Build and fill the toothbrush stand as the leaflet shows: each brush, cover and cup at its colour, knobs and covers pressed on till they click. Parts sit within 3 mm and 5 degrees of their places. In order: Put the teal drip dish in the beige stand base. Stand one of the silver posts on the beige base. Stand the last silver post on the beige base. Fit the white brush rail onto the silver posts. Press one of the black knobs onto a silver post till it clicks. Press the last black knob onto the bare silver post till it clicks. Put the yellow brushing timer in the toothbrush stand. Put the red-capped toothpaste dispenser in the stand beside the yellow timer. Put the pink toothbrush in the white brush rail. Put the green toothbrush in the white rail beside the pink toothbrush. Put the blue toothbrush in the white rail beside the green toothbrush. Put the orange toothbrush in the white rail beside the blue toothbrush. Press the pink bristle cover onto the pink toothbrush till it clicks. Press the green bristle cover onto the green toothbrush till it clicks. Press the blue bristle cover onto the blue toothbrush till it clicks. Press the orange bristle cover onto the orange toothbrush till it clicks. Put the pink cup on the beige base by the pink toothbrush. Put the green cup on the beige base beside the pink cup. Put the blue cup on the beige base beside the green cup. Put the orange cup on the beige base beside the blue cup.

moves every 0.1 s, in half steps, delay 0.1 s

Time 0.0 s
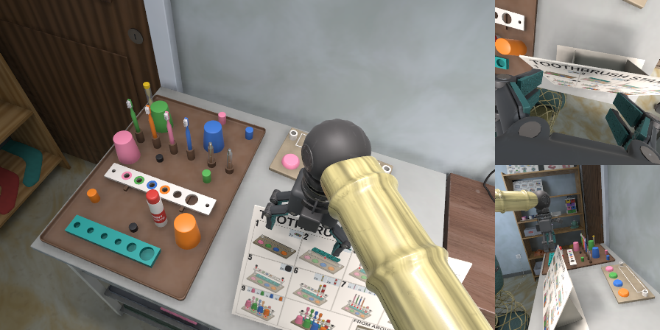C553 R529644324500600500591500459112e553581205

hold
B500500506
B500500521
R497500504 B500500538
B500500547
R495500502 B500500547
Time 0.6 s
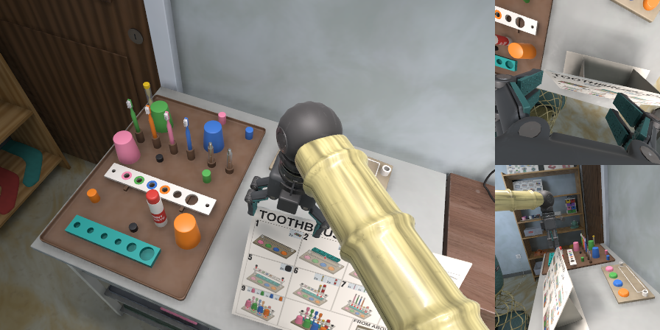C553 R519644334500600501594500467112e552581215

B500500538
B500500521
B505500506
R505498496 B518500500
B532500499
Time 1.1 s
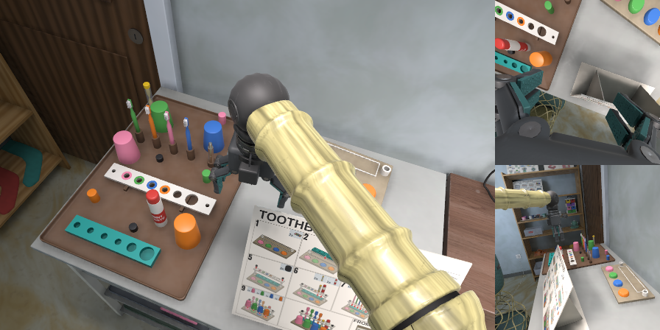C553 R505643345500600501597500475112e549581233

B544500499
B552500499
B555500498
R498500501 B553500498
B546500499
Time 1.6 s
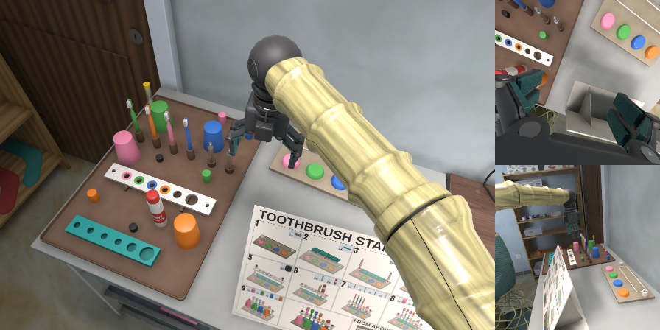C553 R513644371500600500597500475112e555581256

B535500500
B519500500
hold
hold
hold
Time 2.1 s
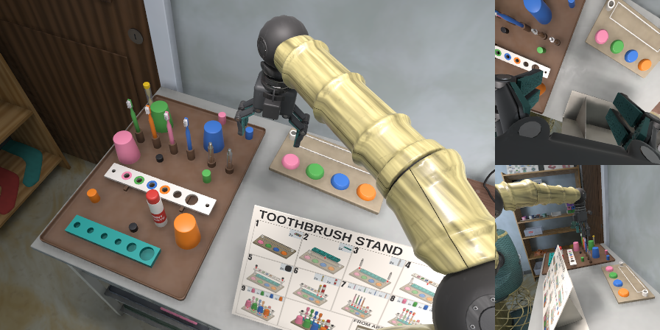C553 R516644383500600500597500475112e559581270

hold
hold
hold
hold
hold
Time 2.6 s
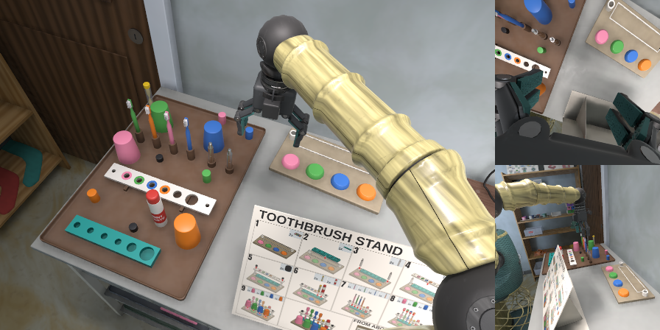C553 R516644383500600501597500475112e559581270

hold
R481506494500494500460
R458514487500488500460
R434520480500480500460
R418526474500474500479e493496511
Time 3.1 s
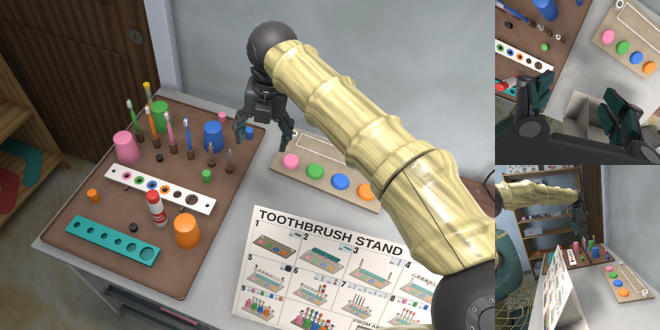C553 R510646381500600501598500481072e558581270

R411530473500468500500e493500517
R410532471500466500500e490498520
R413528472500466500500e489496523
R415528471500464500500e485496526
R418528474499464503500e484498528
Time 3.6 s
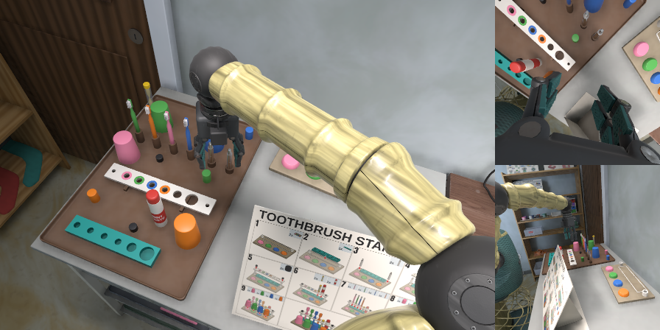C553 R483655372501600501599499516066e554579277

R418528474499464503500e483498531
R420526476501464502500e482498533
R420526474500464500500e478498535
R422526475500464500500e475498538
R423526477499466503500e475500540
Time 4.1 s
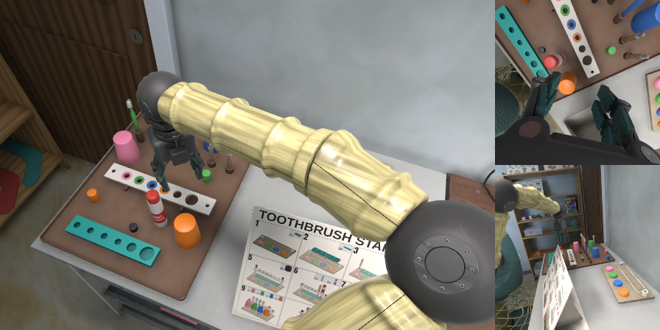C553 R463662366501600501589499546066e549578284

R422528475499466503500e472500543
R420528476500464500500e466498545
R418528474500464500500e463498546
R415528473499466503500e459500549
R415530473499466503500e456500550
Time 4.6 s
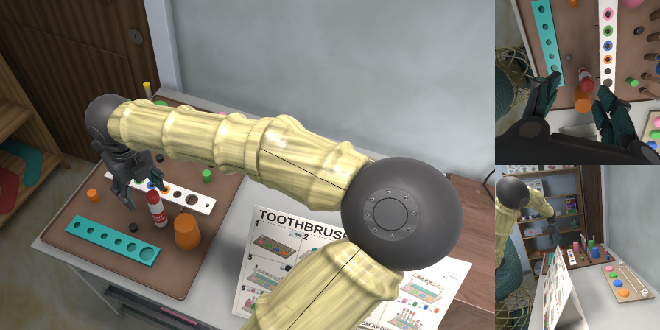C553 R441670359501600501569499573066e539577296

R413532474501466502500e449500555
R418540474500468500500e447504555
R427552478500472500500e447510557
R444570483499478503500
R460584488499484503500
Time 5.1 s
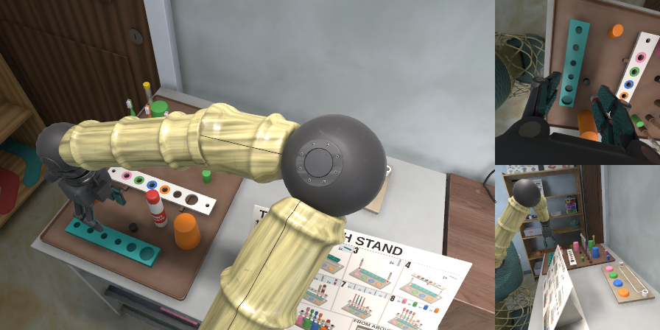C553 R419682352501600501545499590066e524577311

R474590492501490502500e464526552
R486584496501492502500e475530546
R496566499e483524533
R500542500e489514518
R500518500e496506508
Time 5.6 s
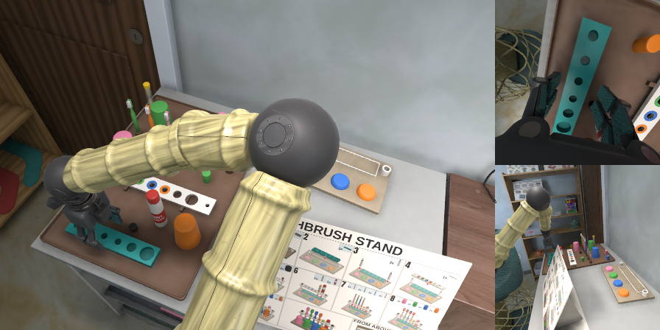C553 R414703350500600500537500593066e515584324

R500506500e499502503
hold
hold
hold
Re489486493
Re470464480
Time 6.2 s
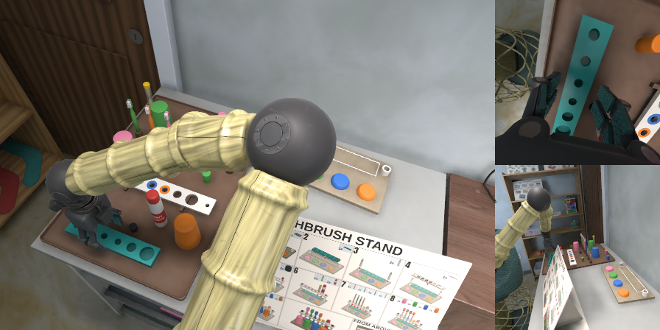C553 R414705350500600500537500593066e514584325

Re456450470
Re449446468
R499498498e447448467
Re448454469
Re448458469
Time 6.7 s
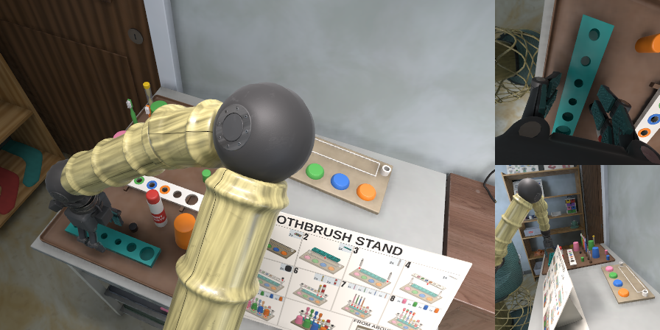C553 R415705350500600500537500593066e503572318

Re447460467
Re458472476
hold
hold
R500518500
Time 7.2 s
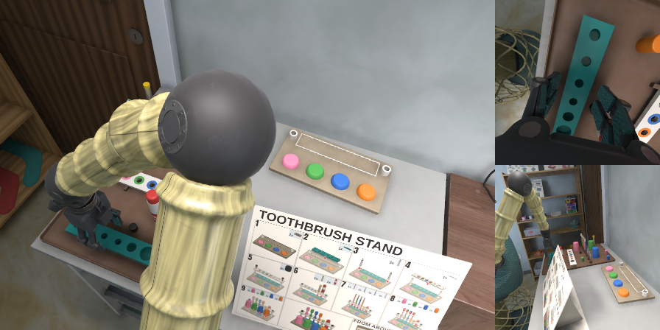C553 R414705350500600500537500593066e492563311

R499532498500498500500
R500534500
R500526500
R502514499
hold
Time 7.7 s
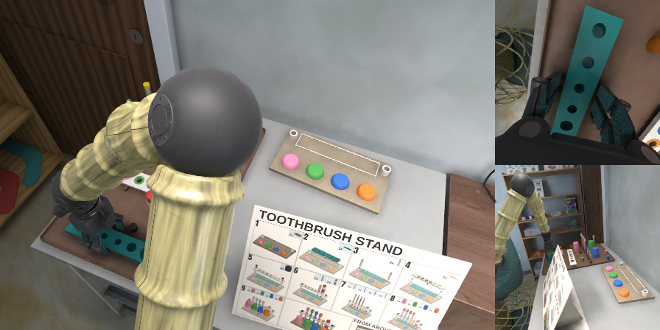C553 R415711350500600500536500593066e489565315

hold
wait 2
R499500498500500500460
R500500500500500500460
R500500500500500500460
R500500500500500500460
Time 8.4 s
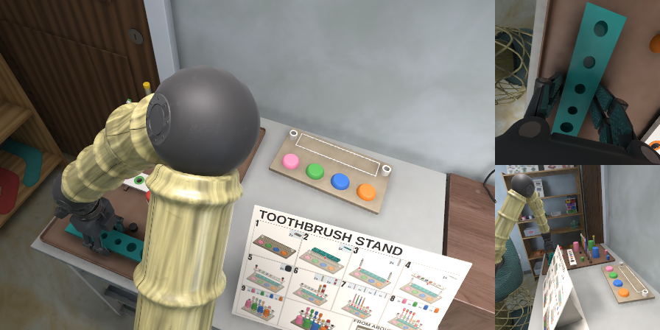C553 R415712350500600500536500593050e488565315

R500500500500500500490
R500500500500500500490
R500488500500500500490
R500470500
R500444500
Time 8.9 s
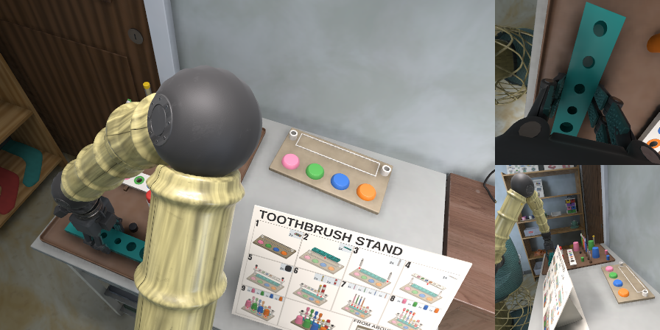C553 R415710350500600500536500593050e489565315

R502418499e548484459
R507404502e556484454
R515400508e558486451
R521402514e556490452
R529408518e553494455
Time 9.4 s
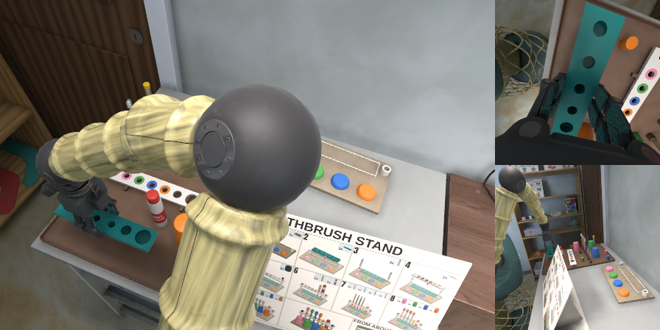C553 R417686352500600501536499593050e502560303

R539418523497502499500e552498460
R547430529e551504469
R558444536e550508473
R566458539e552512479
R576470545e552518485
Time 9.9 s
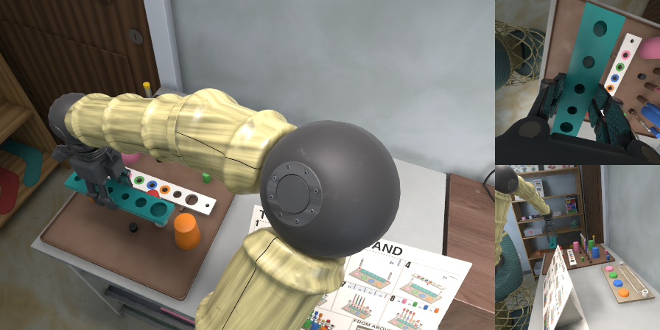C553 R430667359500600500537500593050e516560293

R584484550502502499500e551522489
R587494553
R589498553499502498500
R591500552499502498500
R592500554e544530498
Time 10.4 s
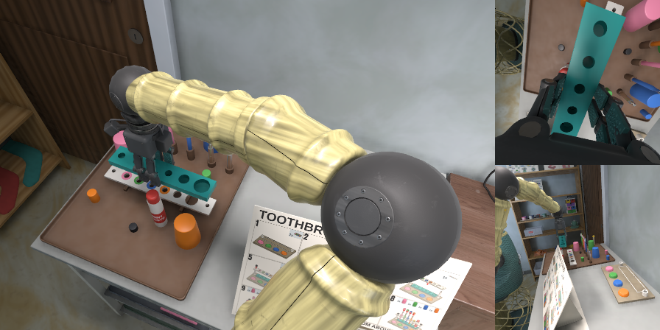C553 R454663373500600499538501592050e531567290

R592502554502502499500e542532501
R592506554e537530503
R592506554501502497500e533528504
R593508551501502497500
R594512549499502498500
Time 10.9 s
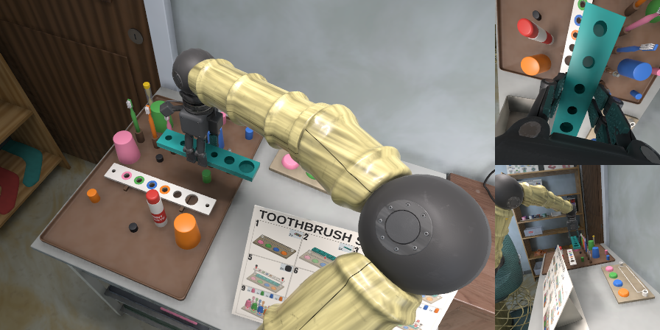C553 R479664388500600500540500592049e543576290

R593514547
R593518547502502499500e530534507
R593522545502504499500e530536509
R597526544e527534510
R593528541e525532511
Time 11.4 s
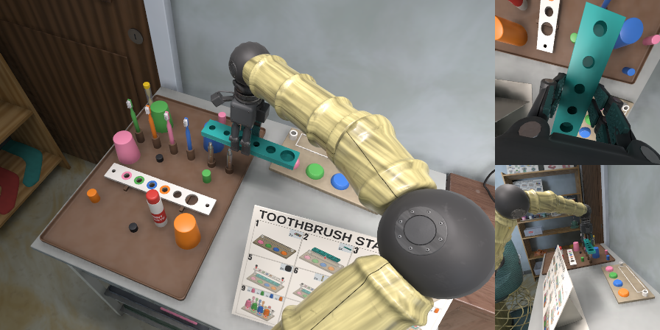C553 R506669400499600500542501591049e551584292

R593528539501502497500e523534511
R595532538e521534514
R594536536e520536515
R592536535502502499500e520536515
R592538535e518538517
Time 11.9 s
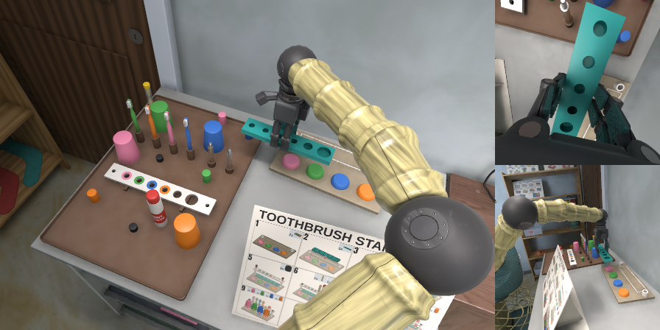C553 R532678411500600500543500590049e557594295

R592538535e515538520
R592540535501502497500e512540523
R591540533
R591544533
R587546533502502499500
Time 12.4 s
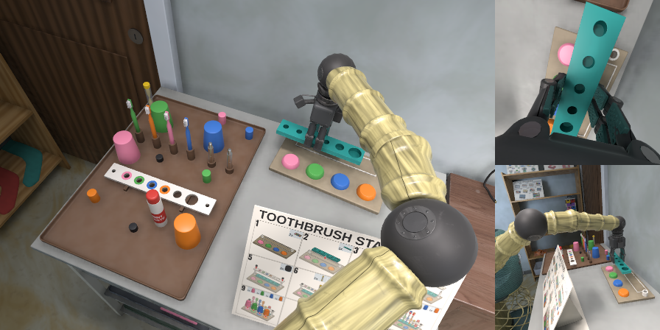C553 R558689420500600500544500590049e561605301

R577550529
R561552524
R537550515e507538521
R513542508
R501528502
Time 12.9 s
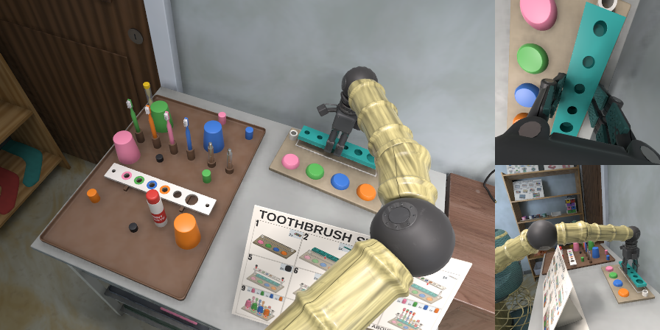C553 R574702426500600500545500589050e563617308

R497510499
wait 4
R498498501
hold
R496498501
hold
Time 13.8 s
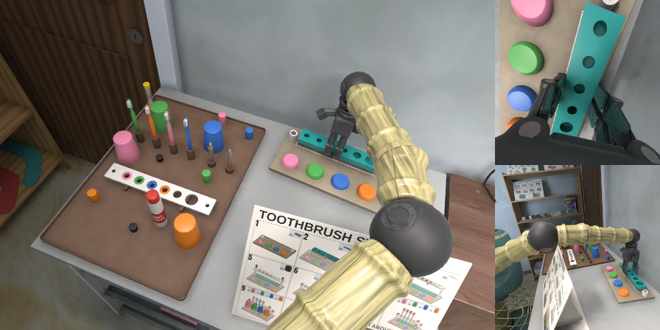C553 R574705426500600501545499590050e563619309

hold
hold
R500502500
R502508499499500498500
R501514497
R499514498
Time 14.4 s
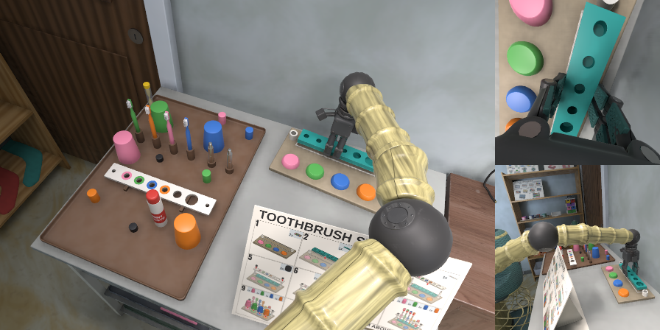C553 R574706426501600500545499590050e563619309

R500512500
R498508501
hold
hold
hold
R500502500500500500512
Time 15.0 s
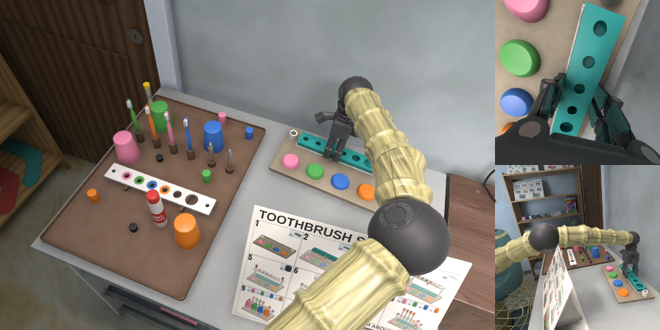C553 R574709426501600500545499590050e563620310

hold
hold
hold
R497486499
R496466499
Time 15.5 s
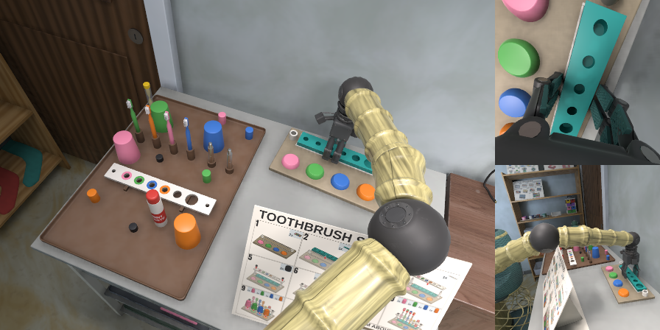C553 R575709426501600500545499590062e563620310

R482448496
R456440489e494466483
R430440485e494460481
R412448483e490458482
R403456481
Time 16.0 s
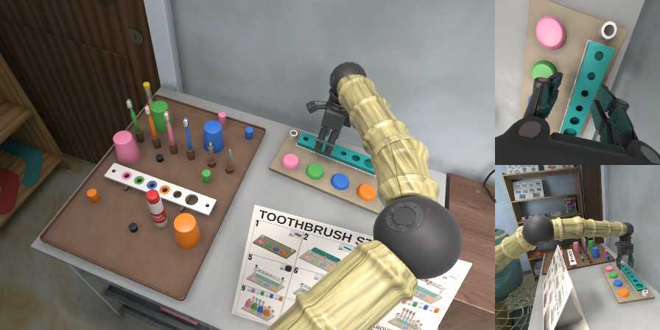C553 R563695424501600501545499589062e562612306

R398462479
R396464478
R396468478e481464494
R394470478e480468496
R396472478e474466498
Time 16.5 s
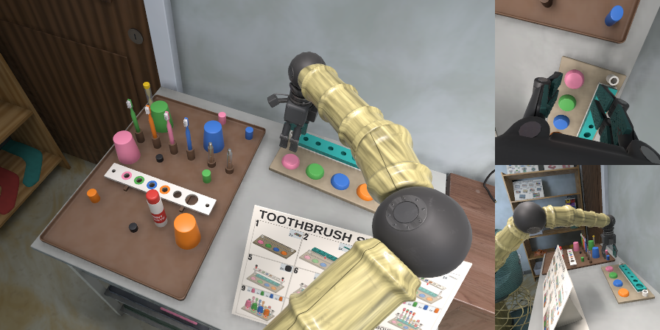C553 R535685418501600501545499589062e557600302

R394472478e471466501
R394470478e470468504
R394474478e466468507
R396480478e465470507
R407490480e468476511
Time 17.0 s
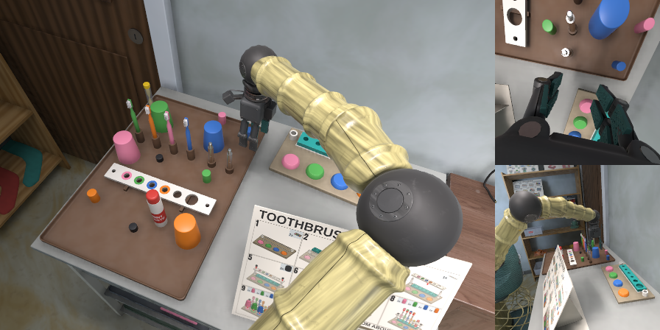C553 R506678412501600501545499589062e549590302

R425504485e475486513
R453518490
R480528496
R496526499
hold
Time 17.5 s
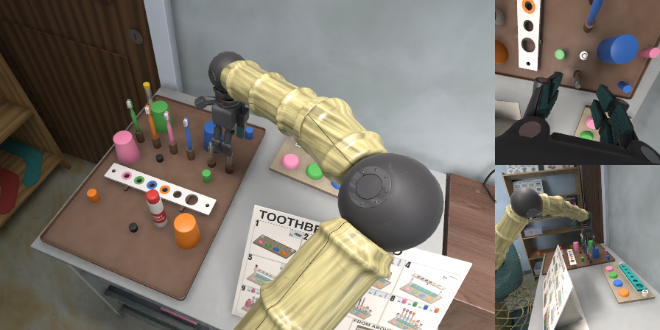C553 R492682409501600500545499589062e543587305

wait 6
R500500500
hold
hold
R499500498
hold
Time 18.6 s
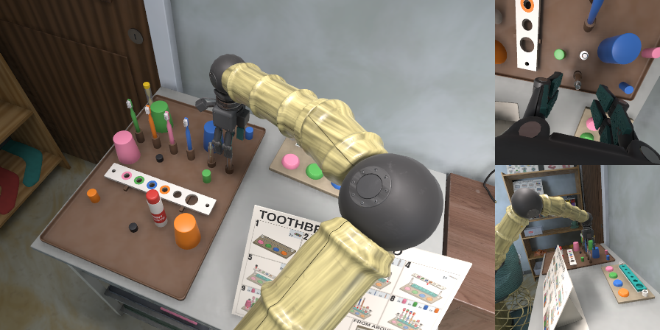C553 R492683409500600500545500589062e543587306

R500504500500500500474
R500522500
R498544501
R499564503e507524521
R500572500
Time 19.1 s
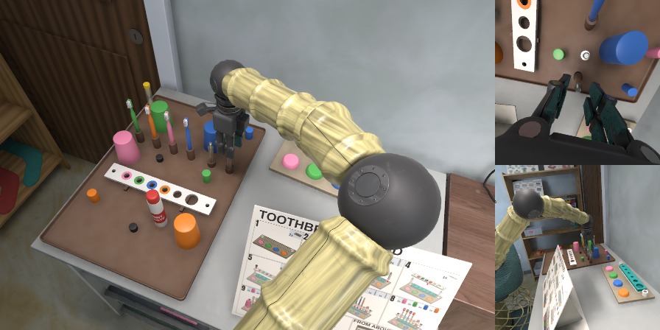C553 R492688408500600500545500589036e543589307

R500560500
R500538500
R497514499
hold
R500500500
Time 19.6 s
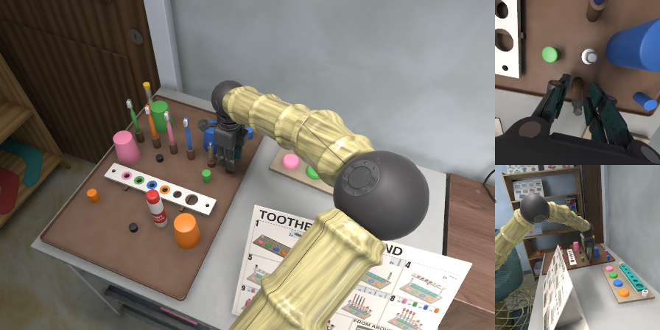C553 R492701409500600500545500589036e544593311

R500500500
hold
hold
R500498500500500500464
hold
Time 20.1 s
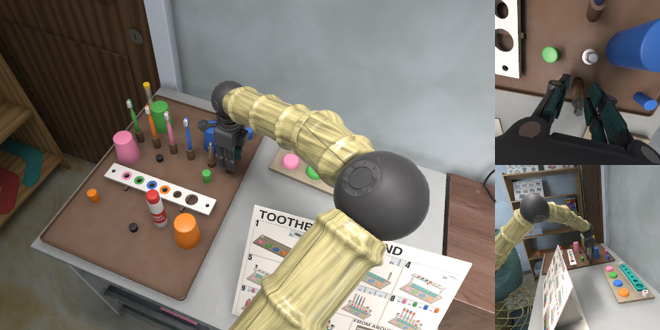C553 R493701408500600500545500589036e544593311

hold
hold
hold
hold
R498488501
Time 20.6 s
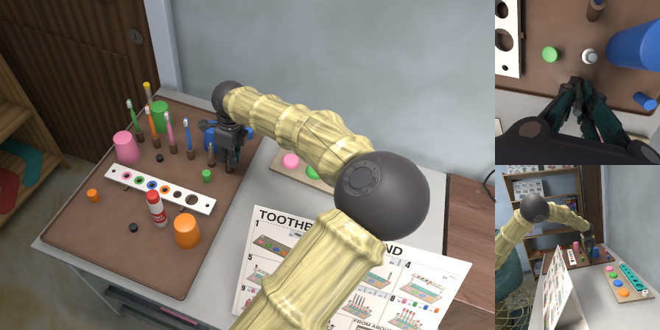C553 R493701409500600500545500589011e544593311

R498468501
R508450499e506488481
R523444499e515490474
R550452498e523496469
R580460499e534504463
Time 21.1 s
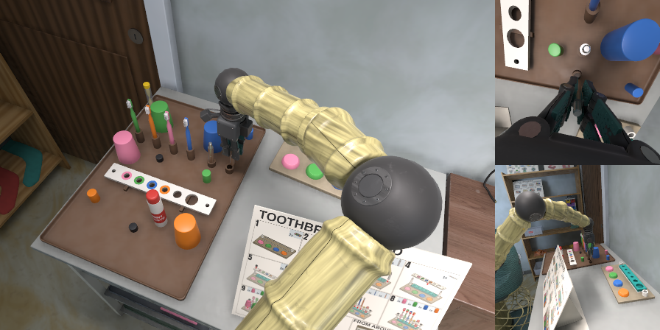C553 R496690408500600501545499590011e545591307

R599472499e540512462
R607482498e541516465
R608488500e540520468
R608492500e537520471
R609494498e534522474
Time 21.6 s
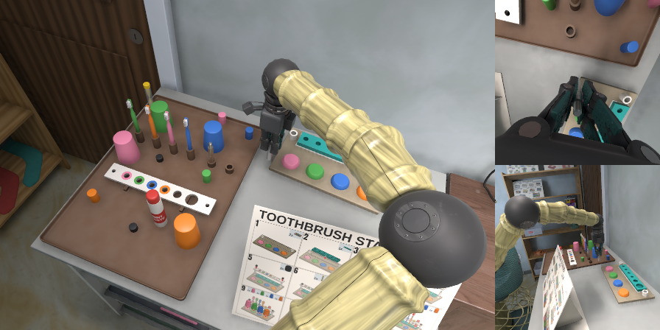C553 R524684408500600500545500590011e556594297

R609494498e532522475
R607496498e529524480
R608496500e526522483
R609494500e523522486
R608494500e520522489
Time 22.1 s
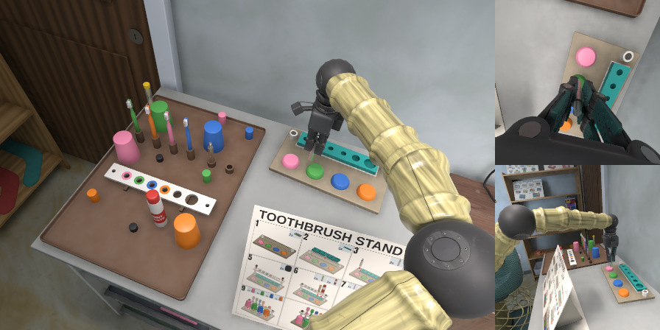C553 R555683408500600500545500590011e565601291

R607494498e519524494
R608494500e516524497
R607494498e513524502
R607496498e513526506
R608500500
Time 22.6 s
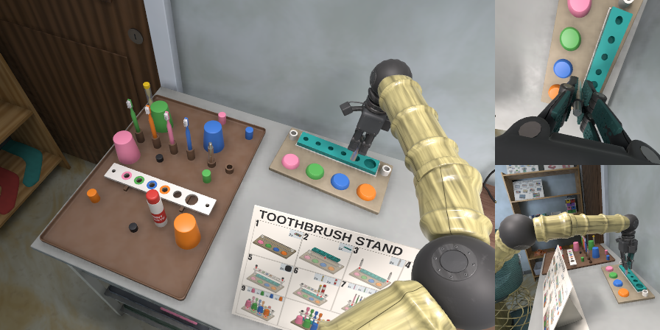C553 R586682408500600500545500589011e570608289

R608506500500500500500
R593514501
R570524500
R542530501
R515532501
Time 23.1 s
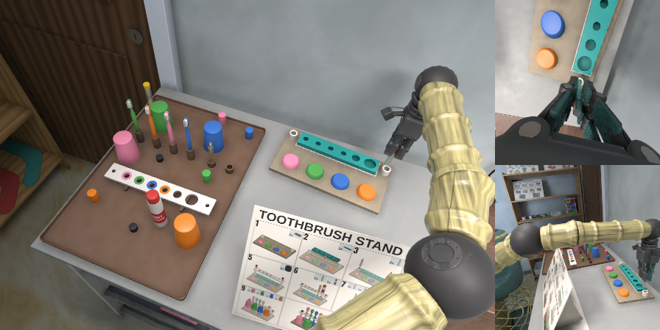C553 R611686407499600500545501589011e572616294

R500526500e506514500
R496510501e506510498
hold
hold
hold
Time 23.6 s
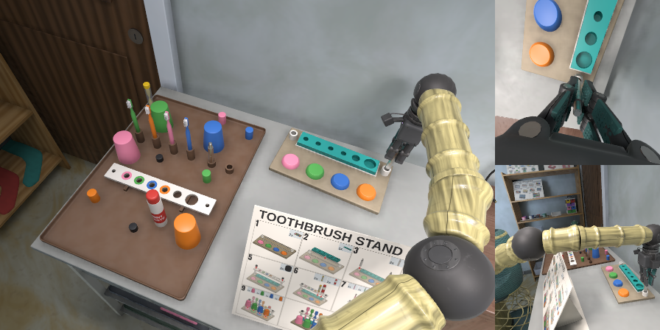C553 R612690408500600500545500589011e573619294

hold
hold
R497498499
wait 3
R498502501499500498500
R498506501
R498508501
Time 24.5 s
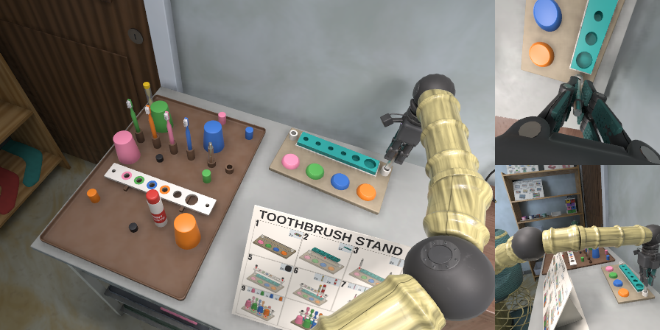C553 R612691408501600500545500590011e573619294

R500510500
R499514498
R497518499
R498518501
R498516501
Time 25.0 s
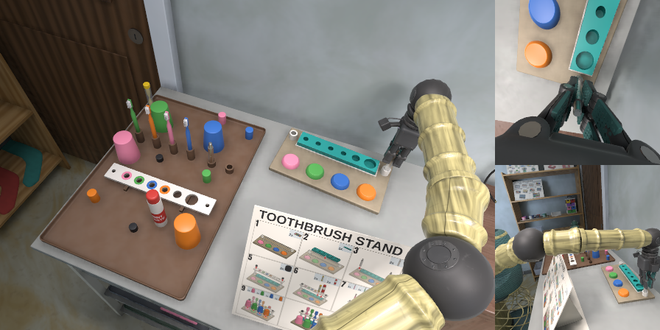C553 R612696408501600500545500589011e574621295

R497512499
R497508499
hold
R498502501
hold
hold
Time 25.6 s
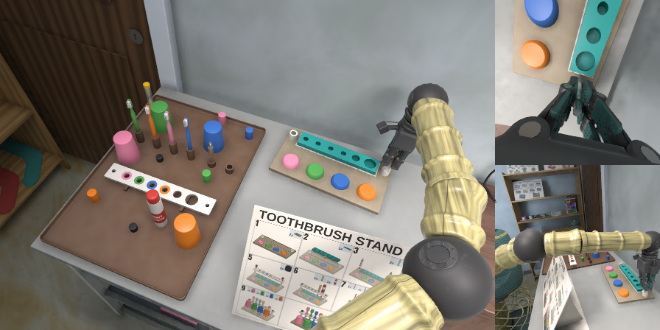C553 R612698408501600500545500590011e574621295

R500502500500500500525
hold
hold
hold
R497484499
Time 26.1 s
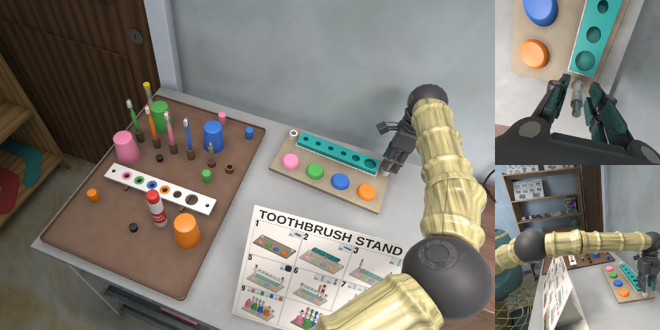C553 R612698408501600500545500590036e574621295

R497466499
R498442501
R498424501
R487422500e490474495
R468434500e493474492
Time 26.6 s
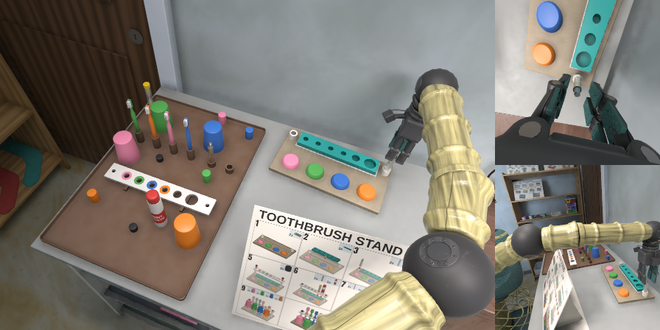C553 R612685408501600500545500589036e572617294

R442452502e492470488
R413466505e489466487
R394478505e487466487
R390486505e488468489
R390492505e487472494
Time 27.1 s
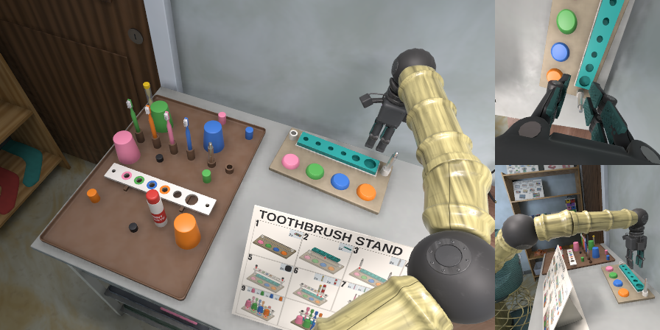C553 R591675409501600500545500590036e569608291

R390496505e485474499
R390498505e482476504
R388498505e479474507
R389498507e478476511
R391500507e477478514
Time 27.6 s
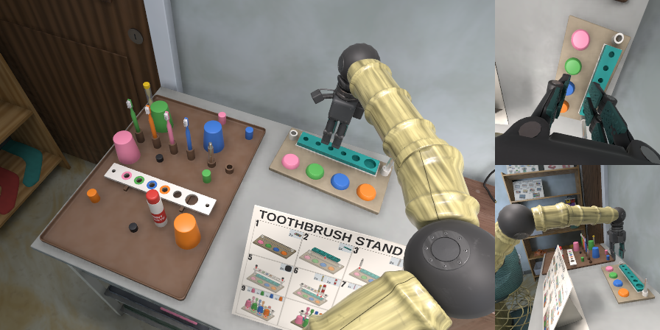C553 R560674410501600500545500589036e565600290

R390500505e473478515
R390498505e470478518
R390498505e469476521
R391498507e466476524
R391500507501500502500e465480526
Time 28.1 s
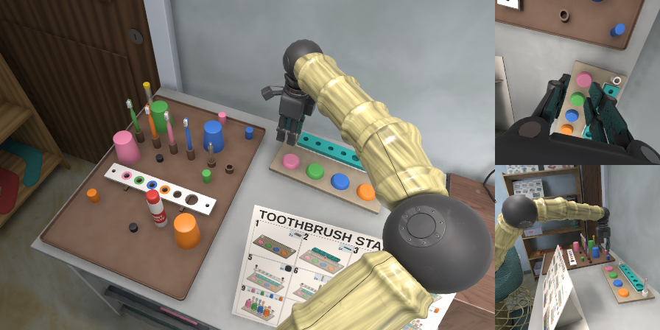C553 R530674412501600500545500589036e557593295

R390500505e461480528
R392500504e457478529
R390500505e456480531
R391502507e454484534
R391508507e451486535
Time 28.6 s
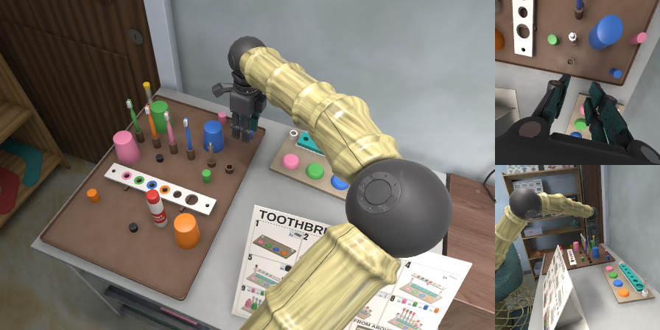C553 R500674413501600500545500589036e545587304

R404514504e454490534
R421520503e464494531
R448526502e478502524
R477532501
R496528499
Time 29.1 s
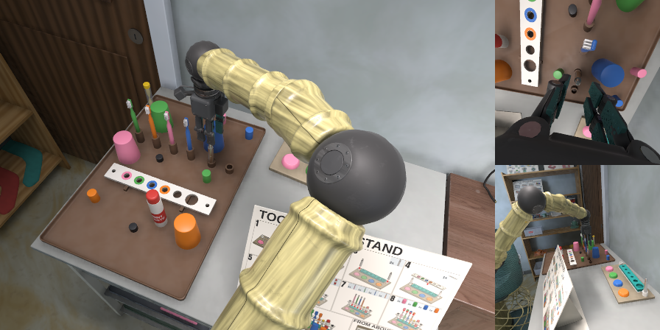C553 R479680414500600500545500589036e533585313

hold
hold
hold
hold
hold
R498522501
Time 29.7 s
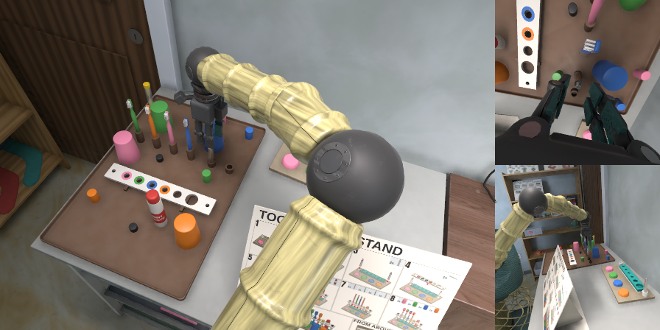C553 R479682414500600500545500589036e533586314

R498546501
R499568503
R498574501e505528522
R499560498
R502538499
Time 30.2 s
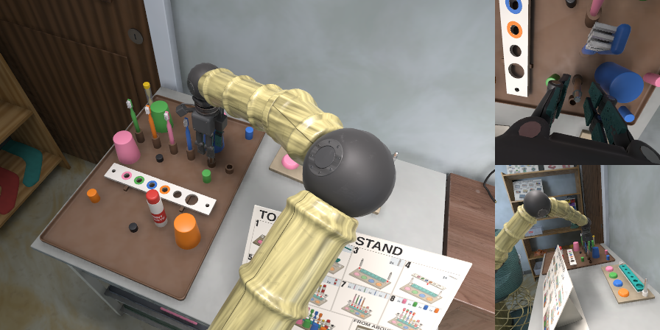C553 R478696414500600500545500589036e533590318

R500516500
hold
hold
hold
hold
R500500500500500500464
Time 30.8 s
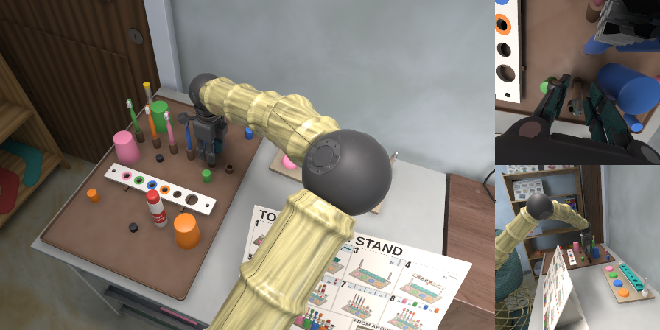C553 R479701414500600500545500589036e534592320

hold
hold
hold
hold
hold
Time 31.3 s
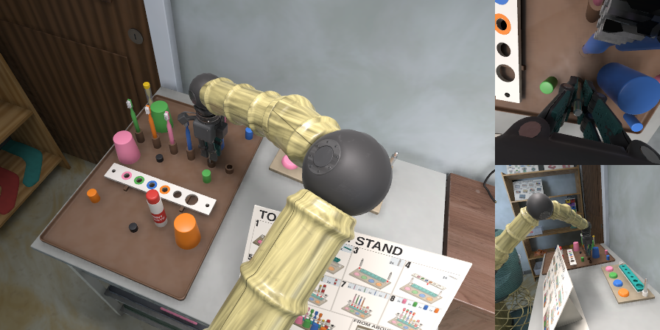C553 R479701414500600500545500589011e534592320

R497490499
R497472499
R505456503
R515446506
R532448515e517496482
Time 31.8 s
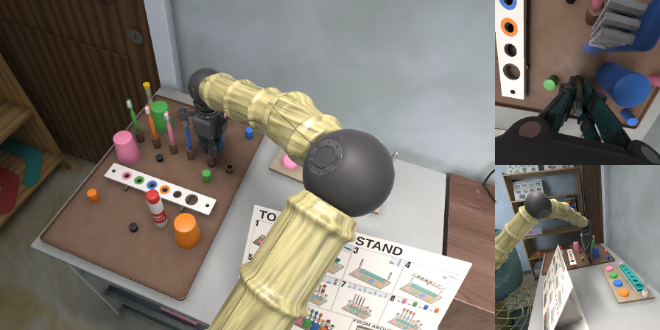C553 R479695414500600500545500589011e533590318

R556458524
R578470531
R586478537
R588484538
R590488538e525526500
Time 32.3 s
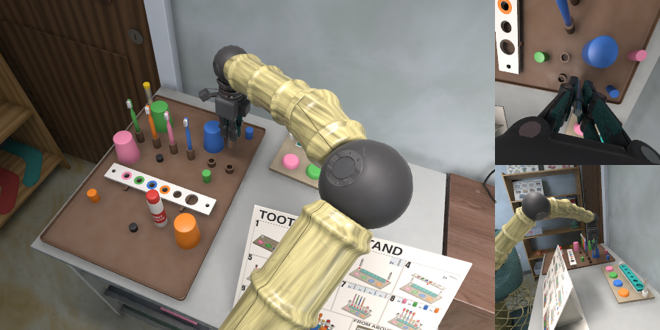C553 R495685421499600500545500589011e539592315

R590490538e525530505
R591492539
R588494538
R590496538
R590500538
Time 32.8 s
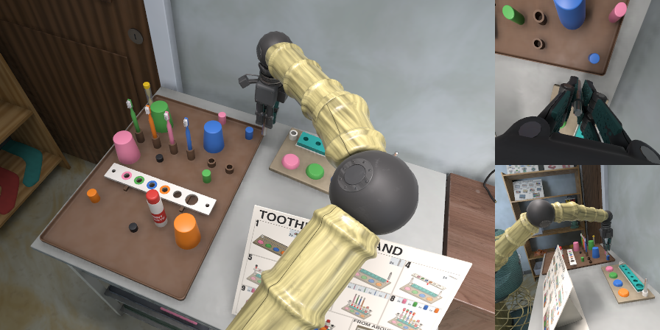C553 R521682432500600500545501589011e544599316

R586508537e509538520
R571516531e508538518
R549524522
R525528513
R508530506
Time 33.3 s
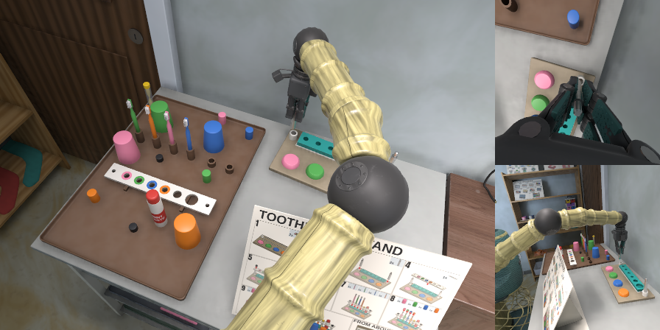C553 R542685441500600500545500589011e546609322

R500524500
hold
hold
hold
hold
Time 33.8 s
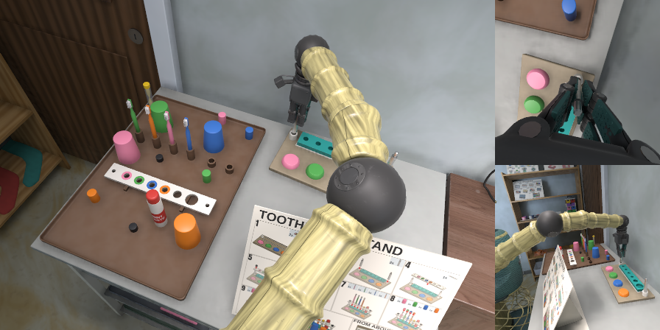C553 R544690441500600500545500589011e547611323

hold
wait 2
R498504501
R498508501
R498510501
R500510500502500499500
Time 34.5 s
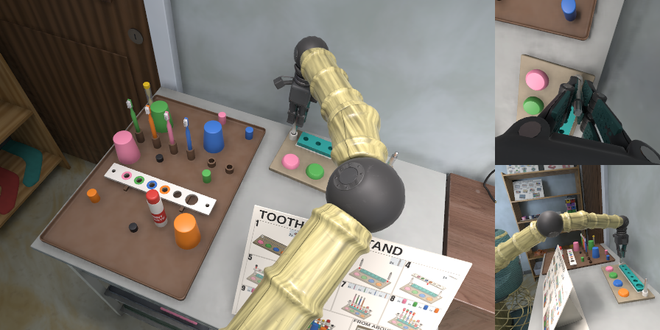C553 R543692442500600500545500589011e547611323

R499514498
R499518498
R498518501
R498516501
R497514499
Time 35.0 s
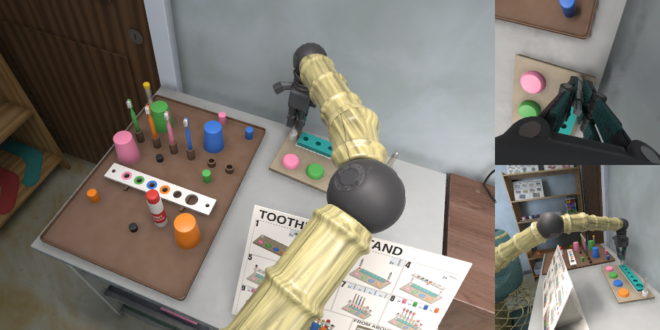C553 R543696442500600501545499589011e547612323

R499510498
R500506500
hold
hold
R500502500500502500540
R500502500500502500540
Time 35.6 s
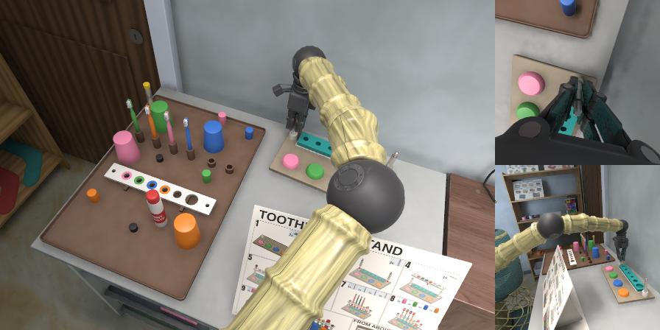C553 R543698441500600501545499589011e547613323

R498502501500500500540
R498498501500498500538
hold
hold
R500490500
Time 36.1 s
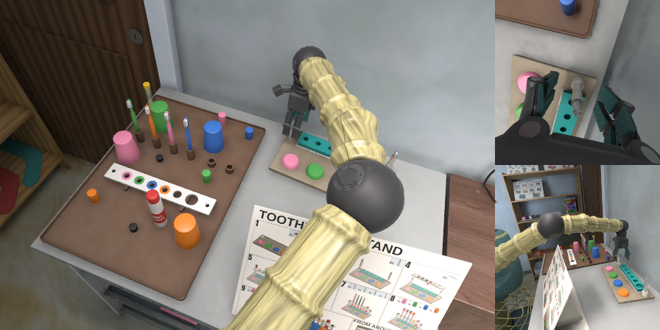C553 R543698441500600501545499589072e547613324

R500470500e503494495
R497448499
R497432499
R490434495
R477448489
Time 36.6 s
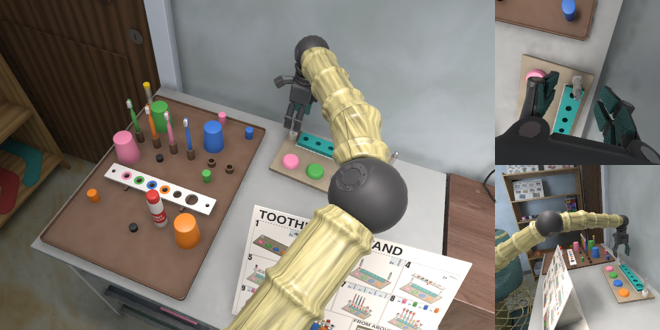C553 R543688441500600501545499589072e547610322

R455464477
R429474464e501466472
R413480455500498500500
R408488452
R406494451498498501500
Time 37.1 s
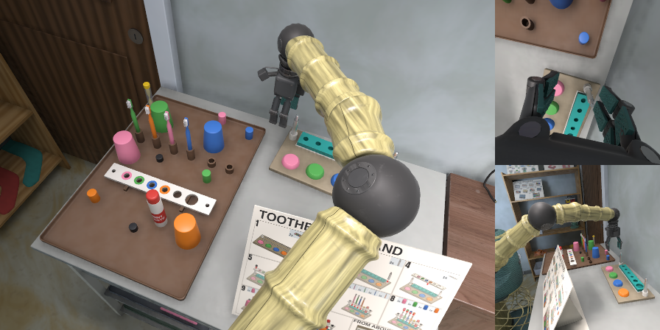C553 R529679434501600501544499590072e546600316

R406496451498496501500
R404498452e490472482
R406498451499498503500e489476487
R407500453499498503500e485474488
R407500453498496501500e480474492
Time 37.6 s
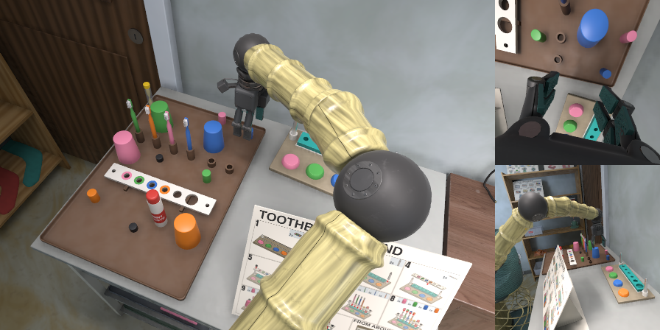C553 R503678420501600501542499591072e542590310

R406498451e477472493
R406498451e475472494
R406498451501498502500e472474497
R407500453501496502500e470476499
R407504453e466476505
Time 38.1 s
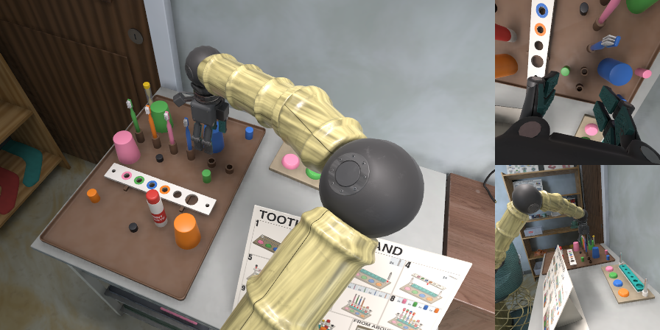C553 R477678407501600501540499592072e535582308

R407510453498498501500e465478507
R412520455498498501500
R419532459
R431546464501498502500
R444558470
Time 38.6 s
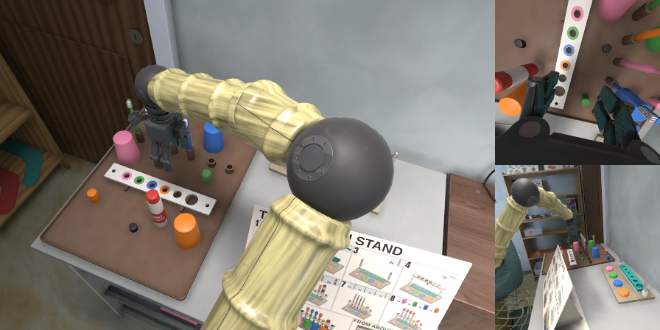C553 R453682394501600501538499592072e524576310

R460570480e478516535
R475576489498498501500
R487572494
R495552497
R499530498
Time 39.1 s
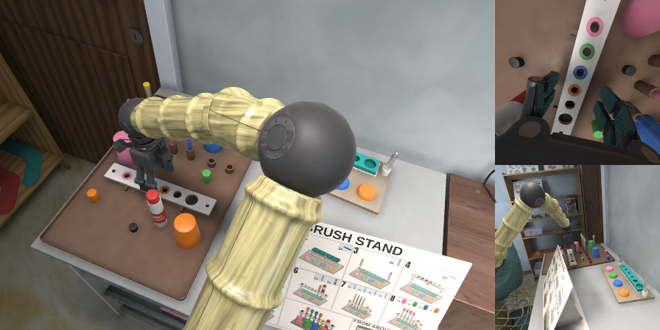C553 R443701389500600500537500593072e517580319

hold
hold
hold
hold
hold
R498518501
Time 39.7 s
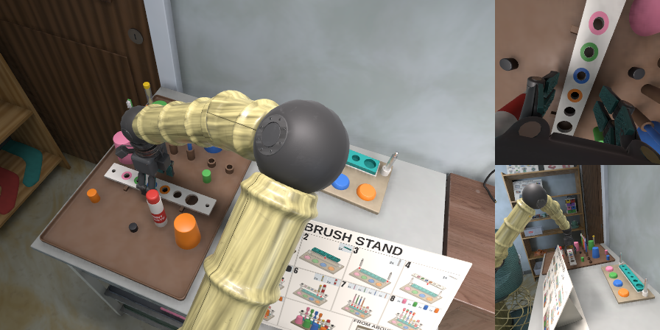C553 R443705389500600500537500593072e517581321

R496534501
R498536501e499518517
R499528498e504514511
R501514497501500502500e501506504
hold
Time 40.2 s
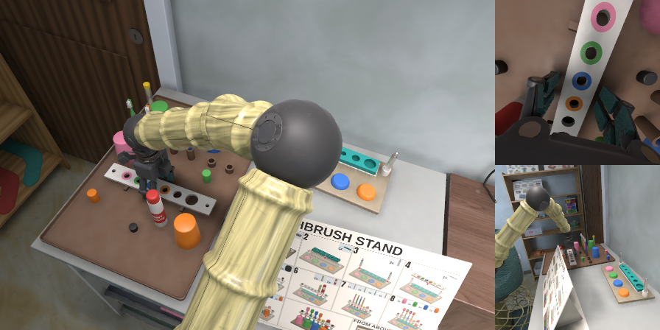C553 R442712389500600500537500593072e516584324

hold
hold
hold
R498500501500500500460
R498500501500500500460
R500500500500500500460
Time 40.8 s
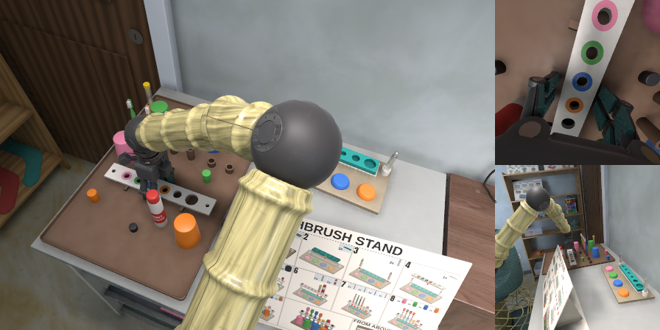C553 R442712389499600500537500593063e516584324

R500500500500500500460
R500500500500500500490
R500500500500500500490
R500488500500500500490
R500470500
R500444500
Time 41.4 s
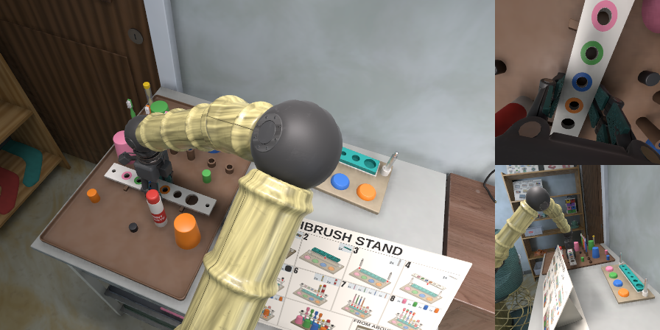C553 R442712389499600500537500593051e516584324

R502420499e516474465
R506404500e520474460
R511400503e521474455
R519400506e522476457
R528404508e524480458
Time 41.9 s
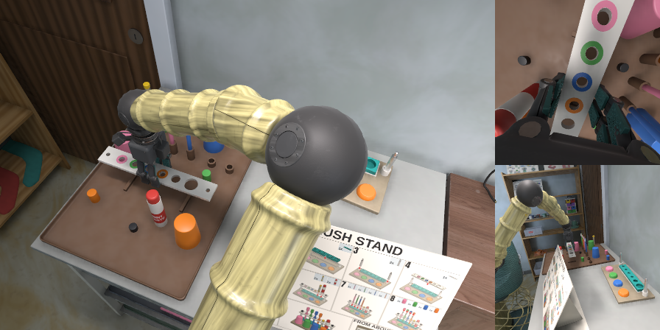C553 R444690389499600501537500593051e520577314

R537414509500502500500e525486462
R546426512e527492466
R556440515e530498469
R563454517e532502475
R572468520499502498500e535508478
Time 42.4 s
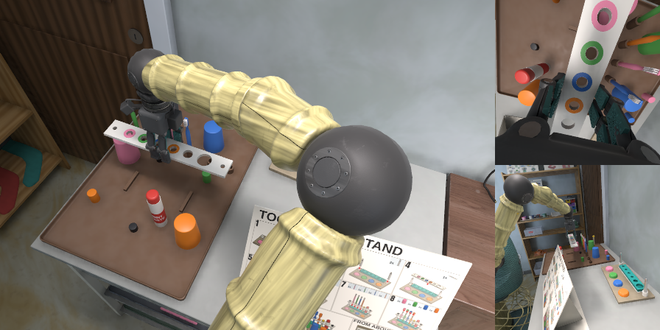C553 R455668392499600501537500593051e528573303

R581480522e536514482
R590494523500502500500e541520482
R594504524500502500500e542524486
R599508526e542526488
R599510526499502498500e539526489
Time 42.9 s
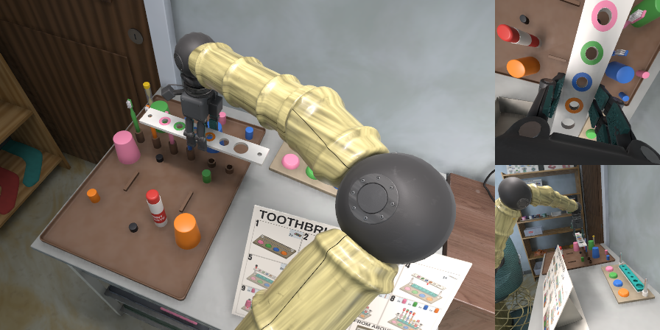C553 R479663399499600500539500592051e540578298

R599510526e537526490
R599508526501502497500e535526491
R599510526502504499500
R599510526
R599508526
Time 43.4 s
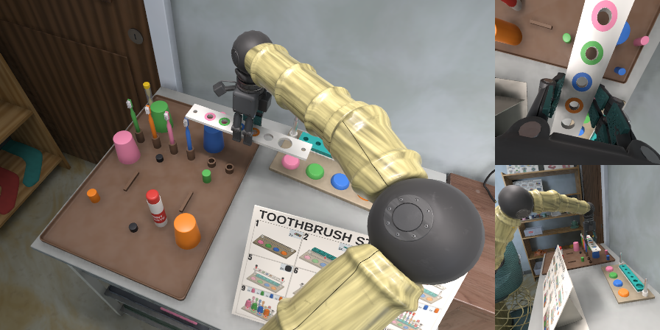C553 R507666406499600500541500591051e550586295

R599508526499502498500e526530502
R597510527
R600510528501502497500
R599510526502504499500
R597508525e518532509
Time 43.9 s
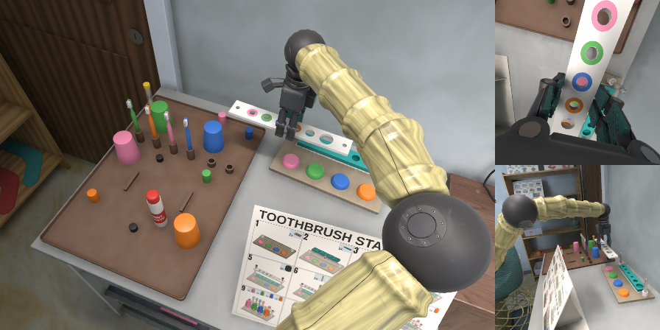C553 R535669413499600500542500591051e557594296

R599510526e515534514
R600514528501502497500e511532520
R595516527e508532523
R593518526e508536525
R583526523
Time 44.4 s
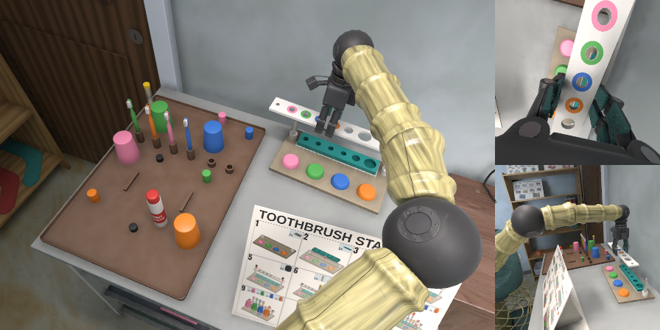C553 R563673420499600500544500590051e560603300

R563534517
R535536511501502497500
R512532504
R498524501
R496510501500500500500
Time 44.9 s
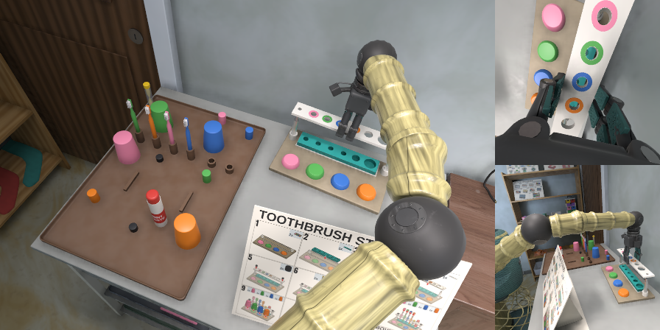C553 R578682424500600500545500589051e562611305

R498500501
hold
hold
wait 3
R498502501
R496506501
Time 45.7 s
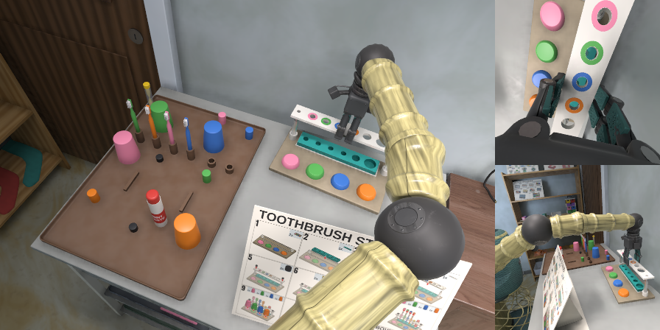C553 R578684424500600500545500589051e562611305

R496510501
R498512501
R498514501
R497514499
R499514498
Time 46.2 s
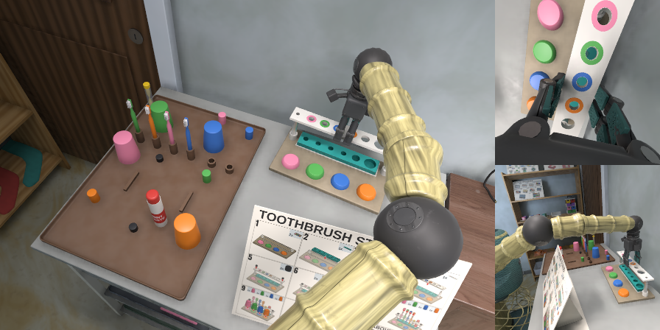C553 R577687425500600500545500589051e562612306

R500512500
R498510501
R497508499
hold
hold
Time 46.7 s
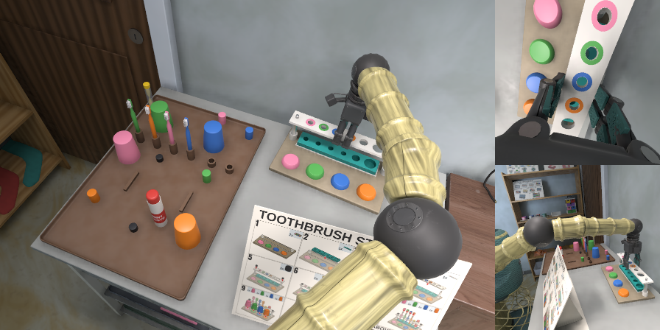C553 R577690425500600500545500589051e563613306

hold
R498502501500500500513
hold
hold
hold
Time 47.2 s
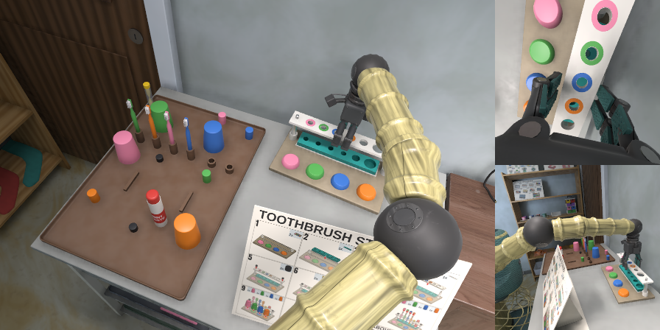C553 R577691425500600500545500589064e563613306

R500494500
R498476501e501498497
R493458498
R477444489
R456440481500502500500
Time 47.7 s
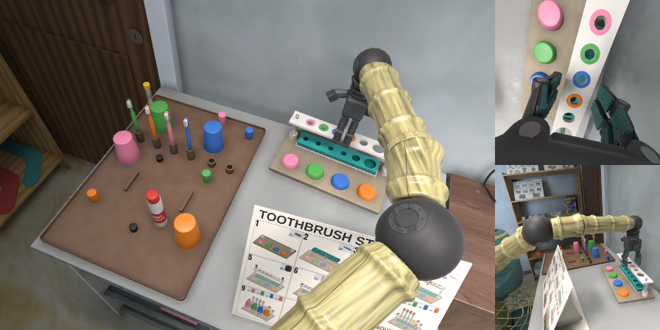C553 R576685424500600501545500589064e563612305

R431452470500504500500
R411470460498506501500e499460460
R403484456498506501500e500464462
R401488457500506500500e499466465
R399488455500506500500e494466468
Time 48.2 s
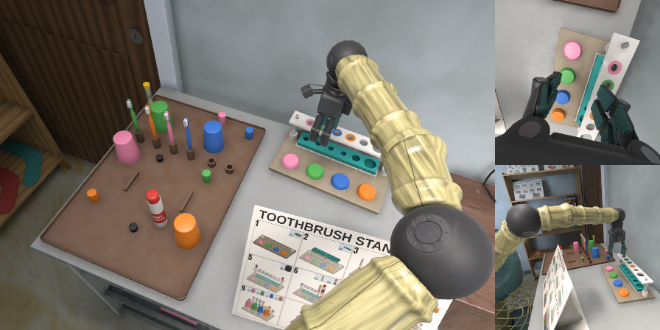C553 R555676415500600501549499587064e562601296

R396488454498506501500e491466473
R397490456499506503500e489468478
R398490458499506503500e486468482
R399490455498508501500e482468485
R399490455498508501500e479468488
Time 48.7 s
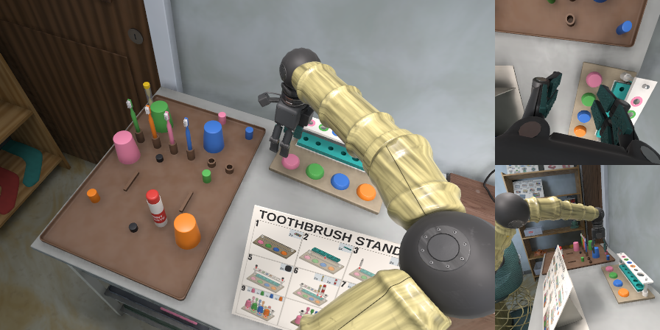C553 R528673402500600501554499584064e559591288

R399490455499508503500e477468489
R400490457501506502500e474466492
R400490457500506500500e471466495
R400490457498508501500e468468498
R399490455499508503500e464466499
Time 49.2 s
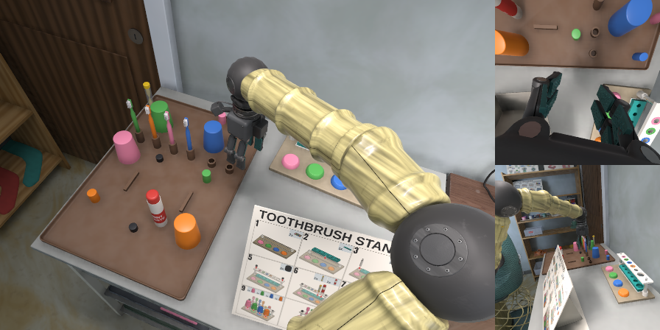C553 R500671390501600501560499580064e552582285

R399490455499508503500e462464500
R399490455498506501500e459466503
R397492456498506501500e455466504
R398492458501508502500e453466503
R400490457501508502500e451464504
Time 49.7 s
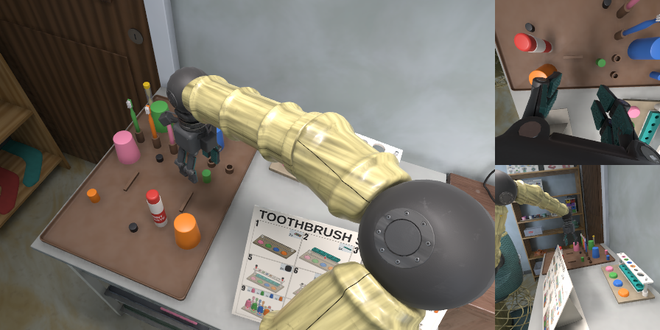C553 R472668378501600500566499575064e541572285

R401490455499506503500e447466505
R400490457499506503500e445468506
R398490458500506500500e441470507
R400494457500506500500
R409510461499506503500
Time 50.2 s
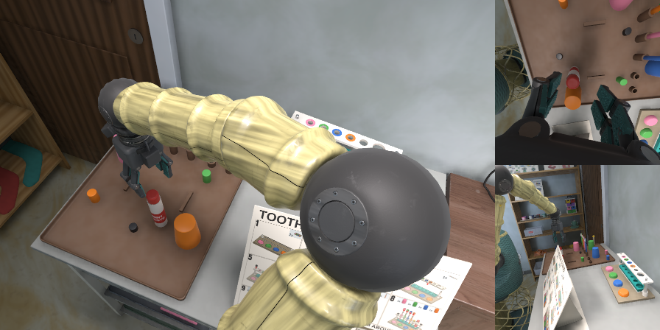C553 R445666365501600501571499571064e525562286

R421528465499504503500
R444552478
R467568488499502503500e469504540
R484562495e482510535
R496544499e489508525
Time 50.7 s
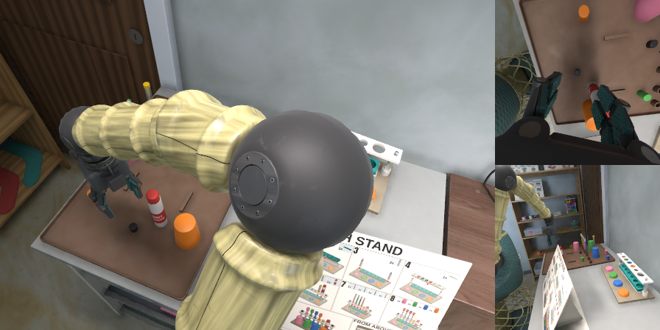C553 R430678359500600500573500568064e510557292

R499522498e497506511
Re501502504
R498500501
hold
hold
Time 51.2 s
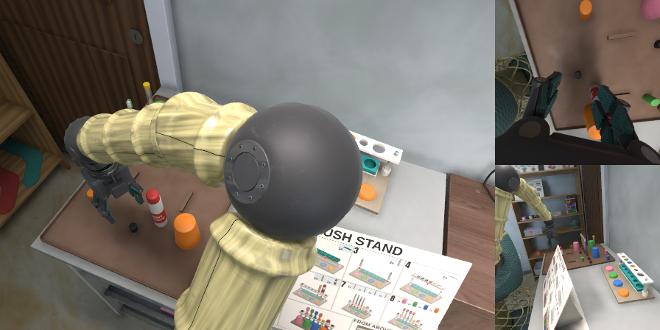C553 R429682358500600500573500568064e509559296

hold
hold
R500516500500500500478
R501534502
R499554503
R498568501e476514537
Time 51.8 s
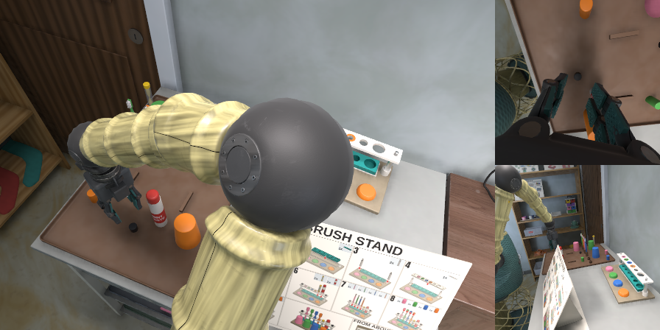C553 R429687359500600500573500568042e507559298

R500576500e476518542
R500578500e470518544
R500570500e471516539
R498556501e473514532
R500540500e480510523
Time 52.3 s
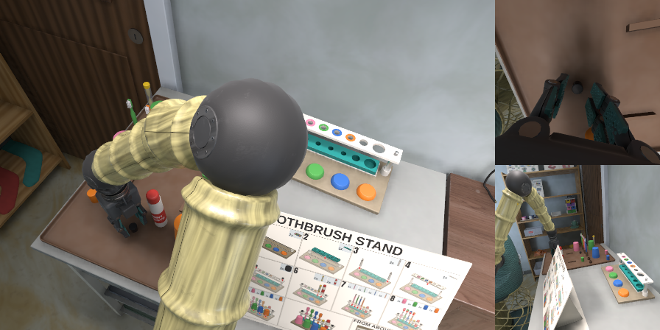C553 R429708359500600500573500569042e500564309

R499526498e485506513
R499512498502500499500e494502506
Re498500501
hold
R500500500
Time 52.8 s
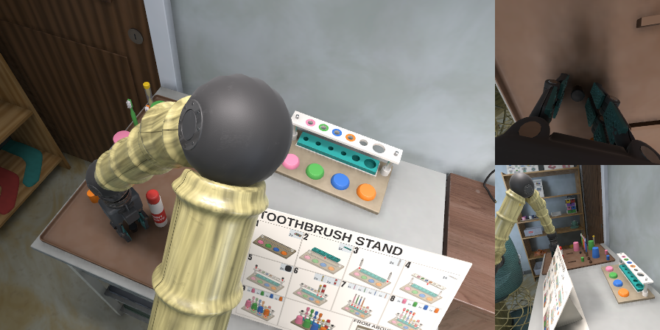C553 R429712359500600501573500569042e497566313

hold
hold
R500500500500500500460
R500500500500500500460
R500500500500500500461
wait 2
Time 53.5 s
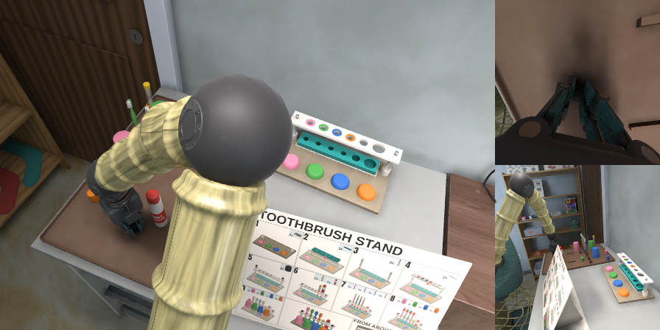C553 R429713359500600501573500569018e497566313

hold
R500488500
R500468500
R500444500
R502420499
R504404501e548480446
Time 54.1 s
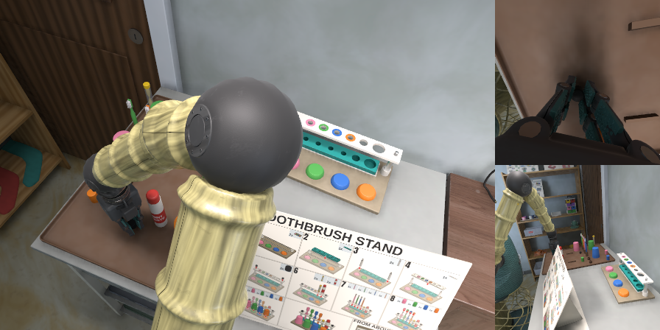C553 R429706359500600501573500568018e500563308

R509398501e551484445
R514396504498498501500e549486444
R521396506e547490444
R530408509499498498500e547496451
R540426512499496498500e544500460
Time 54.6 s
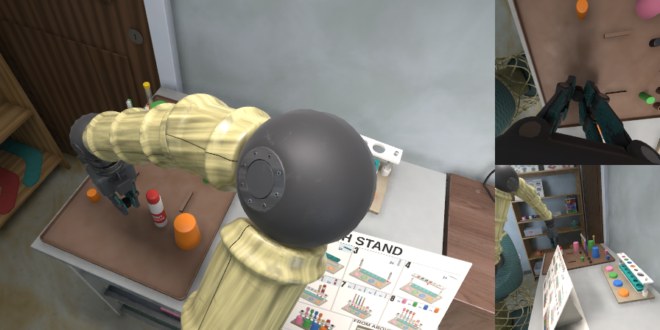C553 R433678360499600501572500569018e513559292

R551450515
R563472517500498500500
R576492521500496500500
R590500525499494498500e562528484
R599504526499496498500e565532485
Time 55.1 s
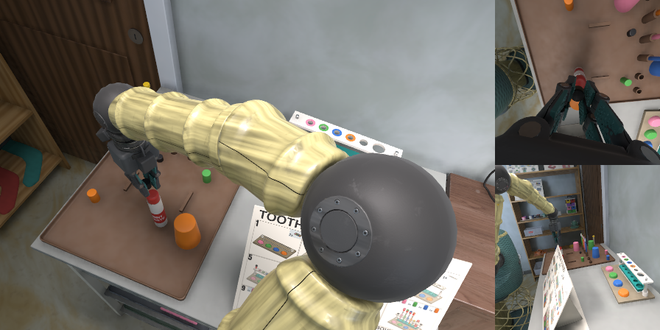C553 R448666364499600501570500571018e526561284

R602504528499496498500e563532481
R604504527499494498500
R604504529499494498500
R602502529501494497500
R600504528501494497500e551536481
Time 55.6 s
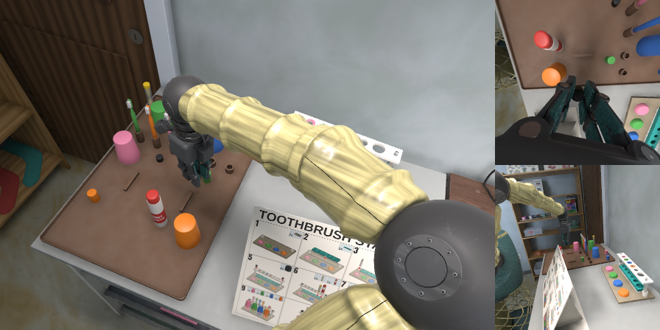C553 R477667371499600500566501575018e544571278

R602504528501494497500
R602504529500494500500
R602502528500494500500
R602502528501494497500e537534490
R602504529501494497500e535536493
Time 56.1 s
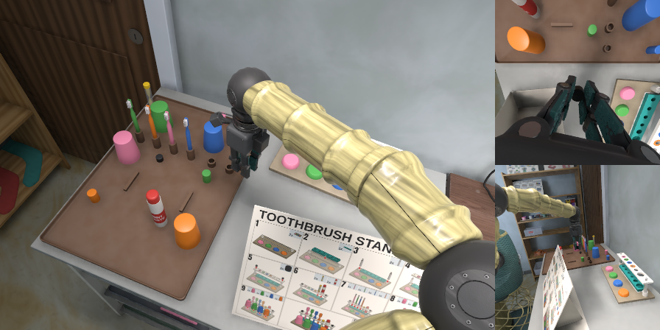C553 R505668379499600500562501579018e557581274

R602504529499494498500e530532494
R602504529499494498500e526530496
R602502528501494497500e525528498
R602502528501494497500e521528501
R602502529501494497500e518528504
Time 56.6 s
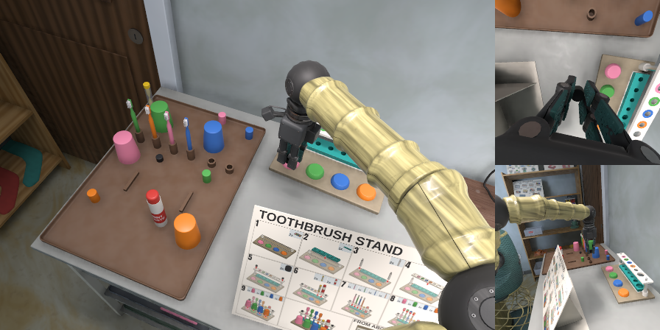C553 R534669387499600500557500582018e566590272

R602504529501494497500e516528510
R600504530501494497500e515526512
R600502528500494500500
R600502528500494500500
R602502529501494497500
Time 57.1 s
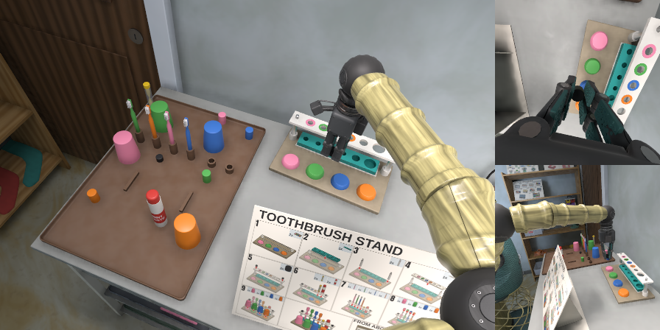C553 R562670394499600500552501585018e570598275

R602502529e505526528
R600502530501496497500e504530532
R600504530501494497500e502528537
R600504530501494497500e497528543
R598508529501496497500e495532548
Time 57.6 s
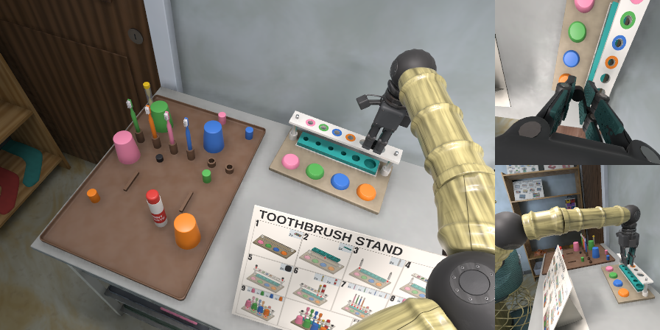C553 R591671402499600500548500588018e572606283

R586518524501496497500
R563532519
R536538513
R511538507
R499528503
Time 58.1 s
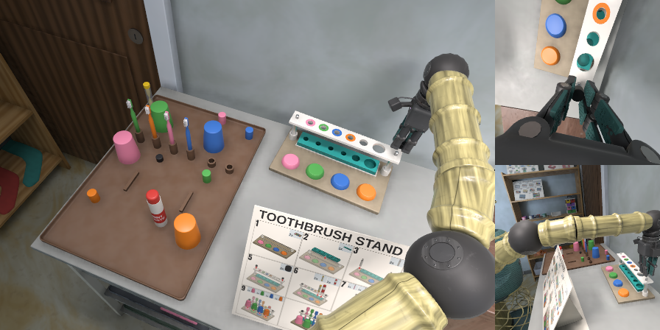C553 R612677407500600500545500589018e571614294

hold
hold
hold
hold
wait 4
R498504501
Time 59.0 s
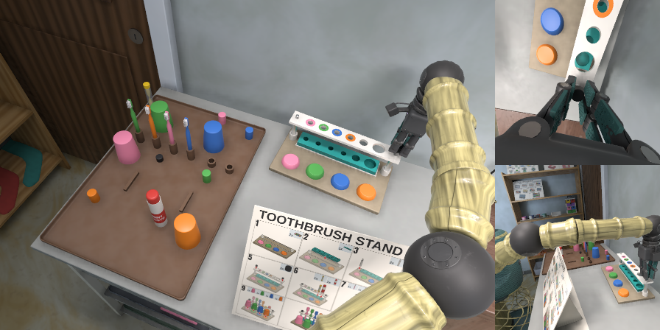C553 R612681408501600500545499589018e571615294

R500508500
R499510498
R497512499
R498512501
R498512501
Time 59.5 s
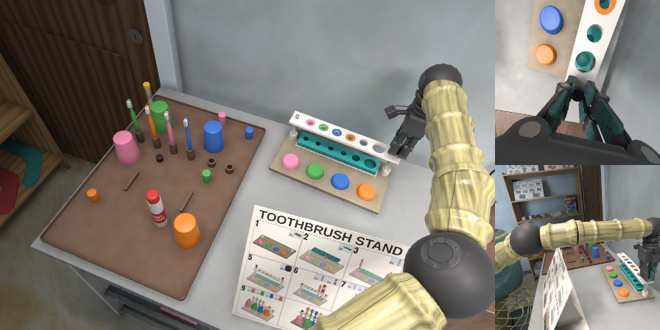C553 R612684408501600500545499589018e572616294

R498512501
R499512498
R499510498
R500514500
R500514500
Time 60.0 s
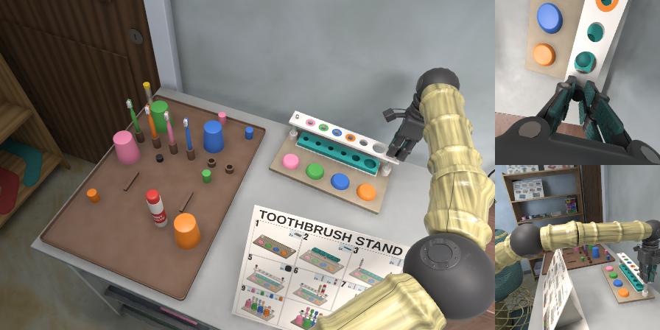C553 R612686408501600501545499589018e572617294

hold
R500506500
R500498500
R500494500
R499492498
R497492499
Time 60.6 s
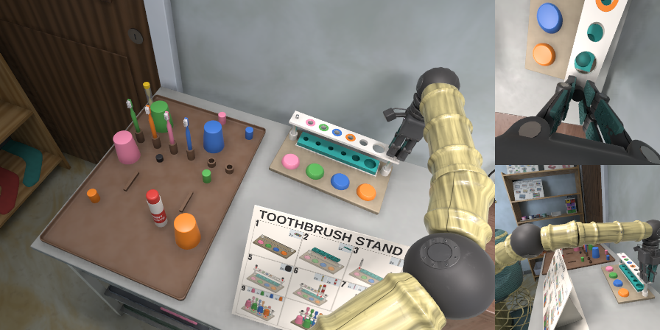C553 R612686408501600500545499589018e572616294

hold
hold
hold
R498484501e502502499
R498474501
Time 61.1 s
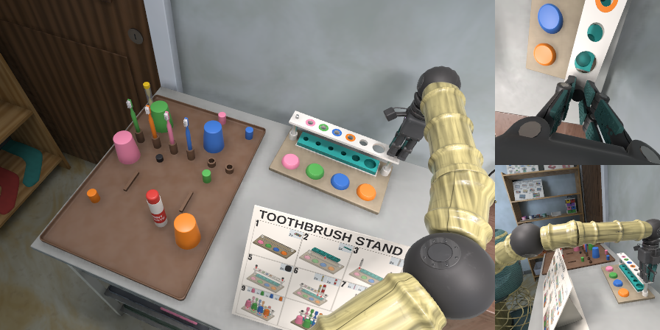C553 R612685408501600500545499589018e572616294

R499480498
hold
R498498501
hold
hold
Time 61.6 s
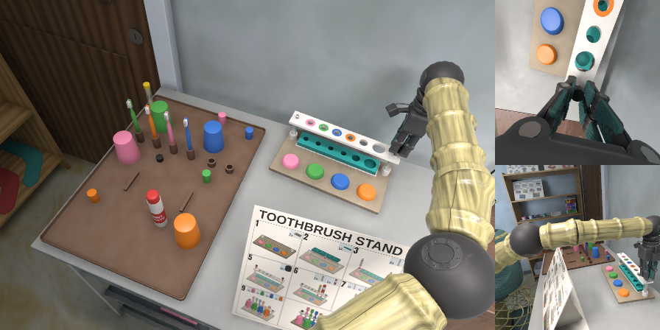C553 R612682408501600500545499589018e572616294

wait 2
R498502501500498500500
R498506501
R497510499
R497512499
R498512501
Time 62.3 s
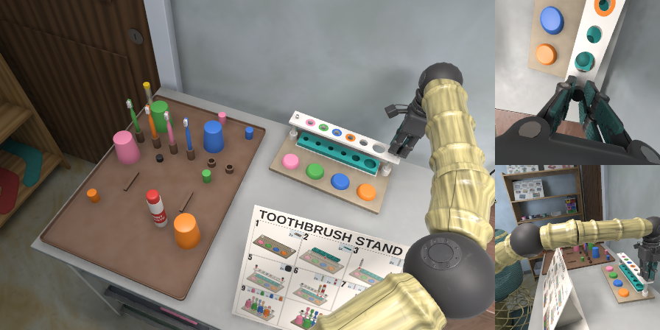C553 R612683408501600500544499590018e572616294

R500512500
R500512500
R497514499
R497512499
R500516500
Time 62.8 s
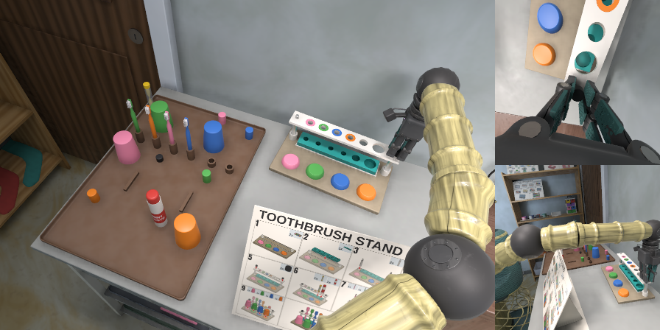C553 R612686408501600501544499590018e572617294

R502518499
R502516499
R500506500
R500498500
R500492500
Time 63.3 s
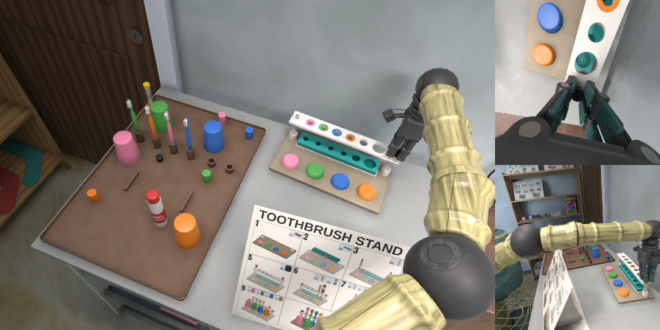C553 R612686408501600500544499590018e572617294

R499490498
R497490499
hold
hold
hold
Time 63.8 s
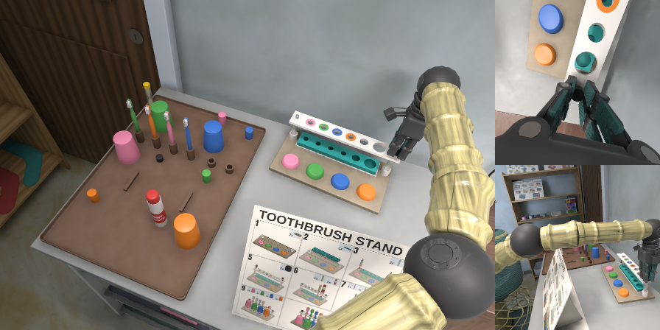C553 R612685408501600500544499590017e572617294

hold
R497504499
R497510499
hold
R500502500
hold
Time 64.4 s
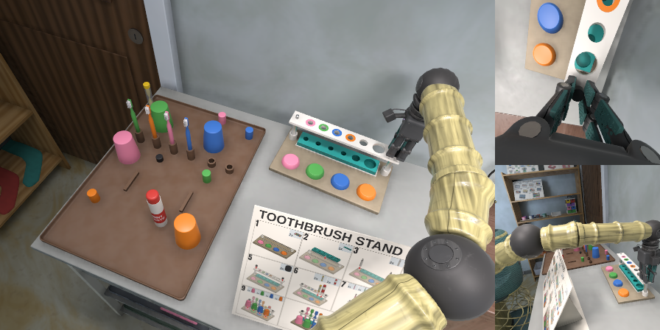C553 R612686408501600501544499590017e572617294

hold
R499502498500502500524
hold
hold
hold
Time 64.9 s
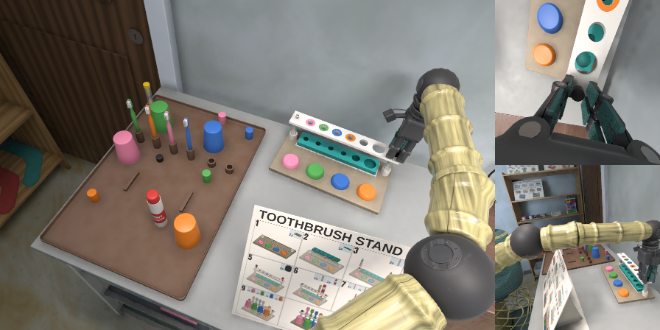C553 R612686407500600500545499589038e572617294

R498496501
R498480501
R496458501
R482434502e491478499
R464420506e489472497
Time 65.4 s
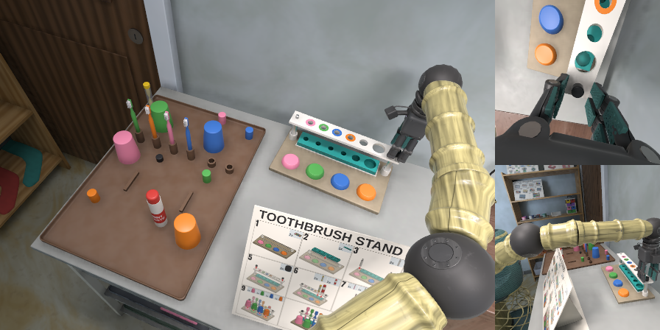C553 R612682408500600500545500589042e571615294

R440428509
R416444515500502500500
R404458517
R398464517500502500500
R396468517499504503500e477470506
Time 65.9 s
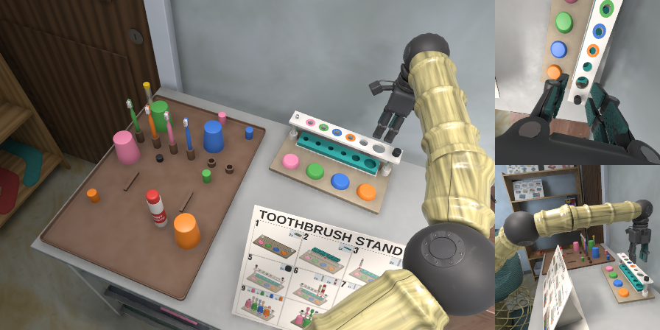C553 R594665411501600501546499589042e567605292

R396468517e477474508
R396470517500502500500e474472511
R398470517500504500500e472470511
R396470516e469470514
R396472516501502502500e467470515
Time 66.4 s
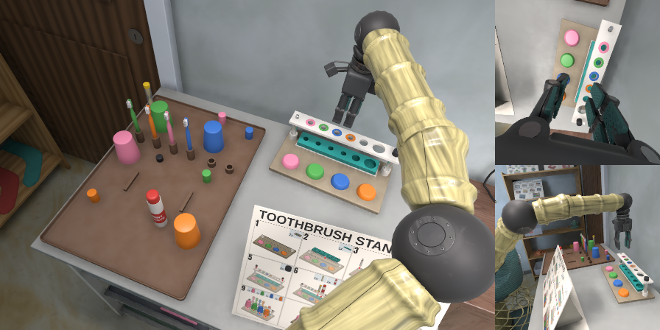C553 R566657415501600501549499587042e560597294

R395474514500504500500e465472516
R396476511
R394478510499502503500
R394480510501504502500
R395484507e463476516
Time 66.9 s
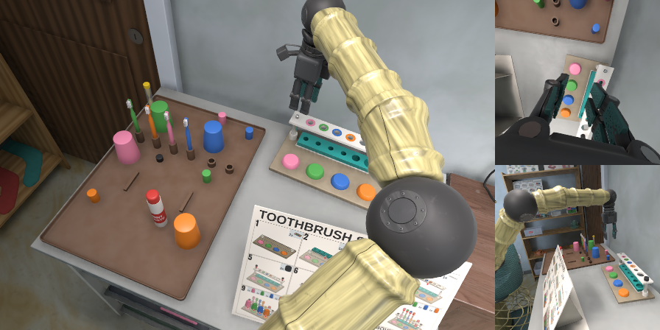C553 R537650419500600500551499586042e549588299

R392486504500504500500e464478518
R393488502e460478519
R393490502499502503500e458478518
R392492500501504502500e458478518
R394494497e457478516
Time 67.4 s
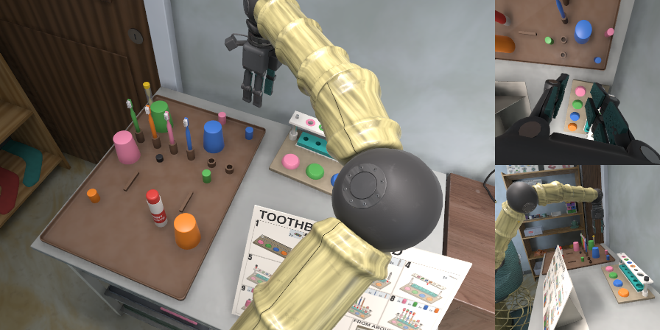C553 R507647420500600500554500584042e538581304

R393496495500502500500e455480517
R393498493498504501500
R393500495
R391500494501502502500
R393498495501502502500e449486519
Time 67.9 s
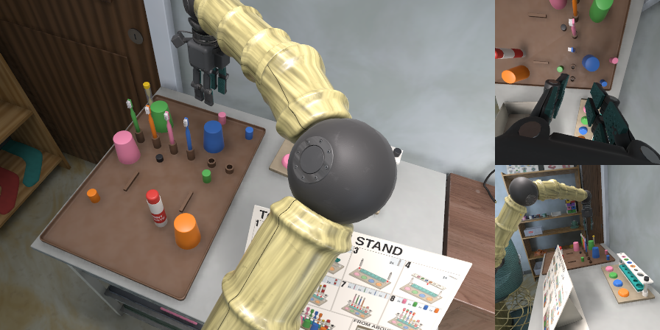C553 R477646419500600500557500582042e524575309

R395498495501504502500e450488521
R401504495e450490521
R410510494500502500500e452492520
R425530495
R440552497
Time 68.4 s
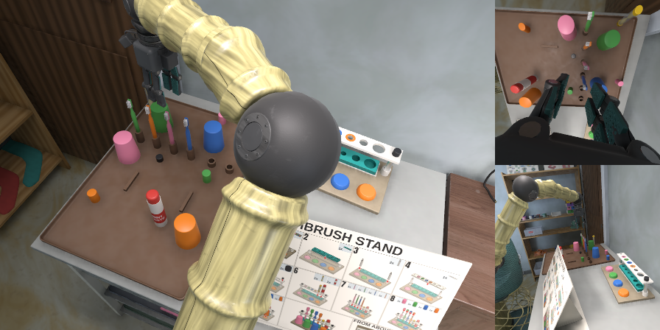C553 R449647418500600501559499581042e509571314

R455578498
R468592500501502502500
R481596500e497526528
R491588499e502528527
R497568499e502520520
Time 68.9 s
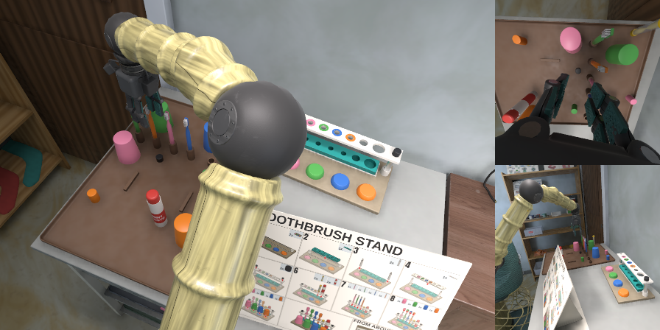C553 R438668417500600500560500580042e503575322

R500544500e502512514
R499520498e502506506
R500504500
hold
hold
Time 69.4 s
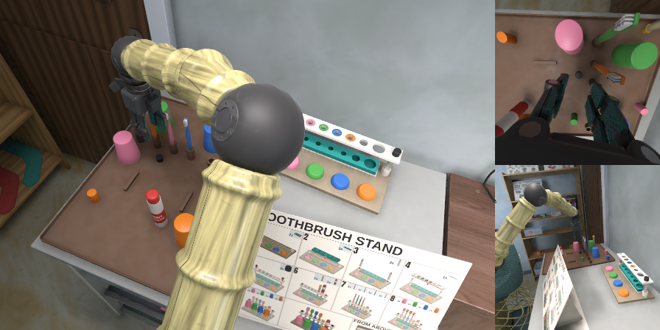C553 R438679417500600500560500580042e503578325

hold
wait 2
R500518500
R500540500
R500562500
R500576500e496526527
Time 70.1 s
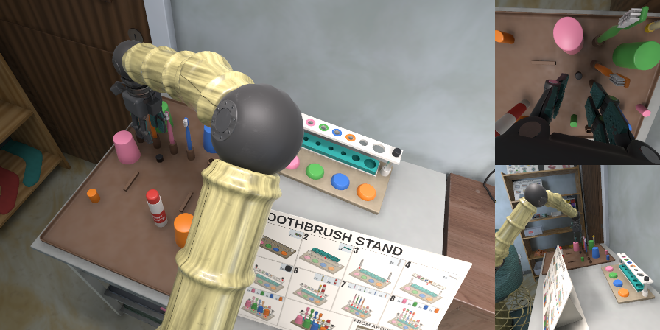C553 R438683417499600501560500580042e503580326

R500582500e497530528
R500582500e495530529
R500576500e494528527
R500566500e493526523
R500548500e495520516
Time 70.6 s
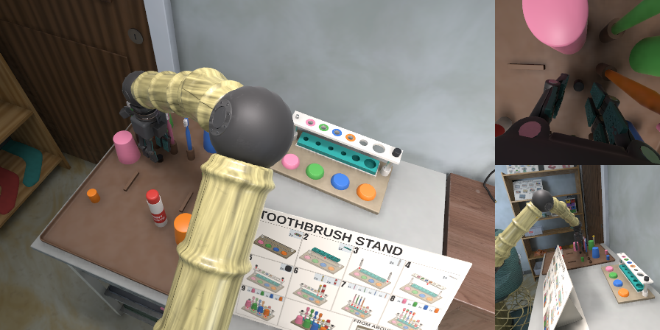C553 R438705417500600500560500580042e502587334

R499530498e497512511
R499512498e497504505
Re498502501
hold
hold
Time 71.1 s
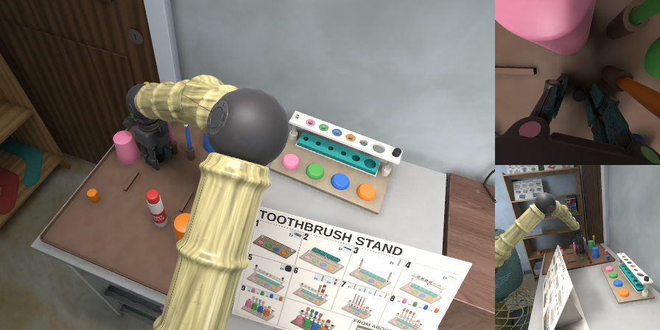C553 R438713417500600500560500580042e501591336

hold
hold
R500500500500500500460
R500500500500500500460
R500500500500500500460
R498500501500500500472
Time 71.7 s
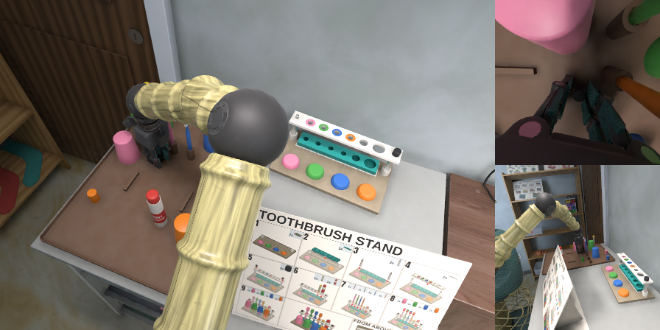C553 R438713417499600500560500580019e501591336

hold
hold
R500488500
R500468500
R500442500
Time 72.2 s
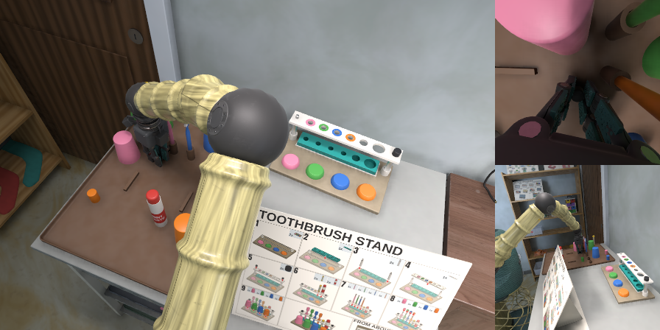C553 R438711417499600500560500580018e501590336

R502420499e510470473
R502404499e511466469
R502396499e508464466
R502394499e505466465
R500394500e504470467
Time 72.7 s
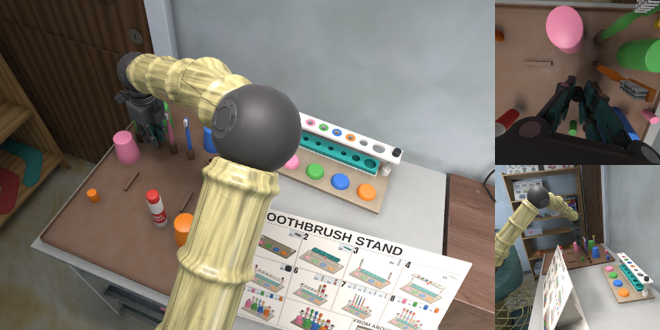C553 R438687417499600501560500580018e503581328

R503394501e503472470
R504396501e501472472
R506396500499498498500e499474473
R509396501e498476473
R509396503500498500500e496480476
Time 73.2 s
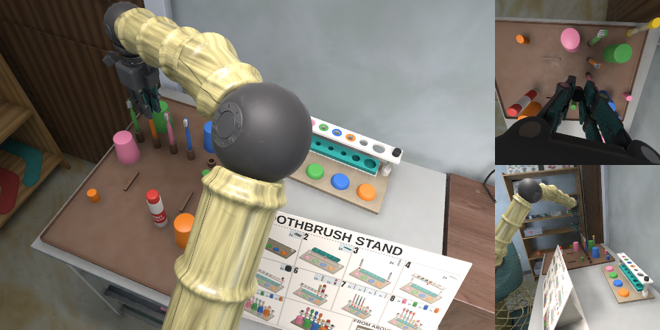C553 R440657417500600501559499581018e504573319

R512396504e497480478
R518400504e496484482
R523406505e497486484
R527424506500498500500
R532448508
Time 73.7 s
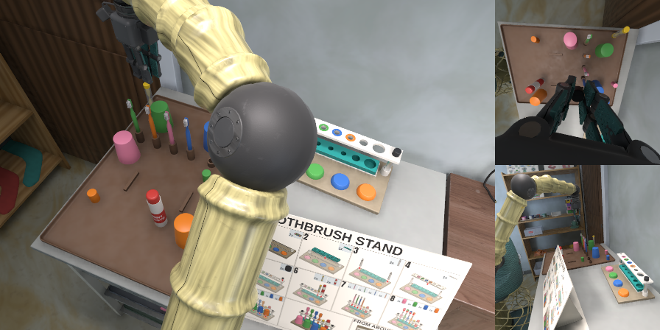C553 R445629419500600501558499581018e504568313

R542478512499498498500
R552506512499498498500
R566528516500496500500
R582542519500496500500e552528506
R591548521500496500500
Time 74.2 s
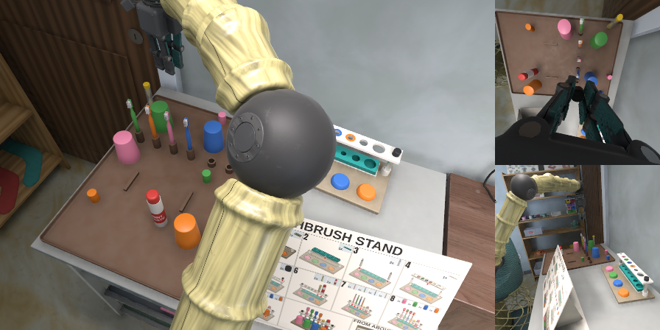C553 R459628422500600501556499583017e509569312

R594548522500496500500
R589546521500496500500
R589546521500496500500
R593548520500496500500e548534505
R593546520501496497500e546536506
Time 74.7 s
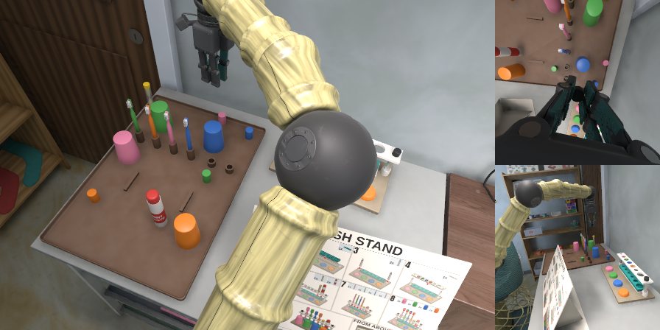C553 R485642428499600500553500585017e523578314

R591546521501494497500
R592546522
R590546523500496500500
R591546521500496500500
R591548521500496500500e537544509
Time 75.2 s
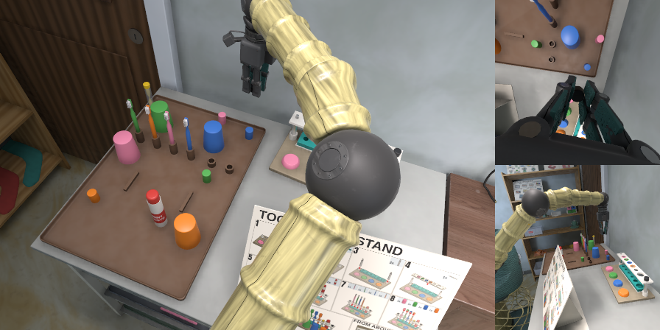C553 R511655434500600500549500587017e534588316

R591546521502496499500
R591548521502496499500
R589550521
R578554519501498497500
R561564513
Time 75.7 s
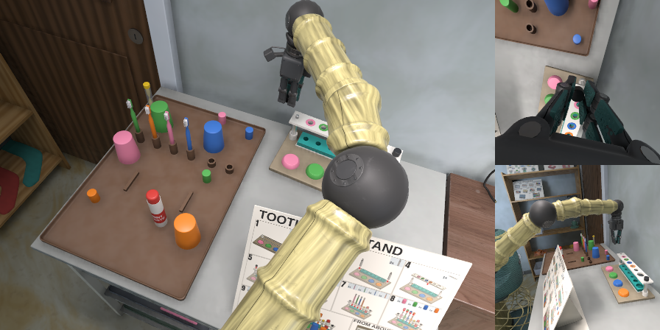C553 R536669440499600500546500589017e542600319

R537560509499498498500e518538509
R514548504500498500500e515528506
R503530501
hold
hold
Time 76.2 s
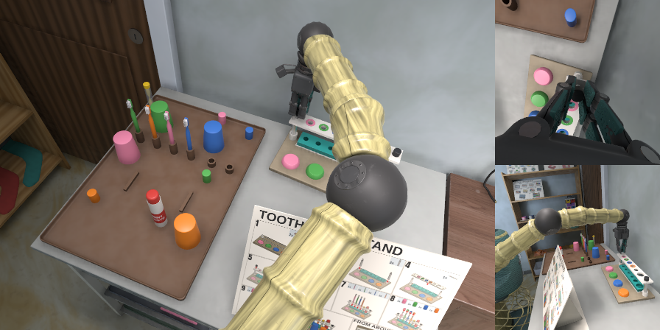C553 R543682441500600500545500589017e546608322

R497498499
hold
hold
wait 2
R500504500
R500508500
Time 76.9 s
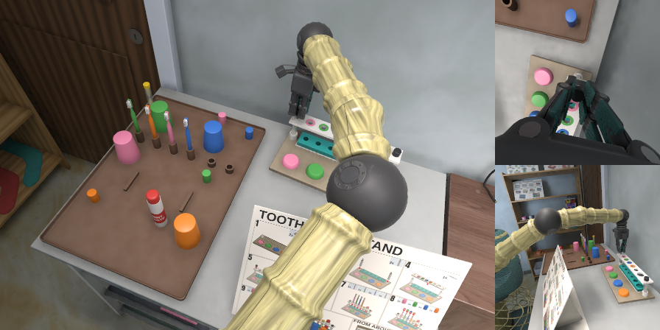C553 R543682441500600500545500589017e546608322

R500510500
R498512501
R498512501
R498512501
R500514500
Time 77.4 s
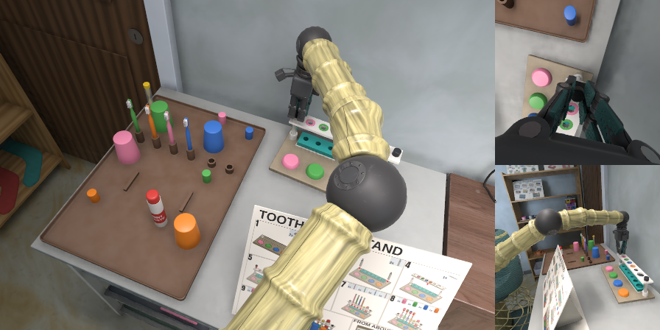C553 R543685442500600500545500589017e546609322

R499514498
R497512499
R500514500
R500514500
R500512500
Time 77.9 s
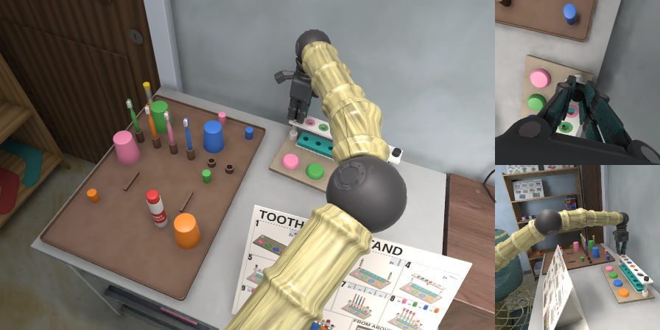C553 R543686441500600501545499589017e546610322

R500506500
R500498500
R500494500
R500492500
R497492499
hold
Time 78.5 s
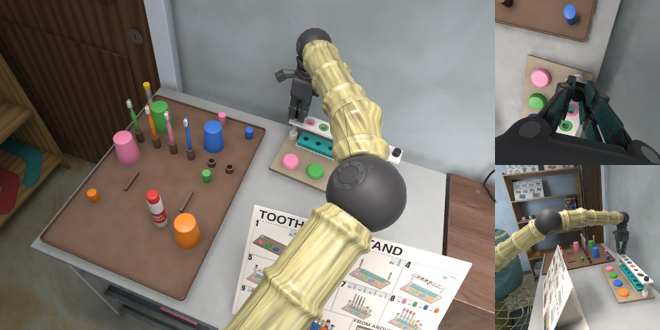C553 R543685441500600500545500589017e546609322

hold
hold
R500486500
R500474500
R498478501
hold
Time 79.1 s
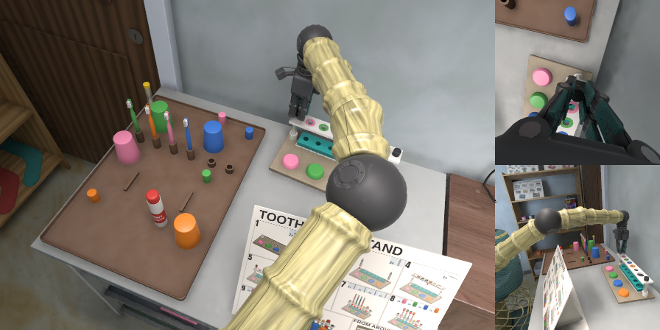C553 R543682441500600500545500589017e546608322

hold
hold
hold
hold
R500504500
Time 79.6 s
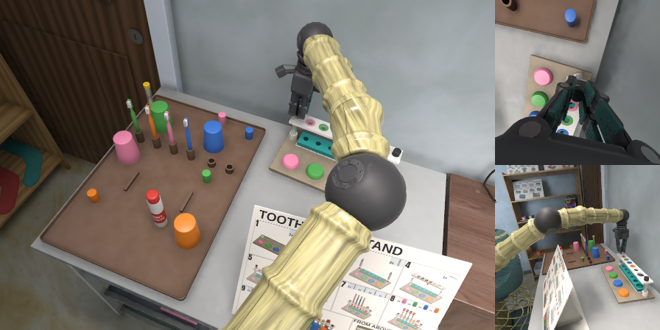C553 R543682442500600500545500589017e545608322

R500508500
R500510500
R499512498
R497512499
R498512501e506510500
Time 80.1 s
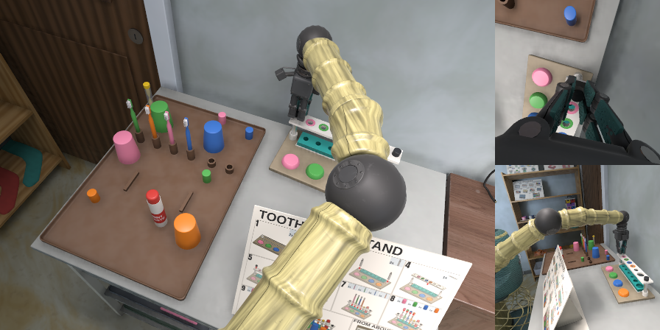C553 R543684441500600500545500589017e546608322

R500514500
R500516500
R497514499
R497516499
R500518500
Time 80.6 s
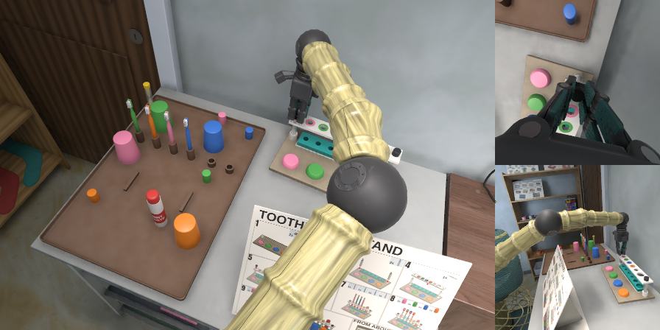C553 R543686441500600501545499589017e547610322

R501516502
R500506500
R500498500
R500492500
R498490501
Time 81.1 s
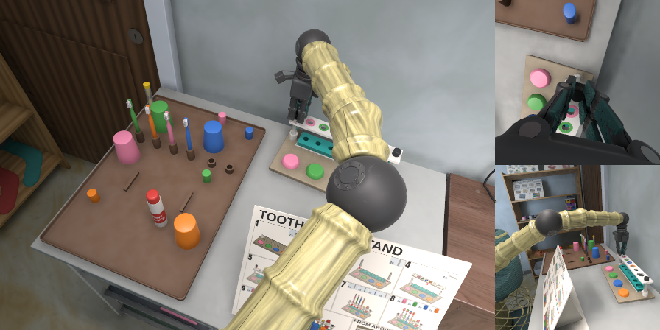C553 R543686442500600500545500589017e546610322

R497494499
hold
hold
hold
hold
R498490501
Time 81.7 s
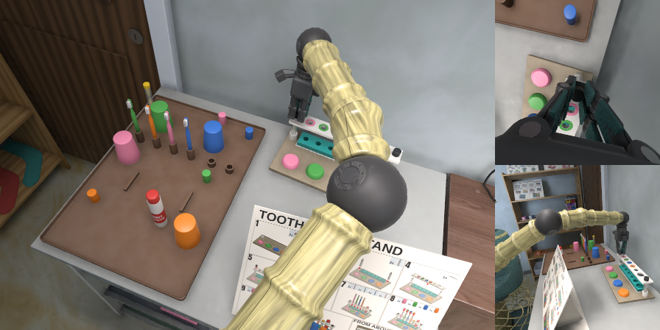C553 R543685441500600500545500589017e546609322

R500484500
R500482500
R498484501
hold
hold
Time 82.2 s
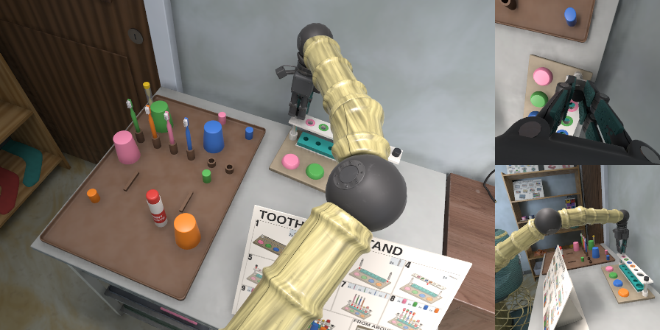C553 R543682442500600500545500589017e545608322

hold
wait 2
R499502498
R499506498502500499500
R500510500
R498512501
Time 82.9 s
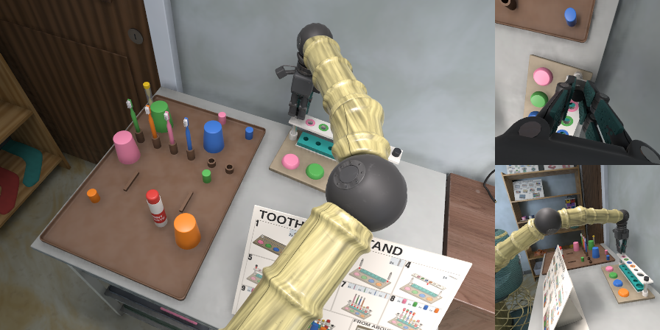C553 R543682441500600501545499589017e546608322

R498514501
R497514499
R499514498
R500516500
R500516500
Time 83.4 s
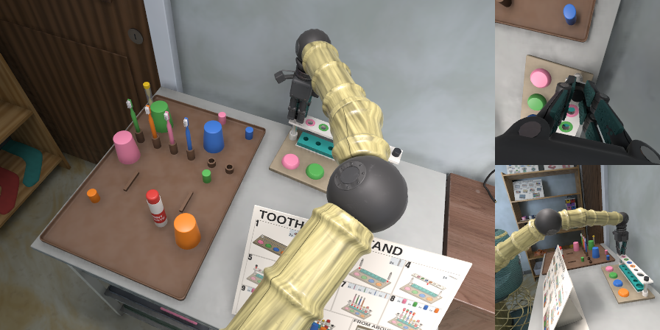C553 R543686441500600501545499589017e546609322

R500520500
hold
R500518500
R500508500e506510500
R500498500
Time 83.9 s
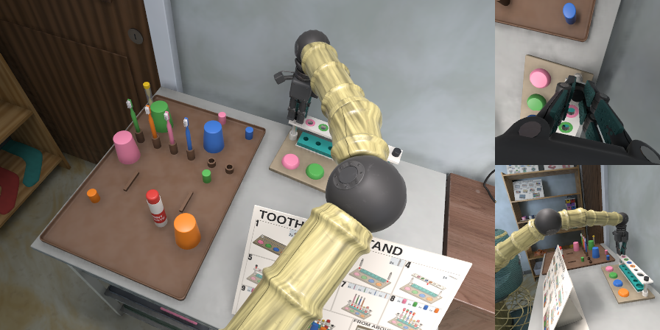C553 R543686441501600501545499589017e546609322

R500492500
R498490501
hold
hold
hold
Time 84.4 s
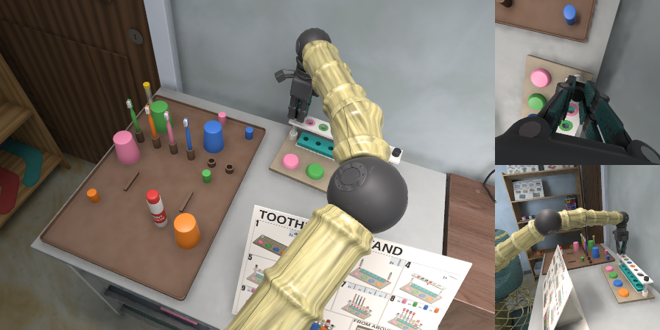C553 R543685441500600501545499589017e546609322

hold
hold
R500490500
R500482500
R497482499
R497486499
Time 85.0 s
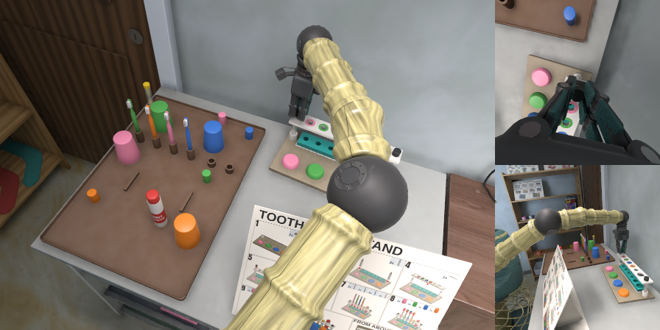C553 R543683441500600501545499589017e546609322

R500492500
R500496500
hold
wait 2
R498502501
R498508501
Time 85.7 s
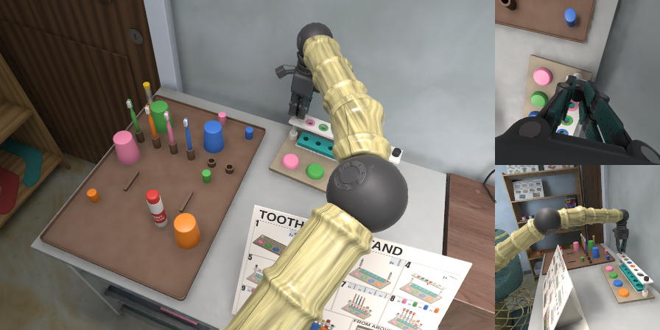C553 R543682441500600501545499589017e546608321

R497512499
R499512498
R500512500
R500512500
R498514501
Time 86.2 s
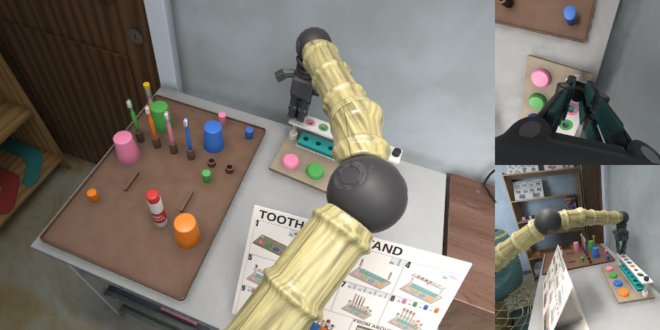C553 R543685441500600501545499589017e546609322

R499514498
R499512498
R500516500
R500522500
R500524500
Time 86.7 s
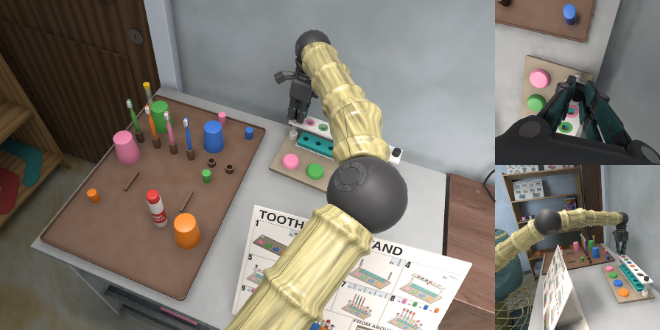C553 R543686441500600502545499589017e546609322

R500524500
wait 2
R500516500
R500508500
R500502500
R500496500
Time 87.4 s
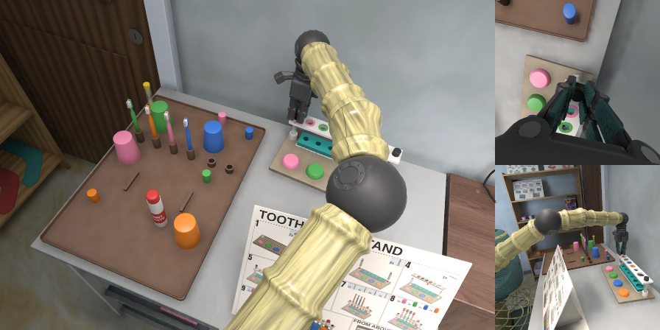C553 R543686441500600501545499589017e546609322

R500492500
R498490501e506502498
hold
hold
hold
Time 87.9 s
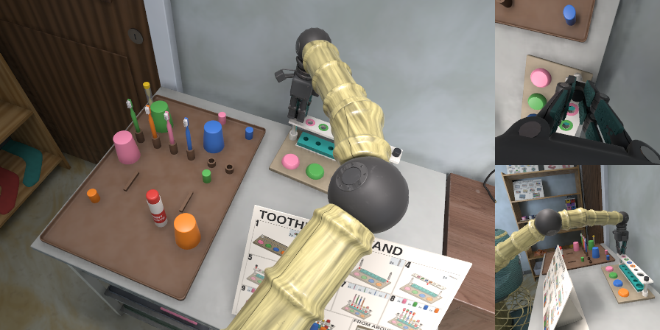C553 R543685441500600501545499589017e547609322

hold
R499498498
hold
R500496500
R498482501
R497466499
R497462499
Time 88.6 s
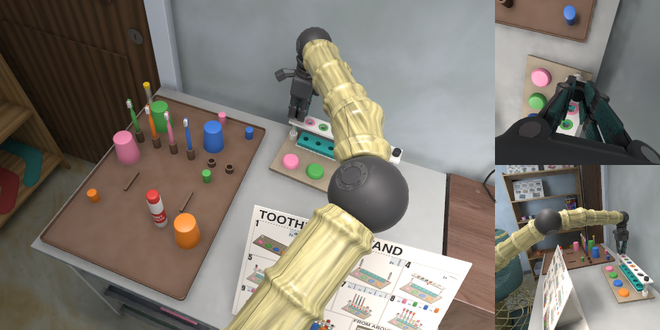C553 R543684442500600501545499589017e546608321

R500468500
R500484500
hold
hold
hold
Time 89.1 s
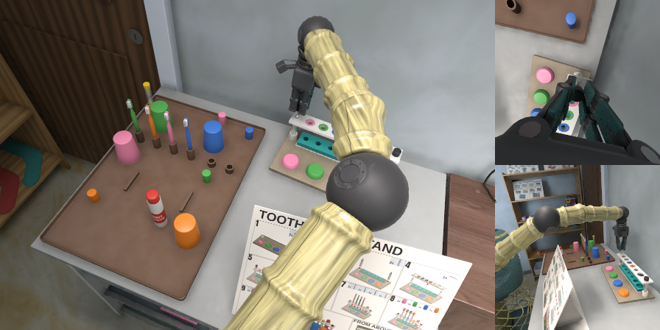C553 R543677441500600501545499589017e545606321

R498510501
R498524501
R500532500498498501500
R500530500
R498522501
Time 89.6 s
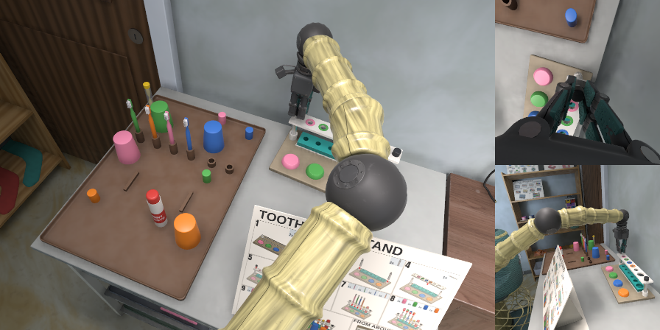C553 R543683441500600500544500590017e545608322

R497516499
R499516498
R500520500e506512500
R500522500e507514502
R500528500
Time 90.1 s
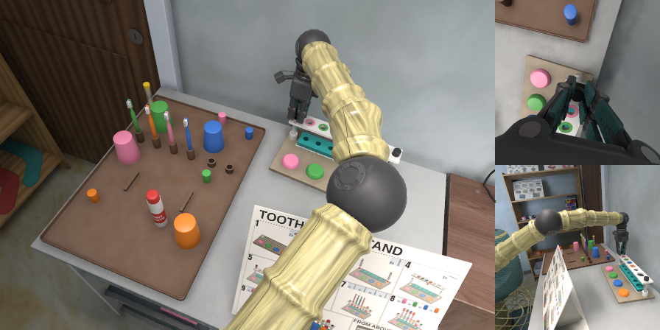C553 R543686441500600501544499590017e546610322

R500528500
R500526500498500501500
R500512500
R500498500
R500492500
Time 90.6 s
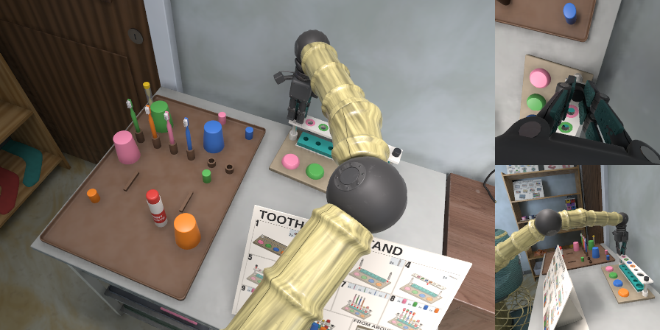C553 R543686441500600501544499590017e546609322

R499490498
R497490499
hold
hold
hold
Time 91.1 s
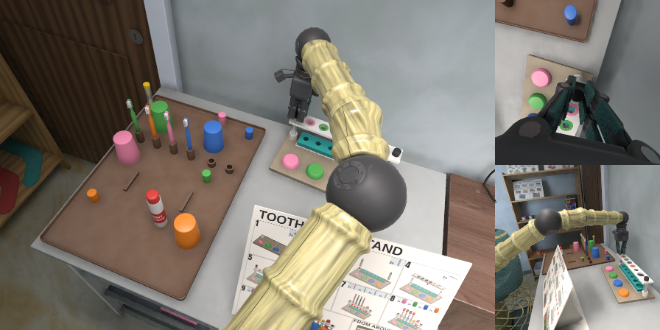C553 R543685441500600500544500590017e546609322

hold
hold
R500490500
R500480500
R498464501
R498456501
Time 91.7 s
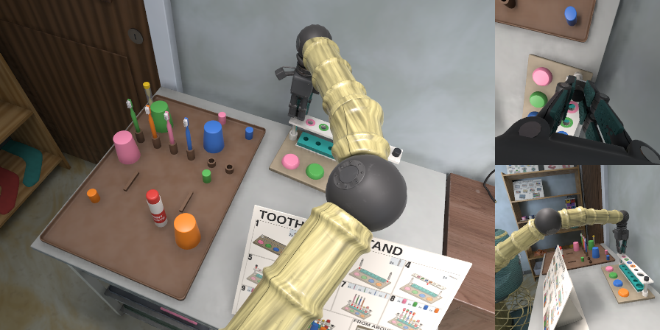C553 R543682441500600500544500590017e546608322

R497458499
R499468498
R500494500e504504499
R500520500
R500536500
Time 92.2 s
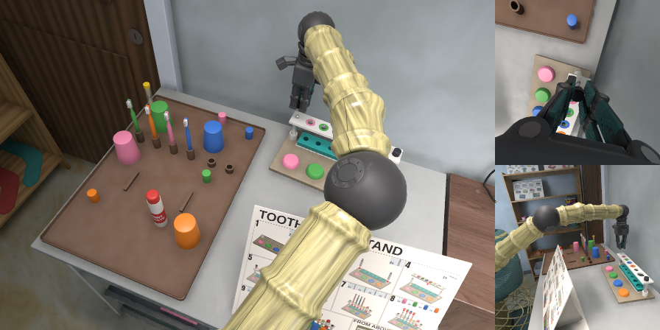C553 R543676441500600500544500590017e544606321

R500536500
R498528501
R498520501
R498514501
R499512498
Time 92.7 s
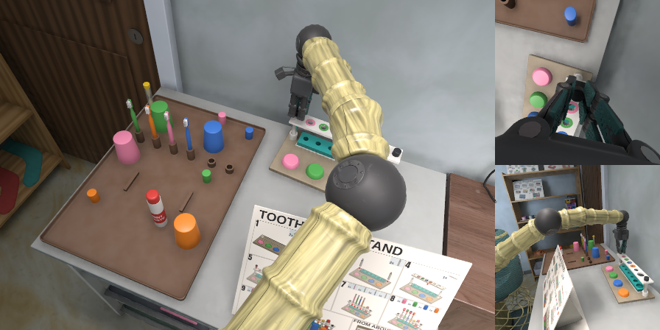C553 R543684442500600500544500590017e546608322

R499510498
R500508500
R498510501
R498512501
R500512500
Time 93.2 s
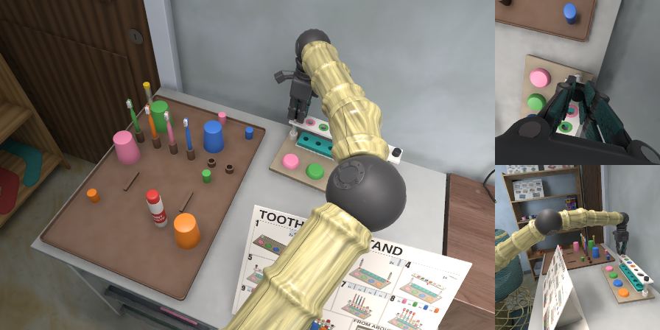C553 R543686442500600500544500590017e546609322

R500516500
R501520502
R501522502
R501522502
hold
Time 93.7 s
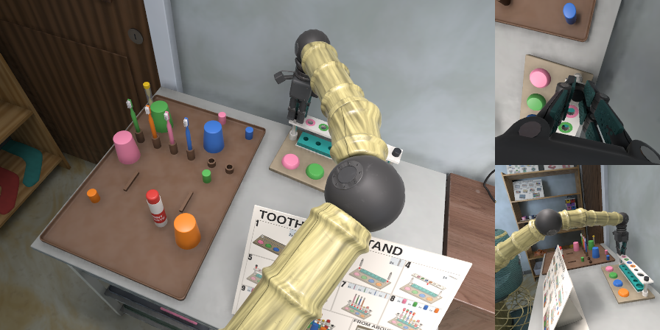C553 R543686442500600501544499590017e546609323

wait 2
R500516500
R500510500
R500506500
R500500500
R499498498
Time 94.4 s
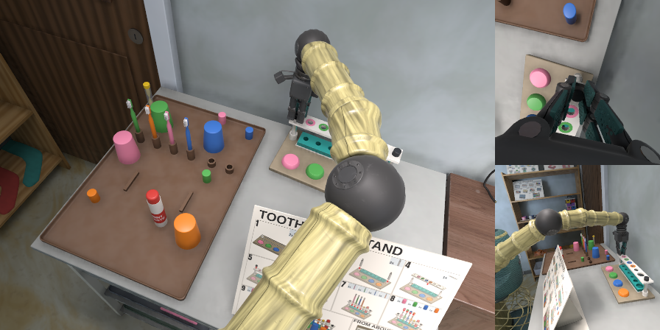C553 R543686442500600500544500590017e546609322

R499496498
hold
R498496501
R498496501
hold
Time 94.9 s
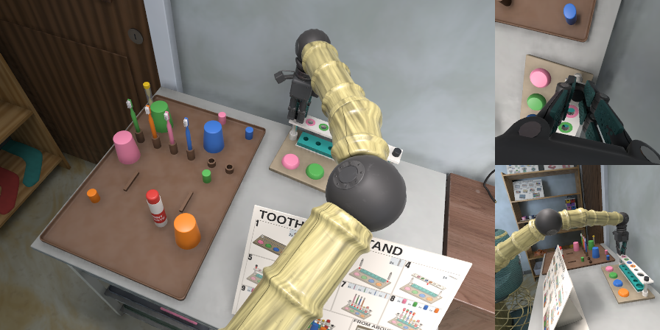C553 R543686442500600501544500590017e546609322

R499496498500500500500
hold
hold
hold
R498502501
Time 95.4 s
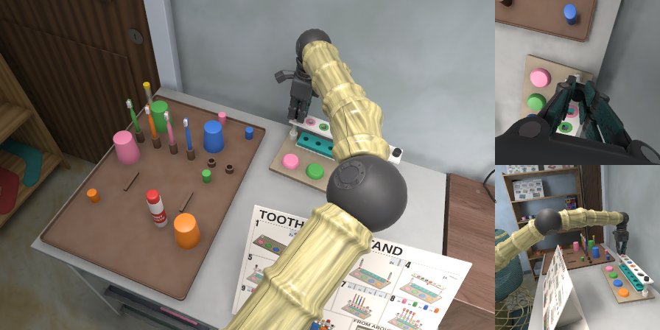C553 R543686441500600501544499590017e546609322

R498506501e501508504
Re503508503
R498502501500502500500
hold
hold
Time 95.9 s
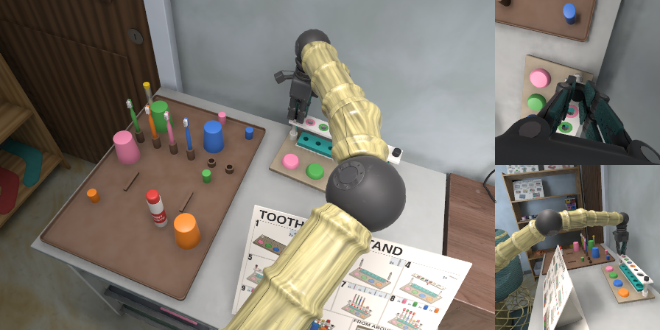C553 R543686442500600500545500589017e546610322

R500502500500500500514
hold
hold
hold
R497500499
R497482499
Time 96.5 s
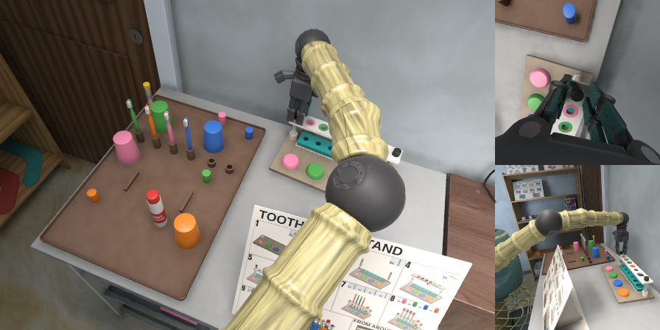C553 R543686442500600500545500589032e546610322

R496464501
R482450504
R465450507
R438460516
R415472522e462488525
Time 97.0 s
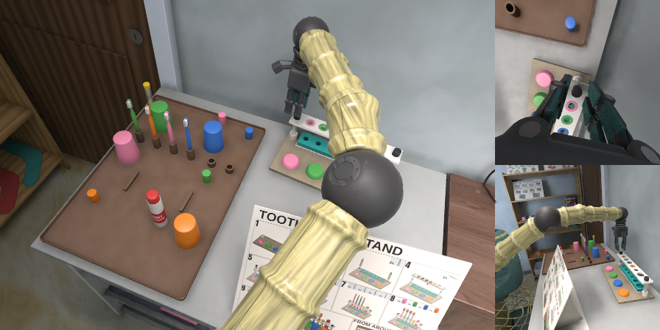C553 R540677442500600500545500589032e543606323

R403484526e459492528
R401490524e453492530
R401494524e451492531
R401498524e449496531
R399500525e446498533
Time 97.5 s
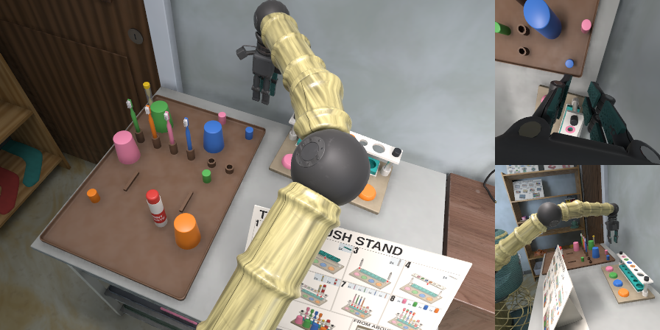C553 R514673449500600500545500589032e531603330

R399500525e444500533
R399496525e443500531
R399498525e441502532
R401500526e439508533
R401502524
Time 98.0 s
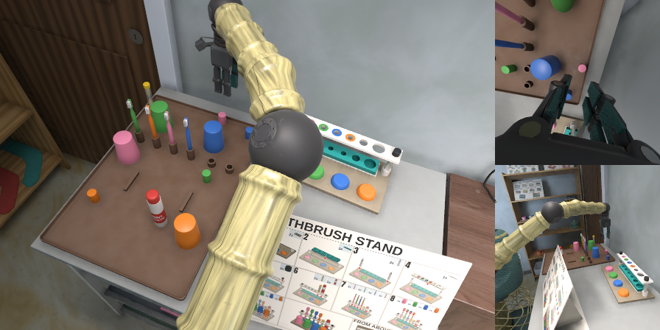C553 R486672456500600500545500589032e514603339

R401500524
R401498524
R401498524
R401500526e428524530
R401502526e426530531
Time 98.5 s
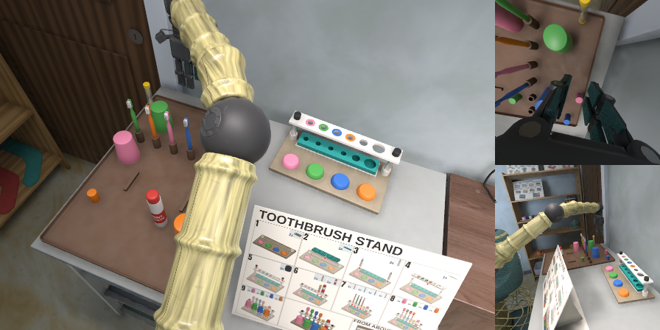C553 R458672463500600500545500589032e494606348

R401504524e421530528
R401506524e416534526
R406510522e417538523
R424516519e432538518
R447520513
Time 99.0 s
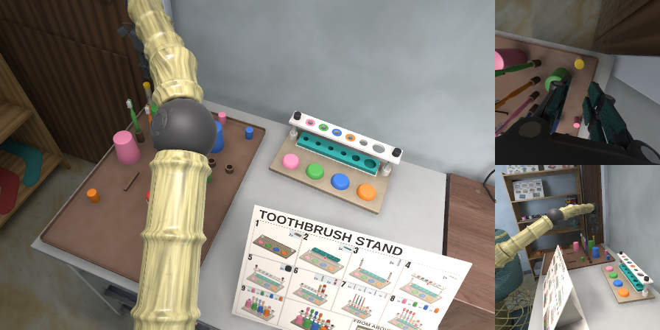C553 R431674470500600500545500589032e472616356

R473526507
R491526503
R500516500
hold
R499500498
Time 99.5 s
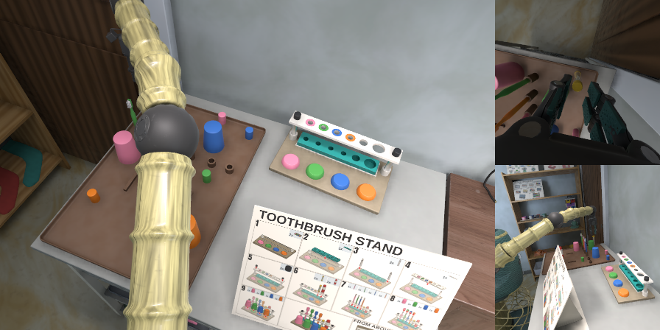C553 R424680472500600500545500589032e465621359

hold
hold
hold
hold
R501512502500500500508
R501526502
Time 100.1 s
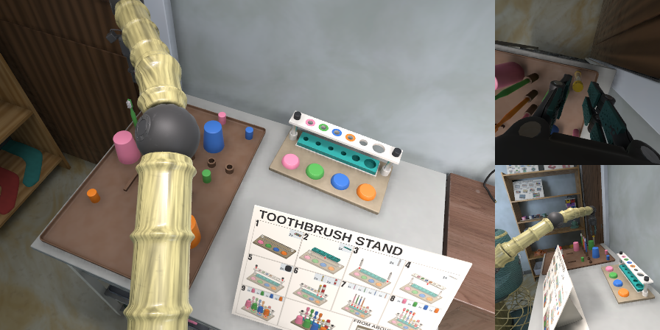C553 R424680472500600500545500589032e466621358

R500536500
R500538500502500499500
R500530500
R500518500
R499508498
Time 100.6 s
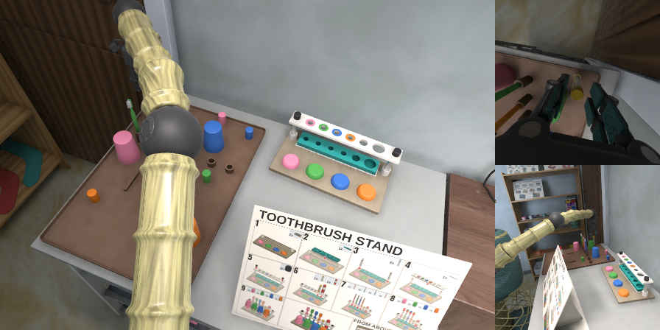C553 R424688472500600501545499589040e467623359

R499502498
hold
hold
hold
R500500500500500500460
hold
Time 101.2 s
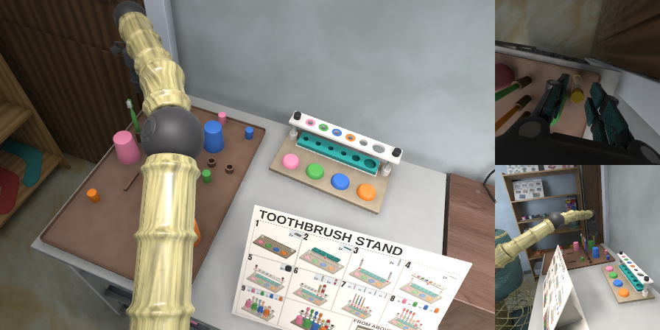C553 R424690472500600501545499589040e467623359

hold
hold
hold
hold
R500488500
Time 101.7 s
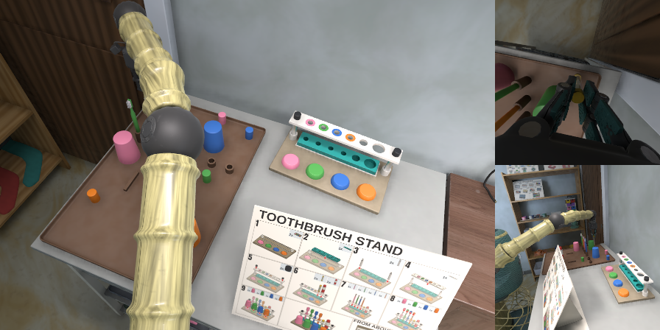C553 R424690472500600501545499589017e467623359

R502468499
R517450494
R543442490
R571442485e555460482
R587448482e569462479
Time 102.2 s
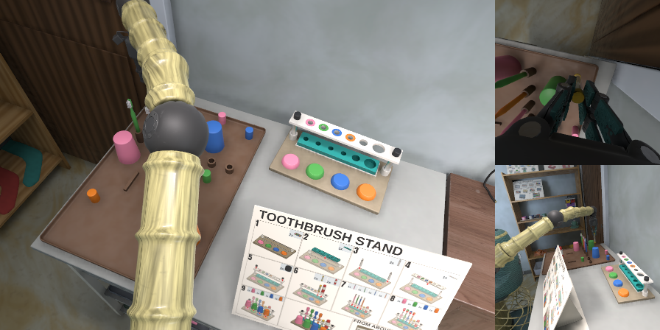C553 R430679471500600502545498589017e470617357

R594454479e572462476
R596460479e572466474
R597464481
R601466479
R601468479
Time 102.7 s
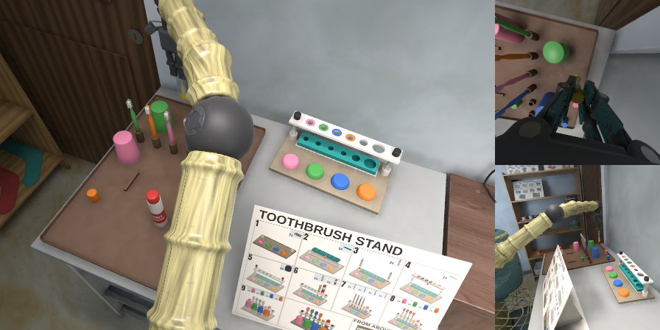C553 R457667465500600501545499589017e490607350

R599468480
R599468480
R598470478e562488471
R601472475
R603474472
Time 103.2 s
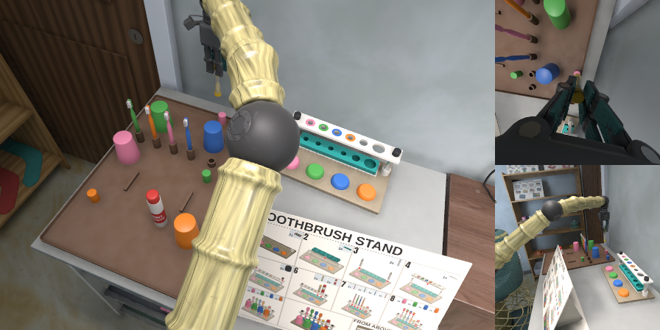C553 R485659460500600501545499589017e507601341

R598476472
R598478472
R599482469e556496467
R601484467e558498464
R599486463e555498463
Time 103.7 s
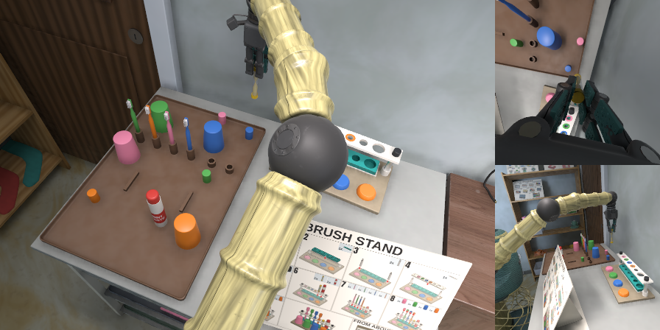C553 R513653451500600501545499589017e523598332

R599488461e553498462
R597492462e551500462
R596494460e550500460
R596496458e550502460
R597498455e548504461
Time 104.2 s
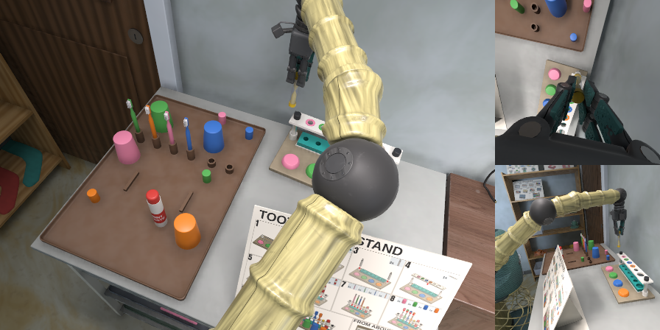C553 R541651441500600501545499589017e538598321

R597500455e546506460
R595500456e544508462
R595500456e541508465
R595502456e539510466
R595504456e537514467
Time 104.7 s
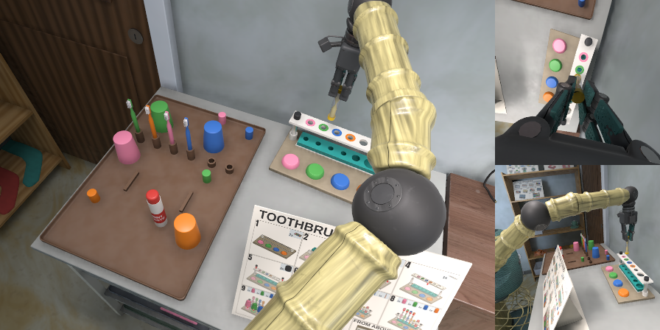C553 R568651428500600501545499589017e551600309

R595510456e538518468
R582518462
R560528472
R534532482
R513532494
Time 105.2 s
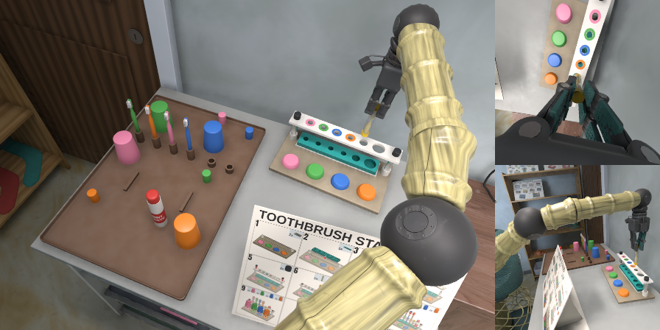C553 R590657418500600501545499589017e561604301

R501526497
hold
R498500501
hold
hold
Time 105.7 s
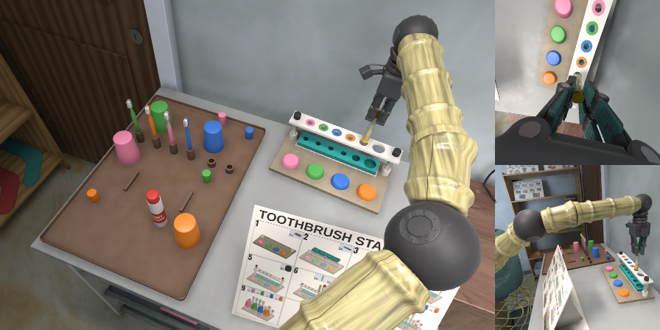C553 R591661418501600501545499589017e562606300

hold
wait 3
R497502499
R497508499
R498512501
R498514501
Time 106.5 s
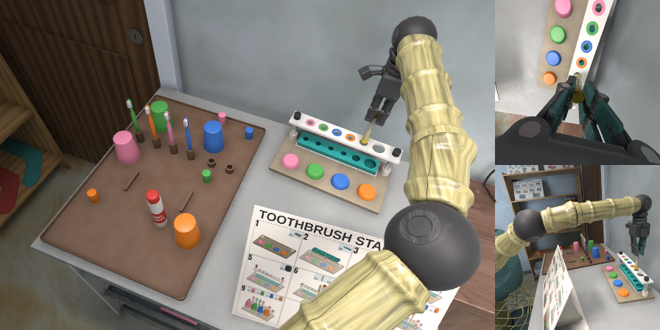C553 R590662418501600501545499589017e563606300

R497518499
R497524499
R500538500
R498552501e515522499
R498558501
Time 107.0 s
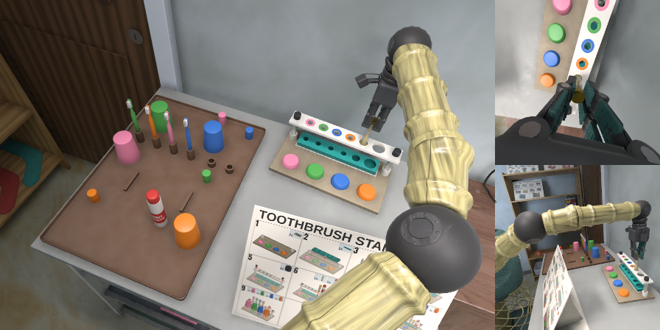C553 R590669418501600501545499589017e564608300

R500554500
R499542498
R497530499
R497520499
R498516501
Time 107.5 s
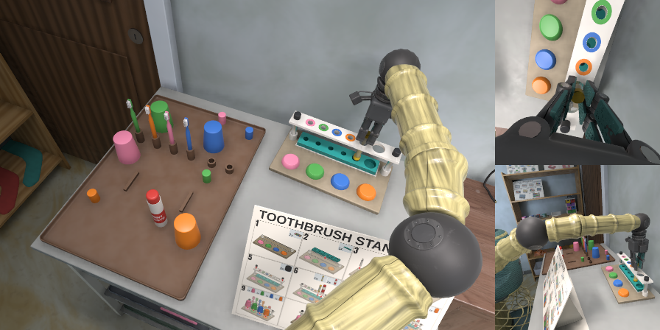C553 R591683418501600501545499589017e567613300

R498514501
R498512501
hold
hold
hold
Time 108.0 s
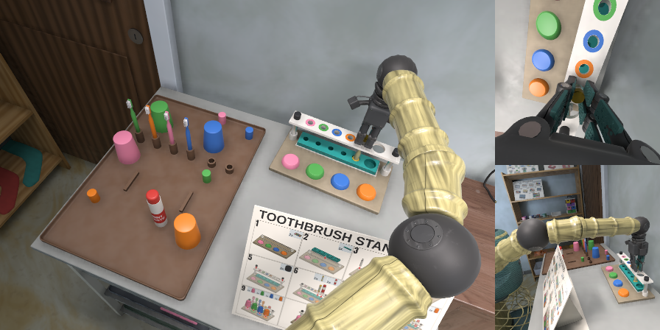C553 R590686418501600501545499589017e567614300

R497502499500500500537
hold
hold
R500498500
hold
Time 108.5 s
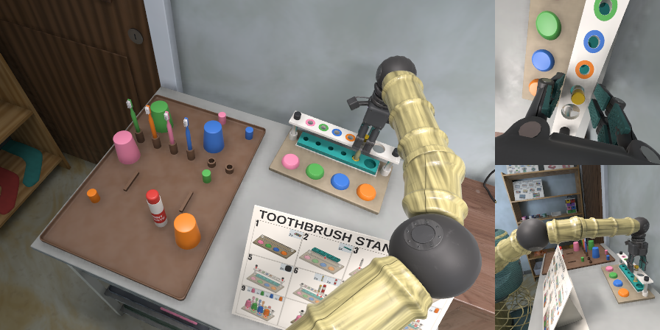C553 R590686418501600501545499589054e567614300

hold
R497488499
R498468501
R491450497500498500500e496486495
R476444491e498480486
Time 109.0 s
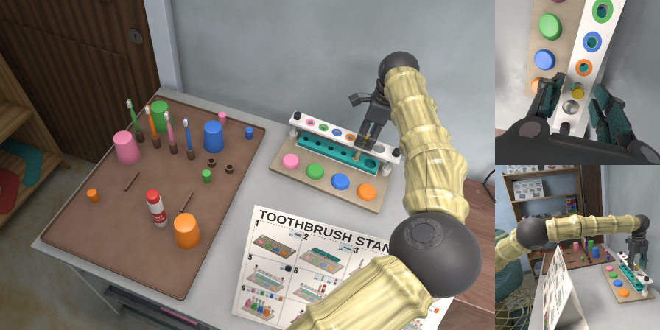C553 R590682418501600501545499589054e566613300

R454448482500496500500e498470475
R426458474500494500500e501462464
R407470467500492500500e501462460
R401478463500492500500e501466460
R398486460498492501500e501472464
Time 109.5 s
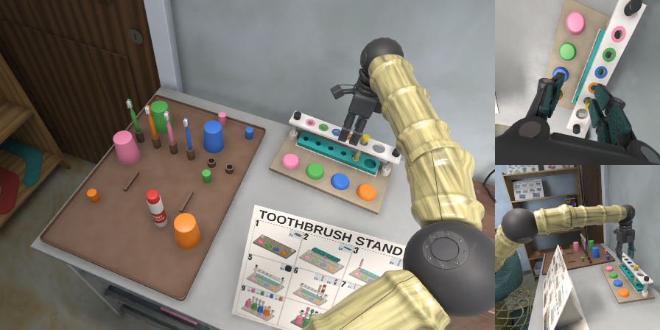C553 R572671412501600501540498592054e566604292

R399490462498492501500e500476468
R397492462498490501500
R397492462499490503500
R397492462499490503500
R396494460499490503500e493482485
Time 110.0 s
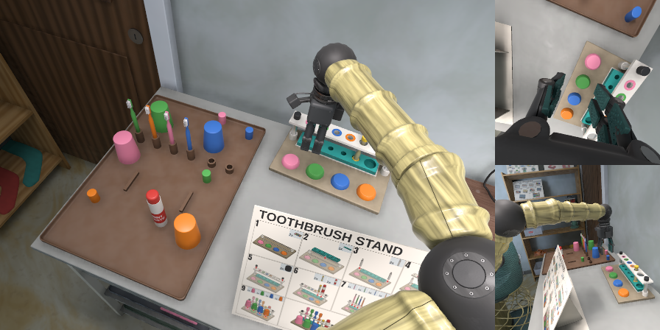C553 R545668401501600501532498595054e566596283

R397494462499490503500e492484488
R399494462498488501500e489480491
R397494462498488501500e484476497
R395494463499490503500e483476499
R397494462501490502500e481478500
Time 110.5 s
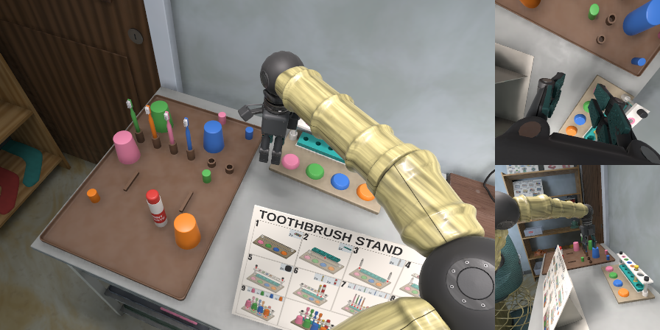C553 R517667390501600501522499598054e562590280

R397494462501490502500e478476503
R397494462499490503500e473476509
R397492462498488501500e470474512
R397494462498490501500e469474514
R397494462499490503500
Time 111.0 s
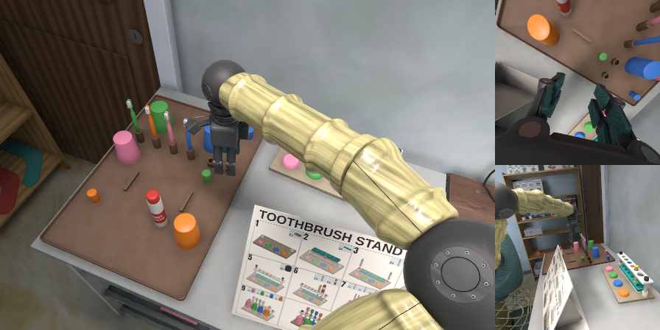C553 R489665380501600501512499599054e555583281

R397496462499490503500
R397496462501490502500
R397498462501492502500e459476522
R397504462499492503500e456478527
R409512467499492503500e454480528
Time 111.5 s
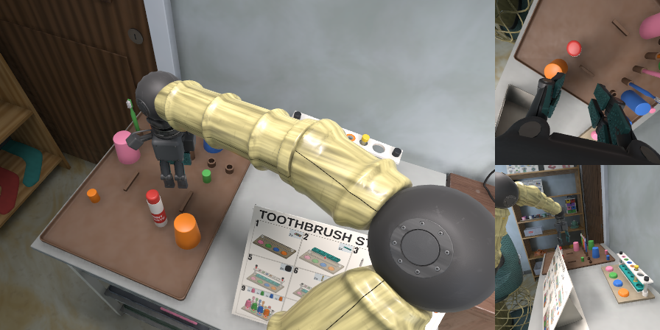C553 R458665368500600501503499600054e541573287

R428520473e462486525
R452528482499498503500e475496525
R477534493499498503500e488504521
R494528500e498508513
Re502506506
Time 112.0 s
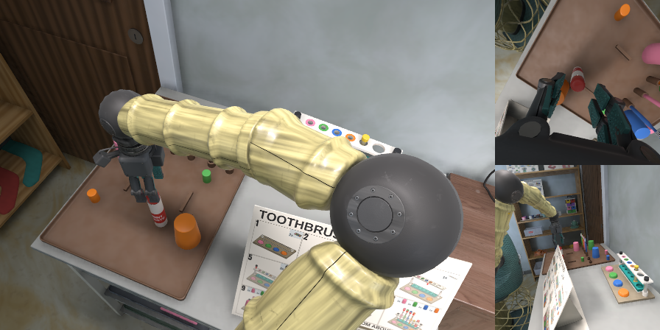C553 R447671364500600500500500600054e535571292

hold
hold
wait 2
R500520500
R498540501
R498556501
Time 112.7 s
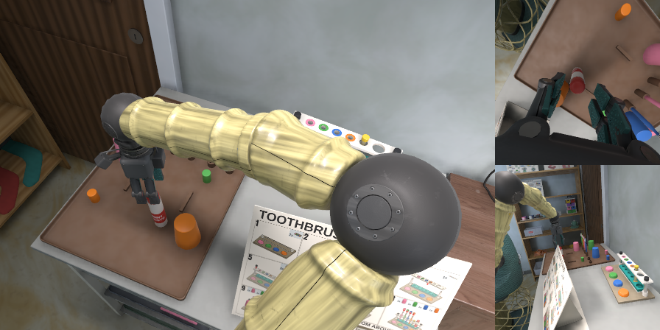C553 R447674364499600501500499600054e535572294

R498560501e497516528
R500548500
R500532500
R499514498
hold
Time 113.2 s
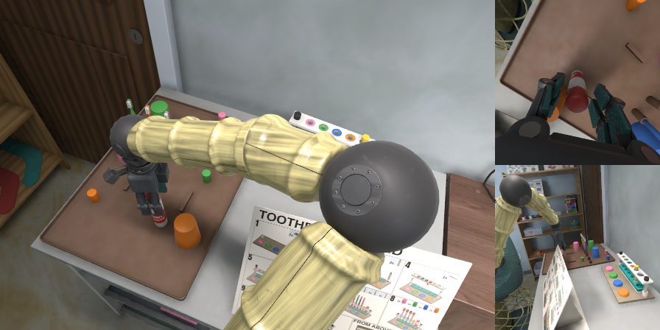C553 R447687364499600500500500600054e533575300

hold
hold
R498500501
hold
hold
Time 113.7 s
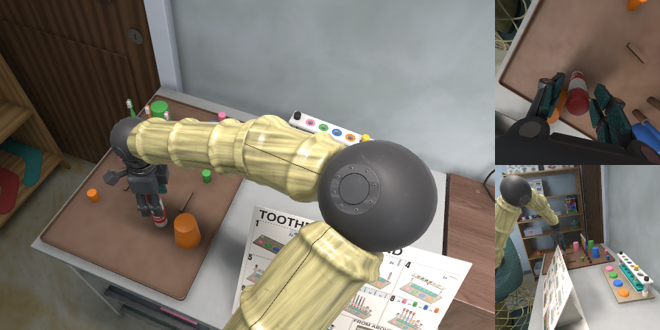C553 R447688364500600500500500600054e533575300

hold
R500500500500500500460
R500500500500500500460
R500500500500500500460
R500500500500500500468
hold
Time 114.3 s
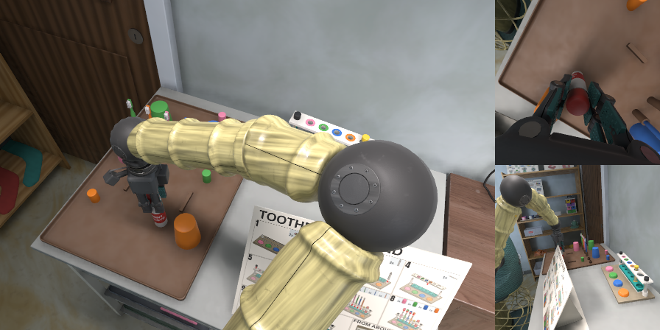C553 R447688364499600501500499600031e533575300

hold
R500488500
R500468500
R512448504
R535436516500502500500e529498465
R561438524500506500500e541508463
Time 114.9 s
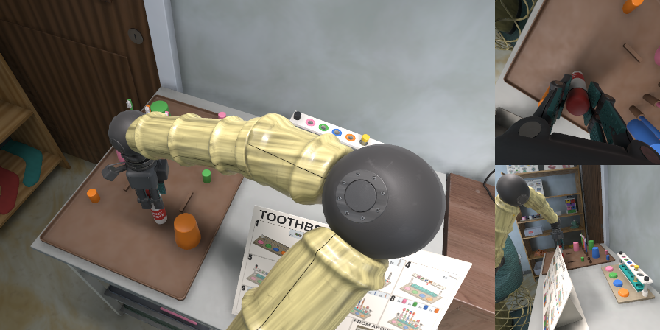C553 R448681365499600501500499600031e534573296

R580452532499506498500e545514464
R588460538499506498500
R591466539499508498500
R593468539499508498500
R593468539500508500500e534520476
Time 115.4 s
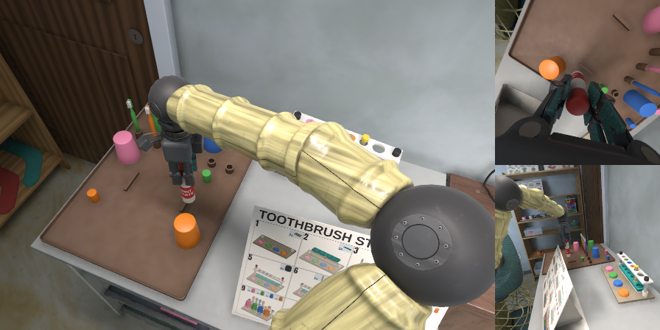C553 R469668374499600500506500600031e546577287

R593468541502510499500e532520481
R593470541501510497500e527516485
R593470539499508498500e521514487
R593470539499508498500e518514490
R595472538501510497500e516514492
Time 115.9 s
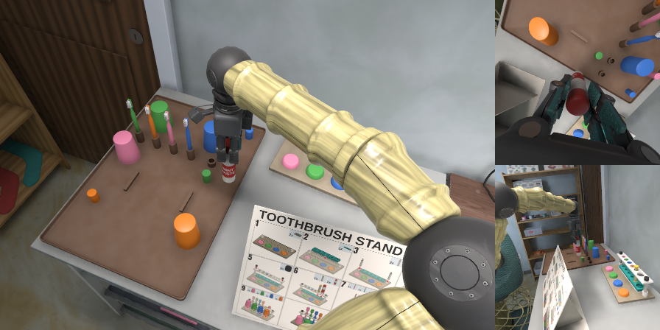C553 R495660385499600500514500599031e555582281

R595474538501510497500e515514495
R596476536499510498500e514514498
R598480535499510498500e513514500
R599482533501510497500e513516500
R599484531501510497500
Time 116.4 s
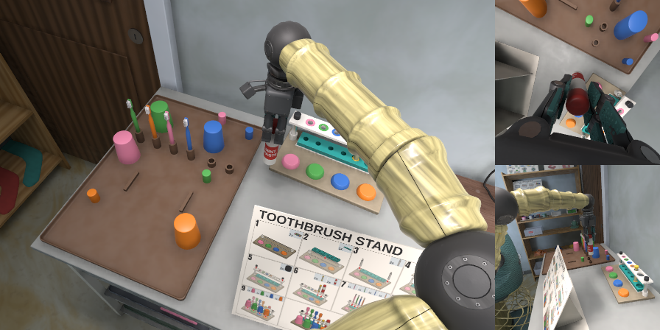C553 R522653395499600500523500597031e560587280

R599486531502510499500
R600490530501510497500
R602492527499510498500e509518514
R601494526499510498500e510522518
R603498525501508497500e506522519
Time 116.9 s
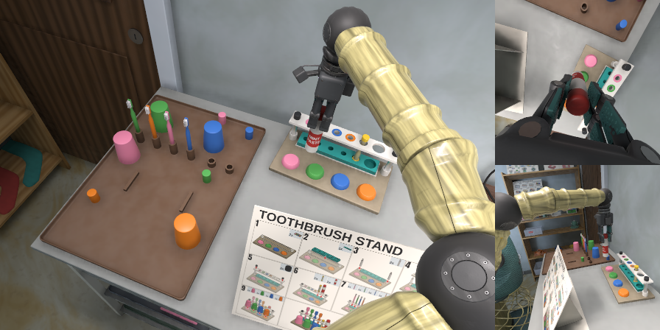C553 R551649402499600500532500595031e563592282

R605498524501508497500e503520522
R602498523501510497500e502522527
R600498524501508497500
R602502521501508497500
R600506522499508498500
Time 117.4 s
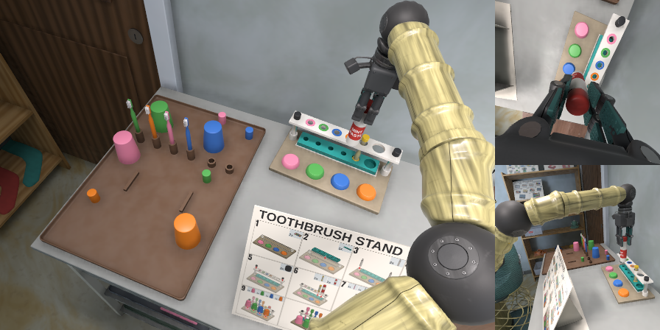C553 R580649409500600500540500592031e564598289

R587516520499506498500
R563532517501504497500
R535538510
R511536503e513520502
R501526502
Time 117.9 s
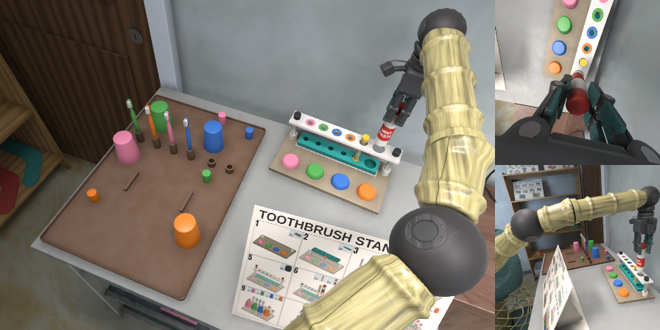C553 R600655413500600500544500590031e564606298

R498512501
hold
hold
hold
hold
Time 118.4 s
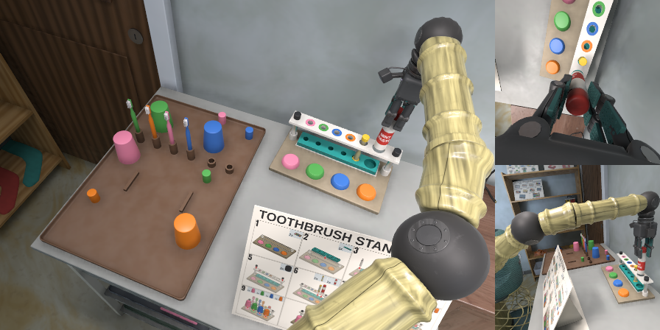C553 R600659413500600500544499590031e565607298

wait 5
R496496499
hold
hold
hold
R500502500
R500508500
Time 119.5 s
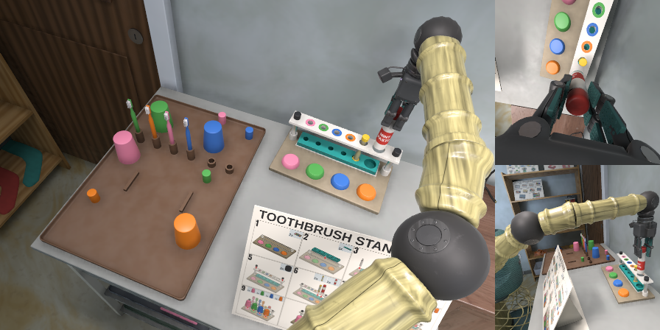C553 R600659413500600500544499590031e565607297

R499510498
R499512498
R497516499502500499500
R498524501
R498538501
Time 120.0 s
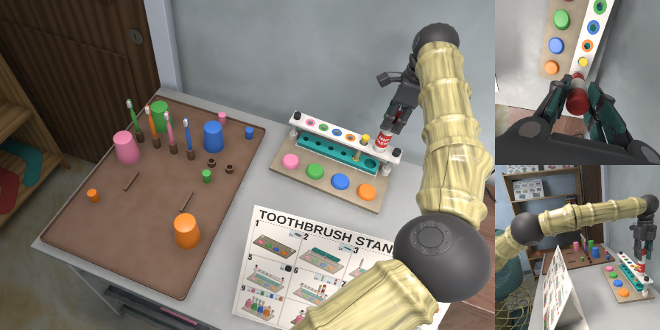C553 R600663413500600501544499590031e566608297

R498550501
R497556499500498500500
R499552498
R499540498e512518498
R497530499e510516499
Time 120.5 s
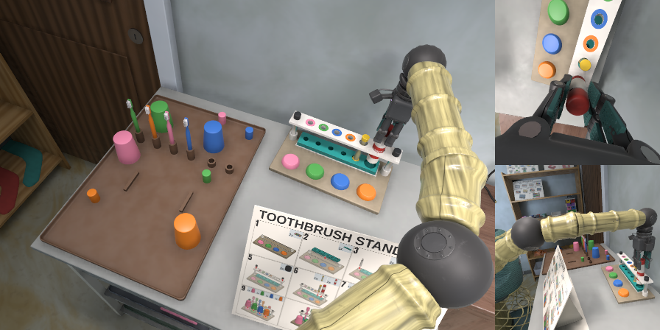C553 R600676413500600501543499590031e568612296

R498520501
R498514501
R497512499
R497510499
hold
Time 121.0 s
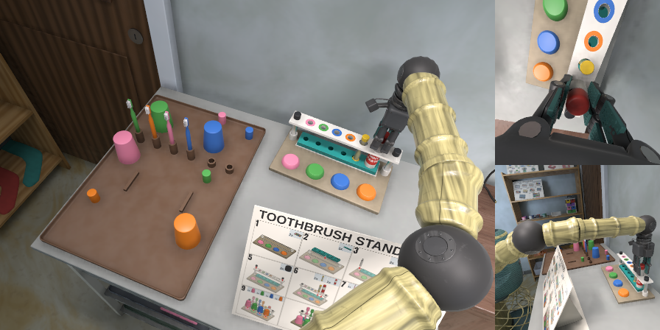C553 R600683413500600501543499590031e570615296

R498500501
hold
hold
R497500499500500500513
hold
hold
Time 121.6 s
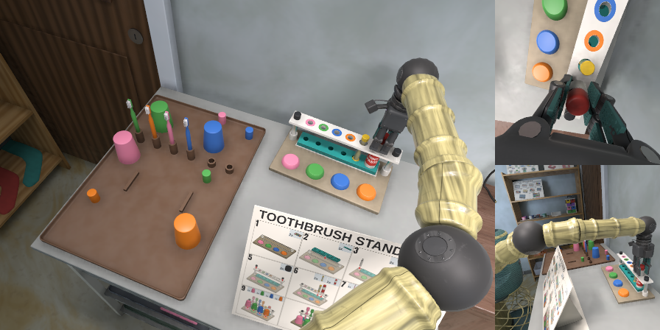C553 R600684413501600501543499590031e570615296

hold
hold
hold
hold
hold
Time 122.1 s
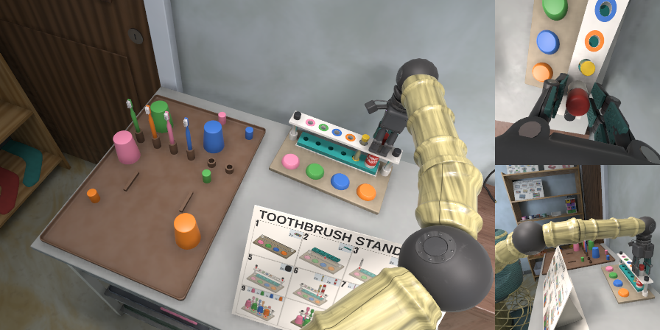C553 R600684413500600501543499590044e570615296

R500486500
R500466500
R496444499
R494428500
R479428501e487474500
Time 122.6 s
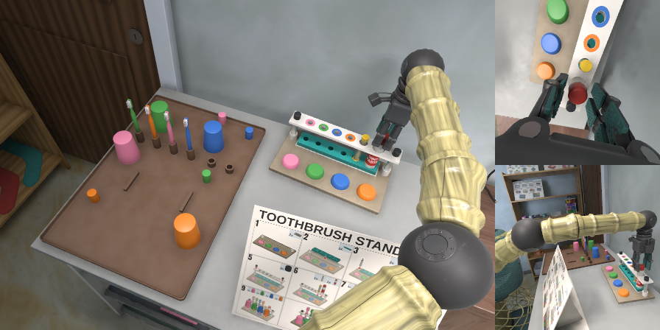C553 R600675413500600501543499590044e569613296

R451442504e488474496
R424456506e485468494
R402468509499498498500e482466496
R391476509e482468497
R389486509
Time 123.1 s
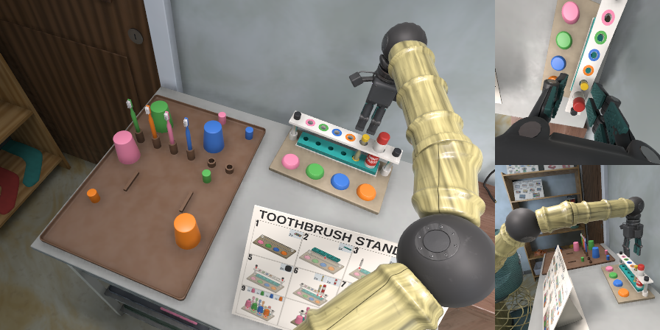C553 R582663415501600501543498590044e565604295

R391490509499498503500
R389494507
R389492509e478478509
R389492509500498500500e477482512
R389494509
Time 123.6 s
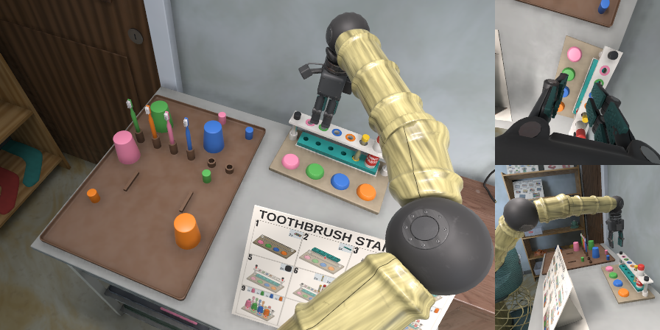C553 R551660417501600501542499591044e559596296

R389494509
R387492508501498502500
R391492507e467482521
R391494509e466486526
R392496510499498503500e459482530
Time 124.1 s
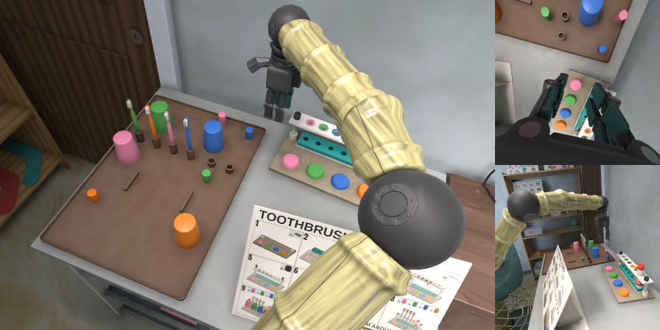C553 R521659419501600501540499591044e549589301

R389494509e455480530
R389492507e452482528
R389492507500498500500e451484531
R391494509
R391496509
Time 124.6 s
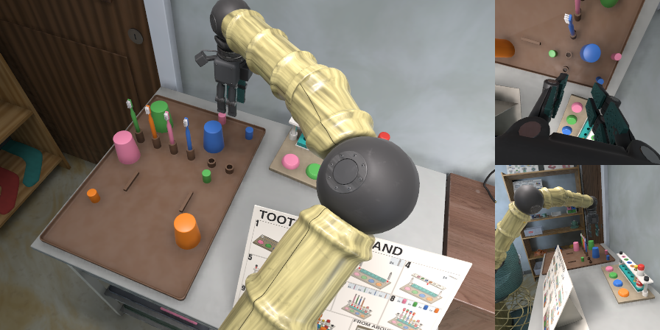C553 R490657422501600500539499592044e536584309

R389496509501498502500
R389498509e444492533
R391504509e444498535
R404510509e447500532
R422520507e456502527
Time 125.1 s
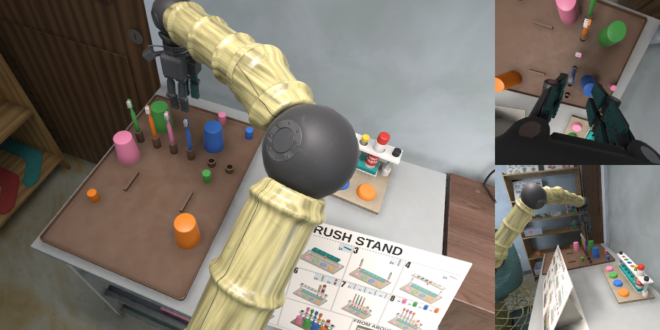C553 R460658424500600500538500592044e519581319

R448528502e473506521
R477534501
R496528499
R500512500
hold
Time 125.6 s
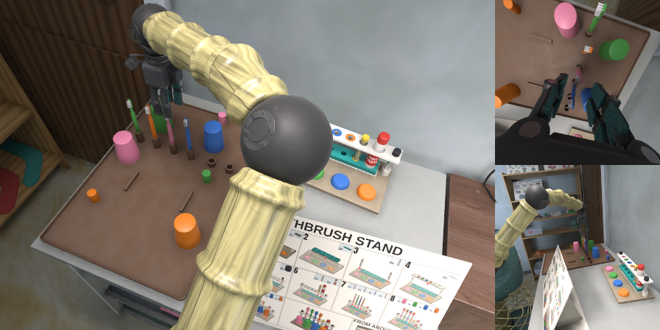C553 R451665425500600500538500592044e512582324

R500498500500498500500
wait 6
R500500500
hold
hold
R500520500500500500488
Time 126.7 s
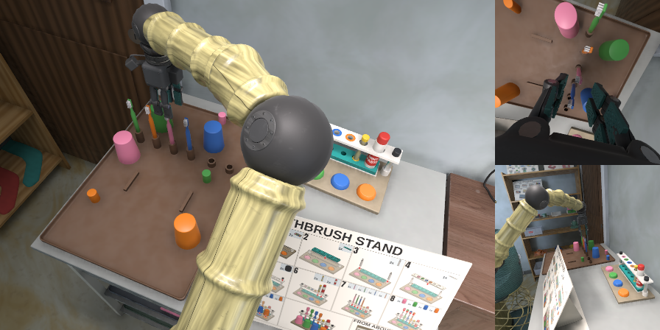C553 R451665425500600500537500593044e513582324

R502540499
R500564500
R500576500e509526520
R500578500
R500568500
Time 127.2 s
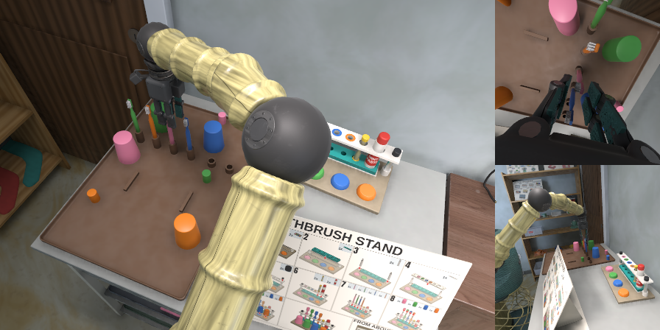C553 R451680425500600500537500593032e514587328

R498550501
R500530500
R501516497
R499504498
hold
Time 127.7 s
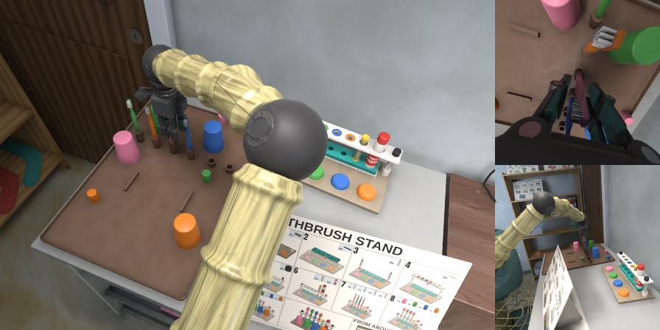C553 R451690425500600500537500593032e514590330

hold
hold
R500500500500500500468
hold
hold
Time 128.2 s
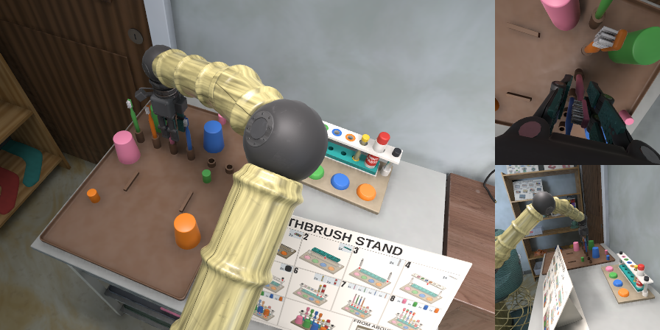C553 R451690425500600500537500593020e514590330

hold
R500496500
R500478500
R498456501e503488489
R499428498e503480482
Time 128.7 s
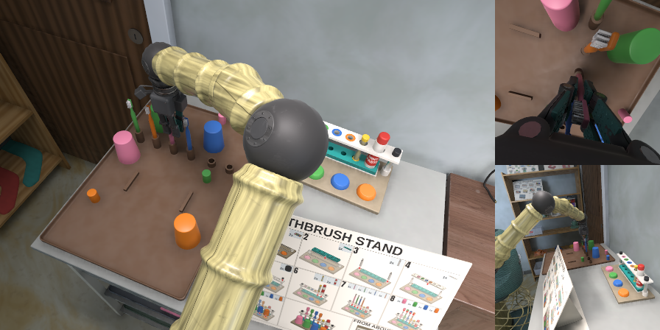C553 R451687425500600500537500593011e514589330

R502408499e500472475
R503394501e497468472
R504394501e494470475
R513392500e496472474
R519398500e498476475
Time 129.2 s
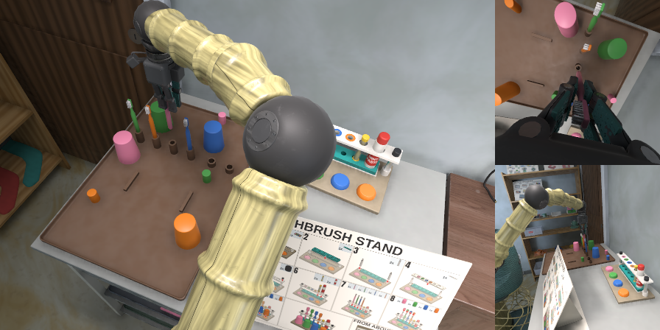C553 R452660425500600501537499593011e513582323

R532406502500502500500e503480478
R544424505e508486480
R555454507e518496486
R568480507e528504489
R585500508500502500500e540512487
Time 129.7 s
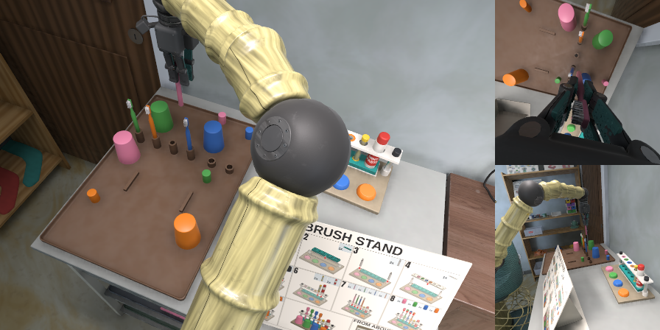C553 R464640426500600501538499592011e516577317

R600510509500504500500e546518487
R607512511e547520489
R607514511499502498500e545520489
R604514510499502498500e543522490
R604512510501504497500e541522491
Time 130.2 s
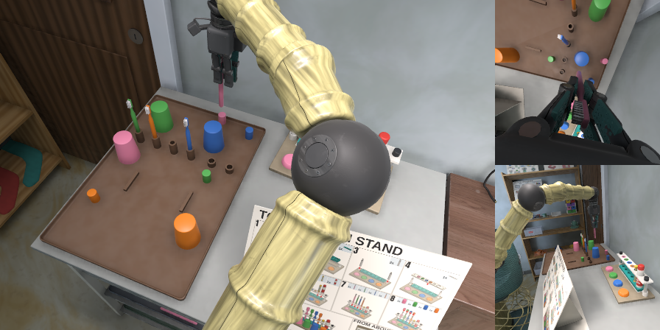C553 R492643429500600500540500592011e528582314

R606514509
R607514511500502500500
R607514511500502500500
R607514511e531528498
R606514509501504497500e532532500
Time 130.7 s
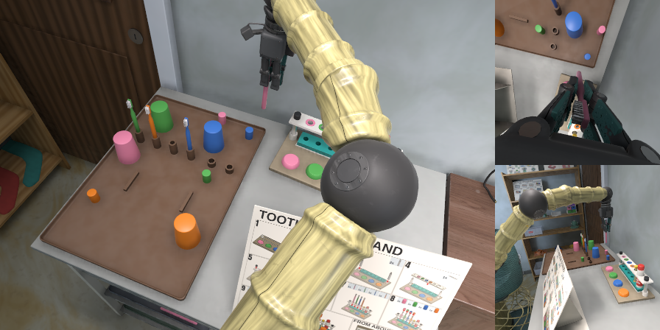C553 R522647432500600500542500591011e538589312

R604514510
R604516510
R598522510499502498500
R578534508
R554544505
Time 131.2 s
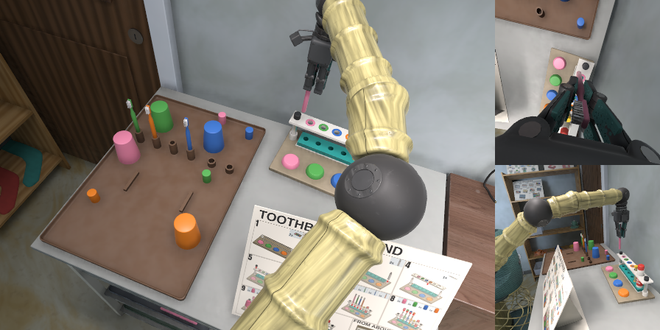C553 R551652434500600500545500590011e545597314

R528544503e520524502
R509536501
R498522501
R496504499
hold
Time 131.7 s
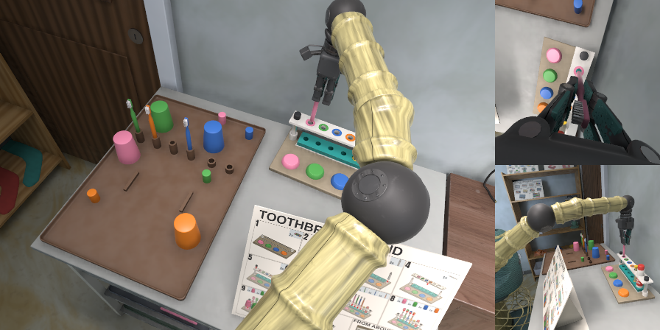C553 R556662435501600500544499590011e549603315

hold
hold
hold
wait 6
R496502501
R496506501
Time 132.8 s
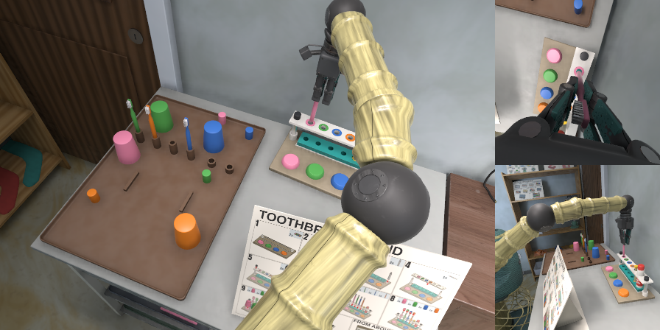C553 R556661435501600500544499590011e549603314

R498510501
R498514501
R498520501
R500526500
R499538498
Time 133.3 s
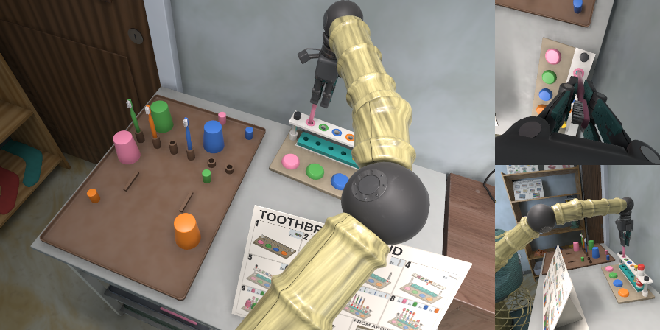C553 R556665435501600500544499590011e549604315

R499552498
R500558500
R500554500e515524501
R498542501
R498532501
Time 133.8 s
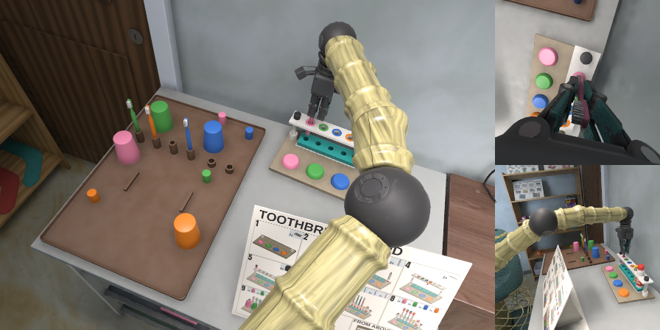C553 R556679435501600500544499590011e552608315

R498522501
R497516499
R497512499
R498510501
hold
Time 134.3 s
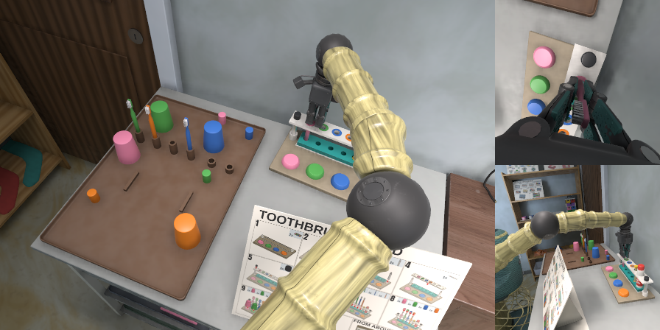C553 R556685435501600500544499590011e553610316

R499500498
R499500498
hold
R498500501500500500500
hold
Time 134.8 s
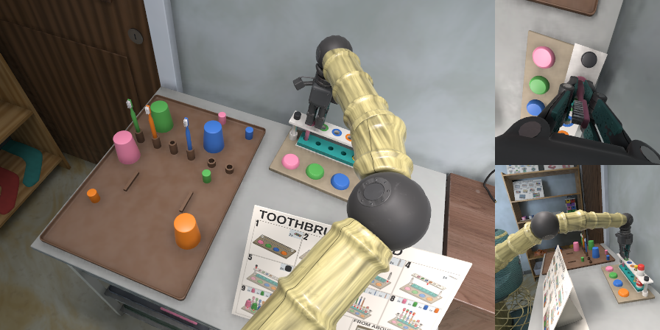C553 R556686435501600500544499590011e553610316

R498500501500500500520
hold
hold
hold
R499494498
R499478498
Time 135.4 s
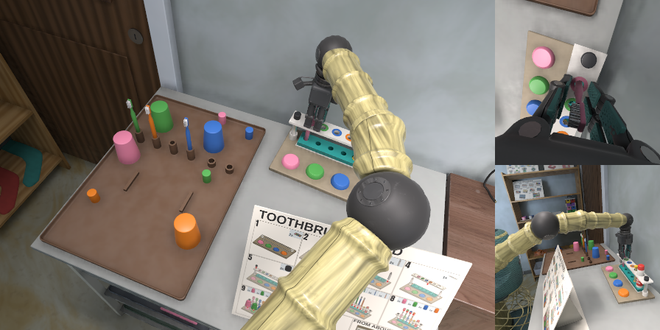C553 R556686435501600500544499590032e553611316

R500456500
R498426501
R496408499e485474494
R494410500
R487424500
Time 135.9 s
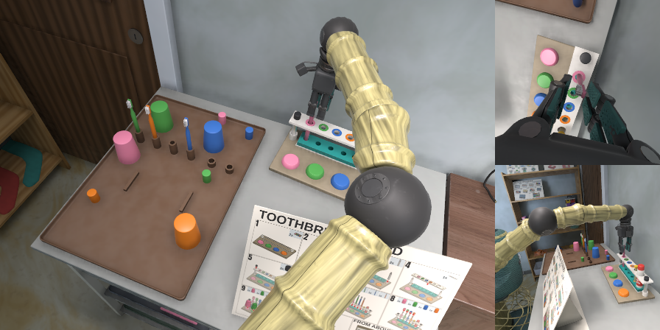C553 R556671435501600501544499590032e551606315

R458446501
R427458501
R406470502500498500500e475474502
R396482503e474476504
R391492502500498500500e469476508
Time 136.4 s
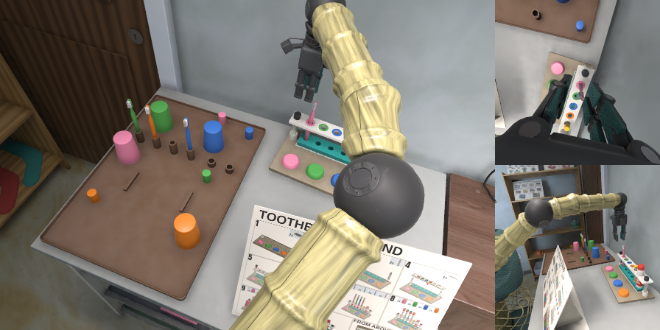C553 R541657436501600501544499590032e545598315

R389496503e468478511
R389496501500498500500e466482513
R391496502
R391500502501498502500
R389500503499498503500
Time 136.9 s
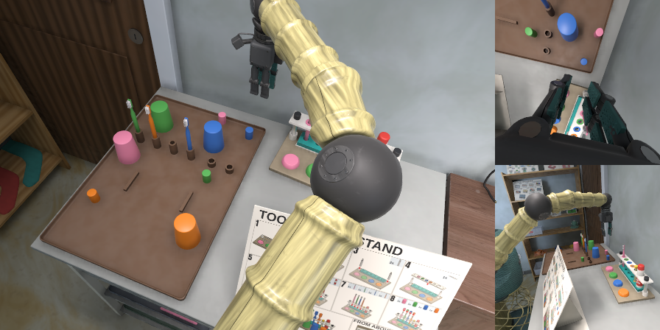C553 R511655436501600501543498590032e535591318

R389500501498498501500e457488523
R391498502500498500500e457490523
R391500502501496502500e453490522
R391500502e449490523
R391498502e447490524
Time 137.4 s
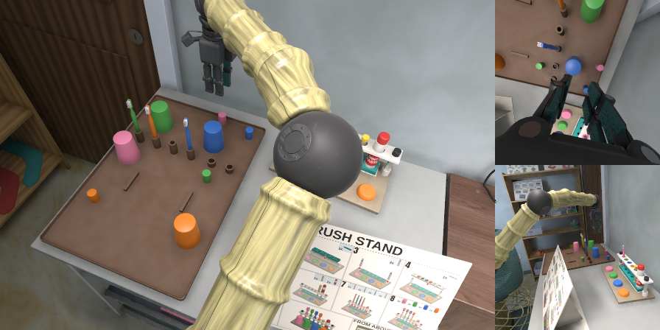C553 R481656437501600501540499591032e522587324

R391498502500498500500e443492525
R391500502e440494524
R391500502501498502500e440496524
R391502502501498502500e439498524
R391504502e434502524
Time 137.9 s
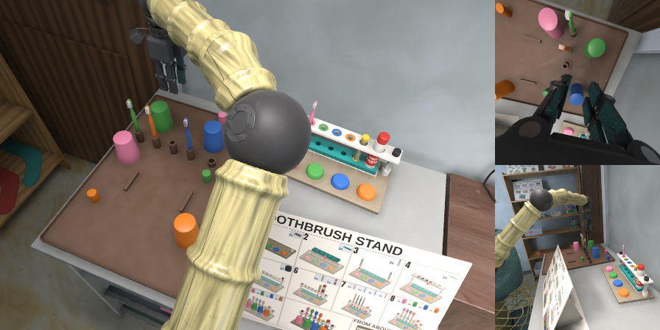C553 R450655438500600501539499592032e505585330

R391506500500498500500e432504524
R395510501e434506524
R412520502501498502500
R433528501
R465532501
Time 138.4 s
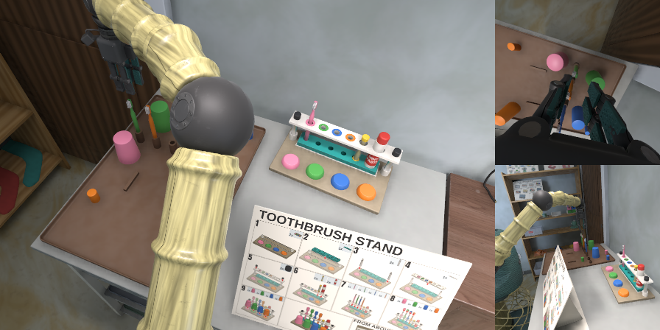C553 R422658438500600501537499593032e487587337

R487532500
R497520499
hold
hold
hold
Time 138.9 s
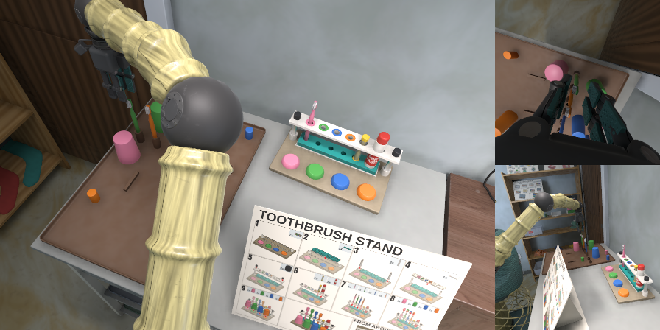C553 R417665438500600501537499593032e485588339

hold
hold
R500500500
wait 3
R515508493
R528518489
R530528490
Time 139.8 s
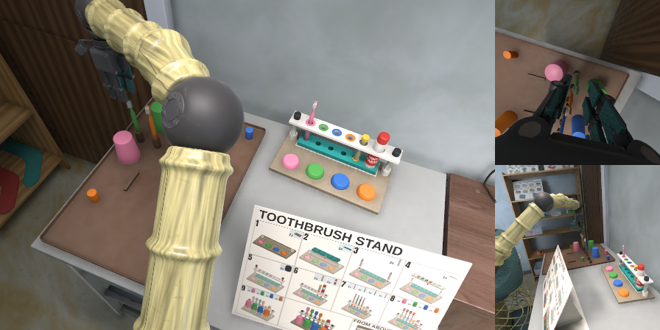C553 R418665438500600501537499593032e486588339

R521538493e522512503
R508556497e515520512
R502570499e505522515
R500570500e501522516
R499564498e503522516
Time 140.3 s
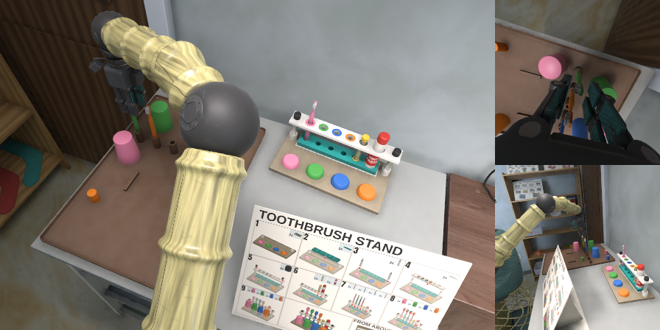C553 R423681436500600501537500593032e491593341

R500546500e502516512
R500528500e500510506
R499512498e499506504
hold
hold
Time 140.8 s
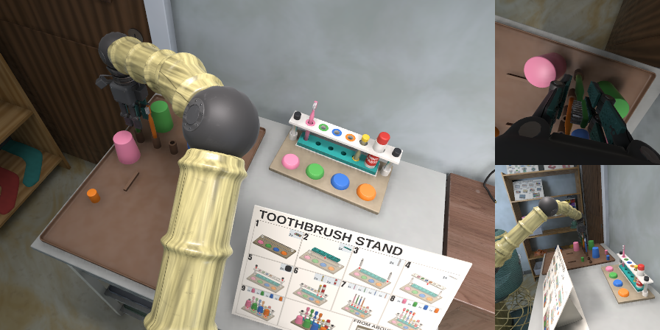C553 R423690436500600501537500593032e491595343

R500500500
hold
hold
hold
R500498500500500500468
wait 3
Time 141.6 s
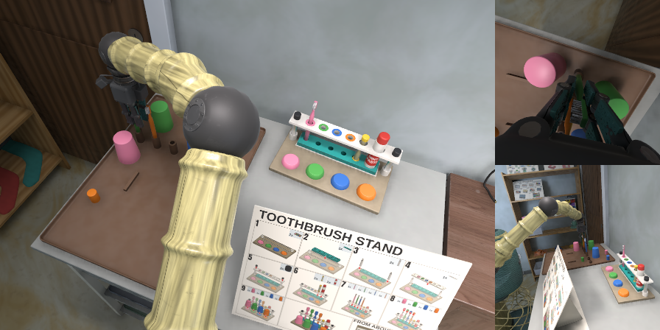C553 R423690436500600501537500593012e491595343

R499498498
R499480498
R500456500
R500430500
R500412500e498474482
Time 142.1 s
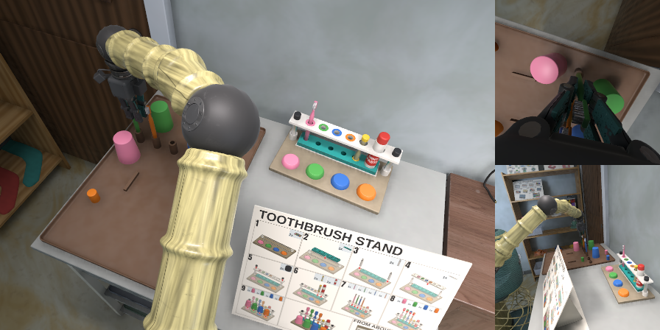C553 R423683436499600501537500593011e491593341

R506400500e499472479
R513400502e499472479
R527402506e504476480
R541414510e509482482
R557432513499502498500e519490487
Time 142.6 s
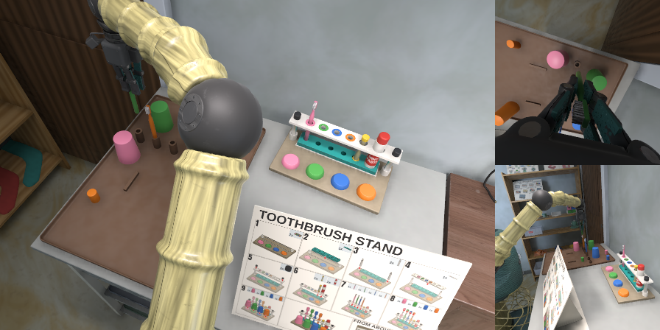C553 R428656437500600501537499593011e491586335

R571452517
R585468522500502500500
R596476523
R600478522
R600478522500502500500
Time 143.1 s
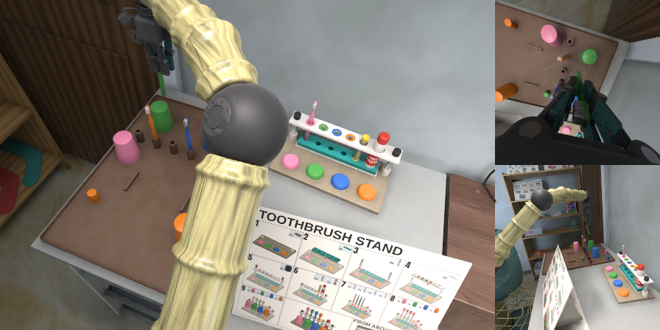C553 R450645442499600501539499592011e500585332

R600478522e537516498
R602480521501502497500e537516498
R602482517e534512495
R601480511500502500500e534512493
R601482505500502500500e535512493
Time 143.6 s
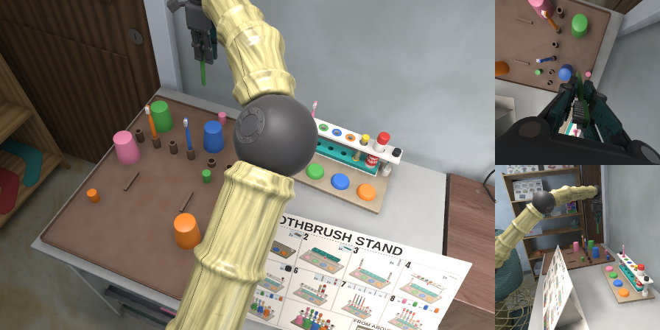C553 R478639448500600501540499592011e510589331

R604486502e537510490
R604488497499502498500e538510487
R601488494e538510487
R604490489500502500500
R602492483500504500500
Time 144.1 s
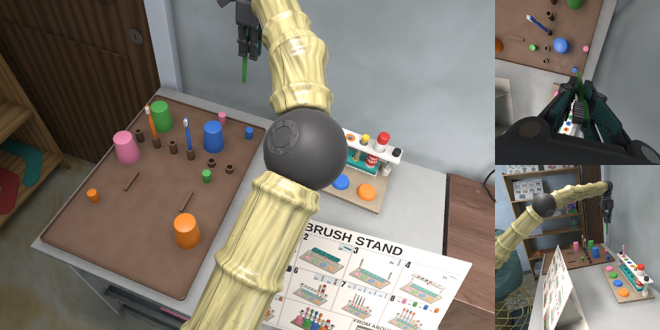C553 R507636447500600501541500591011e521592328

R602494477
R599496474
R599496469502502499500e551508469
R599498467e551508469
R599500467e546510472
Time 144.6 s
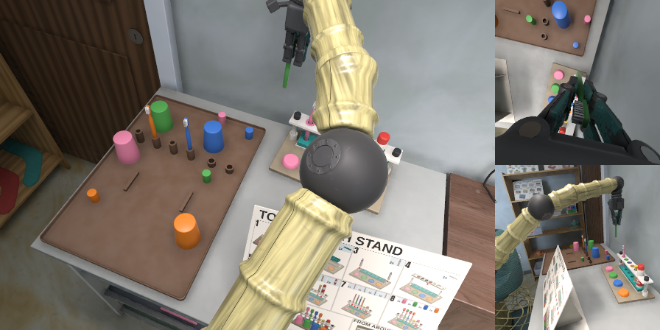C553 R536635440500600502544499590011e533593321

R595502469499502498500e540510474
R585512472e539512477
R575526473e539516479
R559550481
R542570486
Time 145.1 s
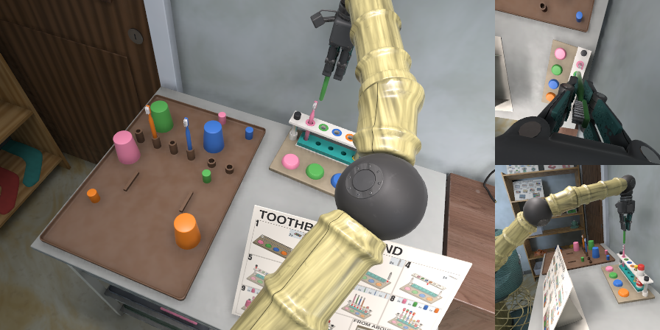C553 R560639432500600502545499590011e545597313

R525582492500502500500
R511584494
R503564497
R500540500
R498518501
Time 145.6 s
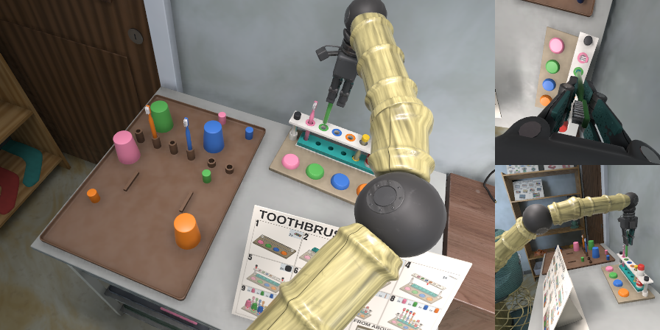C553 R565659431500600501545499589011e553603310

hold
hold
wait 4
R497504499
R499508498e508508497
R499512498
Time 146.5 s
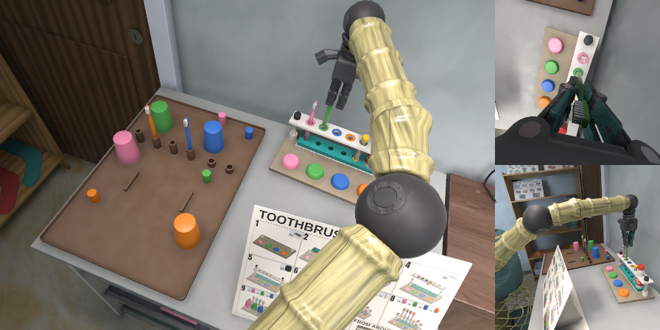C553 R565661431500600501545499589011e553603310

R500516500
R498518501
R497524499
R497538499
R498552501
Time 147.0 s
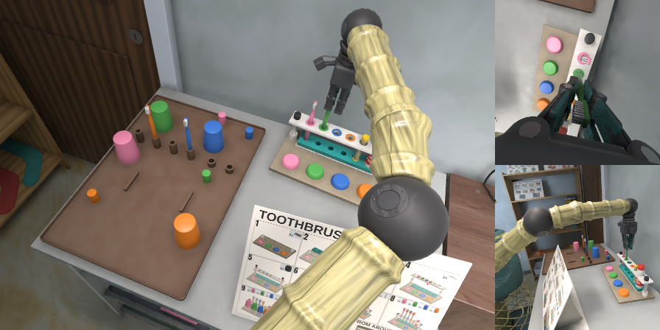C553 R565666431500600501545499589011e555605310

R498556501
R500554500e513522502
R499544498e513520500
R500532500e508512499
R498520501e504508501
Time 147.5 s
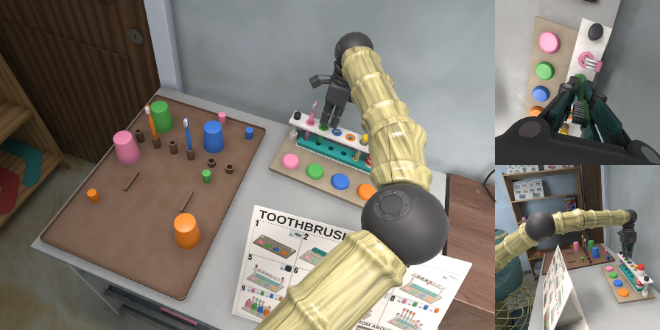C553 R565681430500600501545499589011e558610310

R496516499
R497514499
R500510500
R498504501
hold
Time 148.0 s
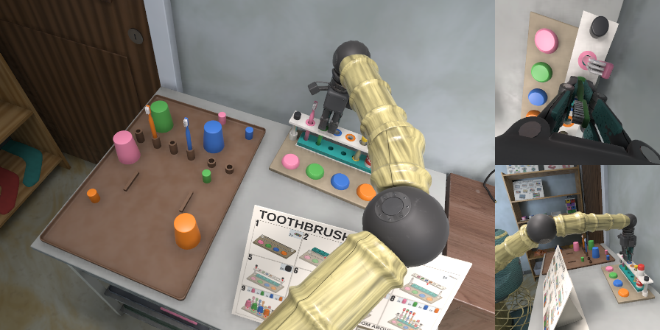C553 R565686430500600501545499589011e559612310

hold
hold
R500500500500500500520
hold
hold
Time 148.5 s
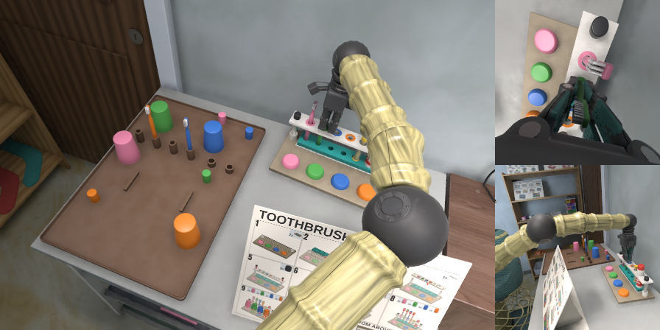C553 R565686431500600501545499589016e559612310

hold
R497496499
R497480499
R498458501
R498430501
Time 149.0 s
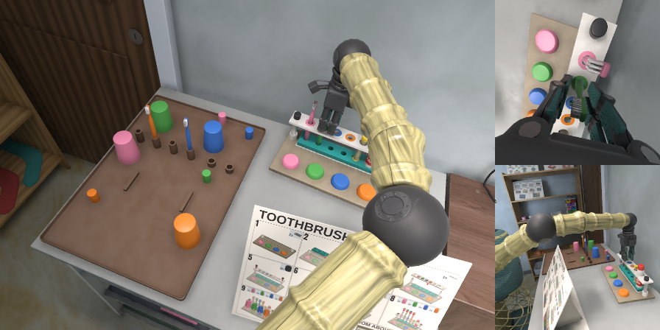C553 R565683431500600501545499589032e558611310

R497414499e486474496
R497412499e486476496
R491426499e485476499
R470442497e483472499
R439456495499498498500e484470495
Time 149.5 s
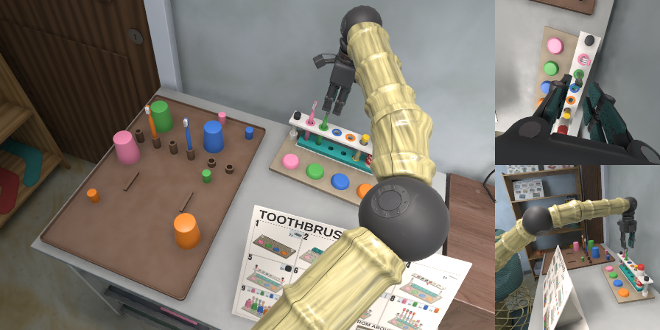C553 R564662430500600502545499589032e555604309

R415468492e483470493
R403478492500498500500
R398488491498496501500
R396492492
R394496493e480480502
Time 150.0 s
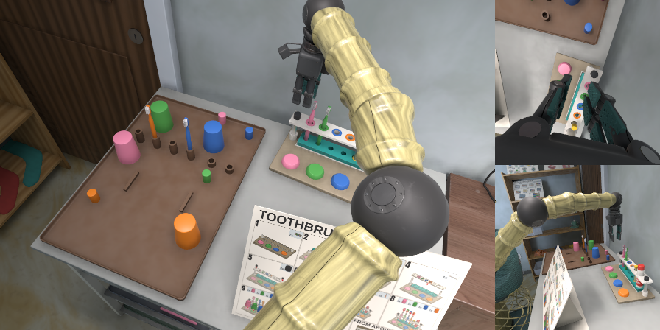C553 R539656428501600501543499590032e549596307

R396498490501498502500
R396500490501496502500
R396498492
R394498493498496501500e468482513
R394498491e469486514
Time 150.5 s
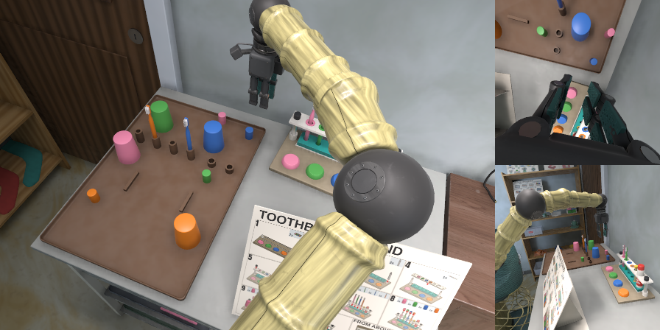C553 R510655426501600501541498591032e542589309

R398500491501498502500
R396500490501496502500
R396500490
R396504492498498501500e459488522
R398508491498498501500e459492524
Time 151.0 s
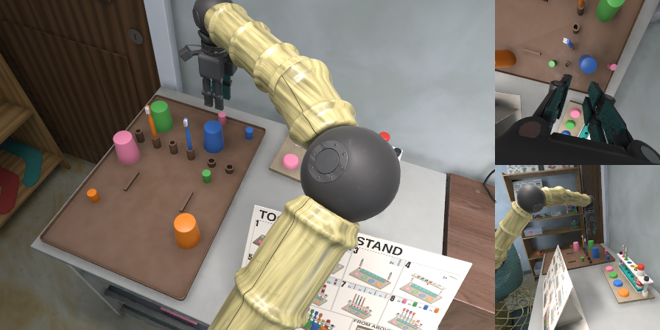C553 R481656423500600501539499592032e531583313

R403514492500498500500e459492522
R420520493501498502500
R439526495501498502500
R470532497
R491532499
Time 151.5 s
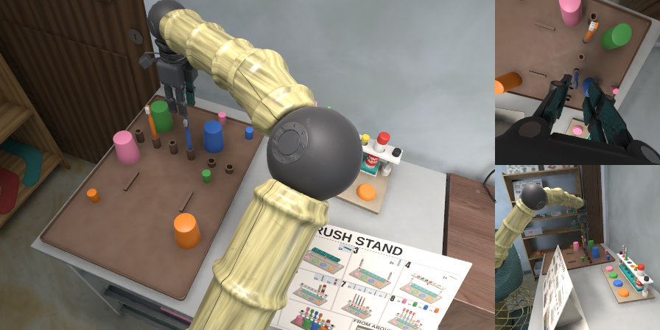C553 R460661422500600501537499593032e521582319

R500518500
R500504500
hold
hold
hold
hold
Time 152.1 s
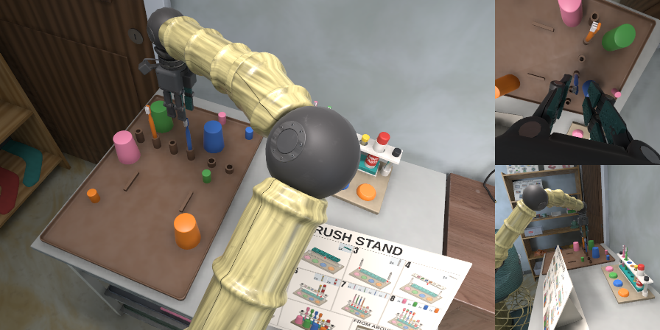C553 R459665422500600501537499593032e520583320

hold
R515508493
R528518489
R528528491
R519540494
R508558497e515522512
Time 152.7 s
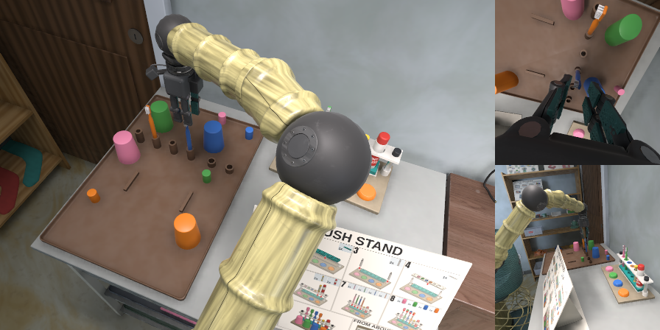C553 R464668420500600501537499593032e524583318

R502570499e511526520
R500572500e504524520
R497562499e501520516
R497544499e500516513
R500528500
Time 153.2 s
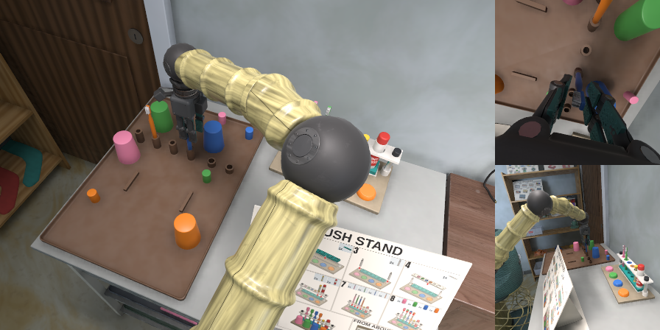C553 R465686420500600501537499593032e526589323

R500512500
hold
hold
R500500500
hold
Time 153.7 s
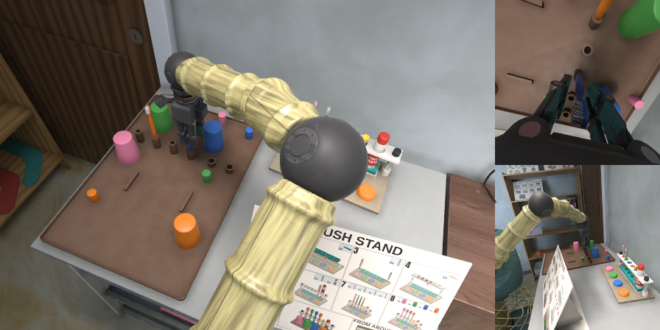C553 R465690420500600501537499593032e526591324

hold
hold
R500498500500500500468
hold
hold
hold
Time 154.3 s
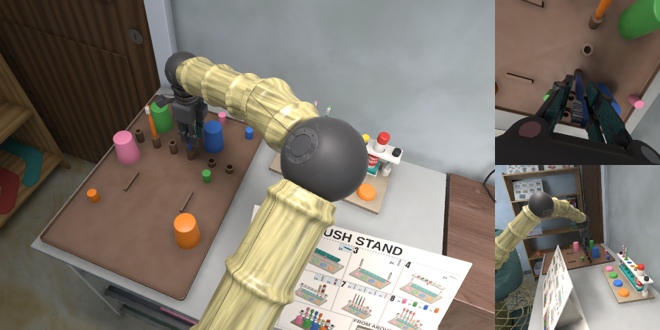C553 R465690420500600501537499593015e526591323

hold
hold
R497488499
R497468499
R500446500
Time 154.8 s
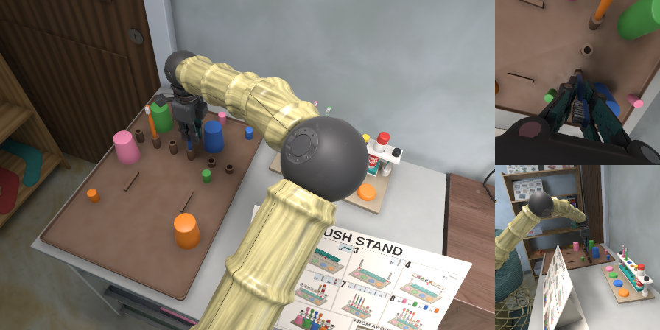C553 R465688420500600501537499593011e526590323

R502428499e501480483
R515424499e508482479
R540428501e517484473
R564436504498502501500e526492470
R584442506e534498470
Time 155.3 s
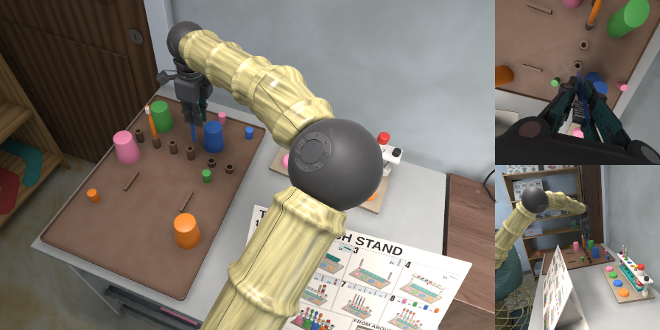C553 R471669420500600501537499593011e528585317

R592450505499502498500e536500469
R599456505e537502471
R599460505500502500500e535506472
R601462507500504500500e532506475
R601462507e530508477
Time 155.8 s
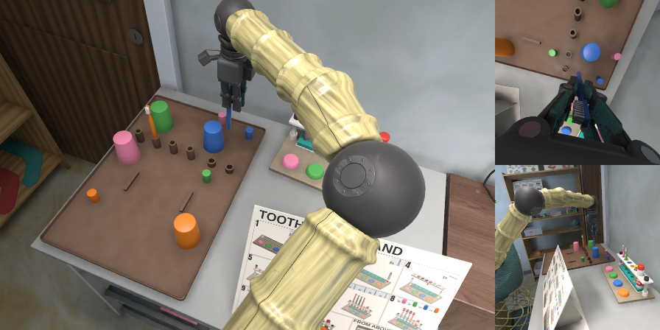C553 R498656422499600501539500592011e538585309

R599460505499502498500e527508480
R601462505499502498500e524508484
R599464505499502498500e519510487
R601464507499504498500e518512490
R599462507
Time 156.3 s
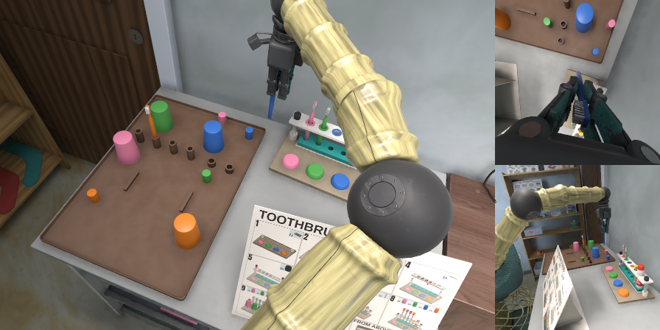C553 R526645423500600500541500591011e546588304

R599462505502502499500
R599464505
R599472505499502498500
R597484508499504498500e509522514
R589500507e513528515
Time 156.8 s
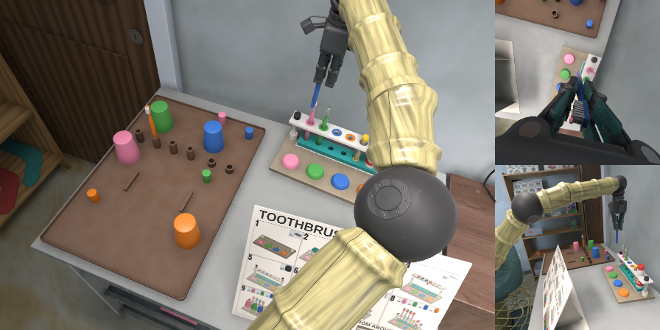C553 R554636425499600501543500590011e549591304

R577516504
R563536505
R546556506501502497500
R532574502
R521582499
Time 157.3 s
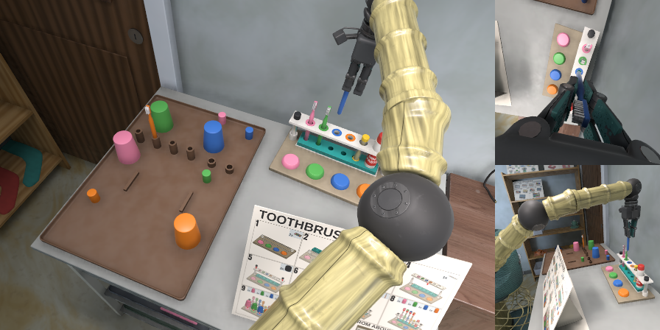C553 R572646426500600501545499589011e553599307

R509574501e524528496
R501556502e518524498
R497532499
hold
R497498499
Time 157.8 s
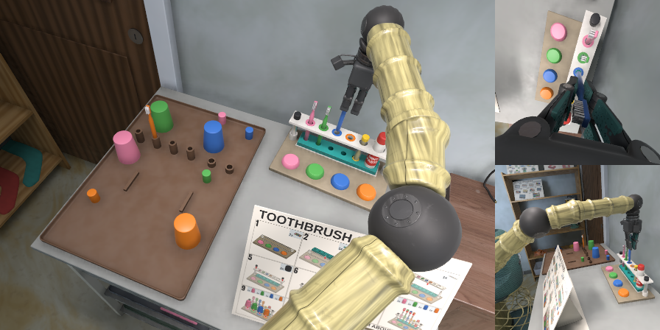C553 R575661426500600501545499589011e558605306

hold
hold
hold
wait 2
R500502500
R500508500
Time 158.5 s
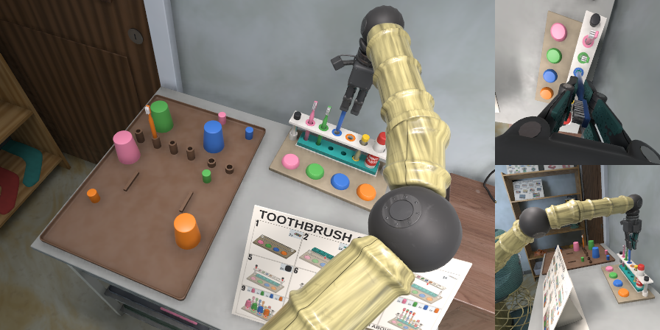C553 R575661426500600501545499589011e558605306

R500512500
R499514498
R497518499
R498526501
R500540500
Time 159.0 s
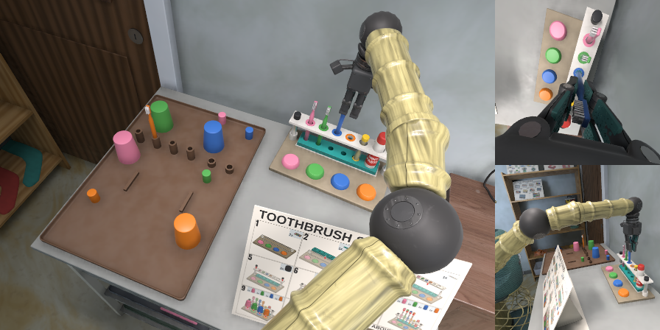C553 R575665426500600501545499589011e559606306

R500552500
R500556500
R498554501e515524499
R497542499
R497532499
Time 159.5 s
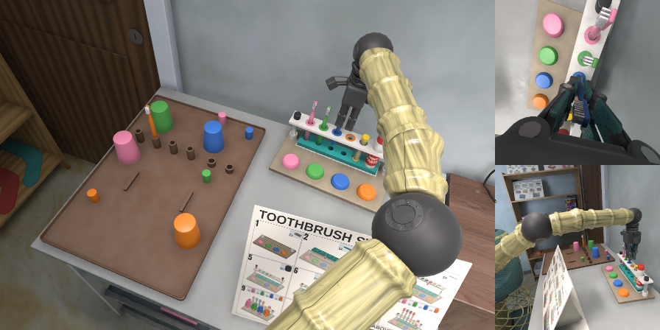C553 R575678426501600501545499589011e561610306

R498520501
R498516501
R499514498
R499510498
hold
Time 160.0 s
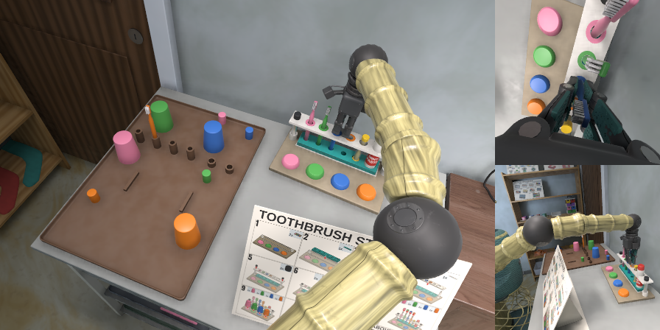C553 R575685426500600501545499589011e562613306

R498500501
hold
hold
R499500498500500500520
hold
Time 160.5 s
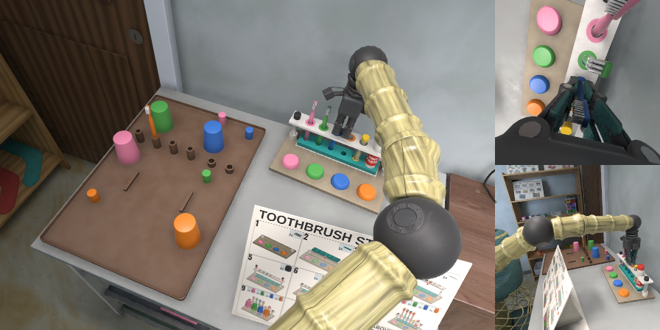C553 R575686426500600501545499589011e562613306

R498500501
hold
R498488501
R499468498
R499442498
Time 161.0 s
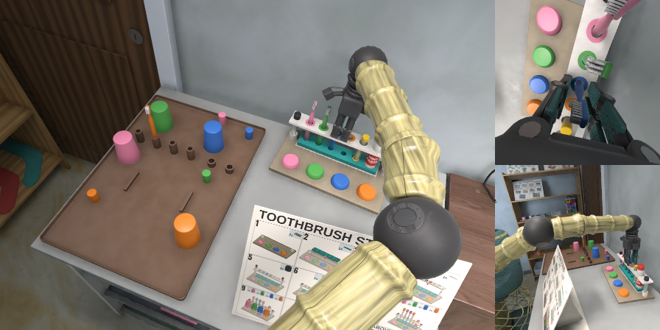C553 R575685426500600501545499589032e562613306

R498418501
R496410501e487476498
R492418501
R479434501
R450448502500498500500
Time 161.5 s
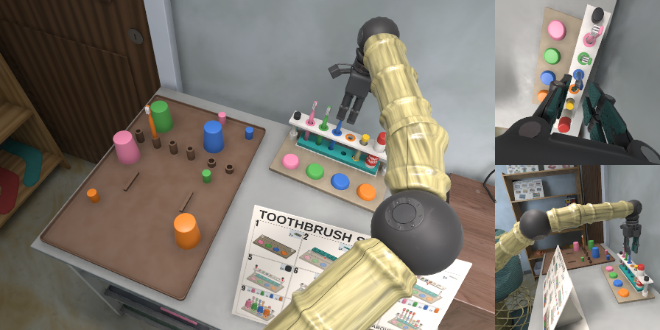C553 R574665426500600501545499589032e559606305

R423462504
R404474504e479474501
R396486505e480478504
R396492505498498501500
R394494505
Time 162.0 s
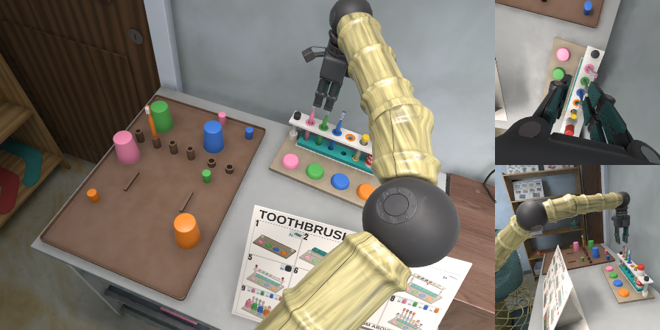C553 R553656427501600501544498590032e553598305

R392496506500498500500
R394498503e473482513
R394498503501498502500e473486515
R394500505501496502500e468484519
R394500505e463482521
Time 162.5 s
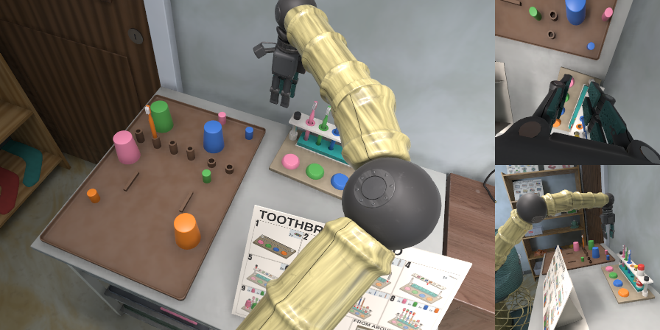C553 R524656428501600501543499590032e545592309

R394500503498498501500e459484524
R394498505e458486525
R394500505501498502500e456486525
R394500505501496502500e456488525
R394498503e452488526
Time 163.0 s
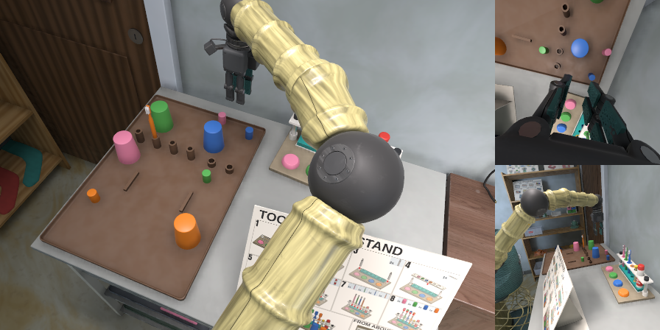C553 R495656430500600501540499591032e533587315

R396498505500498500500e450488527
R396500505e446490528
R394500505500498500500e444492529
R394500505e442494530
R394502505501498502500e440496528
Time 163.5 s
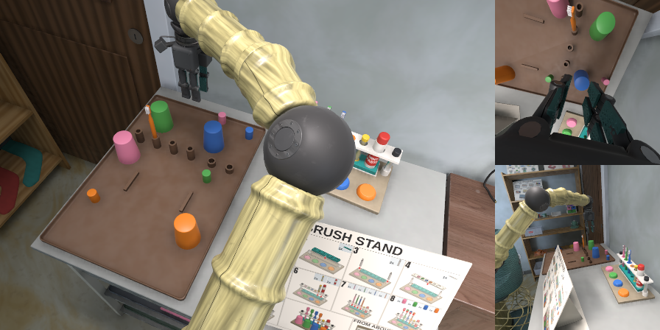C553 R466656431501600501538499592032e518584323

R396506505e439498526
R396508505500498500500e438500529
R406514504e444504527
R427524503
R454532502501498502500
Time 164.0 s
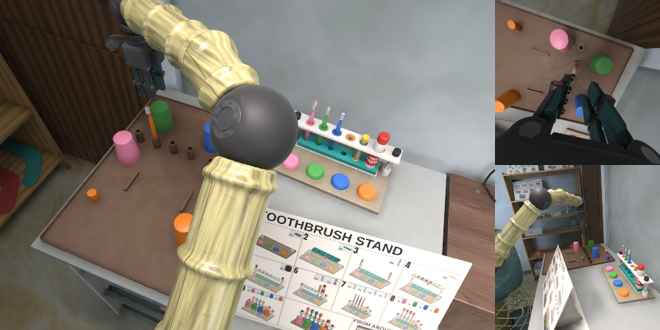C553 R436658432501600500537499593032e499584332

R481534500
R496526499
R500510500
hold
hold
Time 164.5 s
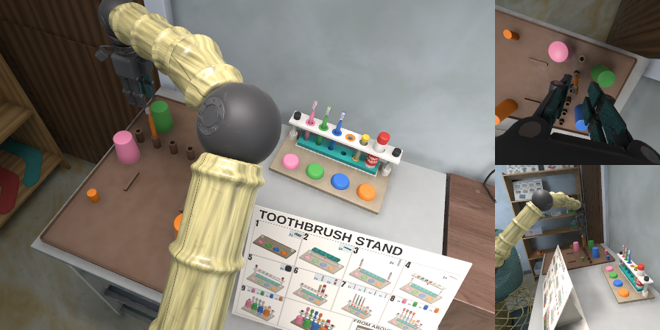C553 R431665433500600501536499593032e498586334

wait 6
R502500499
hold
hold
hold
R509516495
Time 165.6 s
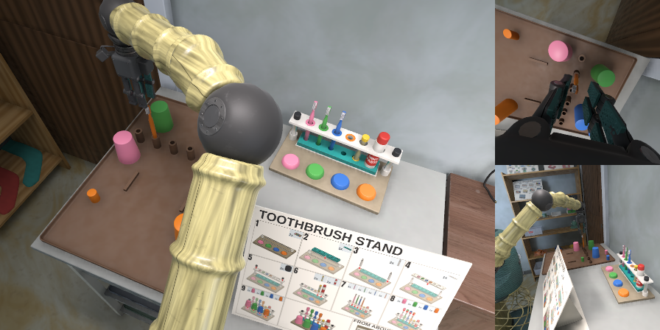C553 R432665433500600501536499593032e498586334

R518536492
R515556495
R506572498e512524517
R497580499e509530520
R500576500e504528520
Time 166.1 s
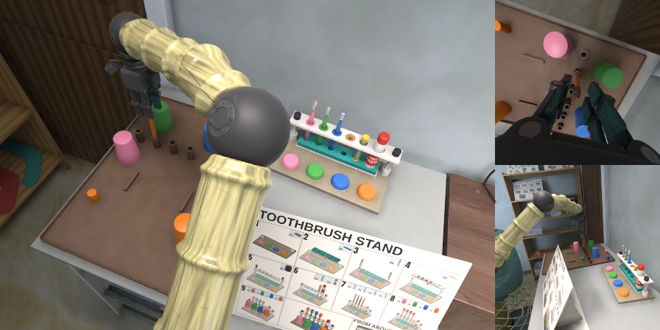C553 R435676432500600501536499593032e501589335

R500556500
R497536499
R497514499
R500502500
hold
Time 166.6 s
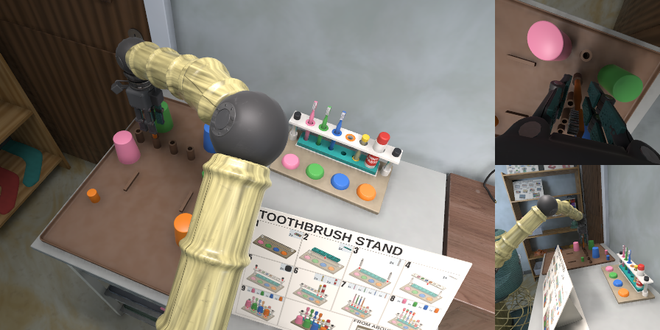C553 R434690432500600500536500593032e502594338

hold
hold
R499500498500500500468
hold
hold
hold
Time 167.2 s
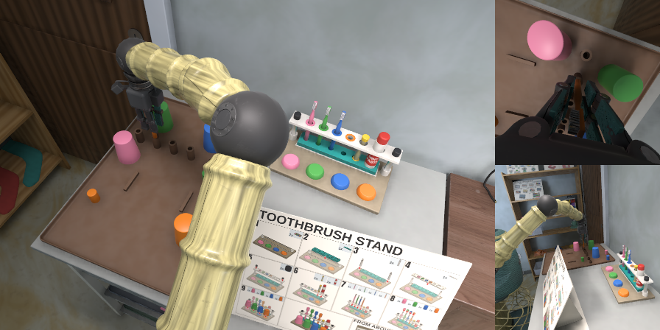C553 R435690431500600501536499593010e502594338

R500498500
hold
R500488500
R500468500
R500444500
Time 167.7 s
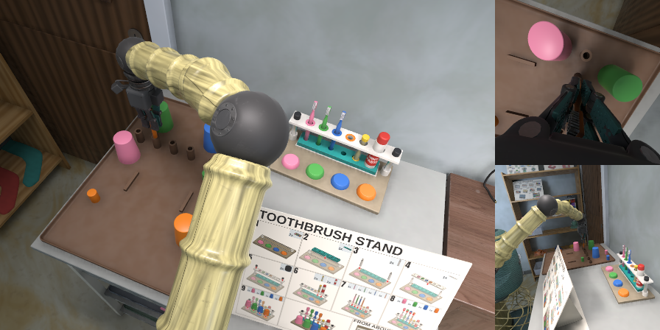C553 R434689431500600501536500593006e502593338

R502420499e500476481
R517414501e510476478
R543416503e521476474
R566428503e533482472
R583442504500502500500e544490473
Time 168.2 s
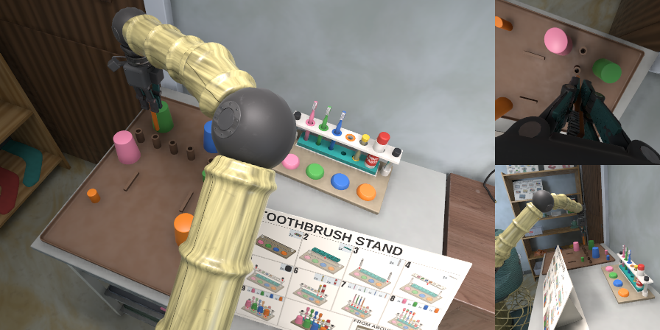C553 R439669432500600501536499593006e504587332

R593452507e546496474
R597456508e545498477
R597458506497502499500e543500477
R597458506
R599458507499502498500
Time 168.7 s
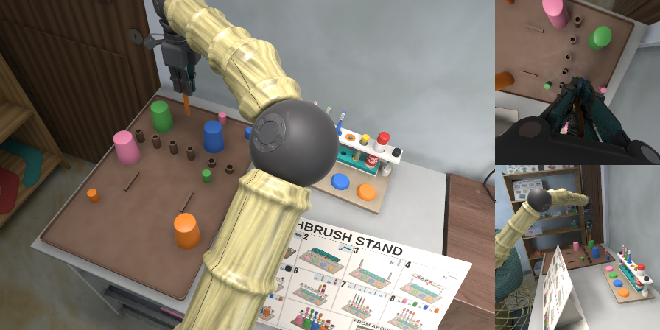C553 R464655434499600500538500593006e517585325

R599458505
R598460503502502499500e537504479
R598464503e536508482
R601468500499502498500e534508482
R601470498499504498500e532506483
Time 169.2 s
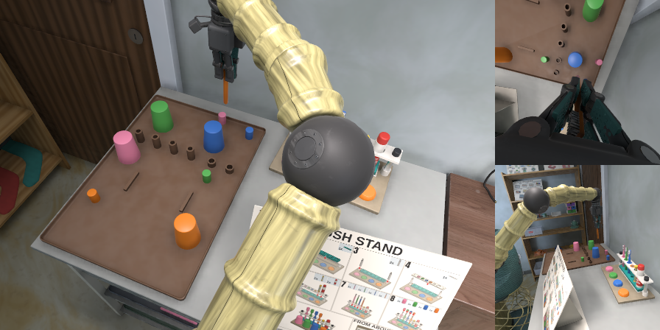C553 R492644435500600501539499592006e527586319

R602474496e532508483
R602478491e532510483
R604482491500502500500e532510483
R604484489e532510483
R604488485499502498500e532514483
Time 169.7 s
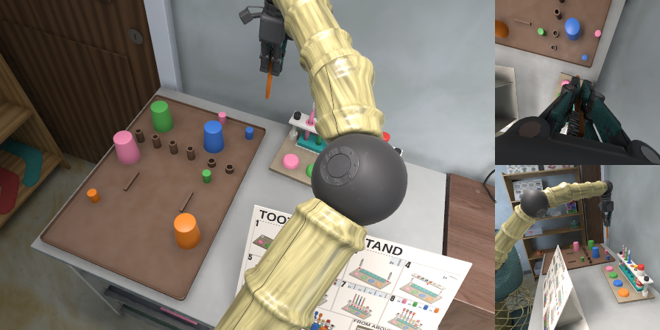C553 R524636433500600501541500591006e538589313

R604492483499502498500e532514483
R604494483499502498500e532516481
R603498481
R603500479499502498500
R603498479
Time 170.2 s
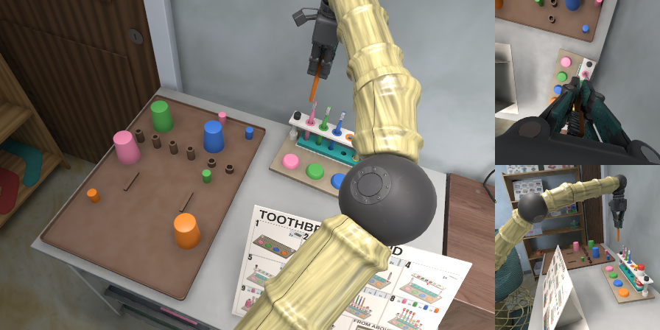C553 R553635428500600500543500590006e547594308

R597504481500502500500
R587516484e527526491
R572538487501502497500e532528489
R553562489
R535576493
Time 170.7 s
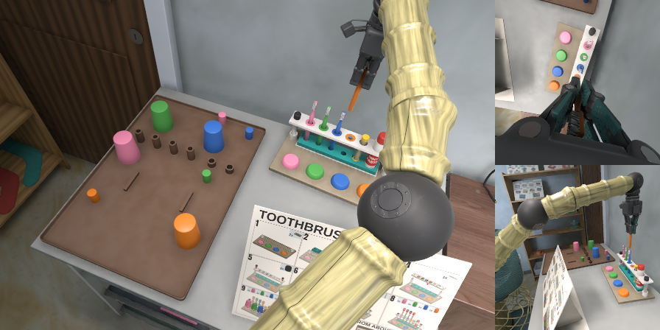C553 R576639424500600500544499590006e553599306

R520584496500500500500
R508578497
R502556499
R497530499e513514496
hold
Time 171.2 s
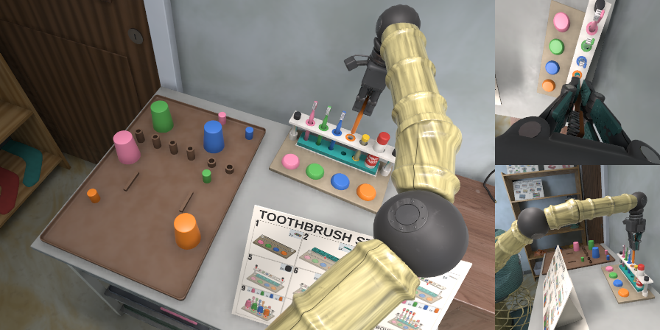C553 R582660423501600500544499590006e559605304

R497500499
hold
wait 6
R498498501
R496498501
hold
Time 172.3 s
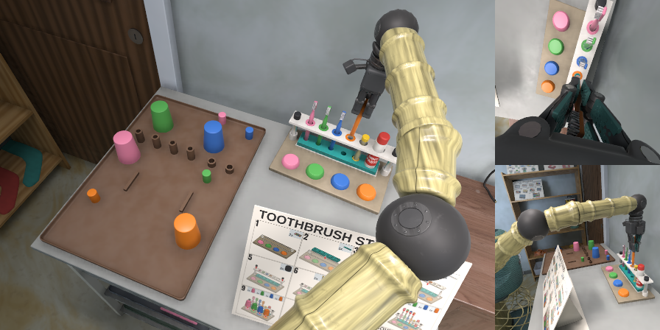C553 R582661423501600501544499590006e560606303

hold
hold
R497502499500496500500
R497508499499490498500
R498512501499486498500
R498514501500486500500
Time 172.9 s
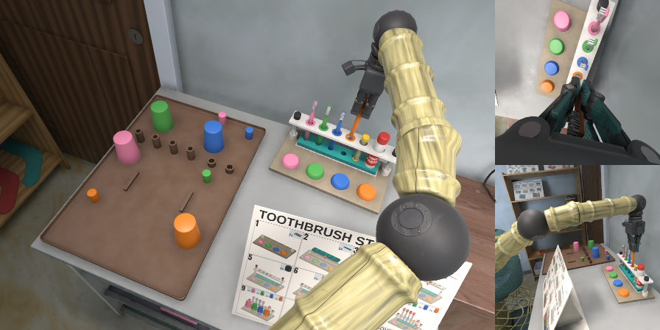C553 R581662423501600500541499591006e561606303

R498518501500488500500
R499526498500488500500
R499540498500486500500
R500552500500486500500
R500556500502488499500
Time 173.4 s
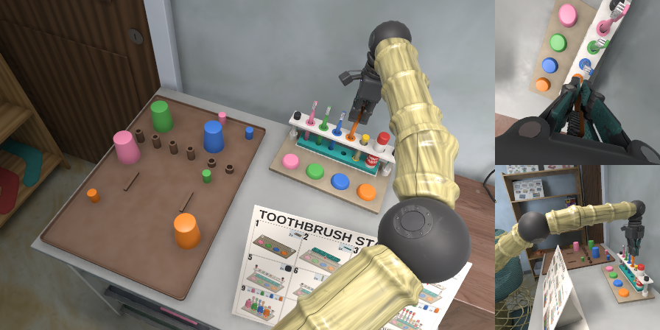C553 R581669423501600500529500596006e562609303

R497554499502488499500e518526498
R497542499500488500500
R498530501500488500500
R498520501
R497516499
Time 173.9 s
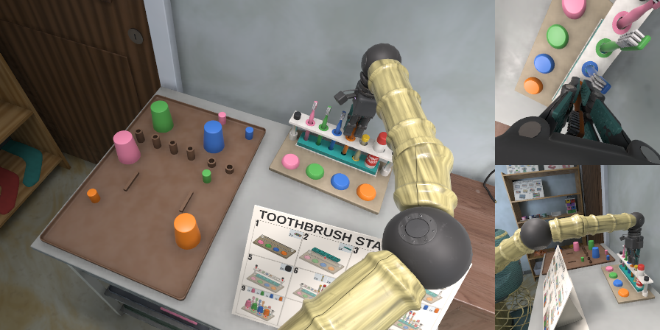C553 R581683423501600501517499598006e565614303

R499514498
R500512500
hold
R498500501500498500500
hold
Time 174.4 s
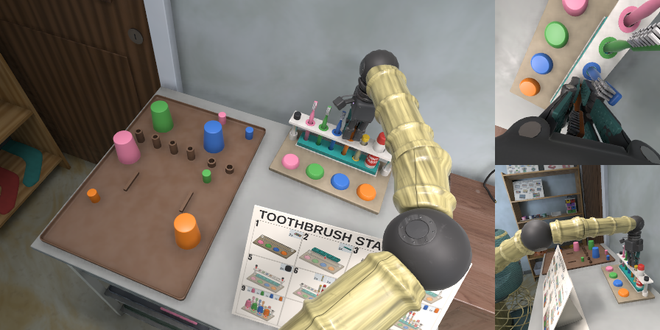C553 R581686423501600501517499599006e566615303

hold
R497500499500500500540
hold
hold
hold
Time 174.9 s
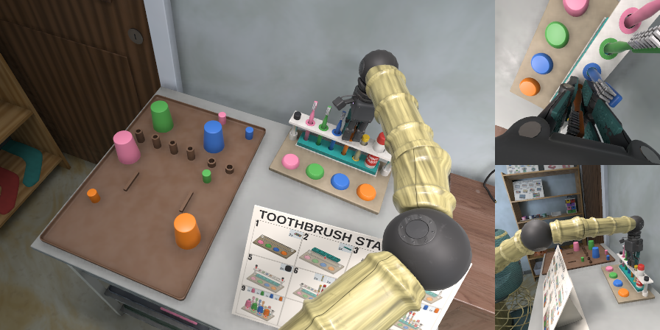C553 R581686423501600501516499599020e566615303

hold
hold
R498494501
R498478501
R498456501
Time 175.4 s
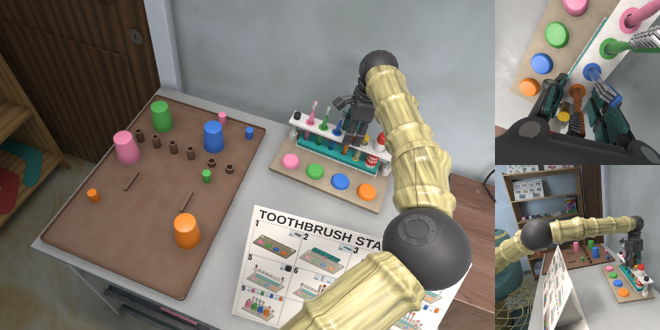C553 R581685423501600501516499599046e566615303

R499428498
R499410498e487474498
R496414501e486478502
R489432506500502500500
R468450519
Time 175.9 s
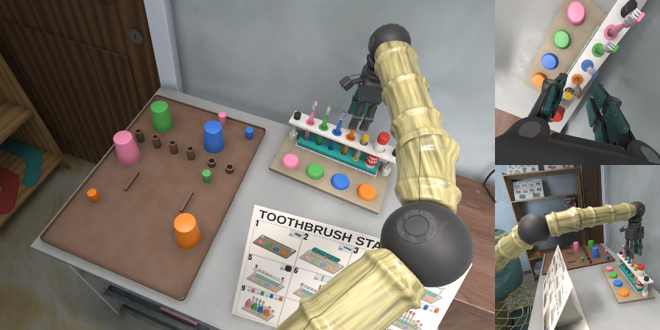C553 R581667423501600501516499599046e563609303

R444464533500504500500
R423478547500506500500
R413488554498508501500
R407496556498508501500e449498555
R405500557500508500500e452502552
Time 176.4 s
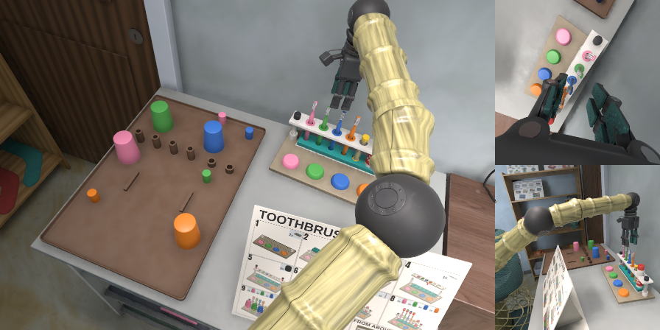C553 R565658433501600501521499598046e552605312

R406506552502510499500e452502547
R404512548502510499500e452502545
R403520545500510500500e453504543
R402528541500510500500e456504540
R404534534501508502500
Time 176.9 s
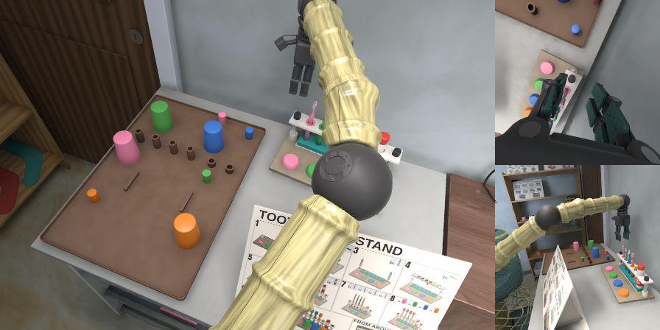C553 R539661447501600500530499595046e539605326

R404540529501508502500
R407544524500510500500
R406550521500510500500
R407552518503508501500e471514526
R411556517503508501500e471516526
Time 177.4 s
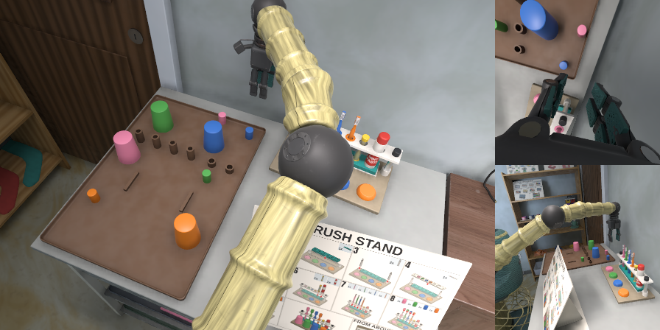C553 R512673455501600500538500592046e527607335

R413560516500506500500e466518530
R415562516500506500500
R424566512501506502500
R444566508501504502500
R468554504
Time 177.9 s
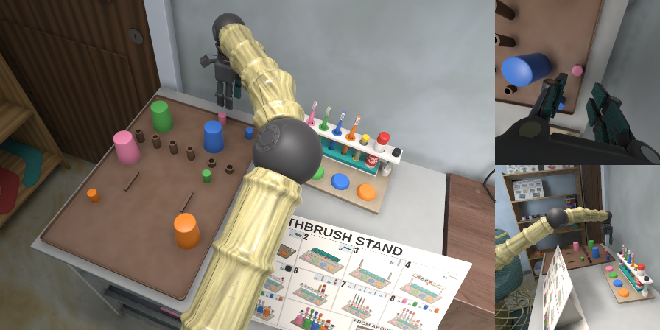C553 R489690459500600500544500590046e517612343

R488538502
R498520501
hold
hold
hold
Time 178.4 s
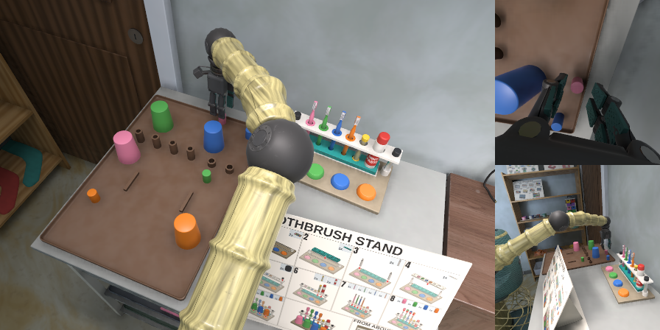C553 R485699460500600500545500590046e516615346

hold
hold
hold
R499512498
R499526498
R500536500e504518505
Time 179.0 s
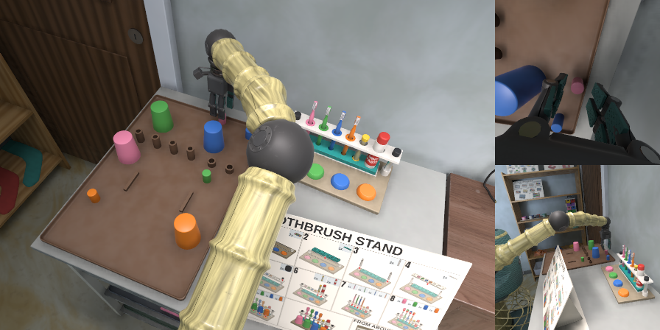C553 R485701459500600501544500590046e516616346

R500536500e504520507
R499530498e504514505
R499520498e501508504
R498510501e499504503
R498502501e500502500
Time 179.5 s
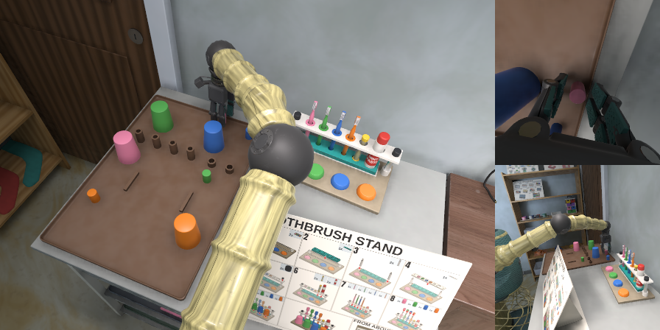C553 R485709459500600500544500590046e517619347

Re502500499
hold
hold
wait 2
R500498500499500498460
R500498500499500498460
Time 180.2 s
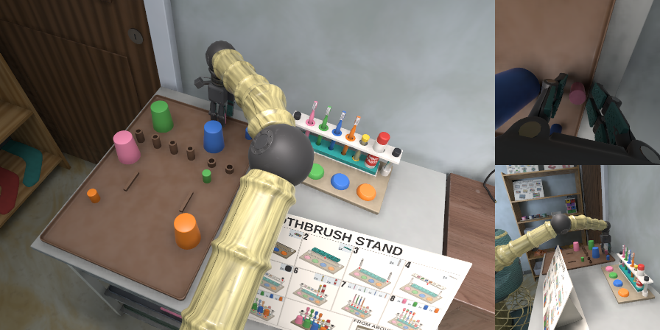C553 R485709460500600501544500590046e517620347

R500500500500500500460
R500500500500500500475
R500498500
R500482500
R503462497
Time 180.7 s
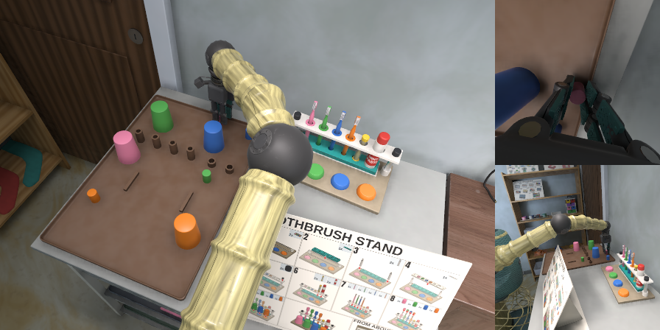C553 R485708460500600500544500590022e516619347

R520440491
R539430485
R557428481e537470465
R568432477e544476462
R572436476
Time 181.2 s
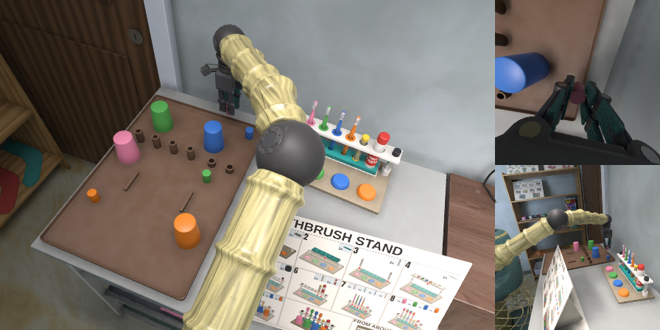C553 R493693457501600501545499590022e521612341

R573438474500500500500
R575442473
R577444472
R578444474e537486465
R578444474e537492467
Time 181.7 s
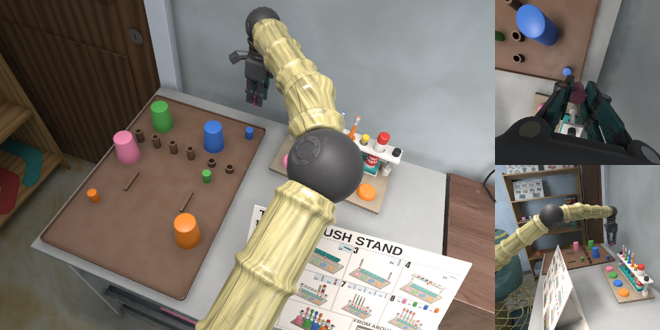C553 R514676450500600501544499590022e532605331

R580442474
R579444472
R579446472
R578448474
R576456475
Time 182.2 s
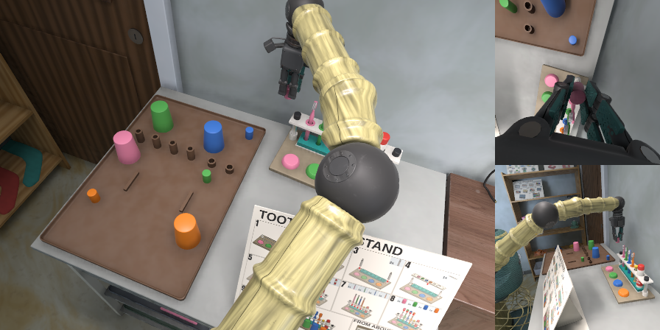C553 R536661442500600501544499590022e541601321

R566468476e523502480
R549488482500502500500
R532508489
R513520496
R502526499
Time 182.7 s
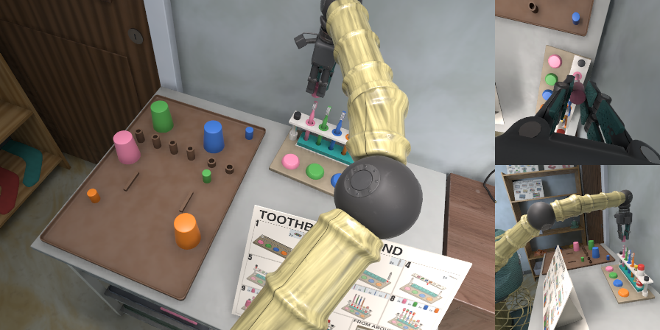C553 R552655437500600501545499589022e546601316

R500518500
hold
hold
hold
hold
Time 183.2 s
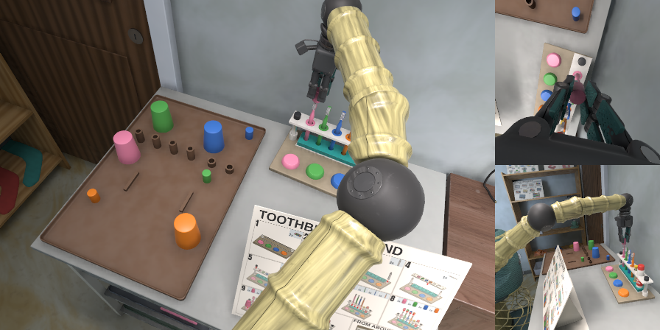C553 R553659437500600501545499589022e547602316

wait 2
R498502501
R496508501500498500500
R498512501
R499514498
R497516499
R498518501
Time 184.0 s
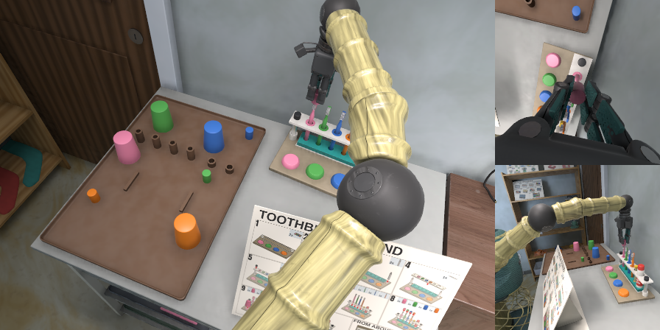C553 R553661437500600501544499590022e548603316

R498522501
R498526501
R497522499
R498516501
R500514500
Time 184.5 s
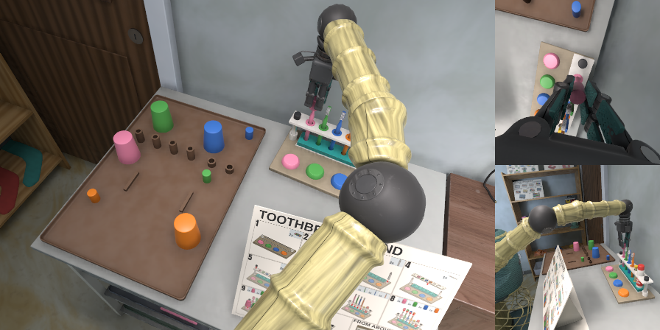C553 R553668437500600501544499590022e549605316

R500514500
R500512500
R500516500
R501516502
hold
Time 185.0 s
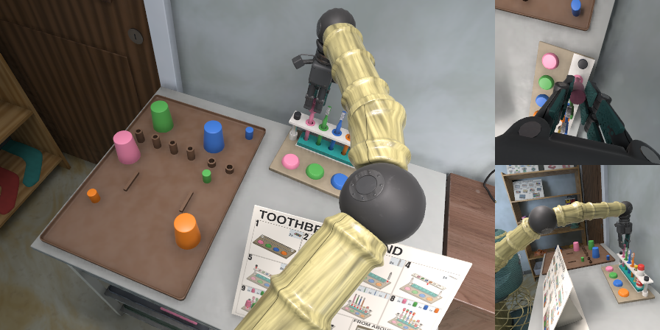C553 R553669437500600501544499590022e549605316

hold
R500514500
R500506500
R500496500e504502499
R498486501e502500499
R497478499
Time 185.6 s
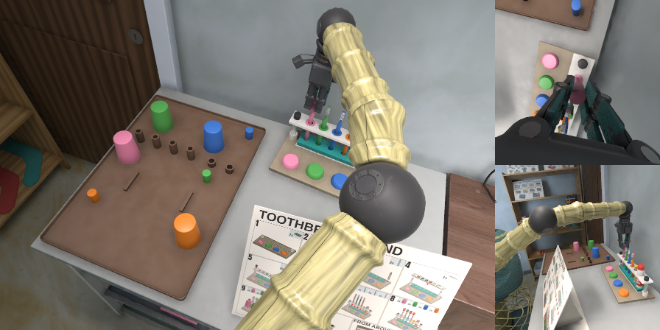C553 R553669437500600501544499590022e549606316

R497482499
hold
hold
hold
hold
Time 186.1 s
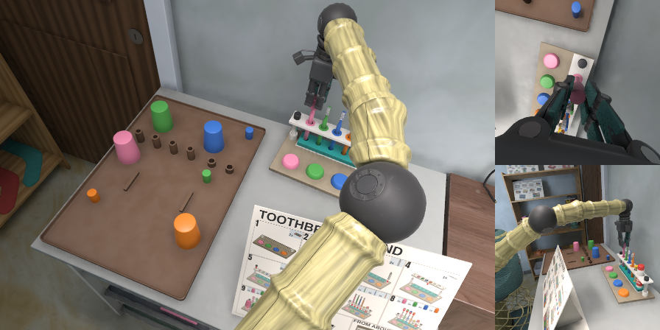C553 R553667437500600501544499590022e549605316

hold
hold
hold
R499506498497502499500
R499514498
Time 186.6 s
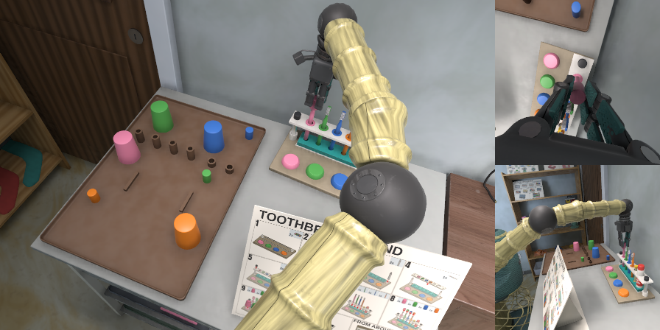C553 R553667437500600501545499589022e549605316

R500514500
R500510500
hold
hold
R498502501
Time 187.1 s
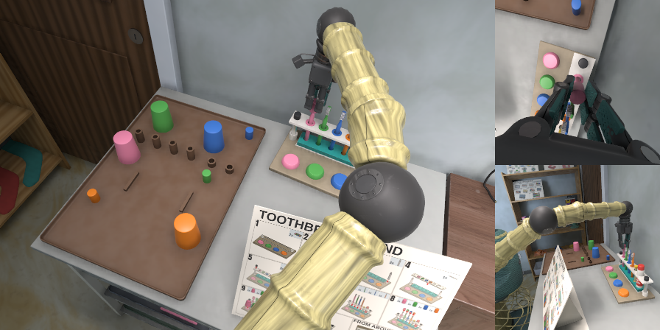C553 R553669437501600500545500589022e549605316

hold
hold
R498502501500500500524
hold
hold
R499498498
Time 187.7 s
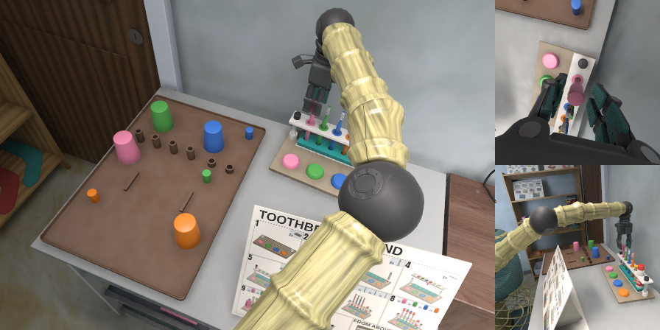C553 R553670437501600500545500589047e549606317

R499486498
R500466500
R489454497
R475450494
R449458487e492476488
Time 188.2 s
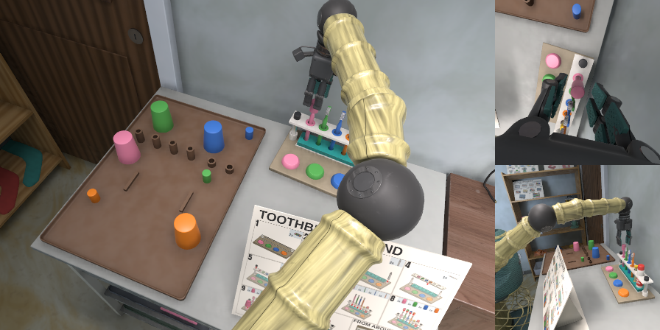C553 R552663436501600500545500589046e548603316

R422472481e494472483
R403488475e491468480
R396498471e489468480
R396510467e492472482
R402520465e494476483
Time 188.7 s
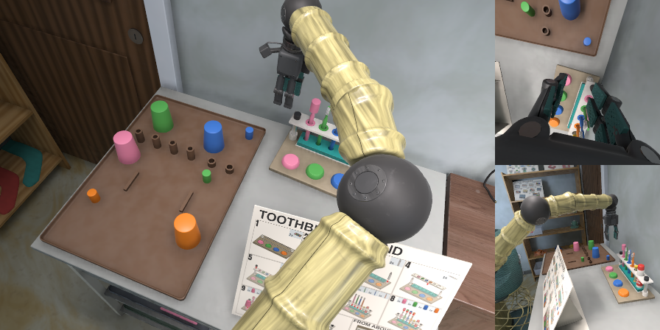C553 R528658430501600500545499589046e545595311

R405532460e497482484
R408540457
R415546452
R419552451501500502500
R422556450
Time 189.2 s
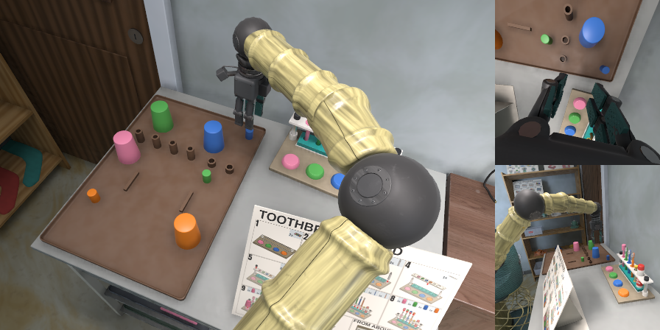C553 R503669418501600500545499589046e543589307

R425560451e499498498
R425562451e497500503
R427564452e490498508
R435566456e487500513
R445568461e489504518
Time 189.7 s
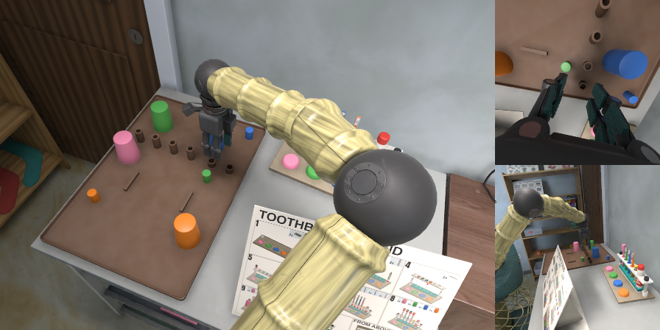C553 R482686405501600501545499589046e541587307

R462562475e492508520
R482550489e495512516
R494532496e501512510
R499512498
hold
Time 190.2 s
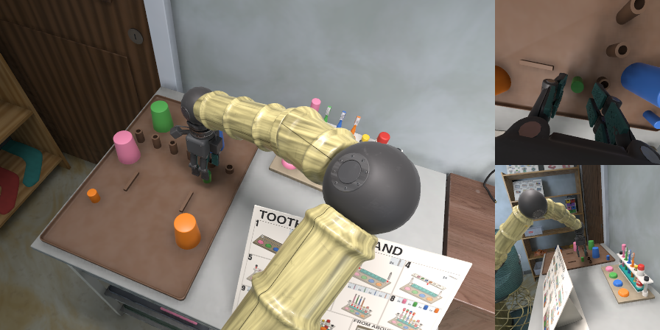C553 R476699400500600500545500589047e539589311

hold
hold
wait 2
R500512500
R500526500
R498536501
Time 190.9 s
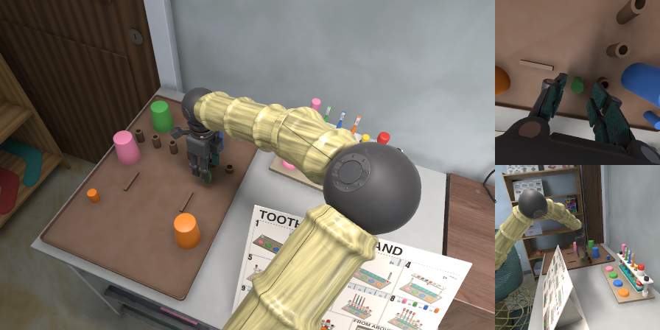C553 R476700400500600500545500589046e539589312

R498538501
R500530500
R500518500
R499508498
hold
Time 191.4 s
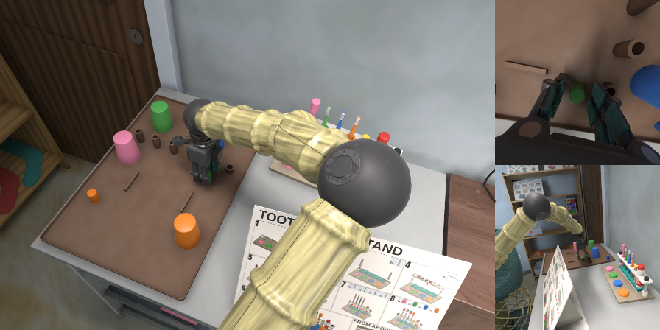C553 R476709400500600500545500589046e538592315

hold
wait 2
R500500500500500500460
R500500500500500500460
R498500501500500500460
R498500501500500500472
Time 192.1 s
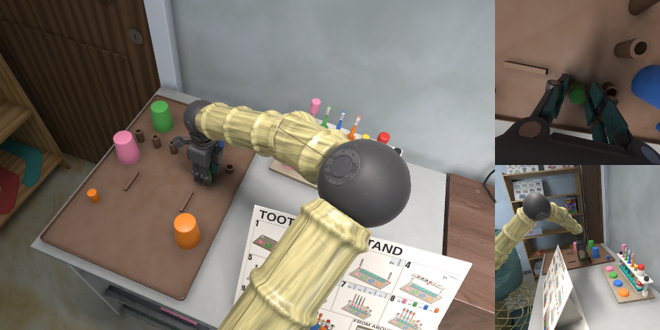C553 R476709400500600500545500589028e538592315

hold
hold
R500488500e507502496
R503470501
R516450505
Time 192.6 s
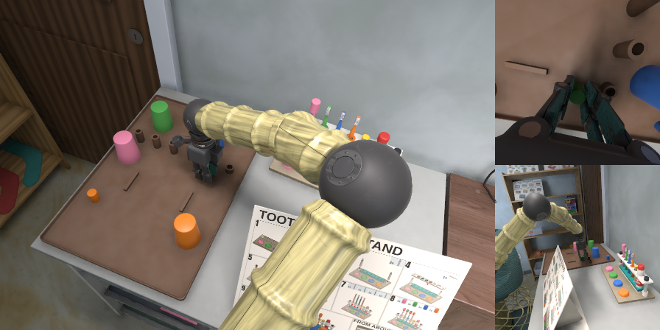C553 R476707400500600500545500589022e539592315

R536434513
R555432520
R572436527e530502469
R580442531e533508472
R581446530e526506477
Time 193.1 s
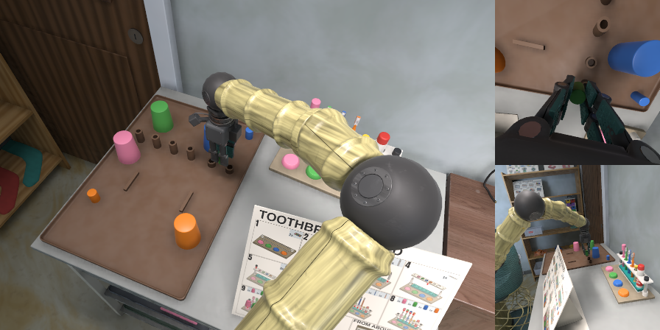C553 R490690405499600500545500589022e544590307

R584448531e521506480
R585450533e518508486
R587452533e516508491
R586454531e513506494
R584452531e509508497
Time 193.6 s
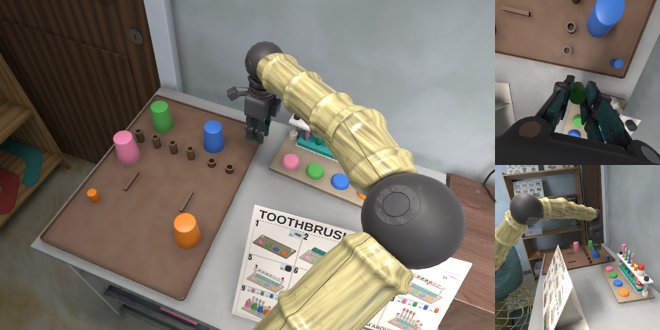C553 R514676414499600500545500589022e551592302

R585452533e506510500
R585452533e504510505
R585452533
R585452533
R587454533
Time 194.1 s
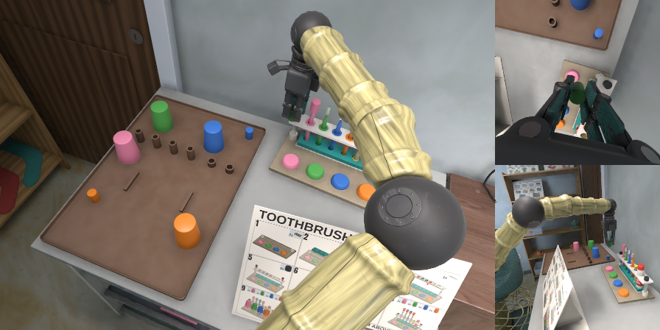C553 R538662423499600500545500589022e553595303

R584460531501498497500
R582466532
R570480527e495524529
R549500520
R527518512
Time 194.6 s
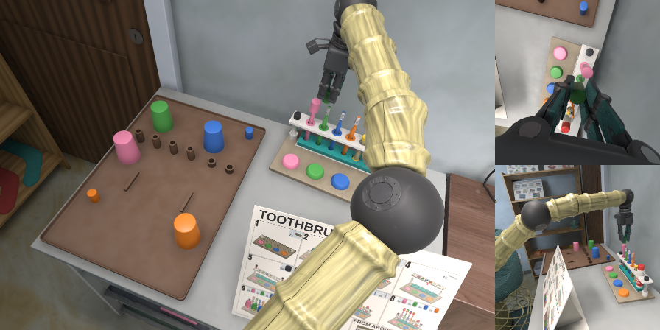C553 R561654431500600500544500590022e551601311

R508526506
R498524501
R498512501
hold
hold
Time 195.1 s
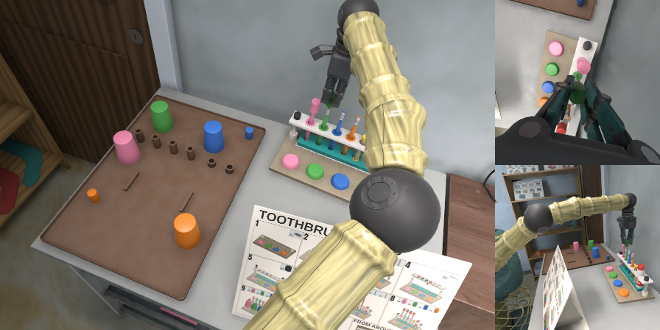C553 R562659432501600501544499590022e551602311

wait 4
R497504499
R499508498
R500512500
R498514501
R497516499
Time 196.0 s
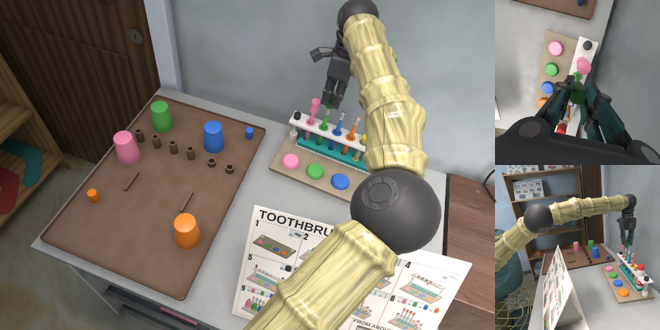C553 R562661432501600501544499590022e552603311

R497518499
R500522500
R500524500
R500522500
R498516501
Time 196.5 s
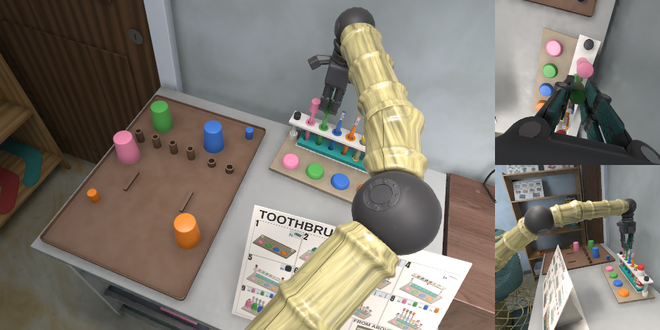C553 R562667432501600501545499590022e553604311

R498512501
R498512501
R500514500
R500516500
R502516499
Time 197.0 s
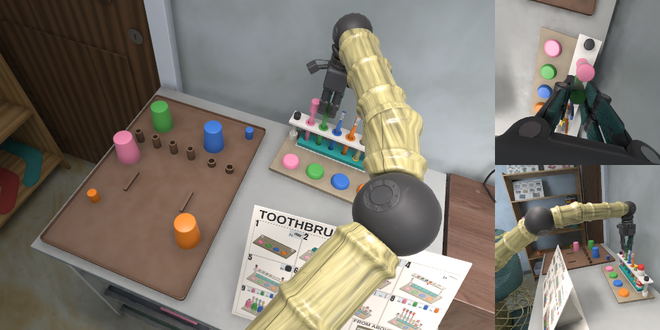C553 R562669432501600501544499590022e553605312

hold
hold
R501514502
R500506500e506508500
R500496500
R500486500
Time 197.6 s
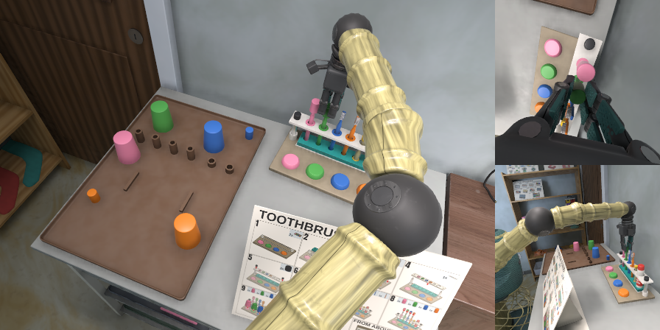C553 R562670432501600501544499590022e554606311

R497480499
R496484499
hold
hold
hold
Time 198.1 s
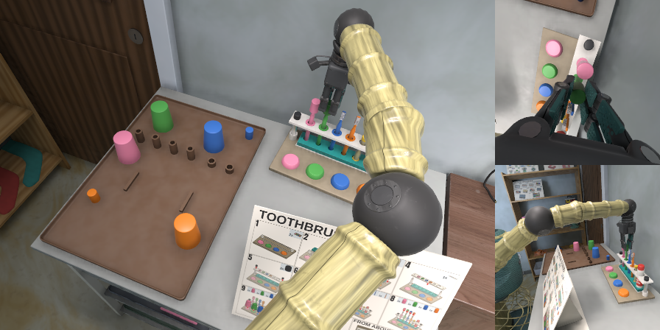C553 R562667432501600501544499590022e553605311

hold
R501504497
R504512499501500502500
R502514499
R500512500
hold
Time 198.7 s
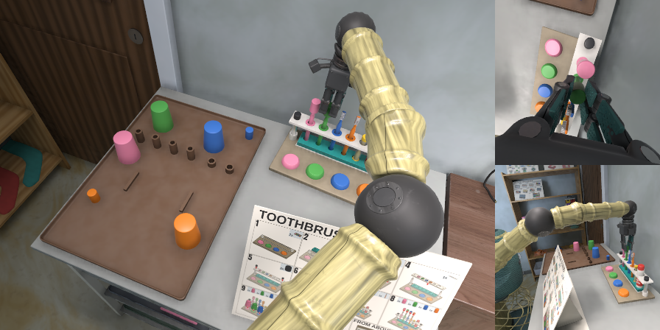C553 R563669432500600501545499590022e554606311

hold
hold
R498502501500500500524
hold
hold
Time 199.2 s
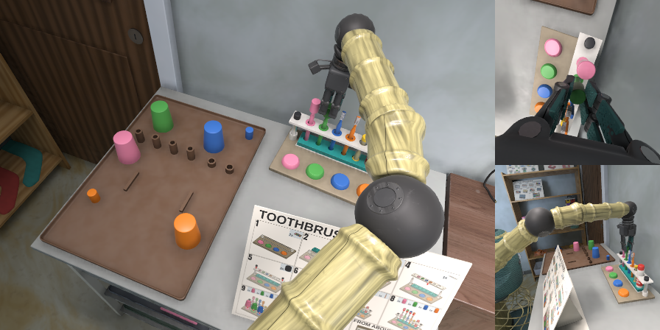C553 R563670432500600501544499590026e554606311

hold
R499494498
R499476498
R496458501
R484448509
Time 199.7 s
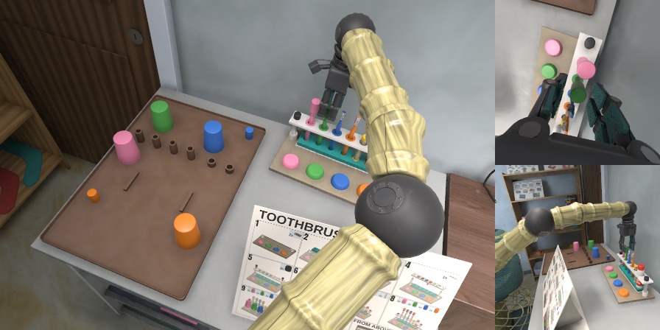C553 R563668432500600501545499590046e554605311

R468450519
R442464536e463494535
R419484548e454500547
R408508547e452500547
R406524540e458500539
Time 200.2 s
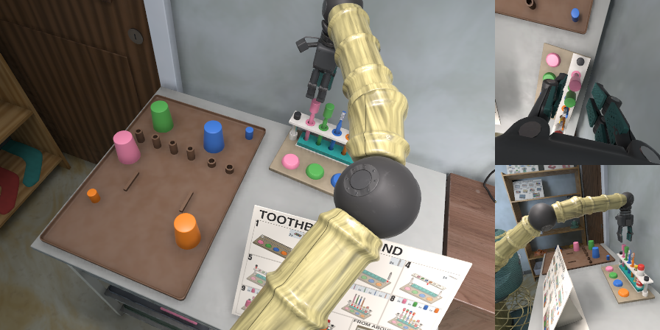C553 R551658439500600501544499590046e545603318

R408544526e471504528
R410558515500500500500e481504519
R417568502e489504512
R423572496e494504508
R426578493e497510509
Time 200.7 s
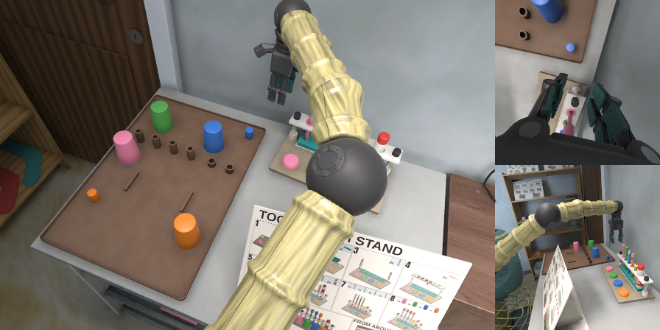C553 R526671445500600500545499590046e537603325

R430582492500500500500e496512512
R441584492e496516514
R452580495e496518514
R473564496e500518513
R491544499e503516508
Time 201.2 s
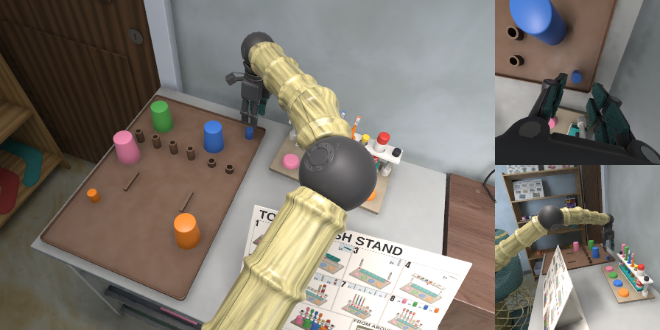C553 R509693444501600500544499590046e535607329

R499520498e505510503
hold
hold
hold
hold
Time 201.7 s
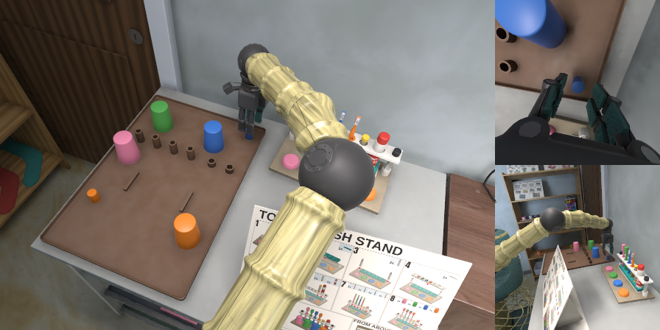C553 R508699443500600500544500590046e536609330

hold
hold
R500500500
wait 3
R500512500
R500526500
R498536501
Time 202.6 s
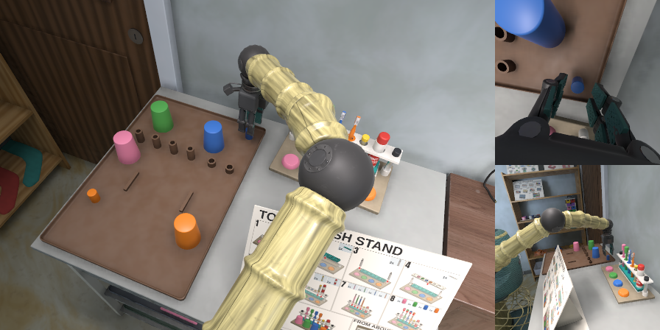C553 R508701443500600501545499590046e536609331

R498536501
R500528500
R500518500
R499510498
hold
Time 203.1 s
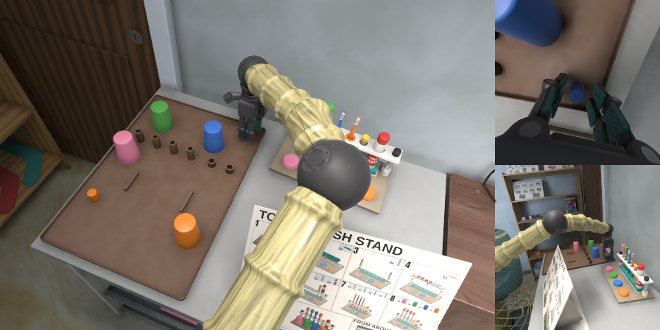C553 R508709444500600500544500590046e536613332

hold
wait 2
R500498500500500500460
R500498500500500500460
R498500501500500500460
R498500501500500500468
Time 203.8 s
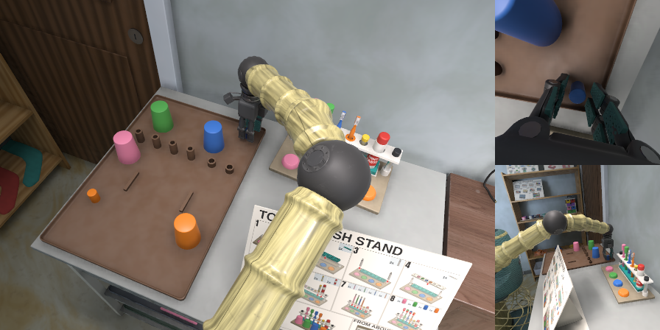C553 R508709443500600500544500590032e536613332

hold
hold
R500488500
R502470499
R508446499e504482486
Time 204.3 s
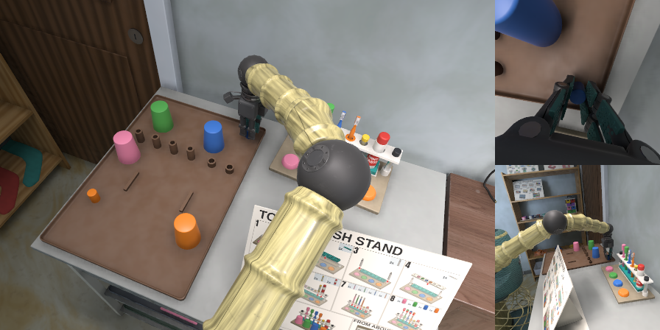C553 R508707444500600500544500590022e536612332

R521424499e508478480
R536414501e508476479
R547412501e508478479
R551412502e506480481
R556414503e505482484
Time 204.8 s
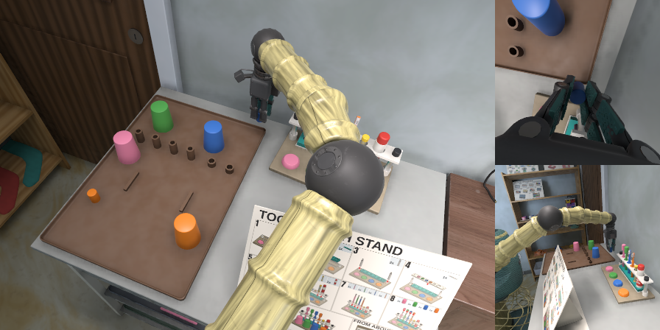C553 R517686444500600501544499590022e538606327

R559416501e503484484
R561418501e502486487
R565420498e503488489
R568422495e504490488
R572430487
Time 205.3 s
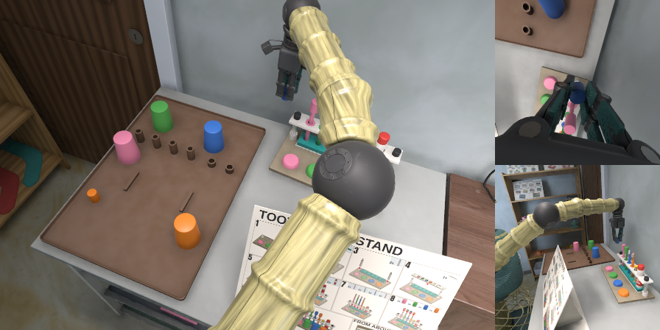C553 R534663444500600501545500590022e539602323

R578438481
R584452472
R585468464
R584486455e542502461
R585500451e548508455
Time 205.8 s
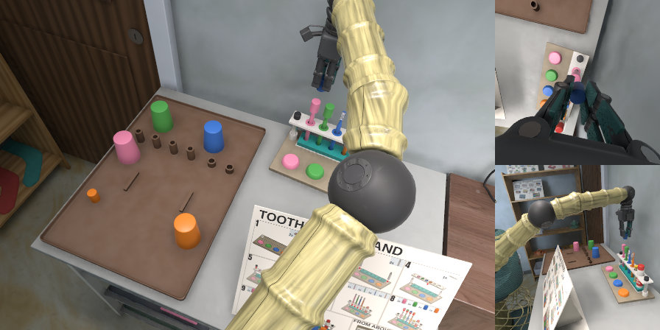C553 R557649436500600501545499590022e544600317

R573518455
R551532469
R528536482
R510536492
R501524497
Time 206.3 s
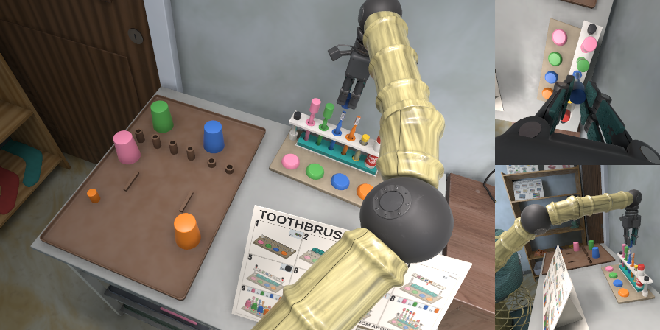C553 R572657427500600500545500590022e555603308

R497510499
hold
R498498501
hold
hold
hold
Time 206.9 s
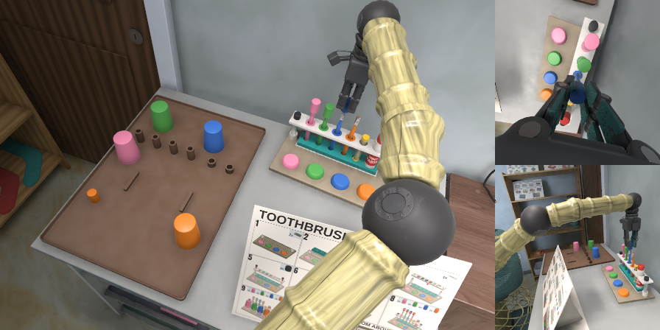C553 R572659427500600500545500590022e555603307

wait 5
R498504501
R498508501
R498512501
R497514499
R497516499
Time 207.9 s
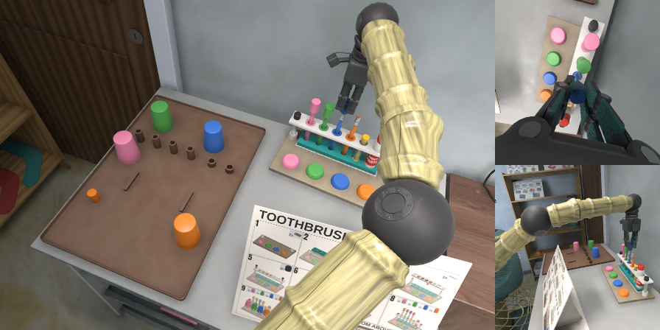C553 R572661427500600500545499590022e556604308

R499520498
R500524500
R500524500e508512499
R498520501e508512499
R498516501
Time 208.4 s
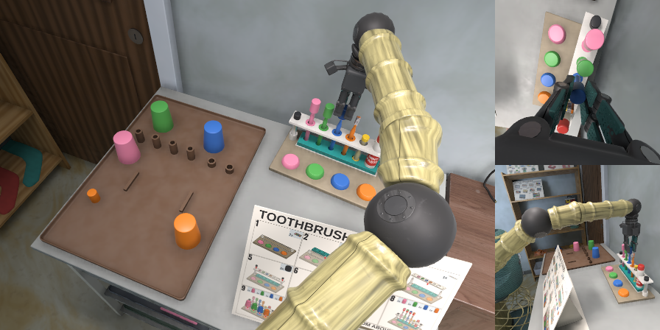C553 R572667427500600500544500590022e557606307

R498512501
R498512501
R498514501
R500518500
hold
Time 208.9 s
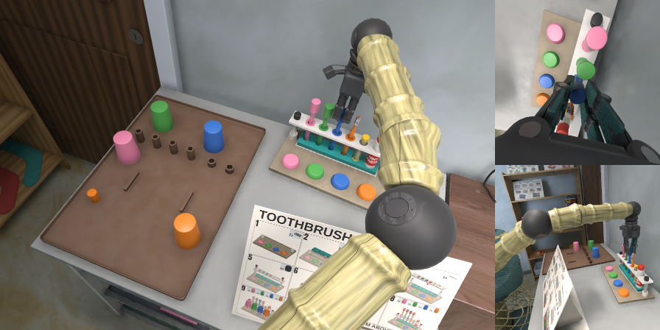C553 R572670427501600501545499590022e558607308

hold
R501516502500500500500
R501514502
R500506500
R500496500
R500486500
R498480501
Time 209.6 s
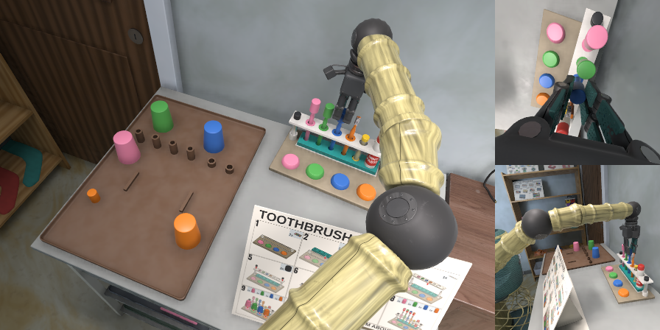C553 R572669427501600500545499589022e558607307

R496484499
hold
hold
hold
hold
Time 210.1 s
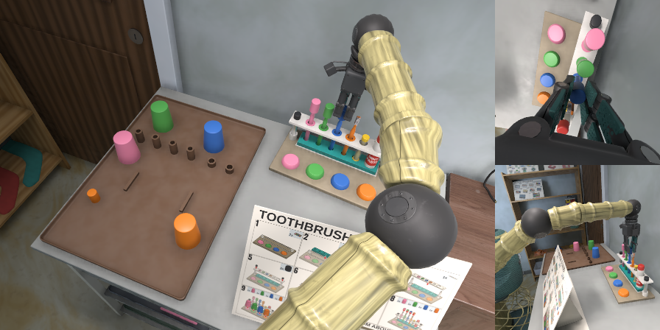C553 R572667427501600501545499590022e557606307

hold
R500506500
R500512500
R499514498
R499510498
hold
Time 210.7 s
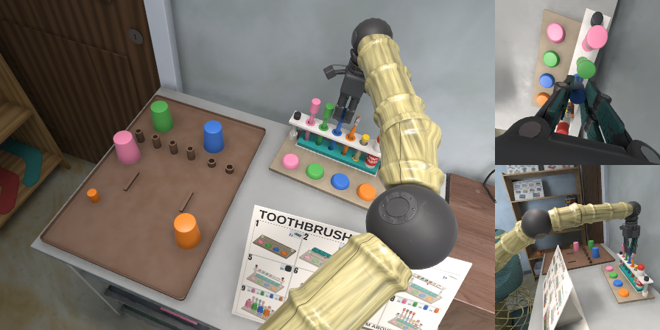C553 R572670427501600501545499589022e558606307

hold
hold
R498502501500500500524
hold
hold
hold
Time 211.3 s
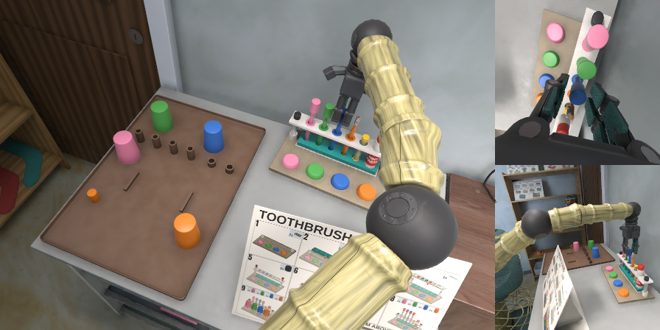C553 R572670427501600501545499590047e558607307

R499486498
R498468501
R491458499e494490500
R481460494e496488495
R461470490e496480487
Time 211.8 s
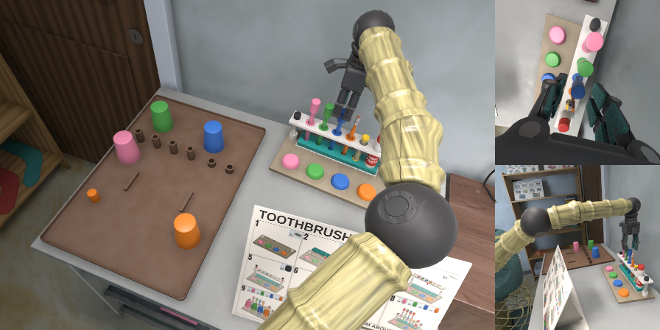C553 R571664427501600501545499590047e557605307

R431484483e498472480
R410496477e498470475
R403504473e497472478
R398510472e496476480
R396514473e493478485
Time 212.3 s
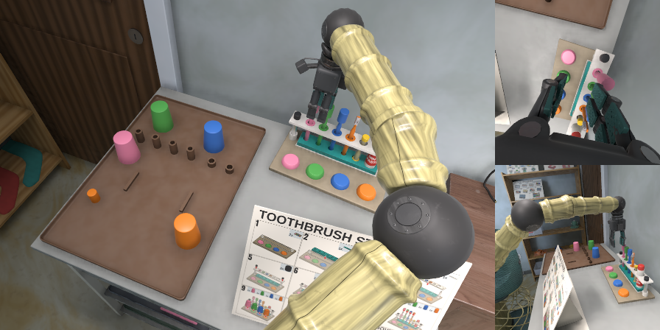C553 R550662421501600501545499589047e556598301

R399516474e491480490
R399518474e487480494
R399518474e487482498
R398518472e484482501
R398518472e480480504
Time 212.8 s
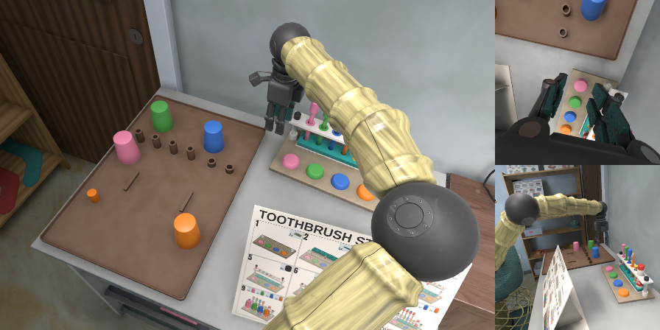C553 R522667414501600501545499589047e553592298

R398518472e477480508
R399518474e474482511
R401518474e471482514
R399518474e468482517
R399516474e466482518
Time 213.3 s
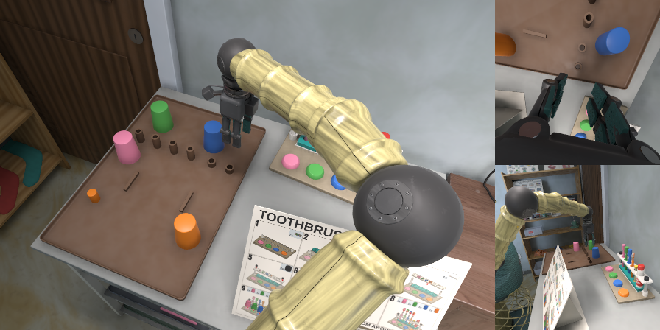C553 R495672407501600501545499589047e546586300

R399518474e463482521
R401518474e459482522
R400518472e457482523
R399518474e454484526
R401518474e450486527
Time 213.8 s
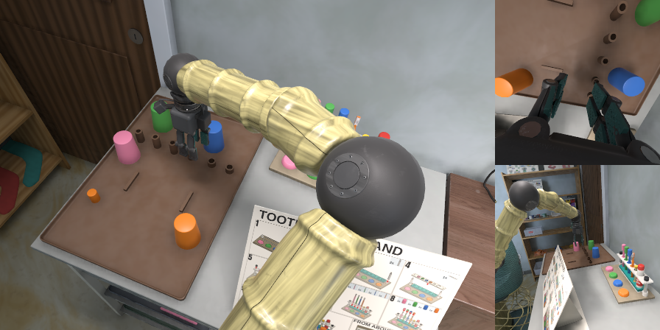C553 R467677399501600501545499589047e535580306

R401520474e447486526
R399518474e444486527
R399516474e442486528
R398518472e438488529
R400520472e435490528
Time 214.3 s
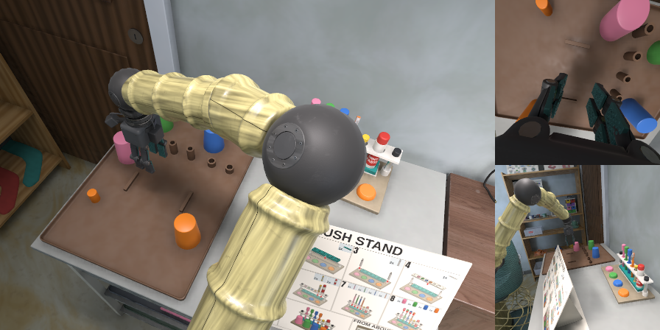C553 R439682392501600501545499589047e519576313

R401520474e433492526
R403520475e431494527
R401522476e429496528
R403528475e427500528
R412534476e431504527
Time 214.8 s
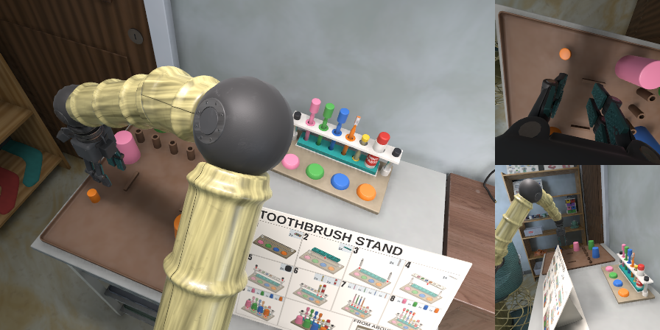C553 R411688385500600500545499589047e499573321

R430538481e440508524
R456538487e458510520
R482536496e480512517
R496526499e494510513
Re499506504
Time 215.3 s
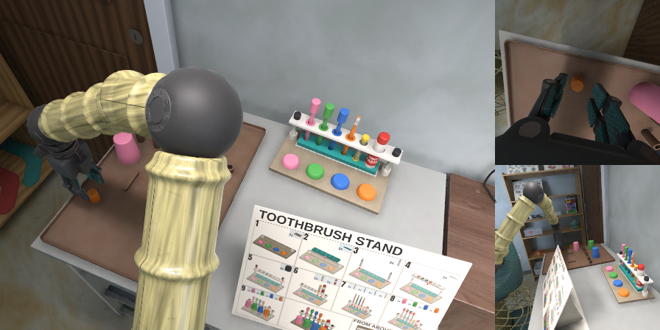C553 R398699381500600500545500589047e484575327

hold
hold
hold
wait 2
R502500499
hold
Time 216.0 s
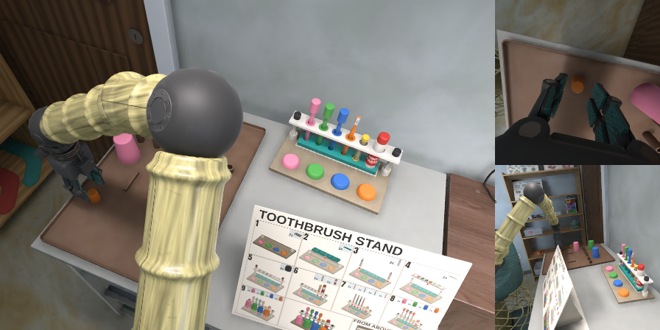C553 R398699381500600500545500589047e484576328

hold
R500500500
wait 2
R500514500
R498526501
R497536499
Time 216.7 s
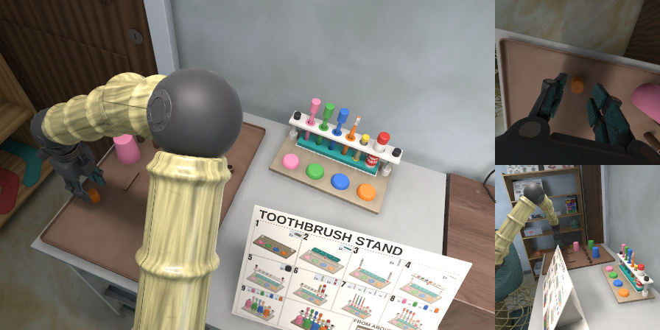C553 R398701381500600500545500589047e484576328

R499536498
R500528500
R501518502e497510511
R500510500e501508508
hold
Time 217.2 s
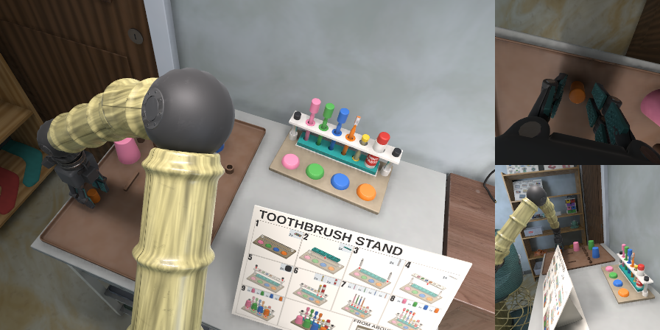C553 R398709381500600500545500589047e482579332

hold
hold
hold
R500500500500500500460
R500500500500500500460
R500500500500500500460
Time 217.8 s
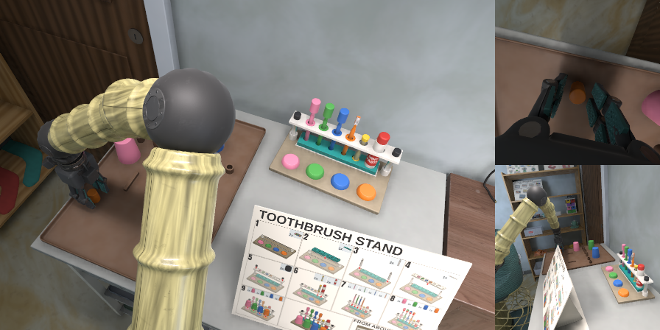C553 R398709381500600500545500589045e482579332

R500500500500500500472
R500496500
R500478500
R507460502
R532448506
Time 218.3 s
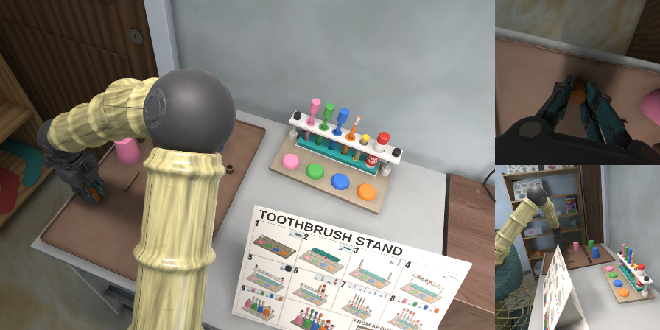C553 R398707381500600500545500590023e482578331

R559444512
R582448517e579490470
R595458521e585498470
R600466524e582500467
R600468522e575502467
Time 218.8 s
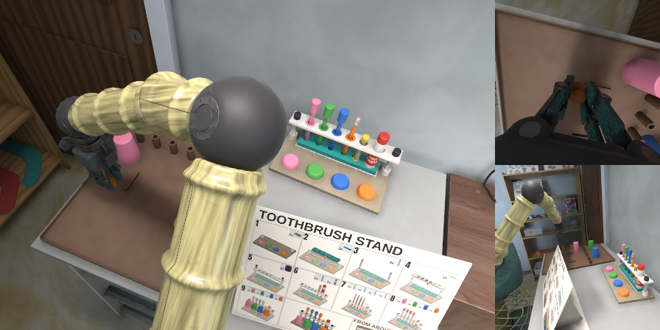C553 R416693385499600501545500589023e500575323

R600470522e573504465
R602472523e569506467
R603474525e567508467
R602474523e563510467
R600474524e561512467
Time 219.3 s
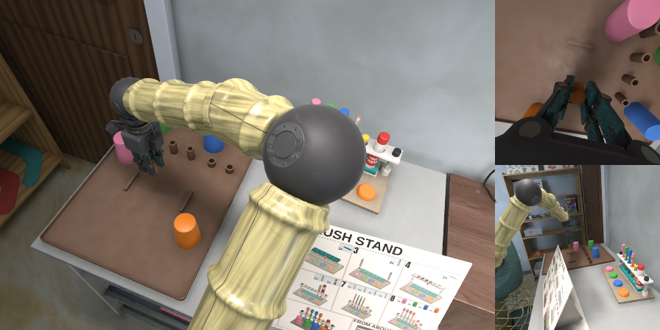C553 R444685392499600500545500589023e521576313

R600472524e556512467
R602472523e553512468
R600474522e551514469
R600474524e547516470
R600474524e544516473
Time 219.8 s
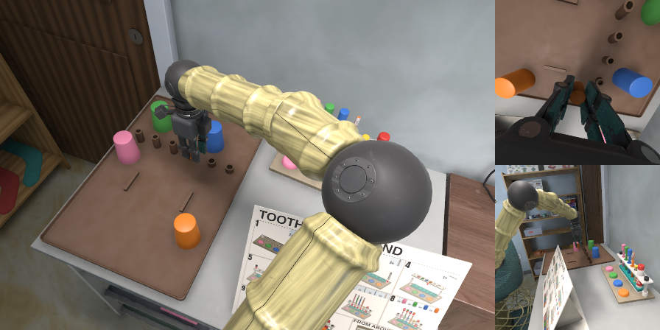C553 R472678398499600501545500589023e537581304

R600472524e540516474
R600472524e534516476
R600472524e533518479
R600472524e530516482
R600474524e527516485
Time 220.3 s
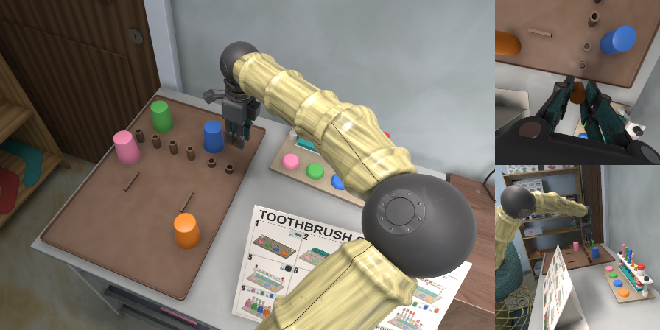C553 R501670404500600500545500589023e549586297

R600474524e523516488
R600474522e520516491
R600472524e517518494
R600472524e515518499
R600474524e512516504
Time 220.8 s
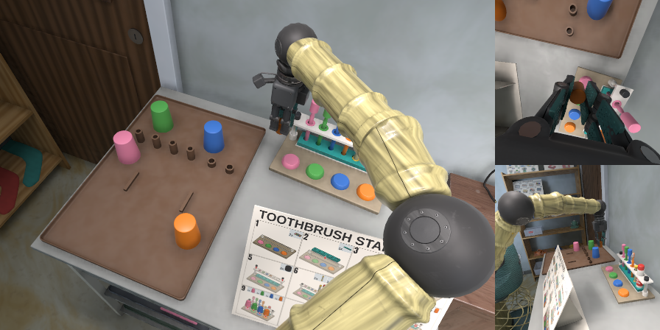C553 R529663411500600500545500589023e556591294

R600474524e509516508
R599474524e506518513
R600474524e504520518
R600476524e501520523
R599482524e499522528
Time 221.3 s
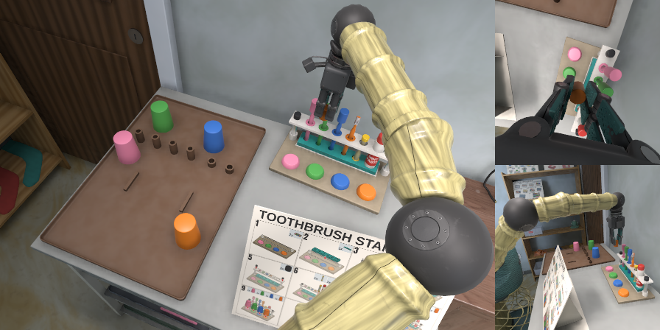C553 R558655417500600500545500589023e558596296

R592490524e495524531
R571504519e497524528
R549518513
R523526507
R505530503
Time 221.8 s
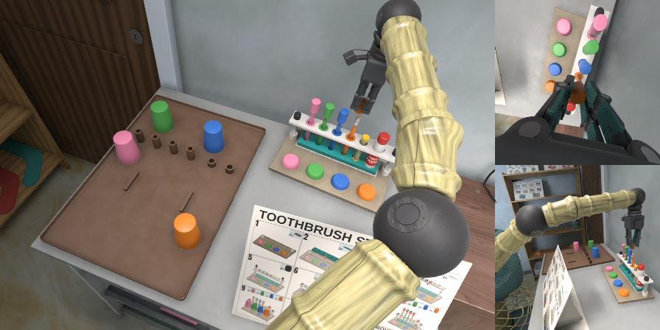C553 R581656422500600500545500589023e558604304

R498518501
hold
hold
hold
R498500501
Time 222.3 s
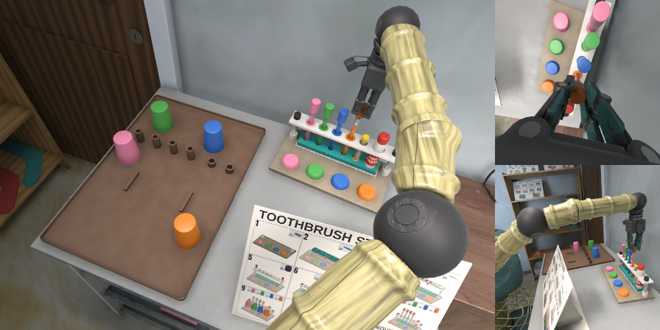C553 R582659423501600501545499589023e559604304

hold
hold
R497498499
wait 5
R496498501
hold
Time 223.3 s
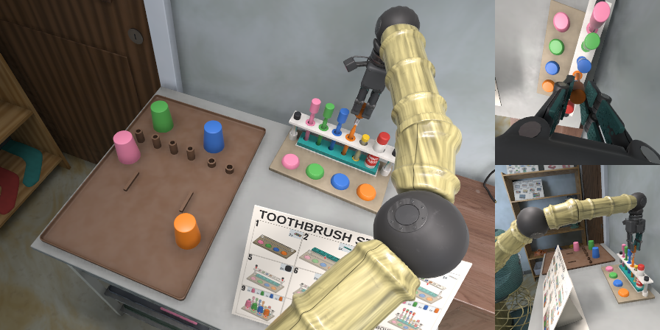C553 R582659423501600501545499589023e559604304

hold
hold
R499502498
R500508500
R498510501
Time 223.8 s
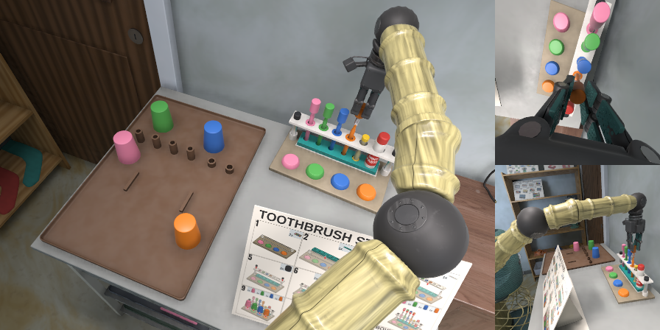C553 R581660423501600500545499589023e559604304

R498512501
R498516501
R499520498
R499522498
R498522501
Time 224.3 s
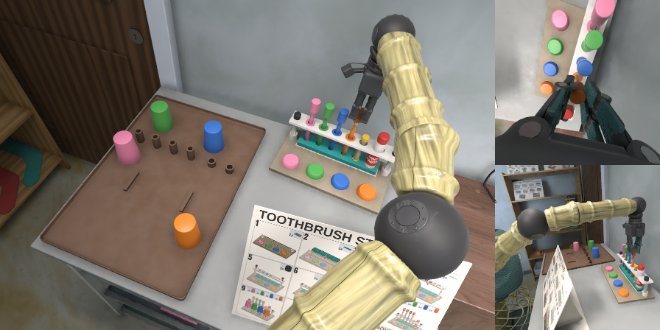C553 R581665423501600500545499589023e560606304

R498520501
R498518501
R498514501
R500512500
R500514500e506510500
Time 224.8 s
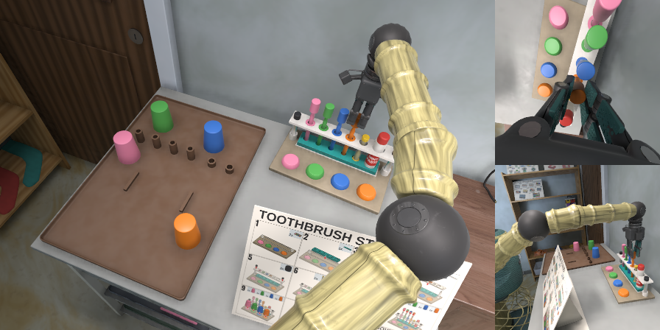C553 R581669423501600501545499589023e561607304

R500516500e506510500
R501516502e503506501
Re503506501
R500516500
R500514500500500500500
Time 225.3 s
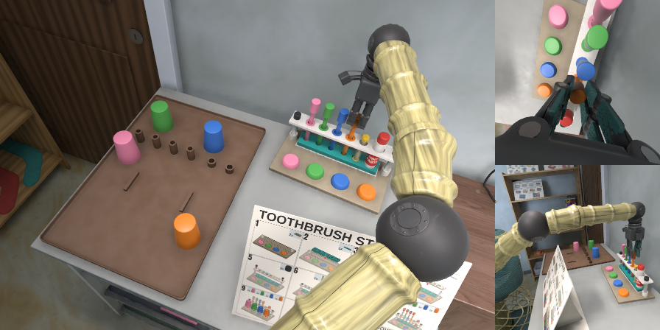C553 R581670423501600501545499589023e561608304

R500506500
R500496500
R498486501
R497478499
hold
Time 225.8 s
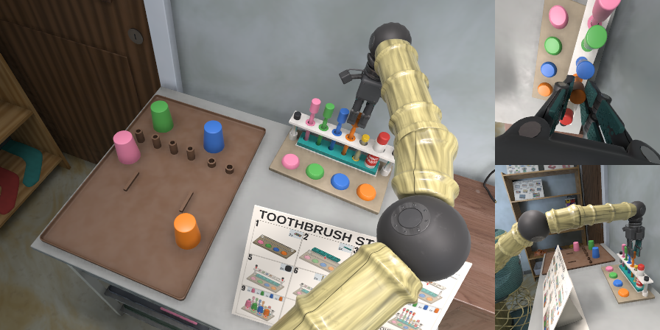C553 R581668423501600501545499589023e561607303

hold
hold
hold
hold
R498496501
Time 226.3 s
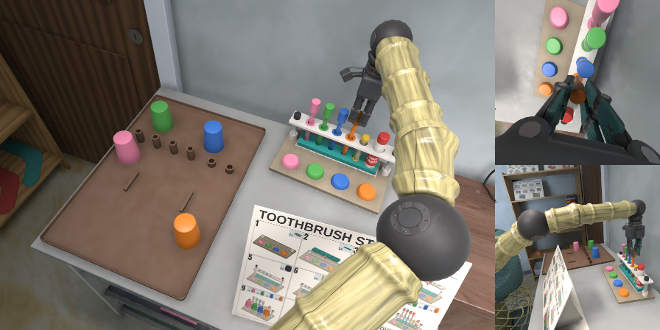C553 R581667423501600501545499589023e561606303

hold
hold
hold
hold
R497502499500510500500
R499506498500520500500
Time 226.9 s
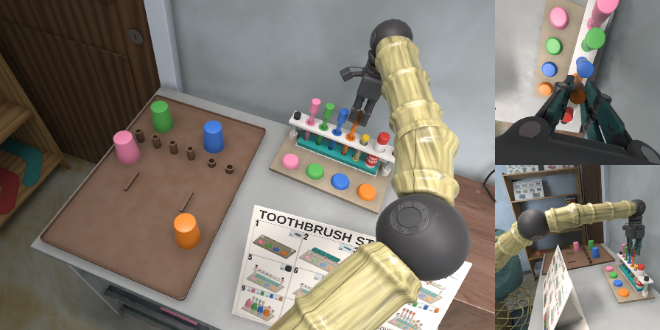C553 R581667423501600501546499589023e561606303

R499508498500516500500
R499510498500510500500
R498510501
R498508501
hold
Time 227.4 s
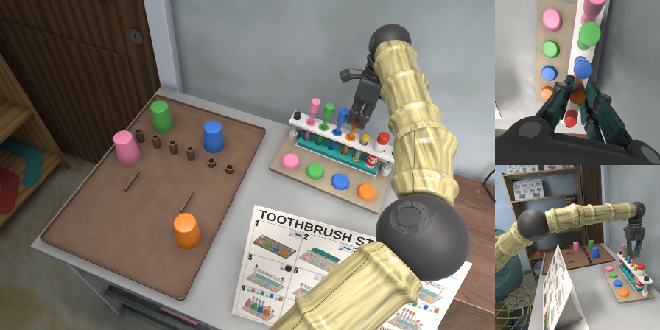C553 R582670423501600501555499583023e561606303

hold
hold
R498502501500500500540
R498502501500500500540
R500502500500500500540
R499498498500500500536
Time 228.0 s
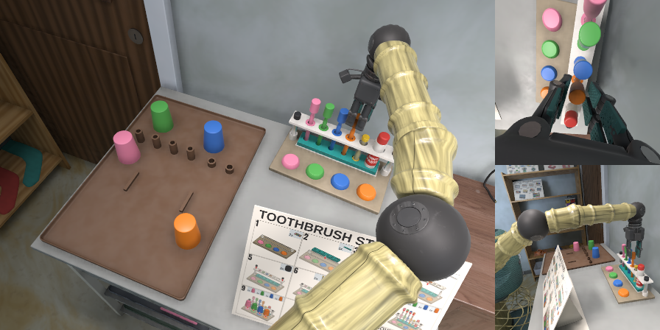C553 R581670423501600501555499583044e561606303

R497498499
hold
R498488501
R498468501
R487454498e493488498
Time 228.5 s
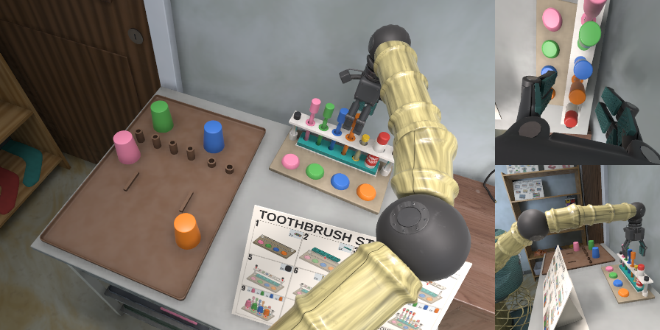C553 R582669423501600501555499583080e560606303

R466452499e492484494
R441464499
R413480499500498500500
R396492498
R392500500500498500500e485476499
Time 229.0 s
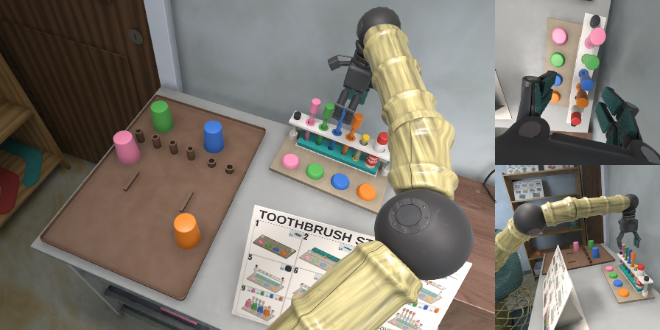C553 R569660422501600501555499584080e557600302

R391508500e484480503
R392512500498498501500e481482506
R392514498e478482509
R390512498501496502500e476482510
R392512500e473482513
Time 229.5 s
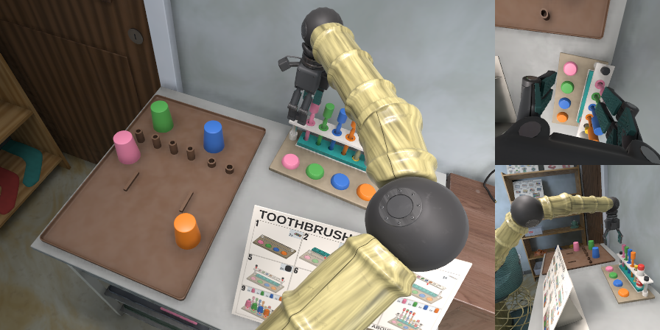C553 R539662422502600500553499585080e552594303

R394512499e470484518
R390514498498498501500e469486521
R390514498498496501500
R392514500501496502500
R394512499
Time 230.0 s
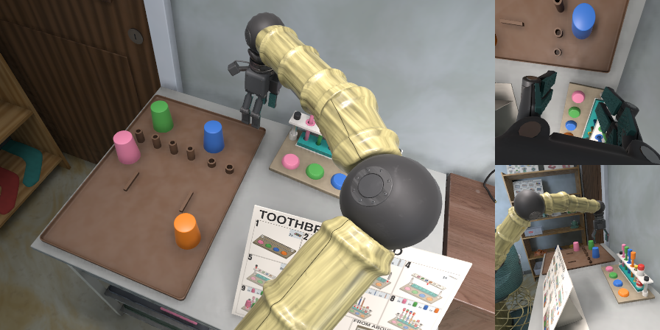C553 R506666422502600500551499586080e540588309

R392512498501498502500e461490528
R392514500e459494530
R392516500500498500500e454492532
R392514500501496502500
R392512498
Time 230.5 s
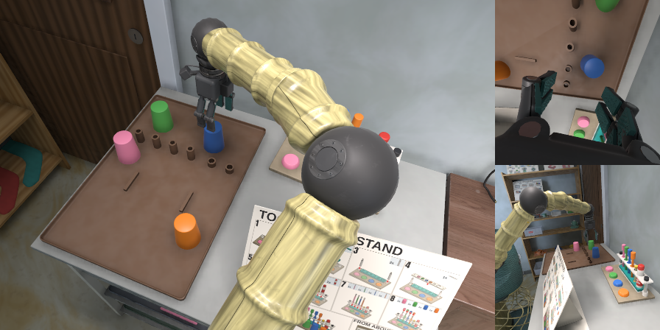C553 R480670422501600501549499587080e530585316

R392512498501498502500
R392514500500498500500e442498534
R392514500500498500500
R392516500501496502500
R392516498
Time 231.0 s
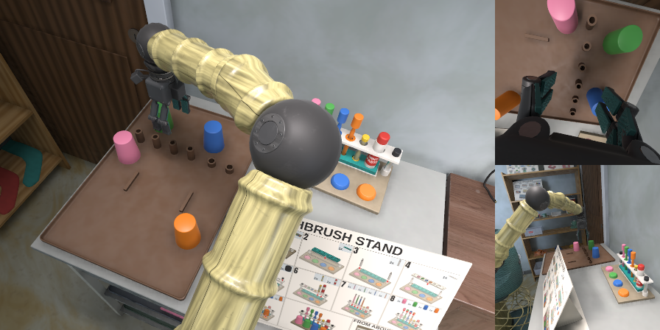C553 R450674421501600501547499588080e514583325

R392518498e435506534
R394522499500498500500e436512536
R405530500
R422534498
R449538498501498502500
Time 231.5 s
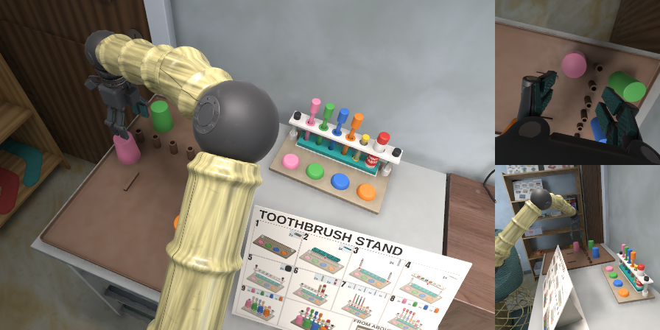C553 R421680421501600501545499589080e495585334

R479538499
R496528501
R500510500
hold
hold
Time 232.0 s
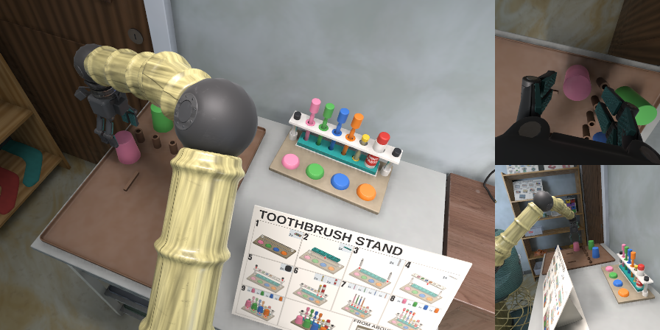C553 R414688421500600501545499589080e490587337

hold
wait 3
R502500499
hold
hold
hold
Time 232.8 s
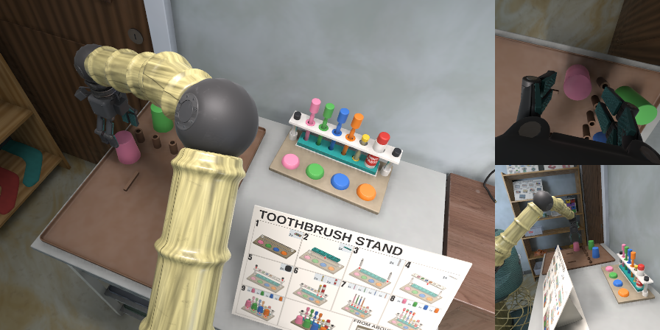C553 R414688421500600501545499590080e490587337

R500516500
R500534500
R500546500e503522516
R500548500
R502538499
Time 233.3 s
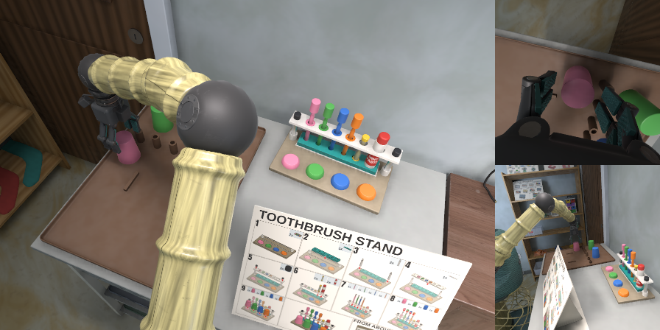C553 R414696421500600501545499590080e490590339

R500524500
R498510501
hold
R499500498
hold
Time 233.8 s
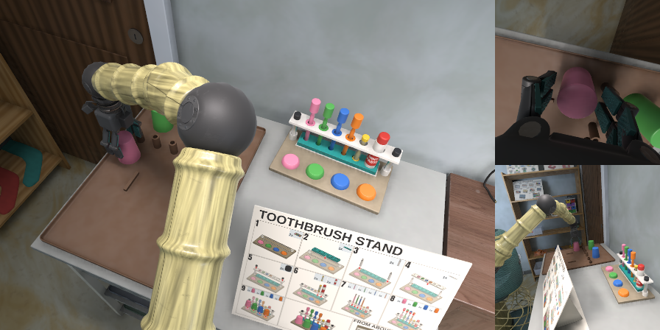C553 R414700421500600501545499590080e490592341

hold
hold
R500498500500500500460
R500498500500500500460
R500500500500500500460
R500502500500500500460
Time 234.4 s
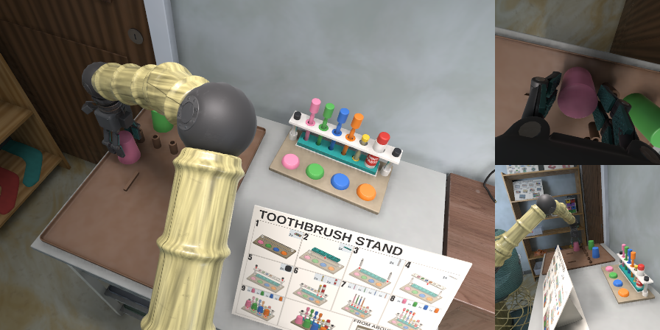C553 R414700421500600501545499590057e490592341

R500502500500500500490
R500502500500500500490
R500490500500500500490
R500472500
R506448498
R516428499
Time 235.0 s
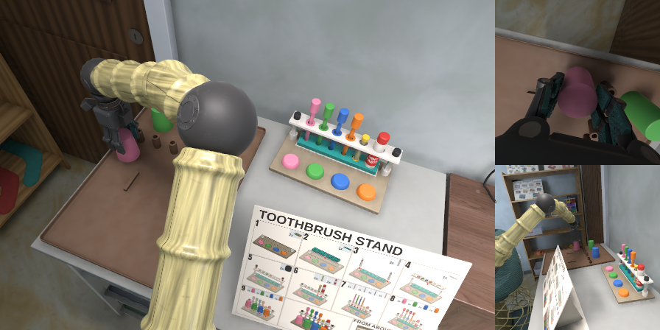C553 R415696421500600501545499590056e490591340

R532422500e531476473
R548432499
R566446497
R581456496
R593468495
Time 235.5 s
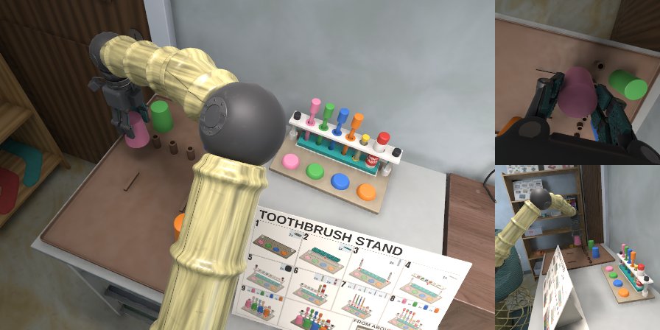C553 R428678420500600501545499589056e499584332

R600482496e570498469
R604490495e570506470
R604496497e566506470
R604496495e563506469
R604496495e561508467
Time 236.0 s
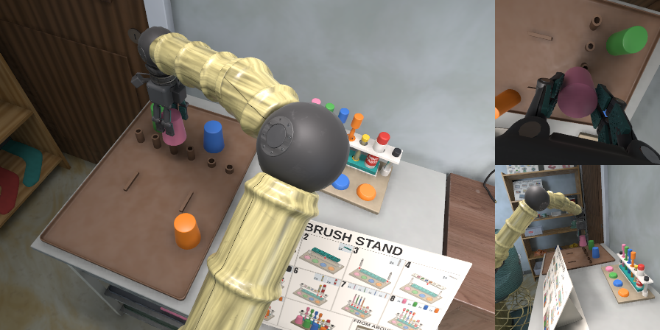C553 R456674419500600501545499589056e518583322

R604498495e559510468
R606496495e558510466
R604496495e554512467
R604496497e553514468
R604498497e549514469
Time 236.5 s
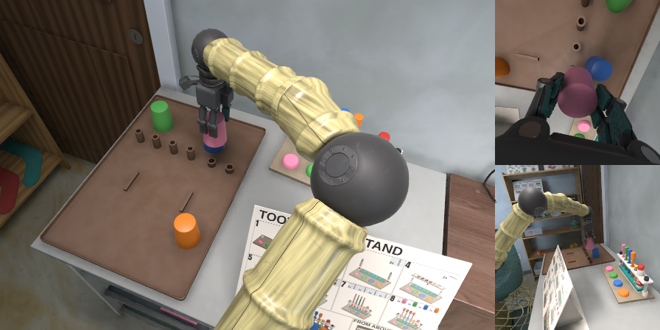C553 R485673418500600501545499590056e535586313

R604498495e546516468
R604498495e544518469
R604498495e543518471
R602504496e542520474
R602512496e539522477
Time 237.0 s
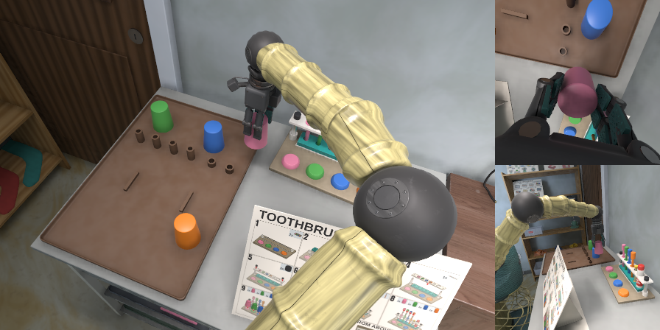C553 R514673417500600501545499589056e548591304

R598520497e535526480
R587530496e533528485
R570546496e528528491
R546558498501500497500e521526499
R523558499e514524504
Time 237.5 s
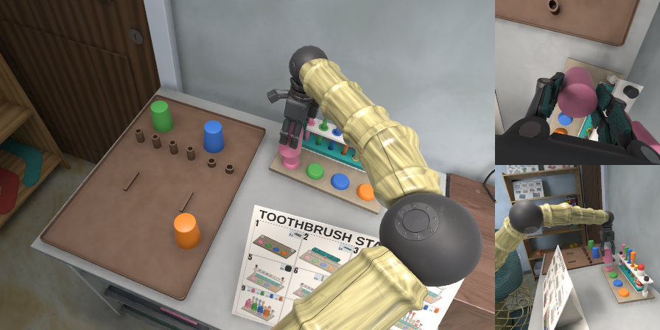C553 R538682416500600501545499589056e558599299

R506546500e508518506
R498528501
hold
hold
hold
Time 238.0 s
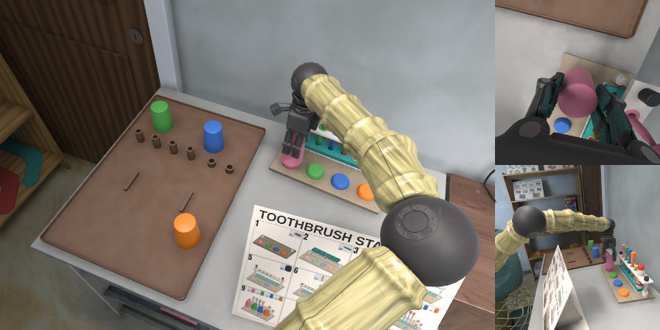C553 R540691416501600501545498590056e560603300

hold
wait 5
R498502501
R498508501
R500512500
R500512500
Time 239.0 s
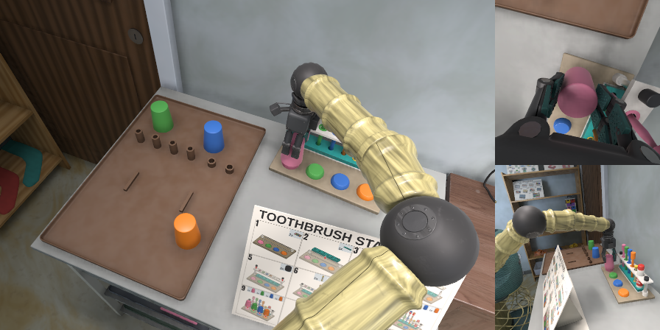C553 R540692416501600501545498589056e560603301

R500514500
R497516499
R497516499
R500512500
hold
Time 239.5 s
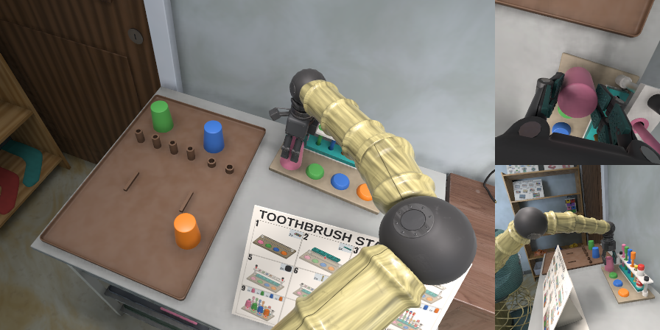C553 R540696416501600501545498589056e560604301

hold
R497502499500500500500
hold
hold
R498502501500500500524
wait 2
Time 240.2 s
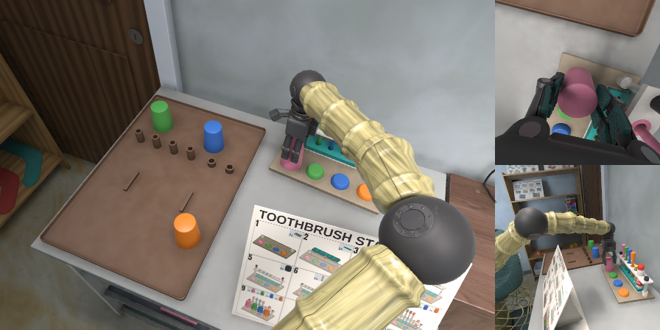C553 R540697416501600501545499590057e561605302

hold
hold
hold
R499488498
R499468498
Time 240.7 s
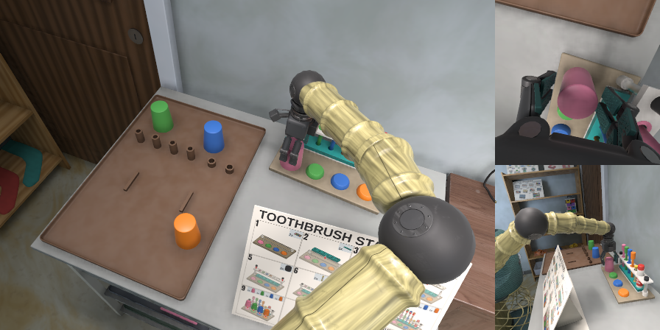C553 R540697416501600501545499590080e561605302

R494450502e497488492
R489440504
R472444511
R443456519
R419470529498500501500
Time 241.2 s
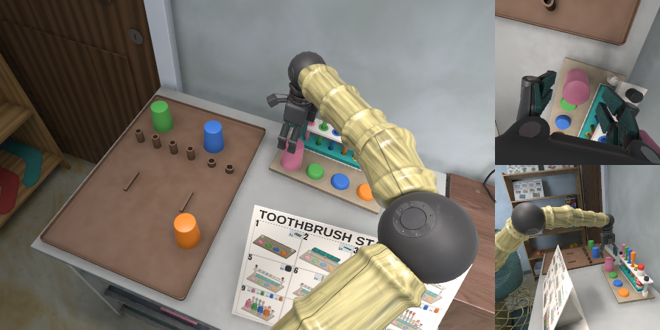C553 R536684418500600501545498589080e558600301

R406480533e454486545
R402488536e452490547
R401494537e447490549
R398498536e444492548
R400498535e444496548
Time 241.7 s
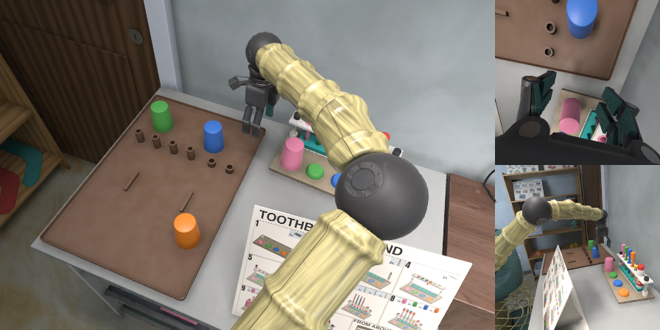C553 R509680427500600500545499589080e545596313

R402498535e442498549
R402500536e440498547
R401500537e438502548
R400498535e435504547
R400500535e433506545
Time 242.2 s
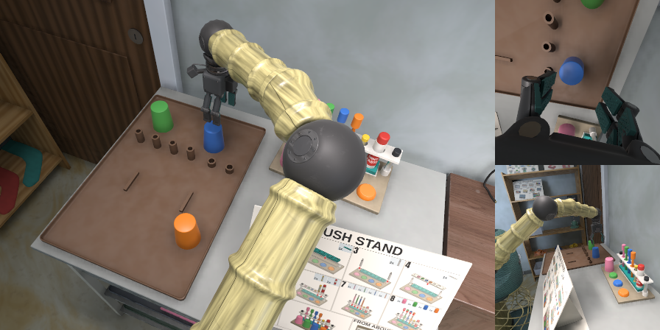C553 R482680437500600500545500589080e528595327

R400500535e430506544
R402500534e430510544
R402502536e428516543
R402504536e425518542
R402508534e423520540
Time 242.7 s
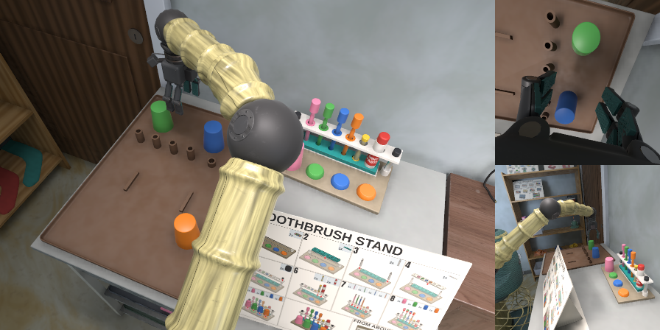C553 R454680447500600500545500589080e508598339

R413514531e432526537
R430522525
R457528516
R483530506
R496524501
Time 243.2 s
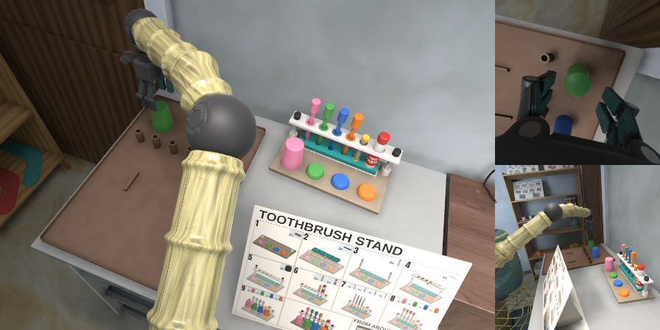C553 R436685454500600500545500589080e491605348

R500512500
hold
hold
hold
hold
hold
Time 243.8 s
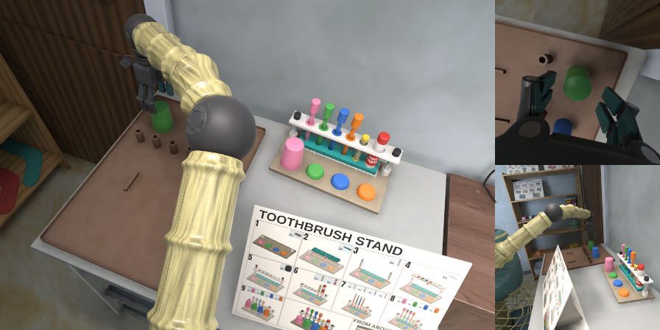C553 R436688454500600501545499589080e491606349

hold
hold
R502500499
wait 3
R500516500
R502532499
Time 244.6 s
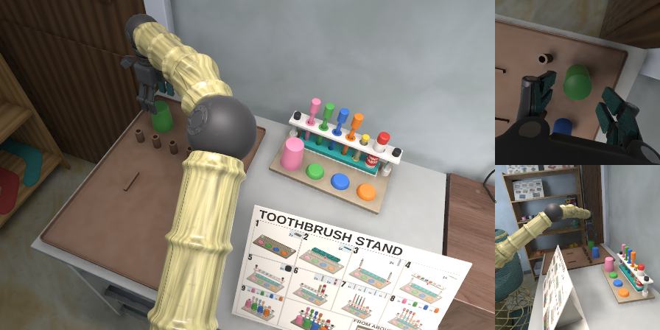C553 R436688454500600501545499589080e491606349

R500544500
R500546500
R499538498
R500526500
R500512500
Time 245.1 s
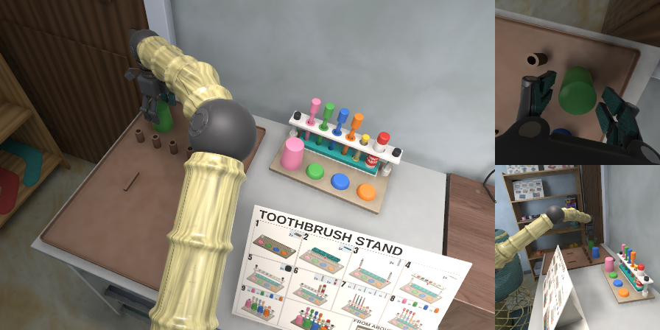C553 R436699454500600501545499589080e491609351

hold
hold
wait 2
R500500500500500500460
R500500500500500500460e505506503
R500500500500500500460
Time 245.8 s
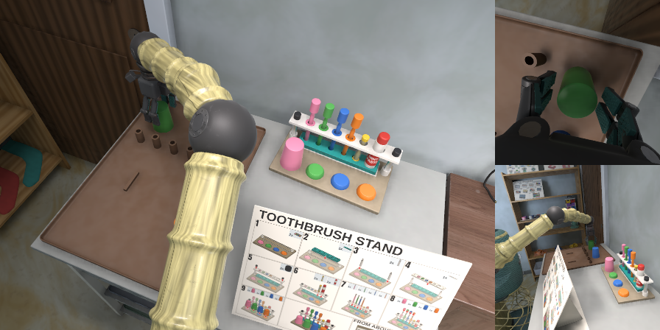C553 R436700454500600501545499590080e491610351

R500500500500500500460
R500500500500500500490
R498500501500500500490
R498496501500500500490
R499478498
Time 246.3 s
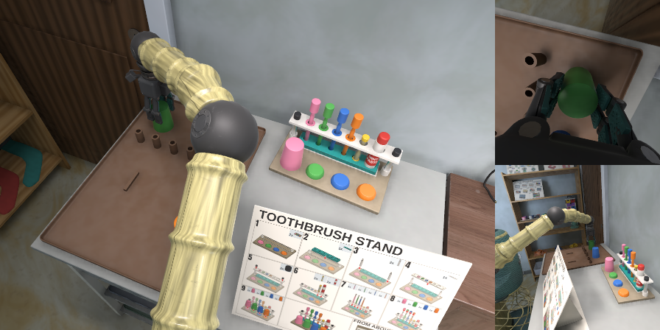C553 R436700454500600500545500589056e492611351

R506456498
R527436493
R551428488
R573430484e552466466
R587442482e562472465
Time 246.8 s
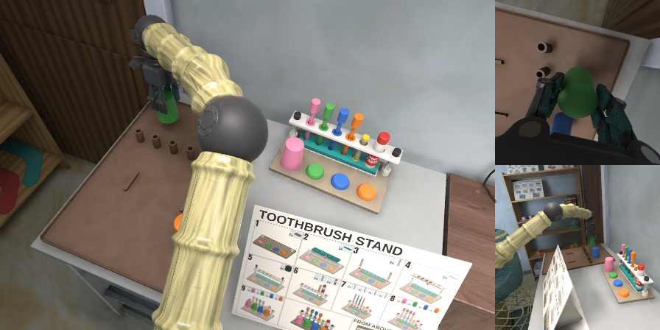C553 R444686452500600501545499589056e495604347

R594450479e563474462
R596452477e561476461
R596450477e558478460
R596452477e556480460
R597456476e558482458
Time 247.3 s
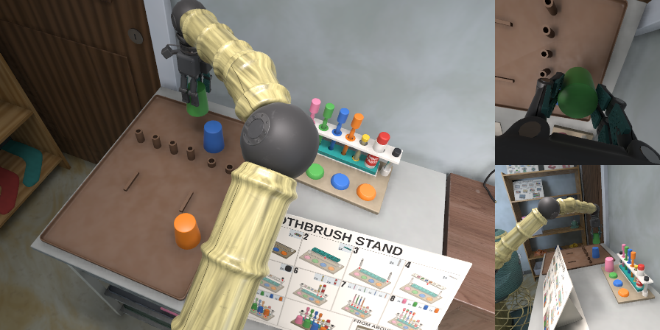C553 R470672446500600501545499589056e513597336

R598460472e557486456
R597464470e556488454
R598468466e556490454
R599472463e557490450
R599476461e557494450
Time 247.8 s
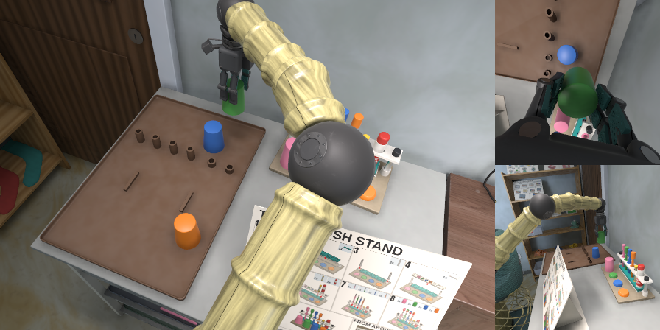C553 R498662438500600501545499589056e529593323

R598480457e556496448
R597484455e556498446
R596490452e557502443
R595494450e555504442
R594496448e554506440
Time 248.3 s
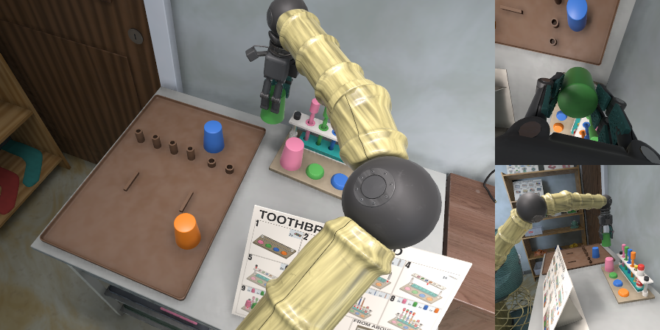C553 R525657425500600501545499589056e545592308

R592498447499500498500e552508441
R589502450e547510444
R581510452e543514450
R567528461
R553552470
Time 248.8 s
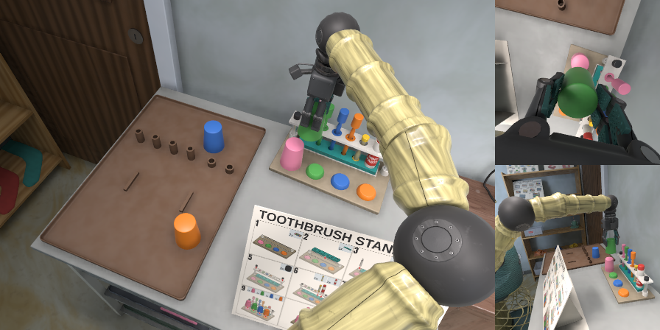C553 R550659412500600501545499589056e560595292

R537578479
R527592485e530538490
R516596491
R507592496
R500570500
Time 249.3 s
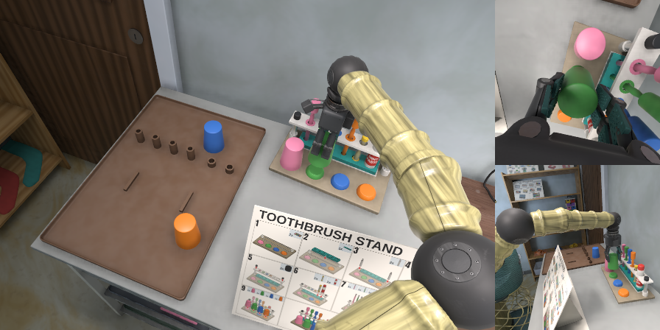C553 R558685407500600500545500589056e568605289

R497542499
R499518498
R499504498
hold
R498498501
hold
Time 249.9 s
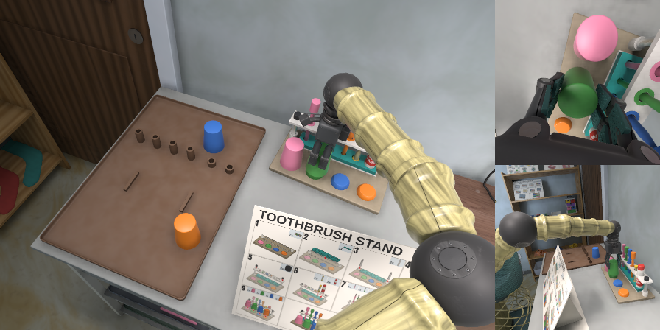C553 R558691407500600501545499589056e569606289

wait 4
R498498501
hold
hold
R497502499
R498508501499500503500
R498512501
R500512500500500500500e506510500
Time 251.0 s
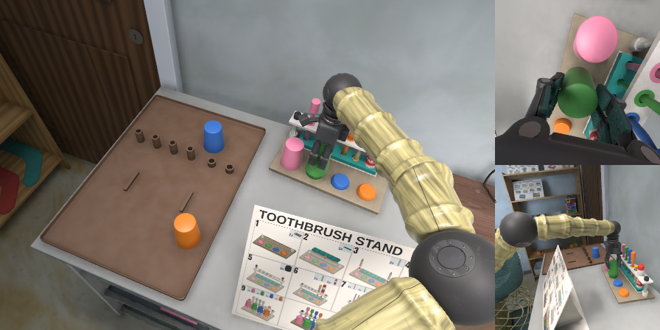C553 R558692407500600500545500589056e569607290

R499514498
R497518499
R498516501
R498512501
hold
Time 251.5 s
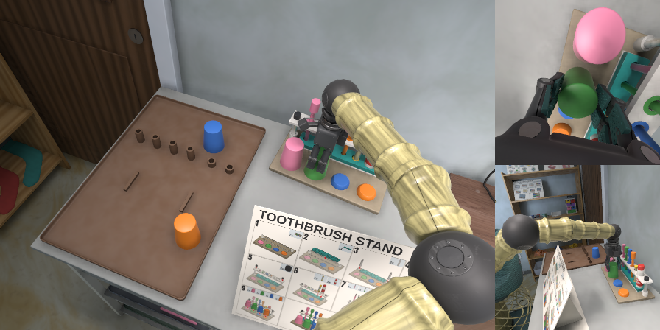C553 R558697407500600500545500589056e570609291

hold
hold
R500502500500500500524
hold
R498500501
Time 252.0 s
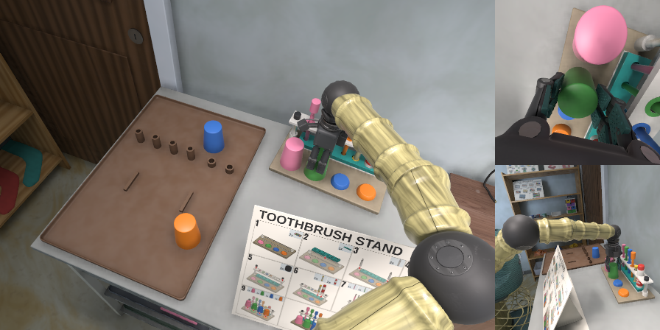C553 R558697407500600500545500589060e570609291

hold
R497486499
R499470498
R496454501
R491444503e492484496
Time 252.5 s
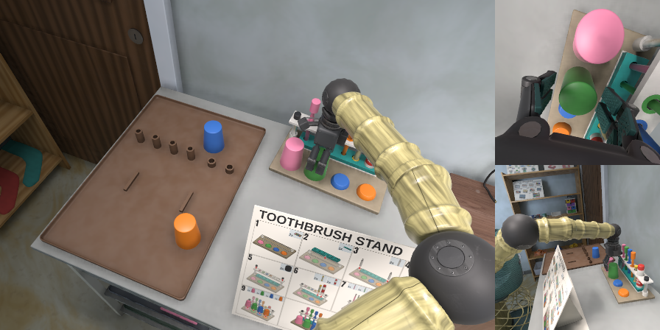C553 R558694407500600500545500589080e570608290

R473444509e486482502
R449454517e476478516
R424468525e468476532
R409478530e463476540
R405488531e457478543
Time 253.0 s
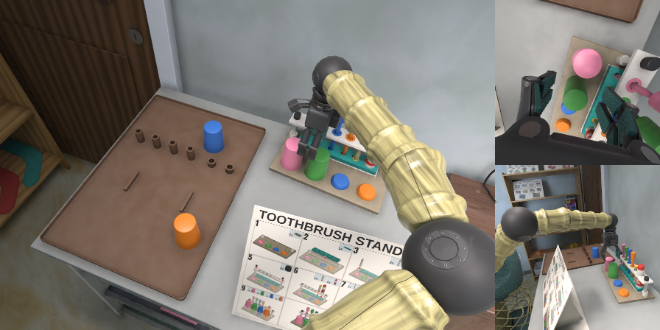C553 R547682411500600500545500589080e564602293

R403494532e456482546
R404496534e456486546
R404496534e454488547
R403498532e452488547
R403498532e451490548
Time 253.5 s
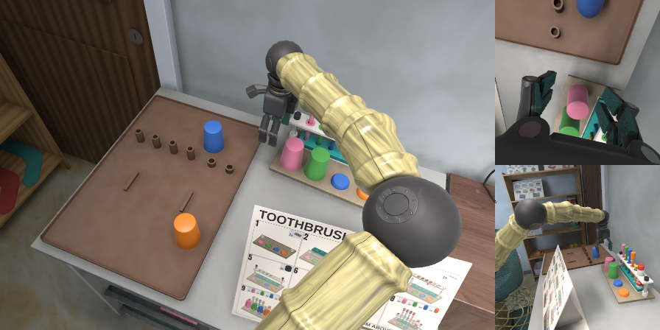C553 R521680420500600500545500589080e552597306

R403500532e448492547
R401502533e446494547
R403504532e446496547
R405508531e444500548
R416516528e451504542
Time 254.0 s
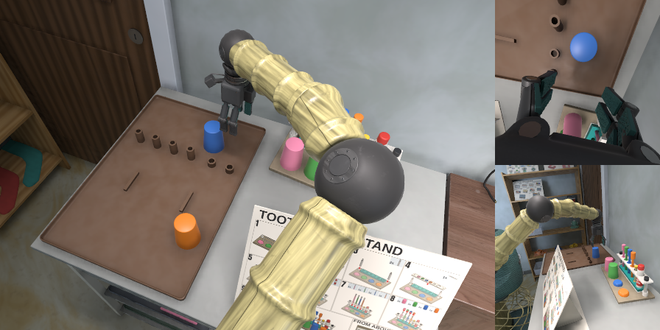C553 R494680429500600500545500589080e537595319

R435522521502500499500e463508533
R460524513
R485528505
R496524501
hold
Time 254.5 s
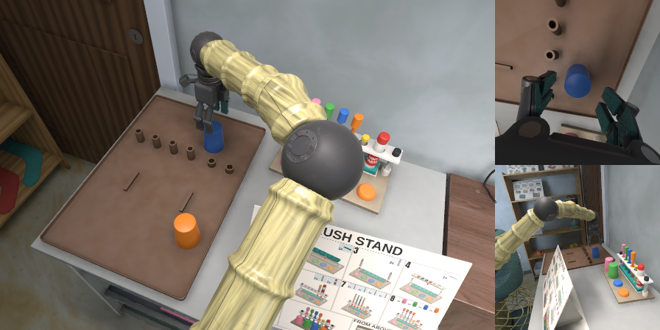C553 R479686434500600500545499589080e528597328

hold
hold
hold
hold
hold
R500514500
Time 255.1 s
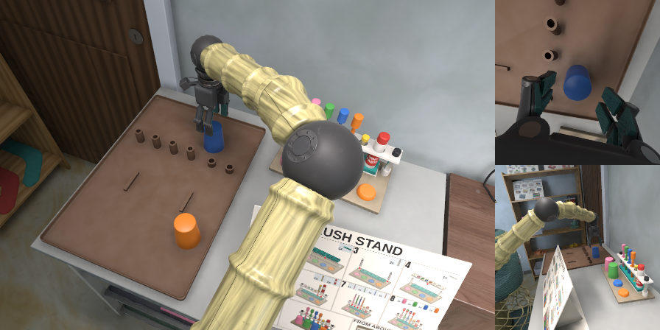C553 R479688434500600501545499589080e528597328

R500532500
R500546500
R500548500
R500538500
R498524501e506516506
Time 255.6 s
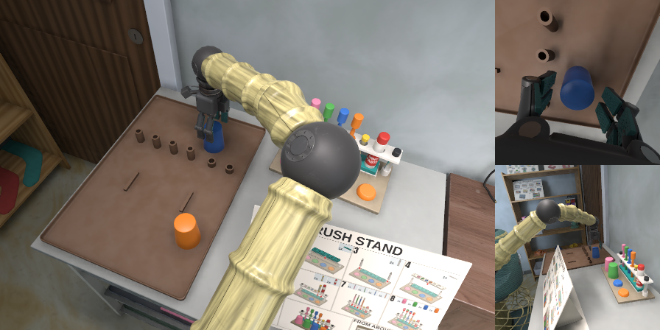C553 R479697434500600501545499589080e528600330

R499512498e508510504
hold
hold
hold
hold
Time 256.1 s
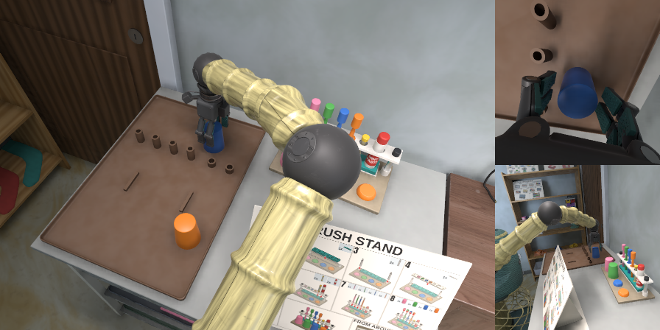C553 R479700434500600501545499589080e529602331

R500498500500500500460
R498498501500500500460
R498500501500500500460
R500500500500500500460
R500498500500500500490
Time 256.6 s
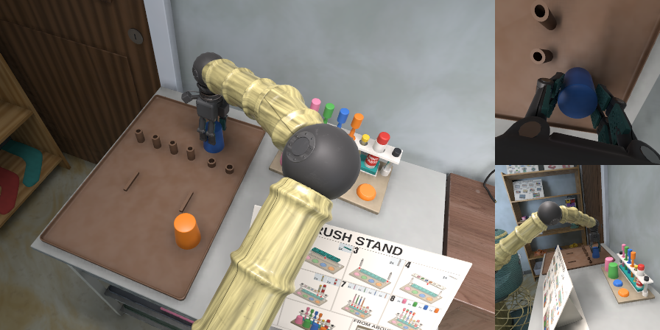C553 R479700434500600501545499589056e529602331

R500480500500500500490
R502456499500500500490
R511432494
R524418490e513472468
R547424482e529476459
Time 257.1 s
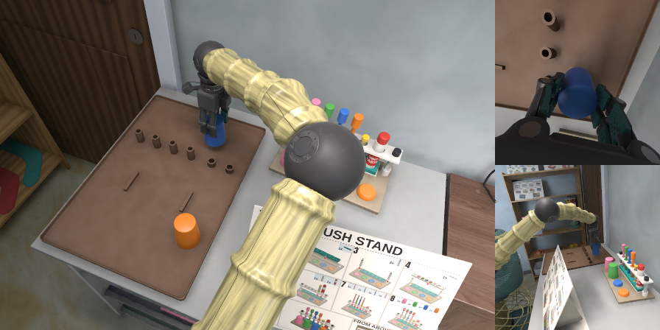C553 R481689433500600501545499589056e529598328

R569438473e540482455
R584456468e551488450
R594468465e554494446
R598474464e554498446
R599474463e553500444
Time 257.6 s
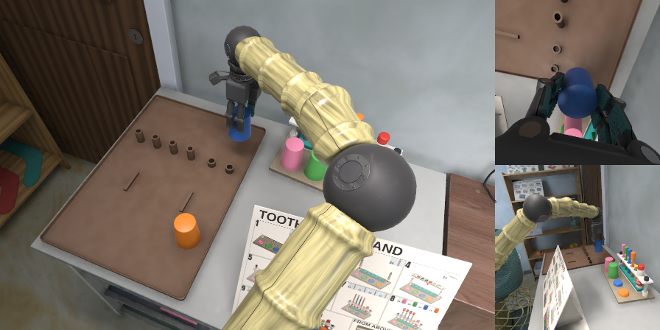C553 R503675425500600501545499589056e541594315

R599474463e550502446
R598476464e546502447
R598476464e544504448
R598474464e542506448
R598474464e540508449
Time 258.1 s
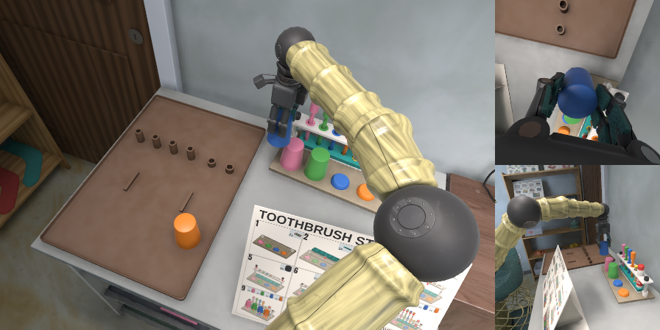C553 R530668415500600501545499589056e555594299

R598476464e537510452
R596474464e535512453
R596474464
R590480466
R582488469
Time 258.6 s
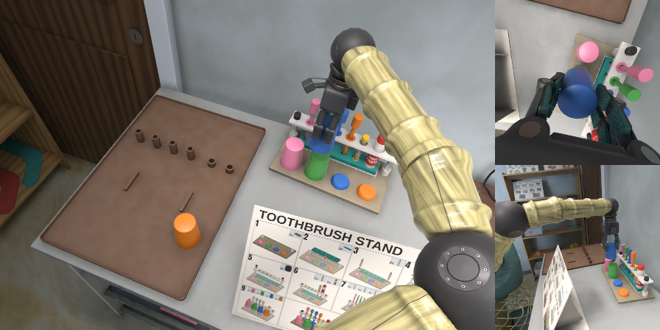C553 R557662405500600501545499589056e565597285

R570510475e525520473
R556536479e527528479
R544568486e525532486
R528588491e523534492
R515594493e520534498
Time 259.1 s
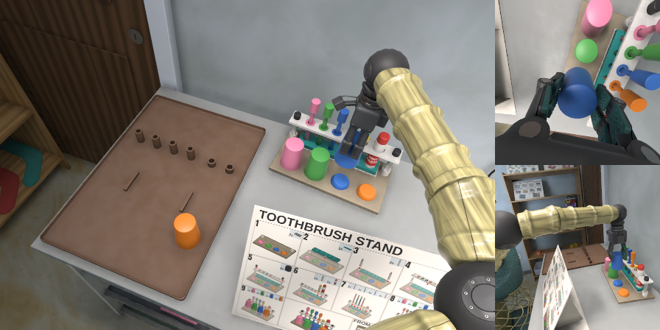C553 R574672399500600500545500589056e572603278

R507588496e517532501
R501568497
R500544500
R498520501
hold
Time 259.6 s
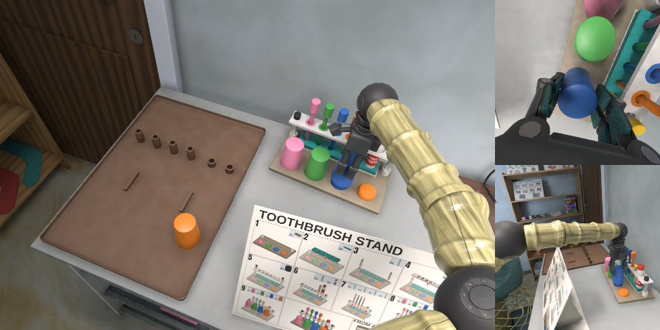C553 R576691398500600500545500589056e576611279

hold
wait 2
R497502499
R497506499
R498510501
R498512501
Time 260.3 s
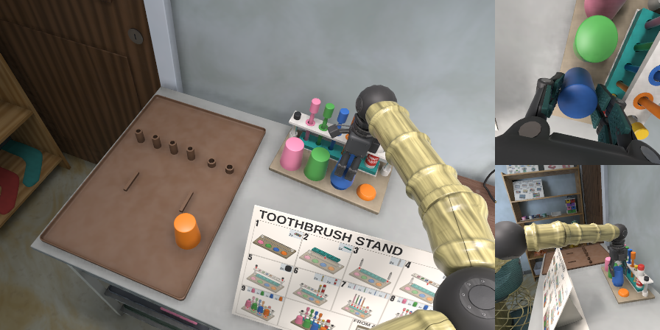C553 R576692398500600501545499589056e576611279

R498514501
R497516499
R497516499
R500512500
R500506500
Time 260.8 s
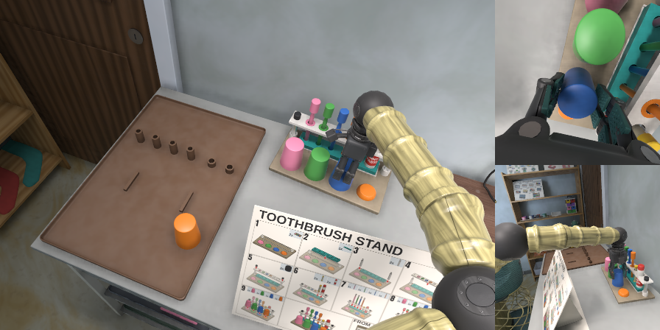C553 R576697398500600501545499589056e576612280

hold
hold
R498500501500500500524
hold
hold
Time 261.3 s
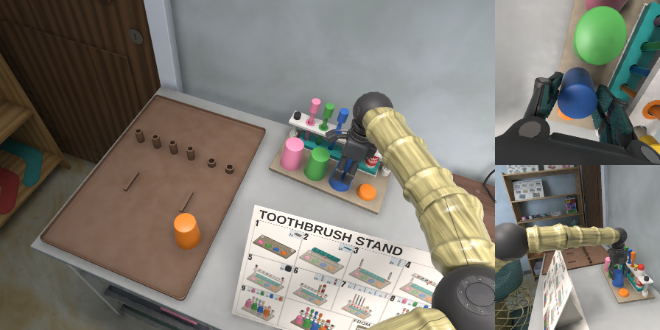C553 R576697398500600501545499589070e576612280

hold
R499486498
R499466498
R493448498e497488491
R484440497e496484489
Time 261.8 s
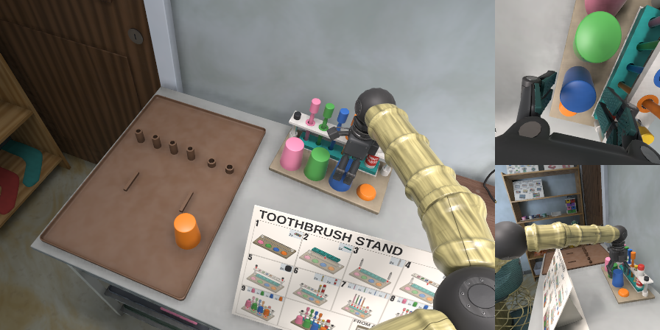C553 R576692398500600501545499589080e576611279

R466446486
R434456473
R412468464
R403480460e496478474
R400490459e497482478
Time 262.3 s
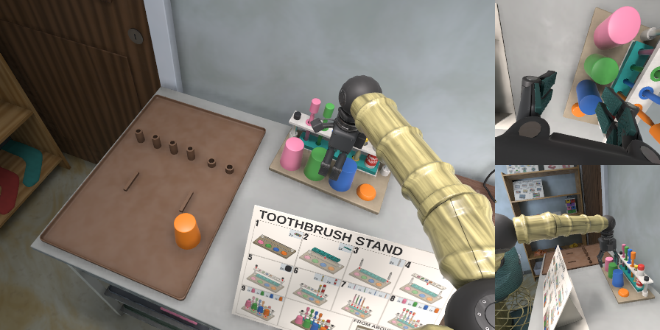C553 R560680392501600501545499589080e575604274

R398496458e494482483
R395496457e491480486
R395498457e489478491
R396500459e486476496
R396500459e485476501
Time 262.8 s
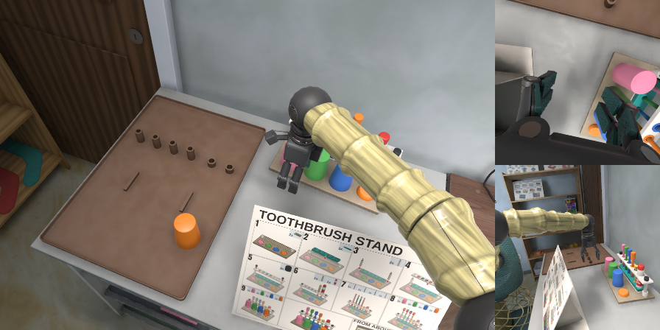C553 R532680380501600501545499589080e573599268

R396500459e482474504
R395500457e477472508
R398500458e476472510
R398498458e471470514
R395500457e468468517
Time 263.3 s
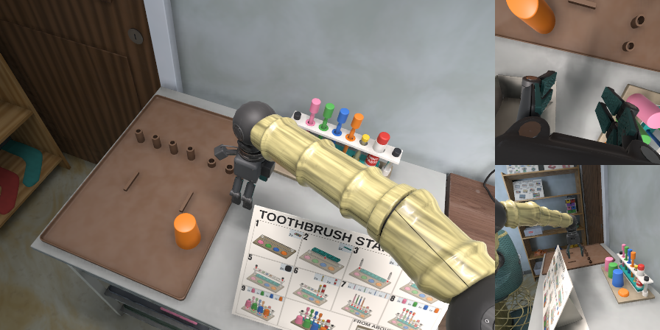C553 R503680368501600501545499589080e567591270

R396502459e465468522
R396504459e460466526
R396508459e455464530
R408514463e458470531
R425520470e464478531
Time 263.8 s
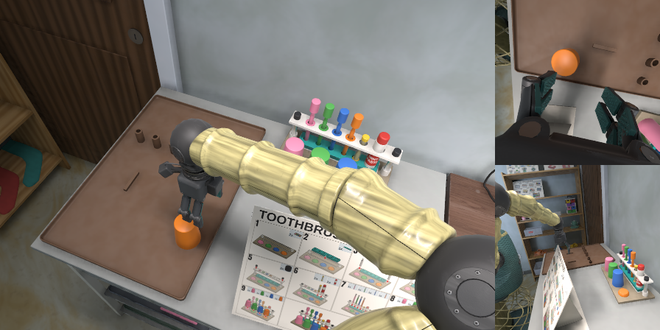C553 R475681356501600501545499589080e556580276

R449528481e476490529
R476532491e489502523
R493526498e499506515
R500512500e503506508
Re502502499
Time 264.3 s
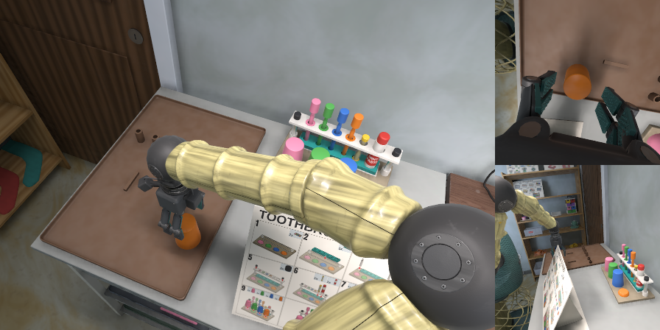C553 R467688353500600500545500589080e549577282

hold
hold
R498500501
hold
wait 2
R500516500
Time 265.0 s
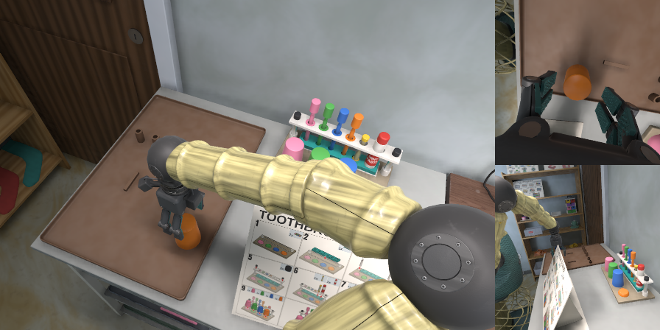C553 R466688353500600501545500589080e549577283

R498532501
R498544501
R500546500e501514527
R499538498e501516523
R500526500e498508513
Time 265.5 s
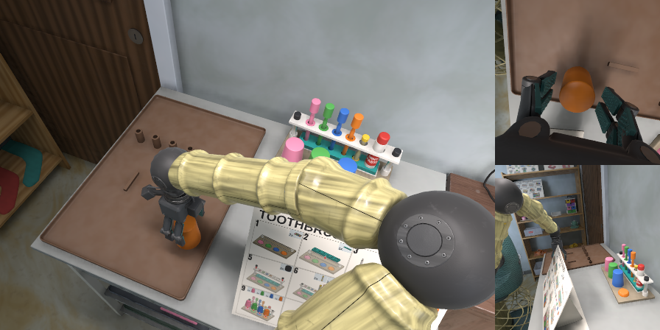C553 R466698353500600500545500589080e549579288

R497512499
hold
hold
hold
hold
R500500500500500500460
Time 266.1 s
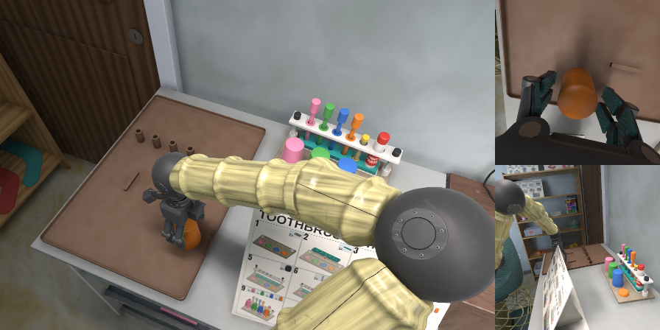C553 R466700353500600501545500589080e548580289

R500500500500500500460
R500500500500500500460
R500500500500500500460
R500496500500500500490
R500478500500500500490
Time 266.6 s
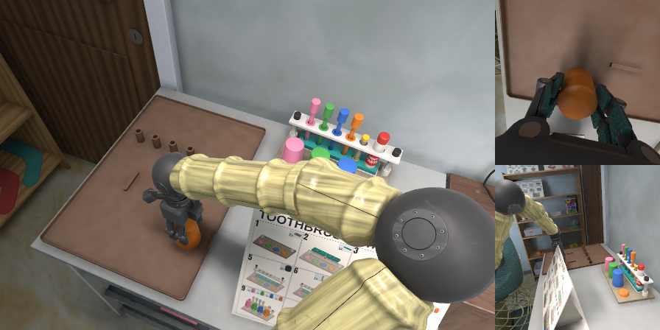C553 R466700353500600500545500589056e548580289

R505458503500500500490
R526444508
R551440515e539510447
R576448521e551524445
R593462526e551528450
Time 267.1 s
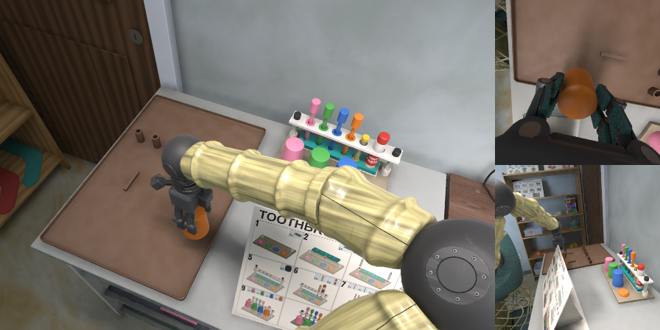C553 R475687355499600501545500589056e553580280

R598472529e546530455
R600476530e541530459
R600476530e534528462
R600476530e530528465
R600474528e528528470
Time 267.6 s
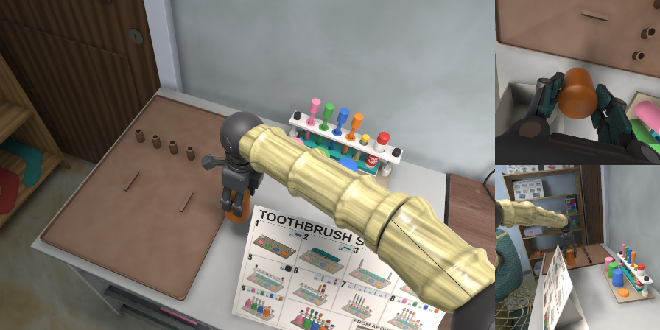C553 R502679363499600501545500589056e566589267

R600476528e525524475
R600476530e521522480
R600476530e518520484
R600476530e513518489
R600474530e511516494
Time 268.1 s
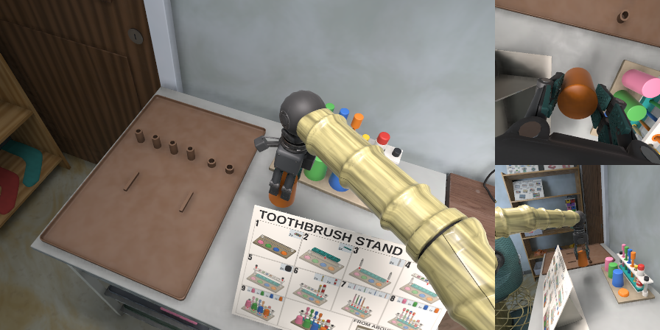C553 R530673371499600501545500589056e574597260

R599474531e510516499
R599476531
R600476530
R600474530
R600474530e501510516
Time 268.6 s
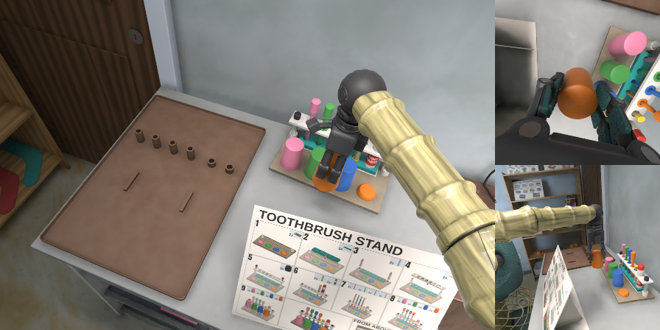C553 R558666379499600501545500589056e576601259

R599476531e501510521
R594482528e499508523
R585488527e498506526
R571510523e502512525
R559536519
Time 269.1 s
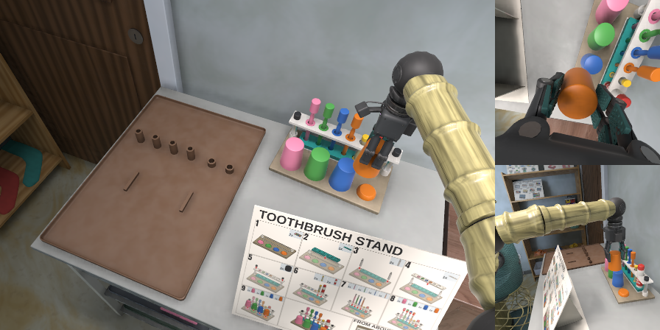C553 R584661386499600501545500589056e577604265

R542568513
R531590511
R517596507e516536510
R506590504e516538505
R500568500
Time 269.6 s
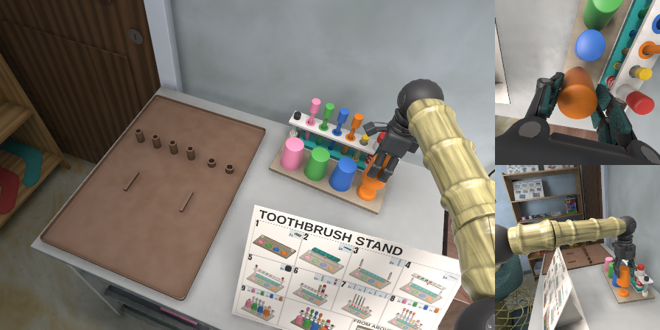C553 R593682389500600500545500589056e579611270

R498542501
R496518499
R497504499
hold
hold
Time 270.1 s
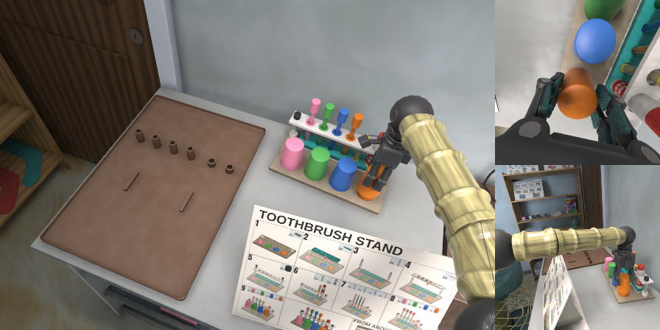C553 R593691389500600501545499589056e581615270

R498498501
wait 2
R500504500
R500508500
R500512500
R500514500
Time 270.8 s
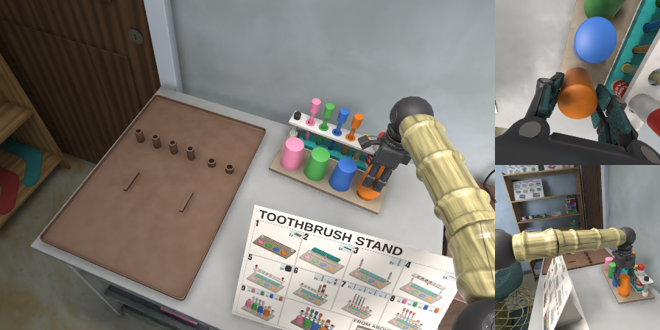C553 R594692389500600501545499589056e581615270

R497516499
R497516499
R498514501
R498510501
R498506501
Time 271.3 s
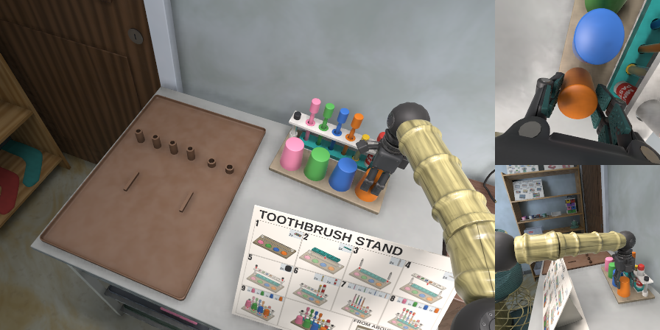C553 R594696389500600501545499589056e581616271

hold
hold
R499500498500500500534
hold
hold
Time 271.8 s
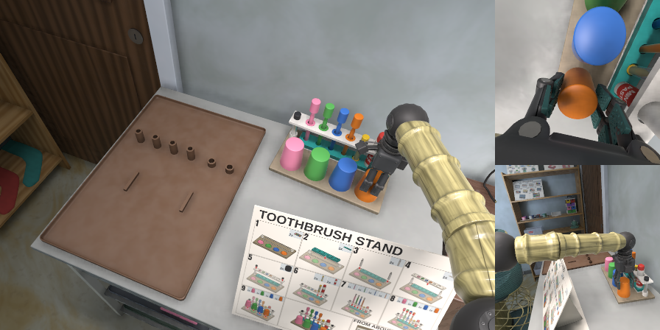C553 R594697389500600501545499589059e582616271

hold
R498498501
hold
R498490501
R498472501
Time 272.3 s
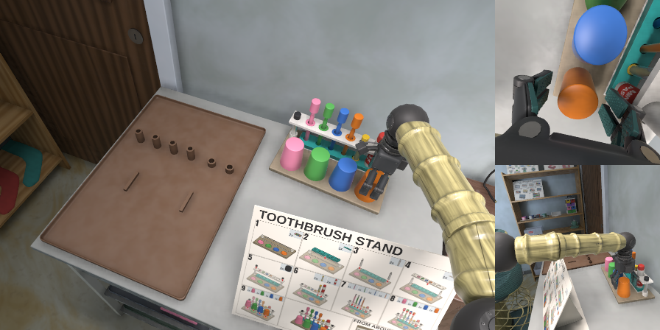C553 R594697389500600501545499589090e582616271

R497448499
R497428499e493482492
R498412501e492478494
R498406501e487472498
R498402501e483466499
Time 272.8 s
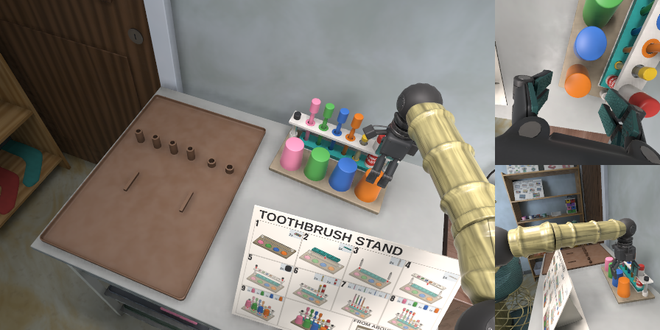C553 R594679389500600501545499589090e580612269

R497402499e482466502
R498406501e482468504
R498414501e483472506
R498428501
R498448501
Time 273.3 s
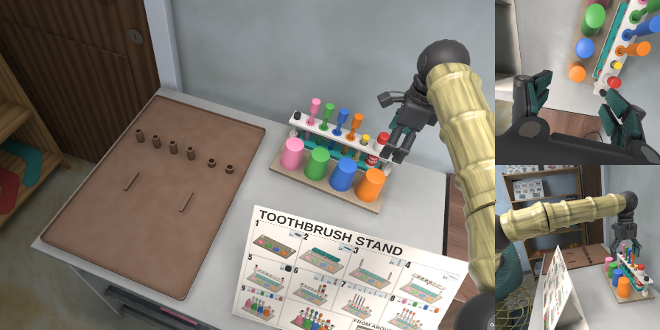C553 R593654389500600501545499589090e575603270

R500472500
R500490500
hold
hold
hold
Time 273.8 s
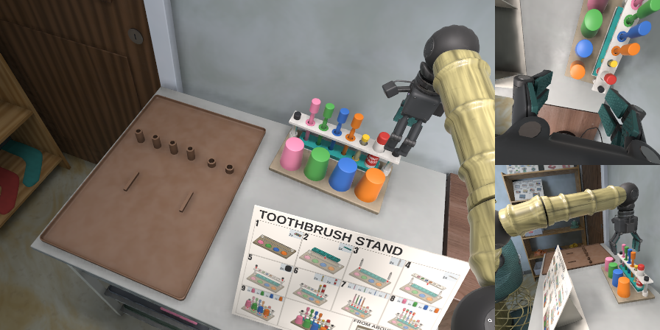C553 R594649389500600501545499589090e574601270

hold
R498498501
hold
hold
hold
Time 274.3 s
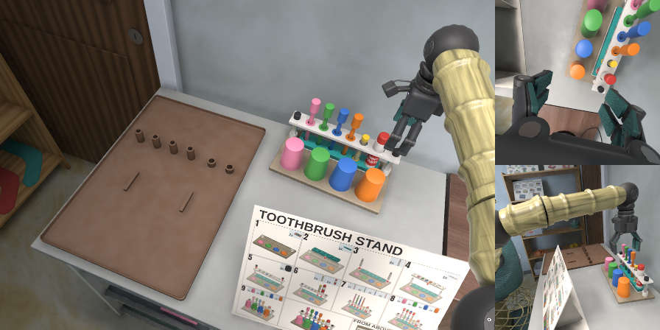C553 R594649389500600501545499589090e573601270

done
